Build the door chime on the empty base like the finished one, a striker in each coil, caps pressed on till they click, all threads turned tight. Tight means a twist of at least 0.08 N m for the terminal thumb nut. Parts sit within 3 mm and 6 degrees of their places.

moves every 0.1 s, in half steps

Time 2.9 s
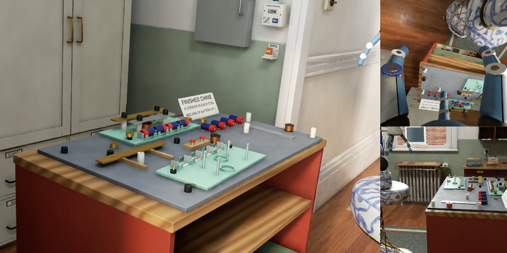C515 R645534581500600500421500439142t500418647i571541647m429541647e669477500

R500502494
R496504499500502500500t500506500i495497500m505497500
R490510505500504500500t500512500i490494500m510494500
R482518516500508500500t500511500i490494500m510494500
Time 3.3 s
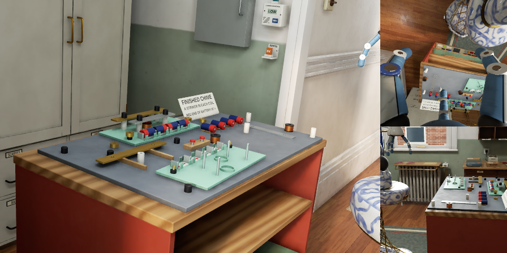C515 R644535582500600500419500441130t500427647i563536647m437536647e668476501

R474528525500512500500t500509499i491495499m509495499
R468536535500514500500t500506500i491495500m509495500
R461540543501514501500t500505500i490495500m510495500
R458544549501514501500t500506500i490494500m510494500
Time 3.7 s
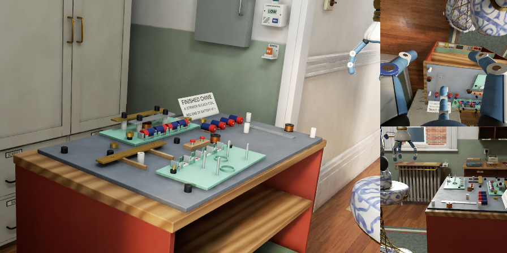C515 R637543592500600500414500450107t500435647i552530647m448530647e660475509

R458546549501514501500t500507500i490494500m510494500
R457546550503514500500t500508500i490494500m510494500
R457546550503514500500t500508500i490494500m510494500
R455546549501514501500t500508500i490494500m510494500
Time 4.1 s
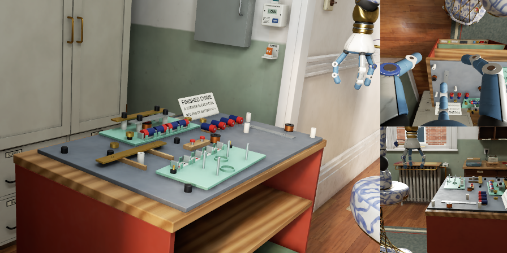C515 R628553603501600500409500459082t500445647i540523647m460523647e647476520

R458546549501514501500t500508500i490494500m510494500
R458546549501514501500t500508500i489494500m511494500
R458546549501514501500t500511500i490494500m510494500
R457546550503514500500t500512500i495497500m505497500
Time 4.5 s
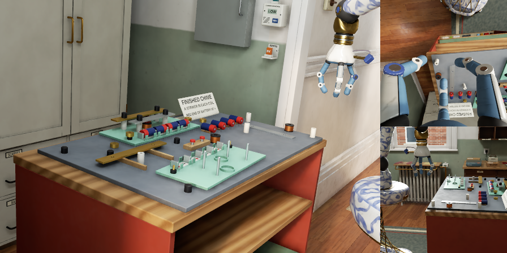C515 R619563615500600499405500469056t500457647i528516647m472516647e635481532

R458546549503514500500t500512500i497498500m503498500
R458546549501514501500t500506500
R458546549501514501500t500507498i488493496m512493496
R457546550501514501500t500503500i499500500m501500500
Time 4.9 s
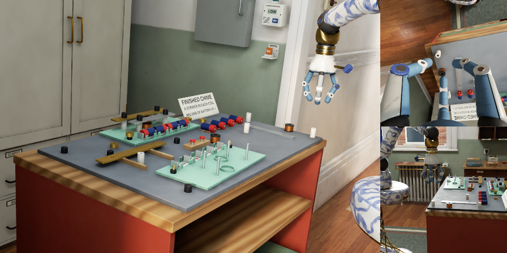C515 R609572627501600499402501480039t500467646i522512645m478512645e625489544

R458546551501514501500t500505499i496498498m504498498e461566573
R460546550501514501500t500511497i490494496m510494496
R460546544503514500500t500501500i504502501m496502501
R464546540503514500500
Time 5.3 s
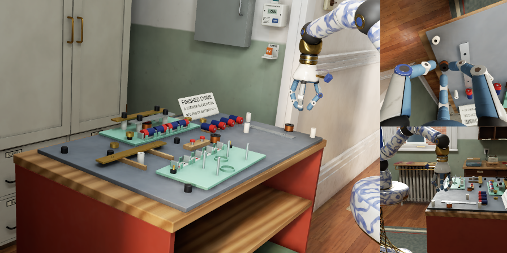C515 R600582638501600499400501491032t500473645i520511645m480511645e617501556

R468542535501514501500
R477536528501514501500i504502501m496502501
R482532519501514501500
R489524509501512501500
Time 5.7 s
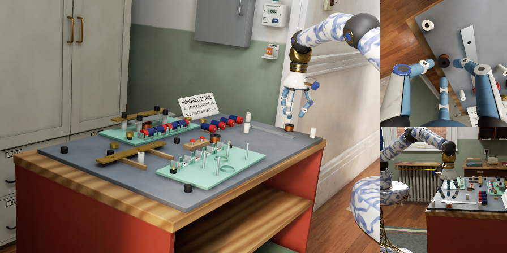C515 R595590645501600499400501501044t500470646i526515647m474515647e614511563

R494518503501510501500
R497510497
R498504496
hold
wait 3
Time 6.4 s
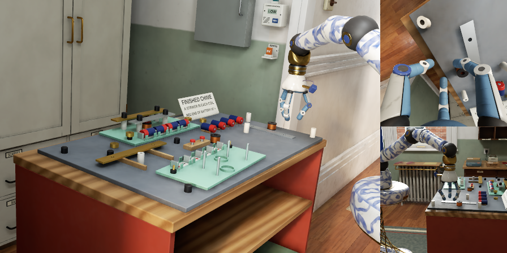C515 R595592645500600500400500504044t500470646i526515647m474515647e613513564

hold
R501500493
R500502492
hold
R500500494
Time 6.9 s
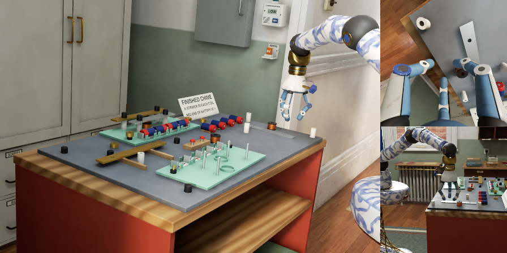C515 R595592645500600500400500504044t500470646i526515647m474515647e613512564

hold
hold
R496500496500508500500
R489500498500522500500
R479500497503542500500
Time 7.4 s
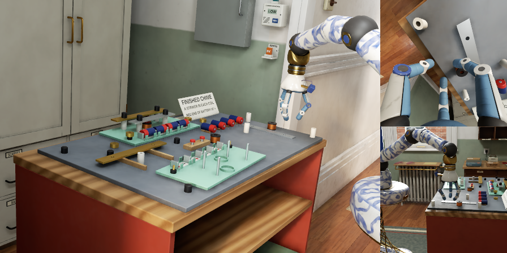C515 R594592645500600500401500512044t500470646i526515647m474515647e612513564

R467500497503562500500
R459500498500574500500
R457500499500578500500
R462500497501576501500
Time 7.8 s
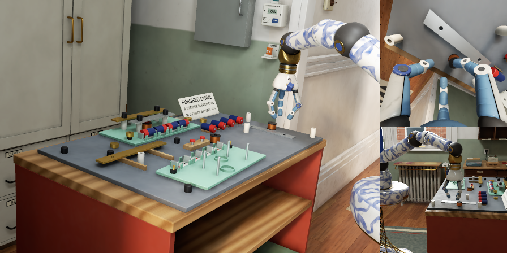C515 R586591646501600500420500560044t500470646i526515647m474515647e608518565

R469500496501578501500
R480502495501566501500
R487502494501548501500
R493500493500528500500
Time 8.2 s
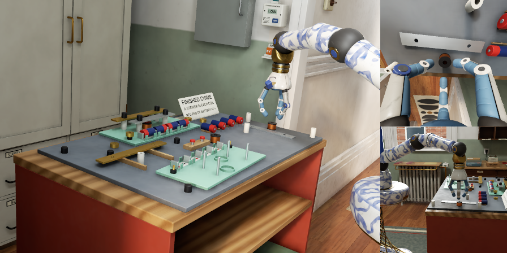C515 R580591646500600500458500591044t500470646i526515647m474515647e605522565

R497502494500510500500
R501502496e508526521
hold
hold
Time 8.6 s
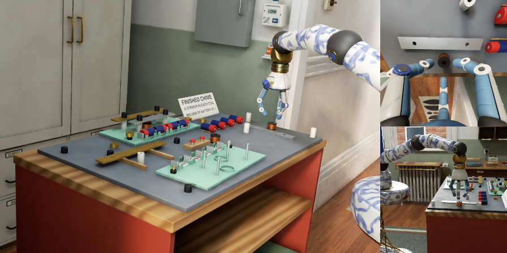C515 R580591646500600500462500593044t500470646i526515647m474515647e605523565

hold
hold
R500502494
R500512494
R503526494
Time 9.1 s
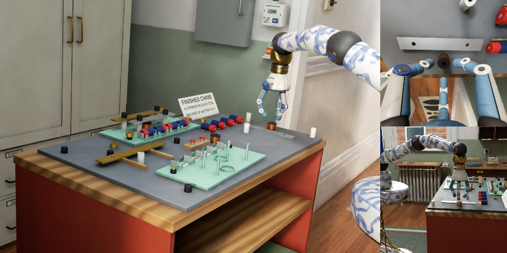C515 R580593646500600500462500592044t500470646i526515647m474515647e604524565

R501536496
R500540494
R500532494
R501520496
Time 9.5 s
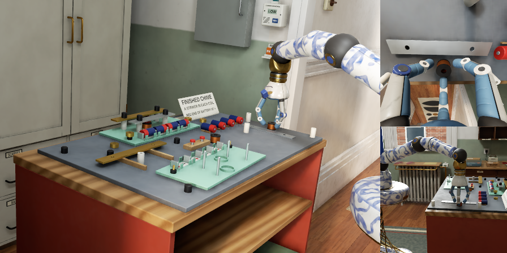C515 R580600646500600500462500592044t500470646i526515647m474515647e603526566

R503510494
hold
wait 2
Rt500502500i498499500m502499500
Rt500504500i496498500m504498500
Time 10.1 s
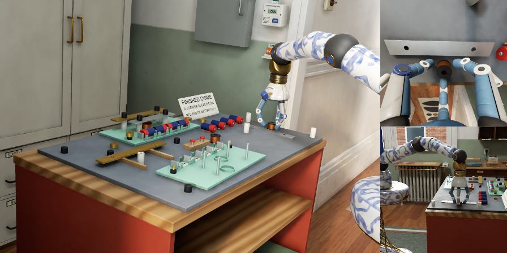C515 R580601646500600500462500592042t500471646i525514647m475514647e603526566

Ri496498500m504498500
Rt500504500i496498500m504498500
Rt500504501i496498500m504498500
Ri496498500m504498500
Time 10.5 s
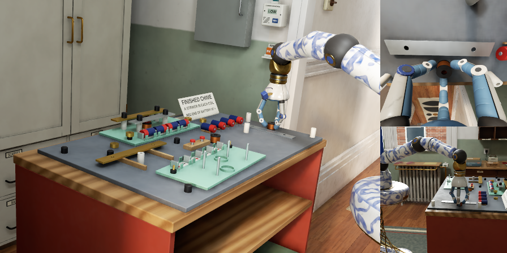C515 R580601646500600500462500592031t500476647i520512647m480512647e603526566

Rt500504500i496498500m504498500
Rt500506500i498499500m504497500
Ri500500499m500500499
Rt500505497i492495496m508496496
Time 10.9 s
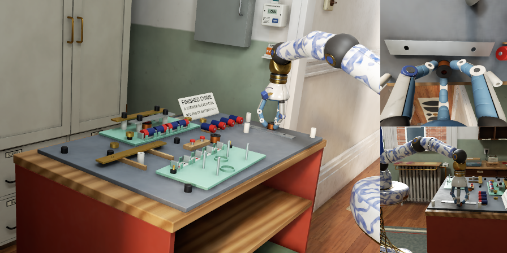C515 R580601646500600500462500592028t500480647i520512647m481512647e603526566

Rt500510495i484490492m516491492
Rt500515492i478487488m522487488
R501498496
R500484494i480489489m520489489
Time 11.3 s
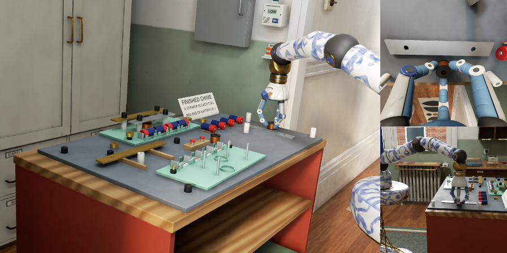C515 R580600646500600500462500592025t500480646i518510646m482510646e603526566

R501464493
R498434487500498500500i480490489
R492412476500494500500
R478428442500490500500
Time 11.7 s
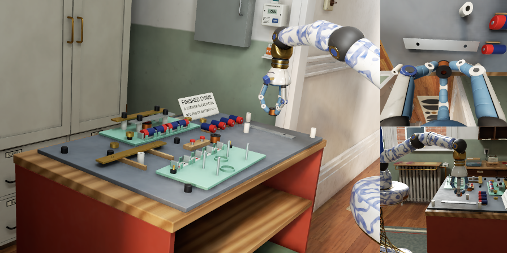C515 R579585643500600500459500591025t500480646i518510646m482510646e605521564

R460454404500488500500
R449476383501488499500e474446422
R448492379501486499500
R448500379499486499500
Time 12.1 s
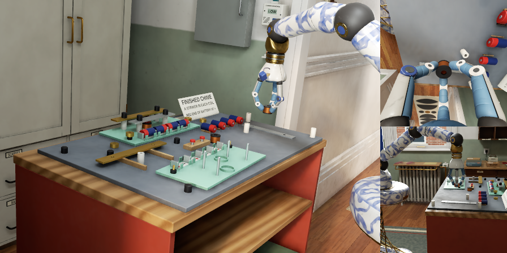C515 R568581619500600501450499587025t500480646i518510646m482510646e600506543

R449502381499486499500
R448502382500486500500
R446500381500486500500
R448500382499486499500e499482448
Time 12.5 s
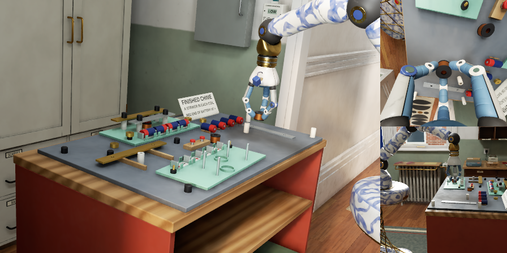C515 R558581593500600501441499581025t500480646i518510646m482510646e601497526

R448502382499486499500
R449502383499488499500
R449502381499488499500
R448502382500486500500m521490489
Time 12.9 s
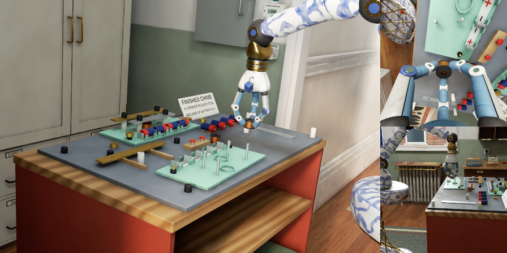C515 R547581567500600501433499574025t500480646i518510646m482510646e602493512

R448502382499486501500
R451502382497486500500e500500465
R448504382499486499500
R448512382500486500500
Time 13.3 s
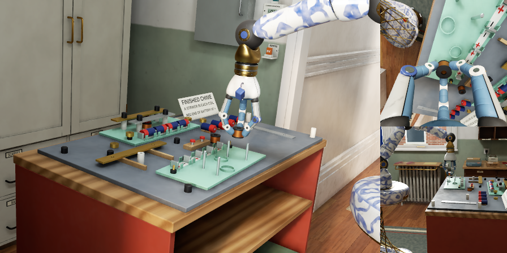C515 R536582542500600501425500567025t500480646i518510646m482510646e602493501

R452522389500486500500
R465540417499490501500
R476558449499492501500
R489552476
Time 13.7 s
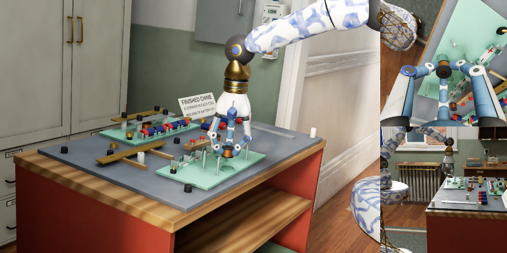C515 R530591526500600501421499561025t500480646i518510646m482510646e598497495

R497536492
R500518497
hold
hold
hold
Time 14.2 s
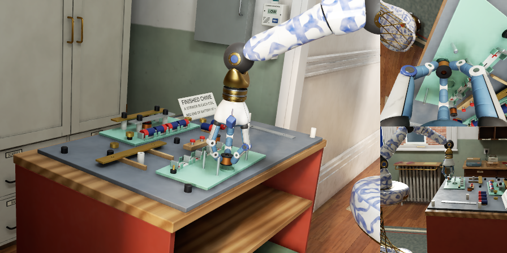C515 R530594526500600501421499561025t500480646i518510646m482510646e597499495

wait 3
R499502499
hold
R499502499
hold
hold
R503504497
R506508497501500499500
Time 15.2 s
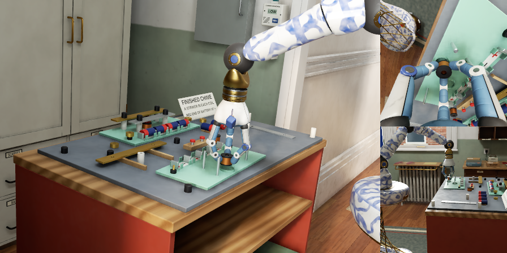C515 R530595526500600501421499561025t500480646i518510646m482510646e597499495

R504510496
R503512497
R500512497
R500512497
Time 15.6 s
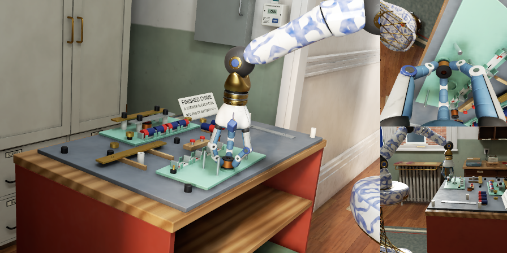C515 R531597526500600501421500561025t500480646i518510646m482510646e596499494

R500510497
R499508499
R499506499
R500504497
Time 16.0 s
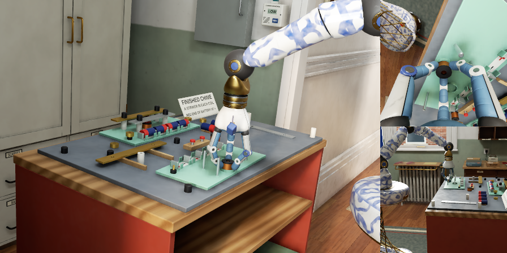C515 R531599526500600501421500561025t500480646i518510646m482510646e596500495

R500504497
hold
Ri480490490m522491489
hold
Rt500511495i485493493m517493492
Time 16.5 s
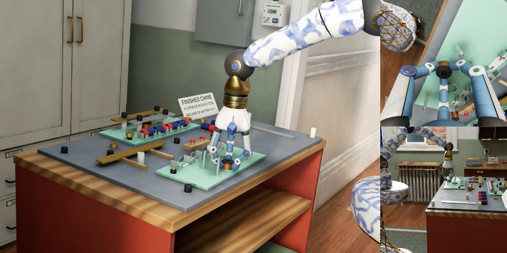C515 R531599526500600501421499561025t500480646i518510646m482511646e596500495

Rt500504499i495497498m506497498
Rt500499500i501500500m499500500
Rt500499500m499500500
Rt500498500i501501500m499500500
Rt500498500i501501500m498501500
Rt500495500i504502500m496502500
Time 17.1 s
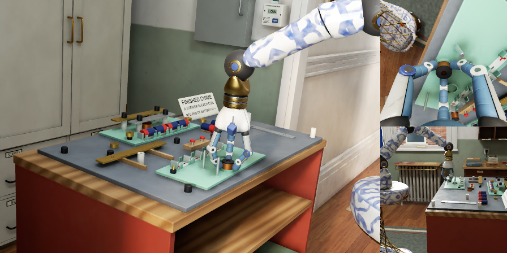C515 R531599526500600501421500561030t500477646i520512646m480512647e596500494

Rt500495500i504502500m496502500
hold
hold
hold
hold
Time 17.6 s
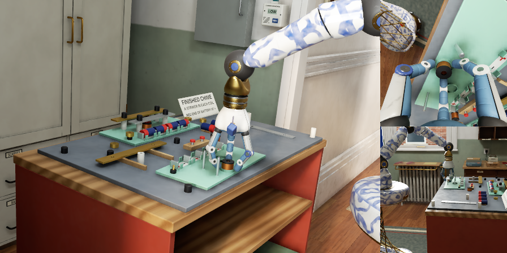C515 R531599526500600501421500561039t500472646i524514646m476514647e596500494

R497498497
R498488496
R500474497
R500452497e519480509
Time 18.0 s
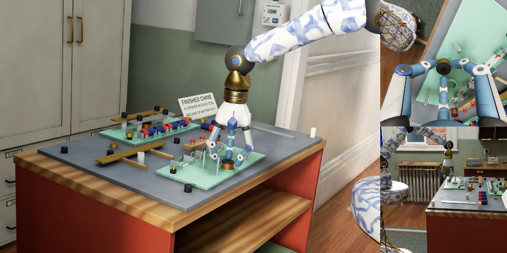C515 R531594526500600501421499561039t500472646i524514646m476514647e597499495

R500438497e522478509
R500442497
R500456497
R499478499
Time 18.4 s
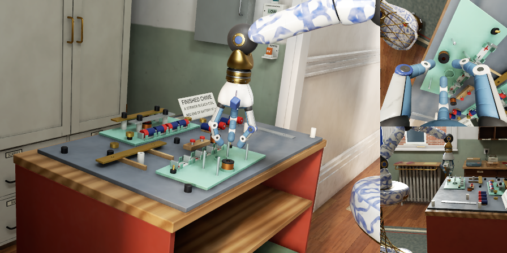C515 R531582526500600501421499561039t500472646i524514646m476514647e601495494

hold
hold
R498502496
hold
hold
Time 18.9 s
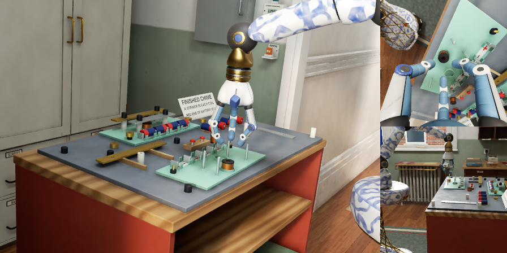C515 R531582526500600501421500561039t500472646i524514646m476514647e601495494

B502501502
B508503508
B517507517
B525511525
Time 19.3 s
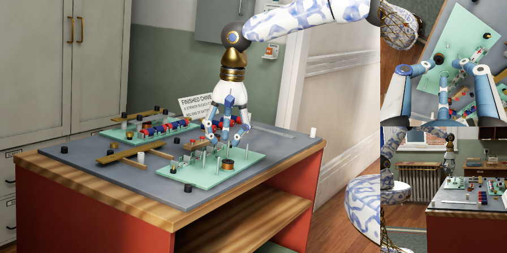C515 R525582524500600501419499558039t500472646i524514646m476514647e598495495

B531515532
B536517537
B539520541
B540521542
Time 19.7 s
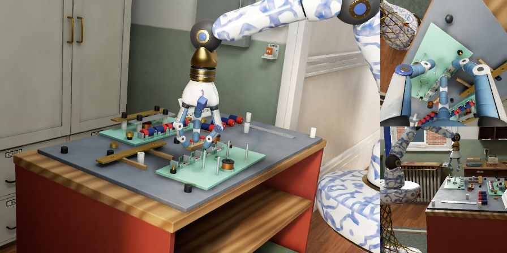C515 R506582515500600502412499548039t500472646i524514646m476514647e583495496

B540521541
B537517537
B533513532
B527510527
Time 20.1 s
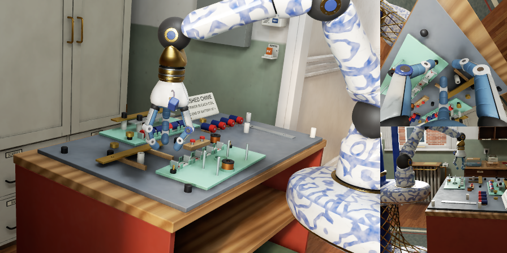C515 R489582506500600501408500538039t500472646i524514646m476514647e567494495

R502502499 B519507519
B510504510
hold
hold
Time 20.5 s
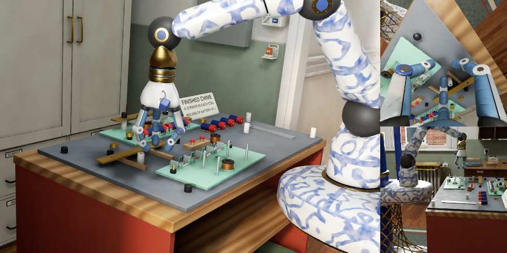C515 R486582503500600501407500536039t500472646i524514646m476514647e562494495

hold
hold
hold
hold
R491504517500490500500
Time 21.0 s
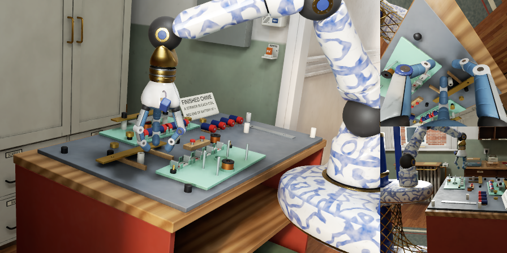C515 R486582503500600501407499536039t500472646i524514646m476514647e562494495

R479506538500478500500
R464508564501462502500
R453510585501448502500
R447512598501444502500
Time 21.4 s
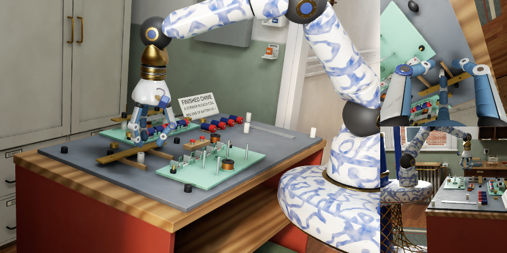C515 R478583516499600501400499509039t500472646i524514646m476514647e555498502

R444514604501442502500
R444512604502442503500
R443512602502444503500
R443514602502442503500e450560568
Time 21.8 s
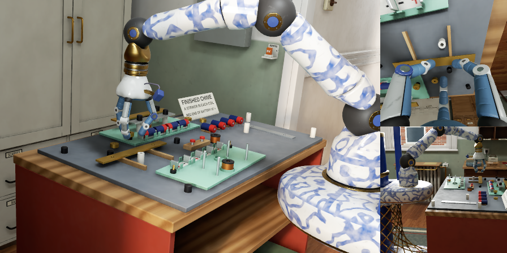C515 R465586539497600501406498466039t500472646i524514646m476514647e543507517

R445518599502442503500
R451520586504442502500
R461522570505446504500
R476522545503456505500
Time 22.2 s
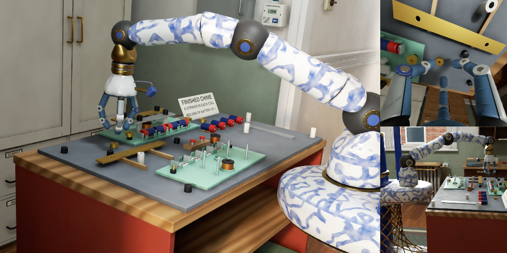C515 R454590558495600501429498430039t500472646i524514646m476514647e534523531

R487520522502472503500
R494512509501486502500
hold
hold
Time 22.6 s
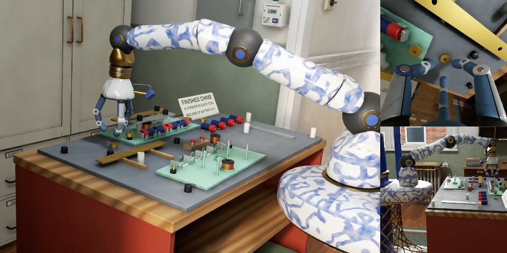C515 R452592561494600501439497421039t500472646i524514646m476514647e533527534

hold
hold
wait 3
R501502502
hold
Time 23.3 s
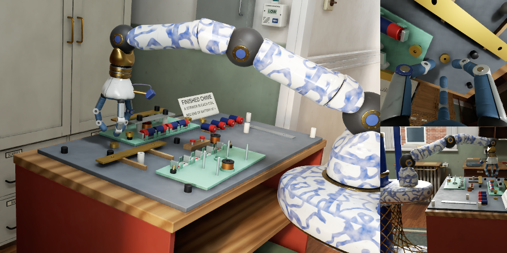C515 R452592561494600501439497421039t500472646i524514646m476514647e533526534

hold
hold
R503514498t500501500i498499500m503499499
R505526497501500497500t500507498i492495497m509495497
R505536497t500502499i498499499m503499499
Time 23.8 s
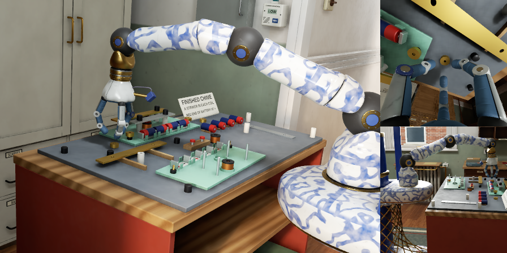C515 R453595561494600501439498421034t500474646i522512646m479512646e533527534

R503542498499500498500t500507498i492496497m508495497
R503534498499500498500t500498502i503502502m497502502
R502522499m496502502
R502512499t500496501
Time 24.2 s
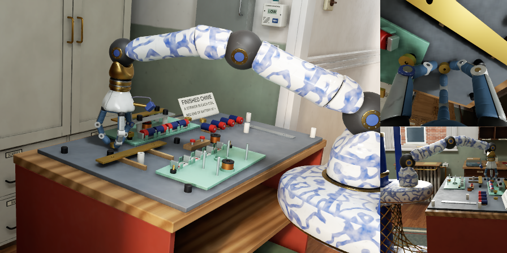C515 R453601560496600501439498421031t500476647i520512646m480511646e532528533

hold
hold
hold
Rt500502500i497498500m503498500
Rt500504500i496497500m505497500
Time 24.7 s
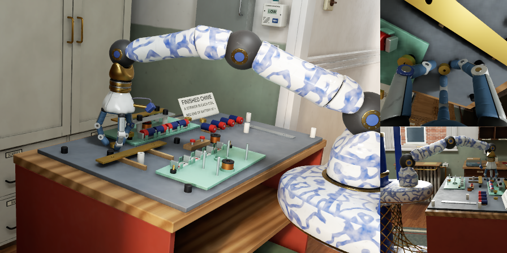C515 R453602560496600501439498421032t500475646i521512647m479512647e532528533

Rt500504500i495497500
Rt500504500i495497500m505497500
Rt500504500i495497500m505497500
Rt500504501i499500500m501500500
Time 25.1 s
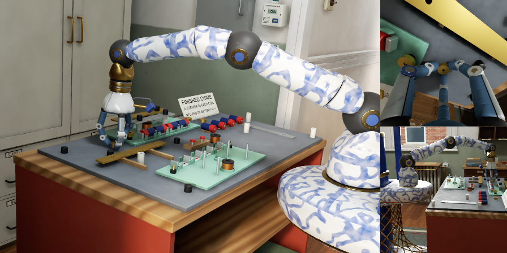C515 R453602560496600501439498421022t500480646i516509647m484509648e532528533

Rt500504500m500500499
Rt500502499i495497498m506497498
Rt500507496i486492493m514492493
Rt500512493i479488488m521488488
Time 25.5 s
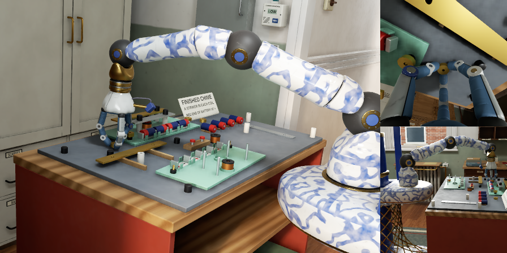C515 R453602560496600501439498421019t500482646i515508647m485508647e532528533

R500500500t500515492i478488487m522488487
R500488500
R503474498500498500500
R515454486500486500500
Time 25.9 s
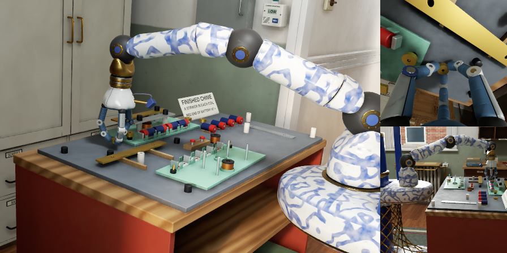C515 R454598560496600501441498420018t500482646i515508646m486508646e533527533

R528442469502472499500m520488488
R550452447503452498500
R567474429502434496500
R575490419501428495500e560414457
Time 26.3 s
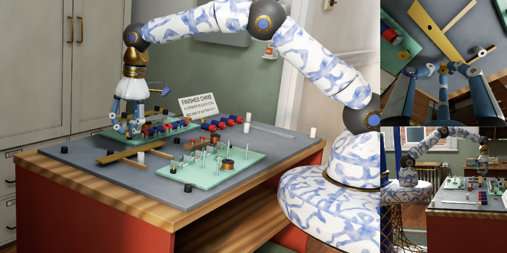C515 R466589547496600501477500403018t500482646i515508646m485508646e542509526

R576496417501426495500e562426460
R576500417502426496500e561436470
R576502417501424495500e563444476
R576502417500426496500
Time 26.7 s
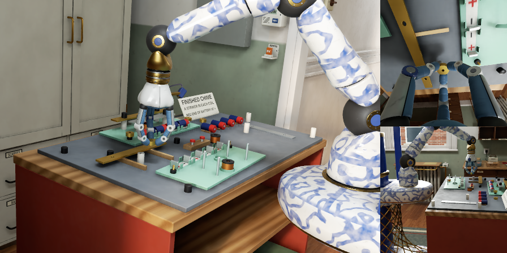C515 R483589529498600501534502406018t500482646i514508646m485508646e556494519

R572506422500426496500
R563510434500426496500
R548514448500430496500
R530518468500446496500
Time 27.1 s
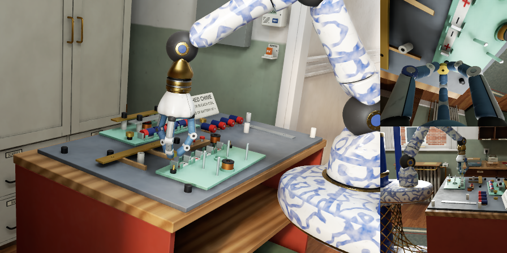C515 R496591516500600500577501437018t500482646i514508646m485508646e565487518

R516518483499462498500
R505512492499480498500
hold
R500502500
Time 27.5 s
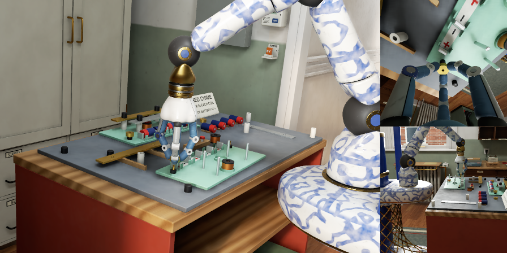C515 R497592514501600500585500447018t500482646i514508646m485508646e565487518

hold
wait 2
R499506498496500500500
R499510498491500501500
R500512500
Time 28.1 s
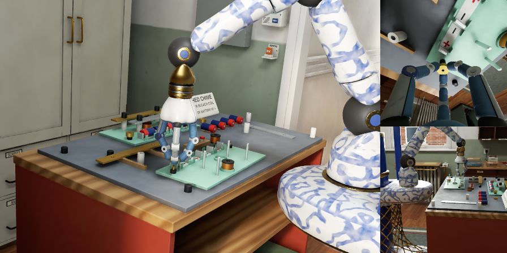C515 R497593514500600497585498447018t500482646i514508646m485508646e565488519

R500514500
R500514500
R500512500
R500510500
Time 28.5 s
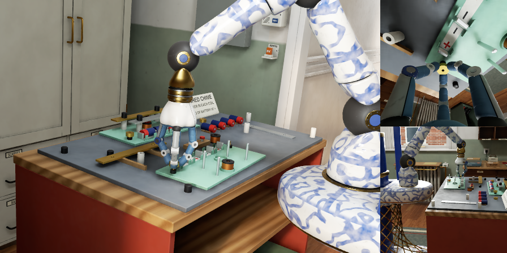C515 R497596514500600496585498447018t500482646i514508646m485508646e564488519

R500508500
R500506500
R501506502t500515492i481489488
hold
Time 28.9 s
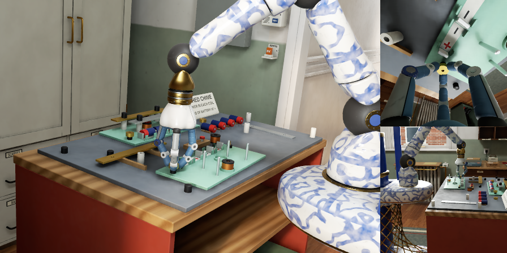C515 R497597514500600496585498447018t500482646i514508646m485508647e563489519

hold
R500504500500526500500
R502504499500554500500e506496482
R502504499500582500500
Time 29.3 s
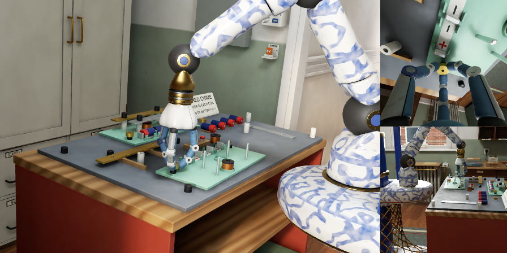C515 R497597514499600496567498426018t500482646i514508646m485508647e564489518

R502504499500602500500
R500504500498612501500
R500504500498616501500e508500467
R500502500500616500500
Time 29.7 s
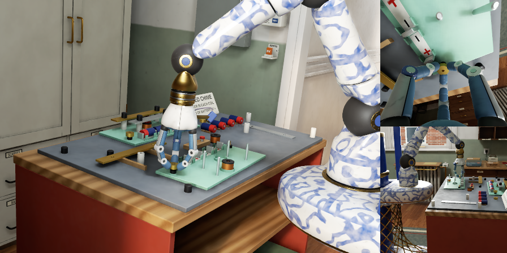C515 R497597514496600498489497401018t500482645i514508646m485508647e565488512

R499502498499614498500
R500504500500614500500
R500504500500614500500
R500502500500614500500
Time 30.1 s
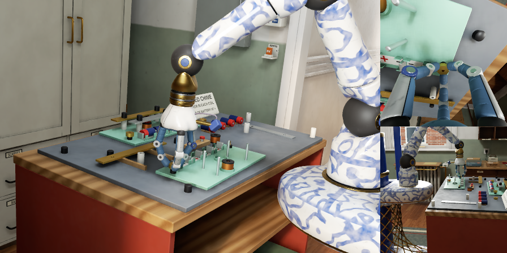C515 R496597514496600501417497445018t500483645i514508646m485508647e565489506

R500502500500614500500e497510460
R500504500500614500500
R500504500500616500500
R498502501498612501500
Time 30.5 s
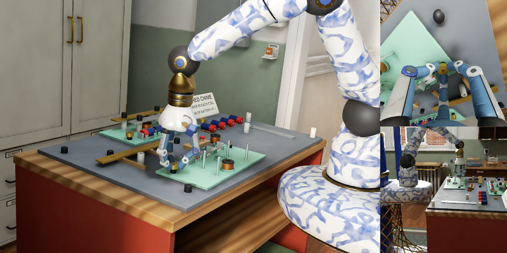C515 R496597514499600504404498528018t500483645i515508646m486508647e564492497

R501502502500612500500e496518463
R501502502500614500500
R500502500500616500500
R501504502500616500500
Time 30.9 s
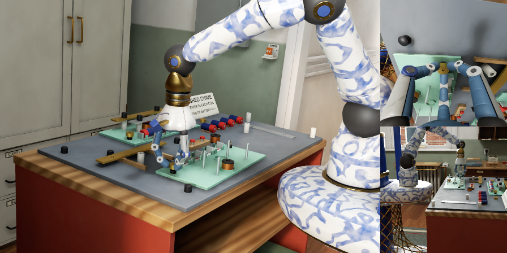C515 R496597514502600503460498592018t500482645i515508646m486509646e563496490

R501504502501612502500t500515493i480489488m519486488e494522466
R501502502501612502500
R501502502500610500500
R501504502498590501500e494520475
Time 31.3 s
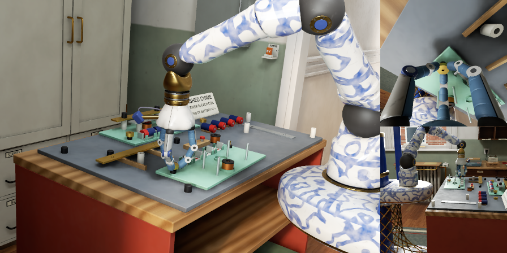C515 R496597514504600501541498591018t500482646i515508646m486508646e561501483

R502504499500564500500
R502502499500534500500
hold
hold
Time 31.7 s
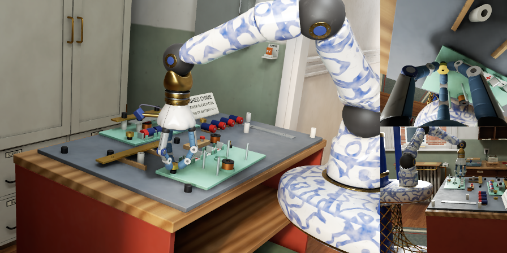C515 R497597514504600500560498580018t500482646i515508646m486508646e561503480

R500504500t500512495i484492492m514490492
Rt500504499i494497498m505496498
R500502500t500499500i501500500m499500500
Rt500499500i501501500m499501500
Rt500498499i501501499m499501499
Rt500498499i501501499m498501499
Rt500498500
Rt500499500i501501500
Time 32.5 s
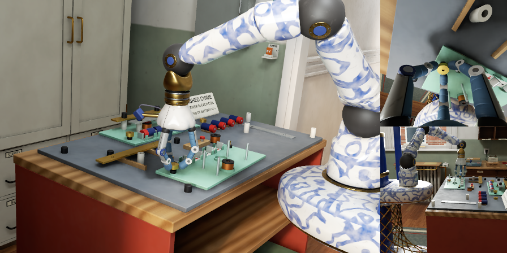C515 R497597514504600500559498580025t500478646i518509646m483510646e561503481

Rt500501500
R500500500t500501500i502502500m498501500
R500498500500496500500t500500501
R500496500500476500500t500499501
R500496500501452502500
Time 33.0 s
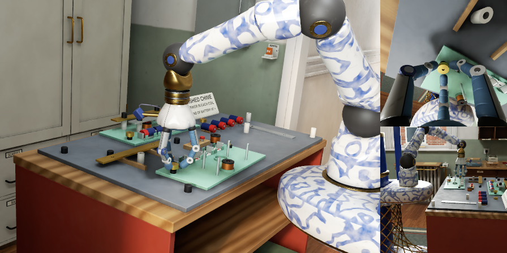C515 R497596514504600500553498585027t500478646i519511646m481511646e561503481

R498498501499422503500
R498498501499398503500
R498500501499388503500e511472533
R499500498498384501500
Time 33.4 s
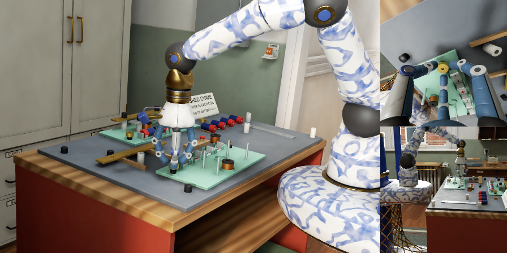C515 R496596514501600501485499599028t500478647i520511646m481511646e563497488

R499502498498386501500
R498502501498386501500t500499500
R500502500497388499500e504486533
R499502498499386498500
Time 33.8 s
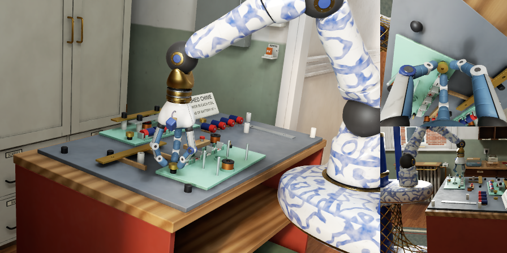C515 R496596514500600500415500552028t500478647i520511646m481511646e564493496

R501502497500386500500
R502502499500386500500
R503502501500386500500
R500502500500388500500e505492523
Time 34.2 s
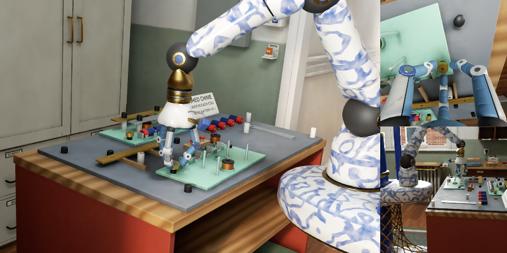C515 R496596514500600500405500468029t500477647i520511646m481511646e564491503

R502502499500386500500
R502502499502384499500
R501502502502386499500
R501502502500386500500
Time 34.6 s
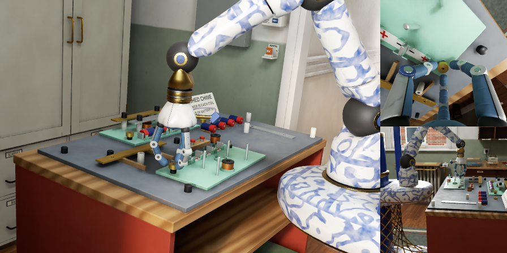C515 R496596513500600500464500407029t500477647i520511646m481511646e564490509

R501502502500386500500e504494521
R503502501500386500500
R502504499500386500500
R501506502500390500500
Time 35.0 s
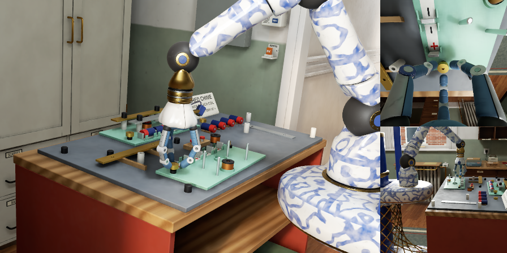C515 R497596514500600500548500412029t500477647i520511646m481511646e564489514

R501510502500412500500
R501510502500438500500
R500506500500466500500
R498504501500488500500
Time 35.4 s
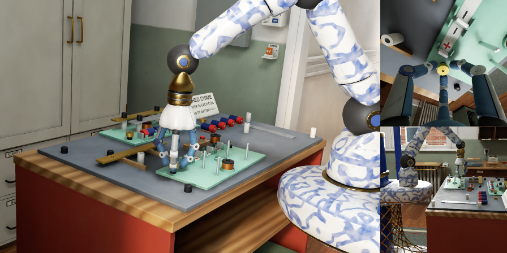C515 R497597514500600500584500446029t500477647i520511646m481511646e563489517

hold
hold
Rt500503500i498499500m502499500
Rt500505500i497498500m503498500
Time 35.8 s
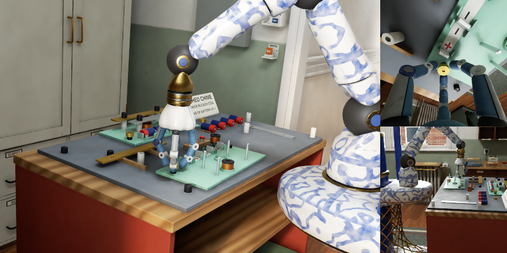C515 R496597514500600500585500447027t500479647i519511646m482511646e563489518

Rt500505500i497498500m503498500
Rt500505500i496498500m504498500
Rt500501500i496498500m499500500
Rt500501500i499500500m501499500
Rt500507497i492496496m509495496
Rt500512494i487492492m515491492
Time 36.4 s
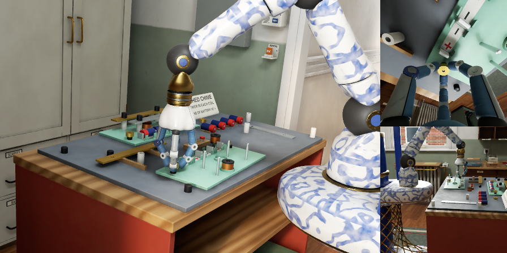C515 R496597514500600500585500447020t500483647i516509646m484509646e563489518

R502502499500504500500t500512494i487492492
R502502499500524500500i487493493
R500500500500550500500e504498484
R500500500500580500500
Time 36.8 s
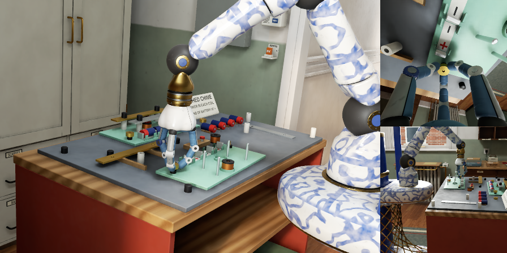C515 R497597514500600500567500426018t500483646i516508646m485509646e563489516

R502502499500602500500t500512494i486493493m514491492
R502502499500610500500t500513494i484492492m516490491
R500500500500614500500t500515492i483491490m518489489e504500472
R500500500500616500500i482491489m519488488
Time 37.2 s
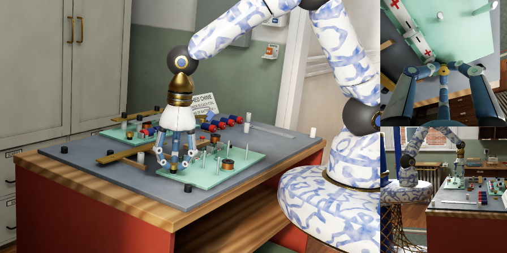C515 R497597514500600500489500401018t500484646i515508646m485509646e563490511

R500500500500614500500t500515492
R500500500498614501500
R500500500500614500500e503504470
R500500500500616500500
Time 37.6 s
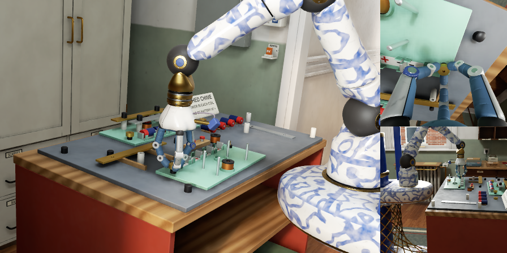C515 R497597514500600500417500445018t500484646i515508645m485509646e563491505

R500500500500614500500
R500500500500614500500
R500500500500614500500e503508466
R501500502500614500500
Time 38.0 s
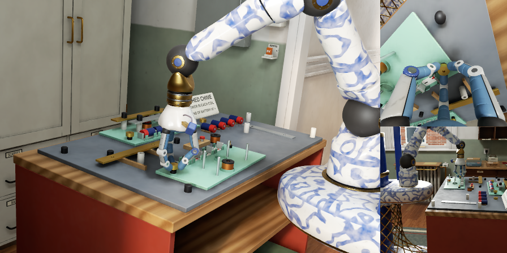C515 R497597514500600500404500528018t500484646i515508645m485509646e563492498

R501500502498614501500
R501500502501614502500e503512466
R501500502500614500500
R502502499500614500500t500513494i484493491m513487491
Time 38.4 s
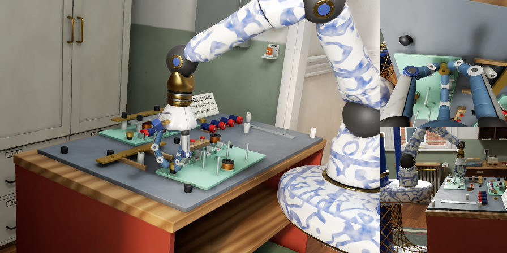C515 R496597514500600500459500591018t500484646i516508646m487510645e563496491

R502502499498616501500t500511495i485495493m509487493e502518461
R502500499500614500500t500513494i483494491m513487491
R502500499500610500500t500514493i481492490m515487490
R502500499501590502500t500515492i480491489m517487489
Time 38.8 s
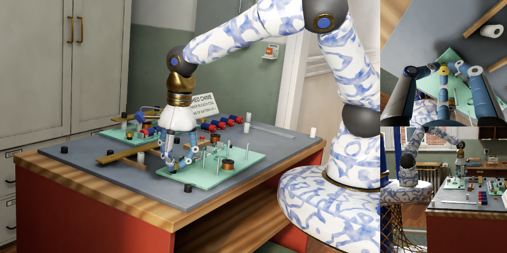C515 R496597514500600500541500591018t500484646i515509646m485509646e563500483

R502500499500564500500i481491489
R502500499500534500500
hold
hold
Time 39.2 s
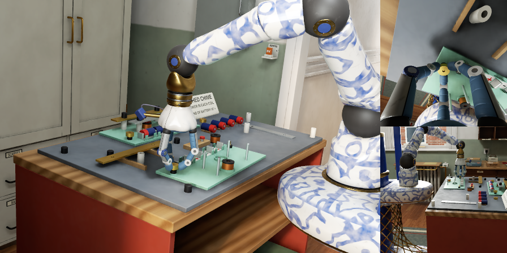C515 R496598514500600500560500580018t500484646i515509646m485509646e563502480

Rt500511495i486493493m513490492
Rt500504499i495498498m505496498
Rt500499500i501500500m499500500
Rt500499500i501501500m499501500
Rt500498499i501501499m498501499
Rt500498499i501501499
hold
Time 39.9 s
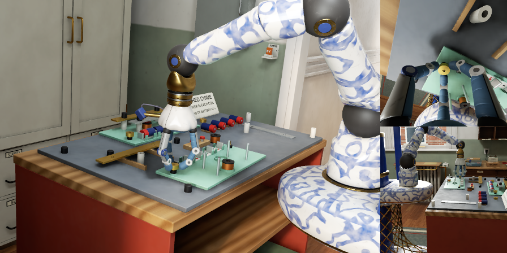C515 R497597514500600500560500580024t500481646i518510646m483510646e563502480

Rt500499500m499500500
hold
R500500500
R500498500500496500500
R501496502500476500500
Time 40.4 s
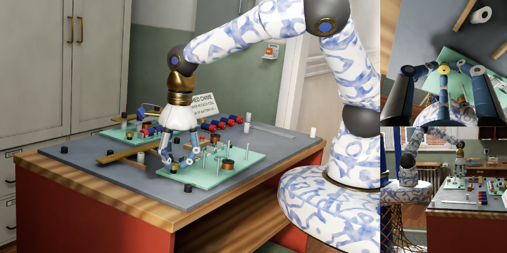C515 R497597514500600500557500582025t500480646i518510645m482510645e563502480

R501496502500450500500e506488513
R500498500500422500500t500499501i500500501m499501501
R500498500500398500500
R498498501500386500500t500498500i501501501m499501501
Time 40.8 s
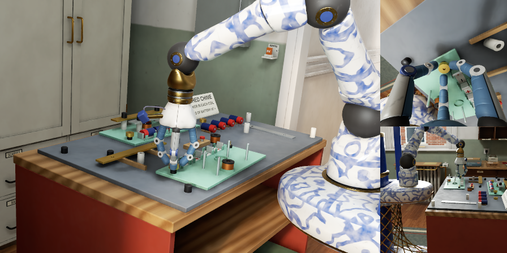C515 R497596514500600500495500600027t500479647i519511646m482511646e564498486

R499500503500386500500t500499500e505478535
R500502500502386499500m499500500
R502504499502384499500
R500502500500386500500
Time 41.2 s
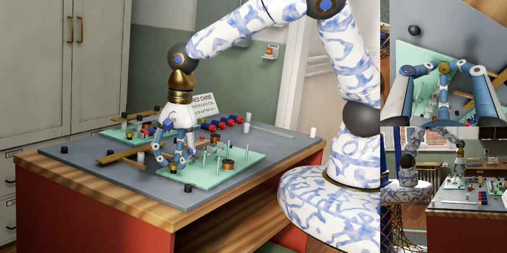C515 R497596514500600500420500561028t500478647i519511646m481511646e564494493

R500502500500386500500
R500502500499386498500e503488528
R501500502500386500500
R500502500500386500500
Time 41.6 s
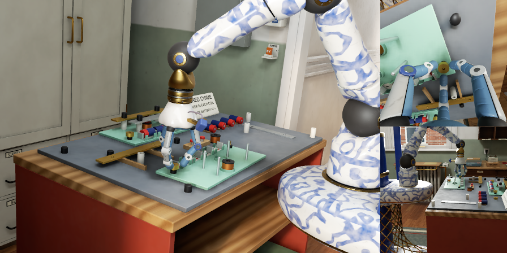C515 R497596514500600500402499478028t500478647i519511646m481511646e564491500

R500502500502386499500
R500502500502386499500
R500502500500388500500e502494522
R501502502500386500500
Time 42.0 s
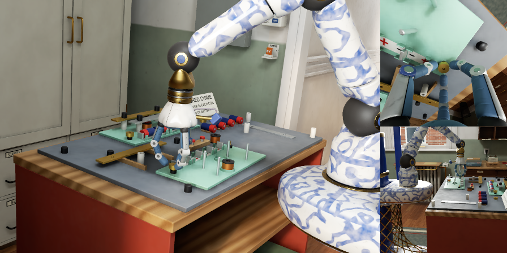C515 R497596514500600500454500411028t500478647i519511646m481511646e564490507

R500502500500386500500
R500502500500386500500
R500502500502388499500
R501504502502388499500e500498519
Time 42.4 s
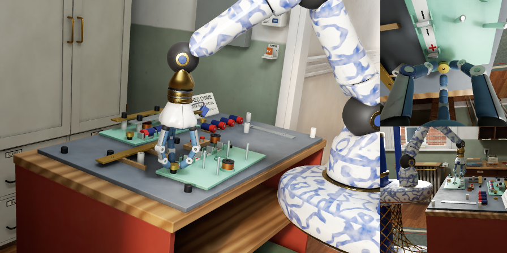C515 R497596514500600500538500407028t500478647i519511646m481511646e564489513

R501506502500390500500
R500510500500410500500
R500510500500436500500
R500508500500464500500
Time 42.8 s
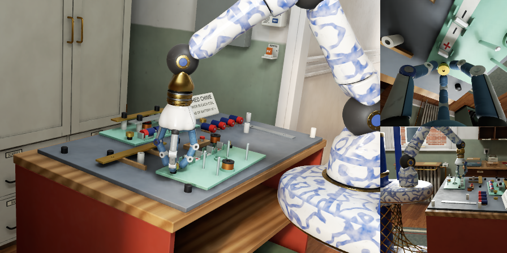C515 R497597514500600500584500445028t500478647i519511646m481511646e563489517

R500504500
hold
hold
Rt500503500i498499500m502499500
Rt500505500i496498500m504498500
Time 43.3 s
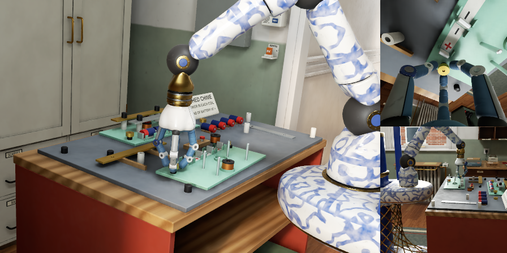C515 R497597514500600500585500447026t500479647i519511647m481511646e563489517

Rt500505500
Rt500505500i496497500m504498500
Rt500501500i499499500m501500500
Rt500506497i492495496m508495496
Rt500512493i485491491m515491491
Rt500517491i480488487m520488487
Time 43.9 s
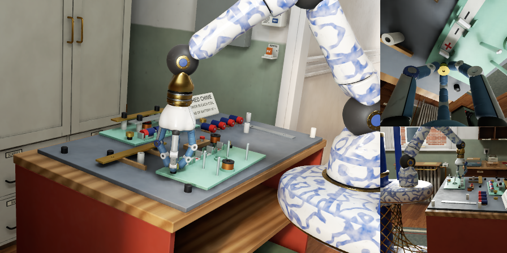C515 R496597514500600500585500447019t500483646i516509646m485509646e563489517

R502502499500504500500i481489488m519489488
R502500499500524500500i481490489
R500500500500550500500t500515492i481491489m518489489
R500500500500580500500e504498479
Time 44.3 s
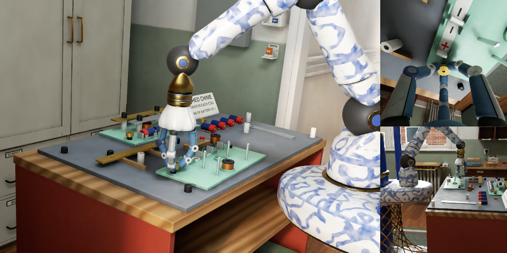C515 R497598514500600500573500431018t500484646i515508646m485509646e563489516

R500500500498602501500
R502500499498612501500
R500500500500614500500
R499500498500614500500e502504468
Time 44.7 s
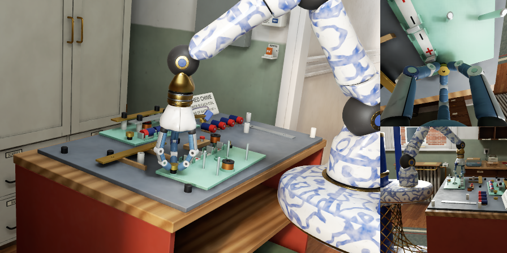C515 R497598514500600500500500400018t500484646i515508646m485509646e563489511

R499500498500614500500
R500500500500614500500
R500500500498614501500
R500500500498616501500i480492489m518488489e503506470
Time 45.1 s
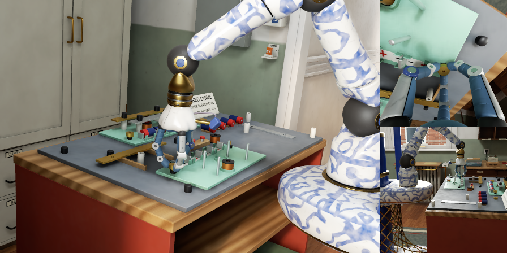C515 R497598514500600500423500436018t500484646i515508646m485509646e564490505

R500500500500614500500
R500500500500614500500
R498500501500614500500
R498500501500614500500e501510467
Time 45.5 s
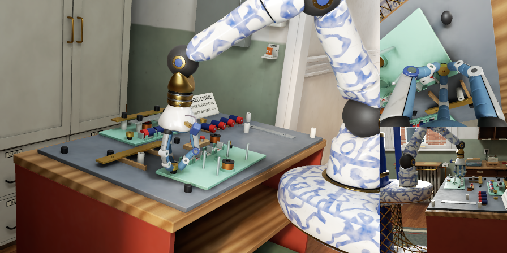C515 R497598514500600500402500517018t500484646i515508646m485509646e563493498

R501500502500614500500
R501500502500614500500
R501500502500614500500e502514464
R500502500499616503500t500515493m516485489
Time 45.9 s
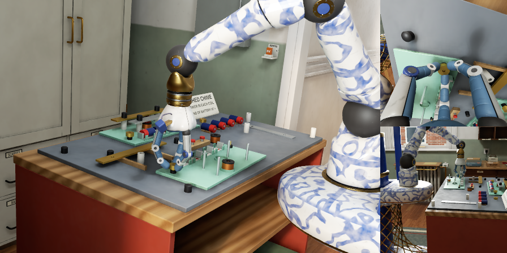C515 R496597514501600500449500586018t500484646i516508646m487511645e563496490

R502502499499616503500
R502500499498614501500e501520462
R502500499500610500500
R502500499500588500500
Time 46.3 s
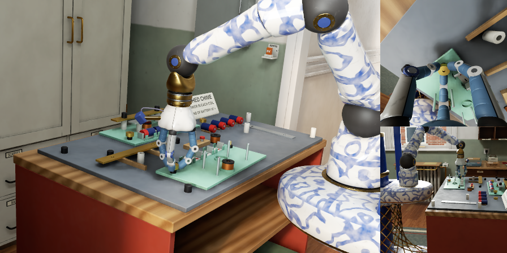C515 R496598514500600500533500594018t500484646i515509646m485509646e563501482

R502500499500564500500
R502500499500534500500
R503500498500510500500
hold
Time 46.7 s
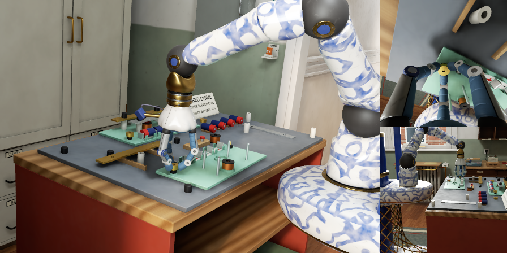C515 R496598514500600500560500580018t500484646i515509646m485509646e562503480

Ri480492488
Rt500511495i484494492m514490492
Rt500504499i495498498m505496498
Rt500499500i501500500m499500500
Rt500499500i501501500m499500500
Rt500498499i501501499m498501499
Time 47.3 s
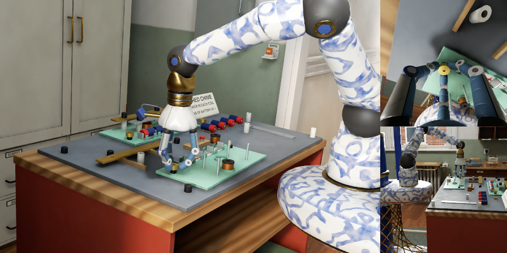C515 R496597514500600500560500580022t500482647i518510647m484510646e563502479

Rt500498499i501501499
Rt500498500m498501500
hold
Rt500499500i500501500
R500500500
R500498500500496500500
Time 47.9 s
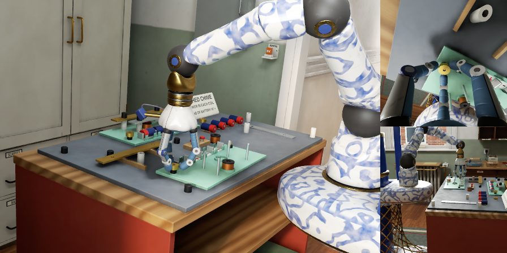C515 R497597514500600500559500580026t500479646i519511646m482511646e563502480

R501496502500476500500
R501496502500452500500
R500498500500420500500t500499500e505482523
R498498501500398500500
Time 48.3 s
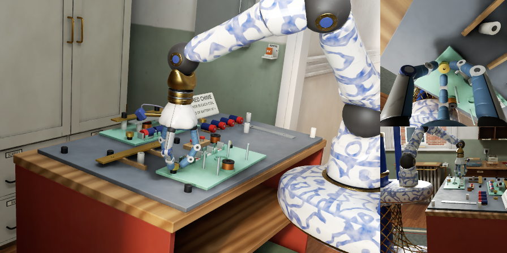C515 R497596514500600500527500596026t500479646i519511646m482511646e563500483

R498500501500388500500i501500500m499500500
R501502502502386499500
R501502502502388499500t500499500e504482533
R500502500500386500500
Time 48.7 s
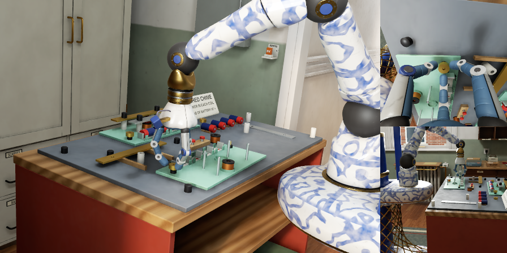C515 R497596514500600500444500583028t500478646i519511646m481511646e564495491

R500502500500386500500
R501500502500388500500
R500500500501388497500e503488528
R500502500502386499500
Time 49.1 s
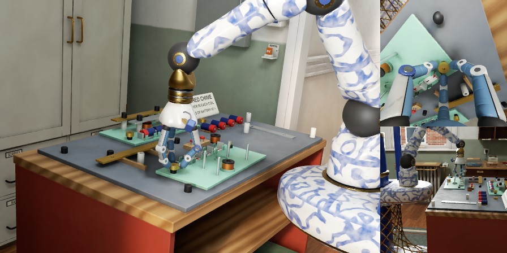C515 R497596514500600500401500511028t500477646i519511646m481511646e564492498

R500504500500386500500
R501502502499386498500e502492527
R500502500500386500500
R499502498500388500500
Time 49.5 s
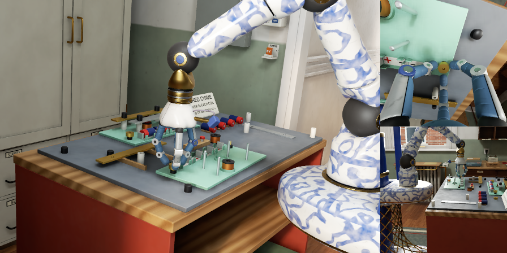C515 R497596514500600500428500431028t500477646i519511646m481511646e564490505

R500502500500386500500
R501502502500386500500
R501502502502388499500e501496521
R500502500502388499500
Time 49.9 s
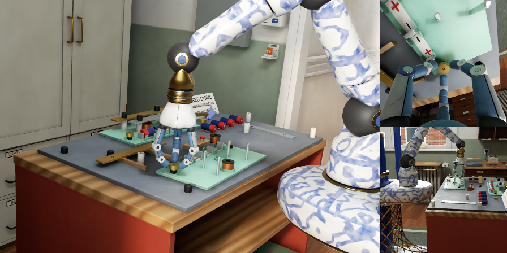C515 R497596514500600500506500400028t500478646i519511646m481511646e564489511

R500506500500386500500
R501508502500390500500
R500508500500410500500
R499508498500436500500e500500507
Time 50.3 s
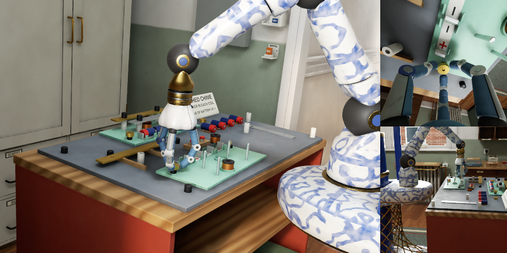C515 R497597514500600500576500435028t500477646i519511646m481511646e563489516

R500508500500466500500
hold
hold
hold
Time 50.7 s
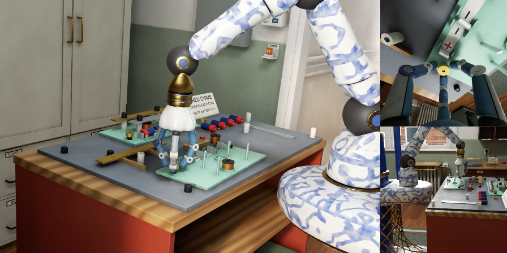C515 R497598514500600500585500447028t500477646i519511646m481511646e563489516

R500502500500500500500t500504501i497498501m503498501
hold
Rt500505500i496498500m504498500
Rt500506500i495497500m505497500
Rt500501500i495497500m503499500
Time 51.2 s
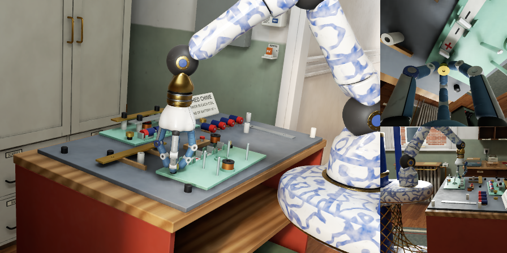C515 R496598514500600500585500447021t500482648i516509648m484509648e563489516

Rt500506497i492496496m508496496
Rt500512494i485492491m515491491
R500502500t500518490i480488486m521488486
R500500500500512500500t500517491i480489487
R500500500498536501500i481490488
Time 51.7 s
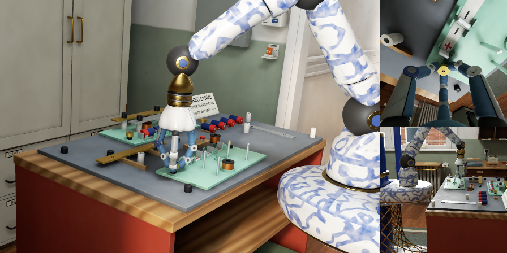C515 R497598514500600500583500444018t500483646i515507646m485509646e563489516

R500500500498566501500
R502500499500592500500t500515492i480491488
R502500499500610500500
R500500500500612500500e503500470
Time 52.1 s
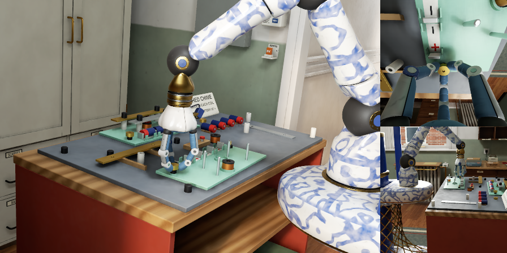C515 R497598514500600500532500405018t500483646i515507646m486509646e563489513

R500500500500614500500
R499500498500614500500m519487487
R500500500500614500500
R500500500500614500500e503504470
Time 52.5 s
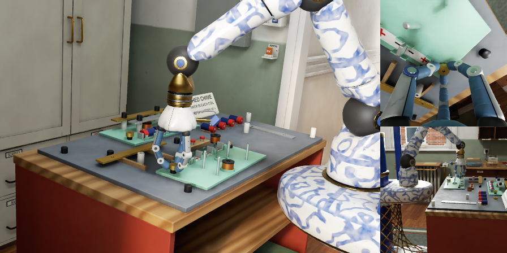C515 R497598514500600500448500415018t500483646i515507646m486509646e563490506

R500500500498614501500
R500500500498614501500
R500500500500614500500i479492488e504508467
R500500500500614500500
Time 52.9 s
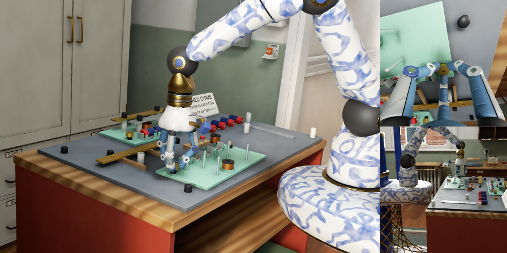C515 R497598514500600500401500485018t500483646i515507646m485508646e563492500

R500500500500614500500
R500500500500612500500
R500500500500614500500e502512464
R503500501498612501500
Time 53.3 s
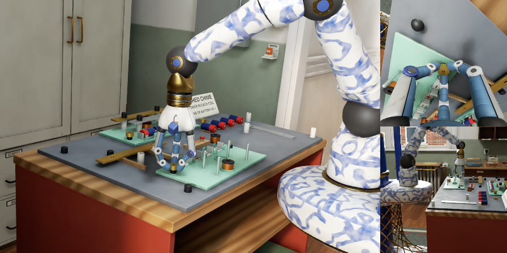C515 R496598514500600500425500566017t500483646i515507646m487510646e563495492

R502500499498614501500i479493488m517484487
R502502499498616501500i477495488m513481489e501518462
R502502499500616500500i476497488m511479490
R502500499500614500500m515481489
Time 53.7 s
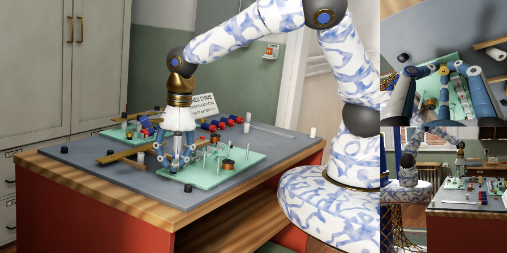C515 R496598514500600500501500600017t500483646i515508646m486510646e562499484

R503502501498602501500
R503502501500578500500e501518474
R502500499500550500500
R502500499500522500500
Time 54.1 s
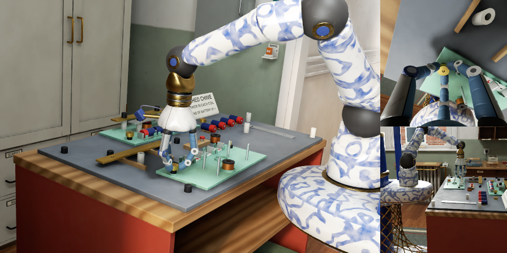C515 R496598514500600500558500582017t500483646i515507646m486511646e562503479

Rt500515493m515480487
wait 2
Rt500508497i488497495m509491495
Rt500501500i499500500m500500501
Rt500499500i500501500m499500500
Rt500499500i500501500m498500500
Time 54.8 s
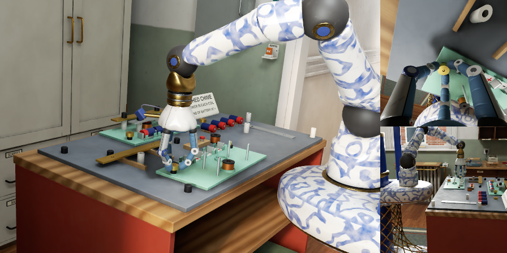C515 R497598514500600500560500580021t500482647i518507647m486512647e562503479

Rt500498499i501502499m498500499
Rt500497499i501502499m497500499
Rt500494500i505505499m493502500
Ri504505500m494501501
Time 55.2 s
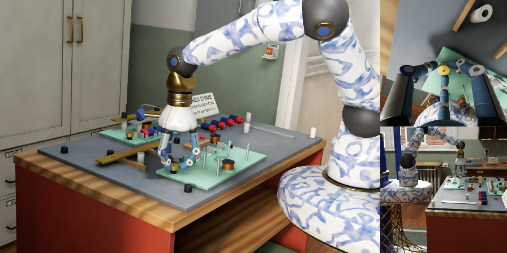C515 R497598514500600500560500580030t500477646i520510646m481513646e562503479

hold
hold
hold
hold
R500494500
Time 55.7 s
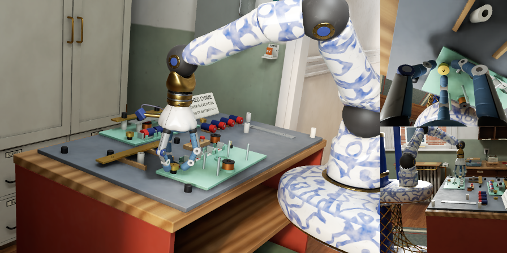C515 R497597514500600500560500580034t500475647i522513647m479513647e562503479

R501482502
R505470520500496500500m499499500
R509462550500490500500
R515466582500480500500
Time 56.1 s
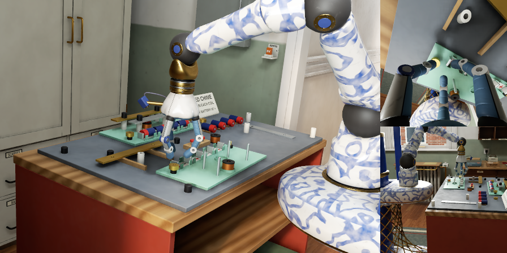C515 R498590521500600500555500583034t500475647i522513647m478512647e564500482

R519480605500468500500
R520492614500462500500e482484560
R520498619502462499500
R522502618502462499500
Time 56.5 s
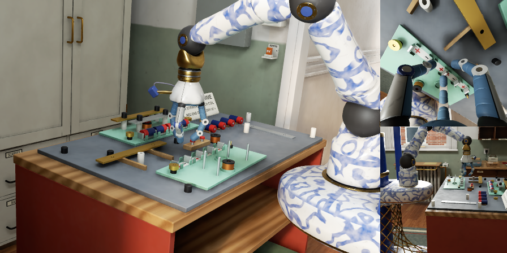C515 R502588546500600499530501595034t500475647i522513647m478512647e560496496

R523502619502460499500
R522502622500460500500
R521502620500460500500
R522502618503460501500e480510571
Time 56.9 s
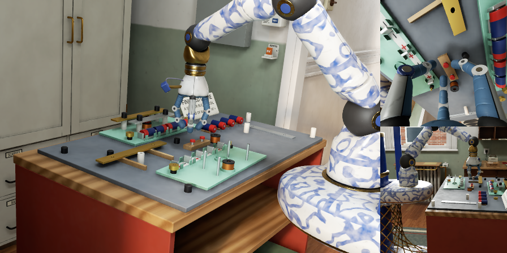C515 R506588573500600499500501600034t500475647i522513647m478512647e554496513

R524502617503462501500e481514570
R522502618500460500500e484518578
R522504618500460500500
R521504620503460501500
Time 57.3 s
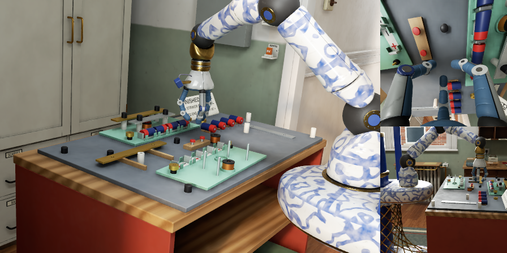C515 R511588599500600499470501595034t500475647i522513647m478512647e550500531

R522502618503460501500
R522502618501462502500
R523502619500462500500
R522504618500460500500
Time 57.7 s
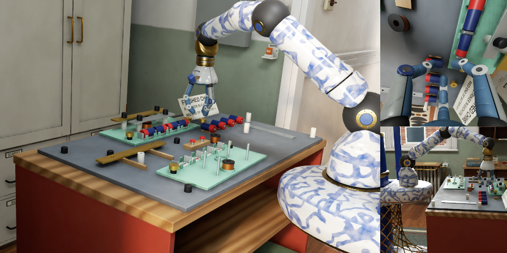C515 R515588625501600499443501582034t500475647i522513647m478512647e550509552

R521506616501460502500e514562597
R520510607501460502500
R517514590501460502500
R512516565503466501500
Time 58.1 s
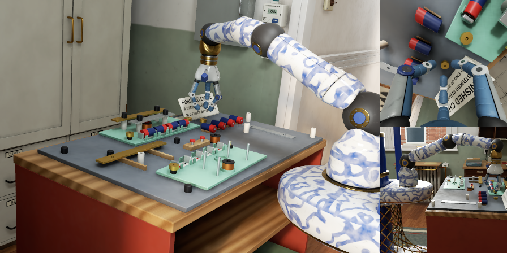C515 R519590647500600499421501562034t500475647i522513647m478512647e554524573

R506518536503476501500
R501516518501486502500
hold
hold
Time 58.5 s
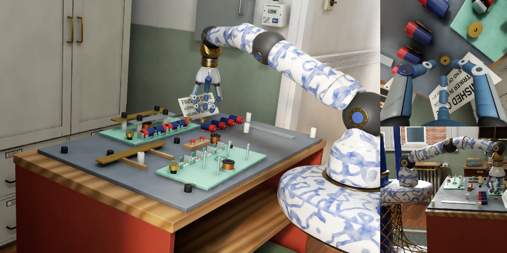C515 R519592651500600499416500554034t500475647i522513647m478512647e556530579

R499502498
hold
hold
hold
R499514498
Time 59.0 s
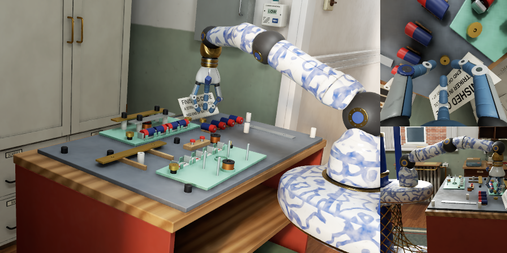C515 R519592651500600500416500554034t500475647i522513647m478512647e556529579

R499526498
R496536498
R498540497500498500500
R499532498
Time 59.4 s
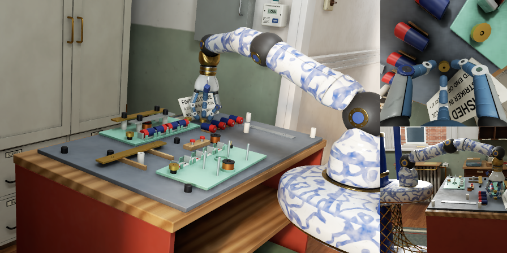C515 R519600650500600499416500554034t500475647i522513647m478512647e555531578

R500520500
R500512500
hold
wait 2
Rt500505500i496498500m505497500
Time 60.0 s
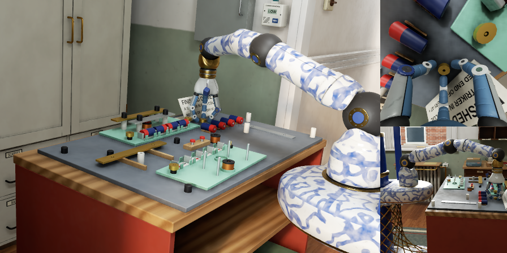C515 R519602650500600500416500554034t500475647i522513647m478512647e554531578

hold
Rt500505500i496498500m505497500
Rt500505500i496497500m505497500
Rt500505500i496497500m505497500
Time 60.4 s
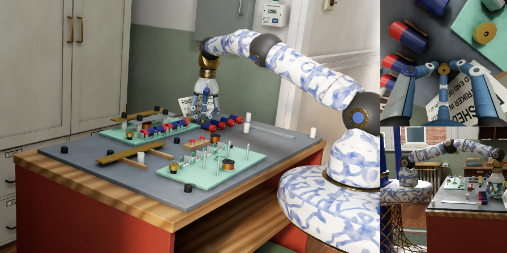C515 R519602650500600500416500554023t500481647i518510647m483509647e554531578

Rt500505500i496497500m506497500
Rt500503498i495498498m506497497
Rt500509495i488493493m513493492
Rt500515492i480489488m519488487
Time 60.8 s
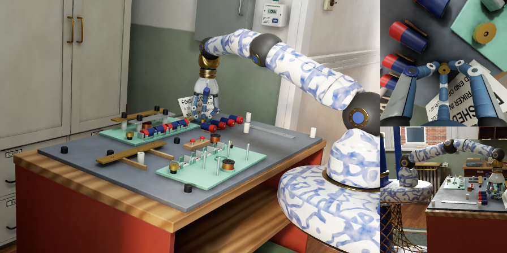C515 R519602650500600500416500554019t500483647i517509647m485508647e554531578

Rt500516492i480489488m521488487
R500494500
R500480500
R503462489500494500500i480491489m520488487
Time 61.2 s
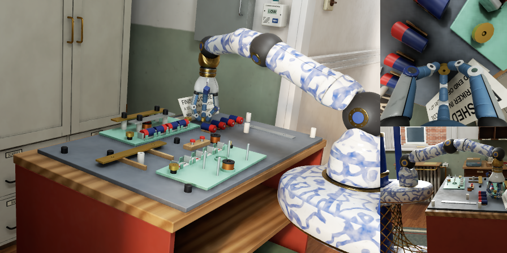C515 R519600650500600500416500554018t500484646i516508646m486508647e555531578

R507440473500484500500
R512442446502470499500
R519462416500452500500
R524480392499440498500e507396403
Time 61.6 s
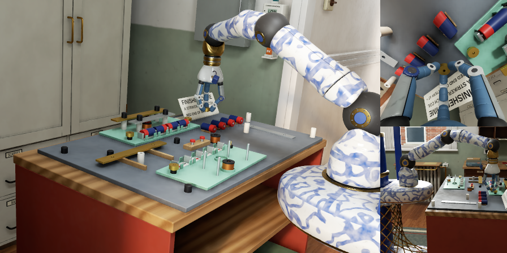C515 R521589639499600500406499533018t500484646i516509646m486508647e555514566

R525492387499438498500e518408405
R526498384499438498500
R527502386499438498500
R525502387499438498500
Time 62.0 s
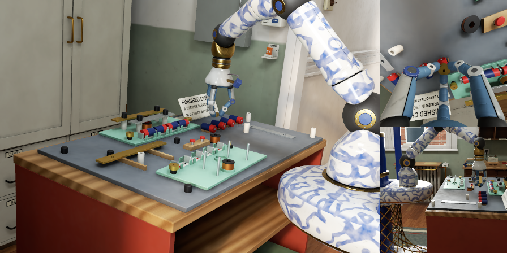C515 R527588614499600501401499487018t500484646i516509646m486508647e562495547

R524502385499436498500
R525502387499436498500
R524504389498438497500
R521508399498438497500
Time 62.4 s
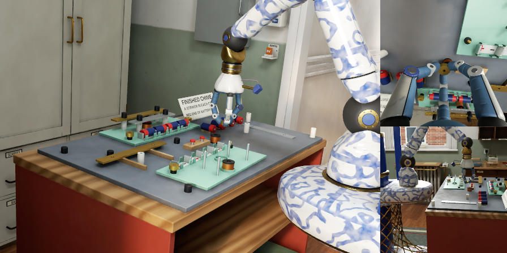C515 R533588589499600500418500442018t500484646i516509646m486508647e576483535

R517512415499438498500
R512516439499446498500
R509518464499462498500
R502516485499478498500
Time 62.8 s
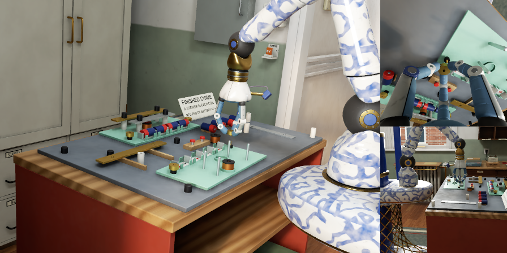C515 R536591575500600501447500415018t500484646i516509646m486508647e583480531

R501508495
R500504500498498501500i480491489m520487486
hold
hold
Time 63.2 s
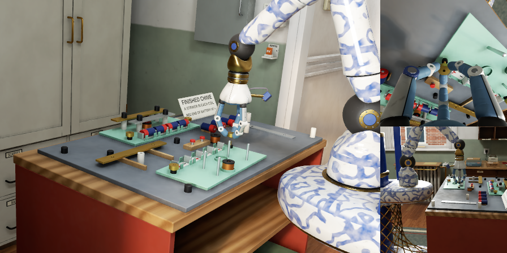C515 R536592574500600500451500413018t500484646i515509646m485508647e583480531

hold
R502510499499500503500
R502518496500500504500
R502516496500500504500i482489489m521489487
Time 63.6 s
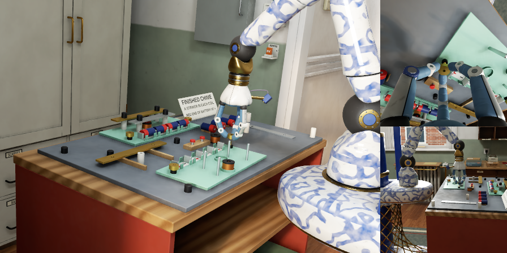C515 R537594574498600500451499413018t500484646i514510646m484506646e583480531

R501514497
R500512500t500513494i486489492m519493490
R500514500t500510495i489491494m517495492
R500512500
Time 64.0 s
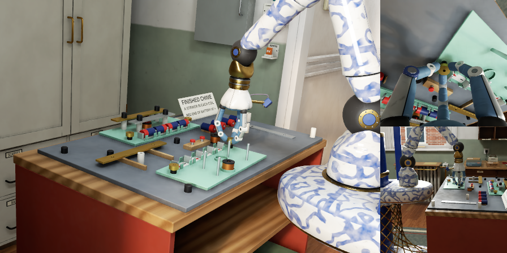C515 R537596574497600500451498413018t500483646i515510646m485507646e582480532

R500510500m516493492
Rt500511495i486492493
R500504500m516491491
hold
Rt500512494i485492492m517490490
Rt500513493i483491490m519489488
hold
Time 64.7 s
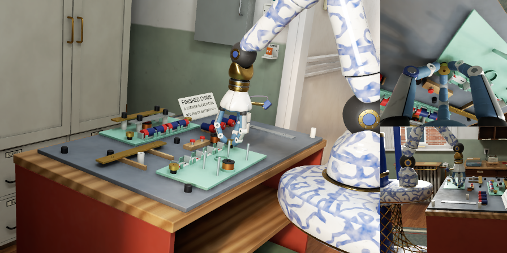C515 R537597574497600500451498413018t500484646i516508646m485508647e581481532

R500504500500504500500t500513494m519489489
R500504500500524500500i483492491
R502504499500550500500
R502504499500580500500t500515493i481491490m520488487e493500481
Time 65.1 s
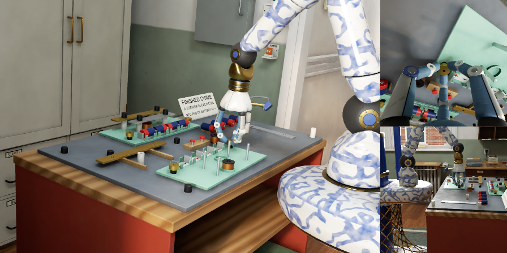C515 R537597574497600500435498424018t500484646i516508646m485508647e581481532

R502504499500604500500m521488487
R499502498500612500500i481491489
R499502498500614500500
R499504498501616502500
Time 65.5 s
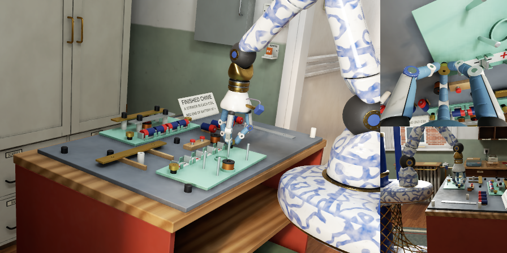C515 R537597574499600502400499496018t500484646i516508646m485508647e578481527

R499504498501614502500e484506477
R499502498498612501500
R499504498498614501500
R498504501500614500500e473512472
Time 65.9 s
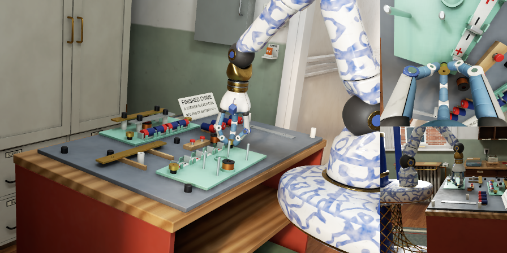C515 R537597573500600502432499574017t500484646i516508646m485508647e574483523

R498502501500614500500
R498502501500612500500i480492490m521486487
R498504501501614502500
R498504501501614502500e465522465
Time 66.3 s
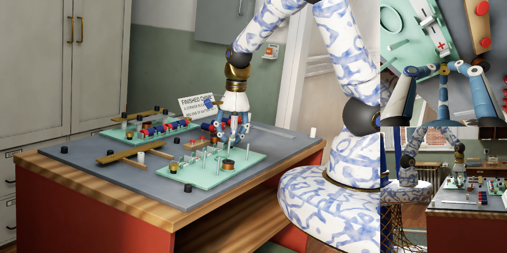C515 R536597573502600501514499599018t500484646i515508646m485508647e567487517

R498502501500612500500
R498504501500612500500
R500504500500614500500
R501502502500614500500
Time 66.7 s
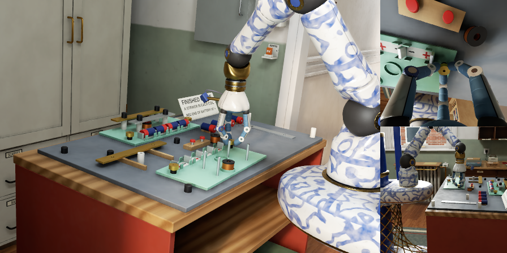C515 R536597573502600499584499554018t500484646i515509646m485508647e559493510

R501504502500614500500
R501504502500616500500e463540469
R500504500500610500500
R500504500500588500500
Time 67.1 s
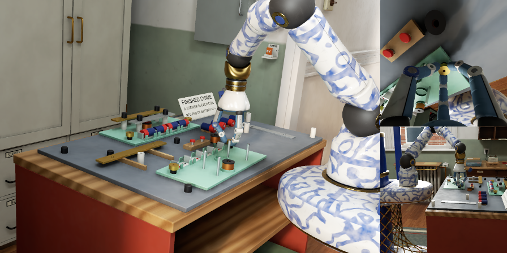C515 R536597574501600497596498471018t500484646i515509646m485508647e551501504

R502504499500564500500
R502504499500534500500
R500504500500512500500
hold
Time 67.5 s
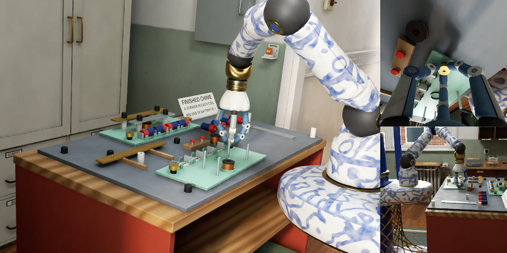C515 R536597574500600497582499443018t500484646i515509646m485508647e549504502

hold
Rt500511494i485494492m516490490
Rt500504498i495498498m506496497
R502502499t500499500i501500500m499500500
Rt500499500i501501500m499501500
Rt500499500i501501500m499501500
R500504500t500498500i501501500m498501500
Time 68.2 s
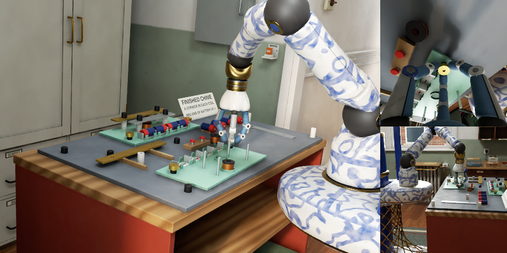C515 R536597574500600497583498444023t500481646i518510646m483509647e549504502

Rt500497500i502502500m497502500
Rm498501500
Rm498502500
hold
Rt500499500
R500500500
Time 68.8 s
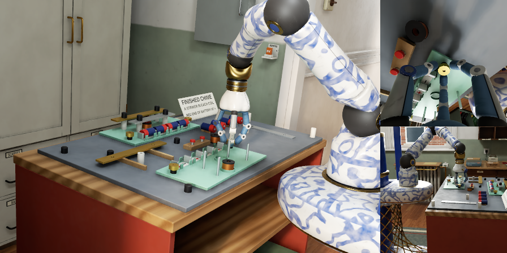C515 R536597574500600497583498444028t500478646i519511646m480511647e549504502

R500498500500496500500
R500496500502476499500
R500496500502450499500
R499496498501420502500
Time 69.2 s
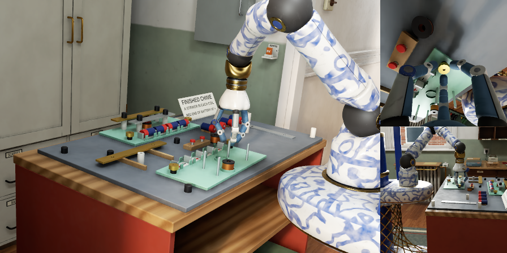C515 R536596574501600498592498460029t500478646i519511647m480512647e551501502

R500498500501396502500e535462516
R500500500503388501500
R499502498503386501500
R501502497500386500500
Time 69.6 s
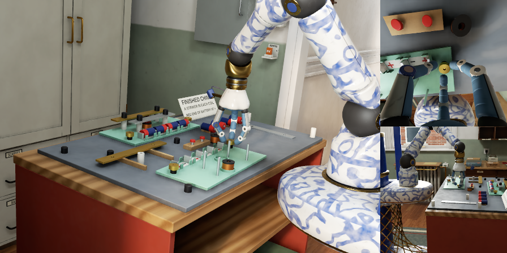C515 R536596573501600500591500541029t500478646i519511647m480512647e559493507

R502502499500386500500
R500502500500386500500
R500502500500386500500e536474532
R500502500500386500500
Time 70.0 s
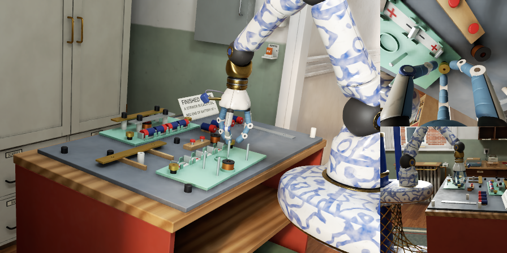C515 R536596573500600500527500596029t500478646i519511647m480512647e568486515

R502502499500388500500
R503502501500388500500
R501502502499388498500
R499502503499386498500e520492521
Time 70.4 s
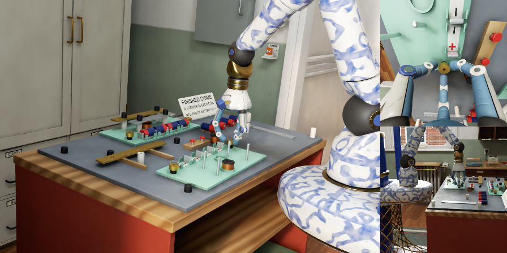C515 R537596573500600500445500583029t500478646i519511647m480512647e574483522

R501502502500386500500
R502502499500386500500
R500502500500386500500
R499502503500386500500
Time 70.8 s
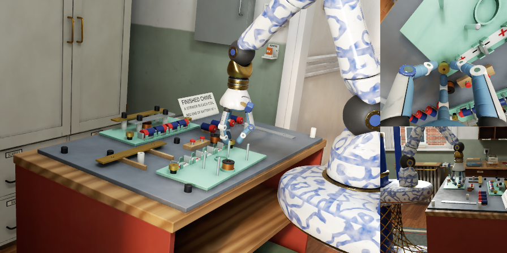C515 R537596573500600500401500511029t500478646i519511647m480512647e578482527

R499502503499386498500e509496511
R501506502501386497500
R500508500500390500500
R500510500500410500500
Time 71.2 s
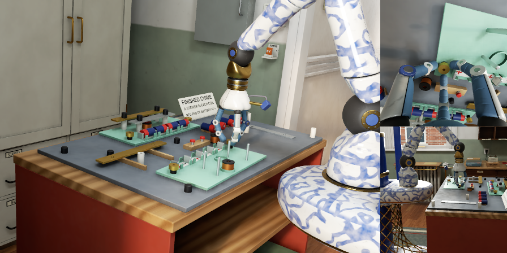C515 R537596574500600500427500432029t500478646i519511647m480512647e579481530

R500510500500436500500
R500508500500466500500
hold
R500502500
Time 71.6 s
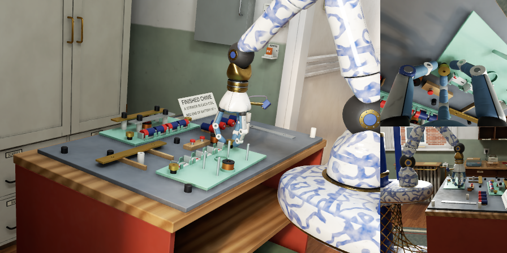C515 R537597574500600500451500413029t500478646i519511647m480512647e579481532

R497502499500500500500
Rt500502500i498499500m504498499
R500502500t500504500i496498500m506497499
Rt500505500
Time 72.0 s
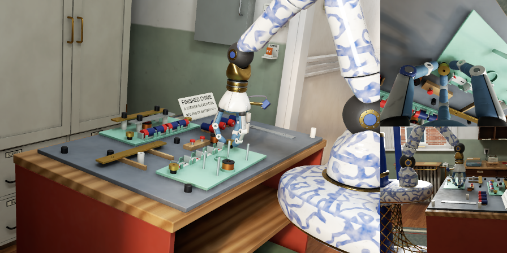C515 R536597574500600500451500413025t500480646i518511647m483510647e579481531

Rt500504500i496497500m504497500
Rt500501500i499499500m500499500
Rt500506497i492495496m508495496
Rt500512494i485491491m516491491
Rt500511495m515492492
R500502500500504500500
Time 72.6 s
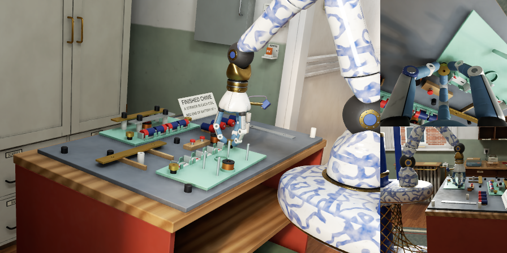C515 R536598574500600500450500413018t500483646i515509646m485509646e579481531

R500502500500524500500i487493493
R500502500500550500500
R500502500500580500500i486494493m513491492
R500502500500604500500t500511495i485494493m514491492e490502480
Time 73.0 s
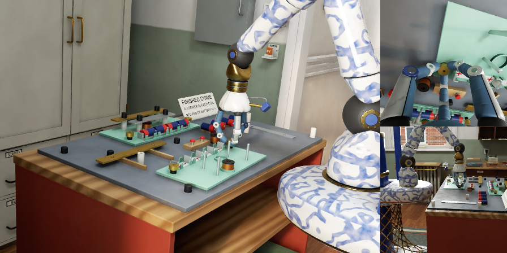C515 R536598574500600500416500445018t500483646i516508646m486509646e578482530

R500500500500612500500t500512494i483493491m516489490
R500500500501612502500t500514493i481492490m518488489
R500502500501612502500i480492489m519488488
R500502500500614500500e485504479
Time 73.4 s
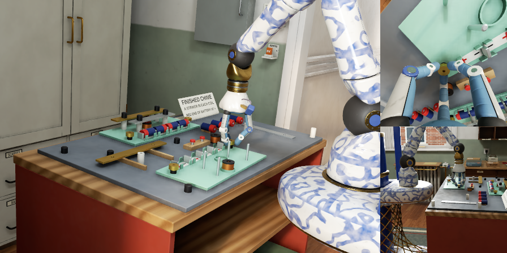C515 R537598573500600500404500528018t500483646i516506646m486510646e576482526

R498500501498616501500t500514493
R498502501500614500500i478497490m517485488
R500502500500614500500t500512494i481499492m514487490e481510472
R500500500501614502500t500513493i479497490m517486488
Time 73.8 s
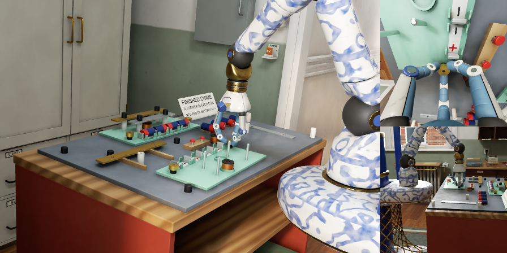C515 R536598573500600500460500591018t500483646i515507646m485509646e571484521

R501502502500614500500t500514493m519486487
R501502502500614500500e473516467
R501500502500614500500
R503502501500614500500
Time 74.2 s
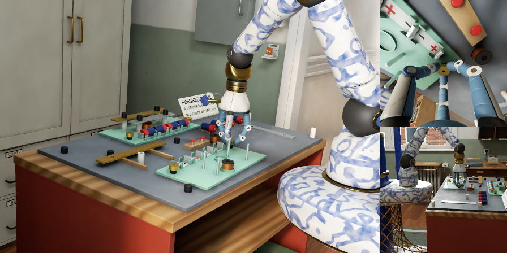C515 R536598573500600499544500590017t500484646i515508646m485509646e565488515

R503502501500614500500e467524461
R503500501500614500500
R503502501500614500500
R502502499500614500500
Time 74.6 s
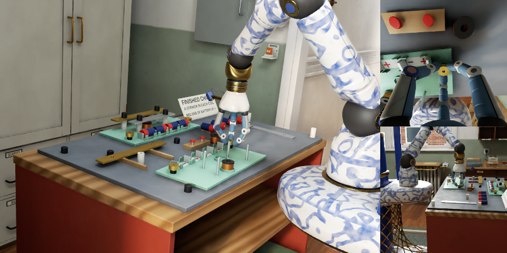C515 R536598574500600500597500524017t500483646i514508646m485508646e557495507

R502502499500614500500e463542462
R502502499500610500500
R502502499500590500500i480496489
R502502499500564500500
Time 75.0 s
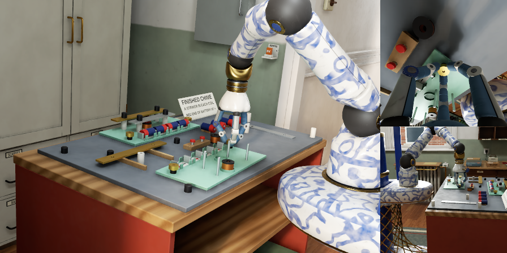C515 R536598574500600500588500452017t500484646i514508646m484508646e550503501

R501500497500534500500
R501500497500510500500
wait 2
Rt500507497i490498496m511493495
Rt500499500i499500500m501500500
Ri501500500m499500500
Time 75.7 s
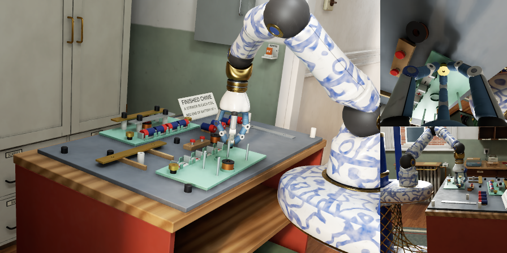C515 R536598574500600500583500444019t500482646i515508646m484509647e549505499

Rt500499500i501501500m499501500
Rt500499499i501502499m498501499
Rt500499499
R500502500500500500500t500499499i501502499
Rt500499500
hold
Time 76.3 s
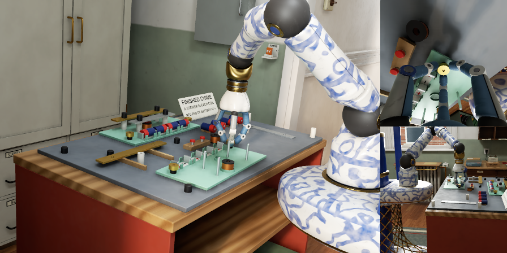C515 R536597574500600500583500444025t500479646i518510645m482510646e549505499

R500500500i501500501m499501501
R500496500500486500500t500499501i501500501
R500496500500464500500i501501501
R501498502500436500500
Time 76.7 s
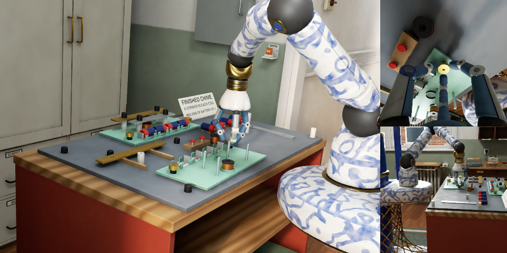C515 R536597574500600500592500461028t500478647i519511646m481511647e550503500

R501498502499408498500t500499500
R500498500501390497500e535460523
R500500500500388500500
R502502499500386500500
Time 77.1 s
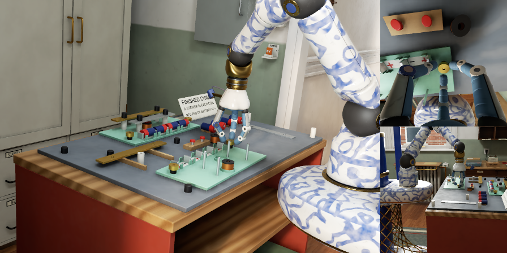C515 R536596574500600500591500541028t500477646i519511646m481511647e557494506

R501502502500386500500
R500502500500388500500e537470531
R500502500500386500500
R500502500500386500500
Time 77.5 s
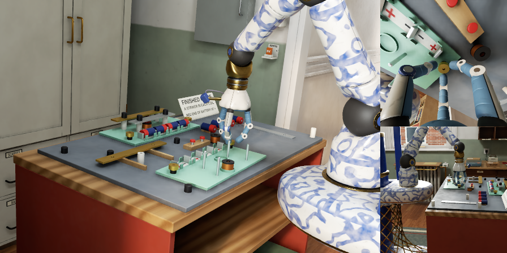C515 R536596573500600500528500596028t500478646i519511646m481511647e566488514

R501502502500384500500
R500502500500386500500
R500502500500388500500e525488522
R500502500499388498500
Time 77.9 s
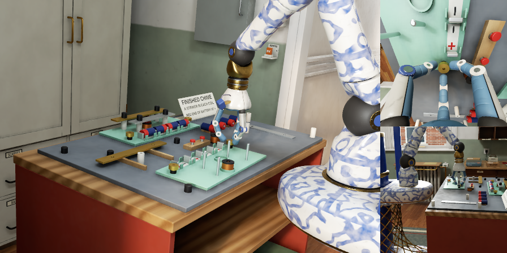C515 R537596573500600500445500584028t500478646i519511646m481511647e572484521

R500502500501386497500
R501502502500386500500
R500502500500386500500
R500502500500386500500
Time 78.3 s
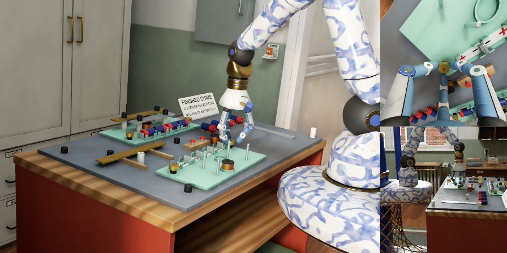C515 R536596573500600500401500511028t500478646i519511646m481511647e577482526

R500504500500384500500
R500504500500388500500e511496510
R500506500501386497500
R500508500501398497500
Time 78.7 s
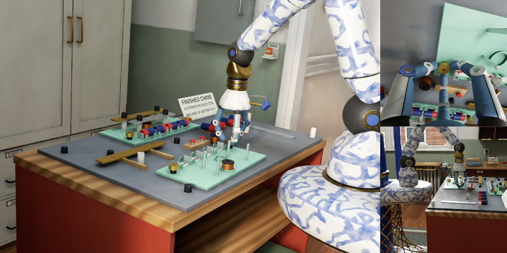C515 R536596574500600500427500432028t500478646i519511646m481511647e579481529

R501510502500422500500
R501508502500452500500
R500506500500478500500
hold
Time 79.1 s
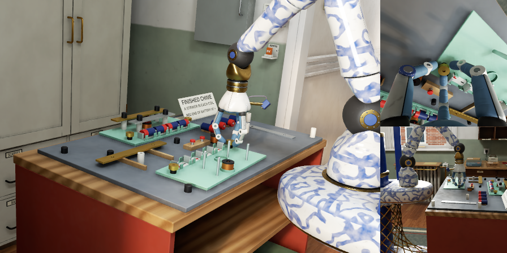C515 R536598574500600500451500413028t500478646i519511646m481511647e579481531

hold
hold
Rt500504500i496498500m505497499
hold
Rt500505500i496497500m505497500
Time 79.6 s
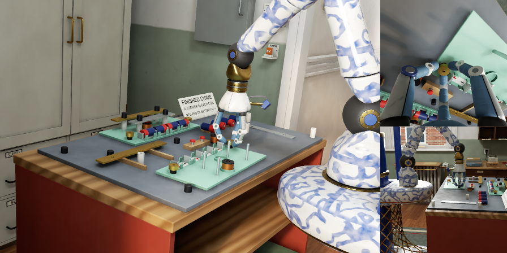C515 R536598574500600500451500413022t500481646i516510647m483509647e579481531

Rt500504500i496497500m500501500
Rt500502499i497498498m504498498
Rt500508496i489494494m512493494
Rt500511494i486492491m516491491
Rt500510495i486492492m515492492
R500500500500514500500
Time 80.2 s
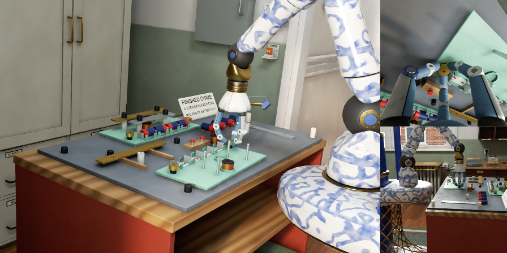C515 R536598574500600500449500414018t500483646i515509646m485508646e579481531

R500500500500536500500
R500502500500564500500i486493493
R500502500500592500500i486494493
R500500500500610500500t500510495i485494492m514491492e490502480
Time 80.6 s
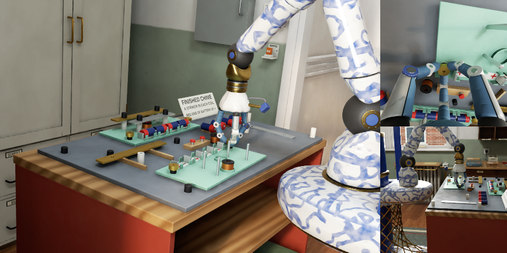C515 R536598574500600500411500454018t500483646i515508646m485509646e578482530

R500500500501614502500t500512495i483493491m516489491
R500500500501614502500t500513494i481491490m518488489
R501500502498614501500t500514493i480491489m519488488
R501502502498614501500e484506477
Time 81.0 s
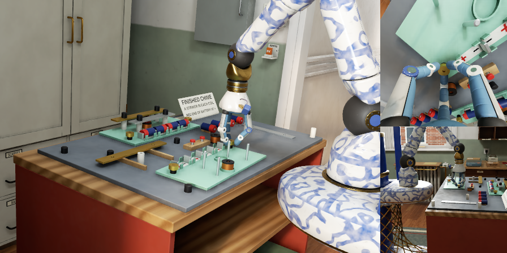C515 R537598574500600499408500538017t500484646i517504646m487510646e575483526

R500502500500614500500i478495489
R500502500502614499500i477500489m516484488
R500502500500614500500t500511495i480502492m513485490
R501502502500616500500t500512494i478500490m516485489e476512468
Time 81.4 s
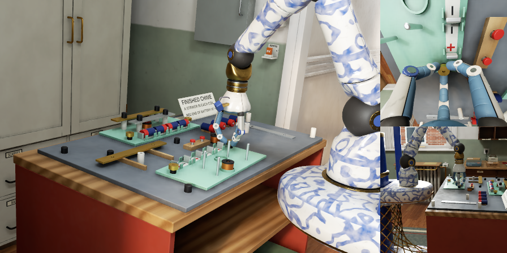C515 R536598573500600499470501595017t500484646i515507646m484509646e570485521

R501502502500616500500t500513493i478498489m519485487
R503502501500614500500
R504502502500614500500e470520462
R504502500500614500500
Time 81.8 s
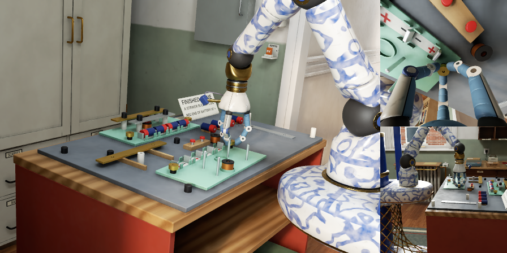C515 R536598574500600500554500584017t500484645i514507646m484508646e563489513

R503502498500614500500
R504502500500614500500
R502502499500612500500e462538460
R501502497500614500500
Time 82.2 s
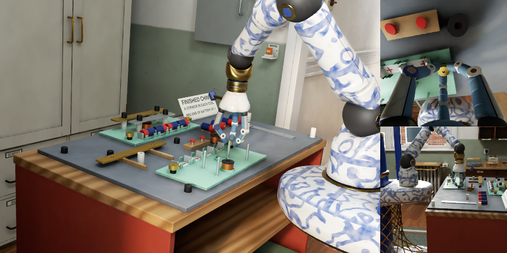C515 R536598574500600500599500514017t500484645i513508646m483508646e555497505

R501502497500614500500
R501502497500602500500
R501502497500578500500
R500502496500550500500
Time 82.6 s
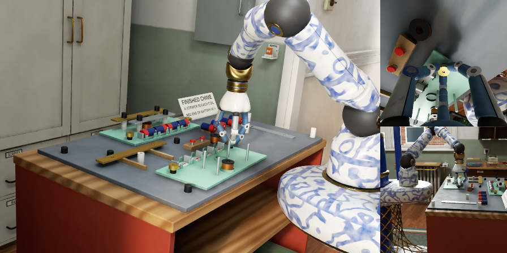C515 R537598574500600501586500448017t500484645i514508646m483508646e549505500

hold
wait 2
Rt500506497i490498495m511493494
Rt500499500i499500500m501500500
Ri501500500m499500500
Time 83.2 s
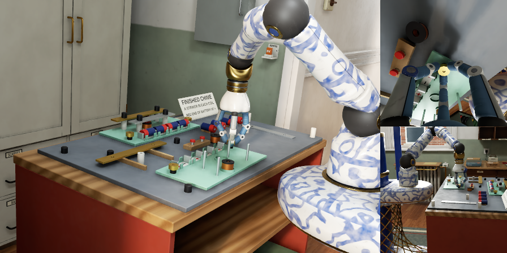C515 R536598574500600501583500444020t500482646i516508646m483509647e548506499

Rt500499500i500501500m498500500
R501502497t500499500i500501499m498500500
Rt500498500i499501499m498501500
Ri499501499
hold
Rt500501500i498501499
R500500500i498501499
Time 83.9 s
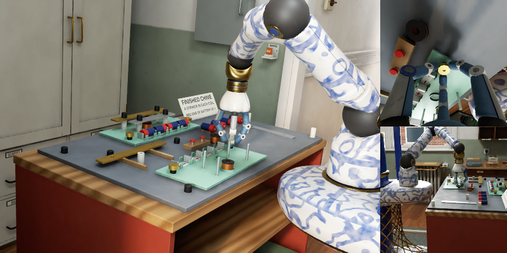C515 R536598574500600500583500444025t500480646i518510646m481510647e548505499

R500498500500488500500
R500496500500466500500e510486505
R500496500500436500500
R501496502500408500500
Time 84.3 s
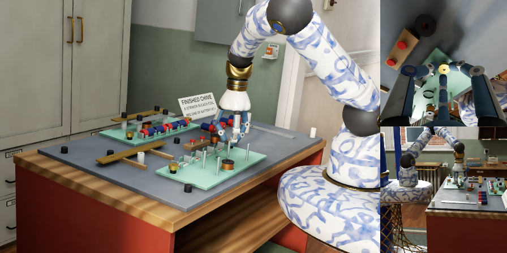C515 R536597573500600500595500468024t500481646i517511645m481510647e551502500

R501498502499392498500
R500500500499386498500
R500502500500386500500t500499500i502500501m500501500e539462530
R501502502500386500500t500498500i503500501
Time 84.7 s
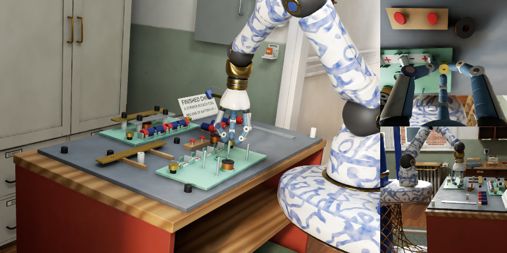C515 R536596574500600500586500550024t500481646i516511645m481510647e559493507

R501502502500386500500t500497501
R500502500500384500500i502501501
R500502500500388500500
R500502500500388500500e531482528
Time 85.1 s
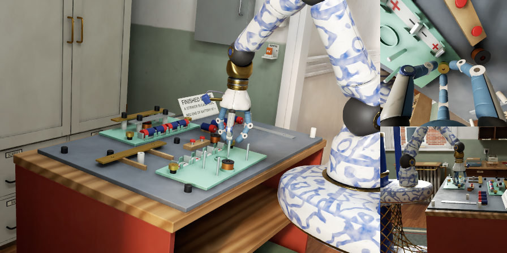C515 R536596574500600500518500598028t500478647i519511647m481511647e567486516

R500502500499386498500
R500502500501386497500
R501502502500386500500
R501502502500388500500
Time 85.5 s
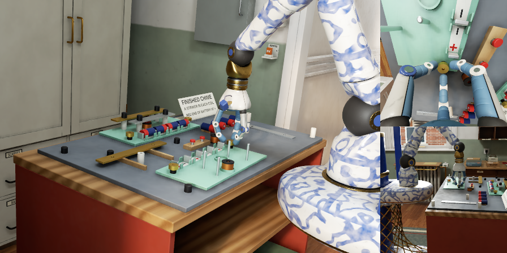C515 R537596574500600500436500577028t500478647i519511647m481511647e573483522

R500502500500384500500
R499502498499386498500e517494516
R500502500499388498500
R500504500500388500500
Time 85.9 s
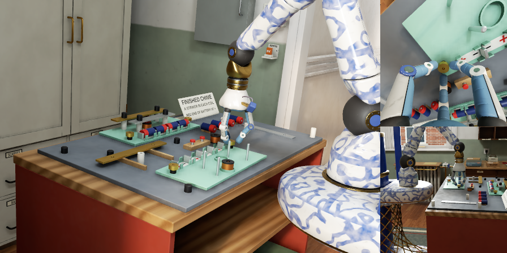C515 R536596573500600500400500501028t500478647i519511647m481511647e577482526

R501504502500386500500
R500506500500386500500
R500508500500398500500
R500510500500420500500
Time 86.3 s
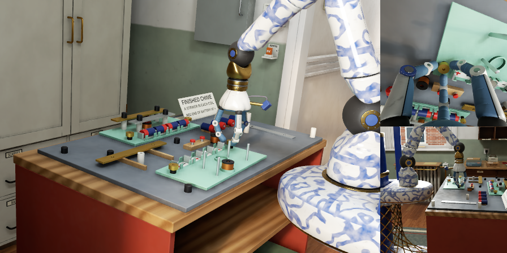C515 R536597574500600500432500426028t500478647i519511647m481511647e579481530

R500510500500450500500
hold
R500502500500496500500
Re498498492
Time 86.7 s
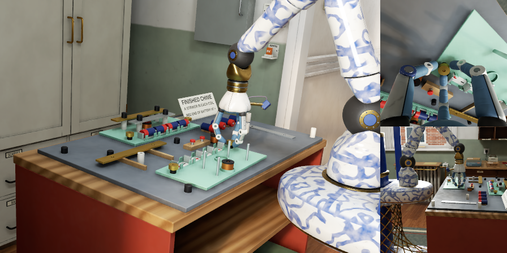C515 R536598574500600500451500413028t500478647i519511647m481511647e579481532

hold
hold
hold
Rt500505500i496497500m505498500
hold
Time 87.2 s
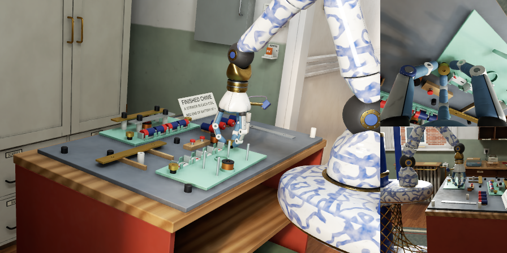C515 R536598574500600500451500413026t500479647i519511647m481511647e579481531

Rt500505500i495497500m505497500
Rt500500499i499500500m505497500
Rt500504498i495497497m505497497
Rt500511495i487492493m512493493
Rt500516493i481489489m517490489
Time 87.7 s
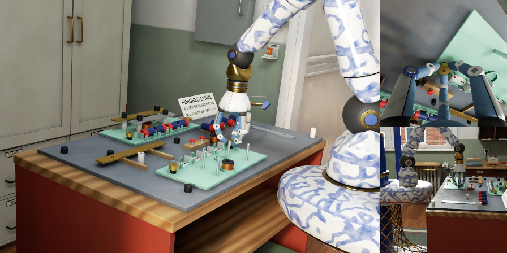C515 R536598574500600500451500413019t500483646i516509647m486508646e579481531

Rt500512495i485491492m514492492
R500502500500514500500i485491492
R500502500500536500500
R500502500500564500500
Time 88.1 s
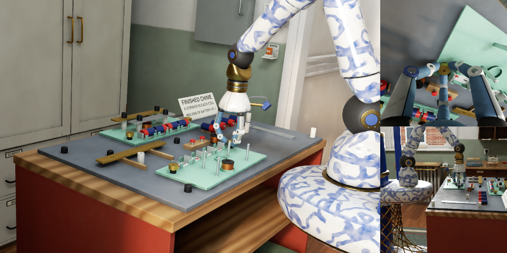C515 R536598574500600500435500424018t500483646i516509647m486508646e578482530

R500502500500592500500
R500502500500610500500t500512494i484491491m515493492
R499502498500614500500t500514493i482489489m517492490
R499502498501614502500t500515492i480488488m519491489e488504477
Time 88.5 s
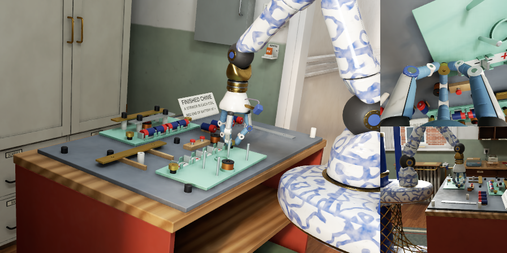C515 R537598574500600500400500496018t500483646i516509646m486508646e576482528

R499502498501614502500t500516492m519490488
R499500498500614500500
R498502501500616500500i477494488m518487488
R498502501500616500500i476500489m516483488e479510473
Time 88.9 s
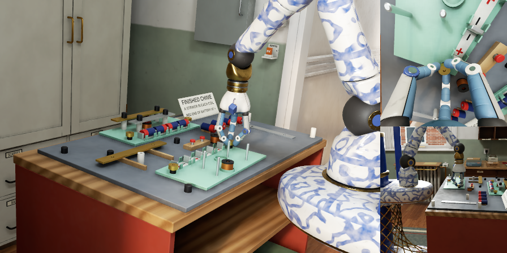C515 R537598573500600500432500573017t500484646i517500645m489513646e572484523

R498502501501616502500i476504491m515481488
R500502500501614502500
R501502502500614500500e472516465
R502502503500616500500
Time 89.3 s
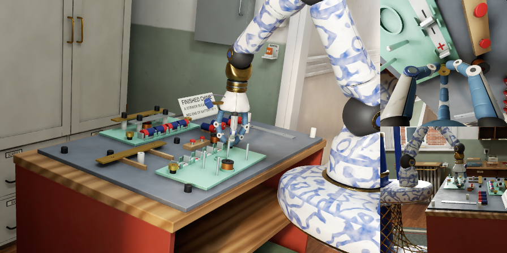C515 R536598573500600500513500599017t500484646i515505646m485510647e566487516

R504502502500612500500i477499489m518483487
R505502501500614500500e466528462
R504502500500614500500
R504502500500616500500
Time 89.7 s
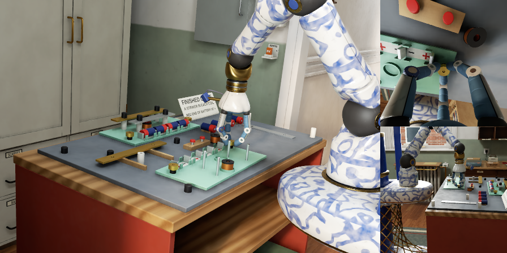C515 R536598574500600500584500554017t500484646i514507646m484509647e559493508

R504502500500616500500
R503502498500614500500i479499489m521485486e462542464
R502502496500614500500
R501502497500600500500
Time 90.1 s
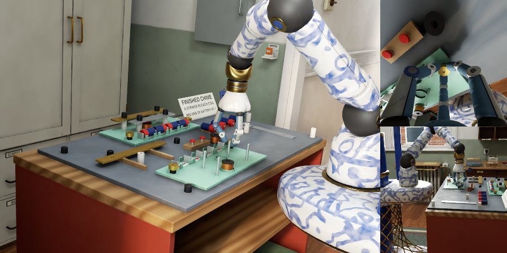C515 R536598574500600500596500471017t500485646i514507646m484510647e551502501

R501502497500576500500
R502502496500550500500
R501502497500522500500t500513494i477500489m519481486
hold
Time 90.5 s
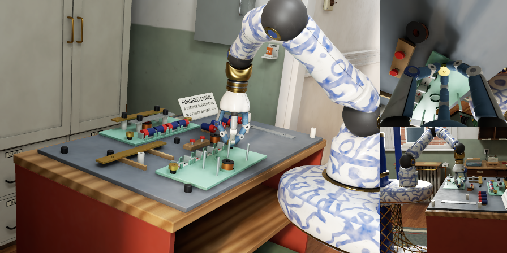C515 R536598574500600501583500444017t500485646i515506646m485511647e548507499

Ri476501489
hold
Rt500507497i489498495m510490494
Rt500500499i500499500m501500500
Rt500499500i501501500m499500500
Rt500499500i500502500m498500500
Rt500498500i500502500m498500500
Rt500498500i501502500m497501500
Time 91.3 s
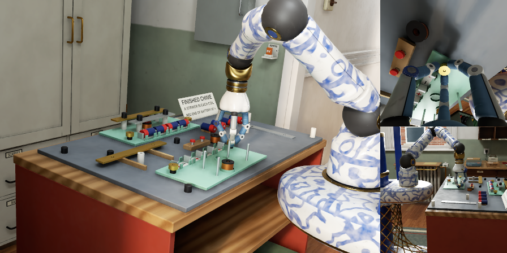C515 R536598574500600500583500444023t500482646i518507647m483512647e548506498

Rt500492500i505506500m494503500
Ri506507499m495502499
Ri504505500m496500500
Ri501502500
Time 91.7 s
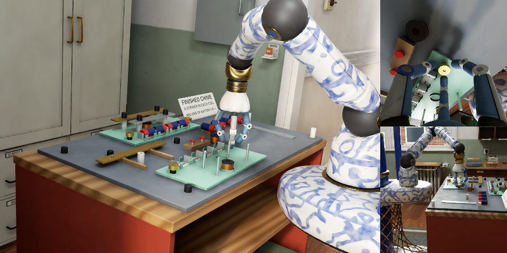C515 R536598574500600500583500444036t500475646i523513646m477513647e548506498

hold
hold
R502494499
R502480499
R504464519500494500500
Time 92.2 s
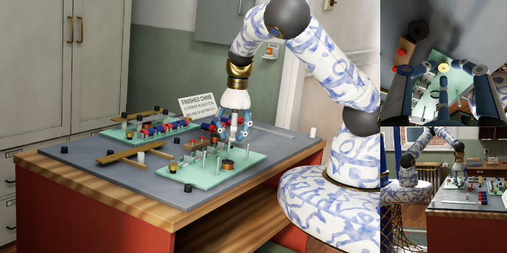C515 R537594574500600500583500444036t500474646i523513646m477513647e549505498

R509454550500484500500
R516460584499470498500e497482572
R521478609499456498500e493488600
R524492621500446500500e497492614
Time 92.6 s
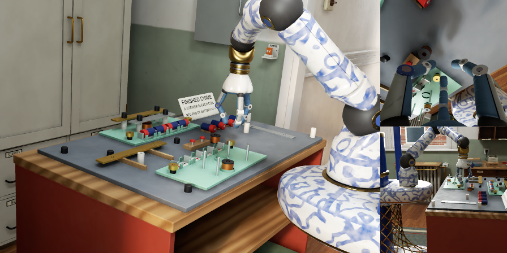C515 R540587593501600499595499468036t500474646i523513646m477513647e548502513

R527498626501440502500e501500618
R524502625501440502500
R523504624500442500500
R526504624502442499500
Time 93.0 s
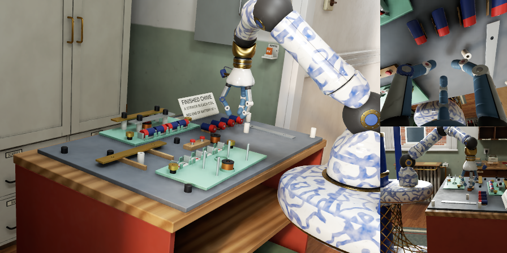C515 R545587621501600499599499513036t500474646i523513646m477513647e548504540

R525504623503442501500
R522504622501440502500
R523506624501440502500e537552611
R523510615501440502500e543558605
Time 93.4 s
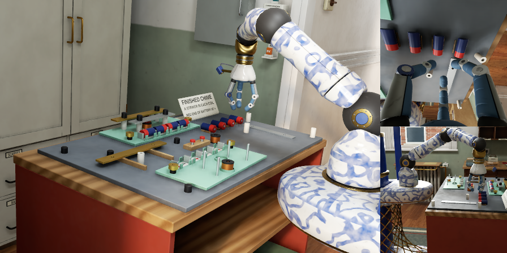C515 R550587648501600499584500555036t500474646i523513646m477513647e555514565

R518516596501442502500e546554591
R514518573501448502500
R505522544501462502500
R501518521501478502500
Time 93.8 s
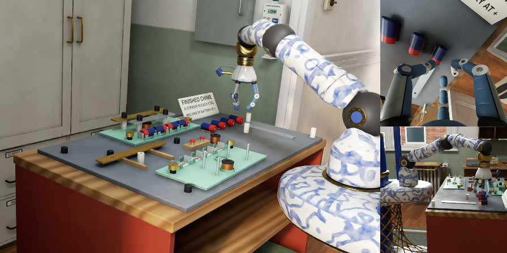C515 R552590662501600499561500580036t500474646i523513646m477513647e563524581

R500510507
R500506500503498501500
hold
R500502500
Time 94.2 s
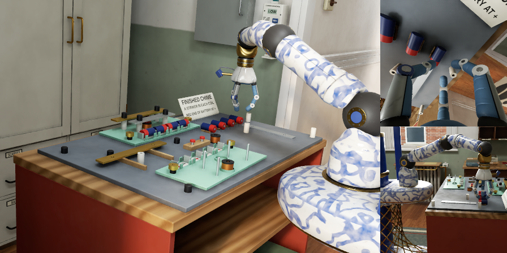C515 R552591662500600500559500581036t500474646i523513646m477513647e563525582

hold
hold
hold
Rt500490500i496498501m504498501
hold
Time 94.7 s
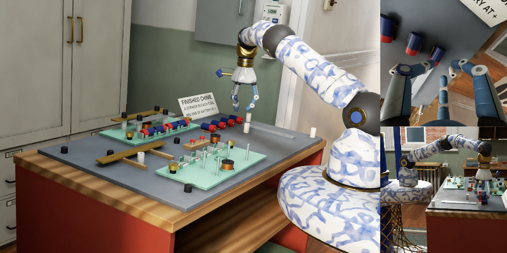C515 R552591662500600500559500581037t500469647i521512647m479512648e563525582

Rt500490500i496498501m504498501
Rt500489500i496497501m504498501
Rt500490500i496497501m504497501
Ri496497500m505497500
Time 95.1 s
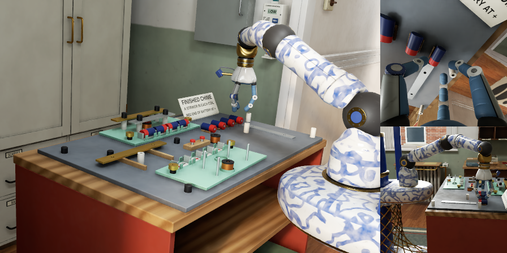C515 R552591662500600500559500581038t500457647i517509648m483510649e563525582

Ri495497500m506497499
Ri495497499m507496498
Ri494497499m507496498
Ri494497498
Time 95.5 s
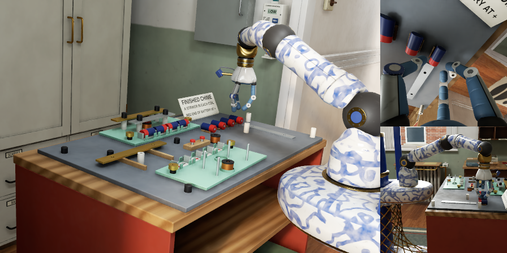C515 R552591662500600500559500581029t500455647i511506647m491505647e563525582

Ri495498499m503498499
hold
R499504498
R499514498
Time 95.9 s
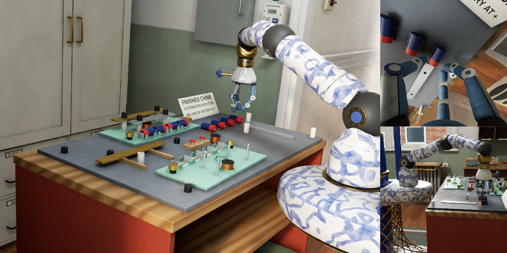C515 R552591662500600500559500581025t500455647i507504647m492504647e563525582

R497524499
R497534499500502500500m501500500
R497540499
R497532499
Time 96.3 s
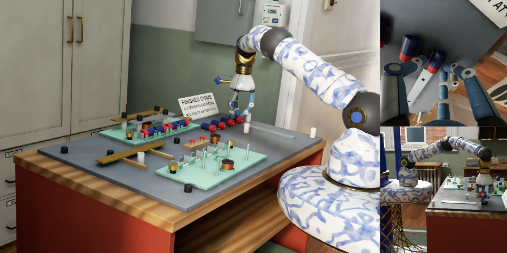C515 R551599662500600500560500580025t500455647i507504647m492504647e562527582

R499522498
R502512499
hold
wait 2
Rt500509501
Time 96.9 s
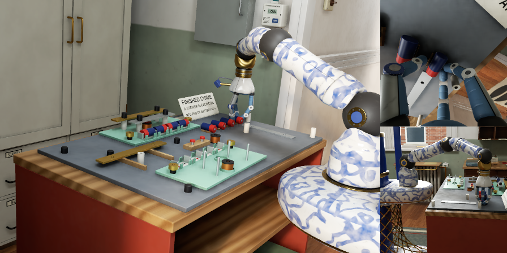C515 R552600662500600500560500580025t500455647i507504647m492504647e561528582

Rt500505503
Rt500505503
Rt500505502
Rt500509501
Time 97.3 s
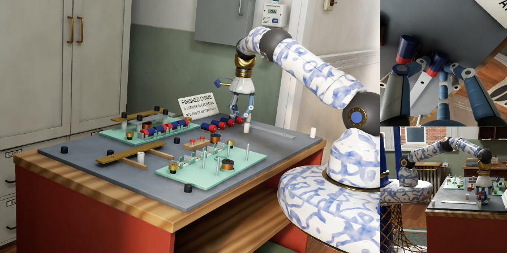C515 R552600662500600500560500580021t500462650i507504647m492504647e561528582

Rt500510500
R500502500t500510500
Rt500512499
Ri499499499
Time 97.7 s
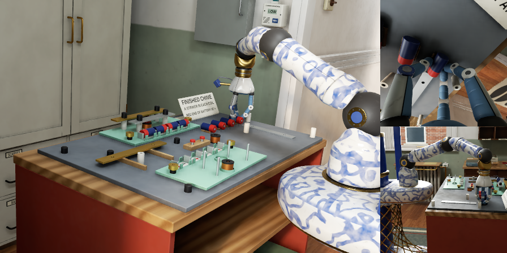C515 R551600661500600500560500580018t500467651i507505647m492505647e561527582

Ri499498499m501498499
Ri499496499m502497499
Ri499495498m502495498
R502502503i498494498m503494497
R502488503i498493498m503494497
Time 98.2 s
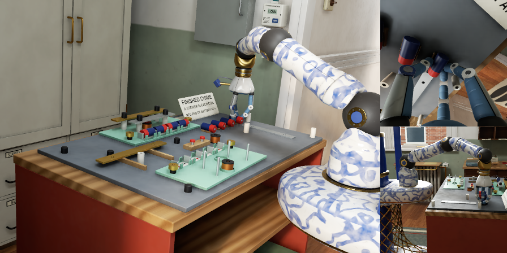C515 R551600662500600500560500580017t500467651i507504647m493504647e561527582

R502470499
R492450475500492500500
R479440445500484500500
R465454416500472500500e467430419
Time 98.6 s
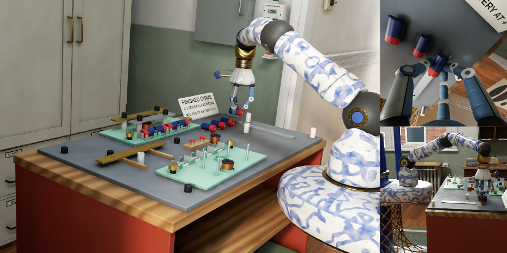C515 R549590656500600500555500584017t500467652i508504647m493504647e560519576

R457478395500462500500e465430404
R453492384499456498500e476432398
R454498381499456498500e488438402
R455502383497458499500e499446409
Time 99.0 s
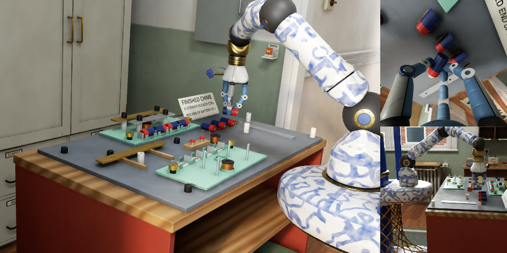C515 R540587632500600501527499596017t500467652i508504647m493504647e555505554

R453502384497456499500e507450414
R452502382499454498500e515454416
R453502384499456498500e521458422
R455502383497458499500e525464429
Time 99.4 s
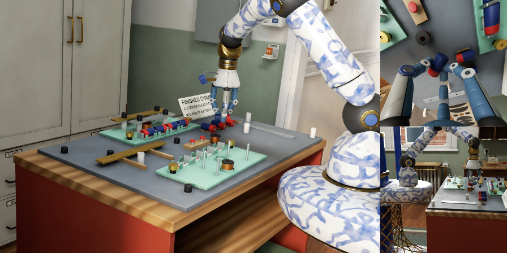C515 R530587606500600501493499600017t500467652i508504647m493504647e558494535

R455502383497458499500
R452502382497456499500
R454500385499458498500
R454502385500458500500
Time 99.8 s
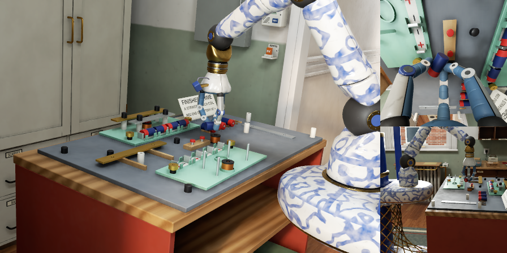C515 R521587580500600501461499592017t500467652i508504647m493504647e565488522

R453502384498458501500
R454502385497458499500
R455506387497456499500e511496463
R462512402498458501500
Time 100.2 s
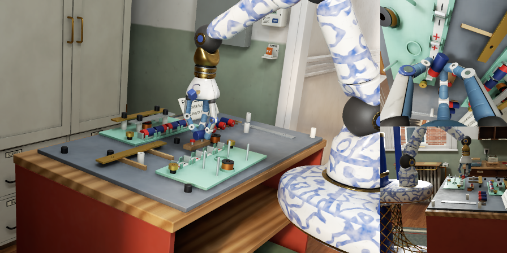C515 R511587555500600500434500575017t500467652i508504647m493504647e569486514

R469516421500460500500
R479518450500468500500
R488520472498478501500
R497514490497490499500
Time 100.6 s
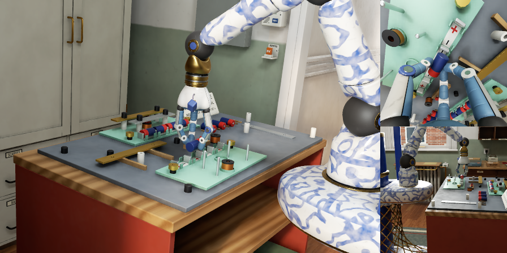C515 R506591542500600501417499556017t500467652i508504647m493504647e568487510

hold
R500502500
hold
hold
R499508503498502504500
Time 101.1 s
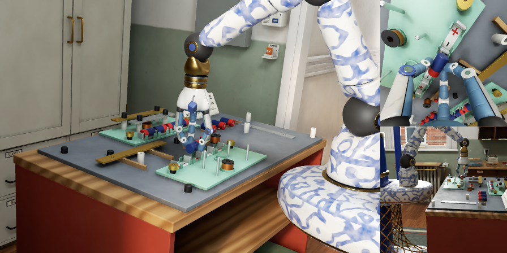C515 R506591542500600500417500555017t500467652i508504647m493504647e567487510

R500514504494504506500
R502514503
R501512502
R502514499
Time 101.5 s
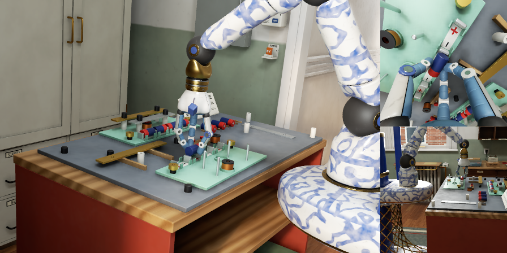C515 R506594542498600498418500557017t500467652i508504647m493504647e567487512

R500514500
R500514500
R500514500
R500510500
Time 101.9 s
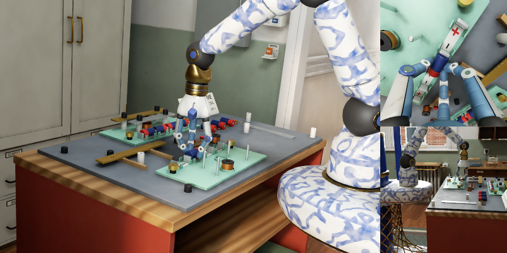C515 R506597542498600498418500557017t500467652i508504647m493504647e565488512

R500508500
R500506500
R500506500
Ri499500499m500499500
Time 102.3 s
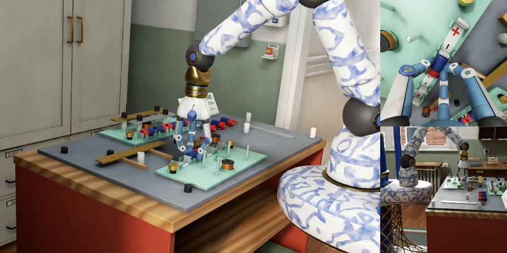C515 R506598542498600498418500557017t500467652i507504647m493504647e565488512

hold
Ri498499498
Ri498497497m500496499
Rt500492499i497495497m500494499
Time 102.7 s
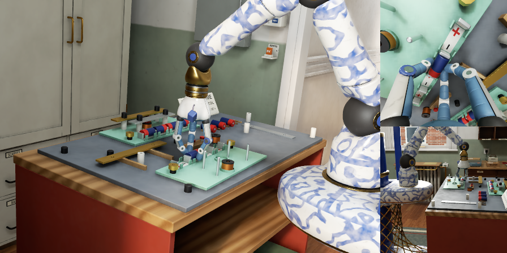C515 R506598542498600497418500557017t500469651i507506646m493506647e565488512

Rt500493499i497493498m500492499
Rt500495498i497492499m501492498
Rt500492498i498497500
Rt500489499i499500501m502497498
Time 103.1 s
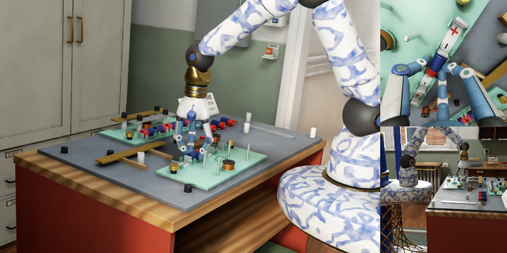C515 R506598542498600498418500557021t500459649i506501646m492501647e565489512

Rt500486500i500503501m502500498
Rt500488500i500505501m503503498
Rt500495499i500503500m502503499
Rt500503498i500501499m501502500
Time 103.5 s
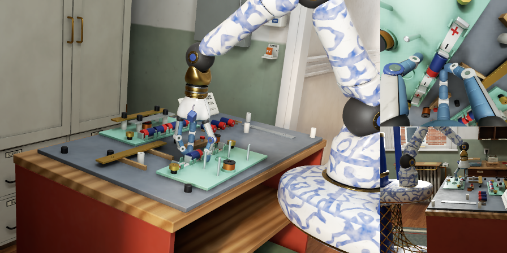C515 R506598542498600498418500557031t500446649i508505647m494504646e565488512

Rt500506498m500500501
Rt500506498i499499499
Rt500504499
hold
Rt500502500
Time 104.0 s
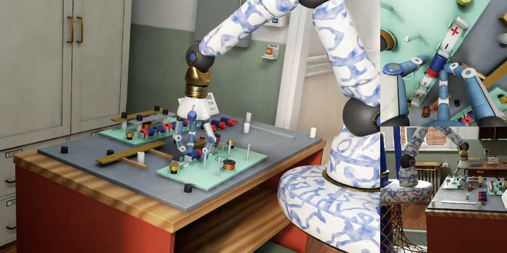C515 R506598542498600497418500557026t500454647i508504647m493504647e565488512

R498500504
R494496506
R495486503
R501472506500498500500
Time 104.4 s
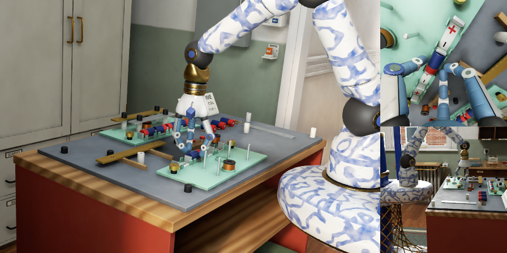C515 R505595543498600497418500557025t500455647i508504647m493504647e565488512

R509460534500488500500
R515456568502474499500
R521468600502456499500
R525486618502438499500e493504551
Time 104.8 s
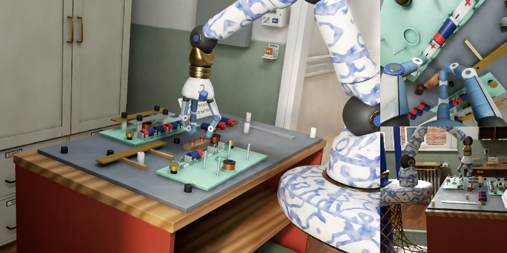C515 R509587560498600498406499534025t500455647i508504647m493504647e568486519

R524498625503432501500e484510554
R524500625503430501500e485514560
R526502624504430500500
R528504623504432500500
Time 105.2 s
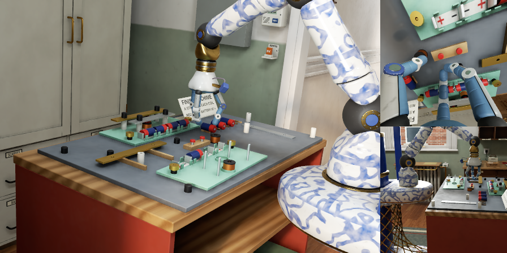C515 R514587587499600498402499481025t500455647i508504647m493504647e564489532

R526504624503430501500
R526506620502430499500
R523510608503430498500
R518514587503434501500
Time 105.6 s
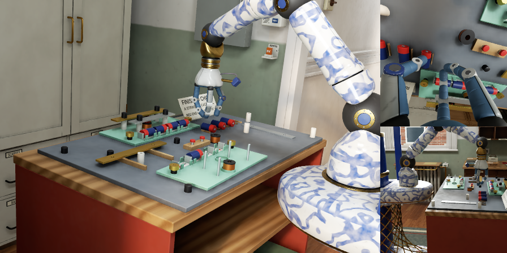C515 R519588612500600499425500434025t500455647i508504647m493504647e562496549

R511518557503448501500
R506520529503464501500
R502512511503482501500
R502506503
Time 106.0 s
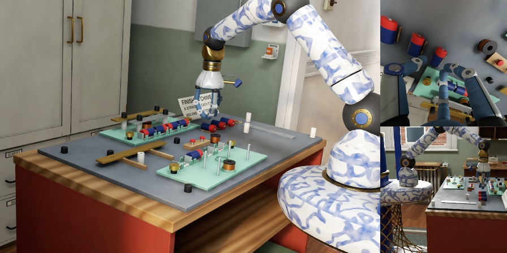C515 R520591619500600500441500419025t500455647i508504647m493504647e562500556

R500502500500500500500
hold
hold
hold
R502514499
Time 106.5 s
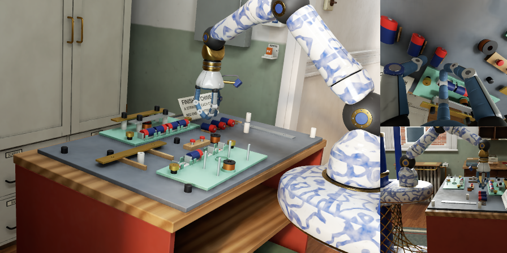C515 R520591619500600500441500419025t500455647i508504647m493504647e562500556

R501528497e491506496
R499538498
R499540498
R500532500
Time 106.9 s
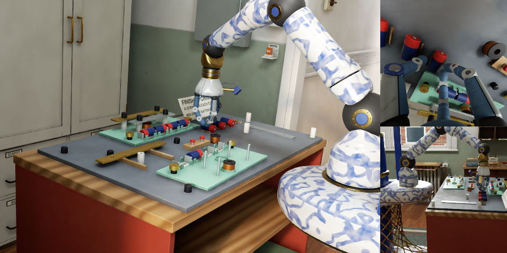C515 R520598618500600500441500419025t500455647i508504647m493504647e560502557

R500522500
R500512500
hold
hold
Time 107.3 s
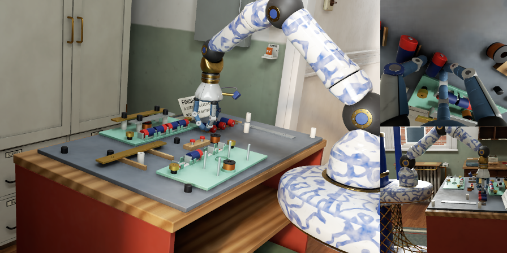C515 R520601618500600500441500419025t500455647i508504647m493504647e559503557

hold
Rt500509501
Rt500505503
Rt500505503
Rt500506502
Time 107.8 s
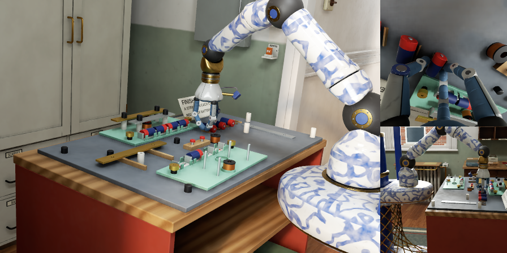C515 R520601618500600500441500419021t500461650i508504647m493504647e559503557

Rt500509501
Rt500510500
Rt500511499
Rt500512498
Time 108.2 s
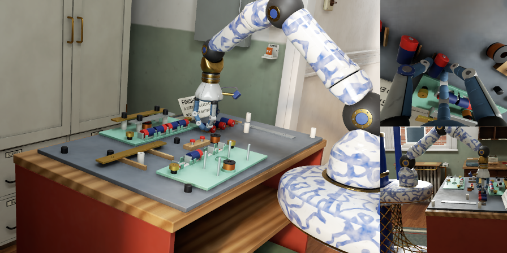C515 R520600618500600500441500419018t500468651i507506647m493506647e559503557

Ri499497499
Ri498495499m501496498
Ri498493498m501494497
Ri497491497m501492497
R499500498
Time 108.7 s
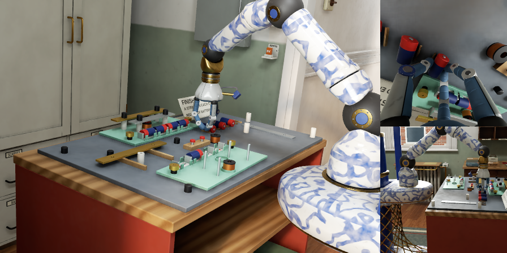C515 R520600618500600500441500419017t500468651i507505647m493505646e559503557

R500488500
R501472497500502500500
R497450483500510500500
R491436461500520500500
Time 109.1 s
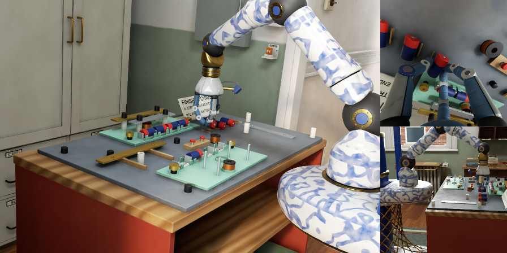C515 R519594617500600500439500421017t500468651i507505647m492504646e561500555

R481450430500534500500
R473474402500546500500
R470490389500550500500
R470498385498552501500e505474427
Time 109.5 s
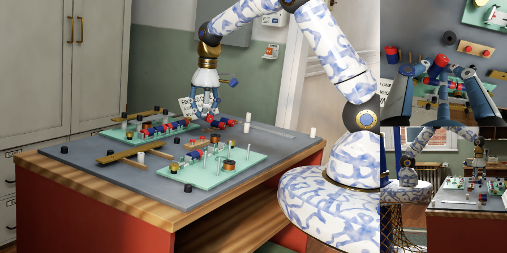C515 R514586597500600501417500444017t500468651i507505647m492504646e564492541

R468502386498552501500
R469502388499550498500
R469500388499550498500
R471502387498550501500
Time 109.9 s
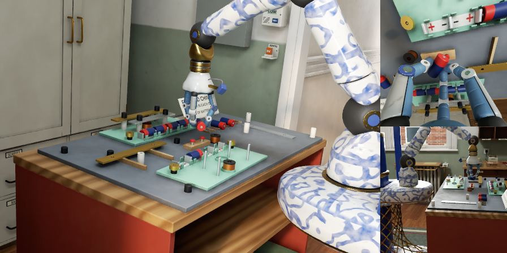C515 R508586572500600501402500480017t500468651i507505647m492504646e565488527

R471502387498552501500
R472502388498552501500
R469504388498552501500e502500445
R472508391498552501500
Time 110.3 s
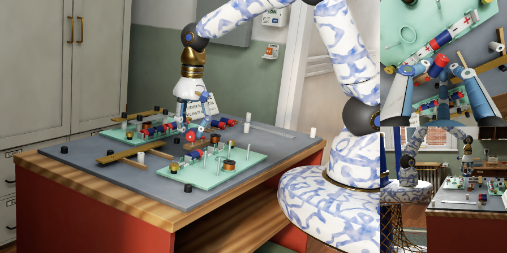C515 R502586547500600500402500519017t500468651i507505647m492504646e567487515

R475516408498550501500
R481522430498548501500
R489524455498538501500
R496522479500526500500
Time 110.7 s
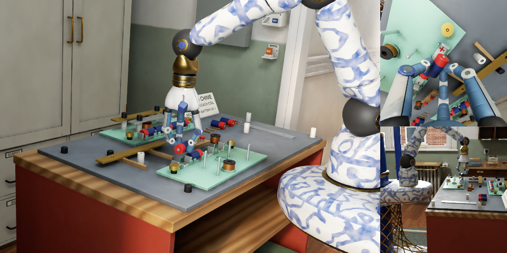C515 R498590531500600500414500551017t500468651i507505647m492504646e565489506

R499514494500514500500
hold
hold
hold
hold
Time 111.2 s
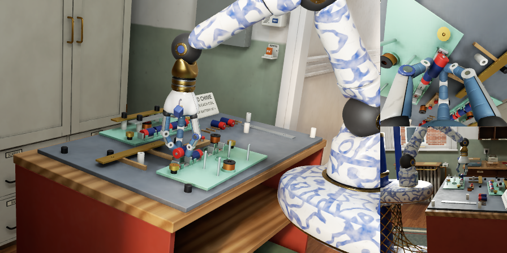C515 R498592530500600500417500556017t500468651i507505647m492504646e564490505

R501506502498496501500
R503512501497494502500
R503514501
R502512499500498500500
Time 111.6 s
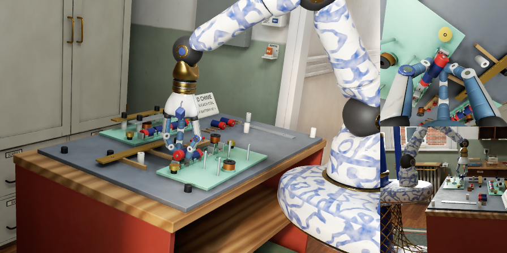C515 R498594530499600499416500554017t500468651i507505647m492504646e564490506

R500512500500498500500
R500514500
R500516500
R500514500
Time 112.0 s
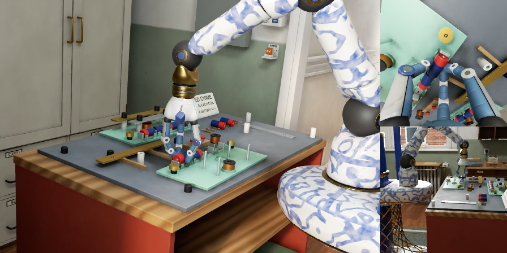C515 R498596530499600499416500554017t500468651i507505647m492504646e563491506

R500510500
R500508500
R500506500
hold
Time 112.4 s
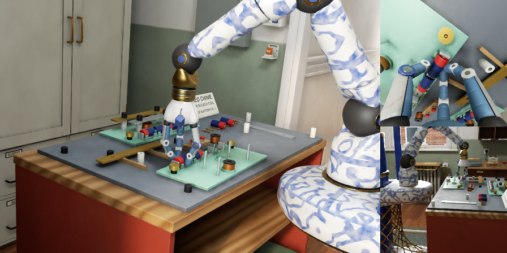C515 R498598530499600499416500554017t500468651i507505647m492504646e562491506

hold
Rt500492499i500499499m501500500
Rm502499501
Rt500494498i501499499m503499500
R502504499t500491499
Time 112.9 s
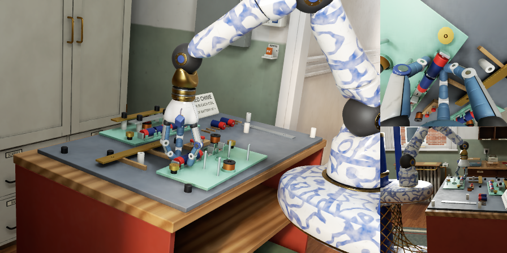C515 R498598530499600499416500554021t500461650i507504646m493504647e562491506

Rt500488499i500499500m502500499
Rt500487499
Rt500493499i499500501m500500499
Rt500501499
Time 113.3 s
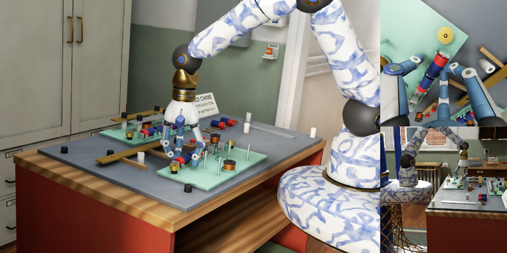C515 R498598530499600499416500554030t500447649i508504647m493504647e562491506

Rt500505499
Rt500506499
Rt500504499
Rt500503499
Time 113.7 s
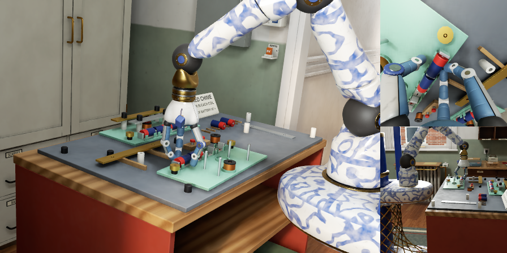C515 R498598530499600499416500554026t500453647i507504647m493504647e562491506

hold
hold
R497500502
R496498505
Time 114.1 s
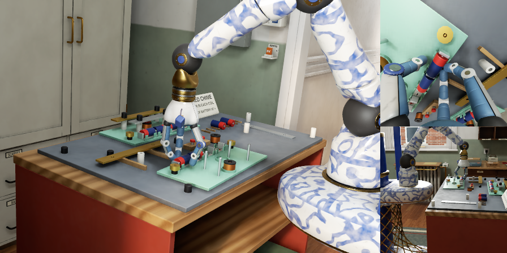C515 R498598530499600499416500554025t500455647i507504647m493504647e562491506

R496490505
R498476504
R507462524500494500500
R520454556500484500500
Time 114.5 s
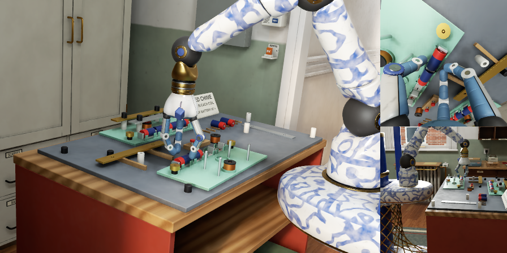C515 R498593532499600499415500552025t500455647i507504647m493504647e564489508

R528464588500472500500e519482535
R536482609502460499500
R539494619502452499500
R542500624502450499500
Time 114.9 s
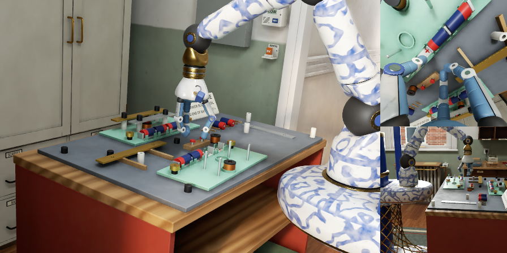C515 R505587555499600499403499526025t500455647i507504647m493504647e567487518

R540502621502450499500
R539502619502450499500
R538502622502450499500
R538502622502450499500e490516557
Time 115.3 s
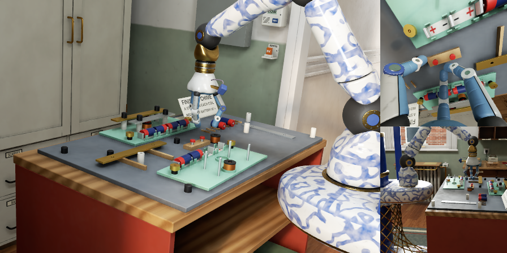C515 R513587581500600499401499488025t500455647i507504647m493504647e565488532

R540502621503448501500e491520559
R540502621503448501500
R539504619502450499500
R539506619502450499500
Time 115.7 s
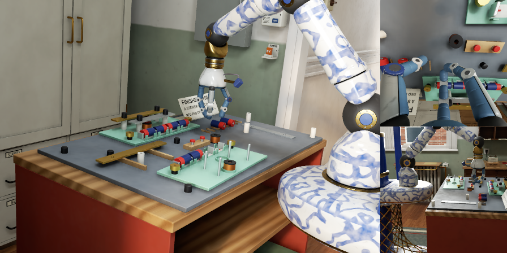C515 R522587608500600499412499452025t500455647i507504647m493504647e563494547

R536510609503450501500
R533512593503450501500
R521516562503460501500
R512520535503472501500
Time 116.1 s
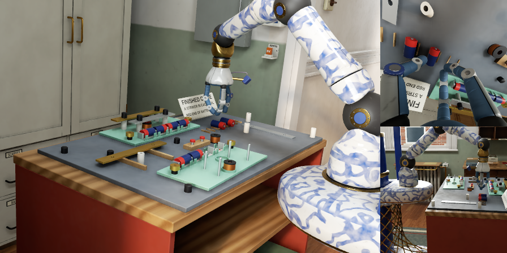C515 R528589628500600499435499424025t500455647i507504647m493504647e564501561

R505516516503484501500
R500508504500494500500
R500502500500498500500
hold
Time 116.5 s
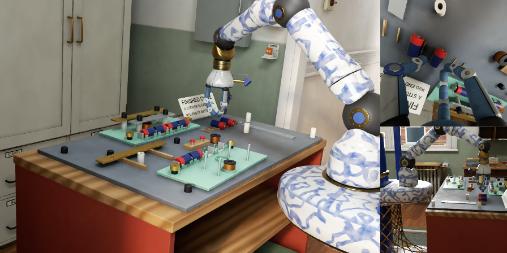C515 R529591630500600500441500419025t500455647i507504647m493504647e565502563

hold
R500514500
R500526500
R500536500
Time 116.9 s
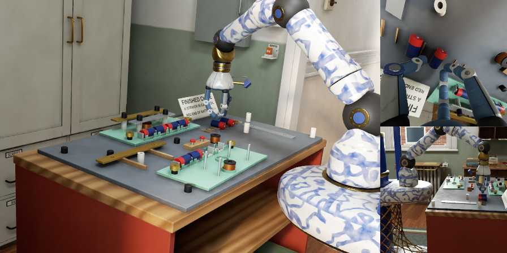C515 R529593631500600500441500419025t500455647i507504647m493504647e564503564

R500540500
R500534500
R500522500e492506498
R500512500
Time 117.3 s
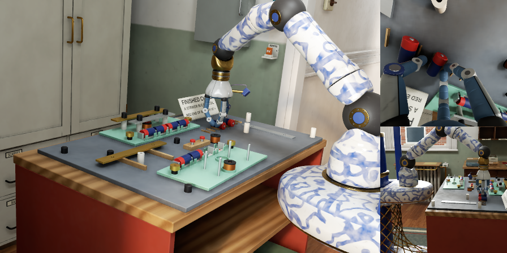C515 R529600631500600500441500420025t500455647i507504647m493504647e562505565

hold
hold
Ri499500499
Rt500511500
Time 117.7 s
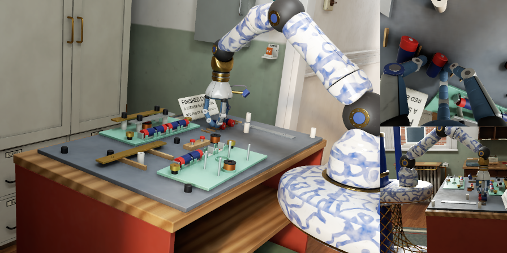C515 R528601631500600500441500420025t500455647i507504647m493504647e562506565

Rt500505503
Rt500505503
Rt500505503
Rt500508501
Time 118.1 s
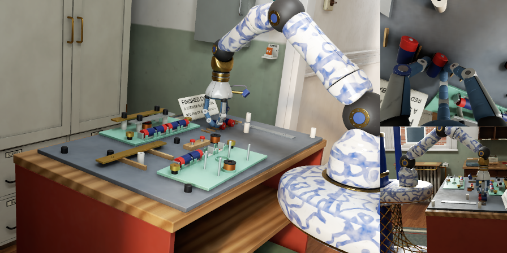C515 R529601631500600500441500420019t500464650i507504647m493504646e562505565

Rt500510500
Rt500512499
Rt500512498i499498499m500499500
Rt500510498i499496499m501497500
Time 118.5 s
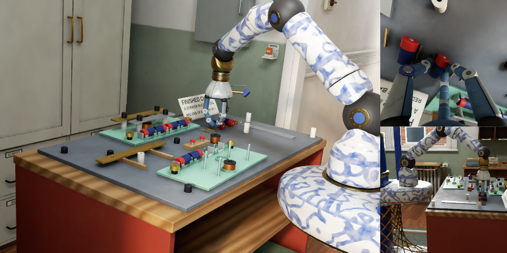C515 R529600631500600500441500420018t500469651i507507647m493507647e562505565

Ri499493498m501494499
Ri498491498m501491498
Ri498489497m501490497
Ri497489496m502490497
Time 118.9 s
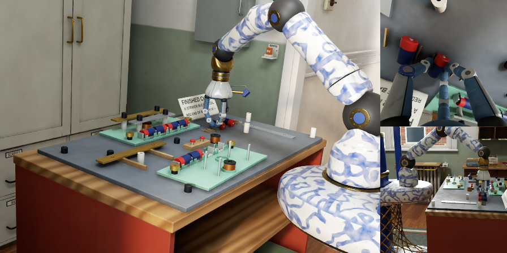C515 R528600630500600500441500420017t500468651i507504647m493504647e562505564

R500500500
R500488500
R501472497
R499450482500510500500
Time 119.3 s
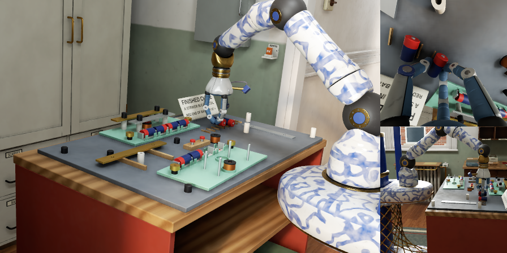C515 R528596630500600500440500420017t500466651i507503647m493503647e563504564

R492436460500522500500
R484450428500538500500
R480474402500552500500
R478490387500558500500
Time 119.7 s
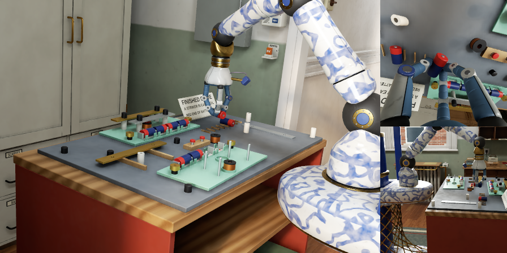C515 R525586612500600501418500443017t500466651i507503647m493503647e565495551

R476498383498558501500
R477500385497558499500e507472426
R477502385497560499500
R476502383500558500500
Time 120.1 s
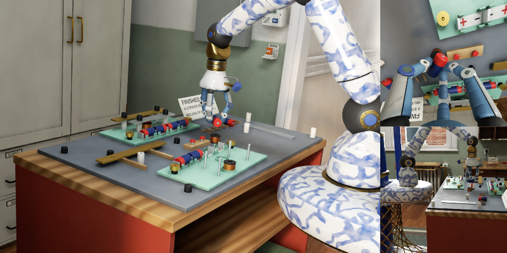C515 R521586587500600501401500485017t500466651i507503647m493503647e568487534

R477502385500558500500
R477504388497560499500
R477510392497558499500
R483516405498558501500
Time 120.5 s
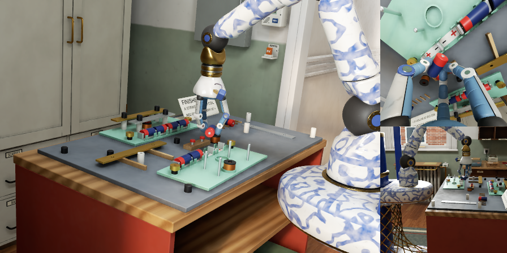C515 R516587562500600501404500528017t500466651i507503647m493503647e572484522

R486522427498558501500
R492524456498546501500
R495522480498530501500
R500514493498514501500
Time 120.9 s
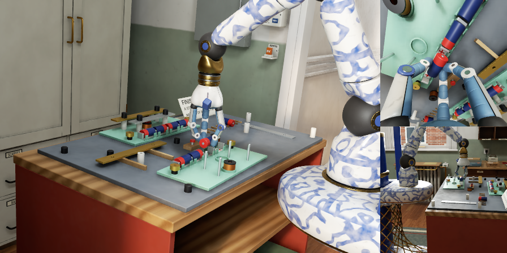C515 R515592554500600500417500556017t500466651i507503647m493503647e571484517

hold
R500502500
R498502501
hold
R500502500
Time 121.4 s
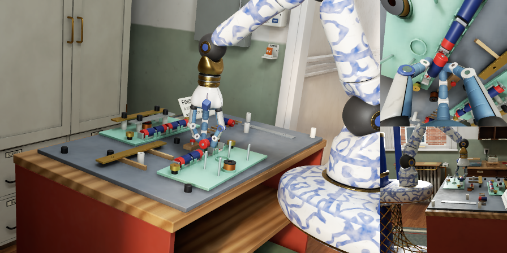C515 R515592554500600500417500556017t500466651i507503647m493503647e571484517

hold
hold
R497506499502500499500e494504490
R497510499
R497512499501500497500
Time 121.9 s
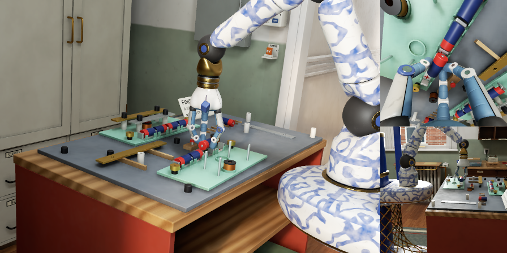C515 R514593554500600501417500556017t500466651i507503647m493503647e570485516

R500512500
R500514500
R500514500
R500514500
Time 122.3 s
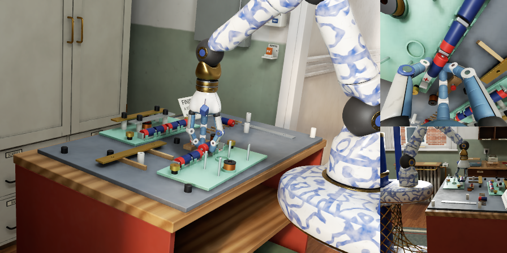C515 R514596554501600501417500556017t500466651i507503647m493503647e568486516

R500514500
R500512500
R500508500
R500506500
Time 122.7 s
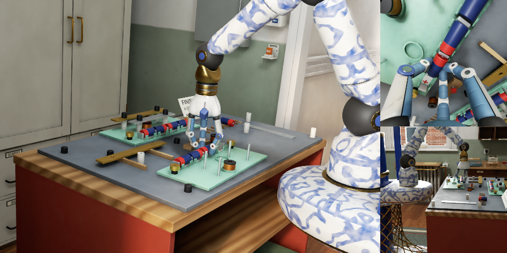C515 R514598554501600501417500556017t500466651i507503647m493503647e567487516

hold
R500504500
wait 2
Rt500493499i499502500m500502500
Rt500491499i499503500m500503500
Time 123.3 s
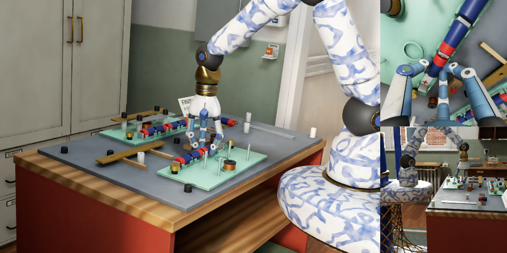C515 R514598554501600501417500556019t500463651i507503647m493503647e566487516

Ri499504500m500504499
Rt500492499i499501500m500501500
Rt500494498i500499500
Rt500495497m501498500
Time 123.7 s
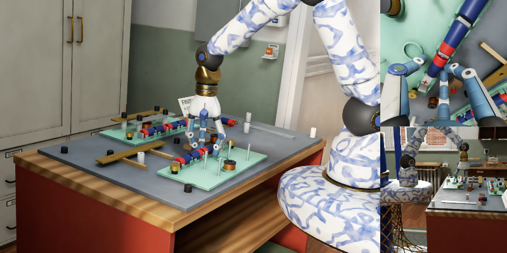C515 R514598554501600501417500556027t500454649i507505647m492505647e566487516

Rt500499498
Rt500500497
Rt500502499
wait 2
R498500504
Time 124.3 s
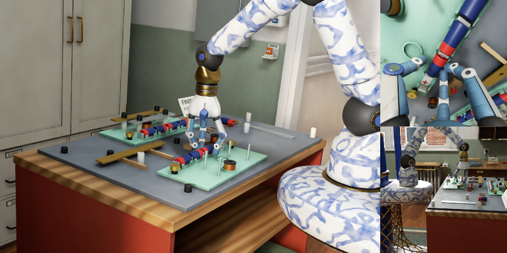C515 R514598554501600501417500556026t500455647i508505647m493504647e566487516

R496496505
R497486502
R501474506501502502500
R511462530501510502500
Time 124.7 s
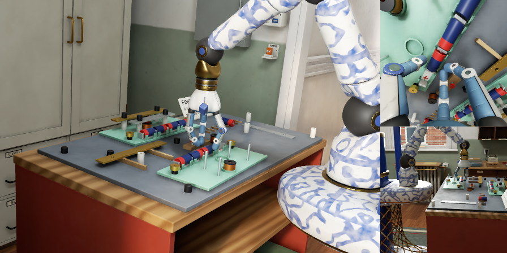C515 R514593555500600501418500557026t500455647i508505647m493504647e568486516

R520456560500520500500
R528468588500534500500
R535484608500548500500
R538496617500554500500
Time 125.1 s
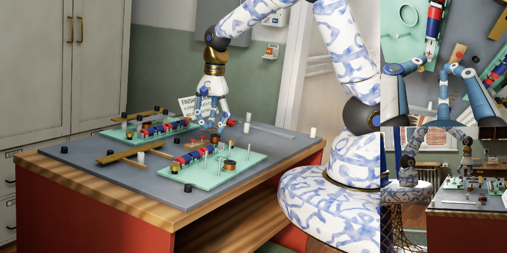C515 R520587576500600500438500578026t500455647i508504647m493504647e569486522

R538500617500552500500e465522540
R538502617500552500500
R537504615503554501500
R538504617503554501500
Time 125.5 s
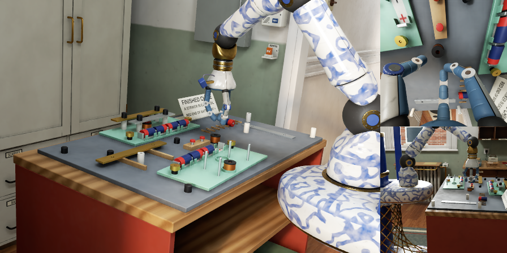C515 R528587602500600500475500597026t500455647i508504647m493504647e561492533

R540502616501552502500
R538502617501552502500
R537502615503554501500
R536504614502554499500e486556581
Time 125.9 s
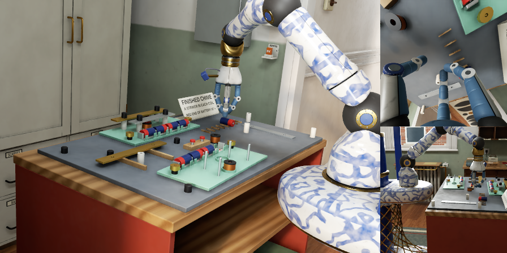C515 R536587628501600500516500599026t500455647i508504647m493504647e555502550

R537506611500552500500e495562585
R532512595501552502500e504556577
R526516578503550501500e509548562
R517518551503538501500e506536541
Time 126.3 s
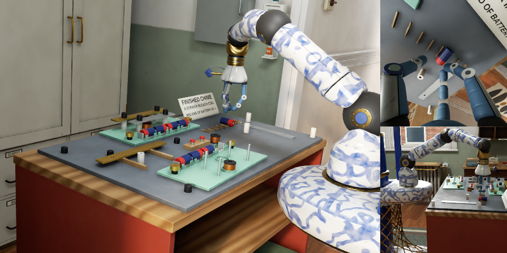C515 R542589647501600499552500586026t500455647i508504647m493504647e555515567

R508520528501526502500
R502512511501514502500
hold
hold
hold
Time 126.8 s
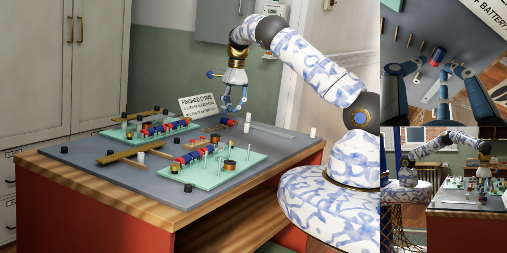C515 R543591650500600499559500581026t500455647i508504647m493504647e556518571

hold
R500514500
R499526498
R499536498
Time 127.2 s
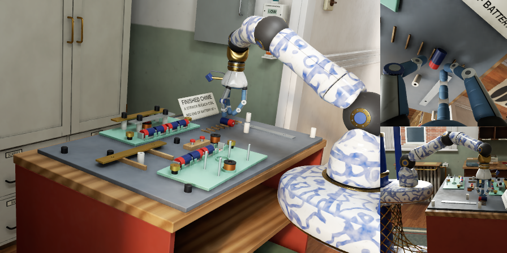C515 R543594650500600500559500581026t500455647i508504647m493504647e555519571

R500540500500502500500
R500532500
R500522500
hold
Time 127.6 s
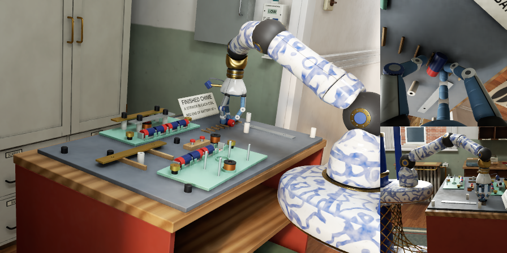C515 R543600650500600500560500580026t500455647i508504647m493504647e554521571

R500504500
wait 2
Rt500509502
Rt500505503
Rt500505503
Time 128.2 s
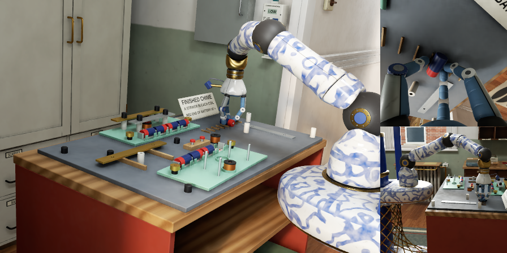C515 R543600650500600500560500580022t500460648i508504647m493504647e554522571

Rt500507502
Rt500509501
Rt500511500
Rt500513499
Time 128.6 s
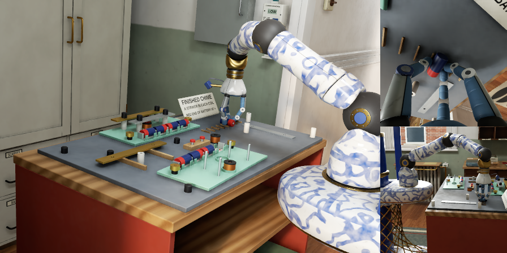C515 R542600650500600499560500580018t500466651i508505647m493505647e554521571

Rt500512498
Ri498498499m501498499
R502504503502500499500i498496498m501497499
Ri497495497m501495498
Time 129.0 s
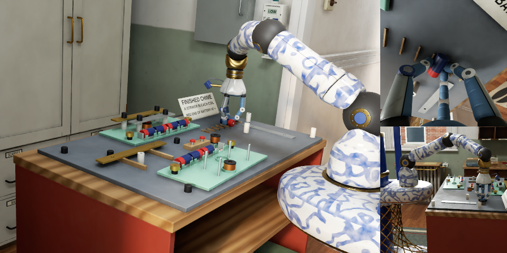C515 R542600649500600500560500580017t500468651i507505647m493505647e554521571

Ri497494497m502494498
R504502502i497493497m502494497
R504488502
R501468497500498500500
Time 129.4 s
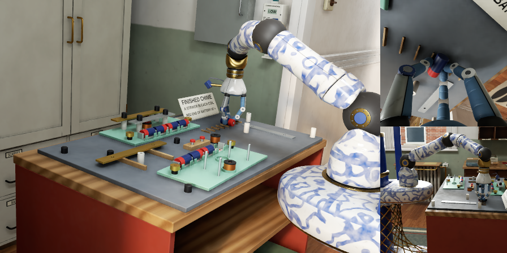C515 R543599650500600500560500580017t500467651i507504646m493504646e554521571

R494446475500488500500
R488436449502476499500
R479450415500460500500
R471474391500446500500e496430404
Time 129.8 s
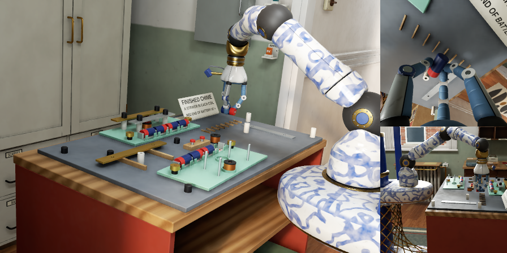C515 R540587639500600501544500590017t500467651i507504646m493504646e555509560

R469492379499440498500
R468498374499438498500
R470500378499436498500
R469502379497436499500
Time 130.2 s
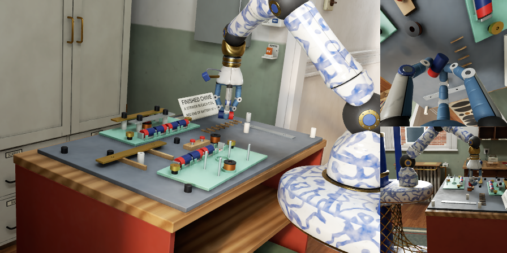C515 R534586612500600501499499600017t500467651i507504646m493504646e558495540

R467502375497436499500
R469502376499438498500
R469504376499438498500e542466442
R468508381499438498500
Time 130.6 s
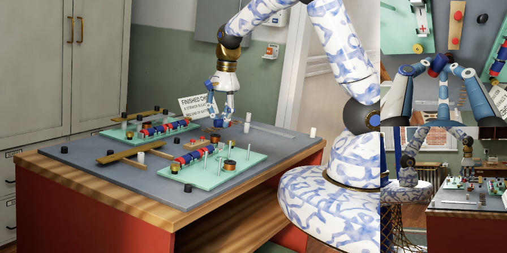C515 R528586585499600501453499588017t500467651i507504646m493504646e568486526

R472516395497438499500
R480522416497442499500
R487524447499454498500
R492524475499470498500
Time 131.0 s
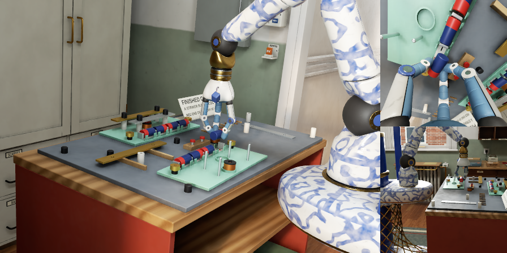C515 R523590567500600501421499561017t500467651i507504646m493504646e573483521

R498518492497484499500
R500506500498496501500
hold
hold
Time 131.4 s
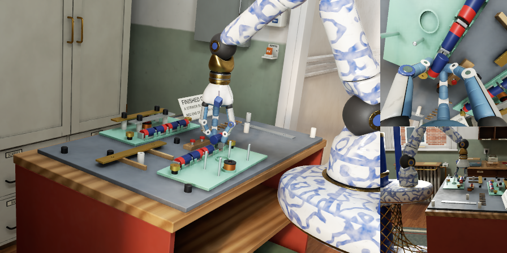C515 R523592565500600500417500555017t500467651i507504646m493504646e572484521

R500502500
hold
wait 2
R497508499500498500500
R496512498
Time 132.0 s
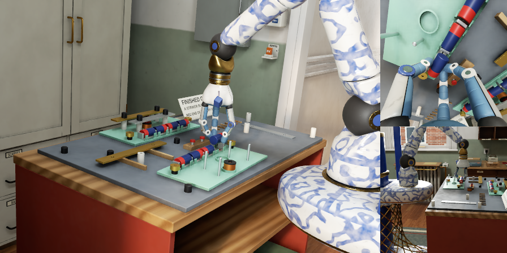C515 R523592565500600500416500555017t500467651i507504646m493504646e572484521

R499512498
R502512499
R500514500498500501500
R498514501
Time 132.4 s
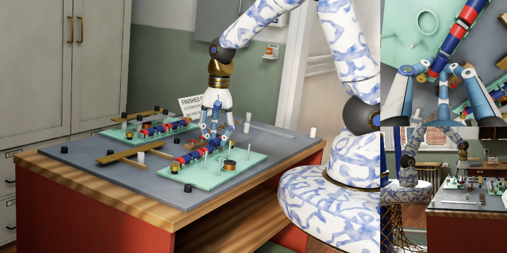C515 R522595565500600500416500555017t500467651i507504646m492504646e571484521

R500514500
R502514499
R500512500
R500510500
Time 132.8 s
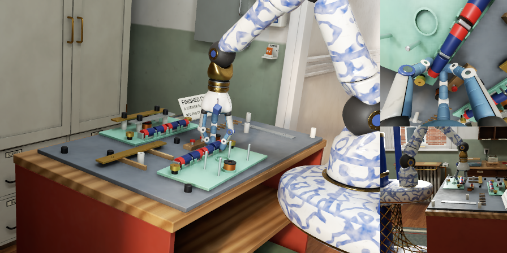C515 R522597565500600499416500555017t500467651i507504646m492504646e569485522

hold
R500506500i501500501m501500501
Rm502500501
Ri502499501m503499500
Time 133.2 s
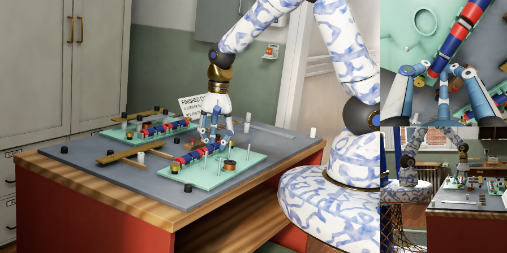C515 R522598565500600499416500555017t500469651i507506647m492506647e569485522

Ri502496500m504496499
R500504500i502493499m503494498
Ri501491498m503491496
hold
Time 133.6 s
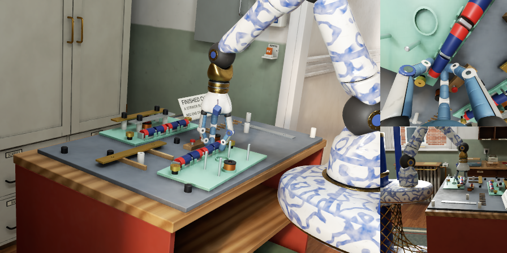C515 R522598565500600499416500555017t500469651i508506647m494506648e569485522

Rt500498499i499498499m499498499
Rt500492499i498497499m498497499
Rt500494498i497497498
Rt500493498i497496498m499496498
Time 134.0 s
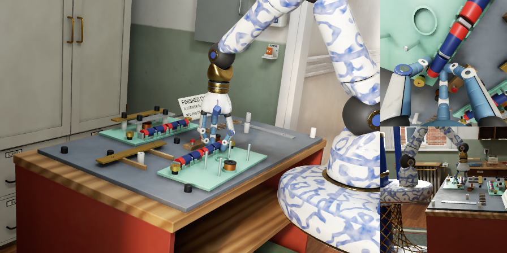C515 R522598565500600499416500555020t500462650i507504647m492504647e569485522

Rt500489499
Rt500486500m501498499
Rt500488500i499499500m503500500
hold
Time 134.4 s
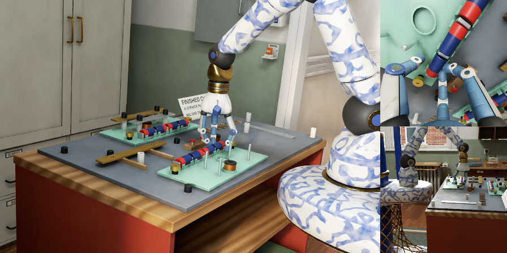C515 R522598565500600499416500555028t500448649i506503646m492503646e569485522

Rt500498500i501502501m501501501
Ri501503500m501501500
Rt500504499i501502500
Rt500506499i500501500
Rt500506498i500499500
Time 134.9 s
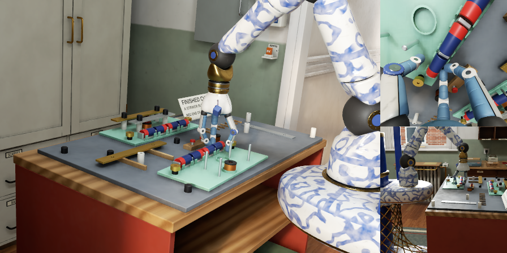C515 R523598565500600499416500555028t500451648i507505647m493504647e569485522

Rt500497499i507503501m493504501
R497502502t500501499i519510500m481511500
R493500504t500507499i518510500
R496490505t500511499
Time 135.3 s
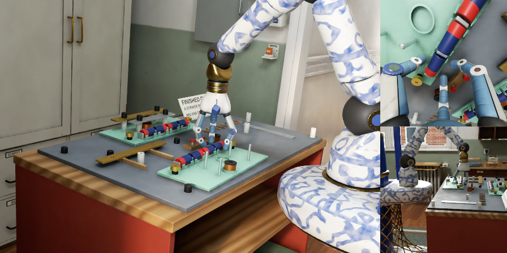C515 R522598565500600499416500555049t500455647i523513647m477513647e568486522

R499478503t500512500
R504464519500508500500t500512500
R508454540500518500500t500501500i498499499m502499499
R514464569500532500500t500504499i492495497m509495497
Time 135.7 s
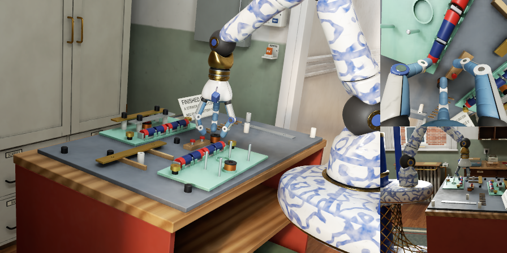C515 R523589572499600499422500563045t500465647i525514646m475514646e571484523

R517482595502548499500t500504500i501500500m500501500e473518521
R516502593502554499500t500506499i497498499m504498499e459526525
R514514578500554500500t500500501i504503501m495503501e460526527
R509518550500544500500t500501500i503502501
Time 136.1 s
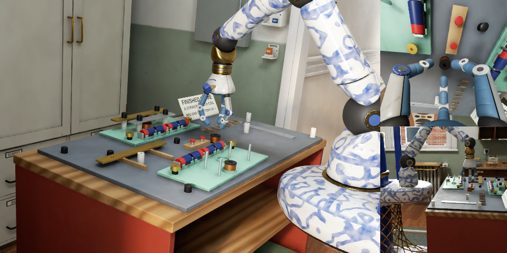C515 R526589590500600499452501588040t500469646i523513646m477514646e564489528

R505520527502532499500m496502501
R503514510503516501500
R502508503
R500504500
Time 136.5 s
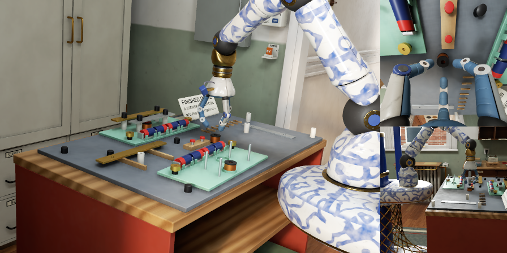C515 R526591593500600500462500592043t500470646i526515647m474515646e561491530

R499502498500500500500
hold
R500502500
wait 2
R502514499
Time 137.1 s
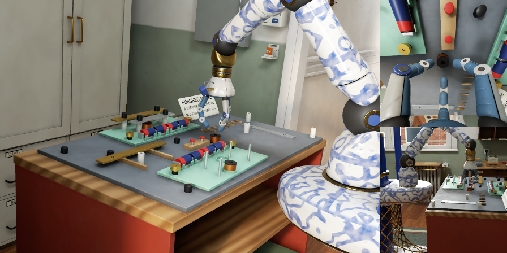C515 R526592592500600500462500592043t500470646i526515647m474515646e561491530

R501528497
R501536497
R502540499
R502534499
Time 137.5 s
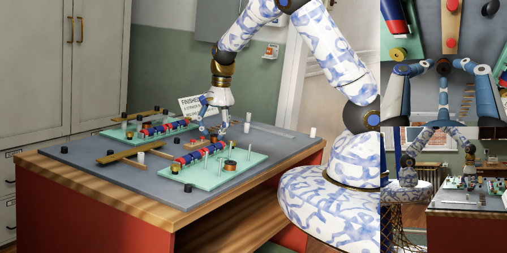C515 R526599592500600500462500592043t500470646i526515647m474515646e558493531

R500522500
R500512500
hold
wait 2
Rt500504500i496498500m504498500
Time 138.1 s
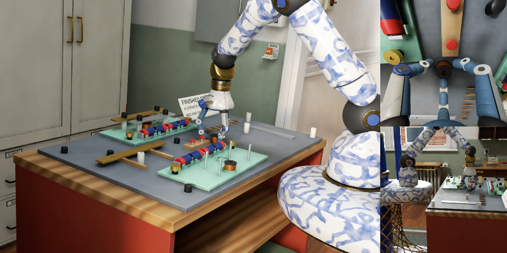C515 R526601592500600500462500592043t500470646i526515647m474515646e557494532

hold
Rt500504500i496498500m504498500
Rt500504500i496497500m504498500
Rt500504500i496497500m504498500
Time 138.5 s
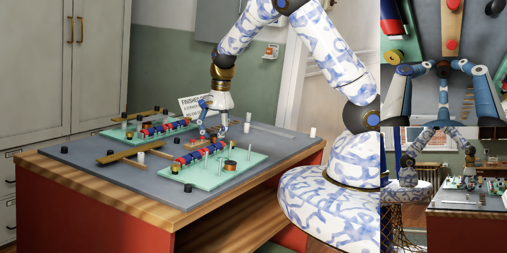C515 R526601592500600500462500592034t500475646i521512647m478513646e557494532

Rt500504500i496497500m504497500
Rt500504500i495498500m504497500
Rt500502500i499500500m500499500
Rt500505498i492496496m508496496
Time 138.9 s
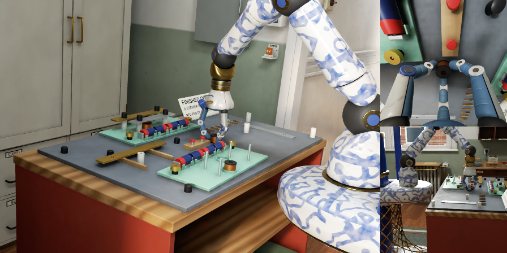C515 R526601592500600500462500592028t500478647i519511647m480511647e557494532

Rt500511495i485491492m516492492
Rt500516493i479488488m521489488
Rt500515493i480489489
R500492500
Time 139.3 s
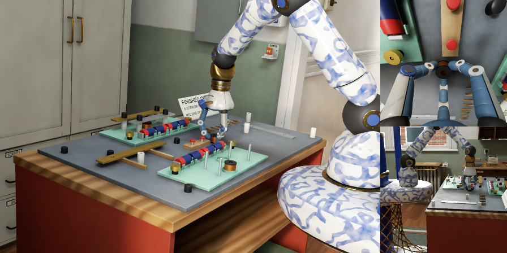C515 R526601592500600500462500592025t500479646i517510646m482510646e557494532

R500476500i481489489
R500450496500496500500
R500418488500490500500
R503416458500480500500
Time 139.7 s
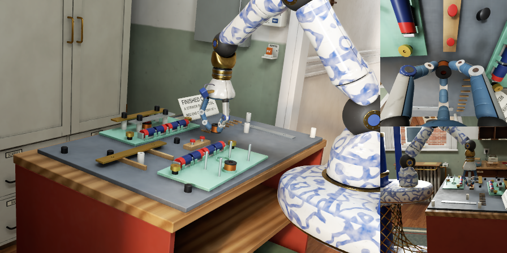C515 R526590591500600500458499591025t500479646i517510646m482510646e563489529

R505444415499468498500
R502470384499460498500
R503490374499458498500
R504504371499458498500
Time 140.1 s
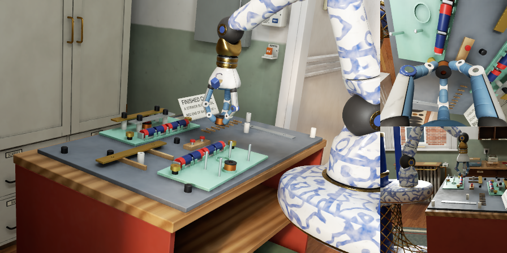C515 R527581568500600501435499576025t500479646i517510646m482510646e580480521

R504514371499458498500
R504530390497464499500
R503552424498474501500
R502558457498484501500e477508481
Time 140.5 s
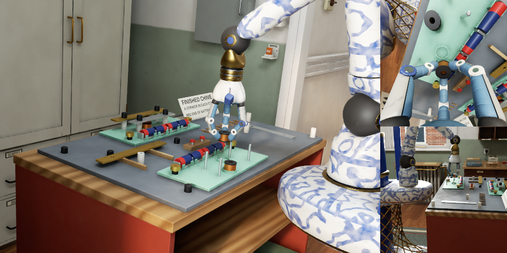C515 R529588546500600501417499556025t500479646i518510646m482510646e588478518

R500546484e474510483
R501528497
R501512502
hold
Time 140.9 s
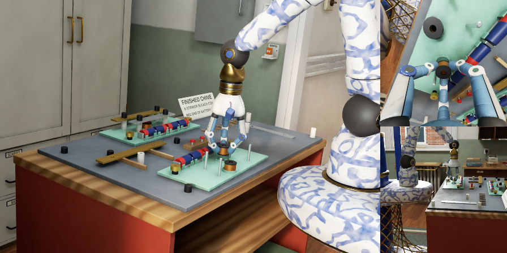C515 R529594544499600500416500554025t500479646i518510646m482510646e584479515

R500502500
hold
hold
R502512499499500498500
R502520496
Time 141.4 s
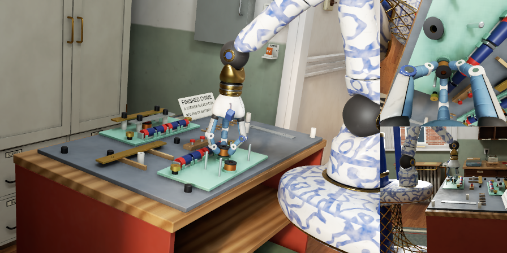C515 R529596543500600500416500554025t500479646i518510646m482510646e583480515

R501520497
R502514499
R500510500
R500510500
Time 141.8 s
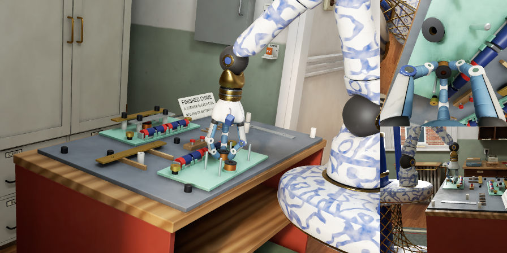C515 R529598543500600500416500554025t500479646i518510646m482510646e581480514

hold
R500504500
hold
hold
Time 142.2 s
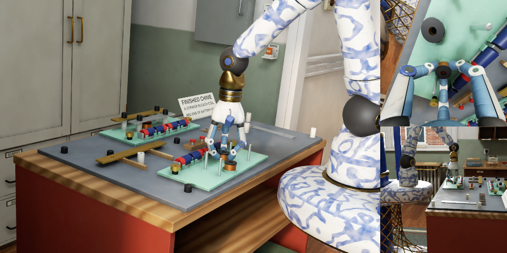C515 R529599543500600500416500554024t500479646i517510646m482510646e580481514

hold
hold
hold
Rt500509496i488493494m512494495
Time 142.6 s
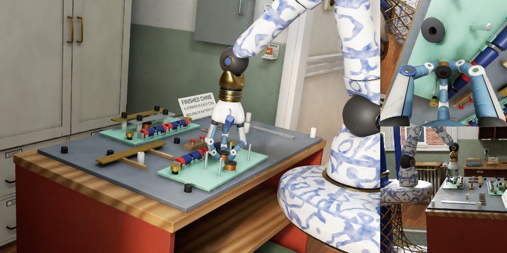C515 R529599543500600500416500554025t500479646i517510646m482510646e580481514

Rt500502499i498499499m502499499
Rt500499500i501500500m499500500
Rt500499500i501501500m499501500
Rt500498500i501501500m498501500
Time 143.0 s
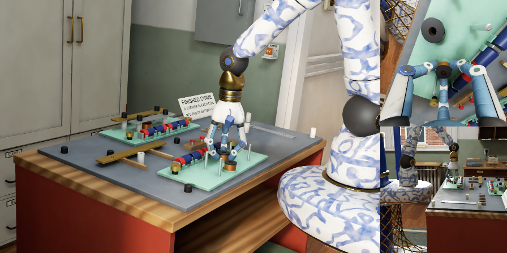C515 R529599543500600500416500554029t500477646i520511647m480511646e580481514

Rt500498500i501501500m498501500
Rt500495500i505503500m496502500
Rt500496500i504503500
hold
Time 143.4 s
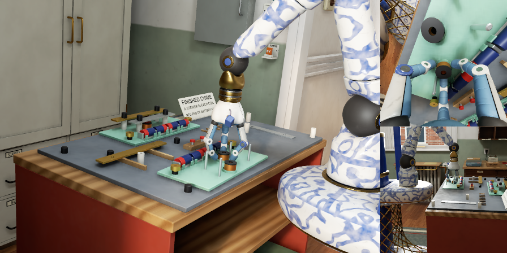C515 R529599543500600500416500554038t500472646i524513647m477513646e580481514

hold
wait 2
R500496500
R500482500
R499462505
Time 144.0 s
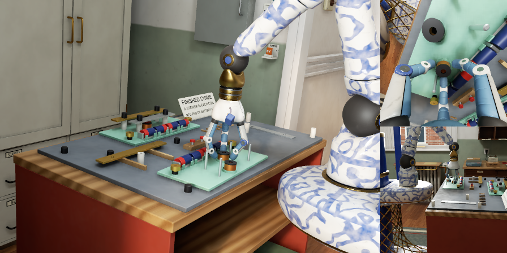C515 R529597543500600500416500554039t500472646i524514647m476513646e582480515

R495438519500504500500
R486432543499508498500
R476452580499512498500
R466476610500516500500
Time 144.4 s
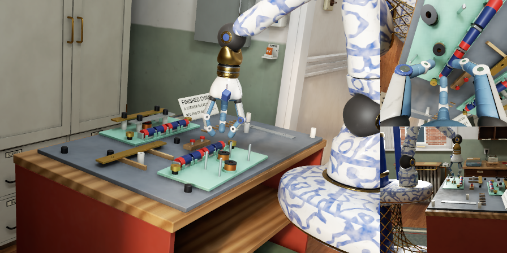C515 R526584553500600499419501559039t500472646i524514647m476513646e584479518

R463496621502518499500
R464508618502518499500
R468522601503518501500
R477530577503516501500
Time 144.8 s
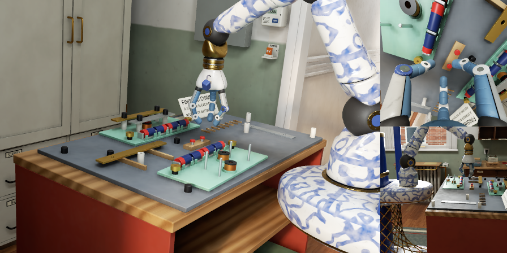C515 R518584577501600499428501569039t500472646i524514647m476513646e566487524

R488530542501512502500
R494526518501508502500e480512502
R499514505
hold
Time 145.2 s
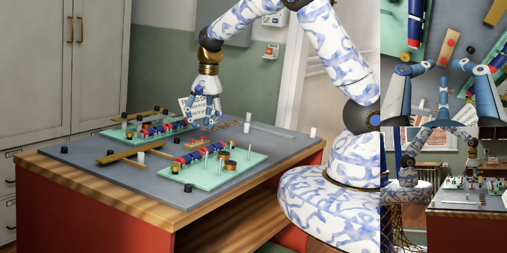C515 R516589583500600499432501574039t500472646i524514647m476513646e560491526

hold
hold
hold
R500510500t500504500i496498500m503498500
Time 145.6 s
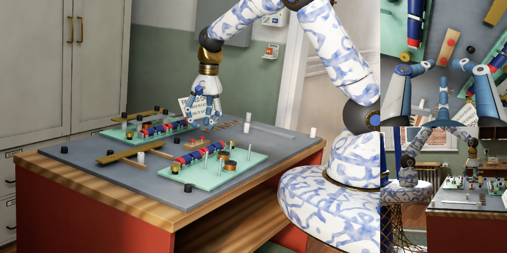C515 R516589583500600500432500574039t500472646i524514647m476513646e560491526

R500516500m504498500
R502518499t500504500i496497500
R502516499t500501500i499499500m501500500
R500516500t500505499i494496498m506497498
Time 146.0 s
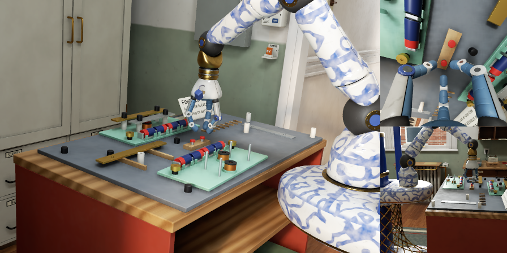C515 R516592583500600500432500574030t500477646i520511647m480512646e559492526

R501518502t500501500i499499500m501499500
R502520499t500504499i494497498m505497498
R502522499t500509496i488494494m511494495
R500524500t500501500i498499500m501499500
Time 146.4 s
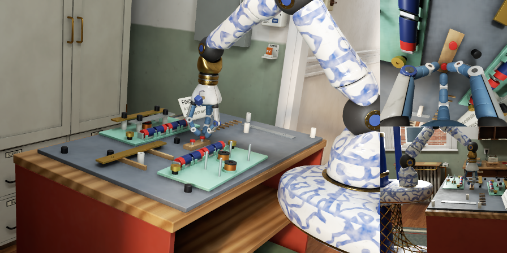C515 R516597583500600500432500574013t500484644i511507643m488507643e558493527

R500522500t500497502i505503503m496502503
R500514500i508504504
Ri505503502
hold
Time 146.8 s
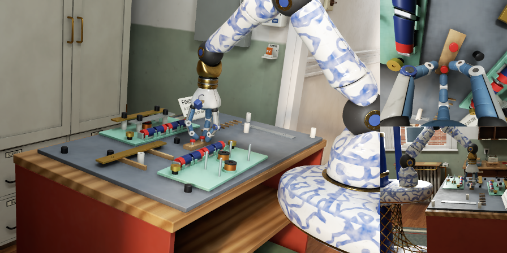C515 R516599583500600500432500574025t500479647i518510647m482510647e557494528

hold
hold
Rt500505500i495497500m505497500
hold
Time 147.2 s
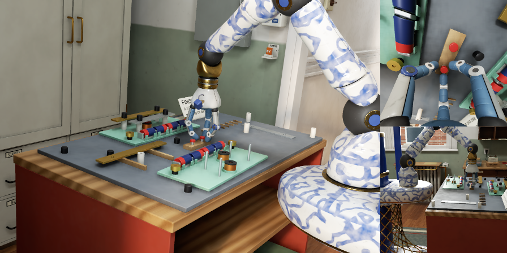C515 R516599583500600500432500574021t500481647i516510647m484509647e557494528

Rt500505500i495497500m505497500
Rt500505500i495497500m505497500
Rt500505500i495497500m505497500
Rt500505500i497498500m503498500
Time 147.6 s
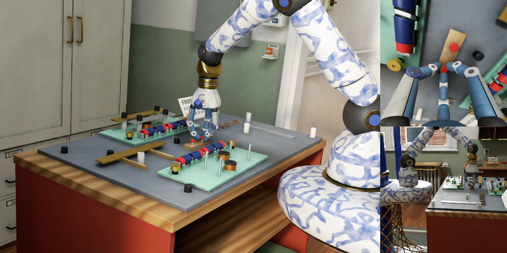C515 R516599583500600500432500574012t500486647i513507648m488507648e557494528

Rt500504498i494497497m506497497
Rt500507496i489494493m511494493
Rt500510494i485491490m516491490
Rm515492491
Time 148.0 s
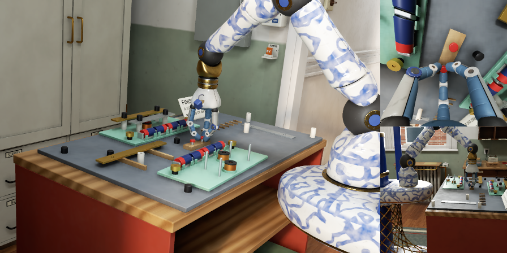C515 R516599583500600500432500574010t500487647i512506647m489506647e557494528

R500496500m514493491
R500484500
R500462500
R502432499
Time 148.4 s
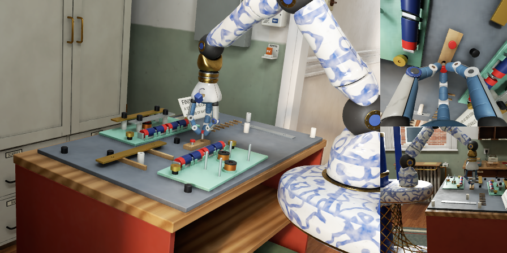C515 R516592583500600500432500574010t500487647i512506647m489506646e559492527

R506422480500498500500
R520436444500494500500
R529458412500490500500
R531478397500482500500e585460463
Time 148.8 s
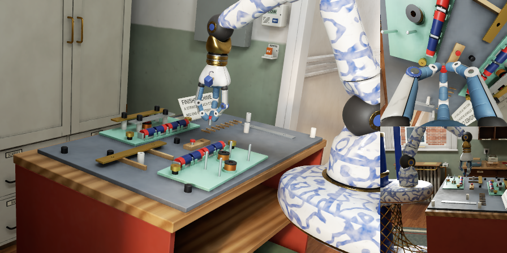C515 R521579569499600500428499569010t500487647i512506647m489506646e573483521

R532496394499478498500
R533510392499476498500
R529522405499478498500
R524534427499484498500
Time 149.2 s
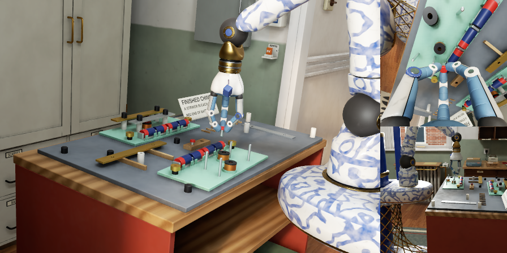C515 R528582547500600501417499556010t500487647i512506647m489506646e590477518

R516538453499490498500
R507532477
R501524495
R500512500
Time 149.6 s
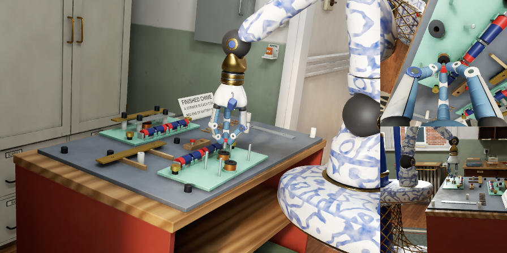C515 R529588543500600500416500554010t500487647i512506647m489506646e589478517

R500504500m513493493
hold
hold
hold
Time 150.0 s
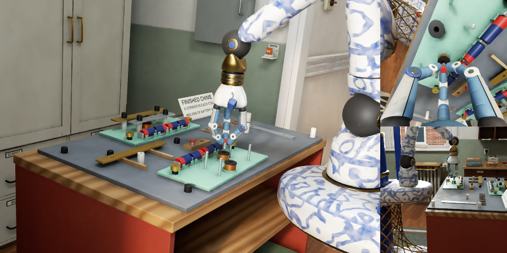C515 R529588543500600500416500554010t500487647i511506647m489506647e589478517

R500510500496500500500
R498516501493500500500
R499516503495500499500
R501514502
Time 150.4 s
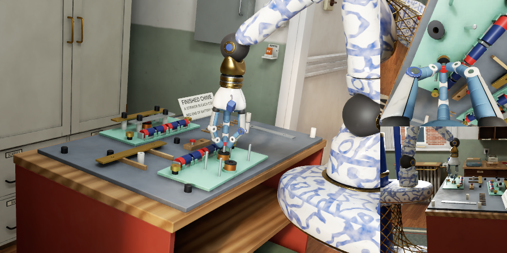C515 R529590543501600496416503554010t500487646i511506647m489506647e586478517

R500514500
R500514500
R500514500
R500514500
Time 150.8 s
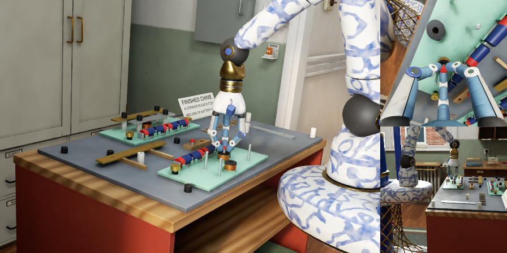C515 R529593543501600496416503554010t500487646i511506647m489506647e584479516

R500510500
R500506500
R500504500
hold
Rt500511494m514494493
hold
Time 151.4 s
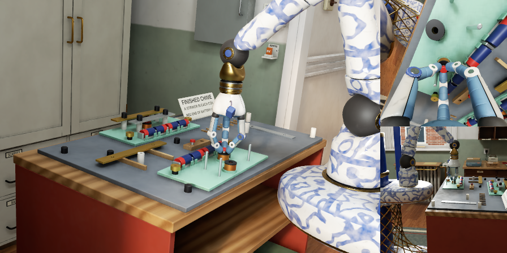C515 R529594543501600497416502554010t500487646i511506647m489506647e583479516

Rt500508496i489494494m510495495
Rt500502499i496498498m504498498
Rt500499500i501500500m499500500
Rt500499500m499501500
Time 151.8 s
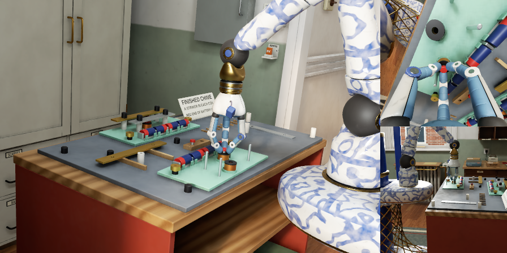C515 R529594543501600497416502554012t500486647i512507647m488506647e583479516

Rt500498500i501501500m498501500
Rt500498500i502501500m498501500
Rt500495500i505503500m494503500
Rt500494500i507504500m493505500
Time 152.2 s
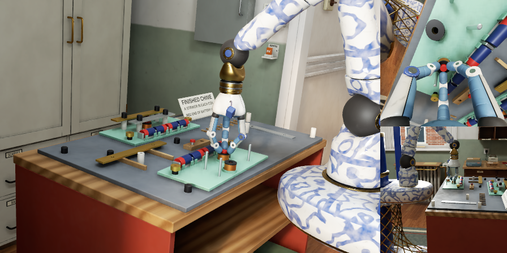C515 R529594543501600496416502554017t500483647i514508647m486507646e583479516

Rt500496500i507505500m492505500
Ri503502500m496503500
Ri500501500m500501500
Ri499499500m502499500
R500498500i499499500
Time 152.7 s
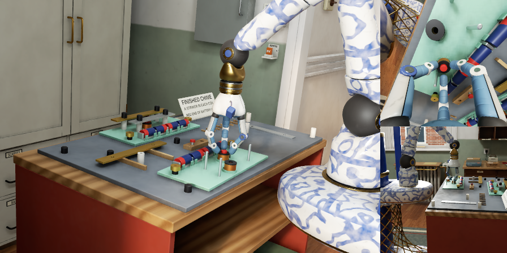C515 R529594543501600496416502554028t500479647i520511647m481511646e583479516

R500488500
R499478503
R490462518500502500500
R479452534502504499500
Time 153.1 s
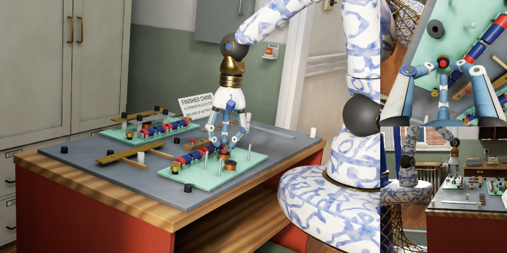C515 R528588544500600496416502554027t500479647i519511647m482510646e586478517

R462464560502508499500
R445482580503512501500e431524495
R437498589503512501500
R441508587503512501500
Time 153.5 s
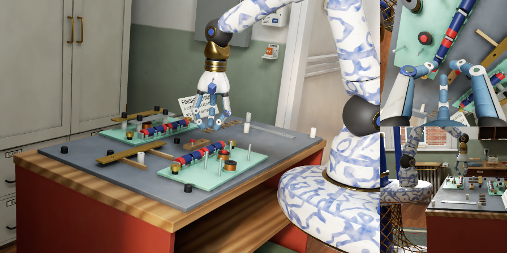C515 R517583560501600498420502561027t500479647i519511647m482510646e573483517

R454520575503510501500
R464528557504510502500
R479528531504510502500
R492524514
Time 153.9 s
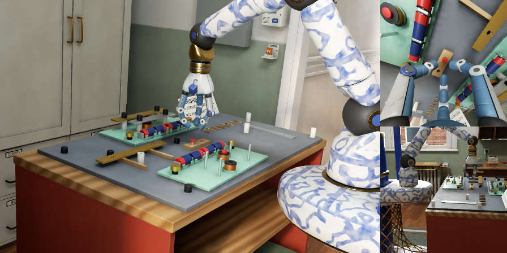C515 R509587573501600499426501567027t500479647i519511647m482510646e561491521

R498516504501502502500
hold
hold
hold
hold
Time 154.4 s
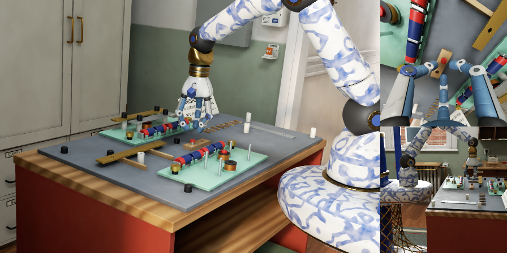C515 R509589573500600500426500567027t500479647i519511647m482510646e560491522

R500514500
R502528499
R502538499
R500540500
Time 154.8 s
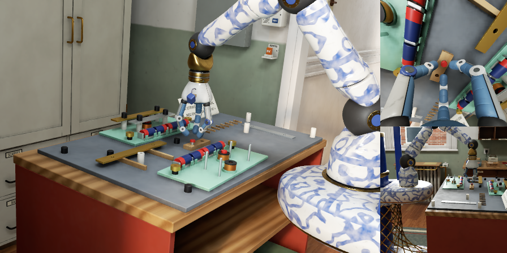C515 R509594573500600500426500567027t500479647i519511647m482510646e558493522

R499532498
R500522500
hold
R500504500
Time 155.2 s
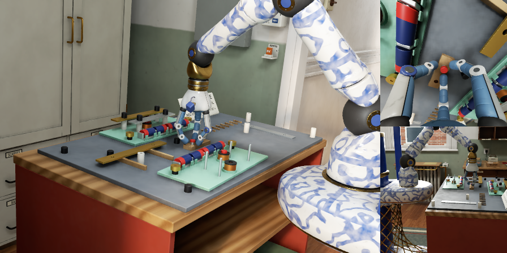C515 R509599573500600500426500567027t500479647i519511647m482510646e556494523

R500502500
hold
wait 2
Rt500505500i495498500m504498501
hold
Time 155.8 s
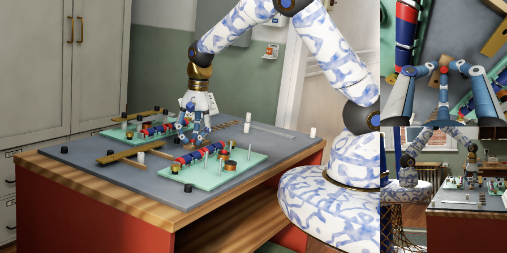C515 R509599573500600500426500567023t500481647i517510647m483510647e556494523

Rt500505500i495497500m504498500
Rt500505500i495497500m505497500
Rt500505500i495497500m505497500
Rt500505500i495497500m505497500
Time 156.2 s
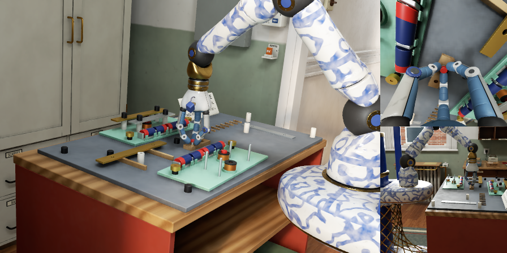C515 R509599573500600500426500567012t500486647i512507647m487507648e556494523

Rt500502499i497498498m504498498
Rt500506496i492495494m509495494
Rt500510494i487492491m514492491
Rt500511494i486492492m514492491
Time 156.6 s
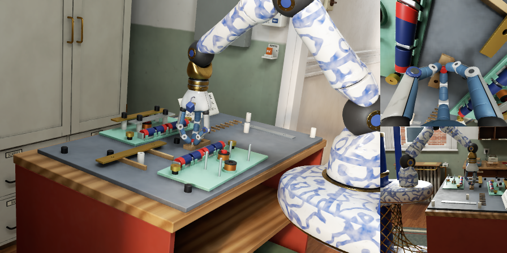C515 R509599573500600500426500567010t500487646i512506646m488507647e556494523

R500496500
R500482500
R500458500i486493493m513492492
R502430499e528478485
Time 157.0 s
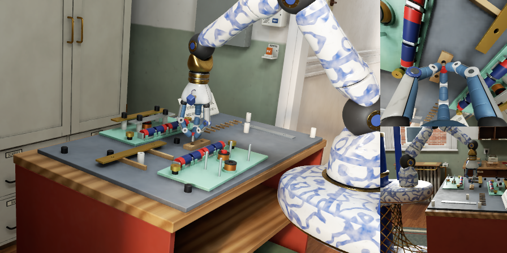C515 R509592573500600500426500568010t500487646i511506646m488507646e558492522

R510424478500498500500e544468476
R524436443502494499500
R538458416500488500500
R546478402499482498500
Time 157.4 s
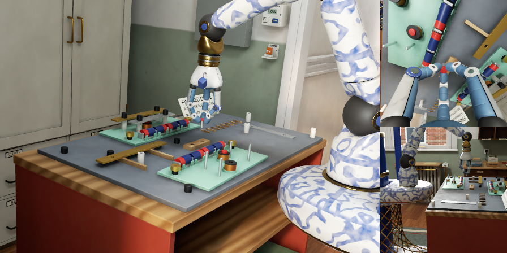C515 R515579559499600500422499562010t500487646i511506647m488506646e572484516

R548494398499478498500
R549502396499476498500
R549506396499476498500
R547512399499476498500
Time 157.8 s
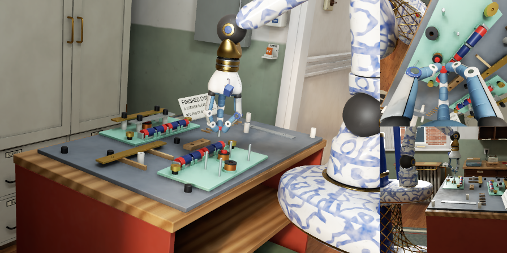C515 R526579537499600501412499547010t500487646i511506647m488506646e592477517

R541524410499478498500
R531536432499484498500
R519538458
R507532481
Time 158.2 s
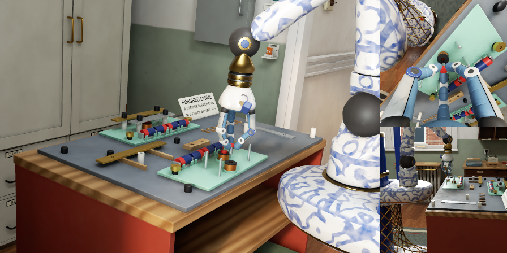C515 R532586525500600501408500539010t500487646i511506647m488506646e597476518

R502522496
R500510500
R500504500498498501500
hold
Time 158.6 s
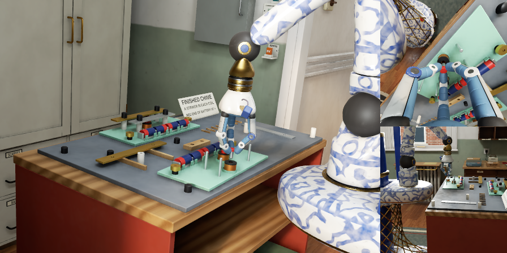C515 R532588524500600500408500538010t500487646i511506647m488506646e596476517

hold
hold
R501510502
R501518502
R501518502
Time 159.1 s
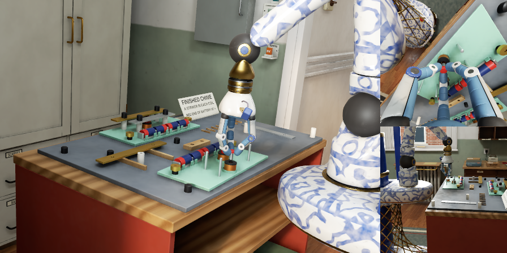C515 R532589525500600500408500538010t500487646i511506647m488506646e595476517

R500514500
R500514500498500501500
R500514500
R500514500
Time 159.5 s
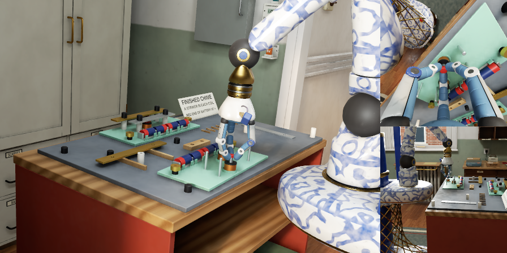C515 R532592525500600499408500538010t500487646i511506647m488506646e593477515

R498514501
R498510501
R500506500
hold
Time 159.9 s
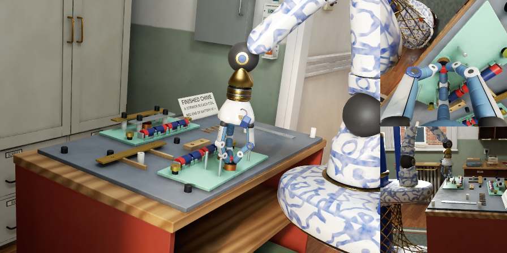C515 R532594525499600499408500538010t500487646i511506647m488506646e591477515

hold
hold
Rt500508496i490495494m510494494
Rt500503499i496498498m504498498
Rt500499500i501500500m499500500
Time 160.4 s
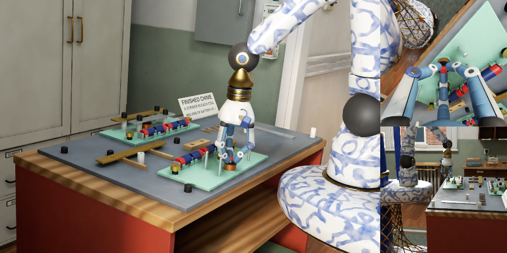C515 R532594525499600499408500538011t500487646i512507647m488507647e591477515

Rt500499500i501500500m499501500
Rt500498500i501501500m499501500
Rt500498500i502501500m498501500
Rt500494500i506503500m495503500
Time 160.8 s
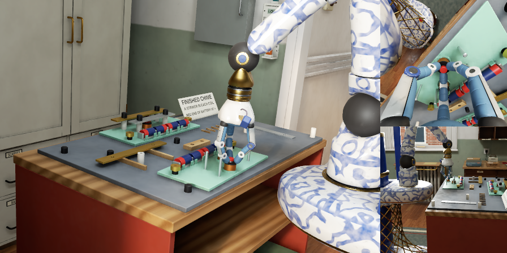C515 R532594525499600499408500538015t500484647i514507647m486508647e591477515

Rt500494500i507504500m493504500
Ri505503500m495503500
hold
Rt500499500
hold
R500500500
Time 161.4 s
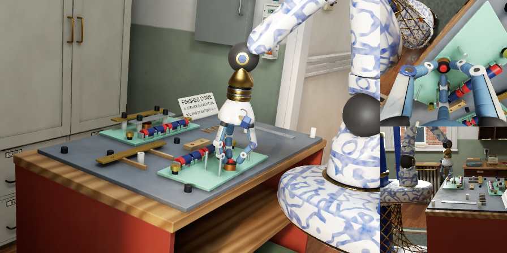C515 R532594525499600499408500538028t500478647i519511647m480511647e591477515

R500488500
R503474505
R517458520500504500500
R532452541500508500500
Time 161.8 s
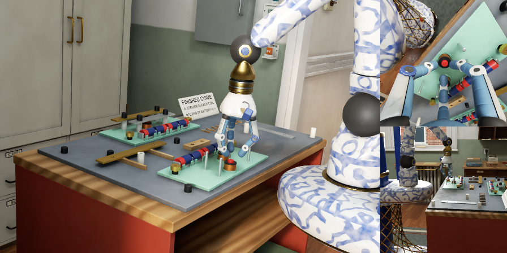C515 R534588526499600499408500539028t500478647i519511647m480511647e597476519

R553464568500512500500
R567482588501516497500e578502560
R573494594501520497500e573506552
R576500594502520499500
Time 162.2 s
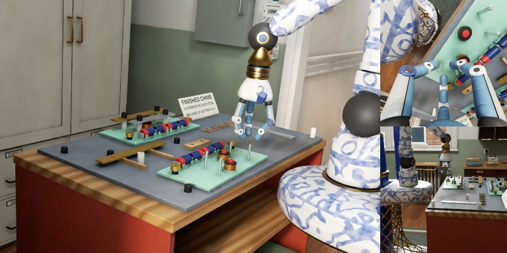C515 R547582544499600498413500549028t500478647i519511647m480511647e614476531

R576502594503518498500
R577504596502518496500
R574504595501520497500e543510509
R575502597502520499500e537510508
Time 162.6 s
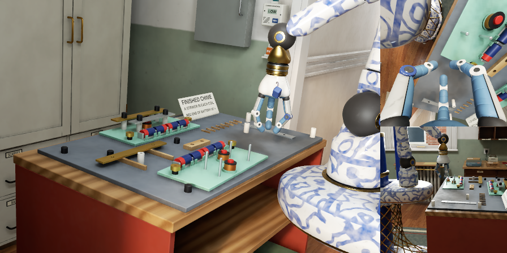C515 R562582564499600498421500561028t500478647i519511647m480511647e625478535

R578502598503518498500e525506503
R577502596503518498500e511502503
R574502595503520498500e501502506
R575502597502520496500e498504515
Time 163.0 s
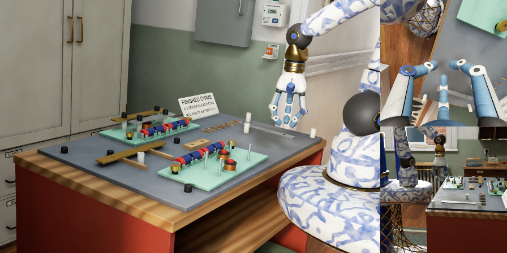C515 R579582585499600499430500572028t500478647i519511647m480511647e629479537

R575502597502518496500e505508527
R575502597503518498500
R575502597503520498500
R577502596502520499500
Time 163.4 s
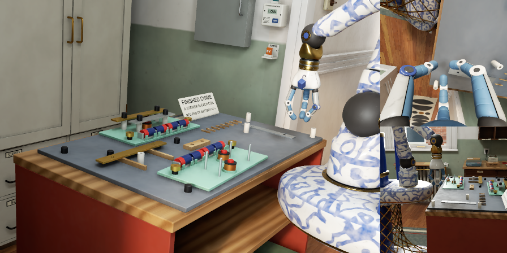C515 R594582606499600499441501581028t500478647i519511647m480511647e634483546

R577504596502518499500
R573508594503518498500
R561518578503514498500
R549526562503510498500
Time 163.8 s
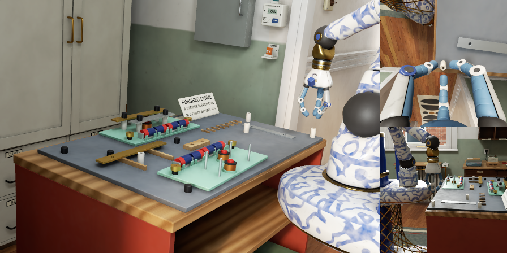C515 R609584626499600499452501588028t500478647i519511647m480511647e642491559

R530528538
R511524519
R502514508
hold
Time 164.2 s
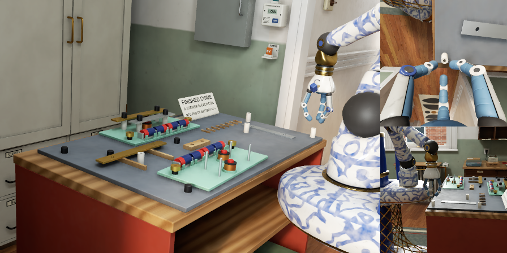C515 R613589631500600500454500589028t500478647i519511647m480511647e645495563

hold
hold
hold
R498514497
R494526494
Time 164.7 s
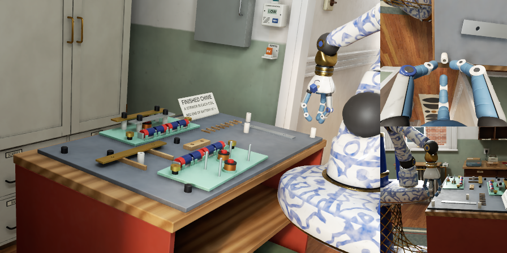C515 R613590631500600500454500589028t500478647i519511647m480511647e644495563

R492536495
R496542498
R499536498
R500524500
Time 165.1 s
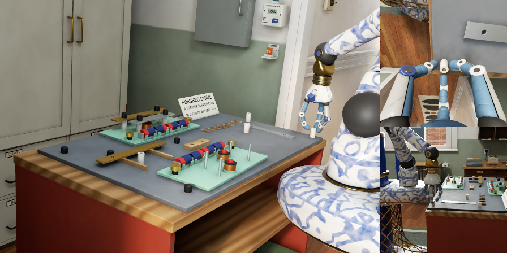C515 R612598630500600500454500589028t500478647i519511647m480511647e645498566

R499512498
hold
R500502500
hold
hold
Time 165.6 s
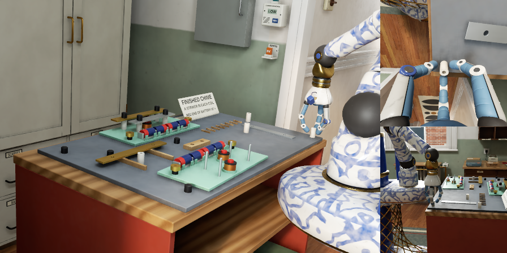C515 R612599630500600500454500589028t500478647i519511647m480511647e645498567

hold
Rt500505500i495498500m504498500
hold
Rt500505500i495497500m504498500
Rt500505500i495497500m504497500
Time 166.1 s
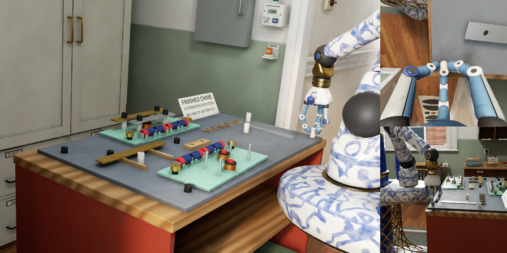C515 R612599630500600500454500589018t500483647i515509647m484509647e645498567

Rt500505500i495497500m504498500
Rt500505500i495497500m504497500
Rt500503499i496498498m503498498
Rt500507496i490494494m510494494
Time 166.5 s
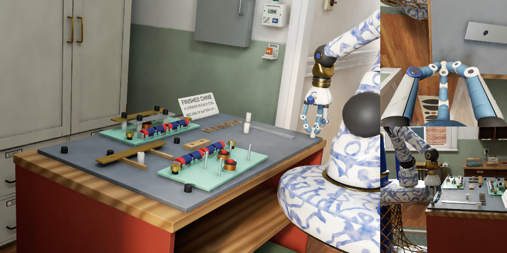C515 R612599630500600500454500589013t500486647i512507647m486508647e645498567

Rt500512493i485491490m515491490
Rt500513493i484491489m517491490
R500494500i484492490
R500478500m516491491
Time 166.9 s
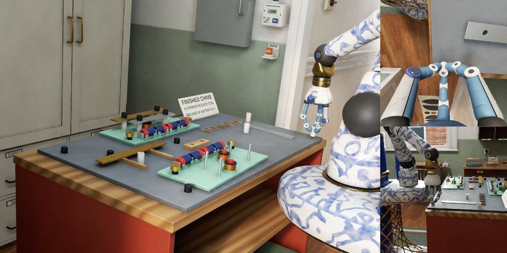C515 R612598630500600500454500589011t500487646i511506646m487508646e645498566

R499452498
R495422496e483466464
R480418475e471456452
R450440441498498501500
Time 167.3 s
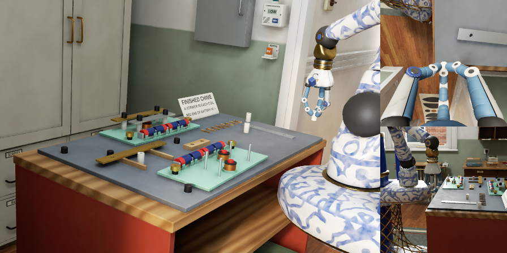C515 R609582626500600501454499589011t500487646i511506646m486507646e642491559

R430466416498494501500
R423486407500490500500
R421498405498488501500
R420504403498488501500
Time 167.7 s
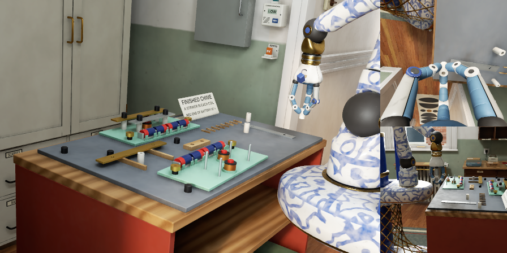C515 R593578606500600501447499585011t500487646i511506646m487507646e632481544

R420504403498488501500
R420504403498488501500
R420506403497488502500e500494469
R421504405497488502500e517502490
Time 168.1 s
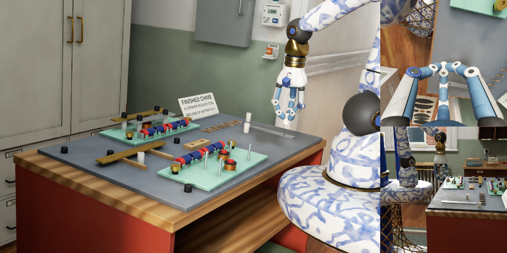C515 R576579585501600501440500580011t500487646i511506646m487507646e624477533

R420502403497488502500i485493491e513502494
R419502401497488502500e501500497
R420504403498488501500e487498498
R421506405499488503500e475496497
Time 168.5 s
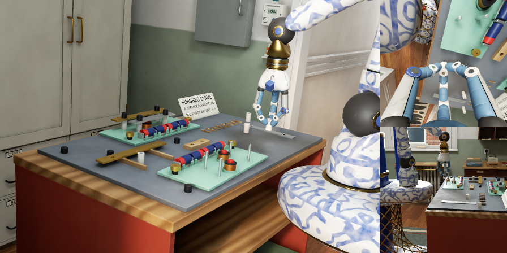C515 R559579563501600501433500574011t500487646i511506646m486507646e623477532

R426508409498488504500e465494493
R439512422497488502500e462494491
R454516444497490502500
R472520465498492501500
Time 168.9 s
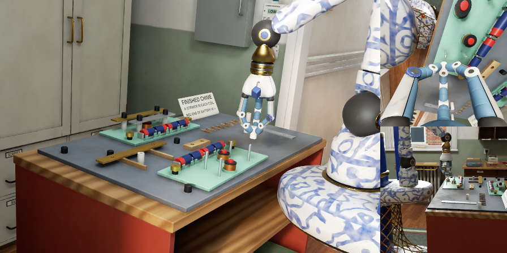C515 R548581549501600501427500569011t500487646i511506646m486507646e614475529

R488516484
R495508496499498503500
hold
R500502500
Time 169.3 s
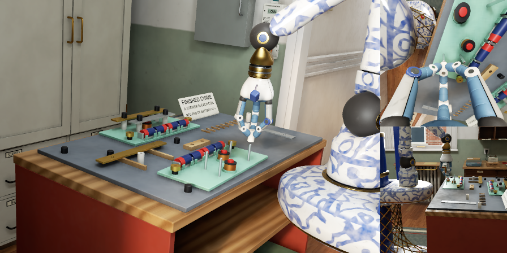C515 R547583547500600500426500568011t500487646i511506646m486507646e611475528

hold
Ri485494491
hold
hold
R499504498499500498500
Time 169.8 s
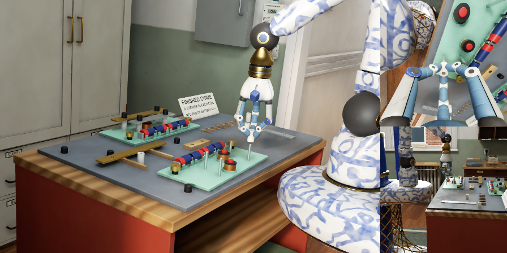C515 R547583547500600500426500568011t500488646i511507646m486508646e612475528

R498508497500500496500
R497508495
R498508497499500498500
R502510499
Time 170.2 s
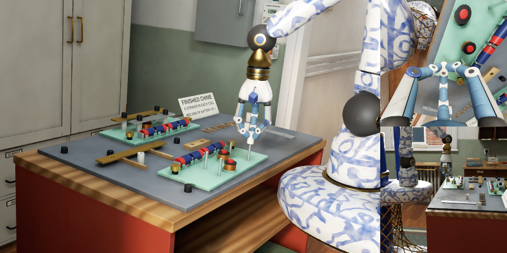C515 R547584547502600500426502568011t500488646i511507646m486508646e609475527

R500512500
R500512500
R500514500
R500518500
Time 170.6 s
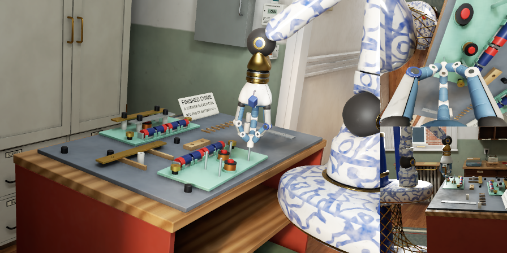C515 R547587546502600500426502568011t500488646i511507646m486508646e607475526

R498522501
R498528501
R500532500
R500532500
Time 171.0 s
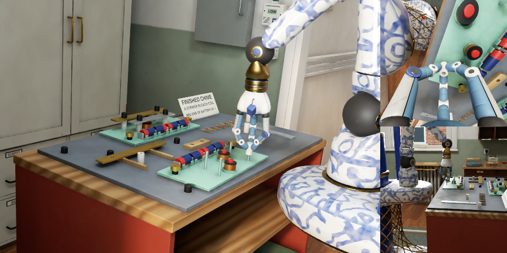C515 R547592546502600500427502568011t500488646i511507646m486508646e601475524

R500532500
R500524500
R500514500
R500508500
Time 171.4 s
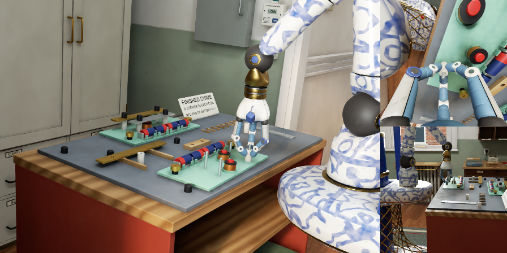C515 R547596546502600500427502568011t500488646i511507646m486508646e596476522

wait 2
Rt499509495i489495494m512493493
Rt500503498i496498498m504497498
Rt500499500i501500500m499500500
Rt500499500i501501500m499501500
Rt500498500i501501500m499501500
Rt500498500i502501500m498501500
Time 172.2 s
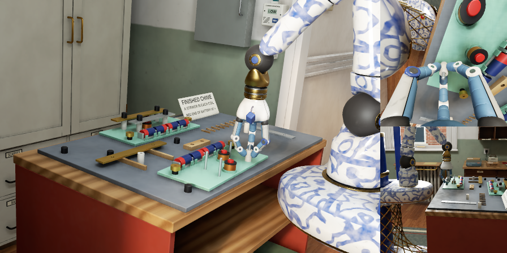C515 R547596546502600500427502568016t500485646i513508646m484509646e596476522

Rt500493500i505503500m495503500
Ri505503500
Ri504502500m498502500
hold
Ri502501500m501500500
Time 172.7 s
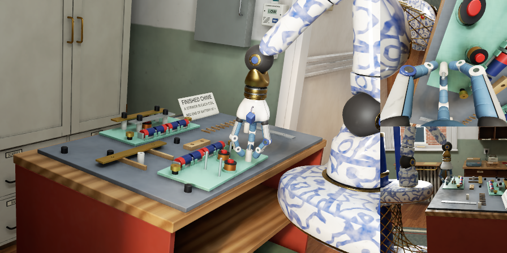C515 R547596546502600500427502568027t500479646i518511646m481511646e596476522

hold
R500500500
R500488500
R500472504
R502452520500498500500
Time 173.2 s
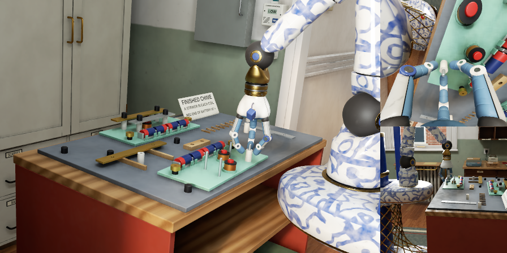C515 R547593547502600500427502568028t500479646i519511646m481511646e599476523

R505438544
R510454578500496500500
R514474608502494499500
R513492623502494499500
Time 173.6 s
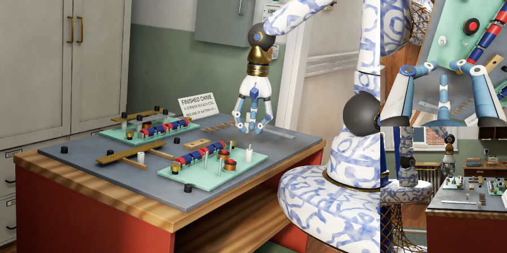C515 R548583562501600500424501565028t500479646i519511646m481511646e604475526

R516500626502494499500
R516504626502492499500e397520504
R514504624502492499500e400528523
R514504627503492501500e414534547
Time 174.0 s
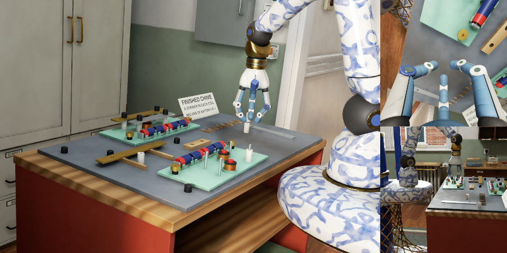C515 R551582589502600499421502561028t500479646i519511646m481511646e582480527

R515506626501494502500e431538563
R514508624501494502500e442544575
R514512620503492501500e457546580
R513520602503492501500e470542574
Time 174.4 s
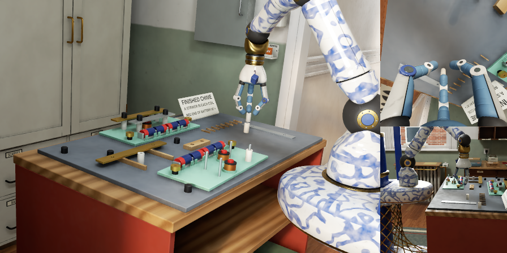C515 R553583616501600499418502557028t500479646i519511646m481511646e568490544

R510528583502494503500e480538564
R506532552502496503500
R503528524503496501500
R500518507
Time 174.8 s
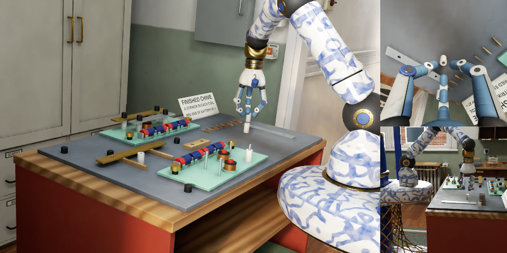C515 R555588628500600499416500554028t500479646i519511646m481511646e565496554

hold
hold
hold
hold
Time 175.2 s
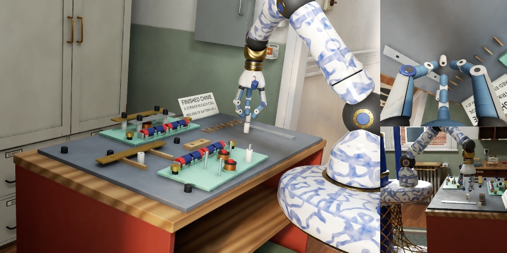C515 R555589629500600500416500554028t500479646i519511646m481511646e565496554

R503514501
R503526501
R503536501
R500540500
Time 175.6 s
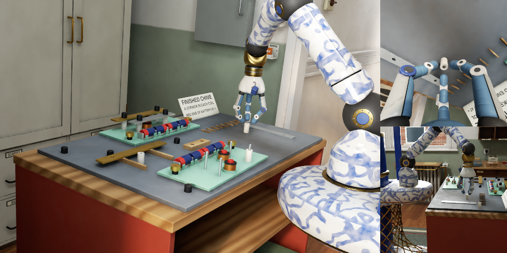C515 R555595629500600500416500554028t500479646i519511646m481511646e564498556

R500534500
R500522500
R500510500
hold
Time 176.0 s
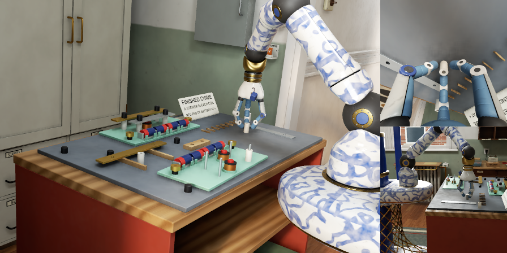C515 R555599629500600500416500554028t500479646i519511646m481511646e563500557

hold
Rt500504500i496498500m504497500
hold
Rt500504500i496498500m504497500
Rt500504500i496498500m504498500
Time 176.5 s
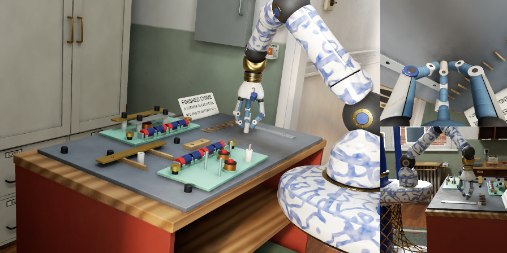C515 R555599629500600500416500554019t500483646i516509646m485508647e563499557

Rt500504500i496498500m504498500
Rt500504500i496497500m504498500
Rt500501500i499499500m501499500
Rt500504497i494496496m507496496
Rt500509495i488493492m513492492
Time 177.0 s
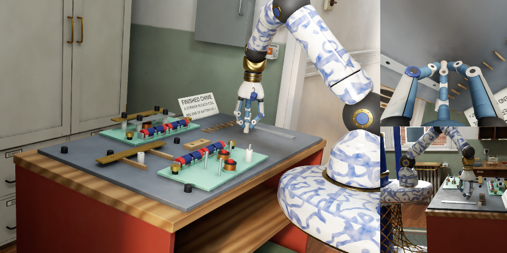C515 R555598629500600500416500554014t500485647i513508647m487507647e563499557

Rt500513493i484491490m516491489
R502494499t500512494m515491490
R502478499i486492492m515492491
R499450498500496500500
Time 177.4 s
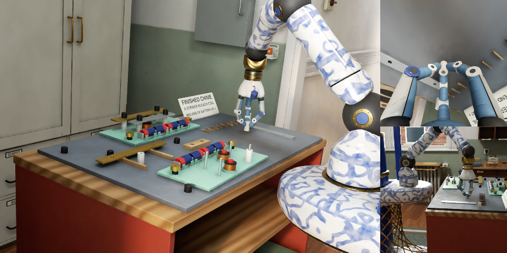C515 R555596629500600500416500554012t500486646i512507645m489507646e563498556

R499420494500486500500
R491418466500470500500
R478440425500456500500e536448429
R468466393499446498500e542448419
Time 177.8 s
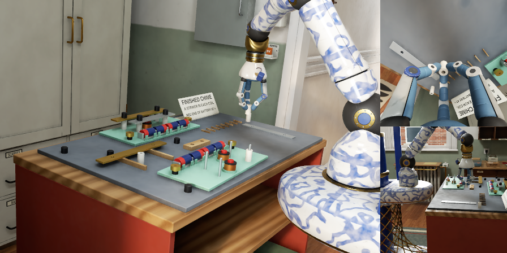C515 R553580621500600501406499535012t500486646i512507645m489507646e570489546

R465486381499442498500m514491492e554452423
R466498378497442499500e560458433
R465502376497442499500
R463504377499444498500
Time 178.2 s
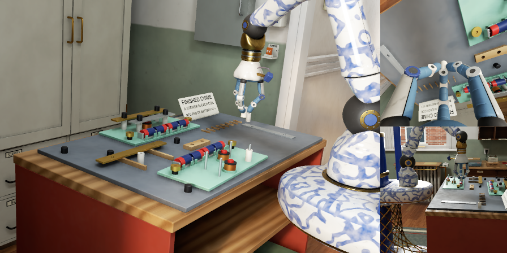C515 R546578594500600501400500492012t500486646i512507645m488507646e583480532

R465504376499444498500
R465504376497442499500
R464504379497442499500
R468508389497444499500
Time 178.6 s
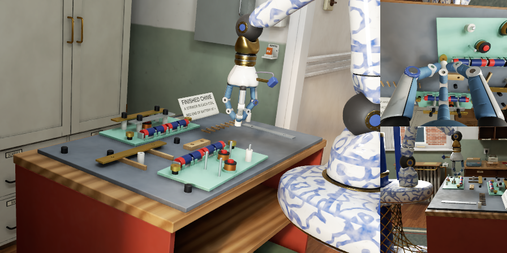C515 R539578567500600501413501450012t500486646i512507645m488507646e596476525

R473512404498444501500
R478516429498450501500
R489520458497464499500
R495518480497480499500
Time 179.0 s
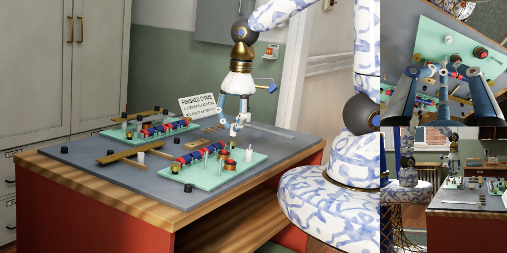C515 R535581551500600501436500423012t500486646i512507645m488507646e597476523

R498510492m514490491
R499504498
hold
R500502500500500500500
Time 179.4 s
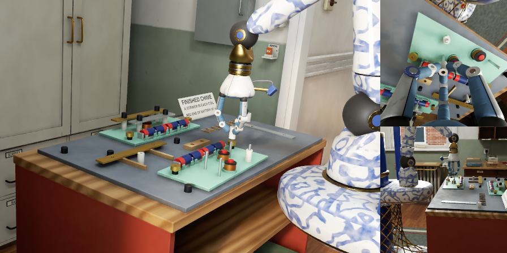C515 R534582550500600500439500421012t500486646i512507645m488506646e596476523

R500502500
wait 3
R498508501503500501500
R498514501504500502500
R500514500503500501500
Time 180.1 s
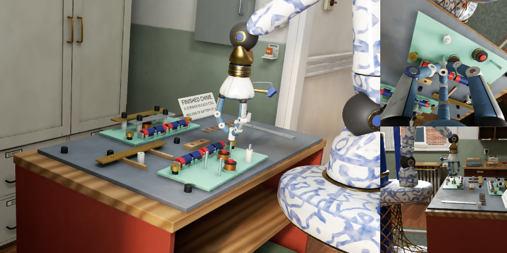C515 R534584550499600501439501421012t500486646i512507645m488506646e596476523

R500512500
R500514500
R500516500
R500518500
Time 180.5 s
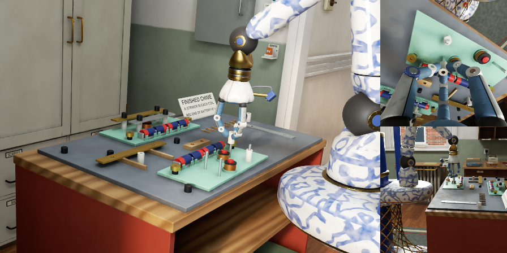C515 R534586551500600502439501421012t500486646i512507645m488506646e594476523

R500522500
R500526500
R500532500
R500534500
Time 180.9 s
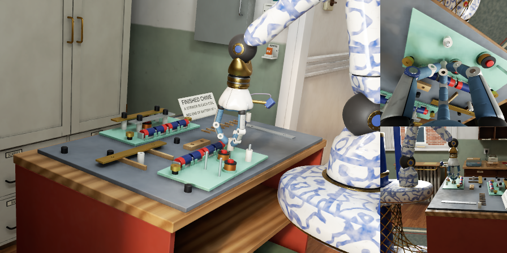C515 R534592550500600502439501421012t500486646i512507645m488506646e590477523

R500532500
R500522500t500512494i487492493
R500512500
hold
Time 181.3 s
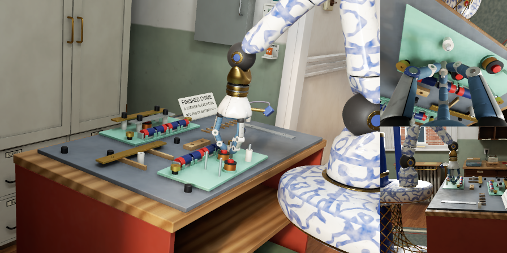C515 R534596550500600502439501421012t500486646i512507646m488506646e586478523

R500506500
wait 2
Rt500509496i490494495m510493494
Rt500503498i497498498m504497498
Rt500499500i501500500m499500500
Rt500499500i501501500m499501500
Rt500498500i501501500m499501500
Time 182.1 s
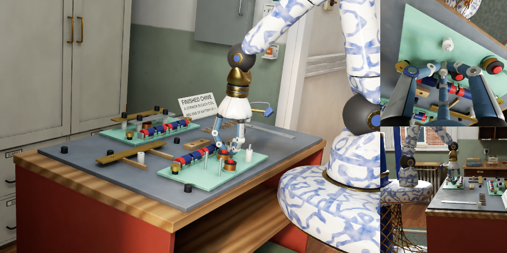C515 R534597550500600502439501421015t500484646i514508646m486507646e586478523

Rt500498500i502501500m498501500
Rt500495500i504502500m495503500
Ri504502500
hold
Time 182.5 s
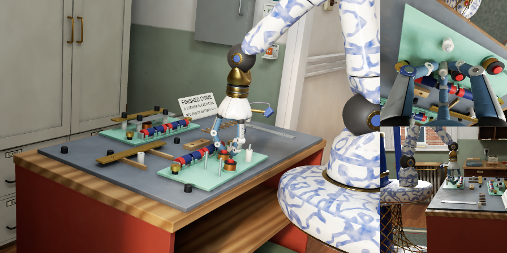C515 R534597550500600502439501421024t500479646i517510646m482510646e586478523

Ri502501501
Ri501501501
R500500500t500499501
R500498500m500501500
R501488502
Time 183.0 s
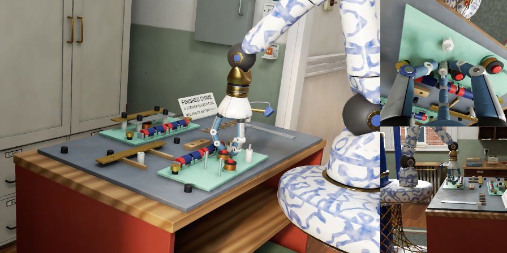C515 R534596550500600502439501421027t500478647i519511647m481511646e587478523

R500472504
R506452517500502500500
R511440538500506500500
R517452571500512500500
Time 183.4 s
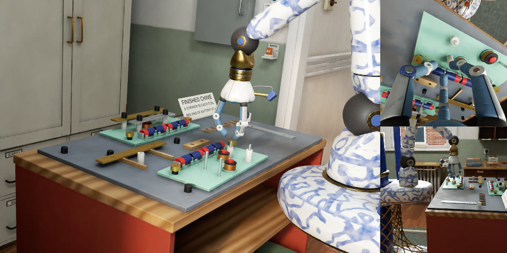C515 R536585557499600502436501423027t500478647i519511647m482511646e594477524

R524474602500518500500
R530492615499518498500
R531500617500518500500e456512520
R530502620502518499500
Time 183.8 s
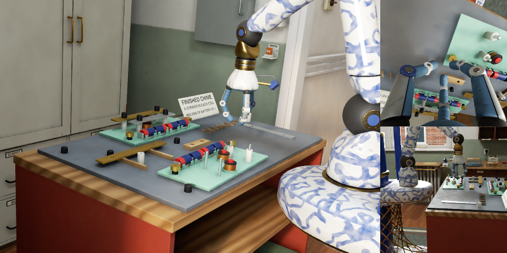C515 R541582582499600501426500433027t500478647i519511647m482511646e589478528

R529502618502518499500
R530504620500520500500
R529504618500518500500
R529504618502518499500
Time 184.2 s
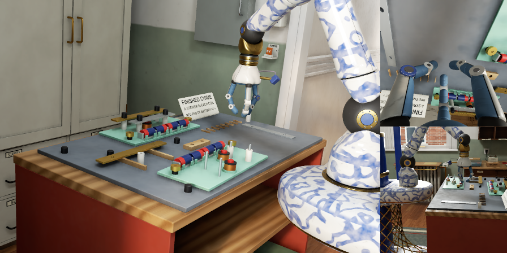C515 R547582608500600500417500444027t500478647i519511647m482511646e577484539

R531502617503518501500
R531502617503518501500e469544572
R529504618503518501500e473552579
R527504619500520500500e483558585
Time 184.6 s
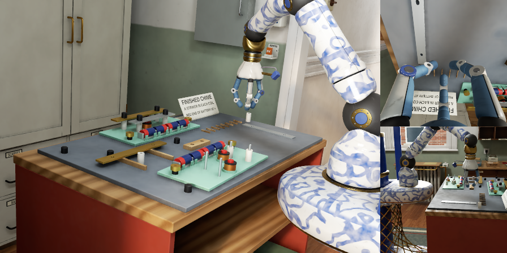C515 R553582634500600500410500456027t500478647i519511647m482511646e569494556

R528504616500520500500e495562589
R529506613503518501500e506570592
R528512612503518501500e518580592
R523520596501518502500e525580583
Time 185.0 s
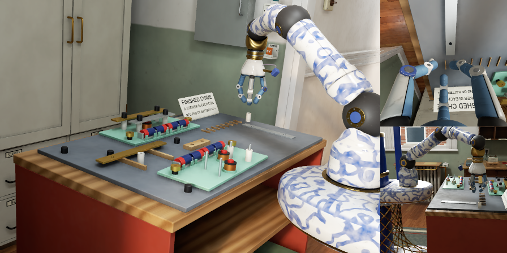C515 R560584659501600499405500469027t500478647i519511647m481511646e570511577

R518528576501518502500
R509530546503514501500
R504526521503510501500
R499514505
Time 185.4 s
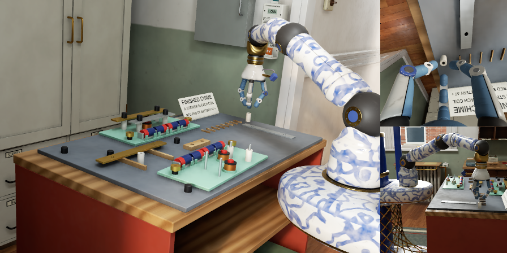C515 R562589668500600500402500478027t500478647i519511647m481511646e573523587

hold
R500502500
R500502500
hold
hold
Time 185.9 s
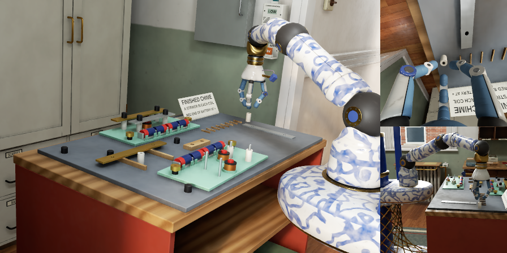C515 R561589668500600500402500478027t500478647i519511647m481511646e573523587

R500514500
R501526502
R500536500
R500540500
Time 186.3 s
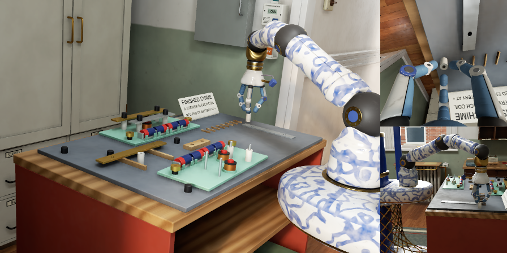C515 R561595668500600500402500478027t500478647i519511647m481511646e573524588

R500534500
R500522500
R500510500
hold
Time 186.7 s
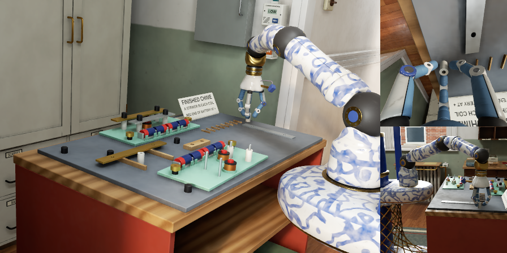C515 R561599668500600500402500478027t500478647i519511647m481511646e572526588

hold
Rt500504500i497498500m502499501
Rt500506500i495497500m504498501
Rt500506500m504497500
Rt500506500i495497500m505497500
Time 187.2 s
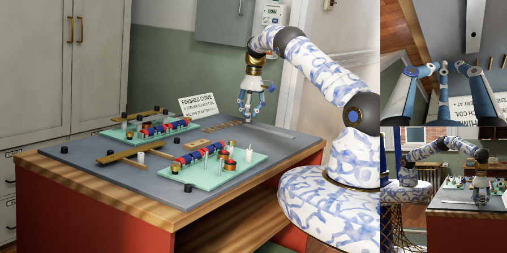C515 R561599668500600500402500478019t500483647i515509647m484509647e572526588

Rt500506500i495497500m505497500
Rt500506500i495497500m505497500
Rt500504498i495497497m505497497
Rt500508495i489494493m511493493
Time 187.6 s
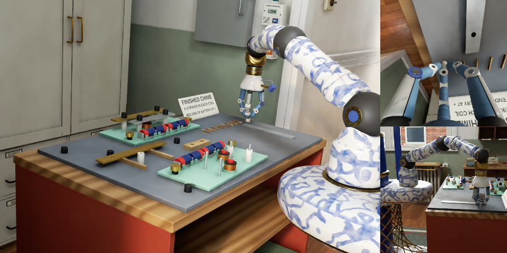C515 R561598668500600500402500478013t500486648i513508648m487508648e572525588

Rt500513492i484490489m516490489
Rt500514492i484490489m516490489
R500500500i485490490m516491490
R500486500t500513493m515491491
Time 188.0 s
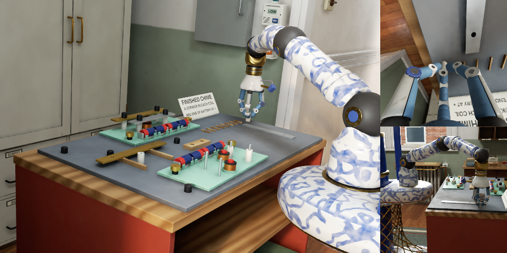C515 R561598668500600500402500478011t500486647i511507646m488507646e572526588

R502468499
R500438496
R496416486
R488426449500502500500
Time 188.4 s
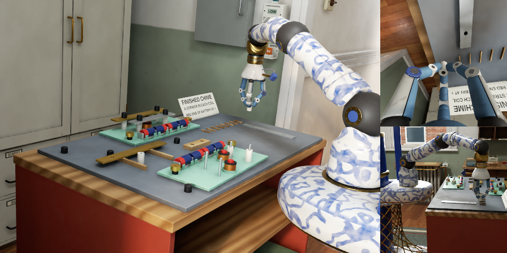C515 R561586667500600500402500478011t500486647i512507646m488508646e574521586

R478450410500504500500e466410413
R469474388500506500500e464410398
R468490381497508499500e476420395
R471500382497510499500e488432400
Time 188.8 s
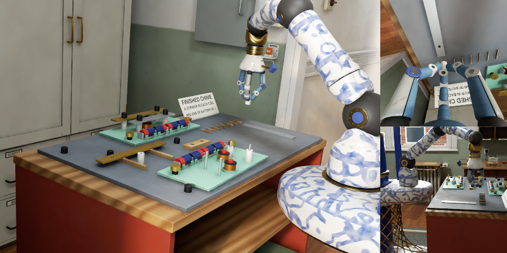C515 R556578645499600501402499483011t500486647i512507646m488508646e568501565

R470502380499510498500
R470502380499510498500m514490491
R469504379497510499500
R469504379497510499500
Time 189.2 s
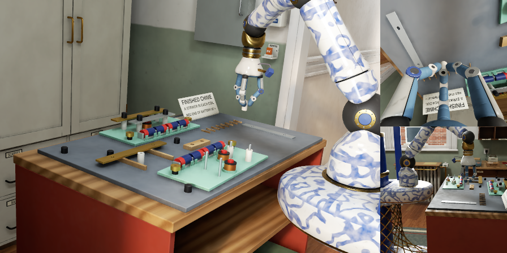C515 R549578618499600501400499490011t500486647i511507646m488507646e570489544

R470502380499510498500
R470502380497510499500e541466429
R470502380497510499500i486489491
R467504380497510499500
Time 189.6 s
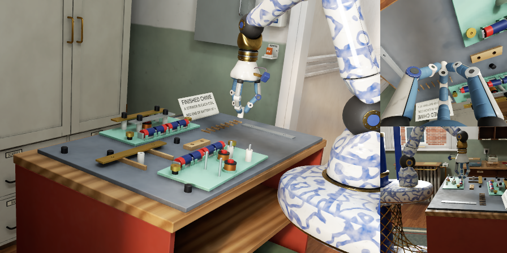C515 R543578592500600501400500498011t500486647i511507646m488507646e580481529

R470504380498510501500
R469502379498510501500
R470502380497510499500
R467504380497510499500
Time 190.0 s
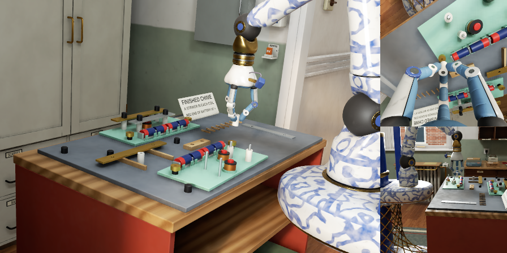C515 R537578566500600501400500505011t500486647i512507646m488507646e594476523

R468504381498510501500
R469502379498510501500
R469502379497510499500
R468504381497508499500
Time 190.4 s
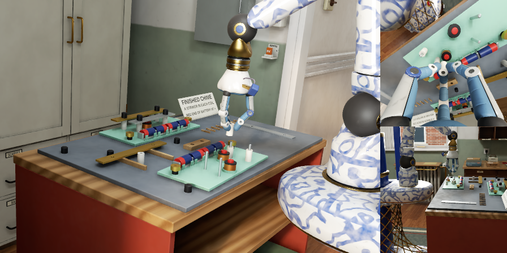C515 R531578540500600501401500513011t500486647i512507646m488507646e599476521

R469506383498508501500
R476510398498510501500
R480516416497510499500t500514493i486489491m513489491
R486520446497508499500
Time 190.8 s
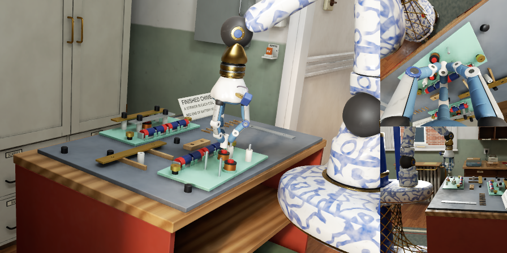C515 R526580518500600501402500520011t500486647i512507646m488507646e595476517

R492520472498504501500
R497512488
hold
hold
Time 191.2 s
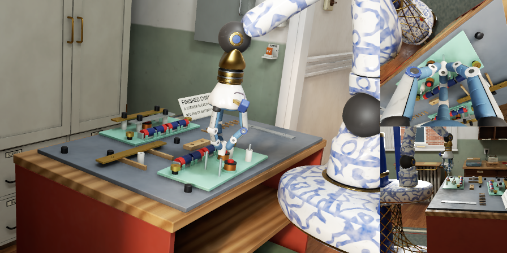C515 R525582514500600500402500521011t500486647i512506646m488507646e593477515

hold
hold
R498510501498500497500
R497516502498500492500
R497514502e483504484
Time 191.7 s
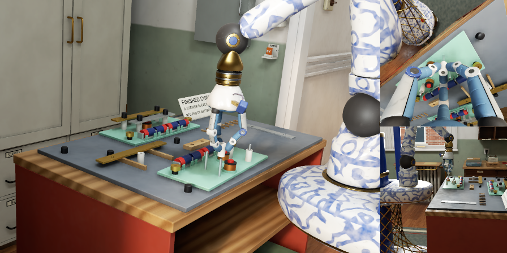C515 R524584514503600499402503521011t500486647i512506646m488507646e590477513

R500512500
R502512499
R501516502
R500520500
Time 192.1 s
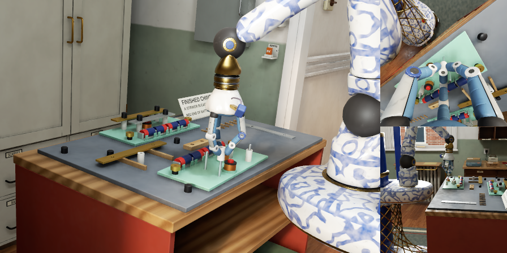C515 R524586514504600499402504521011t500486647i512506646m488507646e589478511

R500522500
R500526500
R500530500
R500534500i487489491
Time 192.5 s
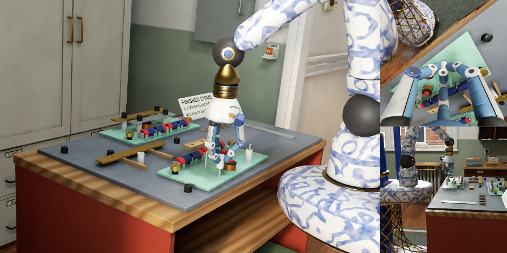C515 R525592514504600499402504521011t500486647i512506646m488507646e585479510

R500532500
R500522500
R500512500
R500508500
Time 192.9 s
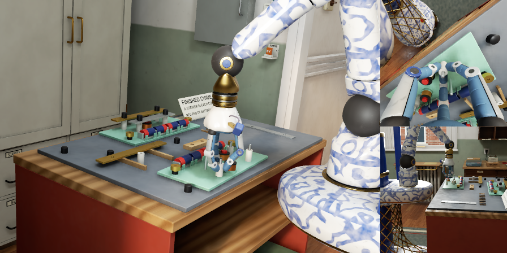C515 R525596514504600499402504521011t500486647i512506646m488507646e582480508

R500506500
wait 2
Rt500508496i493494496m507495496
Rt500501500i499500500m501500500
Rt500499500i501500500m499500500
Rt500498500i501501500m499500500
Rt500498499i502501499m498501499
Rt500498500i502501500m498501500
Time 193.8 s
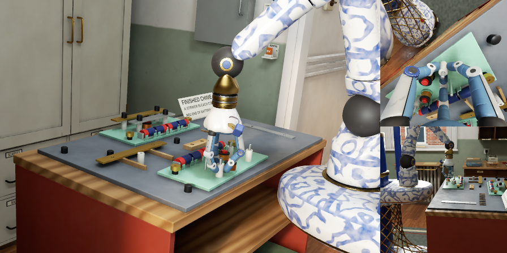C515 R525597514504600499402504521017t500483647i514508646m486508646e582480508

Rt500494500i505503500m494503500
Rt500495500m496503500
Rm497502500
hold
hold
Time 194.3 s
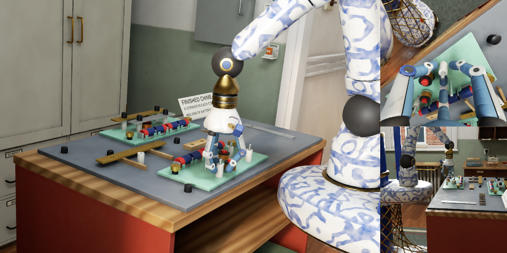C515 R525597514504600499402504521027t500478647i518510646m481511646e582480508

hold
R500494500
R500480500
R492462502500502500500
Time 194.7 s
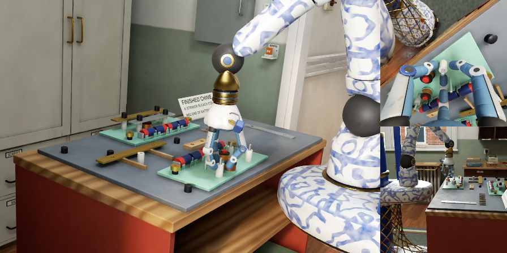C515 R524593514503600499402504522027t500478647i519511646m481511646e584480509

R477444509500504500500
R450444518500506500500
R415462530501506502500
R393484536501508502500e422536475
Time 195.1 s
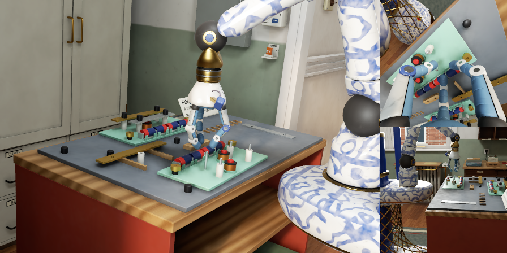C515 R510583518503600499403503526027t500478647i519511646m481511646e581481509

R386496539501510502500
R387504538501510502500
R388510539502510503500
R398518536500508504500
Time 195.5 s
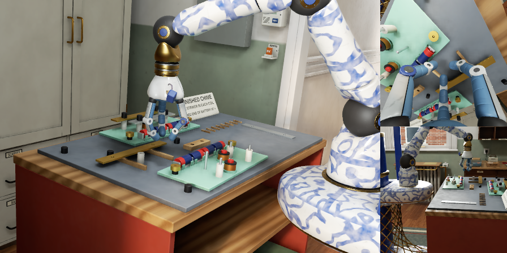C515 R486583526502600500406502533027t500478647i519511646m481511646e560493506

R415526530500508504500
R442530521500508504500
R468530510500506504500
R487522506
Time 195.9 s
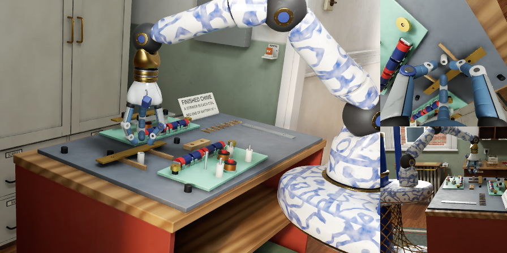C515 R475588530501600500407501538027t500478647i519511646m481511646e549502508

R497510502501502502500
R500504500
hold
hold
hold
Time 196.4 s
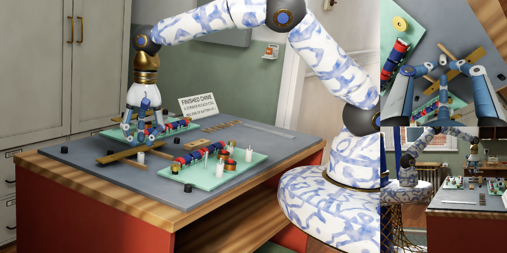C515 R474589530500600500408500538027t500478647i519511646m481511646e548503508

R502514499
R503528498
R503538498
R502538499
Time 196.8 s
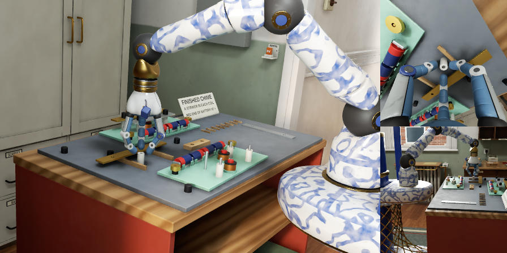C515 R475595530500600500408500538027t500478647i519511646m481511646e547504508

R502532499
R500522500
R500510500
R500504500
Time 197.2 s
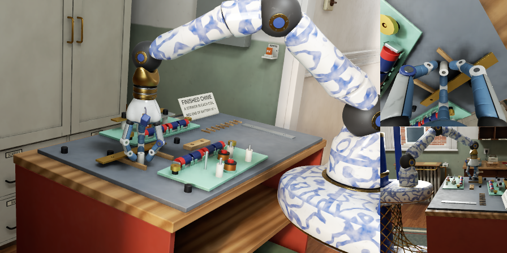C515 R475599530500600500408500538027t500478647i519511646m481511646e546505508

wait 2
Rt500505500i496498500m504498500
hold
Rt500505500i496498500
Rt500505500i496498500m504498500
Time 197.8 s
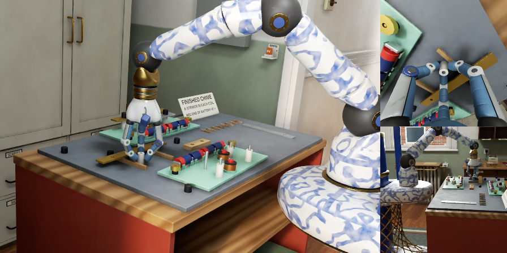C515 R475599530500600500408500538019t500483647i515509646m484509646e546505508

Rt500505500i496498500m504498500
Rt500505500i496498500
Rt500502499i497498499m503498499
Rt500507496i491494495m509495495
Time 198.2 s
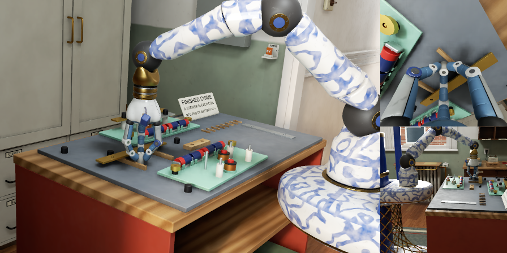C515 R475598530500600500408500538014t500486647i513508647m486508647e546505508

Rt500511494i485491491m515491491
Rt500512493i484491490m516491490
R500496500
R500482500e506494494
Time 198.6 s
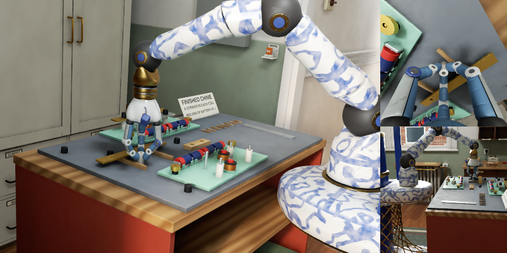C515 R475598530500600500408500538011t500487646i512507646m487507646e546505508

R500460500i486492491
R502434499
R521426499
R554434493
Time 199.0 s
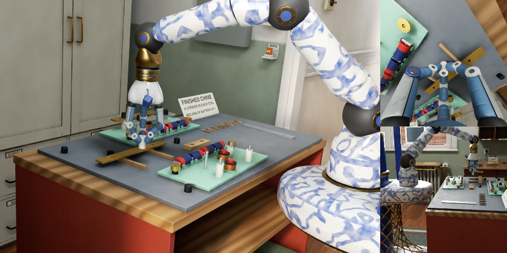C515 R476585529500600500408500538011t500487646i512506646m487507646e551500507

R584452489
R601476486
R607494484
R607504484
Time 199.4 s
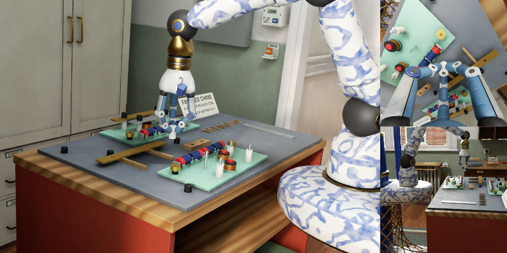C515 R497578527499600500408499538011t500487646i512506646m487507646e570486508

R597510486t500511495i486493492
R580514489
R558516491
R535518495
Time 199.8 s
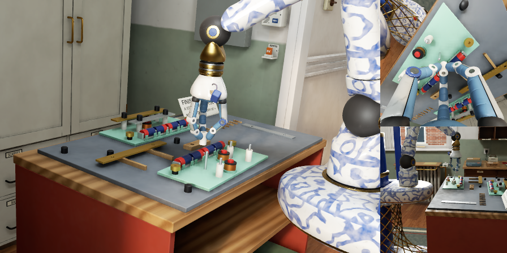C515 R515581524499600500408499538011t500487646i512506646m487507646e585479512

R515516498
hold
hold
hold
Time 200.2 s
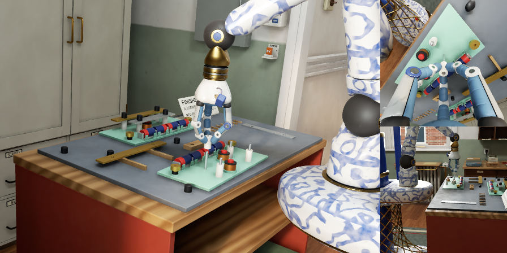C515 R517582524500600500408500538011t500487646i512506646m487507646e585479512

Ri485494492m516491490
hold
hold
R499508498502500499500
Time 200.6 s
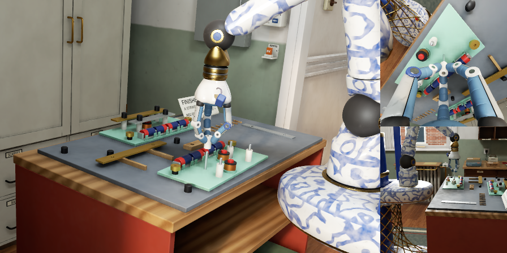C515 R517582524500600500408500538011t500487646i511507646m487507646e585479512

R499514498503500498500
R499514498
R499514498e494502490
R500514500
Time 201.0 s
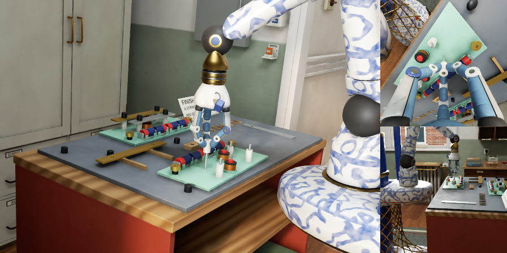C515 R516585524501600502408500538011t500487646i511507646m487507646e583480510

R500514500
R501518502
R500522500
R500526500
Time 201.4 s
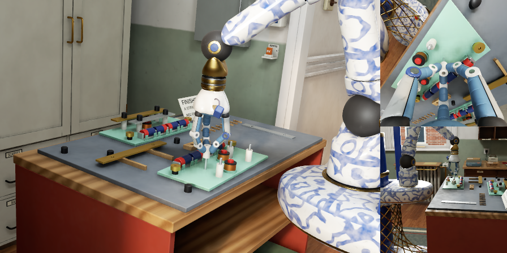C515 R516589524501600502408501538011t500487646i511507646m487507646e581481509

R500530500
R500534500
R500532500
R500522500
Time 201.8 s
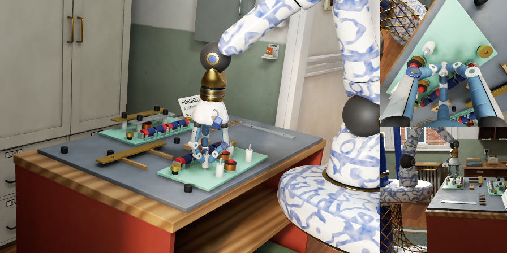C515 R517595524501600502408501538011t500487646i511507646m487507646e577482507

R500514500
hold
R500504500
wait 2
Rt499508496i490495494m513494493
Rt500503499i496498498m505498498
Rt500499500i501500500m499500500
Rt500499500i501501500m499500500
Rt500498500i501501500m499501500
Rt500498500i502501500m498501500
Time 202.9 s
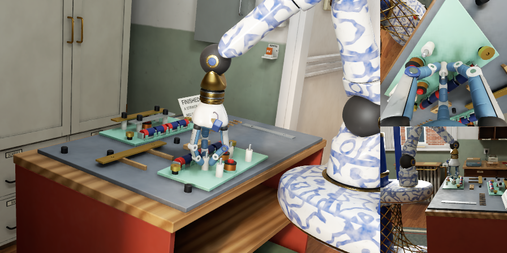C515 R516596524501600502408500538016t500485646i513508646m484508646e576483507

Rt500495500i504502500m496502500
Rt500495500i504502500m496503500
Rm499501500
Rt500498500m500501500
Ri502500500
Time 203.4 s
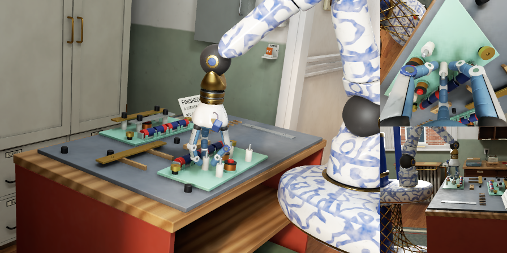C515 R516597524501600502408500538025t500479646i518510646m482510646e576483507

hold
R500500500
R500490500
R503476501
R503460501
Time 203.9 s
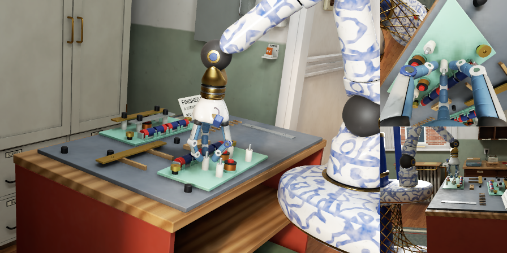C515 R517592524501600502408500538026t500479646i518510646m482511646e578482508

R500448500
R498450501
R500462500
R500480500
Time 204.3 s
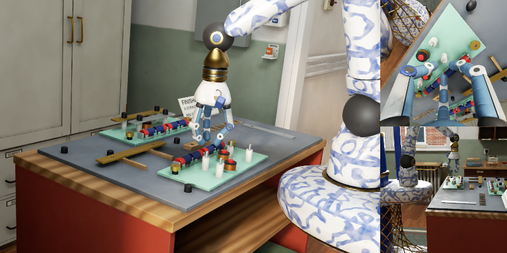C515 R517583524501600502408500538026t500479646i518510646m482511646e584479511

hold
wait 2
Ri500501501
Rt500491503i507505503m493504503
Rt500475506i524514506m476514506
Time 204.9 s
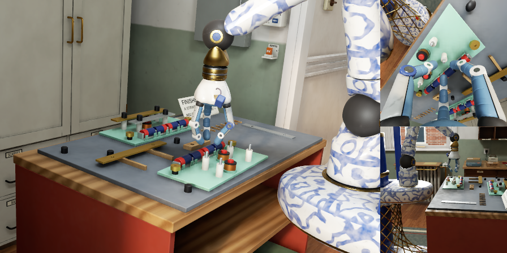C515 R517582524501600502408500538035t500474648i522513648m478513648e585479511

Rt500456504i540523503m460523503
Rt500450497i543525497m456525497
Rt500466495i532518494m468518494
Rt500480495m483510495
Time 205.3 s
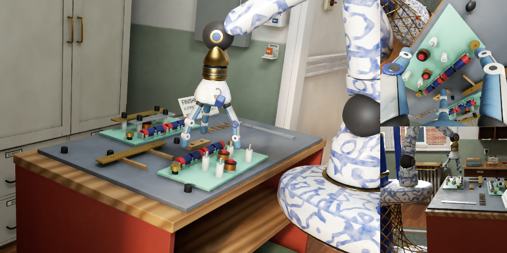C515 R517582524501600502408500538139t500422648i567539648m433539648e585479511

Ri507504498
hold
R497502502500498500500t500506500i497499500m502499500
R483502510501484497500t500514500i492495500m507496500
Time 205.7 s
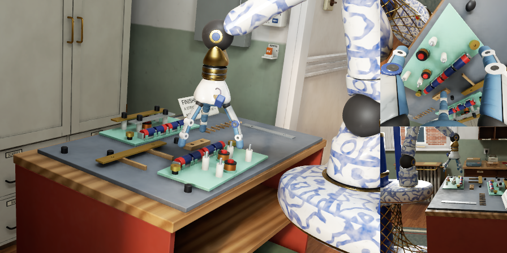C515 R516582524501600502407501536142t500421647i569540647m431540647e585479511

R463502520502466496500i490494500m510494500
R435504535502440496500t500509499i491495499m509495499
R411504547503420493500t500506500i491495500m509495500e418540496
R396504556502412492500t500505500i490494500m510494500e405550506
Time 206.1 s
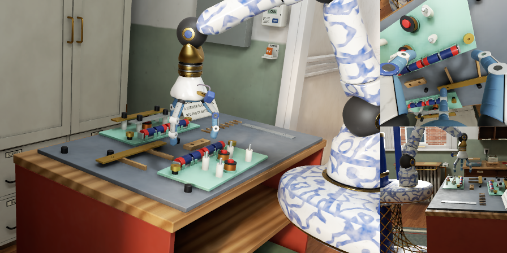C515 R500582532505600505401505488116t500434647i557533647m443533647e571485509

R392504558502408492500t500505500i490494500m510494500e406556522
R395508559502408492500t500506500i490494500m510494500e411562535
R398514555499412491500t500507500i490494500m510494500e415572542
R413528546499432494500t500508500i490494500m510494500
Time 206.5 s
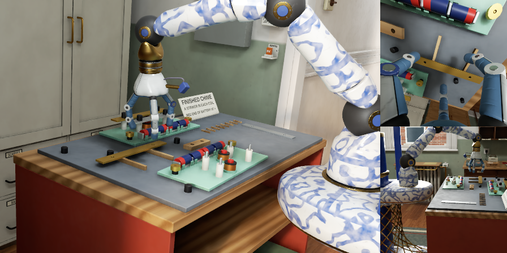C515 R477584544508599508430511430092t500441647i545526647m455526647e550500516

R439540535501456497500t500508500i490494497m510494497
R467538520502478499500t500508500i490494493m510494493
R488530507501492502500t500508500i490494489m510494489
R497518499t500509499i491495489m510495489
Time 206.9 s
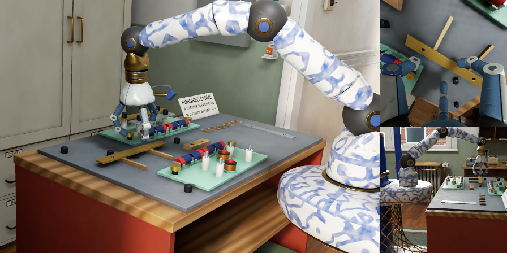C515 R471591548508599510441512420064t500452647i531518638m469518638e542509520

Rt500511493i496498494m504498494
Rt500512489i497499496m503499496
Rt500512488
Rt500508498i496498498m504498498
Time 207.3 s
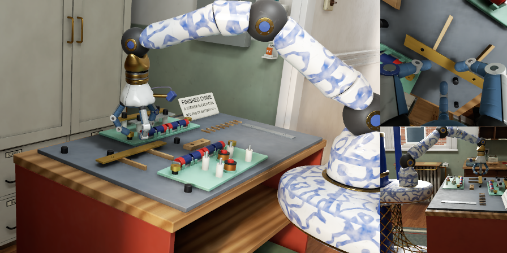C515 R471592548507599510441512420047t500467635i527516633m473516633e542509520

Rt500498502i500499500m500499500
Rt500499499
Rt500501497i499499500m501499500
R500506500t500501498i501501500m499501500
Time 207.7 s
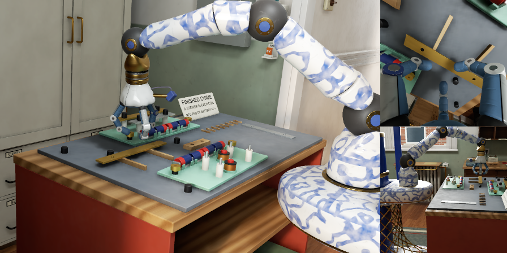C515 R471592548507599510441512420045t500467635i526515632m474515632e542509520

R500522500t500502497
R500538500i501501500m499501500
R498546501
R499546503
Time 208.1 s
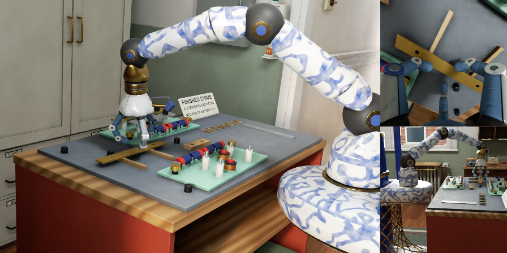C515 R470600548507599510441512420046t500469632i527516633m473516633e540512520

R501536502
R500520500500500500500
hold
hold
Rt500501501i498499500m502499500
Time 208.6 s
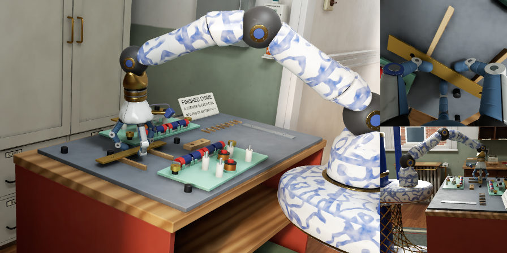C515 R471603548507599510441512420046t500469632i527516633m473516633e539513520

Rt500507501i493496500m507496500
Rt500510501i490494500m510494500
Rt500510501i490494500m510494500
R500506500t500510501i496497500m504497500
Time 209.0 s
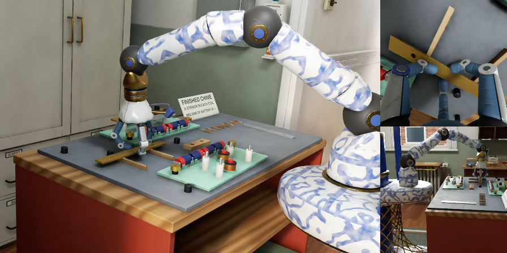C515 R470603548507599510441512420027t500480632i520510634m480510634e539513520

Rt500497500i497499498m502499498
Rt500496499i496499496m504499496
hold
hold
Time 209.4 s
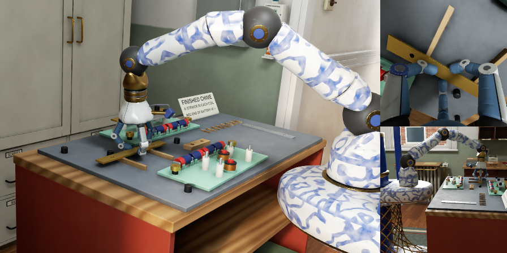C515 R471603548507599510441512420028t500478630i520510632m480510632e539513520

hold
R500500500
R500492500
R500480500
R501462502
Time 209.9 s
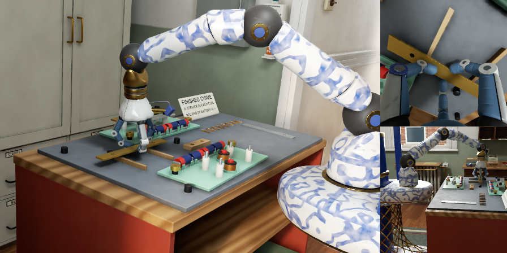C515 R471600548508599510441512420028t500478630i520510632m480510632e539513520

R504446500
R526432493
R553428487
R584448480e572422475
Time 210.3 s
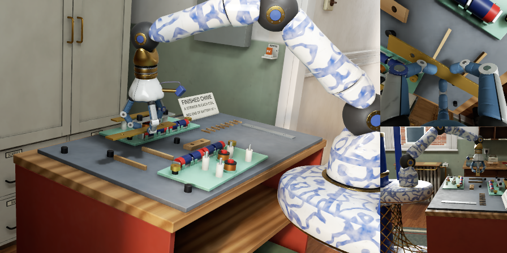C515 R479586546507599510441512420028t500478630i520510632m480510632e547503519

R604474475499498498500
R615490470
R616498472500498500500
R616500472
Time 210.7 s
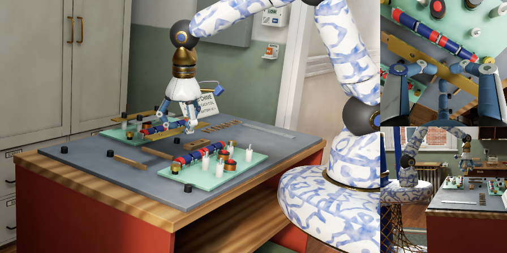C515 R503584541506599510442512419028t500478630i520510632m480510632e567487516

R616502472499498498500
R616504472
R613506474501498497500
R598510476501496497500
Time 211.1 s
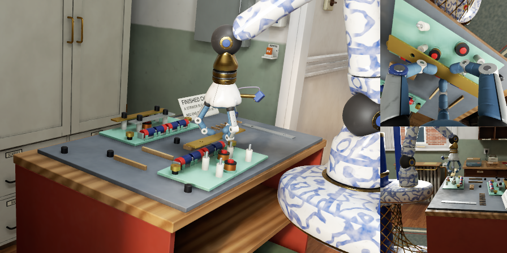C515 R528585535506599510444512418028t500478630i520510632m480510632e588478518

R577514481
R548518487m504499498
R526518493
R510512497
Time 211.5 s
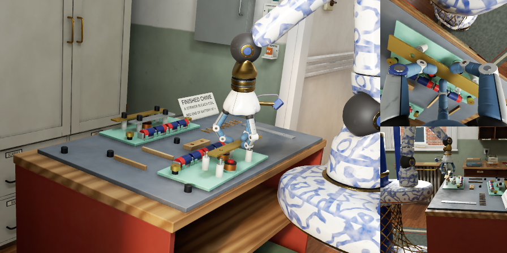C515 R538588533506599510445512418028t500477630i520510632m480510632e596476520

hold
hold
hold
hold
R499508503
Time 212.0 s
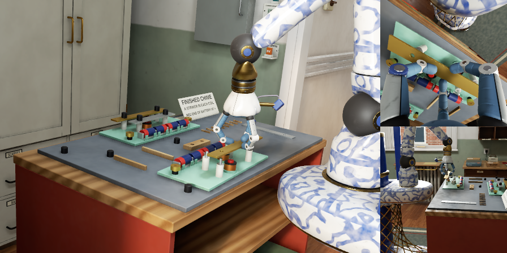C515 R538589533507599510445512418028t500477631i520510632m480510632e596476520

R501516506501498497500
R502516503
R500512500500500500500
R500512500
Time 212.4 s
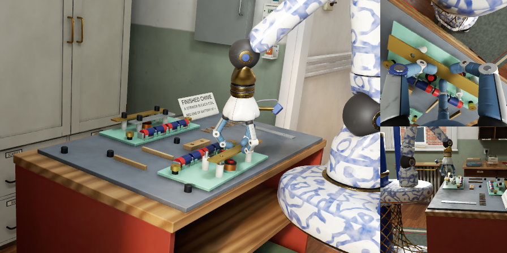C515 R538592533508599511445513417028t500477631i520510632m480510632e593477519

R501512502
R500512500i496499498
R500512500
R500510500
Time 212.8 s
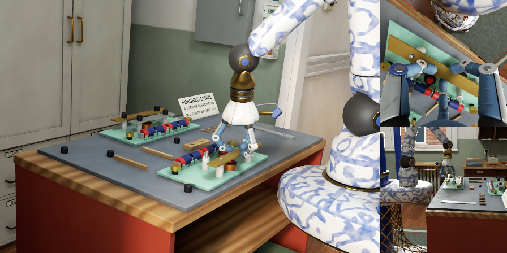C515 R538594534508599511445513417028t500477631i520510632m480510632e591477518

R500508500
R500506500
R500504500
hold
hold
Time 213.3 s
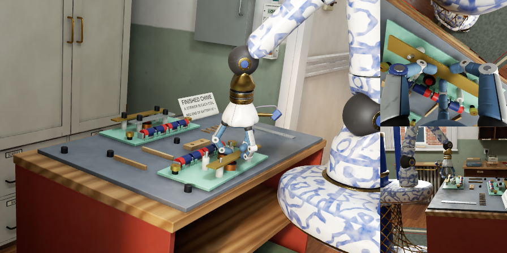C515 R538596534508599511445513417028t500477631i520510632m480510632e590477518

R502502499502500499500
R500502500503500498500t500499501i498500499m502500499
R500500500503500498500t500497502i501502500m499502500
R500500500503500498500t500497502i503503501m497503501
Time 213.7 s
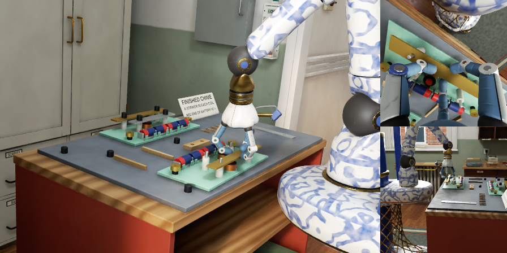C515 R538595534509599513445516418030t500476631i520510632m480510632e590477518

R500500500505500497500t500497501
R499502498505500497500i502502500m498502500
R500502500503500498500m499501500
R500500500503500498500
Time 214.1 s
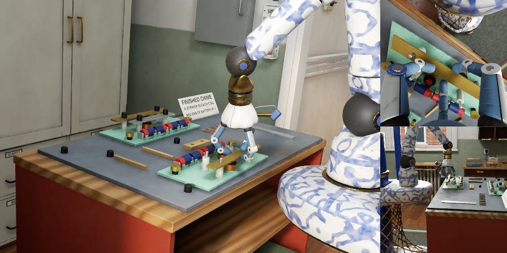C515 R538595534511598516446519418036t500474632i523513632m477513633e589478517

hold
R500498500500500500500
R501486502493500504500
R504472507488502507500
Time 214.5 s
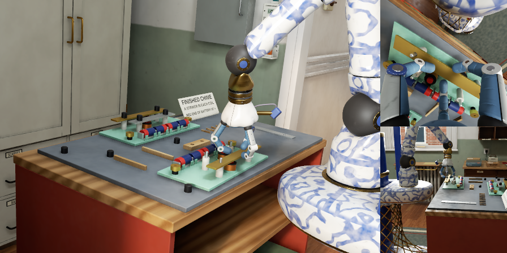C515 R538593533510598515445518418037t500473632i523513632m477513633e590477518

R512456528491510508500
R522446552496520505500
R534460583499536503500
R544480607499550503500
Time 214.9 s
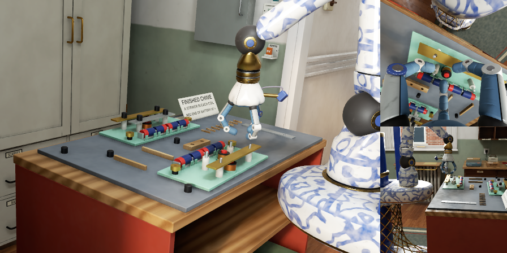C515 R542583544507599509432511427037t500473632i523513632m477513633e602475523

R546494615499554503500
R550500617499554503500
R551502619501556502500
R549504620501556502500
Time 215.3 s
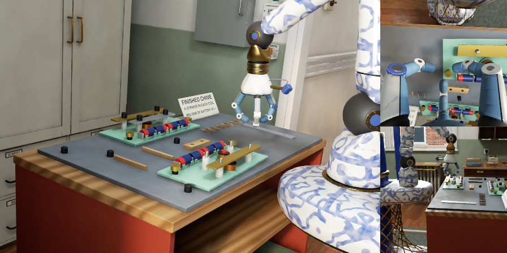C515 R552582570507600504408508461037t500473632i523513632m477513633e601476526

R548504618501556502500e445510517
R549504620502556499500
R548502618502554499500
R549504620502556499500
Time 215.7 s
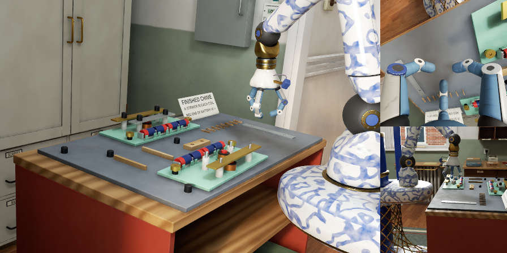C515 R562582595507600500400507502037t500473632i523513632m477513633e586479532

R549504620502556499500
R547506616501554497500
R546514615501554497500
R546524610501554497500e458562593
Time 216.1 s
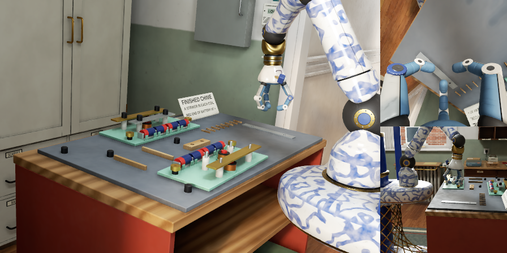C515 R572583621508600495410509543037t500473632i523513632m477513633e573489549

R535542584502542499500e469560580
R520558553502526499500
R510552524502514499500
R502538508
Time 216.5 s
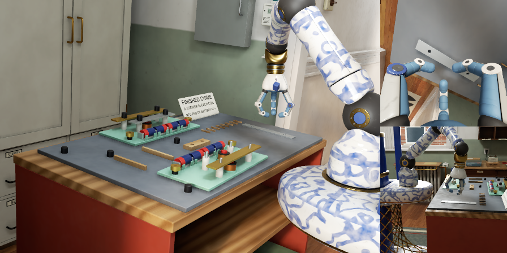C515 R578593634508599493422511562037t500473632i523513632m477513633e567500563

R499520498
R499508498
hold
hold
hold
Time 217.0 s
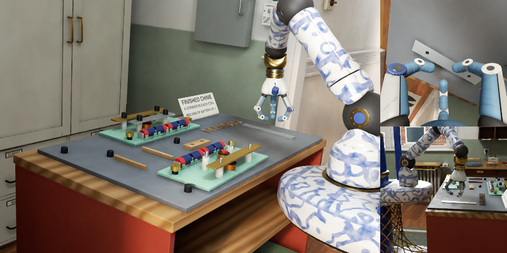C515 R578595634508599494422510562037t500473632i523513632m477513633e567501564

R500514500t500496500i504502500m496502500
R500526500
R501532502
R500534500
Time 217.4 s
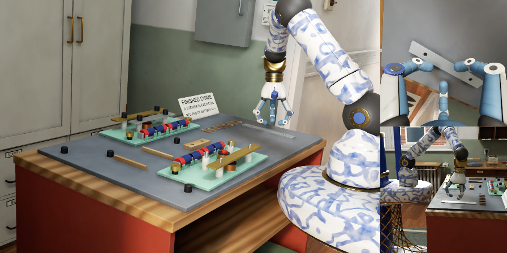C515 R578599634508599494423510562044t500470632i526515632m474515633e566503565

R500534500501500502500
R500532500
R500526500
R500516500
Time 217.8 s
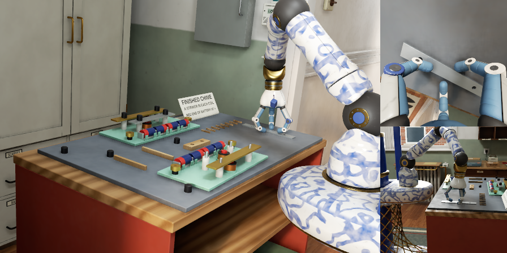C515 R578606634507600494422510562045t500470632i527515632m473515633e566505567

R500508500
R500508500t500499501
Rm500501500
hold
Rt500500502i498499501m502499501
Rt500506502i493496501m507496501
Rt500511501i490495500m510495500
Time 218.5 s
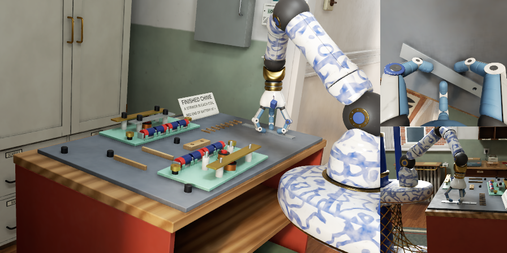C515 R578606634507600494422509562042t500471632i525514632m475514633e566505568

Rt500511501i490494500m511494500
Rt500509501i496498500m505498500
Rt500495500i497499498m503499498
Rt500497499i492497495m508497495
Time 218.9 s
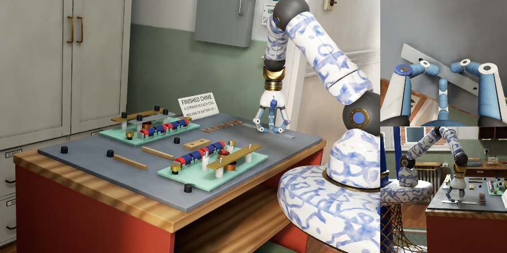C515 R577606634507600494422509562026t500482631i521511633m480510633e566505567

Rt500500498i488494492m512494492
Rt500504498i487494492m514494492
hold
Rt500501499
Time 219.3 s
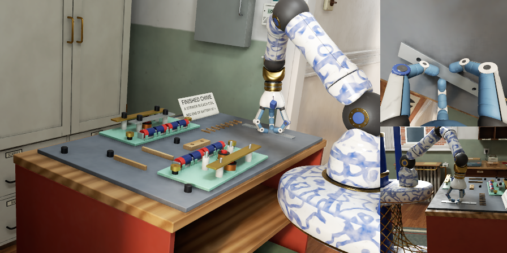C515 R577606634507600494422509562024t500483629i521508631m480507632e566505568

Rm513497493
R502502499
R502494499
R502480499
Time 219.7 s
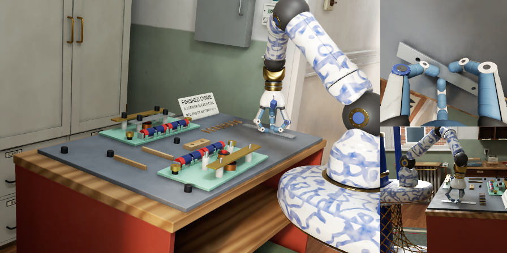C515 R578605634507600494422509562024t500482628i521507631m480506632e566505567

R502458499
R500440496e506476475
R489422481500508500500
R476416461502516499500
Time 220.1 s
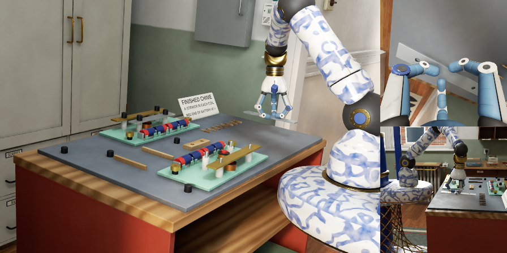C515 R576591631507600494425509566024t500482628i521507631m480506632e567499562

R460438431503528501500
R448470406501540502500
R440490394501544502500e499462409
R439498392500544500500e502468410
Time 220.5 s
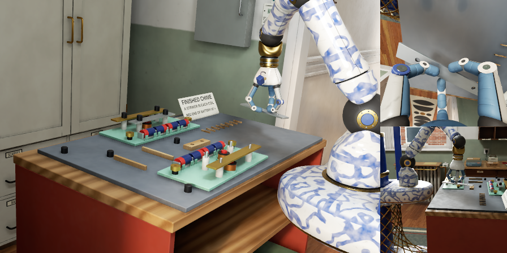C515 R565584611505600495447507584024t500482628i521506631m480506632e568489543

R437502391500544500500e511472414
R438502390499544503500e519476419
R439502392499544503500
R438502390498544501500
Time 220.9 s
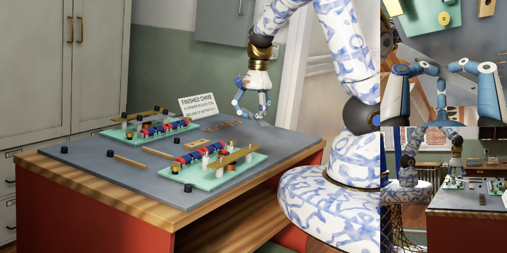C515 R552584587502600494478506597024t500482628i521506631m480506632e572484525

R439502392498544501500
R439502392499544503500e527492432
R438502390499544503500e519498430
R438500390497544502500e513506429
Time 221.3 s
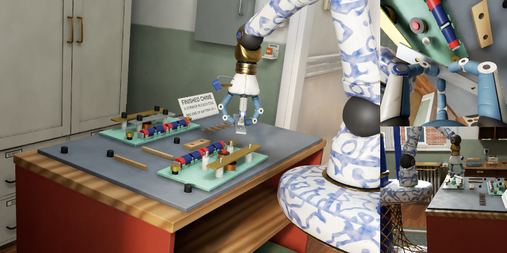C515 R539584562499600494511506599024t500482628i521506631m480506632e577482509

R439502392497544502500
R441506395497544502500
R447512408497544502500
R457516425497540502500
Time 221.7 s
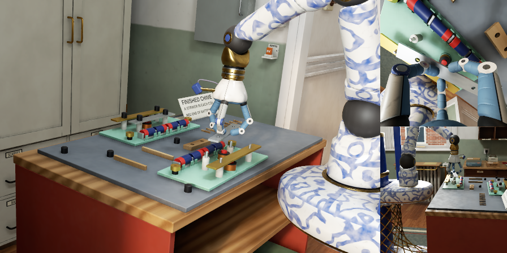C515 R527586541496600493543508590024t500482628i521506631m480506632e578486493

R472518454497532502500
R486520476497522502500
R493514492498512501500
R497506499
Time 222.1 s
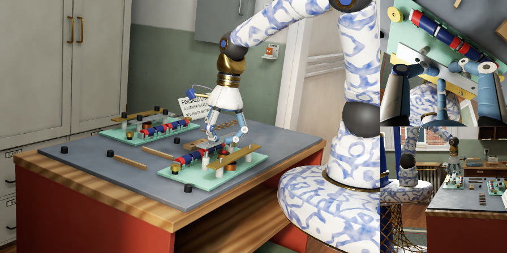C515 R524589536495600492556509583024t500482628i521506631m480506632e576489488

hold
hold
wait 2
R499506498501500497500
R498510497501500495500
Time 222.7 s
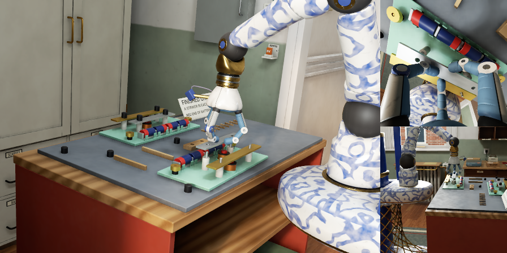C515 R524589536496600492556509583024t500482628i521506631m480506632e576490487

R498512497501500495500
R499510498500500496500
R499510498
R500512500
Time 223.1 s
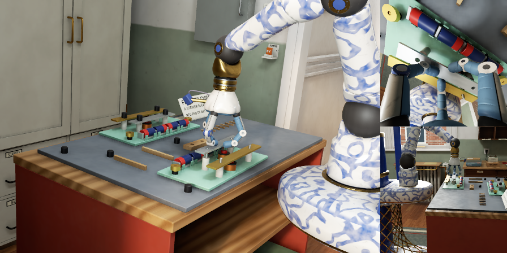C515 R524592535499600492556507583024t500482628i521506631m480506632e573491487

R501512502
R501512502
R500514500
R500514500
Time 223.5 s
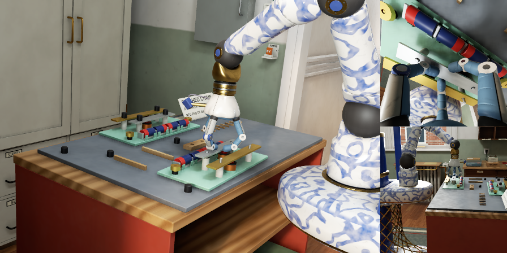C515 R524594535499600492556507583024t500482628i521506631m480506632e571492487

R500510500
R500508500
R500506500
hold
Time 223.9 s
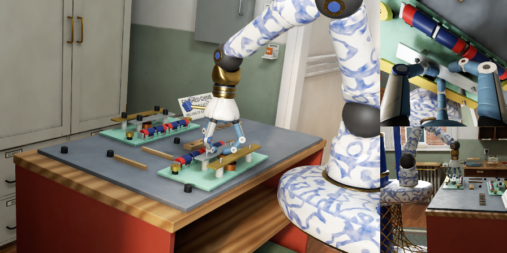C515 R524596535498600493556507583024t500482628i521506631m480506632e570493487

R500502500
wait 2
Ri488496493m512496493
R500502500498500501500t500498501i491498495m509498495
R501502502497500502500t500494503i498502499m502502499
R500500500495500503500t500492504i503505501m497505501
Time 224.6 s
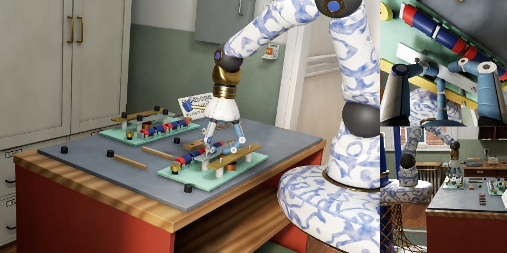C515 R524596535498600491556509583025t500481629i521506631m480506632e570492488

R500500500495500503500t500492504i504506501m496506501
R501502502495500503500t500494503i503507501m497507501
Rt500495503i501504501m499504501
R500502500498500501500t500496502m500502500
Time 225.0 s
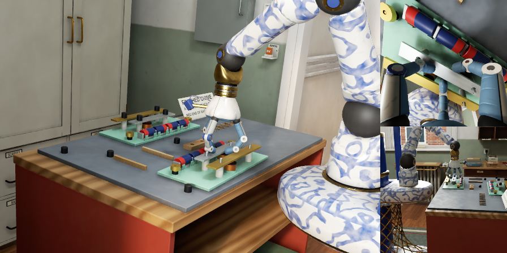C515 R524595535495599488555513582037t500474632i523513632m477513633e571491490

R500502500498500501500
R500500500500500500500
R499492498507500496500t500498501
R498480497512500493500t500500501
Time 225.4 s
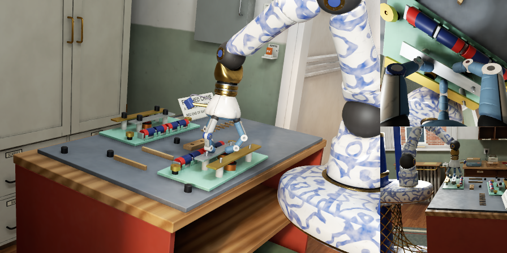C515 R524594535496599489555511582039t500471634i523514633m477513633e572491489

R499464498509500495500t500502499e518502475
R500452500
R501456502t500502499
R501466502
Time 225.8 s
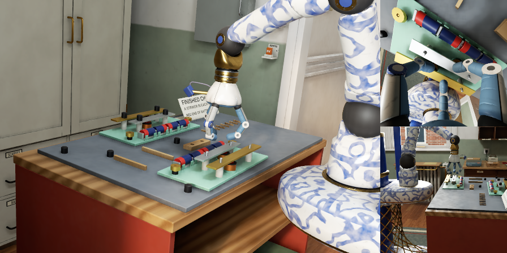C515 R524585535498600493556507583038t500473633i523514633m477513633e576490486

R500482500
hold
hold
hold
hold
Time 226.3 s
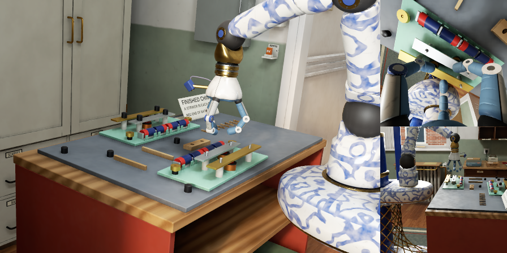C515 R524582535498600493556507583037t500473633i523514633m477513633e578489486

hold
Rt500494506i505503506m494503506
Rt500478513i520511514m480512514
Rt500463515i532518515m468519515
Rt500454507i537521508m463521508
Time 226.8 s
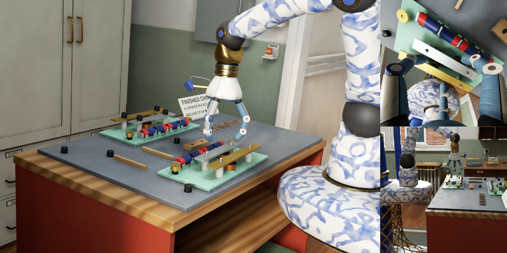C515 R524582535498600493556507583094t500445648i548527648m453528648e578489486

hold
Rt500481498i517510498m483510498
Ri508505498
hold
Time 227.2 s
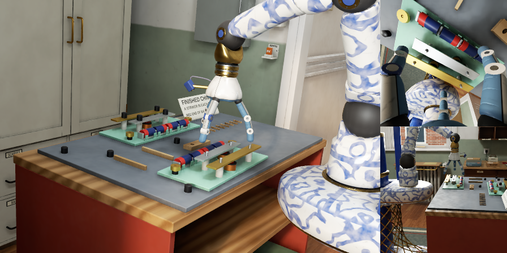C515 R524582535498600493556507583142t500418647i570540647m430541647e578489486

R498502501t500506500i499499500m502499500
R494502501t500513500i493496500m507495500
R487502501502496499500i490494500m509494500
R478502502502492499500t500509499i491495499m509495499
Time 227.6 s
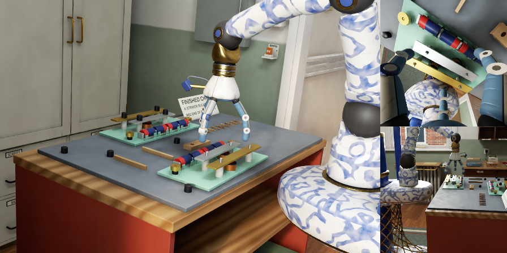C515 R522582535499600493554506584126t500430647i562536647m438536647e576490486

R472504503503492501500t500506499i492495499m509495499
R461504505501490502500t500505499i491495499m509495499
R452502506501490502500t500505500i490494500m510494500
R446502507503490501500t500506500i489494500m511494500
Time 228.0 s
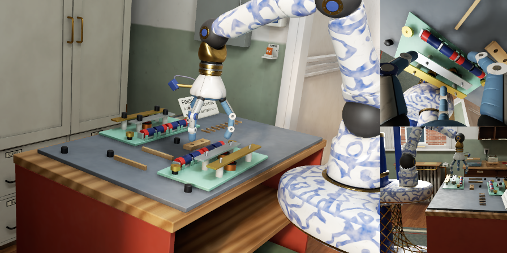C515 R512582536499600495548505588104t500437646i551529646m449529646e570492488

R442502505503490501500t500507500i489494500m511494500
R442504505501490502500t500508500i489494500m511494500
R441502507501490502500t500508500i489494500m511494500
R441502507501490502500t500508500i490494500m510494500
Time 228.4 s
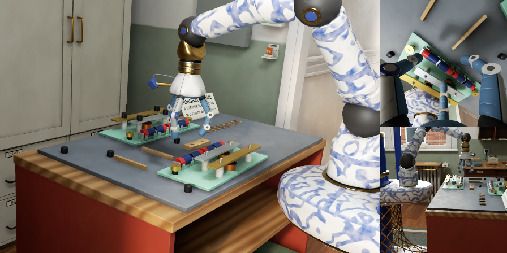C515 R499582537500600496541504591077t500447646i538522647m462522647e561497490

R440502506501490502500t500508500i490494500m510494500e458530511
R439502507501490502500t500510500i490494500m510494500
R440504506501490502500t500512500i490494500m510494500
R443504506501490502500t500512500i490494500m510494500
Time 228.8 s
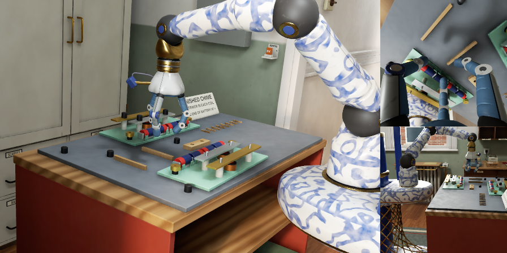C515 R486583539500600497533503594051t500460647i526515647m474515647e552505493

R442502505501490502500t500512500i491495500m506497500
R440502506503490501500t500512500i496497500m504497500
R441504507503490501500t500512500i497498500m503498500
R441504507501490502500t500501500i496498499m504498499
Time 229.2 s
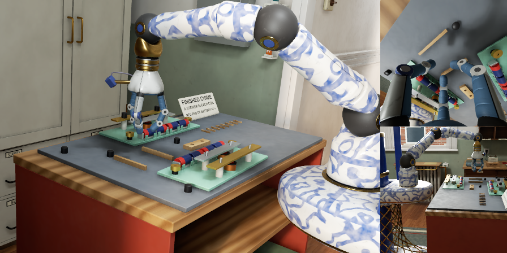C515 R473583540500600499526501597032t500474647i520511647m480512647e543512499

R440506506501490502500t500505498i490494496m511494496
R442508505501490502500t500504500i499500500m501500500
R445512505501490502500t500507498i496498498m504497498
R450516507501490502500t500499501i505503502m496502502
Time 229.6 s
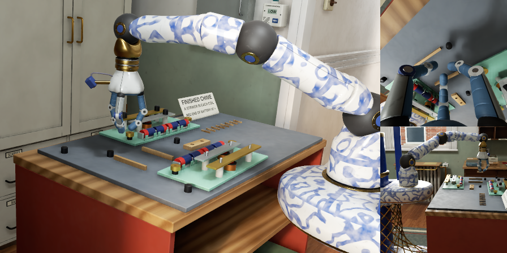C515 R460584541500600500519500598021t500479645i515509645m485509645e535521507

R456520505501490502500t500500501
R467524504500492500500
R478526502500494500500
R488524500m499501500
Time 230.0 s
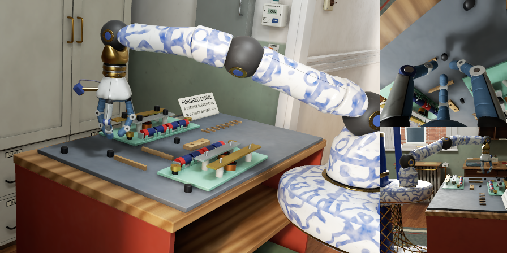C515 R454589542501600500513499599027t500478647i519511647m482510647e530530515

R496522500
R500516500
R500512500
hold
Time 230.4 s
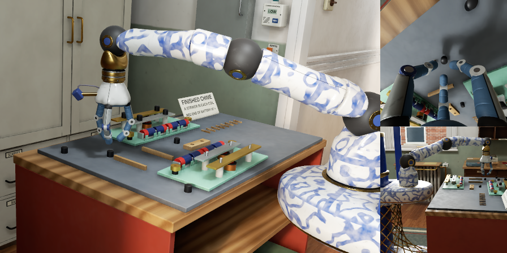C515 R453592541501600500513500599028t500478647i519511647m481511646e530532515

hold
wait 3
R500514500
R500526500
R498534501
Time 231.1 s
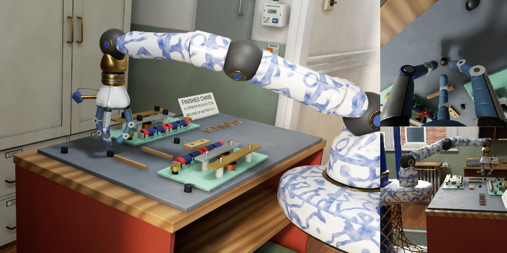C515 R453594541500600500513500599028t500478647i519511647m481511646e530533515

R498538501
R500530500
R500520500e499508491
hold
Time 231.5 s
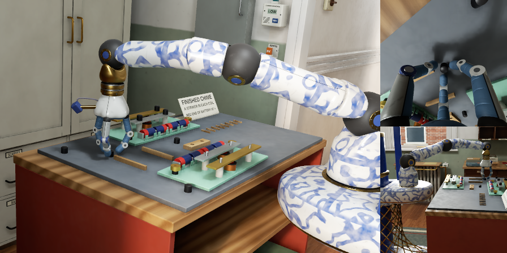C515 R453600542500600500513500599028t500478647i519511647m481511646e529535514

R500506500
hold
hold
Rt500503500i498499500m502499500
Rt500505500i496498500m504498500
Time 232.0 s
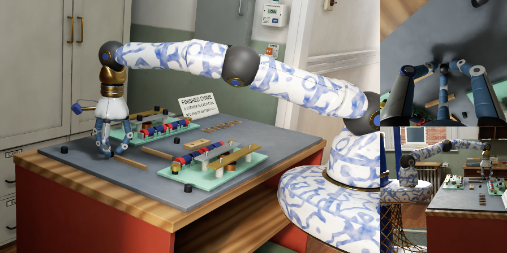C515 R453601541500600500513500599026t500480647i518511647m482511646e529536513

Rt500505500
Rt500505500i496497500m504498500
Rt500505500i496497500m504497500
Rt500505500i496497500m504497500
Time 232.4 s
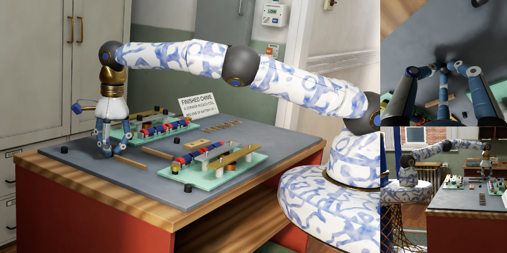C515 R453601541500600500513500599015t500485647i514508647m486508647e529536513

Rt500501500i499500500m501499500
Rt500505497i493496496m506496496
Rt500510494i487493492m513493492
Rt500513493i483490490m516491490
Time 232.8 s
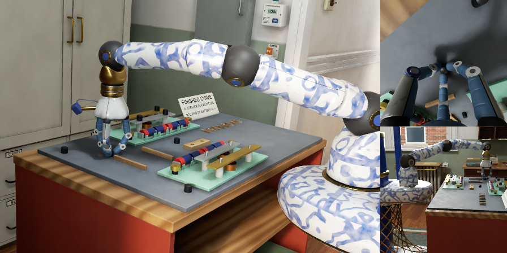C515 R453601541500600500513500599012t500487646i513507646m487507646e529536513

R500498500
R500484500
R503466501i485492491
R510436501500496500500
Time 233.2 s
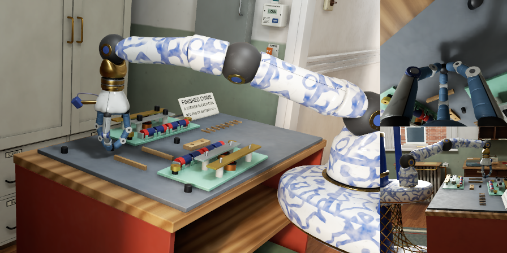C515 R453595542500600500513500599012t500487646i513507646m487507646e529534514

R520416502500492500500
R555428506500488500500
R590458509500484500500
R611480510500482500500e566410432
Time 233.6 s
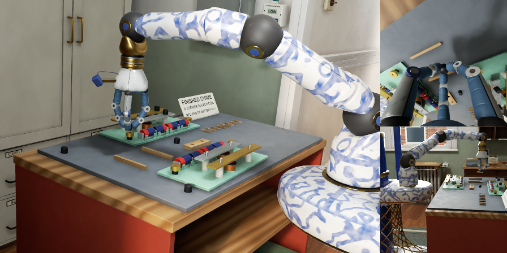C515 R467582543499600500502500600012t500487646i513507646m487507646e537518507

R623494514501480497500e571418443
R625500513501480497500e574422460
R629500513501480497500e579424473
R629502513501480497500e582430485
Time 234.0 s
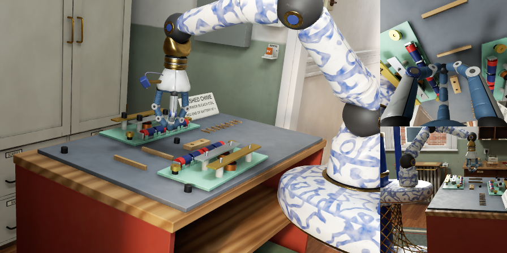C515 R495581546499600500487500599012t500487646i513507646m487507646e554500497

R625502513501480497500e584436496
R627502512501480497500e589438505
R625504513501480497500
R610510513501480497500
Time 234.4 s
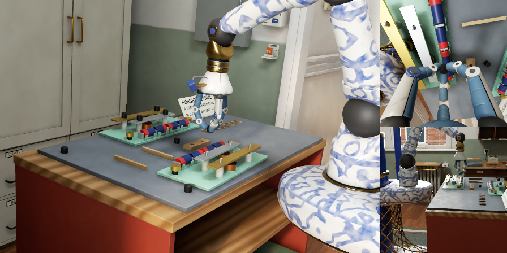C515 R522582549499600499472500596012t500487646i513507646m487507646e574486499

R593514511502482496500
R565518507502484496500
R535520504501488497500
R514514503
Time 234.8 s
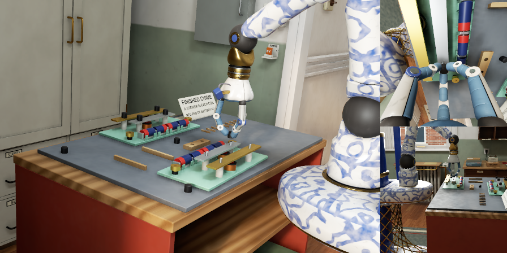C515 R534585550500600500462500592012t500487646i513507646m487507646e585480504

hold
R501504502
hold
hold
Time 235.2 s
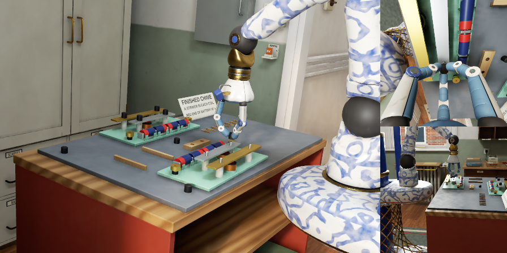C515 R534586551500600500462500592012t500487646i513507646m487507646e585480504

Rm516493491
R500502500
hold
hold
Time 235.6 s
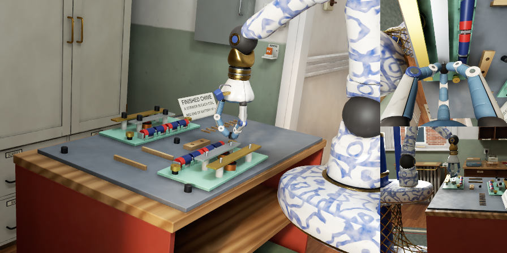C515 R534585551500600500462500593012t500487646i513507646m487508646e585480504

R499506498498500501500
R499510498
R499512498498500501500
R499514498
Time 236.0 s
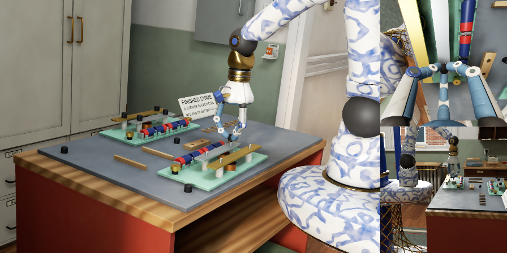C515 R534587550499600499462501592012t500487646i513507646m487508646e584480505

R500514500
R500514500
R500514500
hold
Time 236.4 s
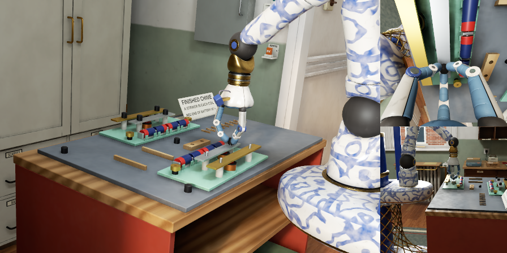C515 R534589550500600499462501593012t500487646i513507646m487508646e583481505

R500506500
hold
hold
hold
hold
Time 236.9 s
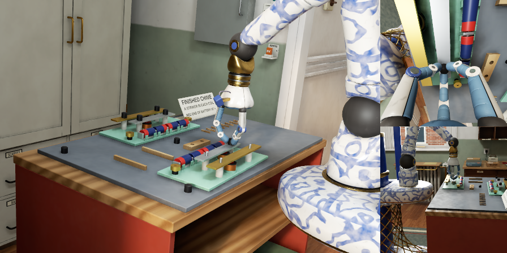C515 R534590550499600499462501593012t500487646i513507646m487508646e582481505

R498502501
hold
R497504499
hold
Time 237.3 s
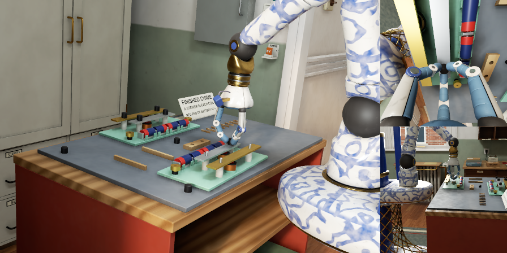C515 R534590550500600499462501593012t500487646i513507646m487508646e582481505

hold
Rt500507497i490495495m510495495
Rt500501499i498499499m502499499
R498502501t500499500i501500500m499500500
Rt500499500i501501500m499501500
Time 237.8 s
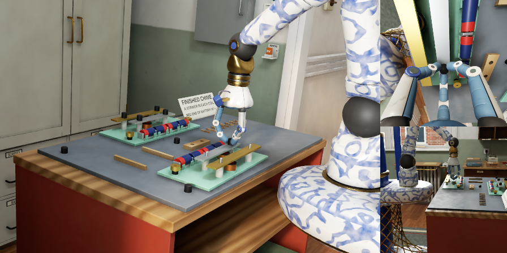C515 R534590550499600499462501593015t500486646i514508646m485508646e582481505

Rt500498500i502501500m499501500
Rt500498500i502501500m499501500
Rt500494500i504502500m496503500
Rt500494500m495503500
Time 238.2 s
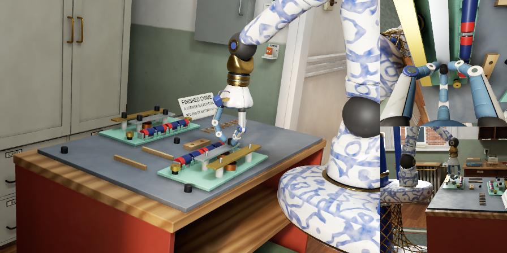C515 R534590550499600499462501593022t500481646i517509646m483510646e582481505

Ri503502500m497502500
Rm499500500
hold
R500502500
R500498500
R498486501
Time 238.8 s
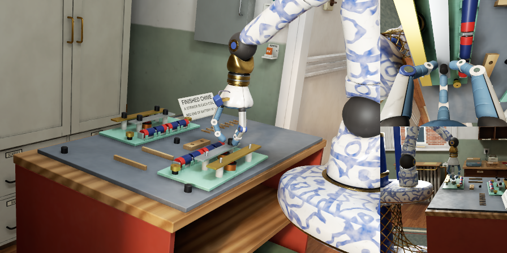C515 R534589550499600499462501593028t500478646i519511646m481511646e582481505

R490476511500498500500
R470470528500494500500
R448470545500488500500
R430480561502482499500e423530512
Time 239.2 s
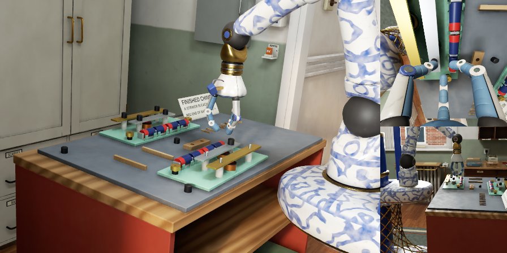C515 R527582556499600499458501591028t500478646i519511646m481511646e579482506

R420492572502478499500e406542522
R414502575500476500500e409548539
R419508575501476502500e419550547
R421516574501476502500e426554552
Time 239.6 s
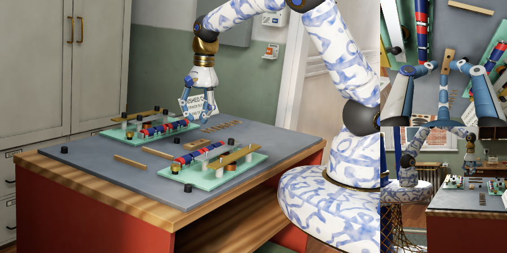C515 R509581572501600499443501582028t500478646i519511646m481511646e558493513

R429526564501478502500
R448542545501484502500
R470548528502490503500
R486538511
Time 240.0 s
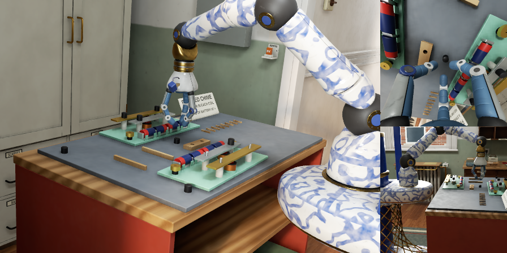C515 R497589582501600499433501574028t500478646i519511646m481511646e546503523

R497524502
R500512500
hold
hold
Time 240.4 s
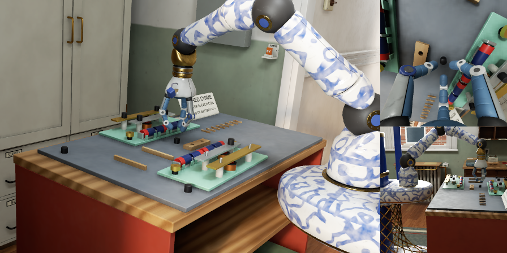C515 R497592582500600500433500574028t500478646i519511646m481511646e546504523

R502502499
hold
hold
R500514500
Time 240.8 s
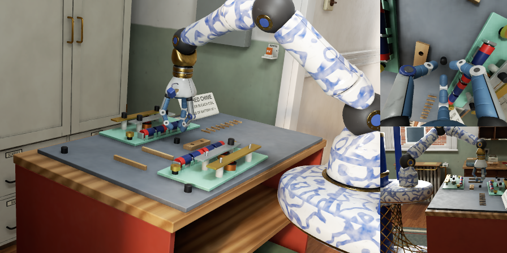C515 R497592582500600500433500574028t500478646i519511646m481511646e546504523

R500526500
R500536500
R500540500
R500532500
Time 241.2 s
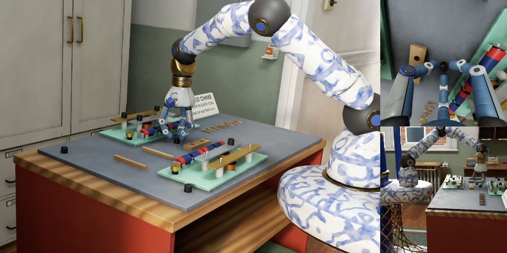C515 R497600582500600500433500574028t500478646i519511646m481511646e544507523

R502520499
R502512499
hold
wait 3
Rt500502500i498499500m502499500
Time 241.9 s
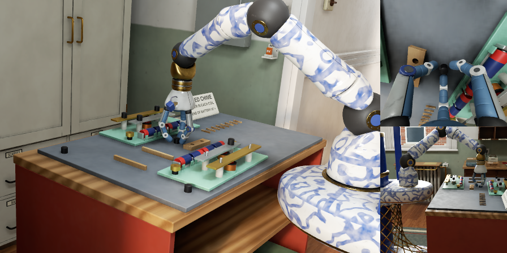C515 R497602582500600500433500574027t500478646i519511646m481511646e543507524

Rt500504500i496498500m504498500
Rt500504500
Rt500504500i496498500m504498500
Rt500504500i496498500m504498500
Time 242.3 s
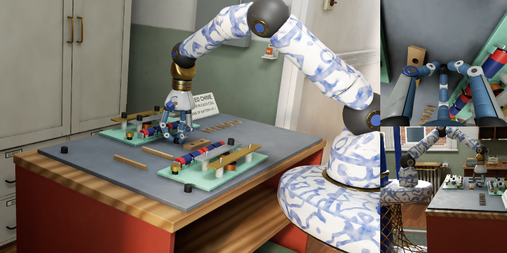C515 R497601582500600500433500574018t500483646i515509646m485509646e543507524

Rt500504500i496498500m504498500
Rt500504500i496497500m504498500
Rt500502499i497498498m503498498
Rt500506496i490494494m509494494
Rt500511493i485491490m515491490
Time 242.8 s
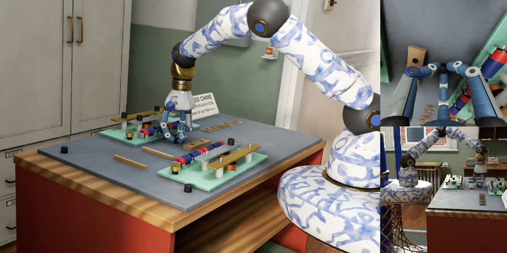C515 R497601582500600500433500574014t500485646i513507646m487507646e543507524

R500500500t500512494i484491491m516491491
R500486500m515492492
R500468500
R502440499e517480490
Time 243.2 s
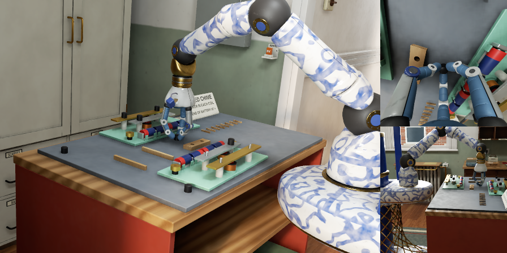C515 R497598582499600500433500574012t500486646i512507646m487507646e544506523

R509418495i485492491
R537426473
R570446450501498497500
R590470436501496497500
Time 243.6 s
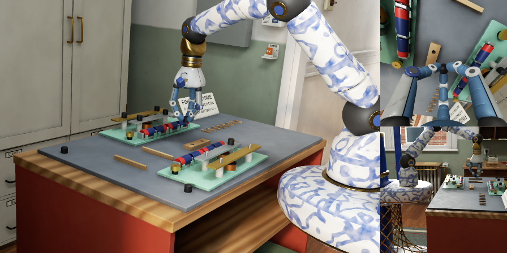C515 R505582576499600500432499573012t500486646i512507646m487507646e555495517

R594488431499496498500e594436455
R596498430499496498500e601442467
R595502429499496498500e615444482
R586504437499496498500
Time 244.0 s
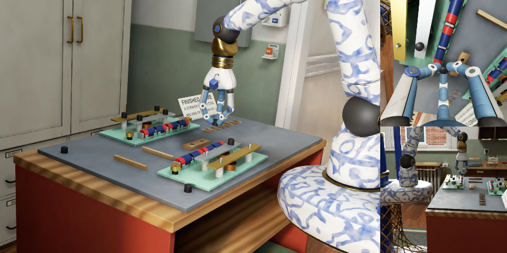C515 R526580561499600500430499571012t500486646i512507646m487507646e578482511

R575506446
R569508451500498496500
R567518452498496497500e641488644
R558524460499494498500e605506623
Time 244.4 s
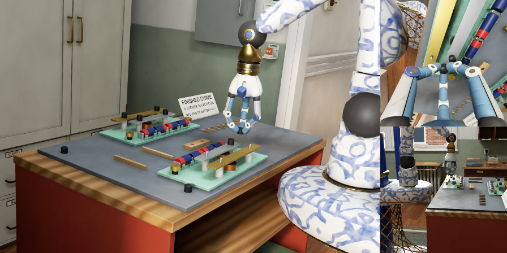C515 R542583550500600499428501569012t500486646i512507646m487507646e606476530

R533518478
R516518483
R505512492
hold
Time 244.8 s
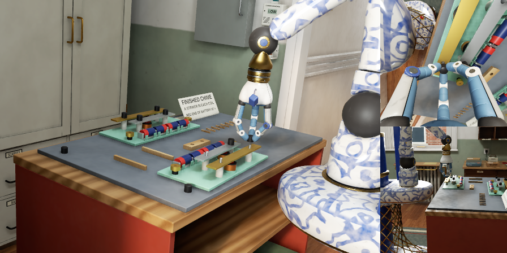C515 R547585547500600500427500568012t500486646i512507646m487507646e612476536

hold
hold
Ri485491491m515493492
hold
R500504500
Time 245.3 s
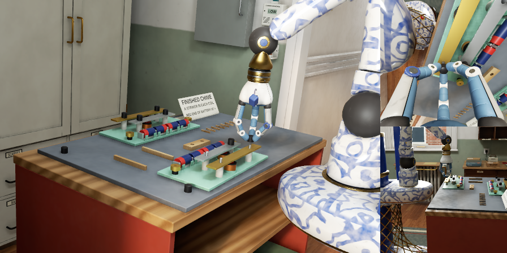C515 R547585546500600500427500568012t500486646i512507646m487507646e612476536

hold
R501504502498500501500
R500508504497500502500
R500514504495500503500
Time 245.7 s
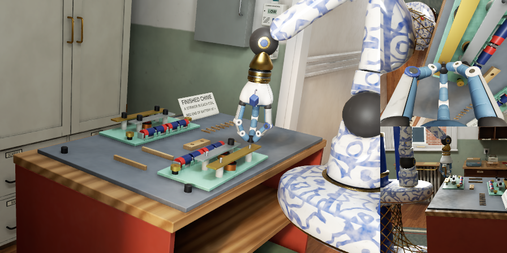C515 R547586547500600499427501568012t500486646i513507646m488507646e612476536

R499516503
R500514500
R500514500
R498514501
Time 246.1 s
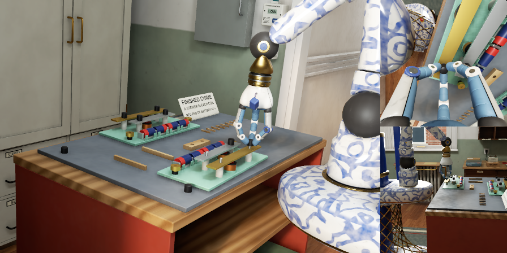C515 R547589547499600497427501568012t500486646i513507646m488507646e610476535

R498510501
R498508501
hold
hold
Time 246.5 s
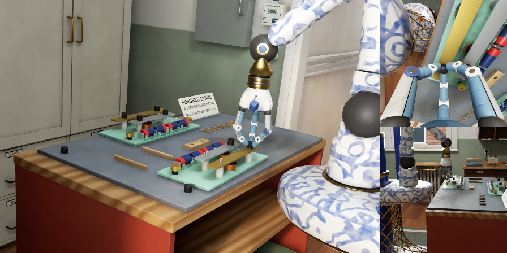C515 R547590547499600497427501568012t500486646i513507646m488507646e608476533

hold
Rt500507497i489495495m510495495
Rt500502499i497499499m502499499
Rt500499500i501500500m499500500
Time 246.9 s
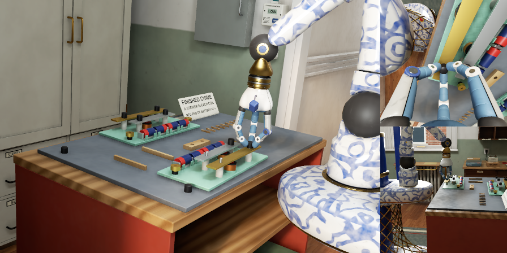C515 R547590547499600497427501568013t500486646i513507647m487508646e608476533

Rt500499500i501500500m499501500
Rt500498500i501501500m499501500
Rt500498500i502501500m498501500
Rt500495500i505503500m496502500
Rm496502500
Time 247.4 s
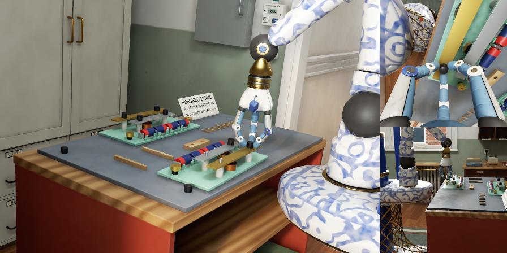C515 R547590547499600497427501568022t500481646i517509647m484509646e608476533

Ri503502500
Rt500498500
hold
R500502500
R499498498
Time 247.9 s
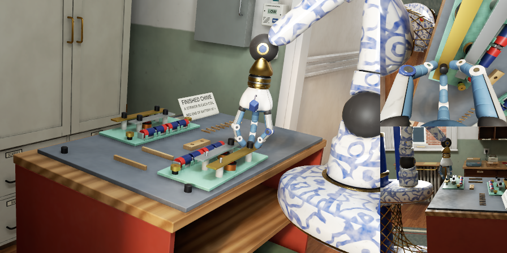C515 R547590547499600497427501568027t500478646i519511647m482511646e608476534

R496486498
R489476490500498500500
R472468465500492500500
R452470440500482500500
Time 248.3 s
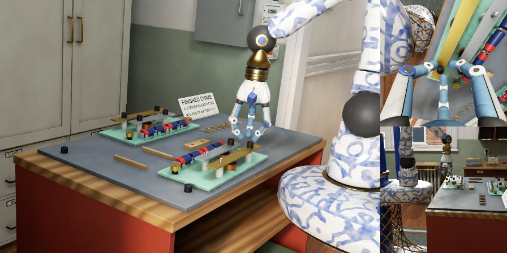C515 R543583542499600498424500565027t500478646i519511647m482511646e611476535

R435480420502472499500
R426490409502466499500
R423498404500462500500
R423502404500460500500e434516383
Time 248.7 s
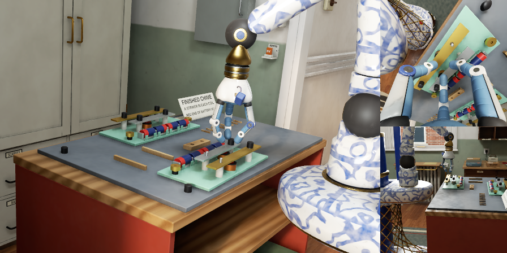C515 R527581522500600499410501543027t500478646i519511647m482511646e598476516

R423504404501462502500e441524398
R422508402499462503500e445530416
R425514407498462501500e445534433
R432522415500464500500e447536443
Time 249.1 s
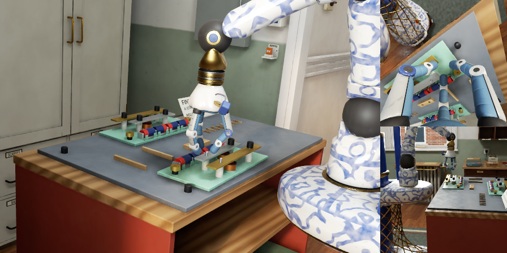C515 R511582501501600500401501516027t500478646i519511647m481511646e584483495

R448538433498472501500e454534455
R465548458498482501500
R482542483499492503500
R495530496
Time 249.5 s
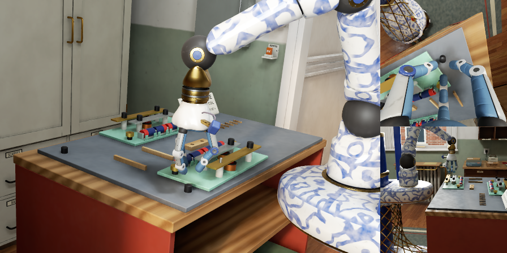C515 R505591493500600501400500504027t500478646i519511647m481511646e576489487

R501516502
hold
hold
hold
hold
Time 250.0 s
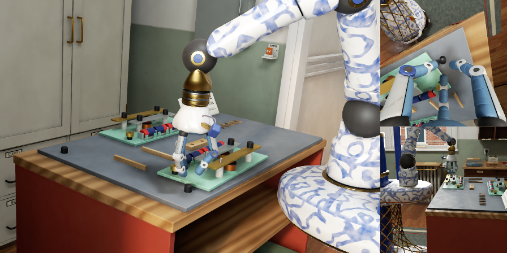C515 R505592493500600500400500504027t500478646i519511647m481511646e575490487

R500514500
R503526501
R504536500
R504540500
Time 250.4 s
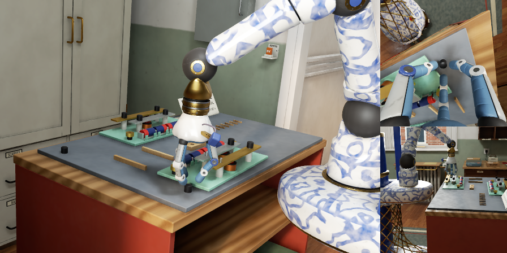C515 R506598493500600500400500505027t500478646i519511647m481511646e574491486

R503532501
R501522502
hold
R500504500
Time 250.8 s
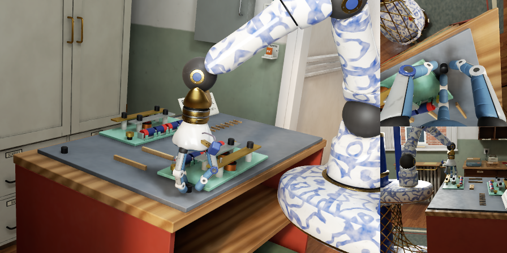C515 R506601493500600500400500504027t500478646i519511647m481511646e572493485

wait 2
Rt500502501i497499500m502499501
Rt500504501i495498500m504498501
Rt500505500m504498500
Rt500506500i495497500m505497500
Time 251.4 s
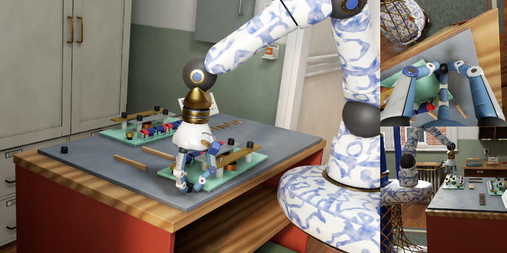C515 R506601493500600500400500504019t500482647i515509647m485509647e572493485

Rt500506500i495497500m505497500
Rt500505500i495497500m505497500
Rt500503498i496497497m504498497
Rt500507495i490494493m510494493
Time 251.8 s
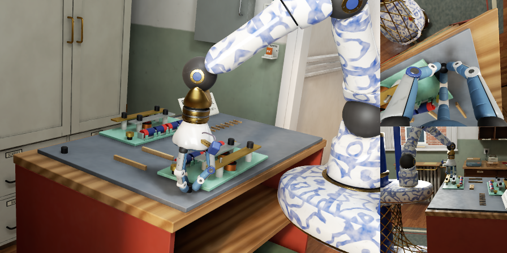C515 R506601493500600500400500504014t500485647i513507647m487508647e572492485

Rt500512493i484491490m516491490
Rt500513493i483491490m517491490
R500500500i484491491
R500488500m516491491
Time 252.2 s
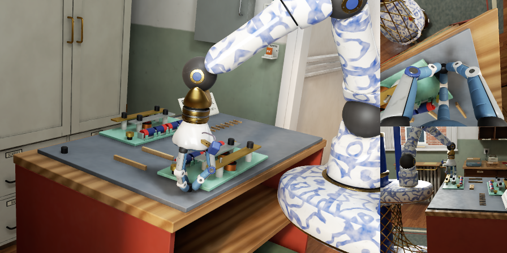C515 R506601493500600500400500504012t500486646i512507646m488507646e572492485

R500472500
R501444502
R502422508
R515426540500504500500e539468533
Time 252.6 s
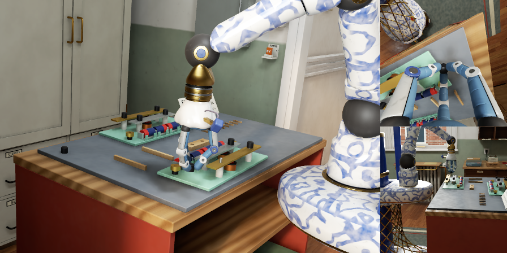C515 R506587495499600500400499505012t500486646i512507646m488507646e577488489

R527444575500510500500
R535470596499516498500
R536494602501522497500
R532508591502524499500
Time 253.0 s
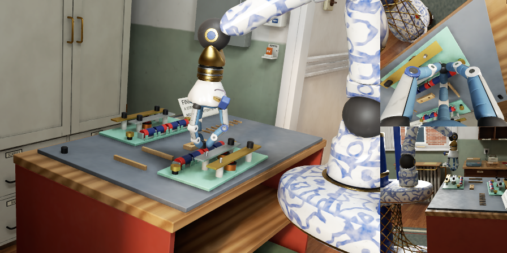C515 R513582515500600499402500518012t500486646i512507646m488507646e583482499

R526514571502524499500
R519518547502520499500
R507520524500512500500e494504494
R503514510e495504491
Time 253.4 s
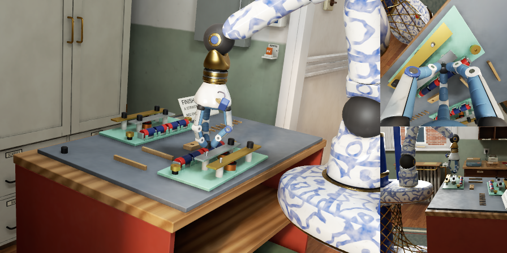C515 R517585524500600499405500530012t500486646i512507646m488507646e583481502

Re501500497
hold
hold
Rt500512494i484492490
hold
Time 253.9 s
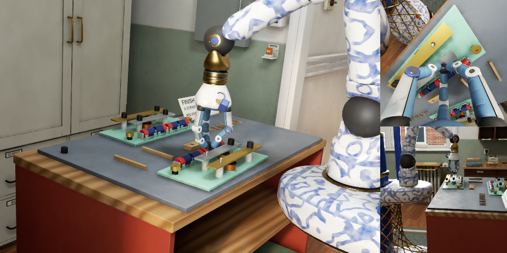C515 R517585524500600500405500530012t500486646i512507646m488507646e583482501

hold
R499508503
R498514504498500501500
R498514504
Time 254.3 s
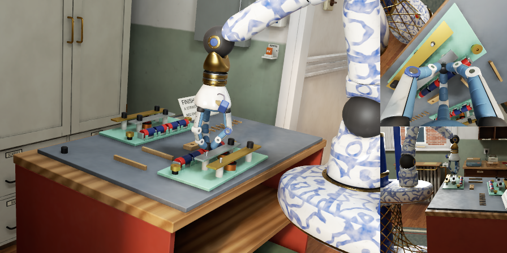C515 R517586524500600499405500530012t500486646i512507646m487507646e582482501

R500514500
R500514500
R500514500
R500512500
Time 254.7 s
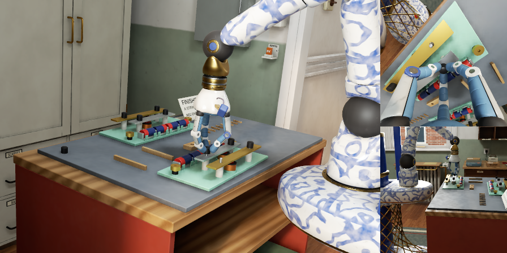C515 R516589524500600499405500530012t500486646i512507646m487507646e580483501

R500508500
hold
hold
Rt500509496i488494494m513493493
Rt500503499i496498498m504497498
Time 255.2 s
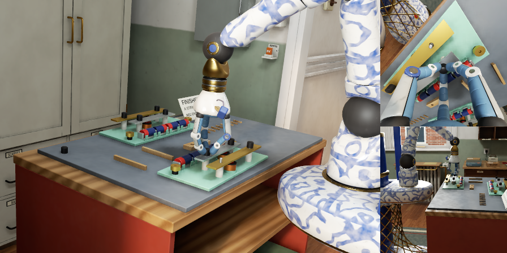C515 R516590524500600499405500530012t500486646i512507646m487507646e580483500

Rt500499500i501500500m499500500
Rt500499500i501501500m499501500
Rt500498500i501501500m499501500
Rt500498500i501501500m498501500
Rt500495500i504502500m495503500
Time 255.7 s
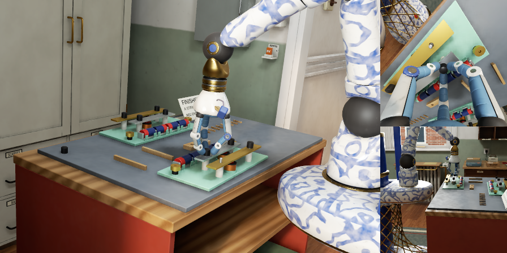C515 R516589524499600499405500530018t500483646i514508646m485508647e580483500

Ri504502500m496503500
Ri504502500
hold
hold
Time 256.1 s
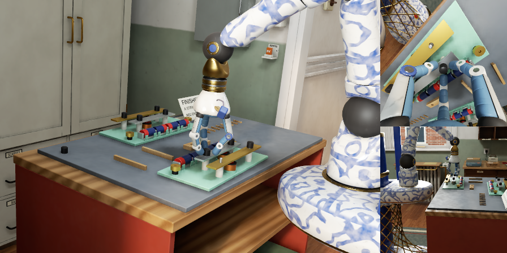C515 R516590524499600499405500530027t500479646i519511646m481511647e580483500

hold
R500498500
R500488500
R500476500
R501466502
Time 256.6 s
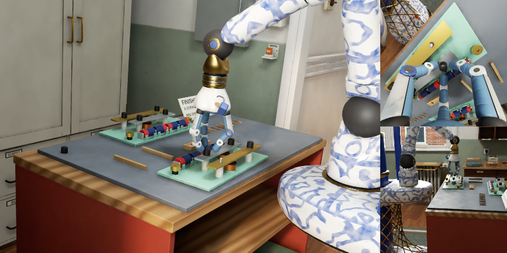C515 R516586524499600499405500530027t500479647i519511646m481511647e582482501

R501462502
R500476500
hold
hold
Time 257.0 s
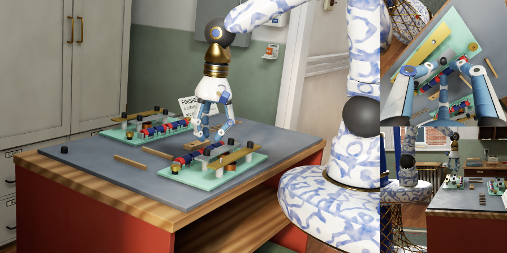C515 R516581524499600499405500530027t500479647i519511646m481511647e585480504

hold
hold
B500503500
B500508500
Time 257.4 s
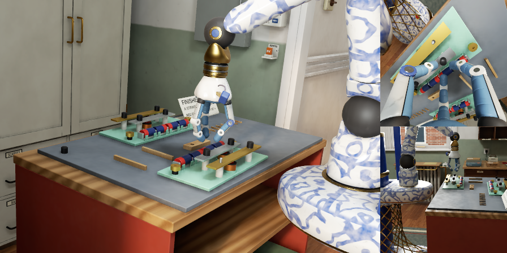C515 R516581524499600499405500530027t500479646i519511646m481511647e585480503

B499515500
B499521500
B500526500
B500531500
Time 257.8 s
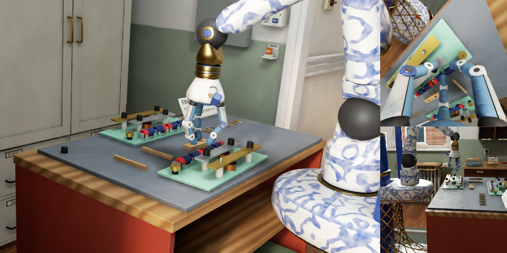C515 R510581516499600499405500530027t500479646i519511646m481511647e580480496

B499535500
B499540499
B499543499
B499545500
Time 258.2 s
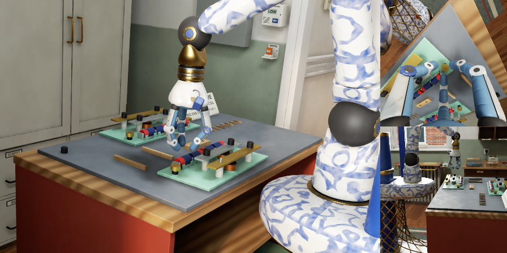C515 R500581501500600499405500530027t500479646i519511646m481511647e570480482

B499546500
B499548500
B499548500
B499549500
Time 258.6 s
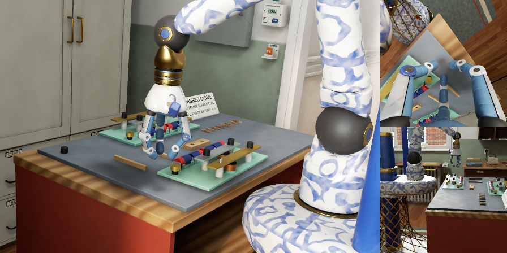C515 R488581484499600499405500530027t500479646i519511646m481511647e558480465

B498547500
B498545500
B499542499
B500539499
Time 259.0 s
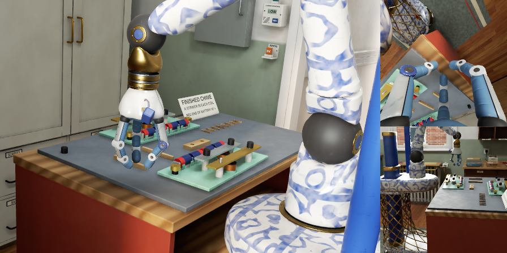C515 R477581468499600499405500530027t500479646i519511646m481511647e547480448

B500535500
B499530500
B499525500
B499519500
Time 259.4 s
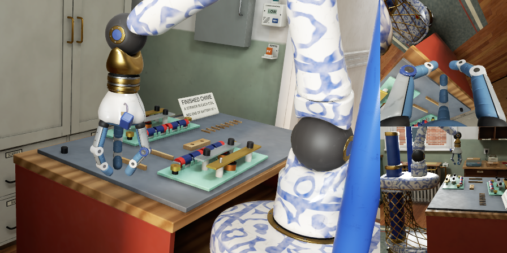C515 R470581457500600499405500530027t500479646i519511646m481511647e539480437

B500514500
B500508500
hold
hold
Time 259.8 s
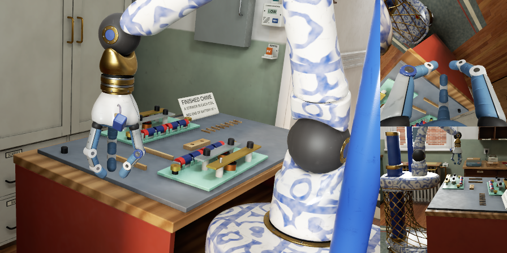C515 R468581455500600499405500530027t500479646i519511646m481511647e536480434

R491504520500504500500
R478506541501508502500
R464508568501514502500
R455508591502518503500
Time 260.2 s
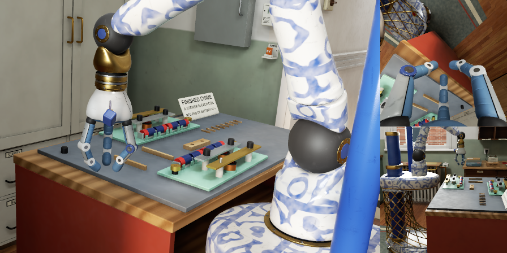C515 R462582466499600499407499538027t500479647i519511646m481511647e530483433

R449510604502518503500
R447512609502520503500e419542521
R445512613503520505500
R444512611503520505500
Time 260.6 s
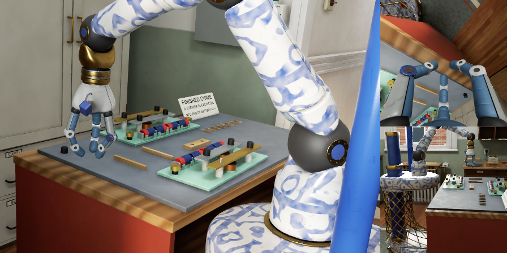C515 R450584490497600501414497551027t500479646i519511646m481511647e512492439

R445510610503520505500
R444510609503520505500
R443510610503520505500
R444512611503520505500e446568577
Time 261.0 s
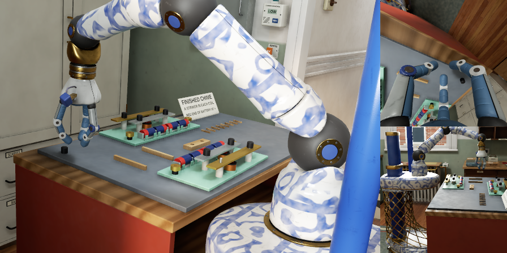C515 R437585514495600503423494564027t500479646i519511646m481511647e497505453

R444512611501520506500e454576586
R445514606501520506500
R453518592502520508500
R461520575502520508500
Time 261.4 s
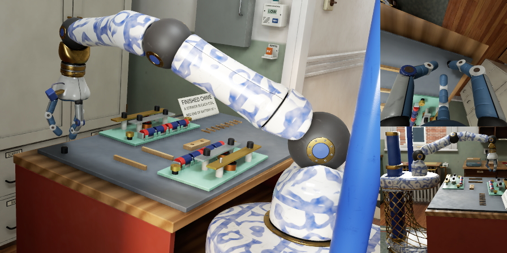C515 R426589536493600504434492575027t500479646i519511646m481511647e489523474

R474520549503516505500
R485520525502510503500
R494512509
hold
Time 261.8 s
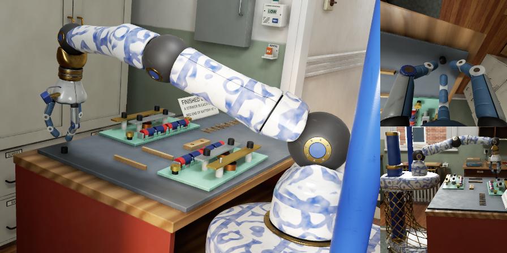C515 R423592541491599506439490579027t500479646i519511646m481511647e488531482

R497500499
hold
hold
hold
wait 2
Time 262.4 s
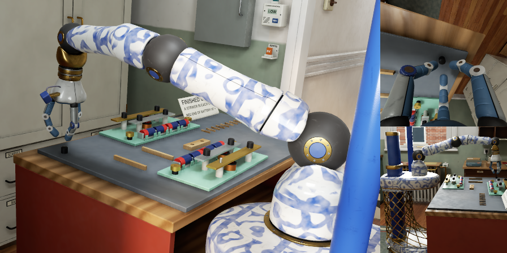C515 R423592541491599506439490579027t500479646i519511646m481511647e488531482

R502514499
R502526499
R500536500501500502500
R500540500
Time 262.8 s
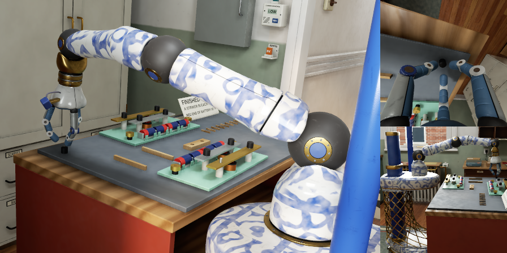C515 R423596541491599506439489579027t500479646i519511646m481511647e487531481

R502532499
R500522500
R500512500
hold
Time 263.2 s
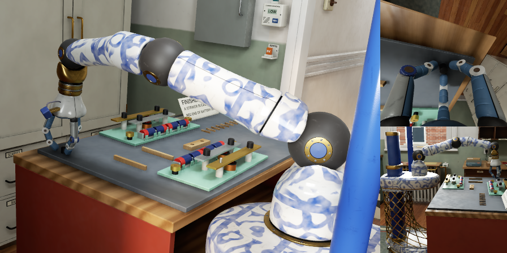C515 R423601541490599506439489579027t500479646i519511646m481511647e487533480

hold
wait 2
Rt500505500i496498500m505497500
hold
Rt500505500i496498500
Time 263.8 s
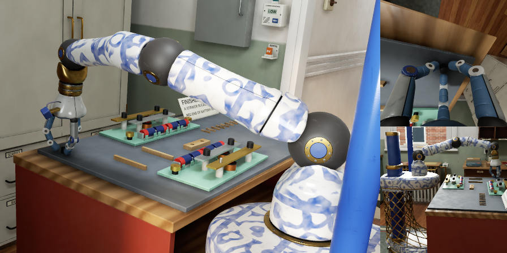C515 R423601541490599506439489579021t500482647i516510647m484509647e487532480

Rt500505500i496498500m505497500
Rt500505500i496498500m505497500
Rt500501500i498499500m501499500
Rt500504498i494496497m507496496
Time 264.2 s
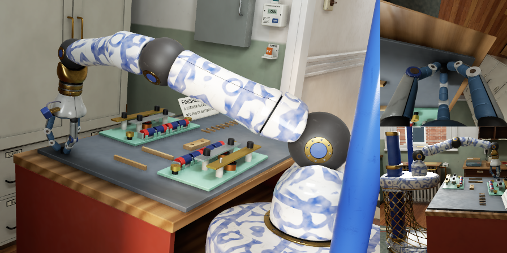C515 R423601541490599507439489579015t500485647i514508647m487508648e487532480

Rt500509495i488493493m513493492
Rt500513493i483490490m517490489
Ri484491490
R500492500
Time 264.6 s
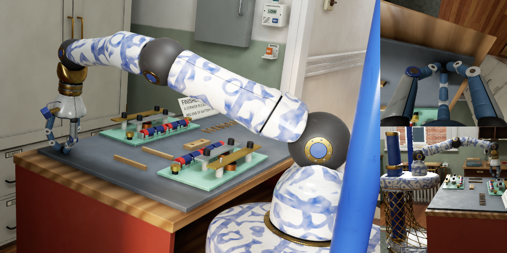C515 R423601541490599506439489579012t500486646i513507646m488507646e487532480

R501478502
R503450501i485492491
R503418501
R526412493500502500500
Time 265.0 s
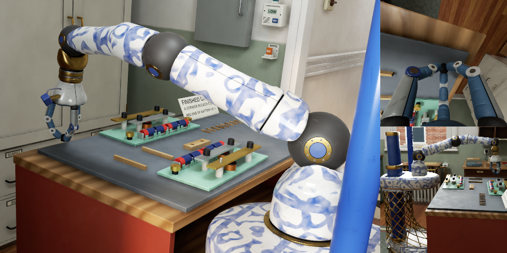C515 R423590541490599507439489579012t500486646i513507646m488507646e489529481

R568432482e522410440
R602458471499504498500e531398416
R617480466498508497500e541404421
R622496466496510498500e549416435
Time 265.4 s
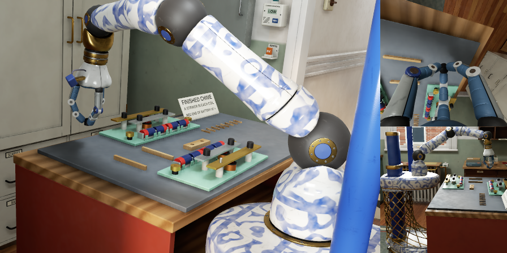C515 R442579536490599506442489581012t500486646i513507646m488507646e496509467

R622500466498510497500e556426445
R625502466497508495500e558434453
R622502466497508495500
R622504466497510495500
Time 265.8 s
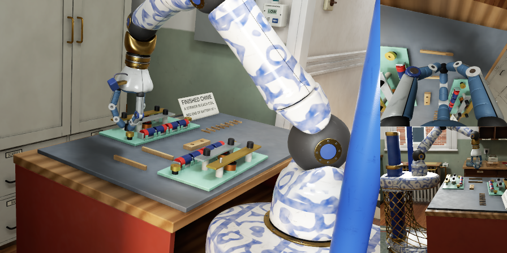C515 R469579529491599505447491585012t500486646i513507646m488507646e509493456

R622504466497510495500
R623502467499508494500e578454474
R621502468500508496500e583458475
R618502468498510497500
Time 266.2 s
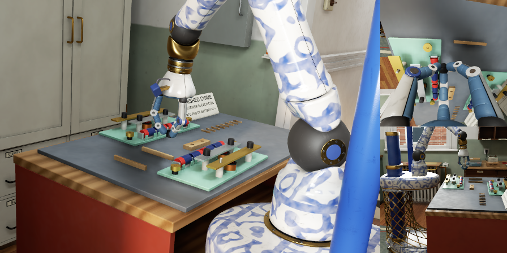C515 R496579522493600505453493588012t500486646i513507646m488507646e527482451

R611504470497510495500
R603508473499508494500e578478483
R594514473499508494500e538492470
R575518478498508497500
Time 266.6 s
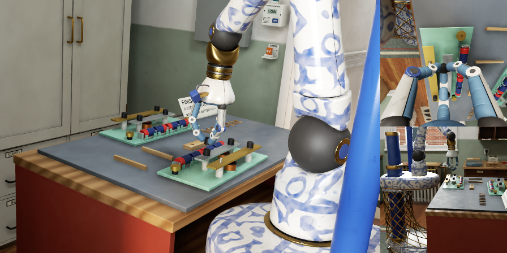C515 R518581515495600503459495591012t500486646i513507646m488507646e544477448

R547522485498506497500
R525520494500504496500
R511512498
hold
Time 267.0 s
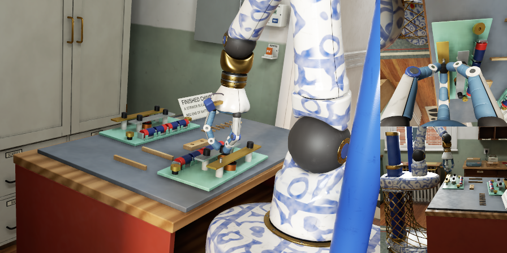C515 R525584513497600503461496592012t500486646i513507646m488507646e544477446

R500504500500500500500
hold
hold
hold
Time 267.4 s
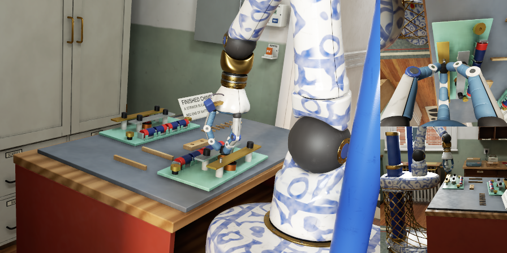C515 R525584513497600503462496592012t500486646i513507646m488507646e544477446

R498512501498500501500
R496522500497500502500
R497520502
R498516501
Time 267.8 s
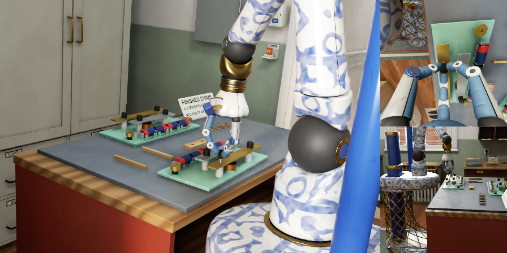C515 R525587513496600501462497592012t500486646i513507646m488507646e547476450

R498516501m515490491
R498514501
R501512502
R501510502
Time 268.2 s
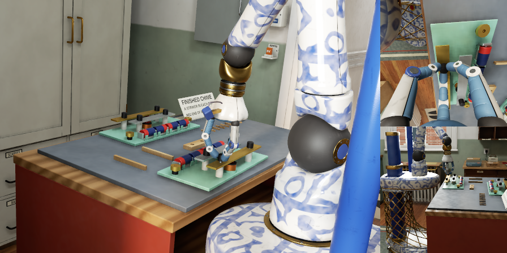C515 R525589513496600501461497592012t500486646i513507646m488507646e548476453

hold
hold
hold
Rt500506497i492496496m508495496
Rt500499500i499500500m501500500
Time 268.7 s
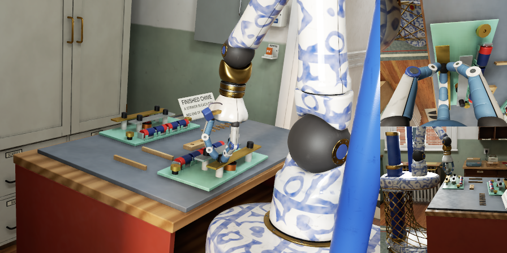C515 R525590513496600501461497592013t500486646i513508646m487507647e549476454

Ri501500500m499500500
Rt500499500i501501500m499501500
R498504501t500498500i501501500m498501500
Rt500497500i502501500m497501500
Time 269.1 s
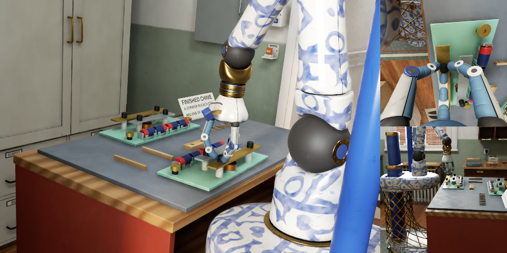C515 R525590513496600501461497592018t500484647i515509646m486508647e549476454

hold
Rt500498500m498501500
hold
Rt500499500
Rt500499500m499501500
hold
R499498503
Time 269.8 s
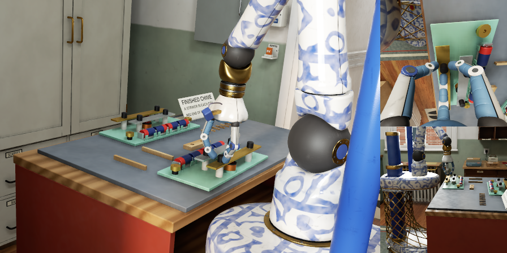C515 R525590513496600501461497592023t500480647i517510647m483510647e549476454

R499488503498500497500
R498482501499500494500
R498478501499500494500
R500484500
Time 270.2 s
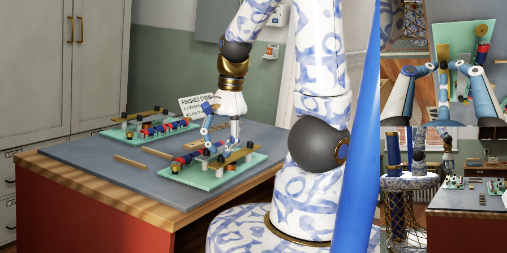C515 R524585513499600500461499592023t500480647i517509647m483510647e545476450

R501494502
hold
hold
Rt500503500i498499500m503498500
Rt500505500i496498500m505497500
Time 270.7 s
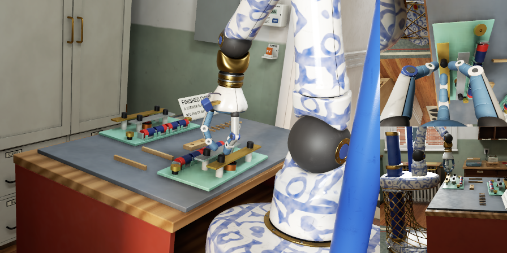C515 R525584513500600500461500592021t500482647i516509647m484509647e545477449

Rt500505500i496498500m505497500
Rt500505500i496498500m505497499
Rt500505500i496498500m505497499
Rt500505500i496498500m505497500
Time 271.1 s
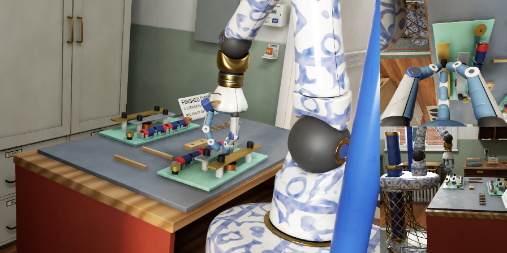C515 R525584513500600500461500592008t500488647i511507647m490506646e545477449

Rt500505500i496497500m504498500
Rt500505500i495497500m504498500
Rt500505500i495497500m505497500
Rt500504500i495497500
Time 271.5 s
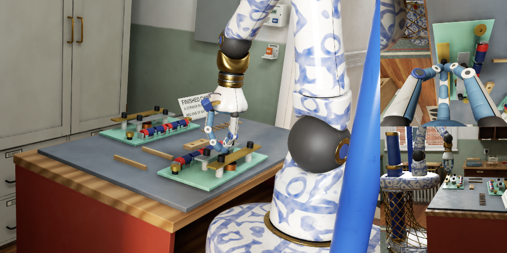C515 R525584513500600500461500592000t500493647i508504648m493504648e545477449

R498504501t500504498i495497497m505497497
R498514501t500506497i493496496m507496496
R500522500
R500524500
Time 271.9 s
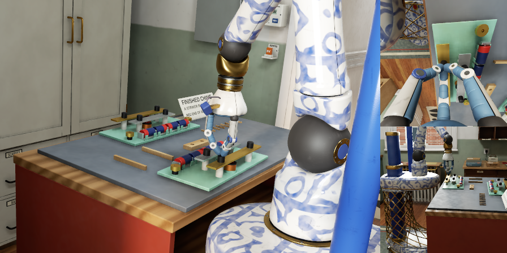C515 R525586513500600500461500592000t500493647i506503647m494504647e546476451

R498526501
R500532500
R501536497t500509496i491496496m510495495
R501538497499500498500
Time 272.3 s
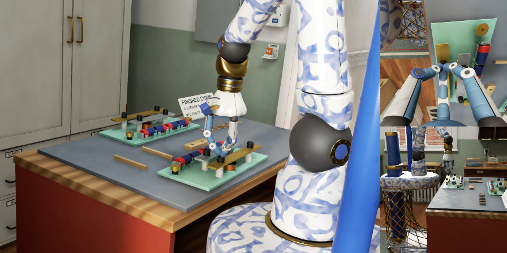C515 R524587514500600500462500592000t500492647i507502646m493502646e547476454

R497506507500500500500e502500499
hold
hold
hold
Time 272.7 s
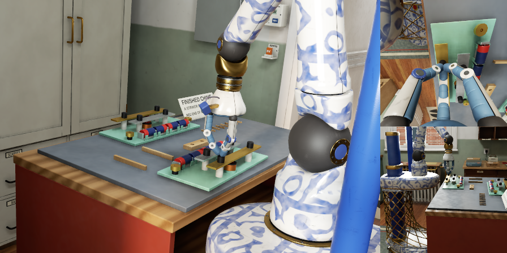C515 R524587514500600500462500592000t500492648i506503647m494503647e547476454

hold
R499508503
R499506503
R499504503
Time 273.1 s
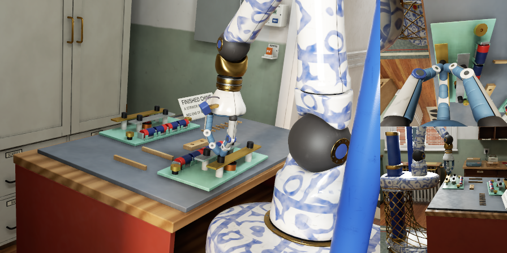C515 R524587514500600500462500592000t500492648i506503647m494503647e548476453

R500502500
R498498504t500507496i493497496m507497496
R492490510t500505497i494497497m506497497
R486488520e490502506
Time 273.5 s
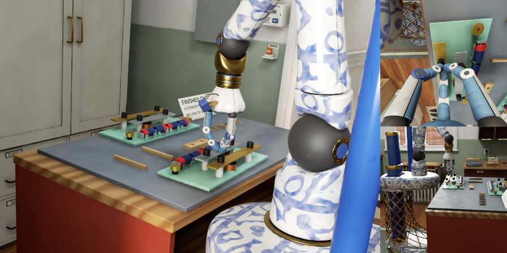C515 R523585515499600500462500592000t500493647i506504647m494504648e548476453

R477494531i495497497e466508514
R470502539
R472512536
R480520524
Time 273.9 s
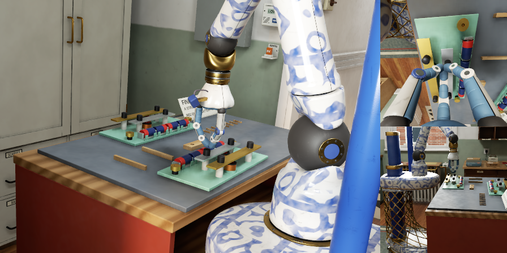C515 R517585522500600500462500592000t500493647i507504647m494504648e536479456

R488524514500500500500m506497497
R495526508i494498497
R500530500
R500536500t500506497i495500498m505500498
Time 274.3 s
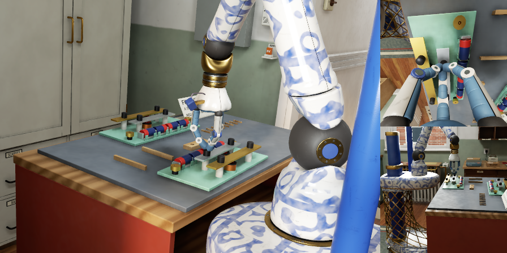C515 R516587524500600501462499593000t500491648i507501646m494501646e531480458

R499538498t500509496i492499497m508498497
Rt500513494i486496494m513496494
Rt500515493i484495493m515495493
R498504504500500500500
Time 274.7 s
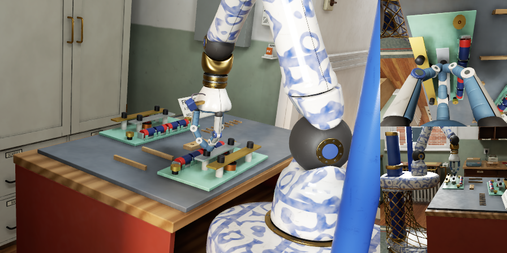C515 R516587524500600500462499592000t500492648i505501645m494501645e531481458

Rm515494493
Rt500515492i485493491
Rt500511495i490496495m510495495
Rt500510496i492497496m509496496
R498506501
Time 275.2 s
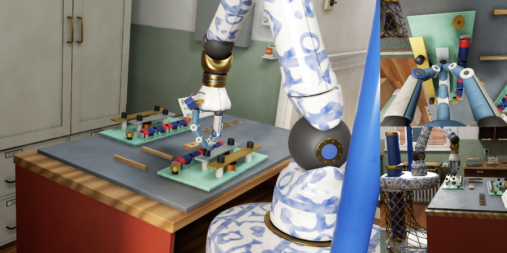C515 R516587524500600500462499592000t500492648i506502646m494502647e532480458

hold
R500504500
R503498505
R508492514
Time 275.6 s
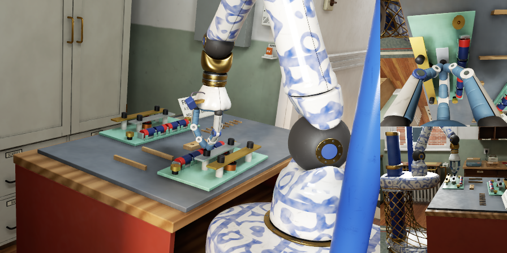C515 R516586524500600501462499592000t500493648i506503647m494503647e532480458

R522490529500500500500t500508496i492496496m508496495
R534494545t500509495i491495495m509495494
R546500564t500510495i490495495m510494494
R555504579t500511494i488494493m512493493
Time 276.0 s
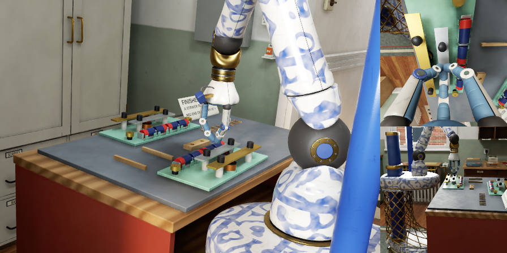C515 R523584534499600500462499592000t500493648i506503647m494503647e530482464

R557506578t500512493i487493492m513492492e473524563
R549506566i487493492m514492491
R534512547t500510495i489494494m511494494
R518520526500500500500t500505497i495498497m506497497
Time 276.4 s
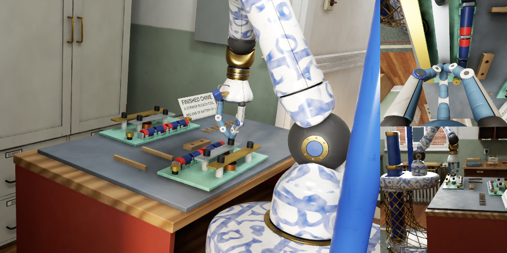C515 R533585549499600500462500592000t500493648i506503647m494503647e525487477

R508524509
R502528503m505498497
R501534502
R500540500499500498500t500509496i491498497m507498497
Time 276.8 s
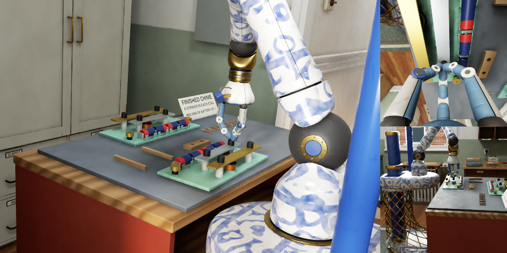C515 R534587550499600501462499592000t500491648i507501645m495501645e525488479

R501542497m508498497
Ri491498498
Rt500510495i490497497m509497497
R499504505500500500500t500512494i488497496m510496496
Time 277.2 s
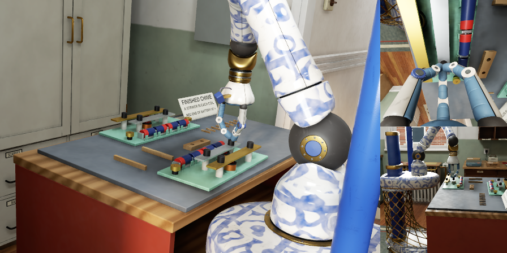C515 R534587550499600501462499592000t500492648i507501645m495502645e525488479

Rt500513494i487496496m511495496
Rt500511495i489496495m510495495
Rt500509496i491496496m509496496
hold
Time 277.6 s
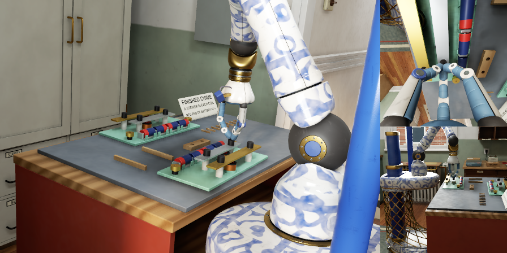C515 R534586551498600501462499592000t500492648i506502647m494503647e525488479

R506506499m509495495
R516498495
R535494488499500498500t500510495
R553496479i490495494m511494494
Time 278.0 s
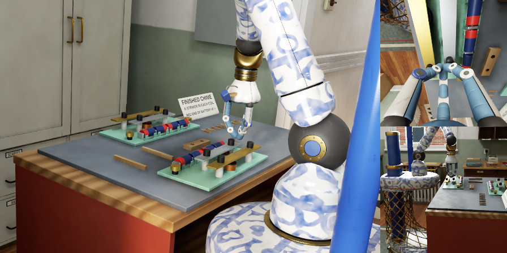C515 R539585549499600501462499592000t500492648i506503647m494503647e528486478

R553506479t500511494i488494493m512494493
R538516486499500498500t500512494m513493492
R521524492t500513493i486493492m514492491
R511532495i485492491m514491491
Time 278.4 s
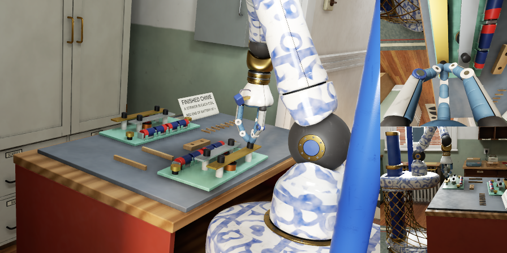C515 R546587547499600501462499592000t500493647i507503647m496504646e531485478

R506538499t500510495i488494493m510493494
R504546500498500497500t500508496i490495495m507494496
R504550500
R501506506500500500500
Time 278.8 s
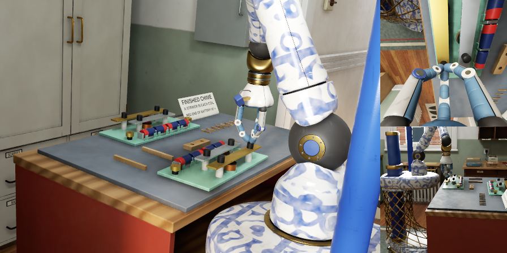C515 R546587547499600501462499592000t500494647i507504647m496505646e531485478

hold
R501508502
hold
R498508501
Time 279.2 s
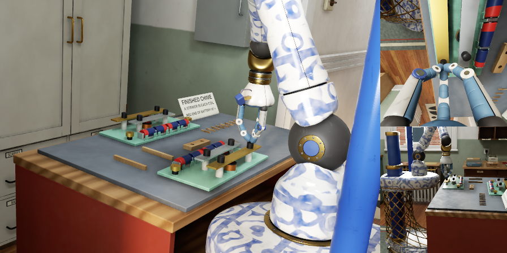C515 R547586547499600501462498592000t500493648i506503647m494504647e532484478

hold
R498496501t500501498i498499498m502499498
R497480499t500484500i514509500m485508500
R489462493t500468500i524515500m473515500
R477448486t500472500i529517500m470517500
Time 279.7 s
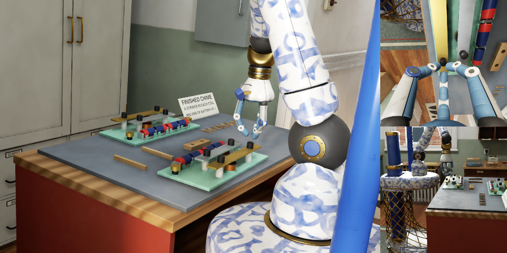C515 R545582547499600501462498593024t500478648i516509647m484510647e534483475

R458452474499500498500t500479499
R439462462e515480448
R428472455
R426478451
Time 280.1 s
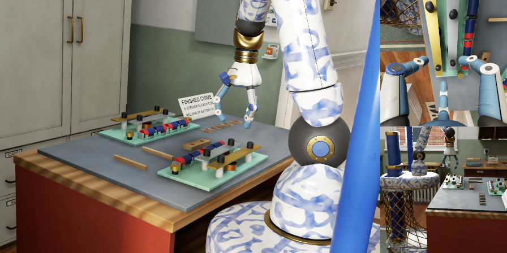C515 R533572539500600501462499592069t500457647i537521646m463521647e538478464

R434482456497500499500
R439484462
R454490470
R471494480
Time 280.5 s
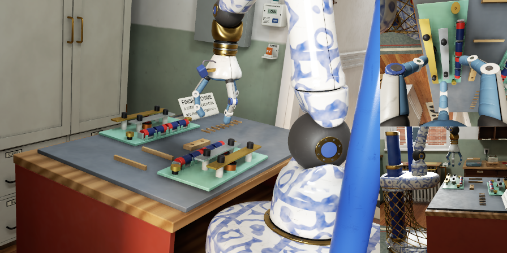C515 R521568530501600500462500592070t500457647i537521646m462522647e544476458

R486498492
hold
hold
R500502500
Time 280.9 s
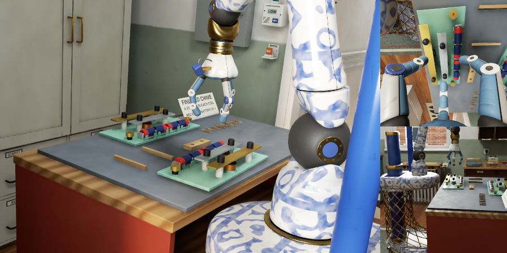C515 R519568529501600500462500592070t500457647i537521646m462522647e544476458

hold
hold
hold
hold
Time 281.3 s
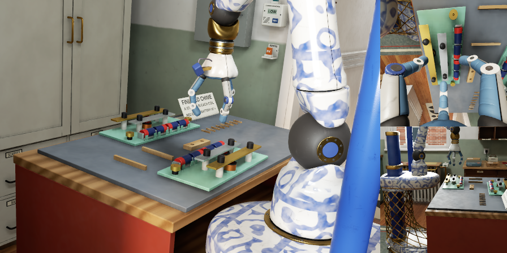C515 R519568529501600500462500592070t500457647i537521646m462522647e544476458

hold
hold
hold
hold
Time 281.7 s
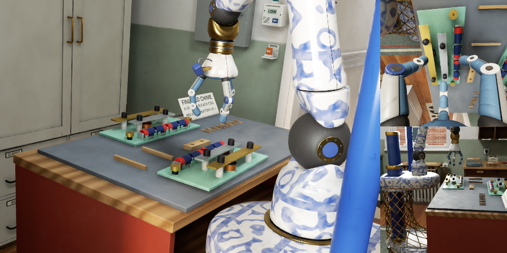C515 R519568529501600500462500592070t500457647i537521646m462522647e544476458

done
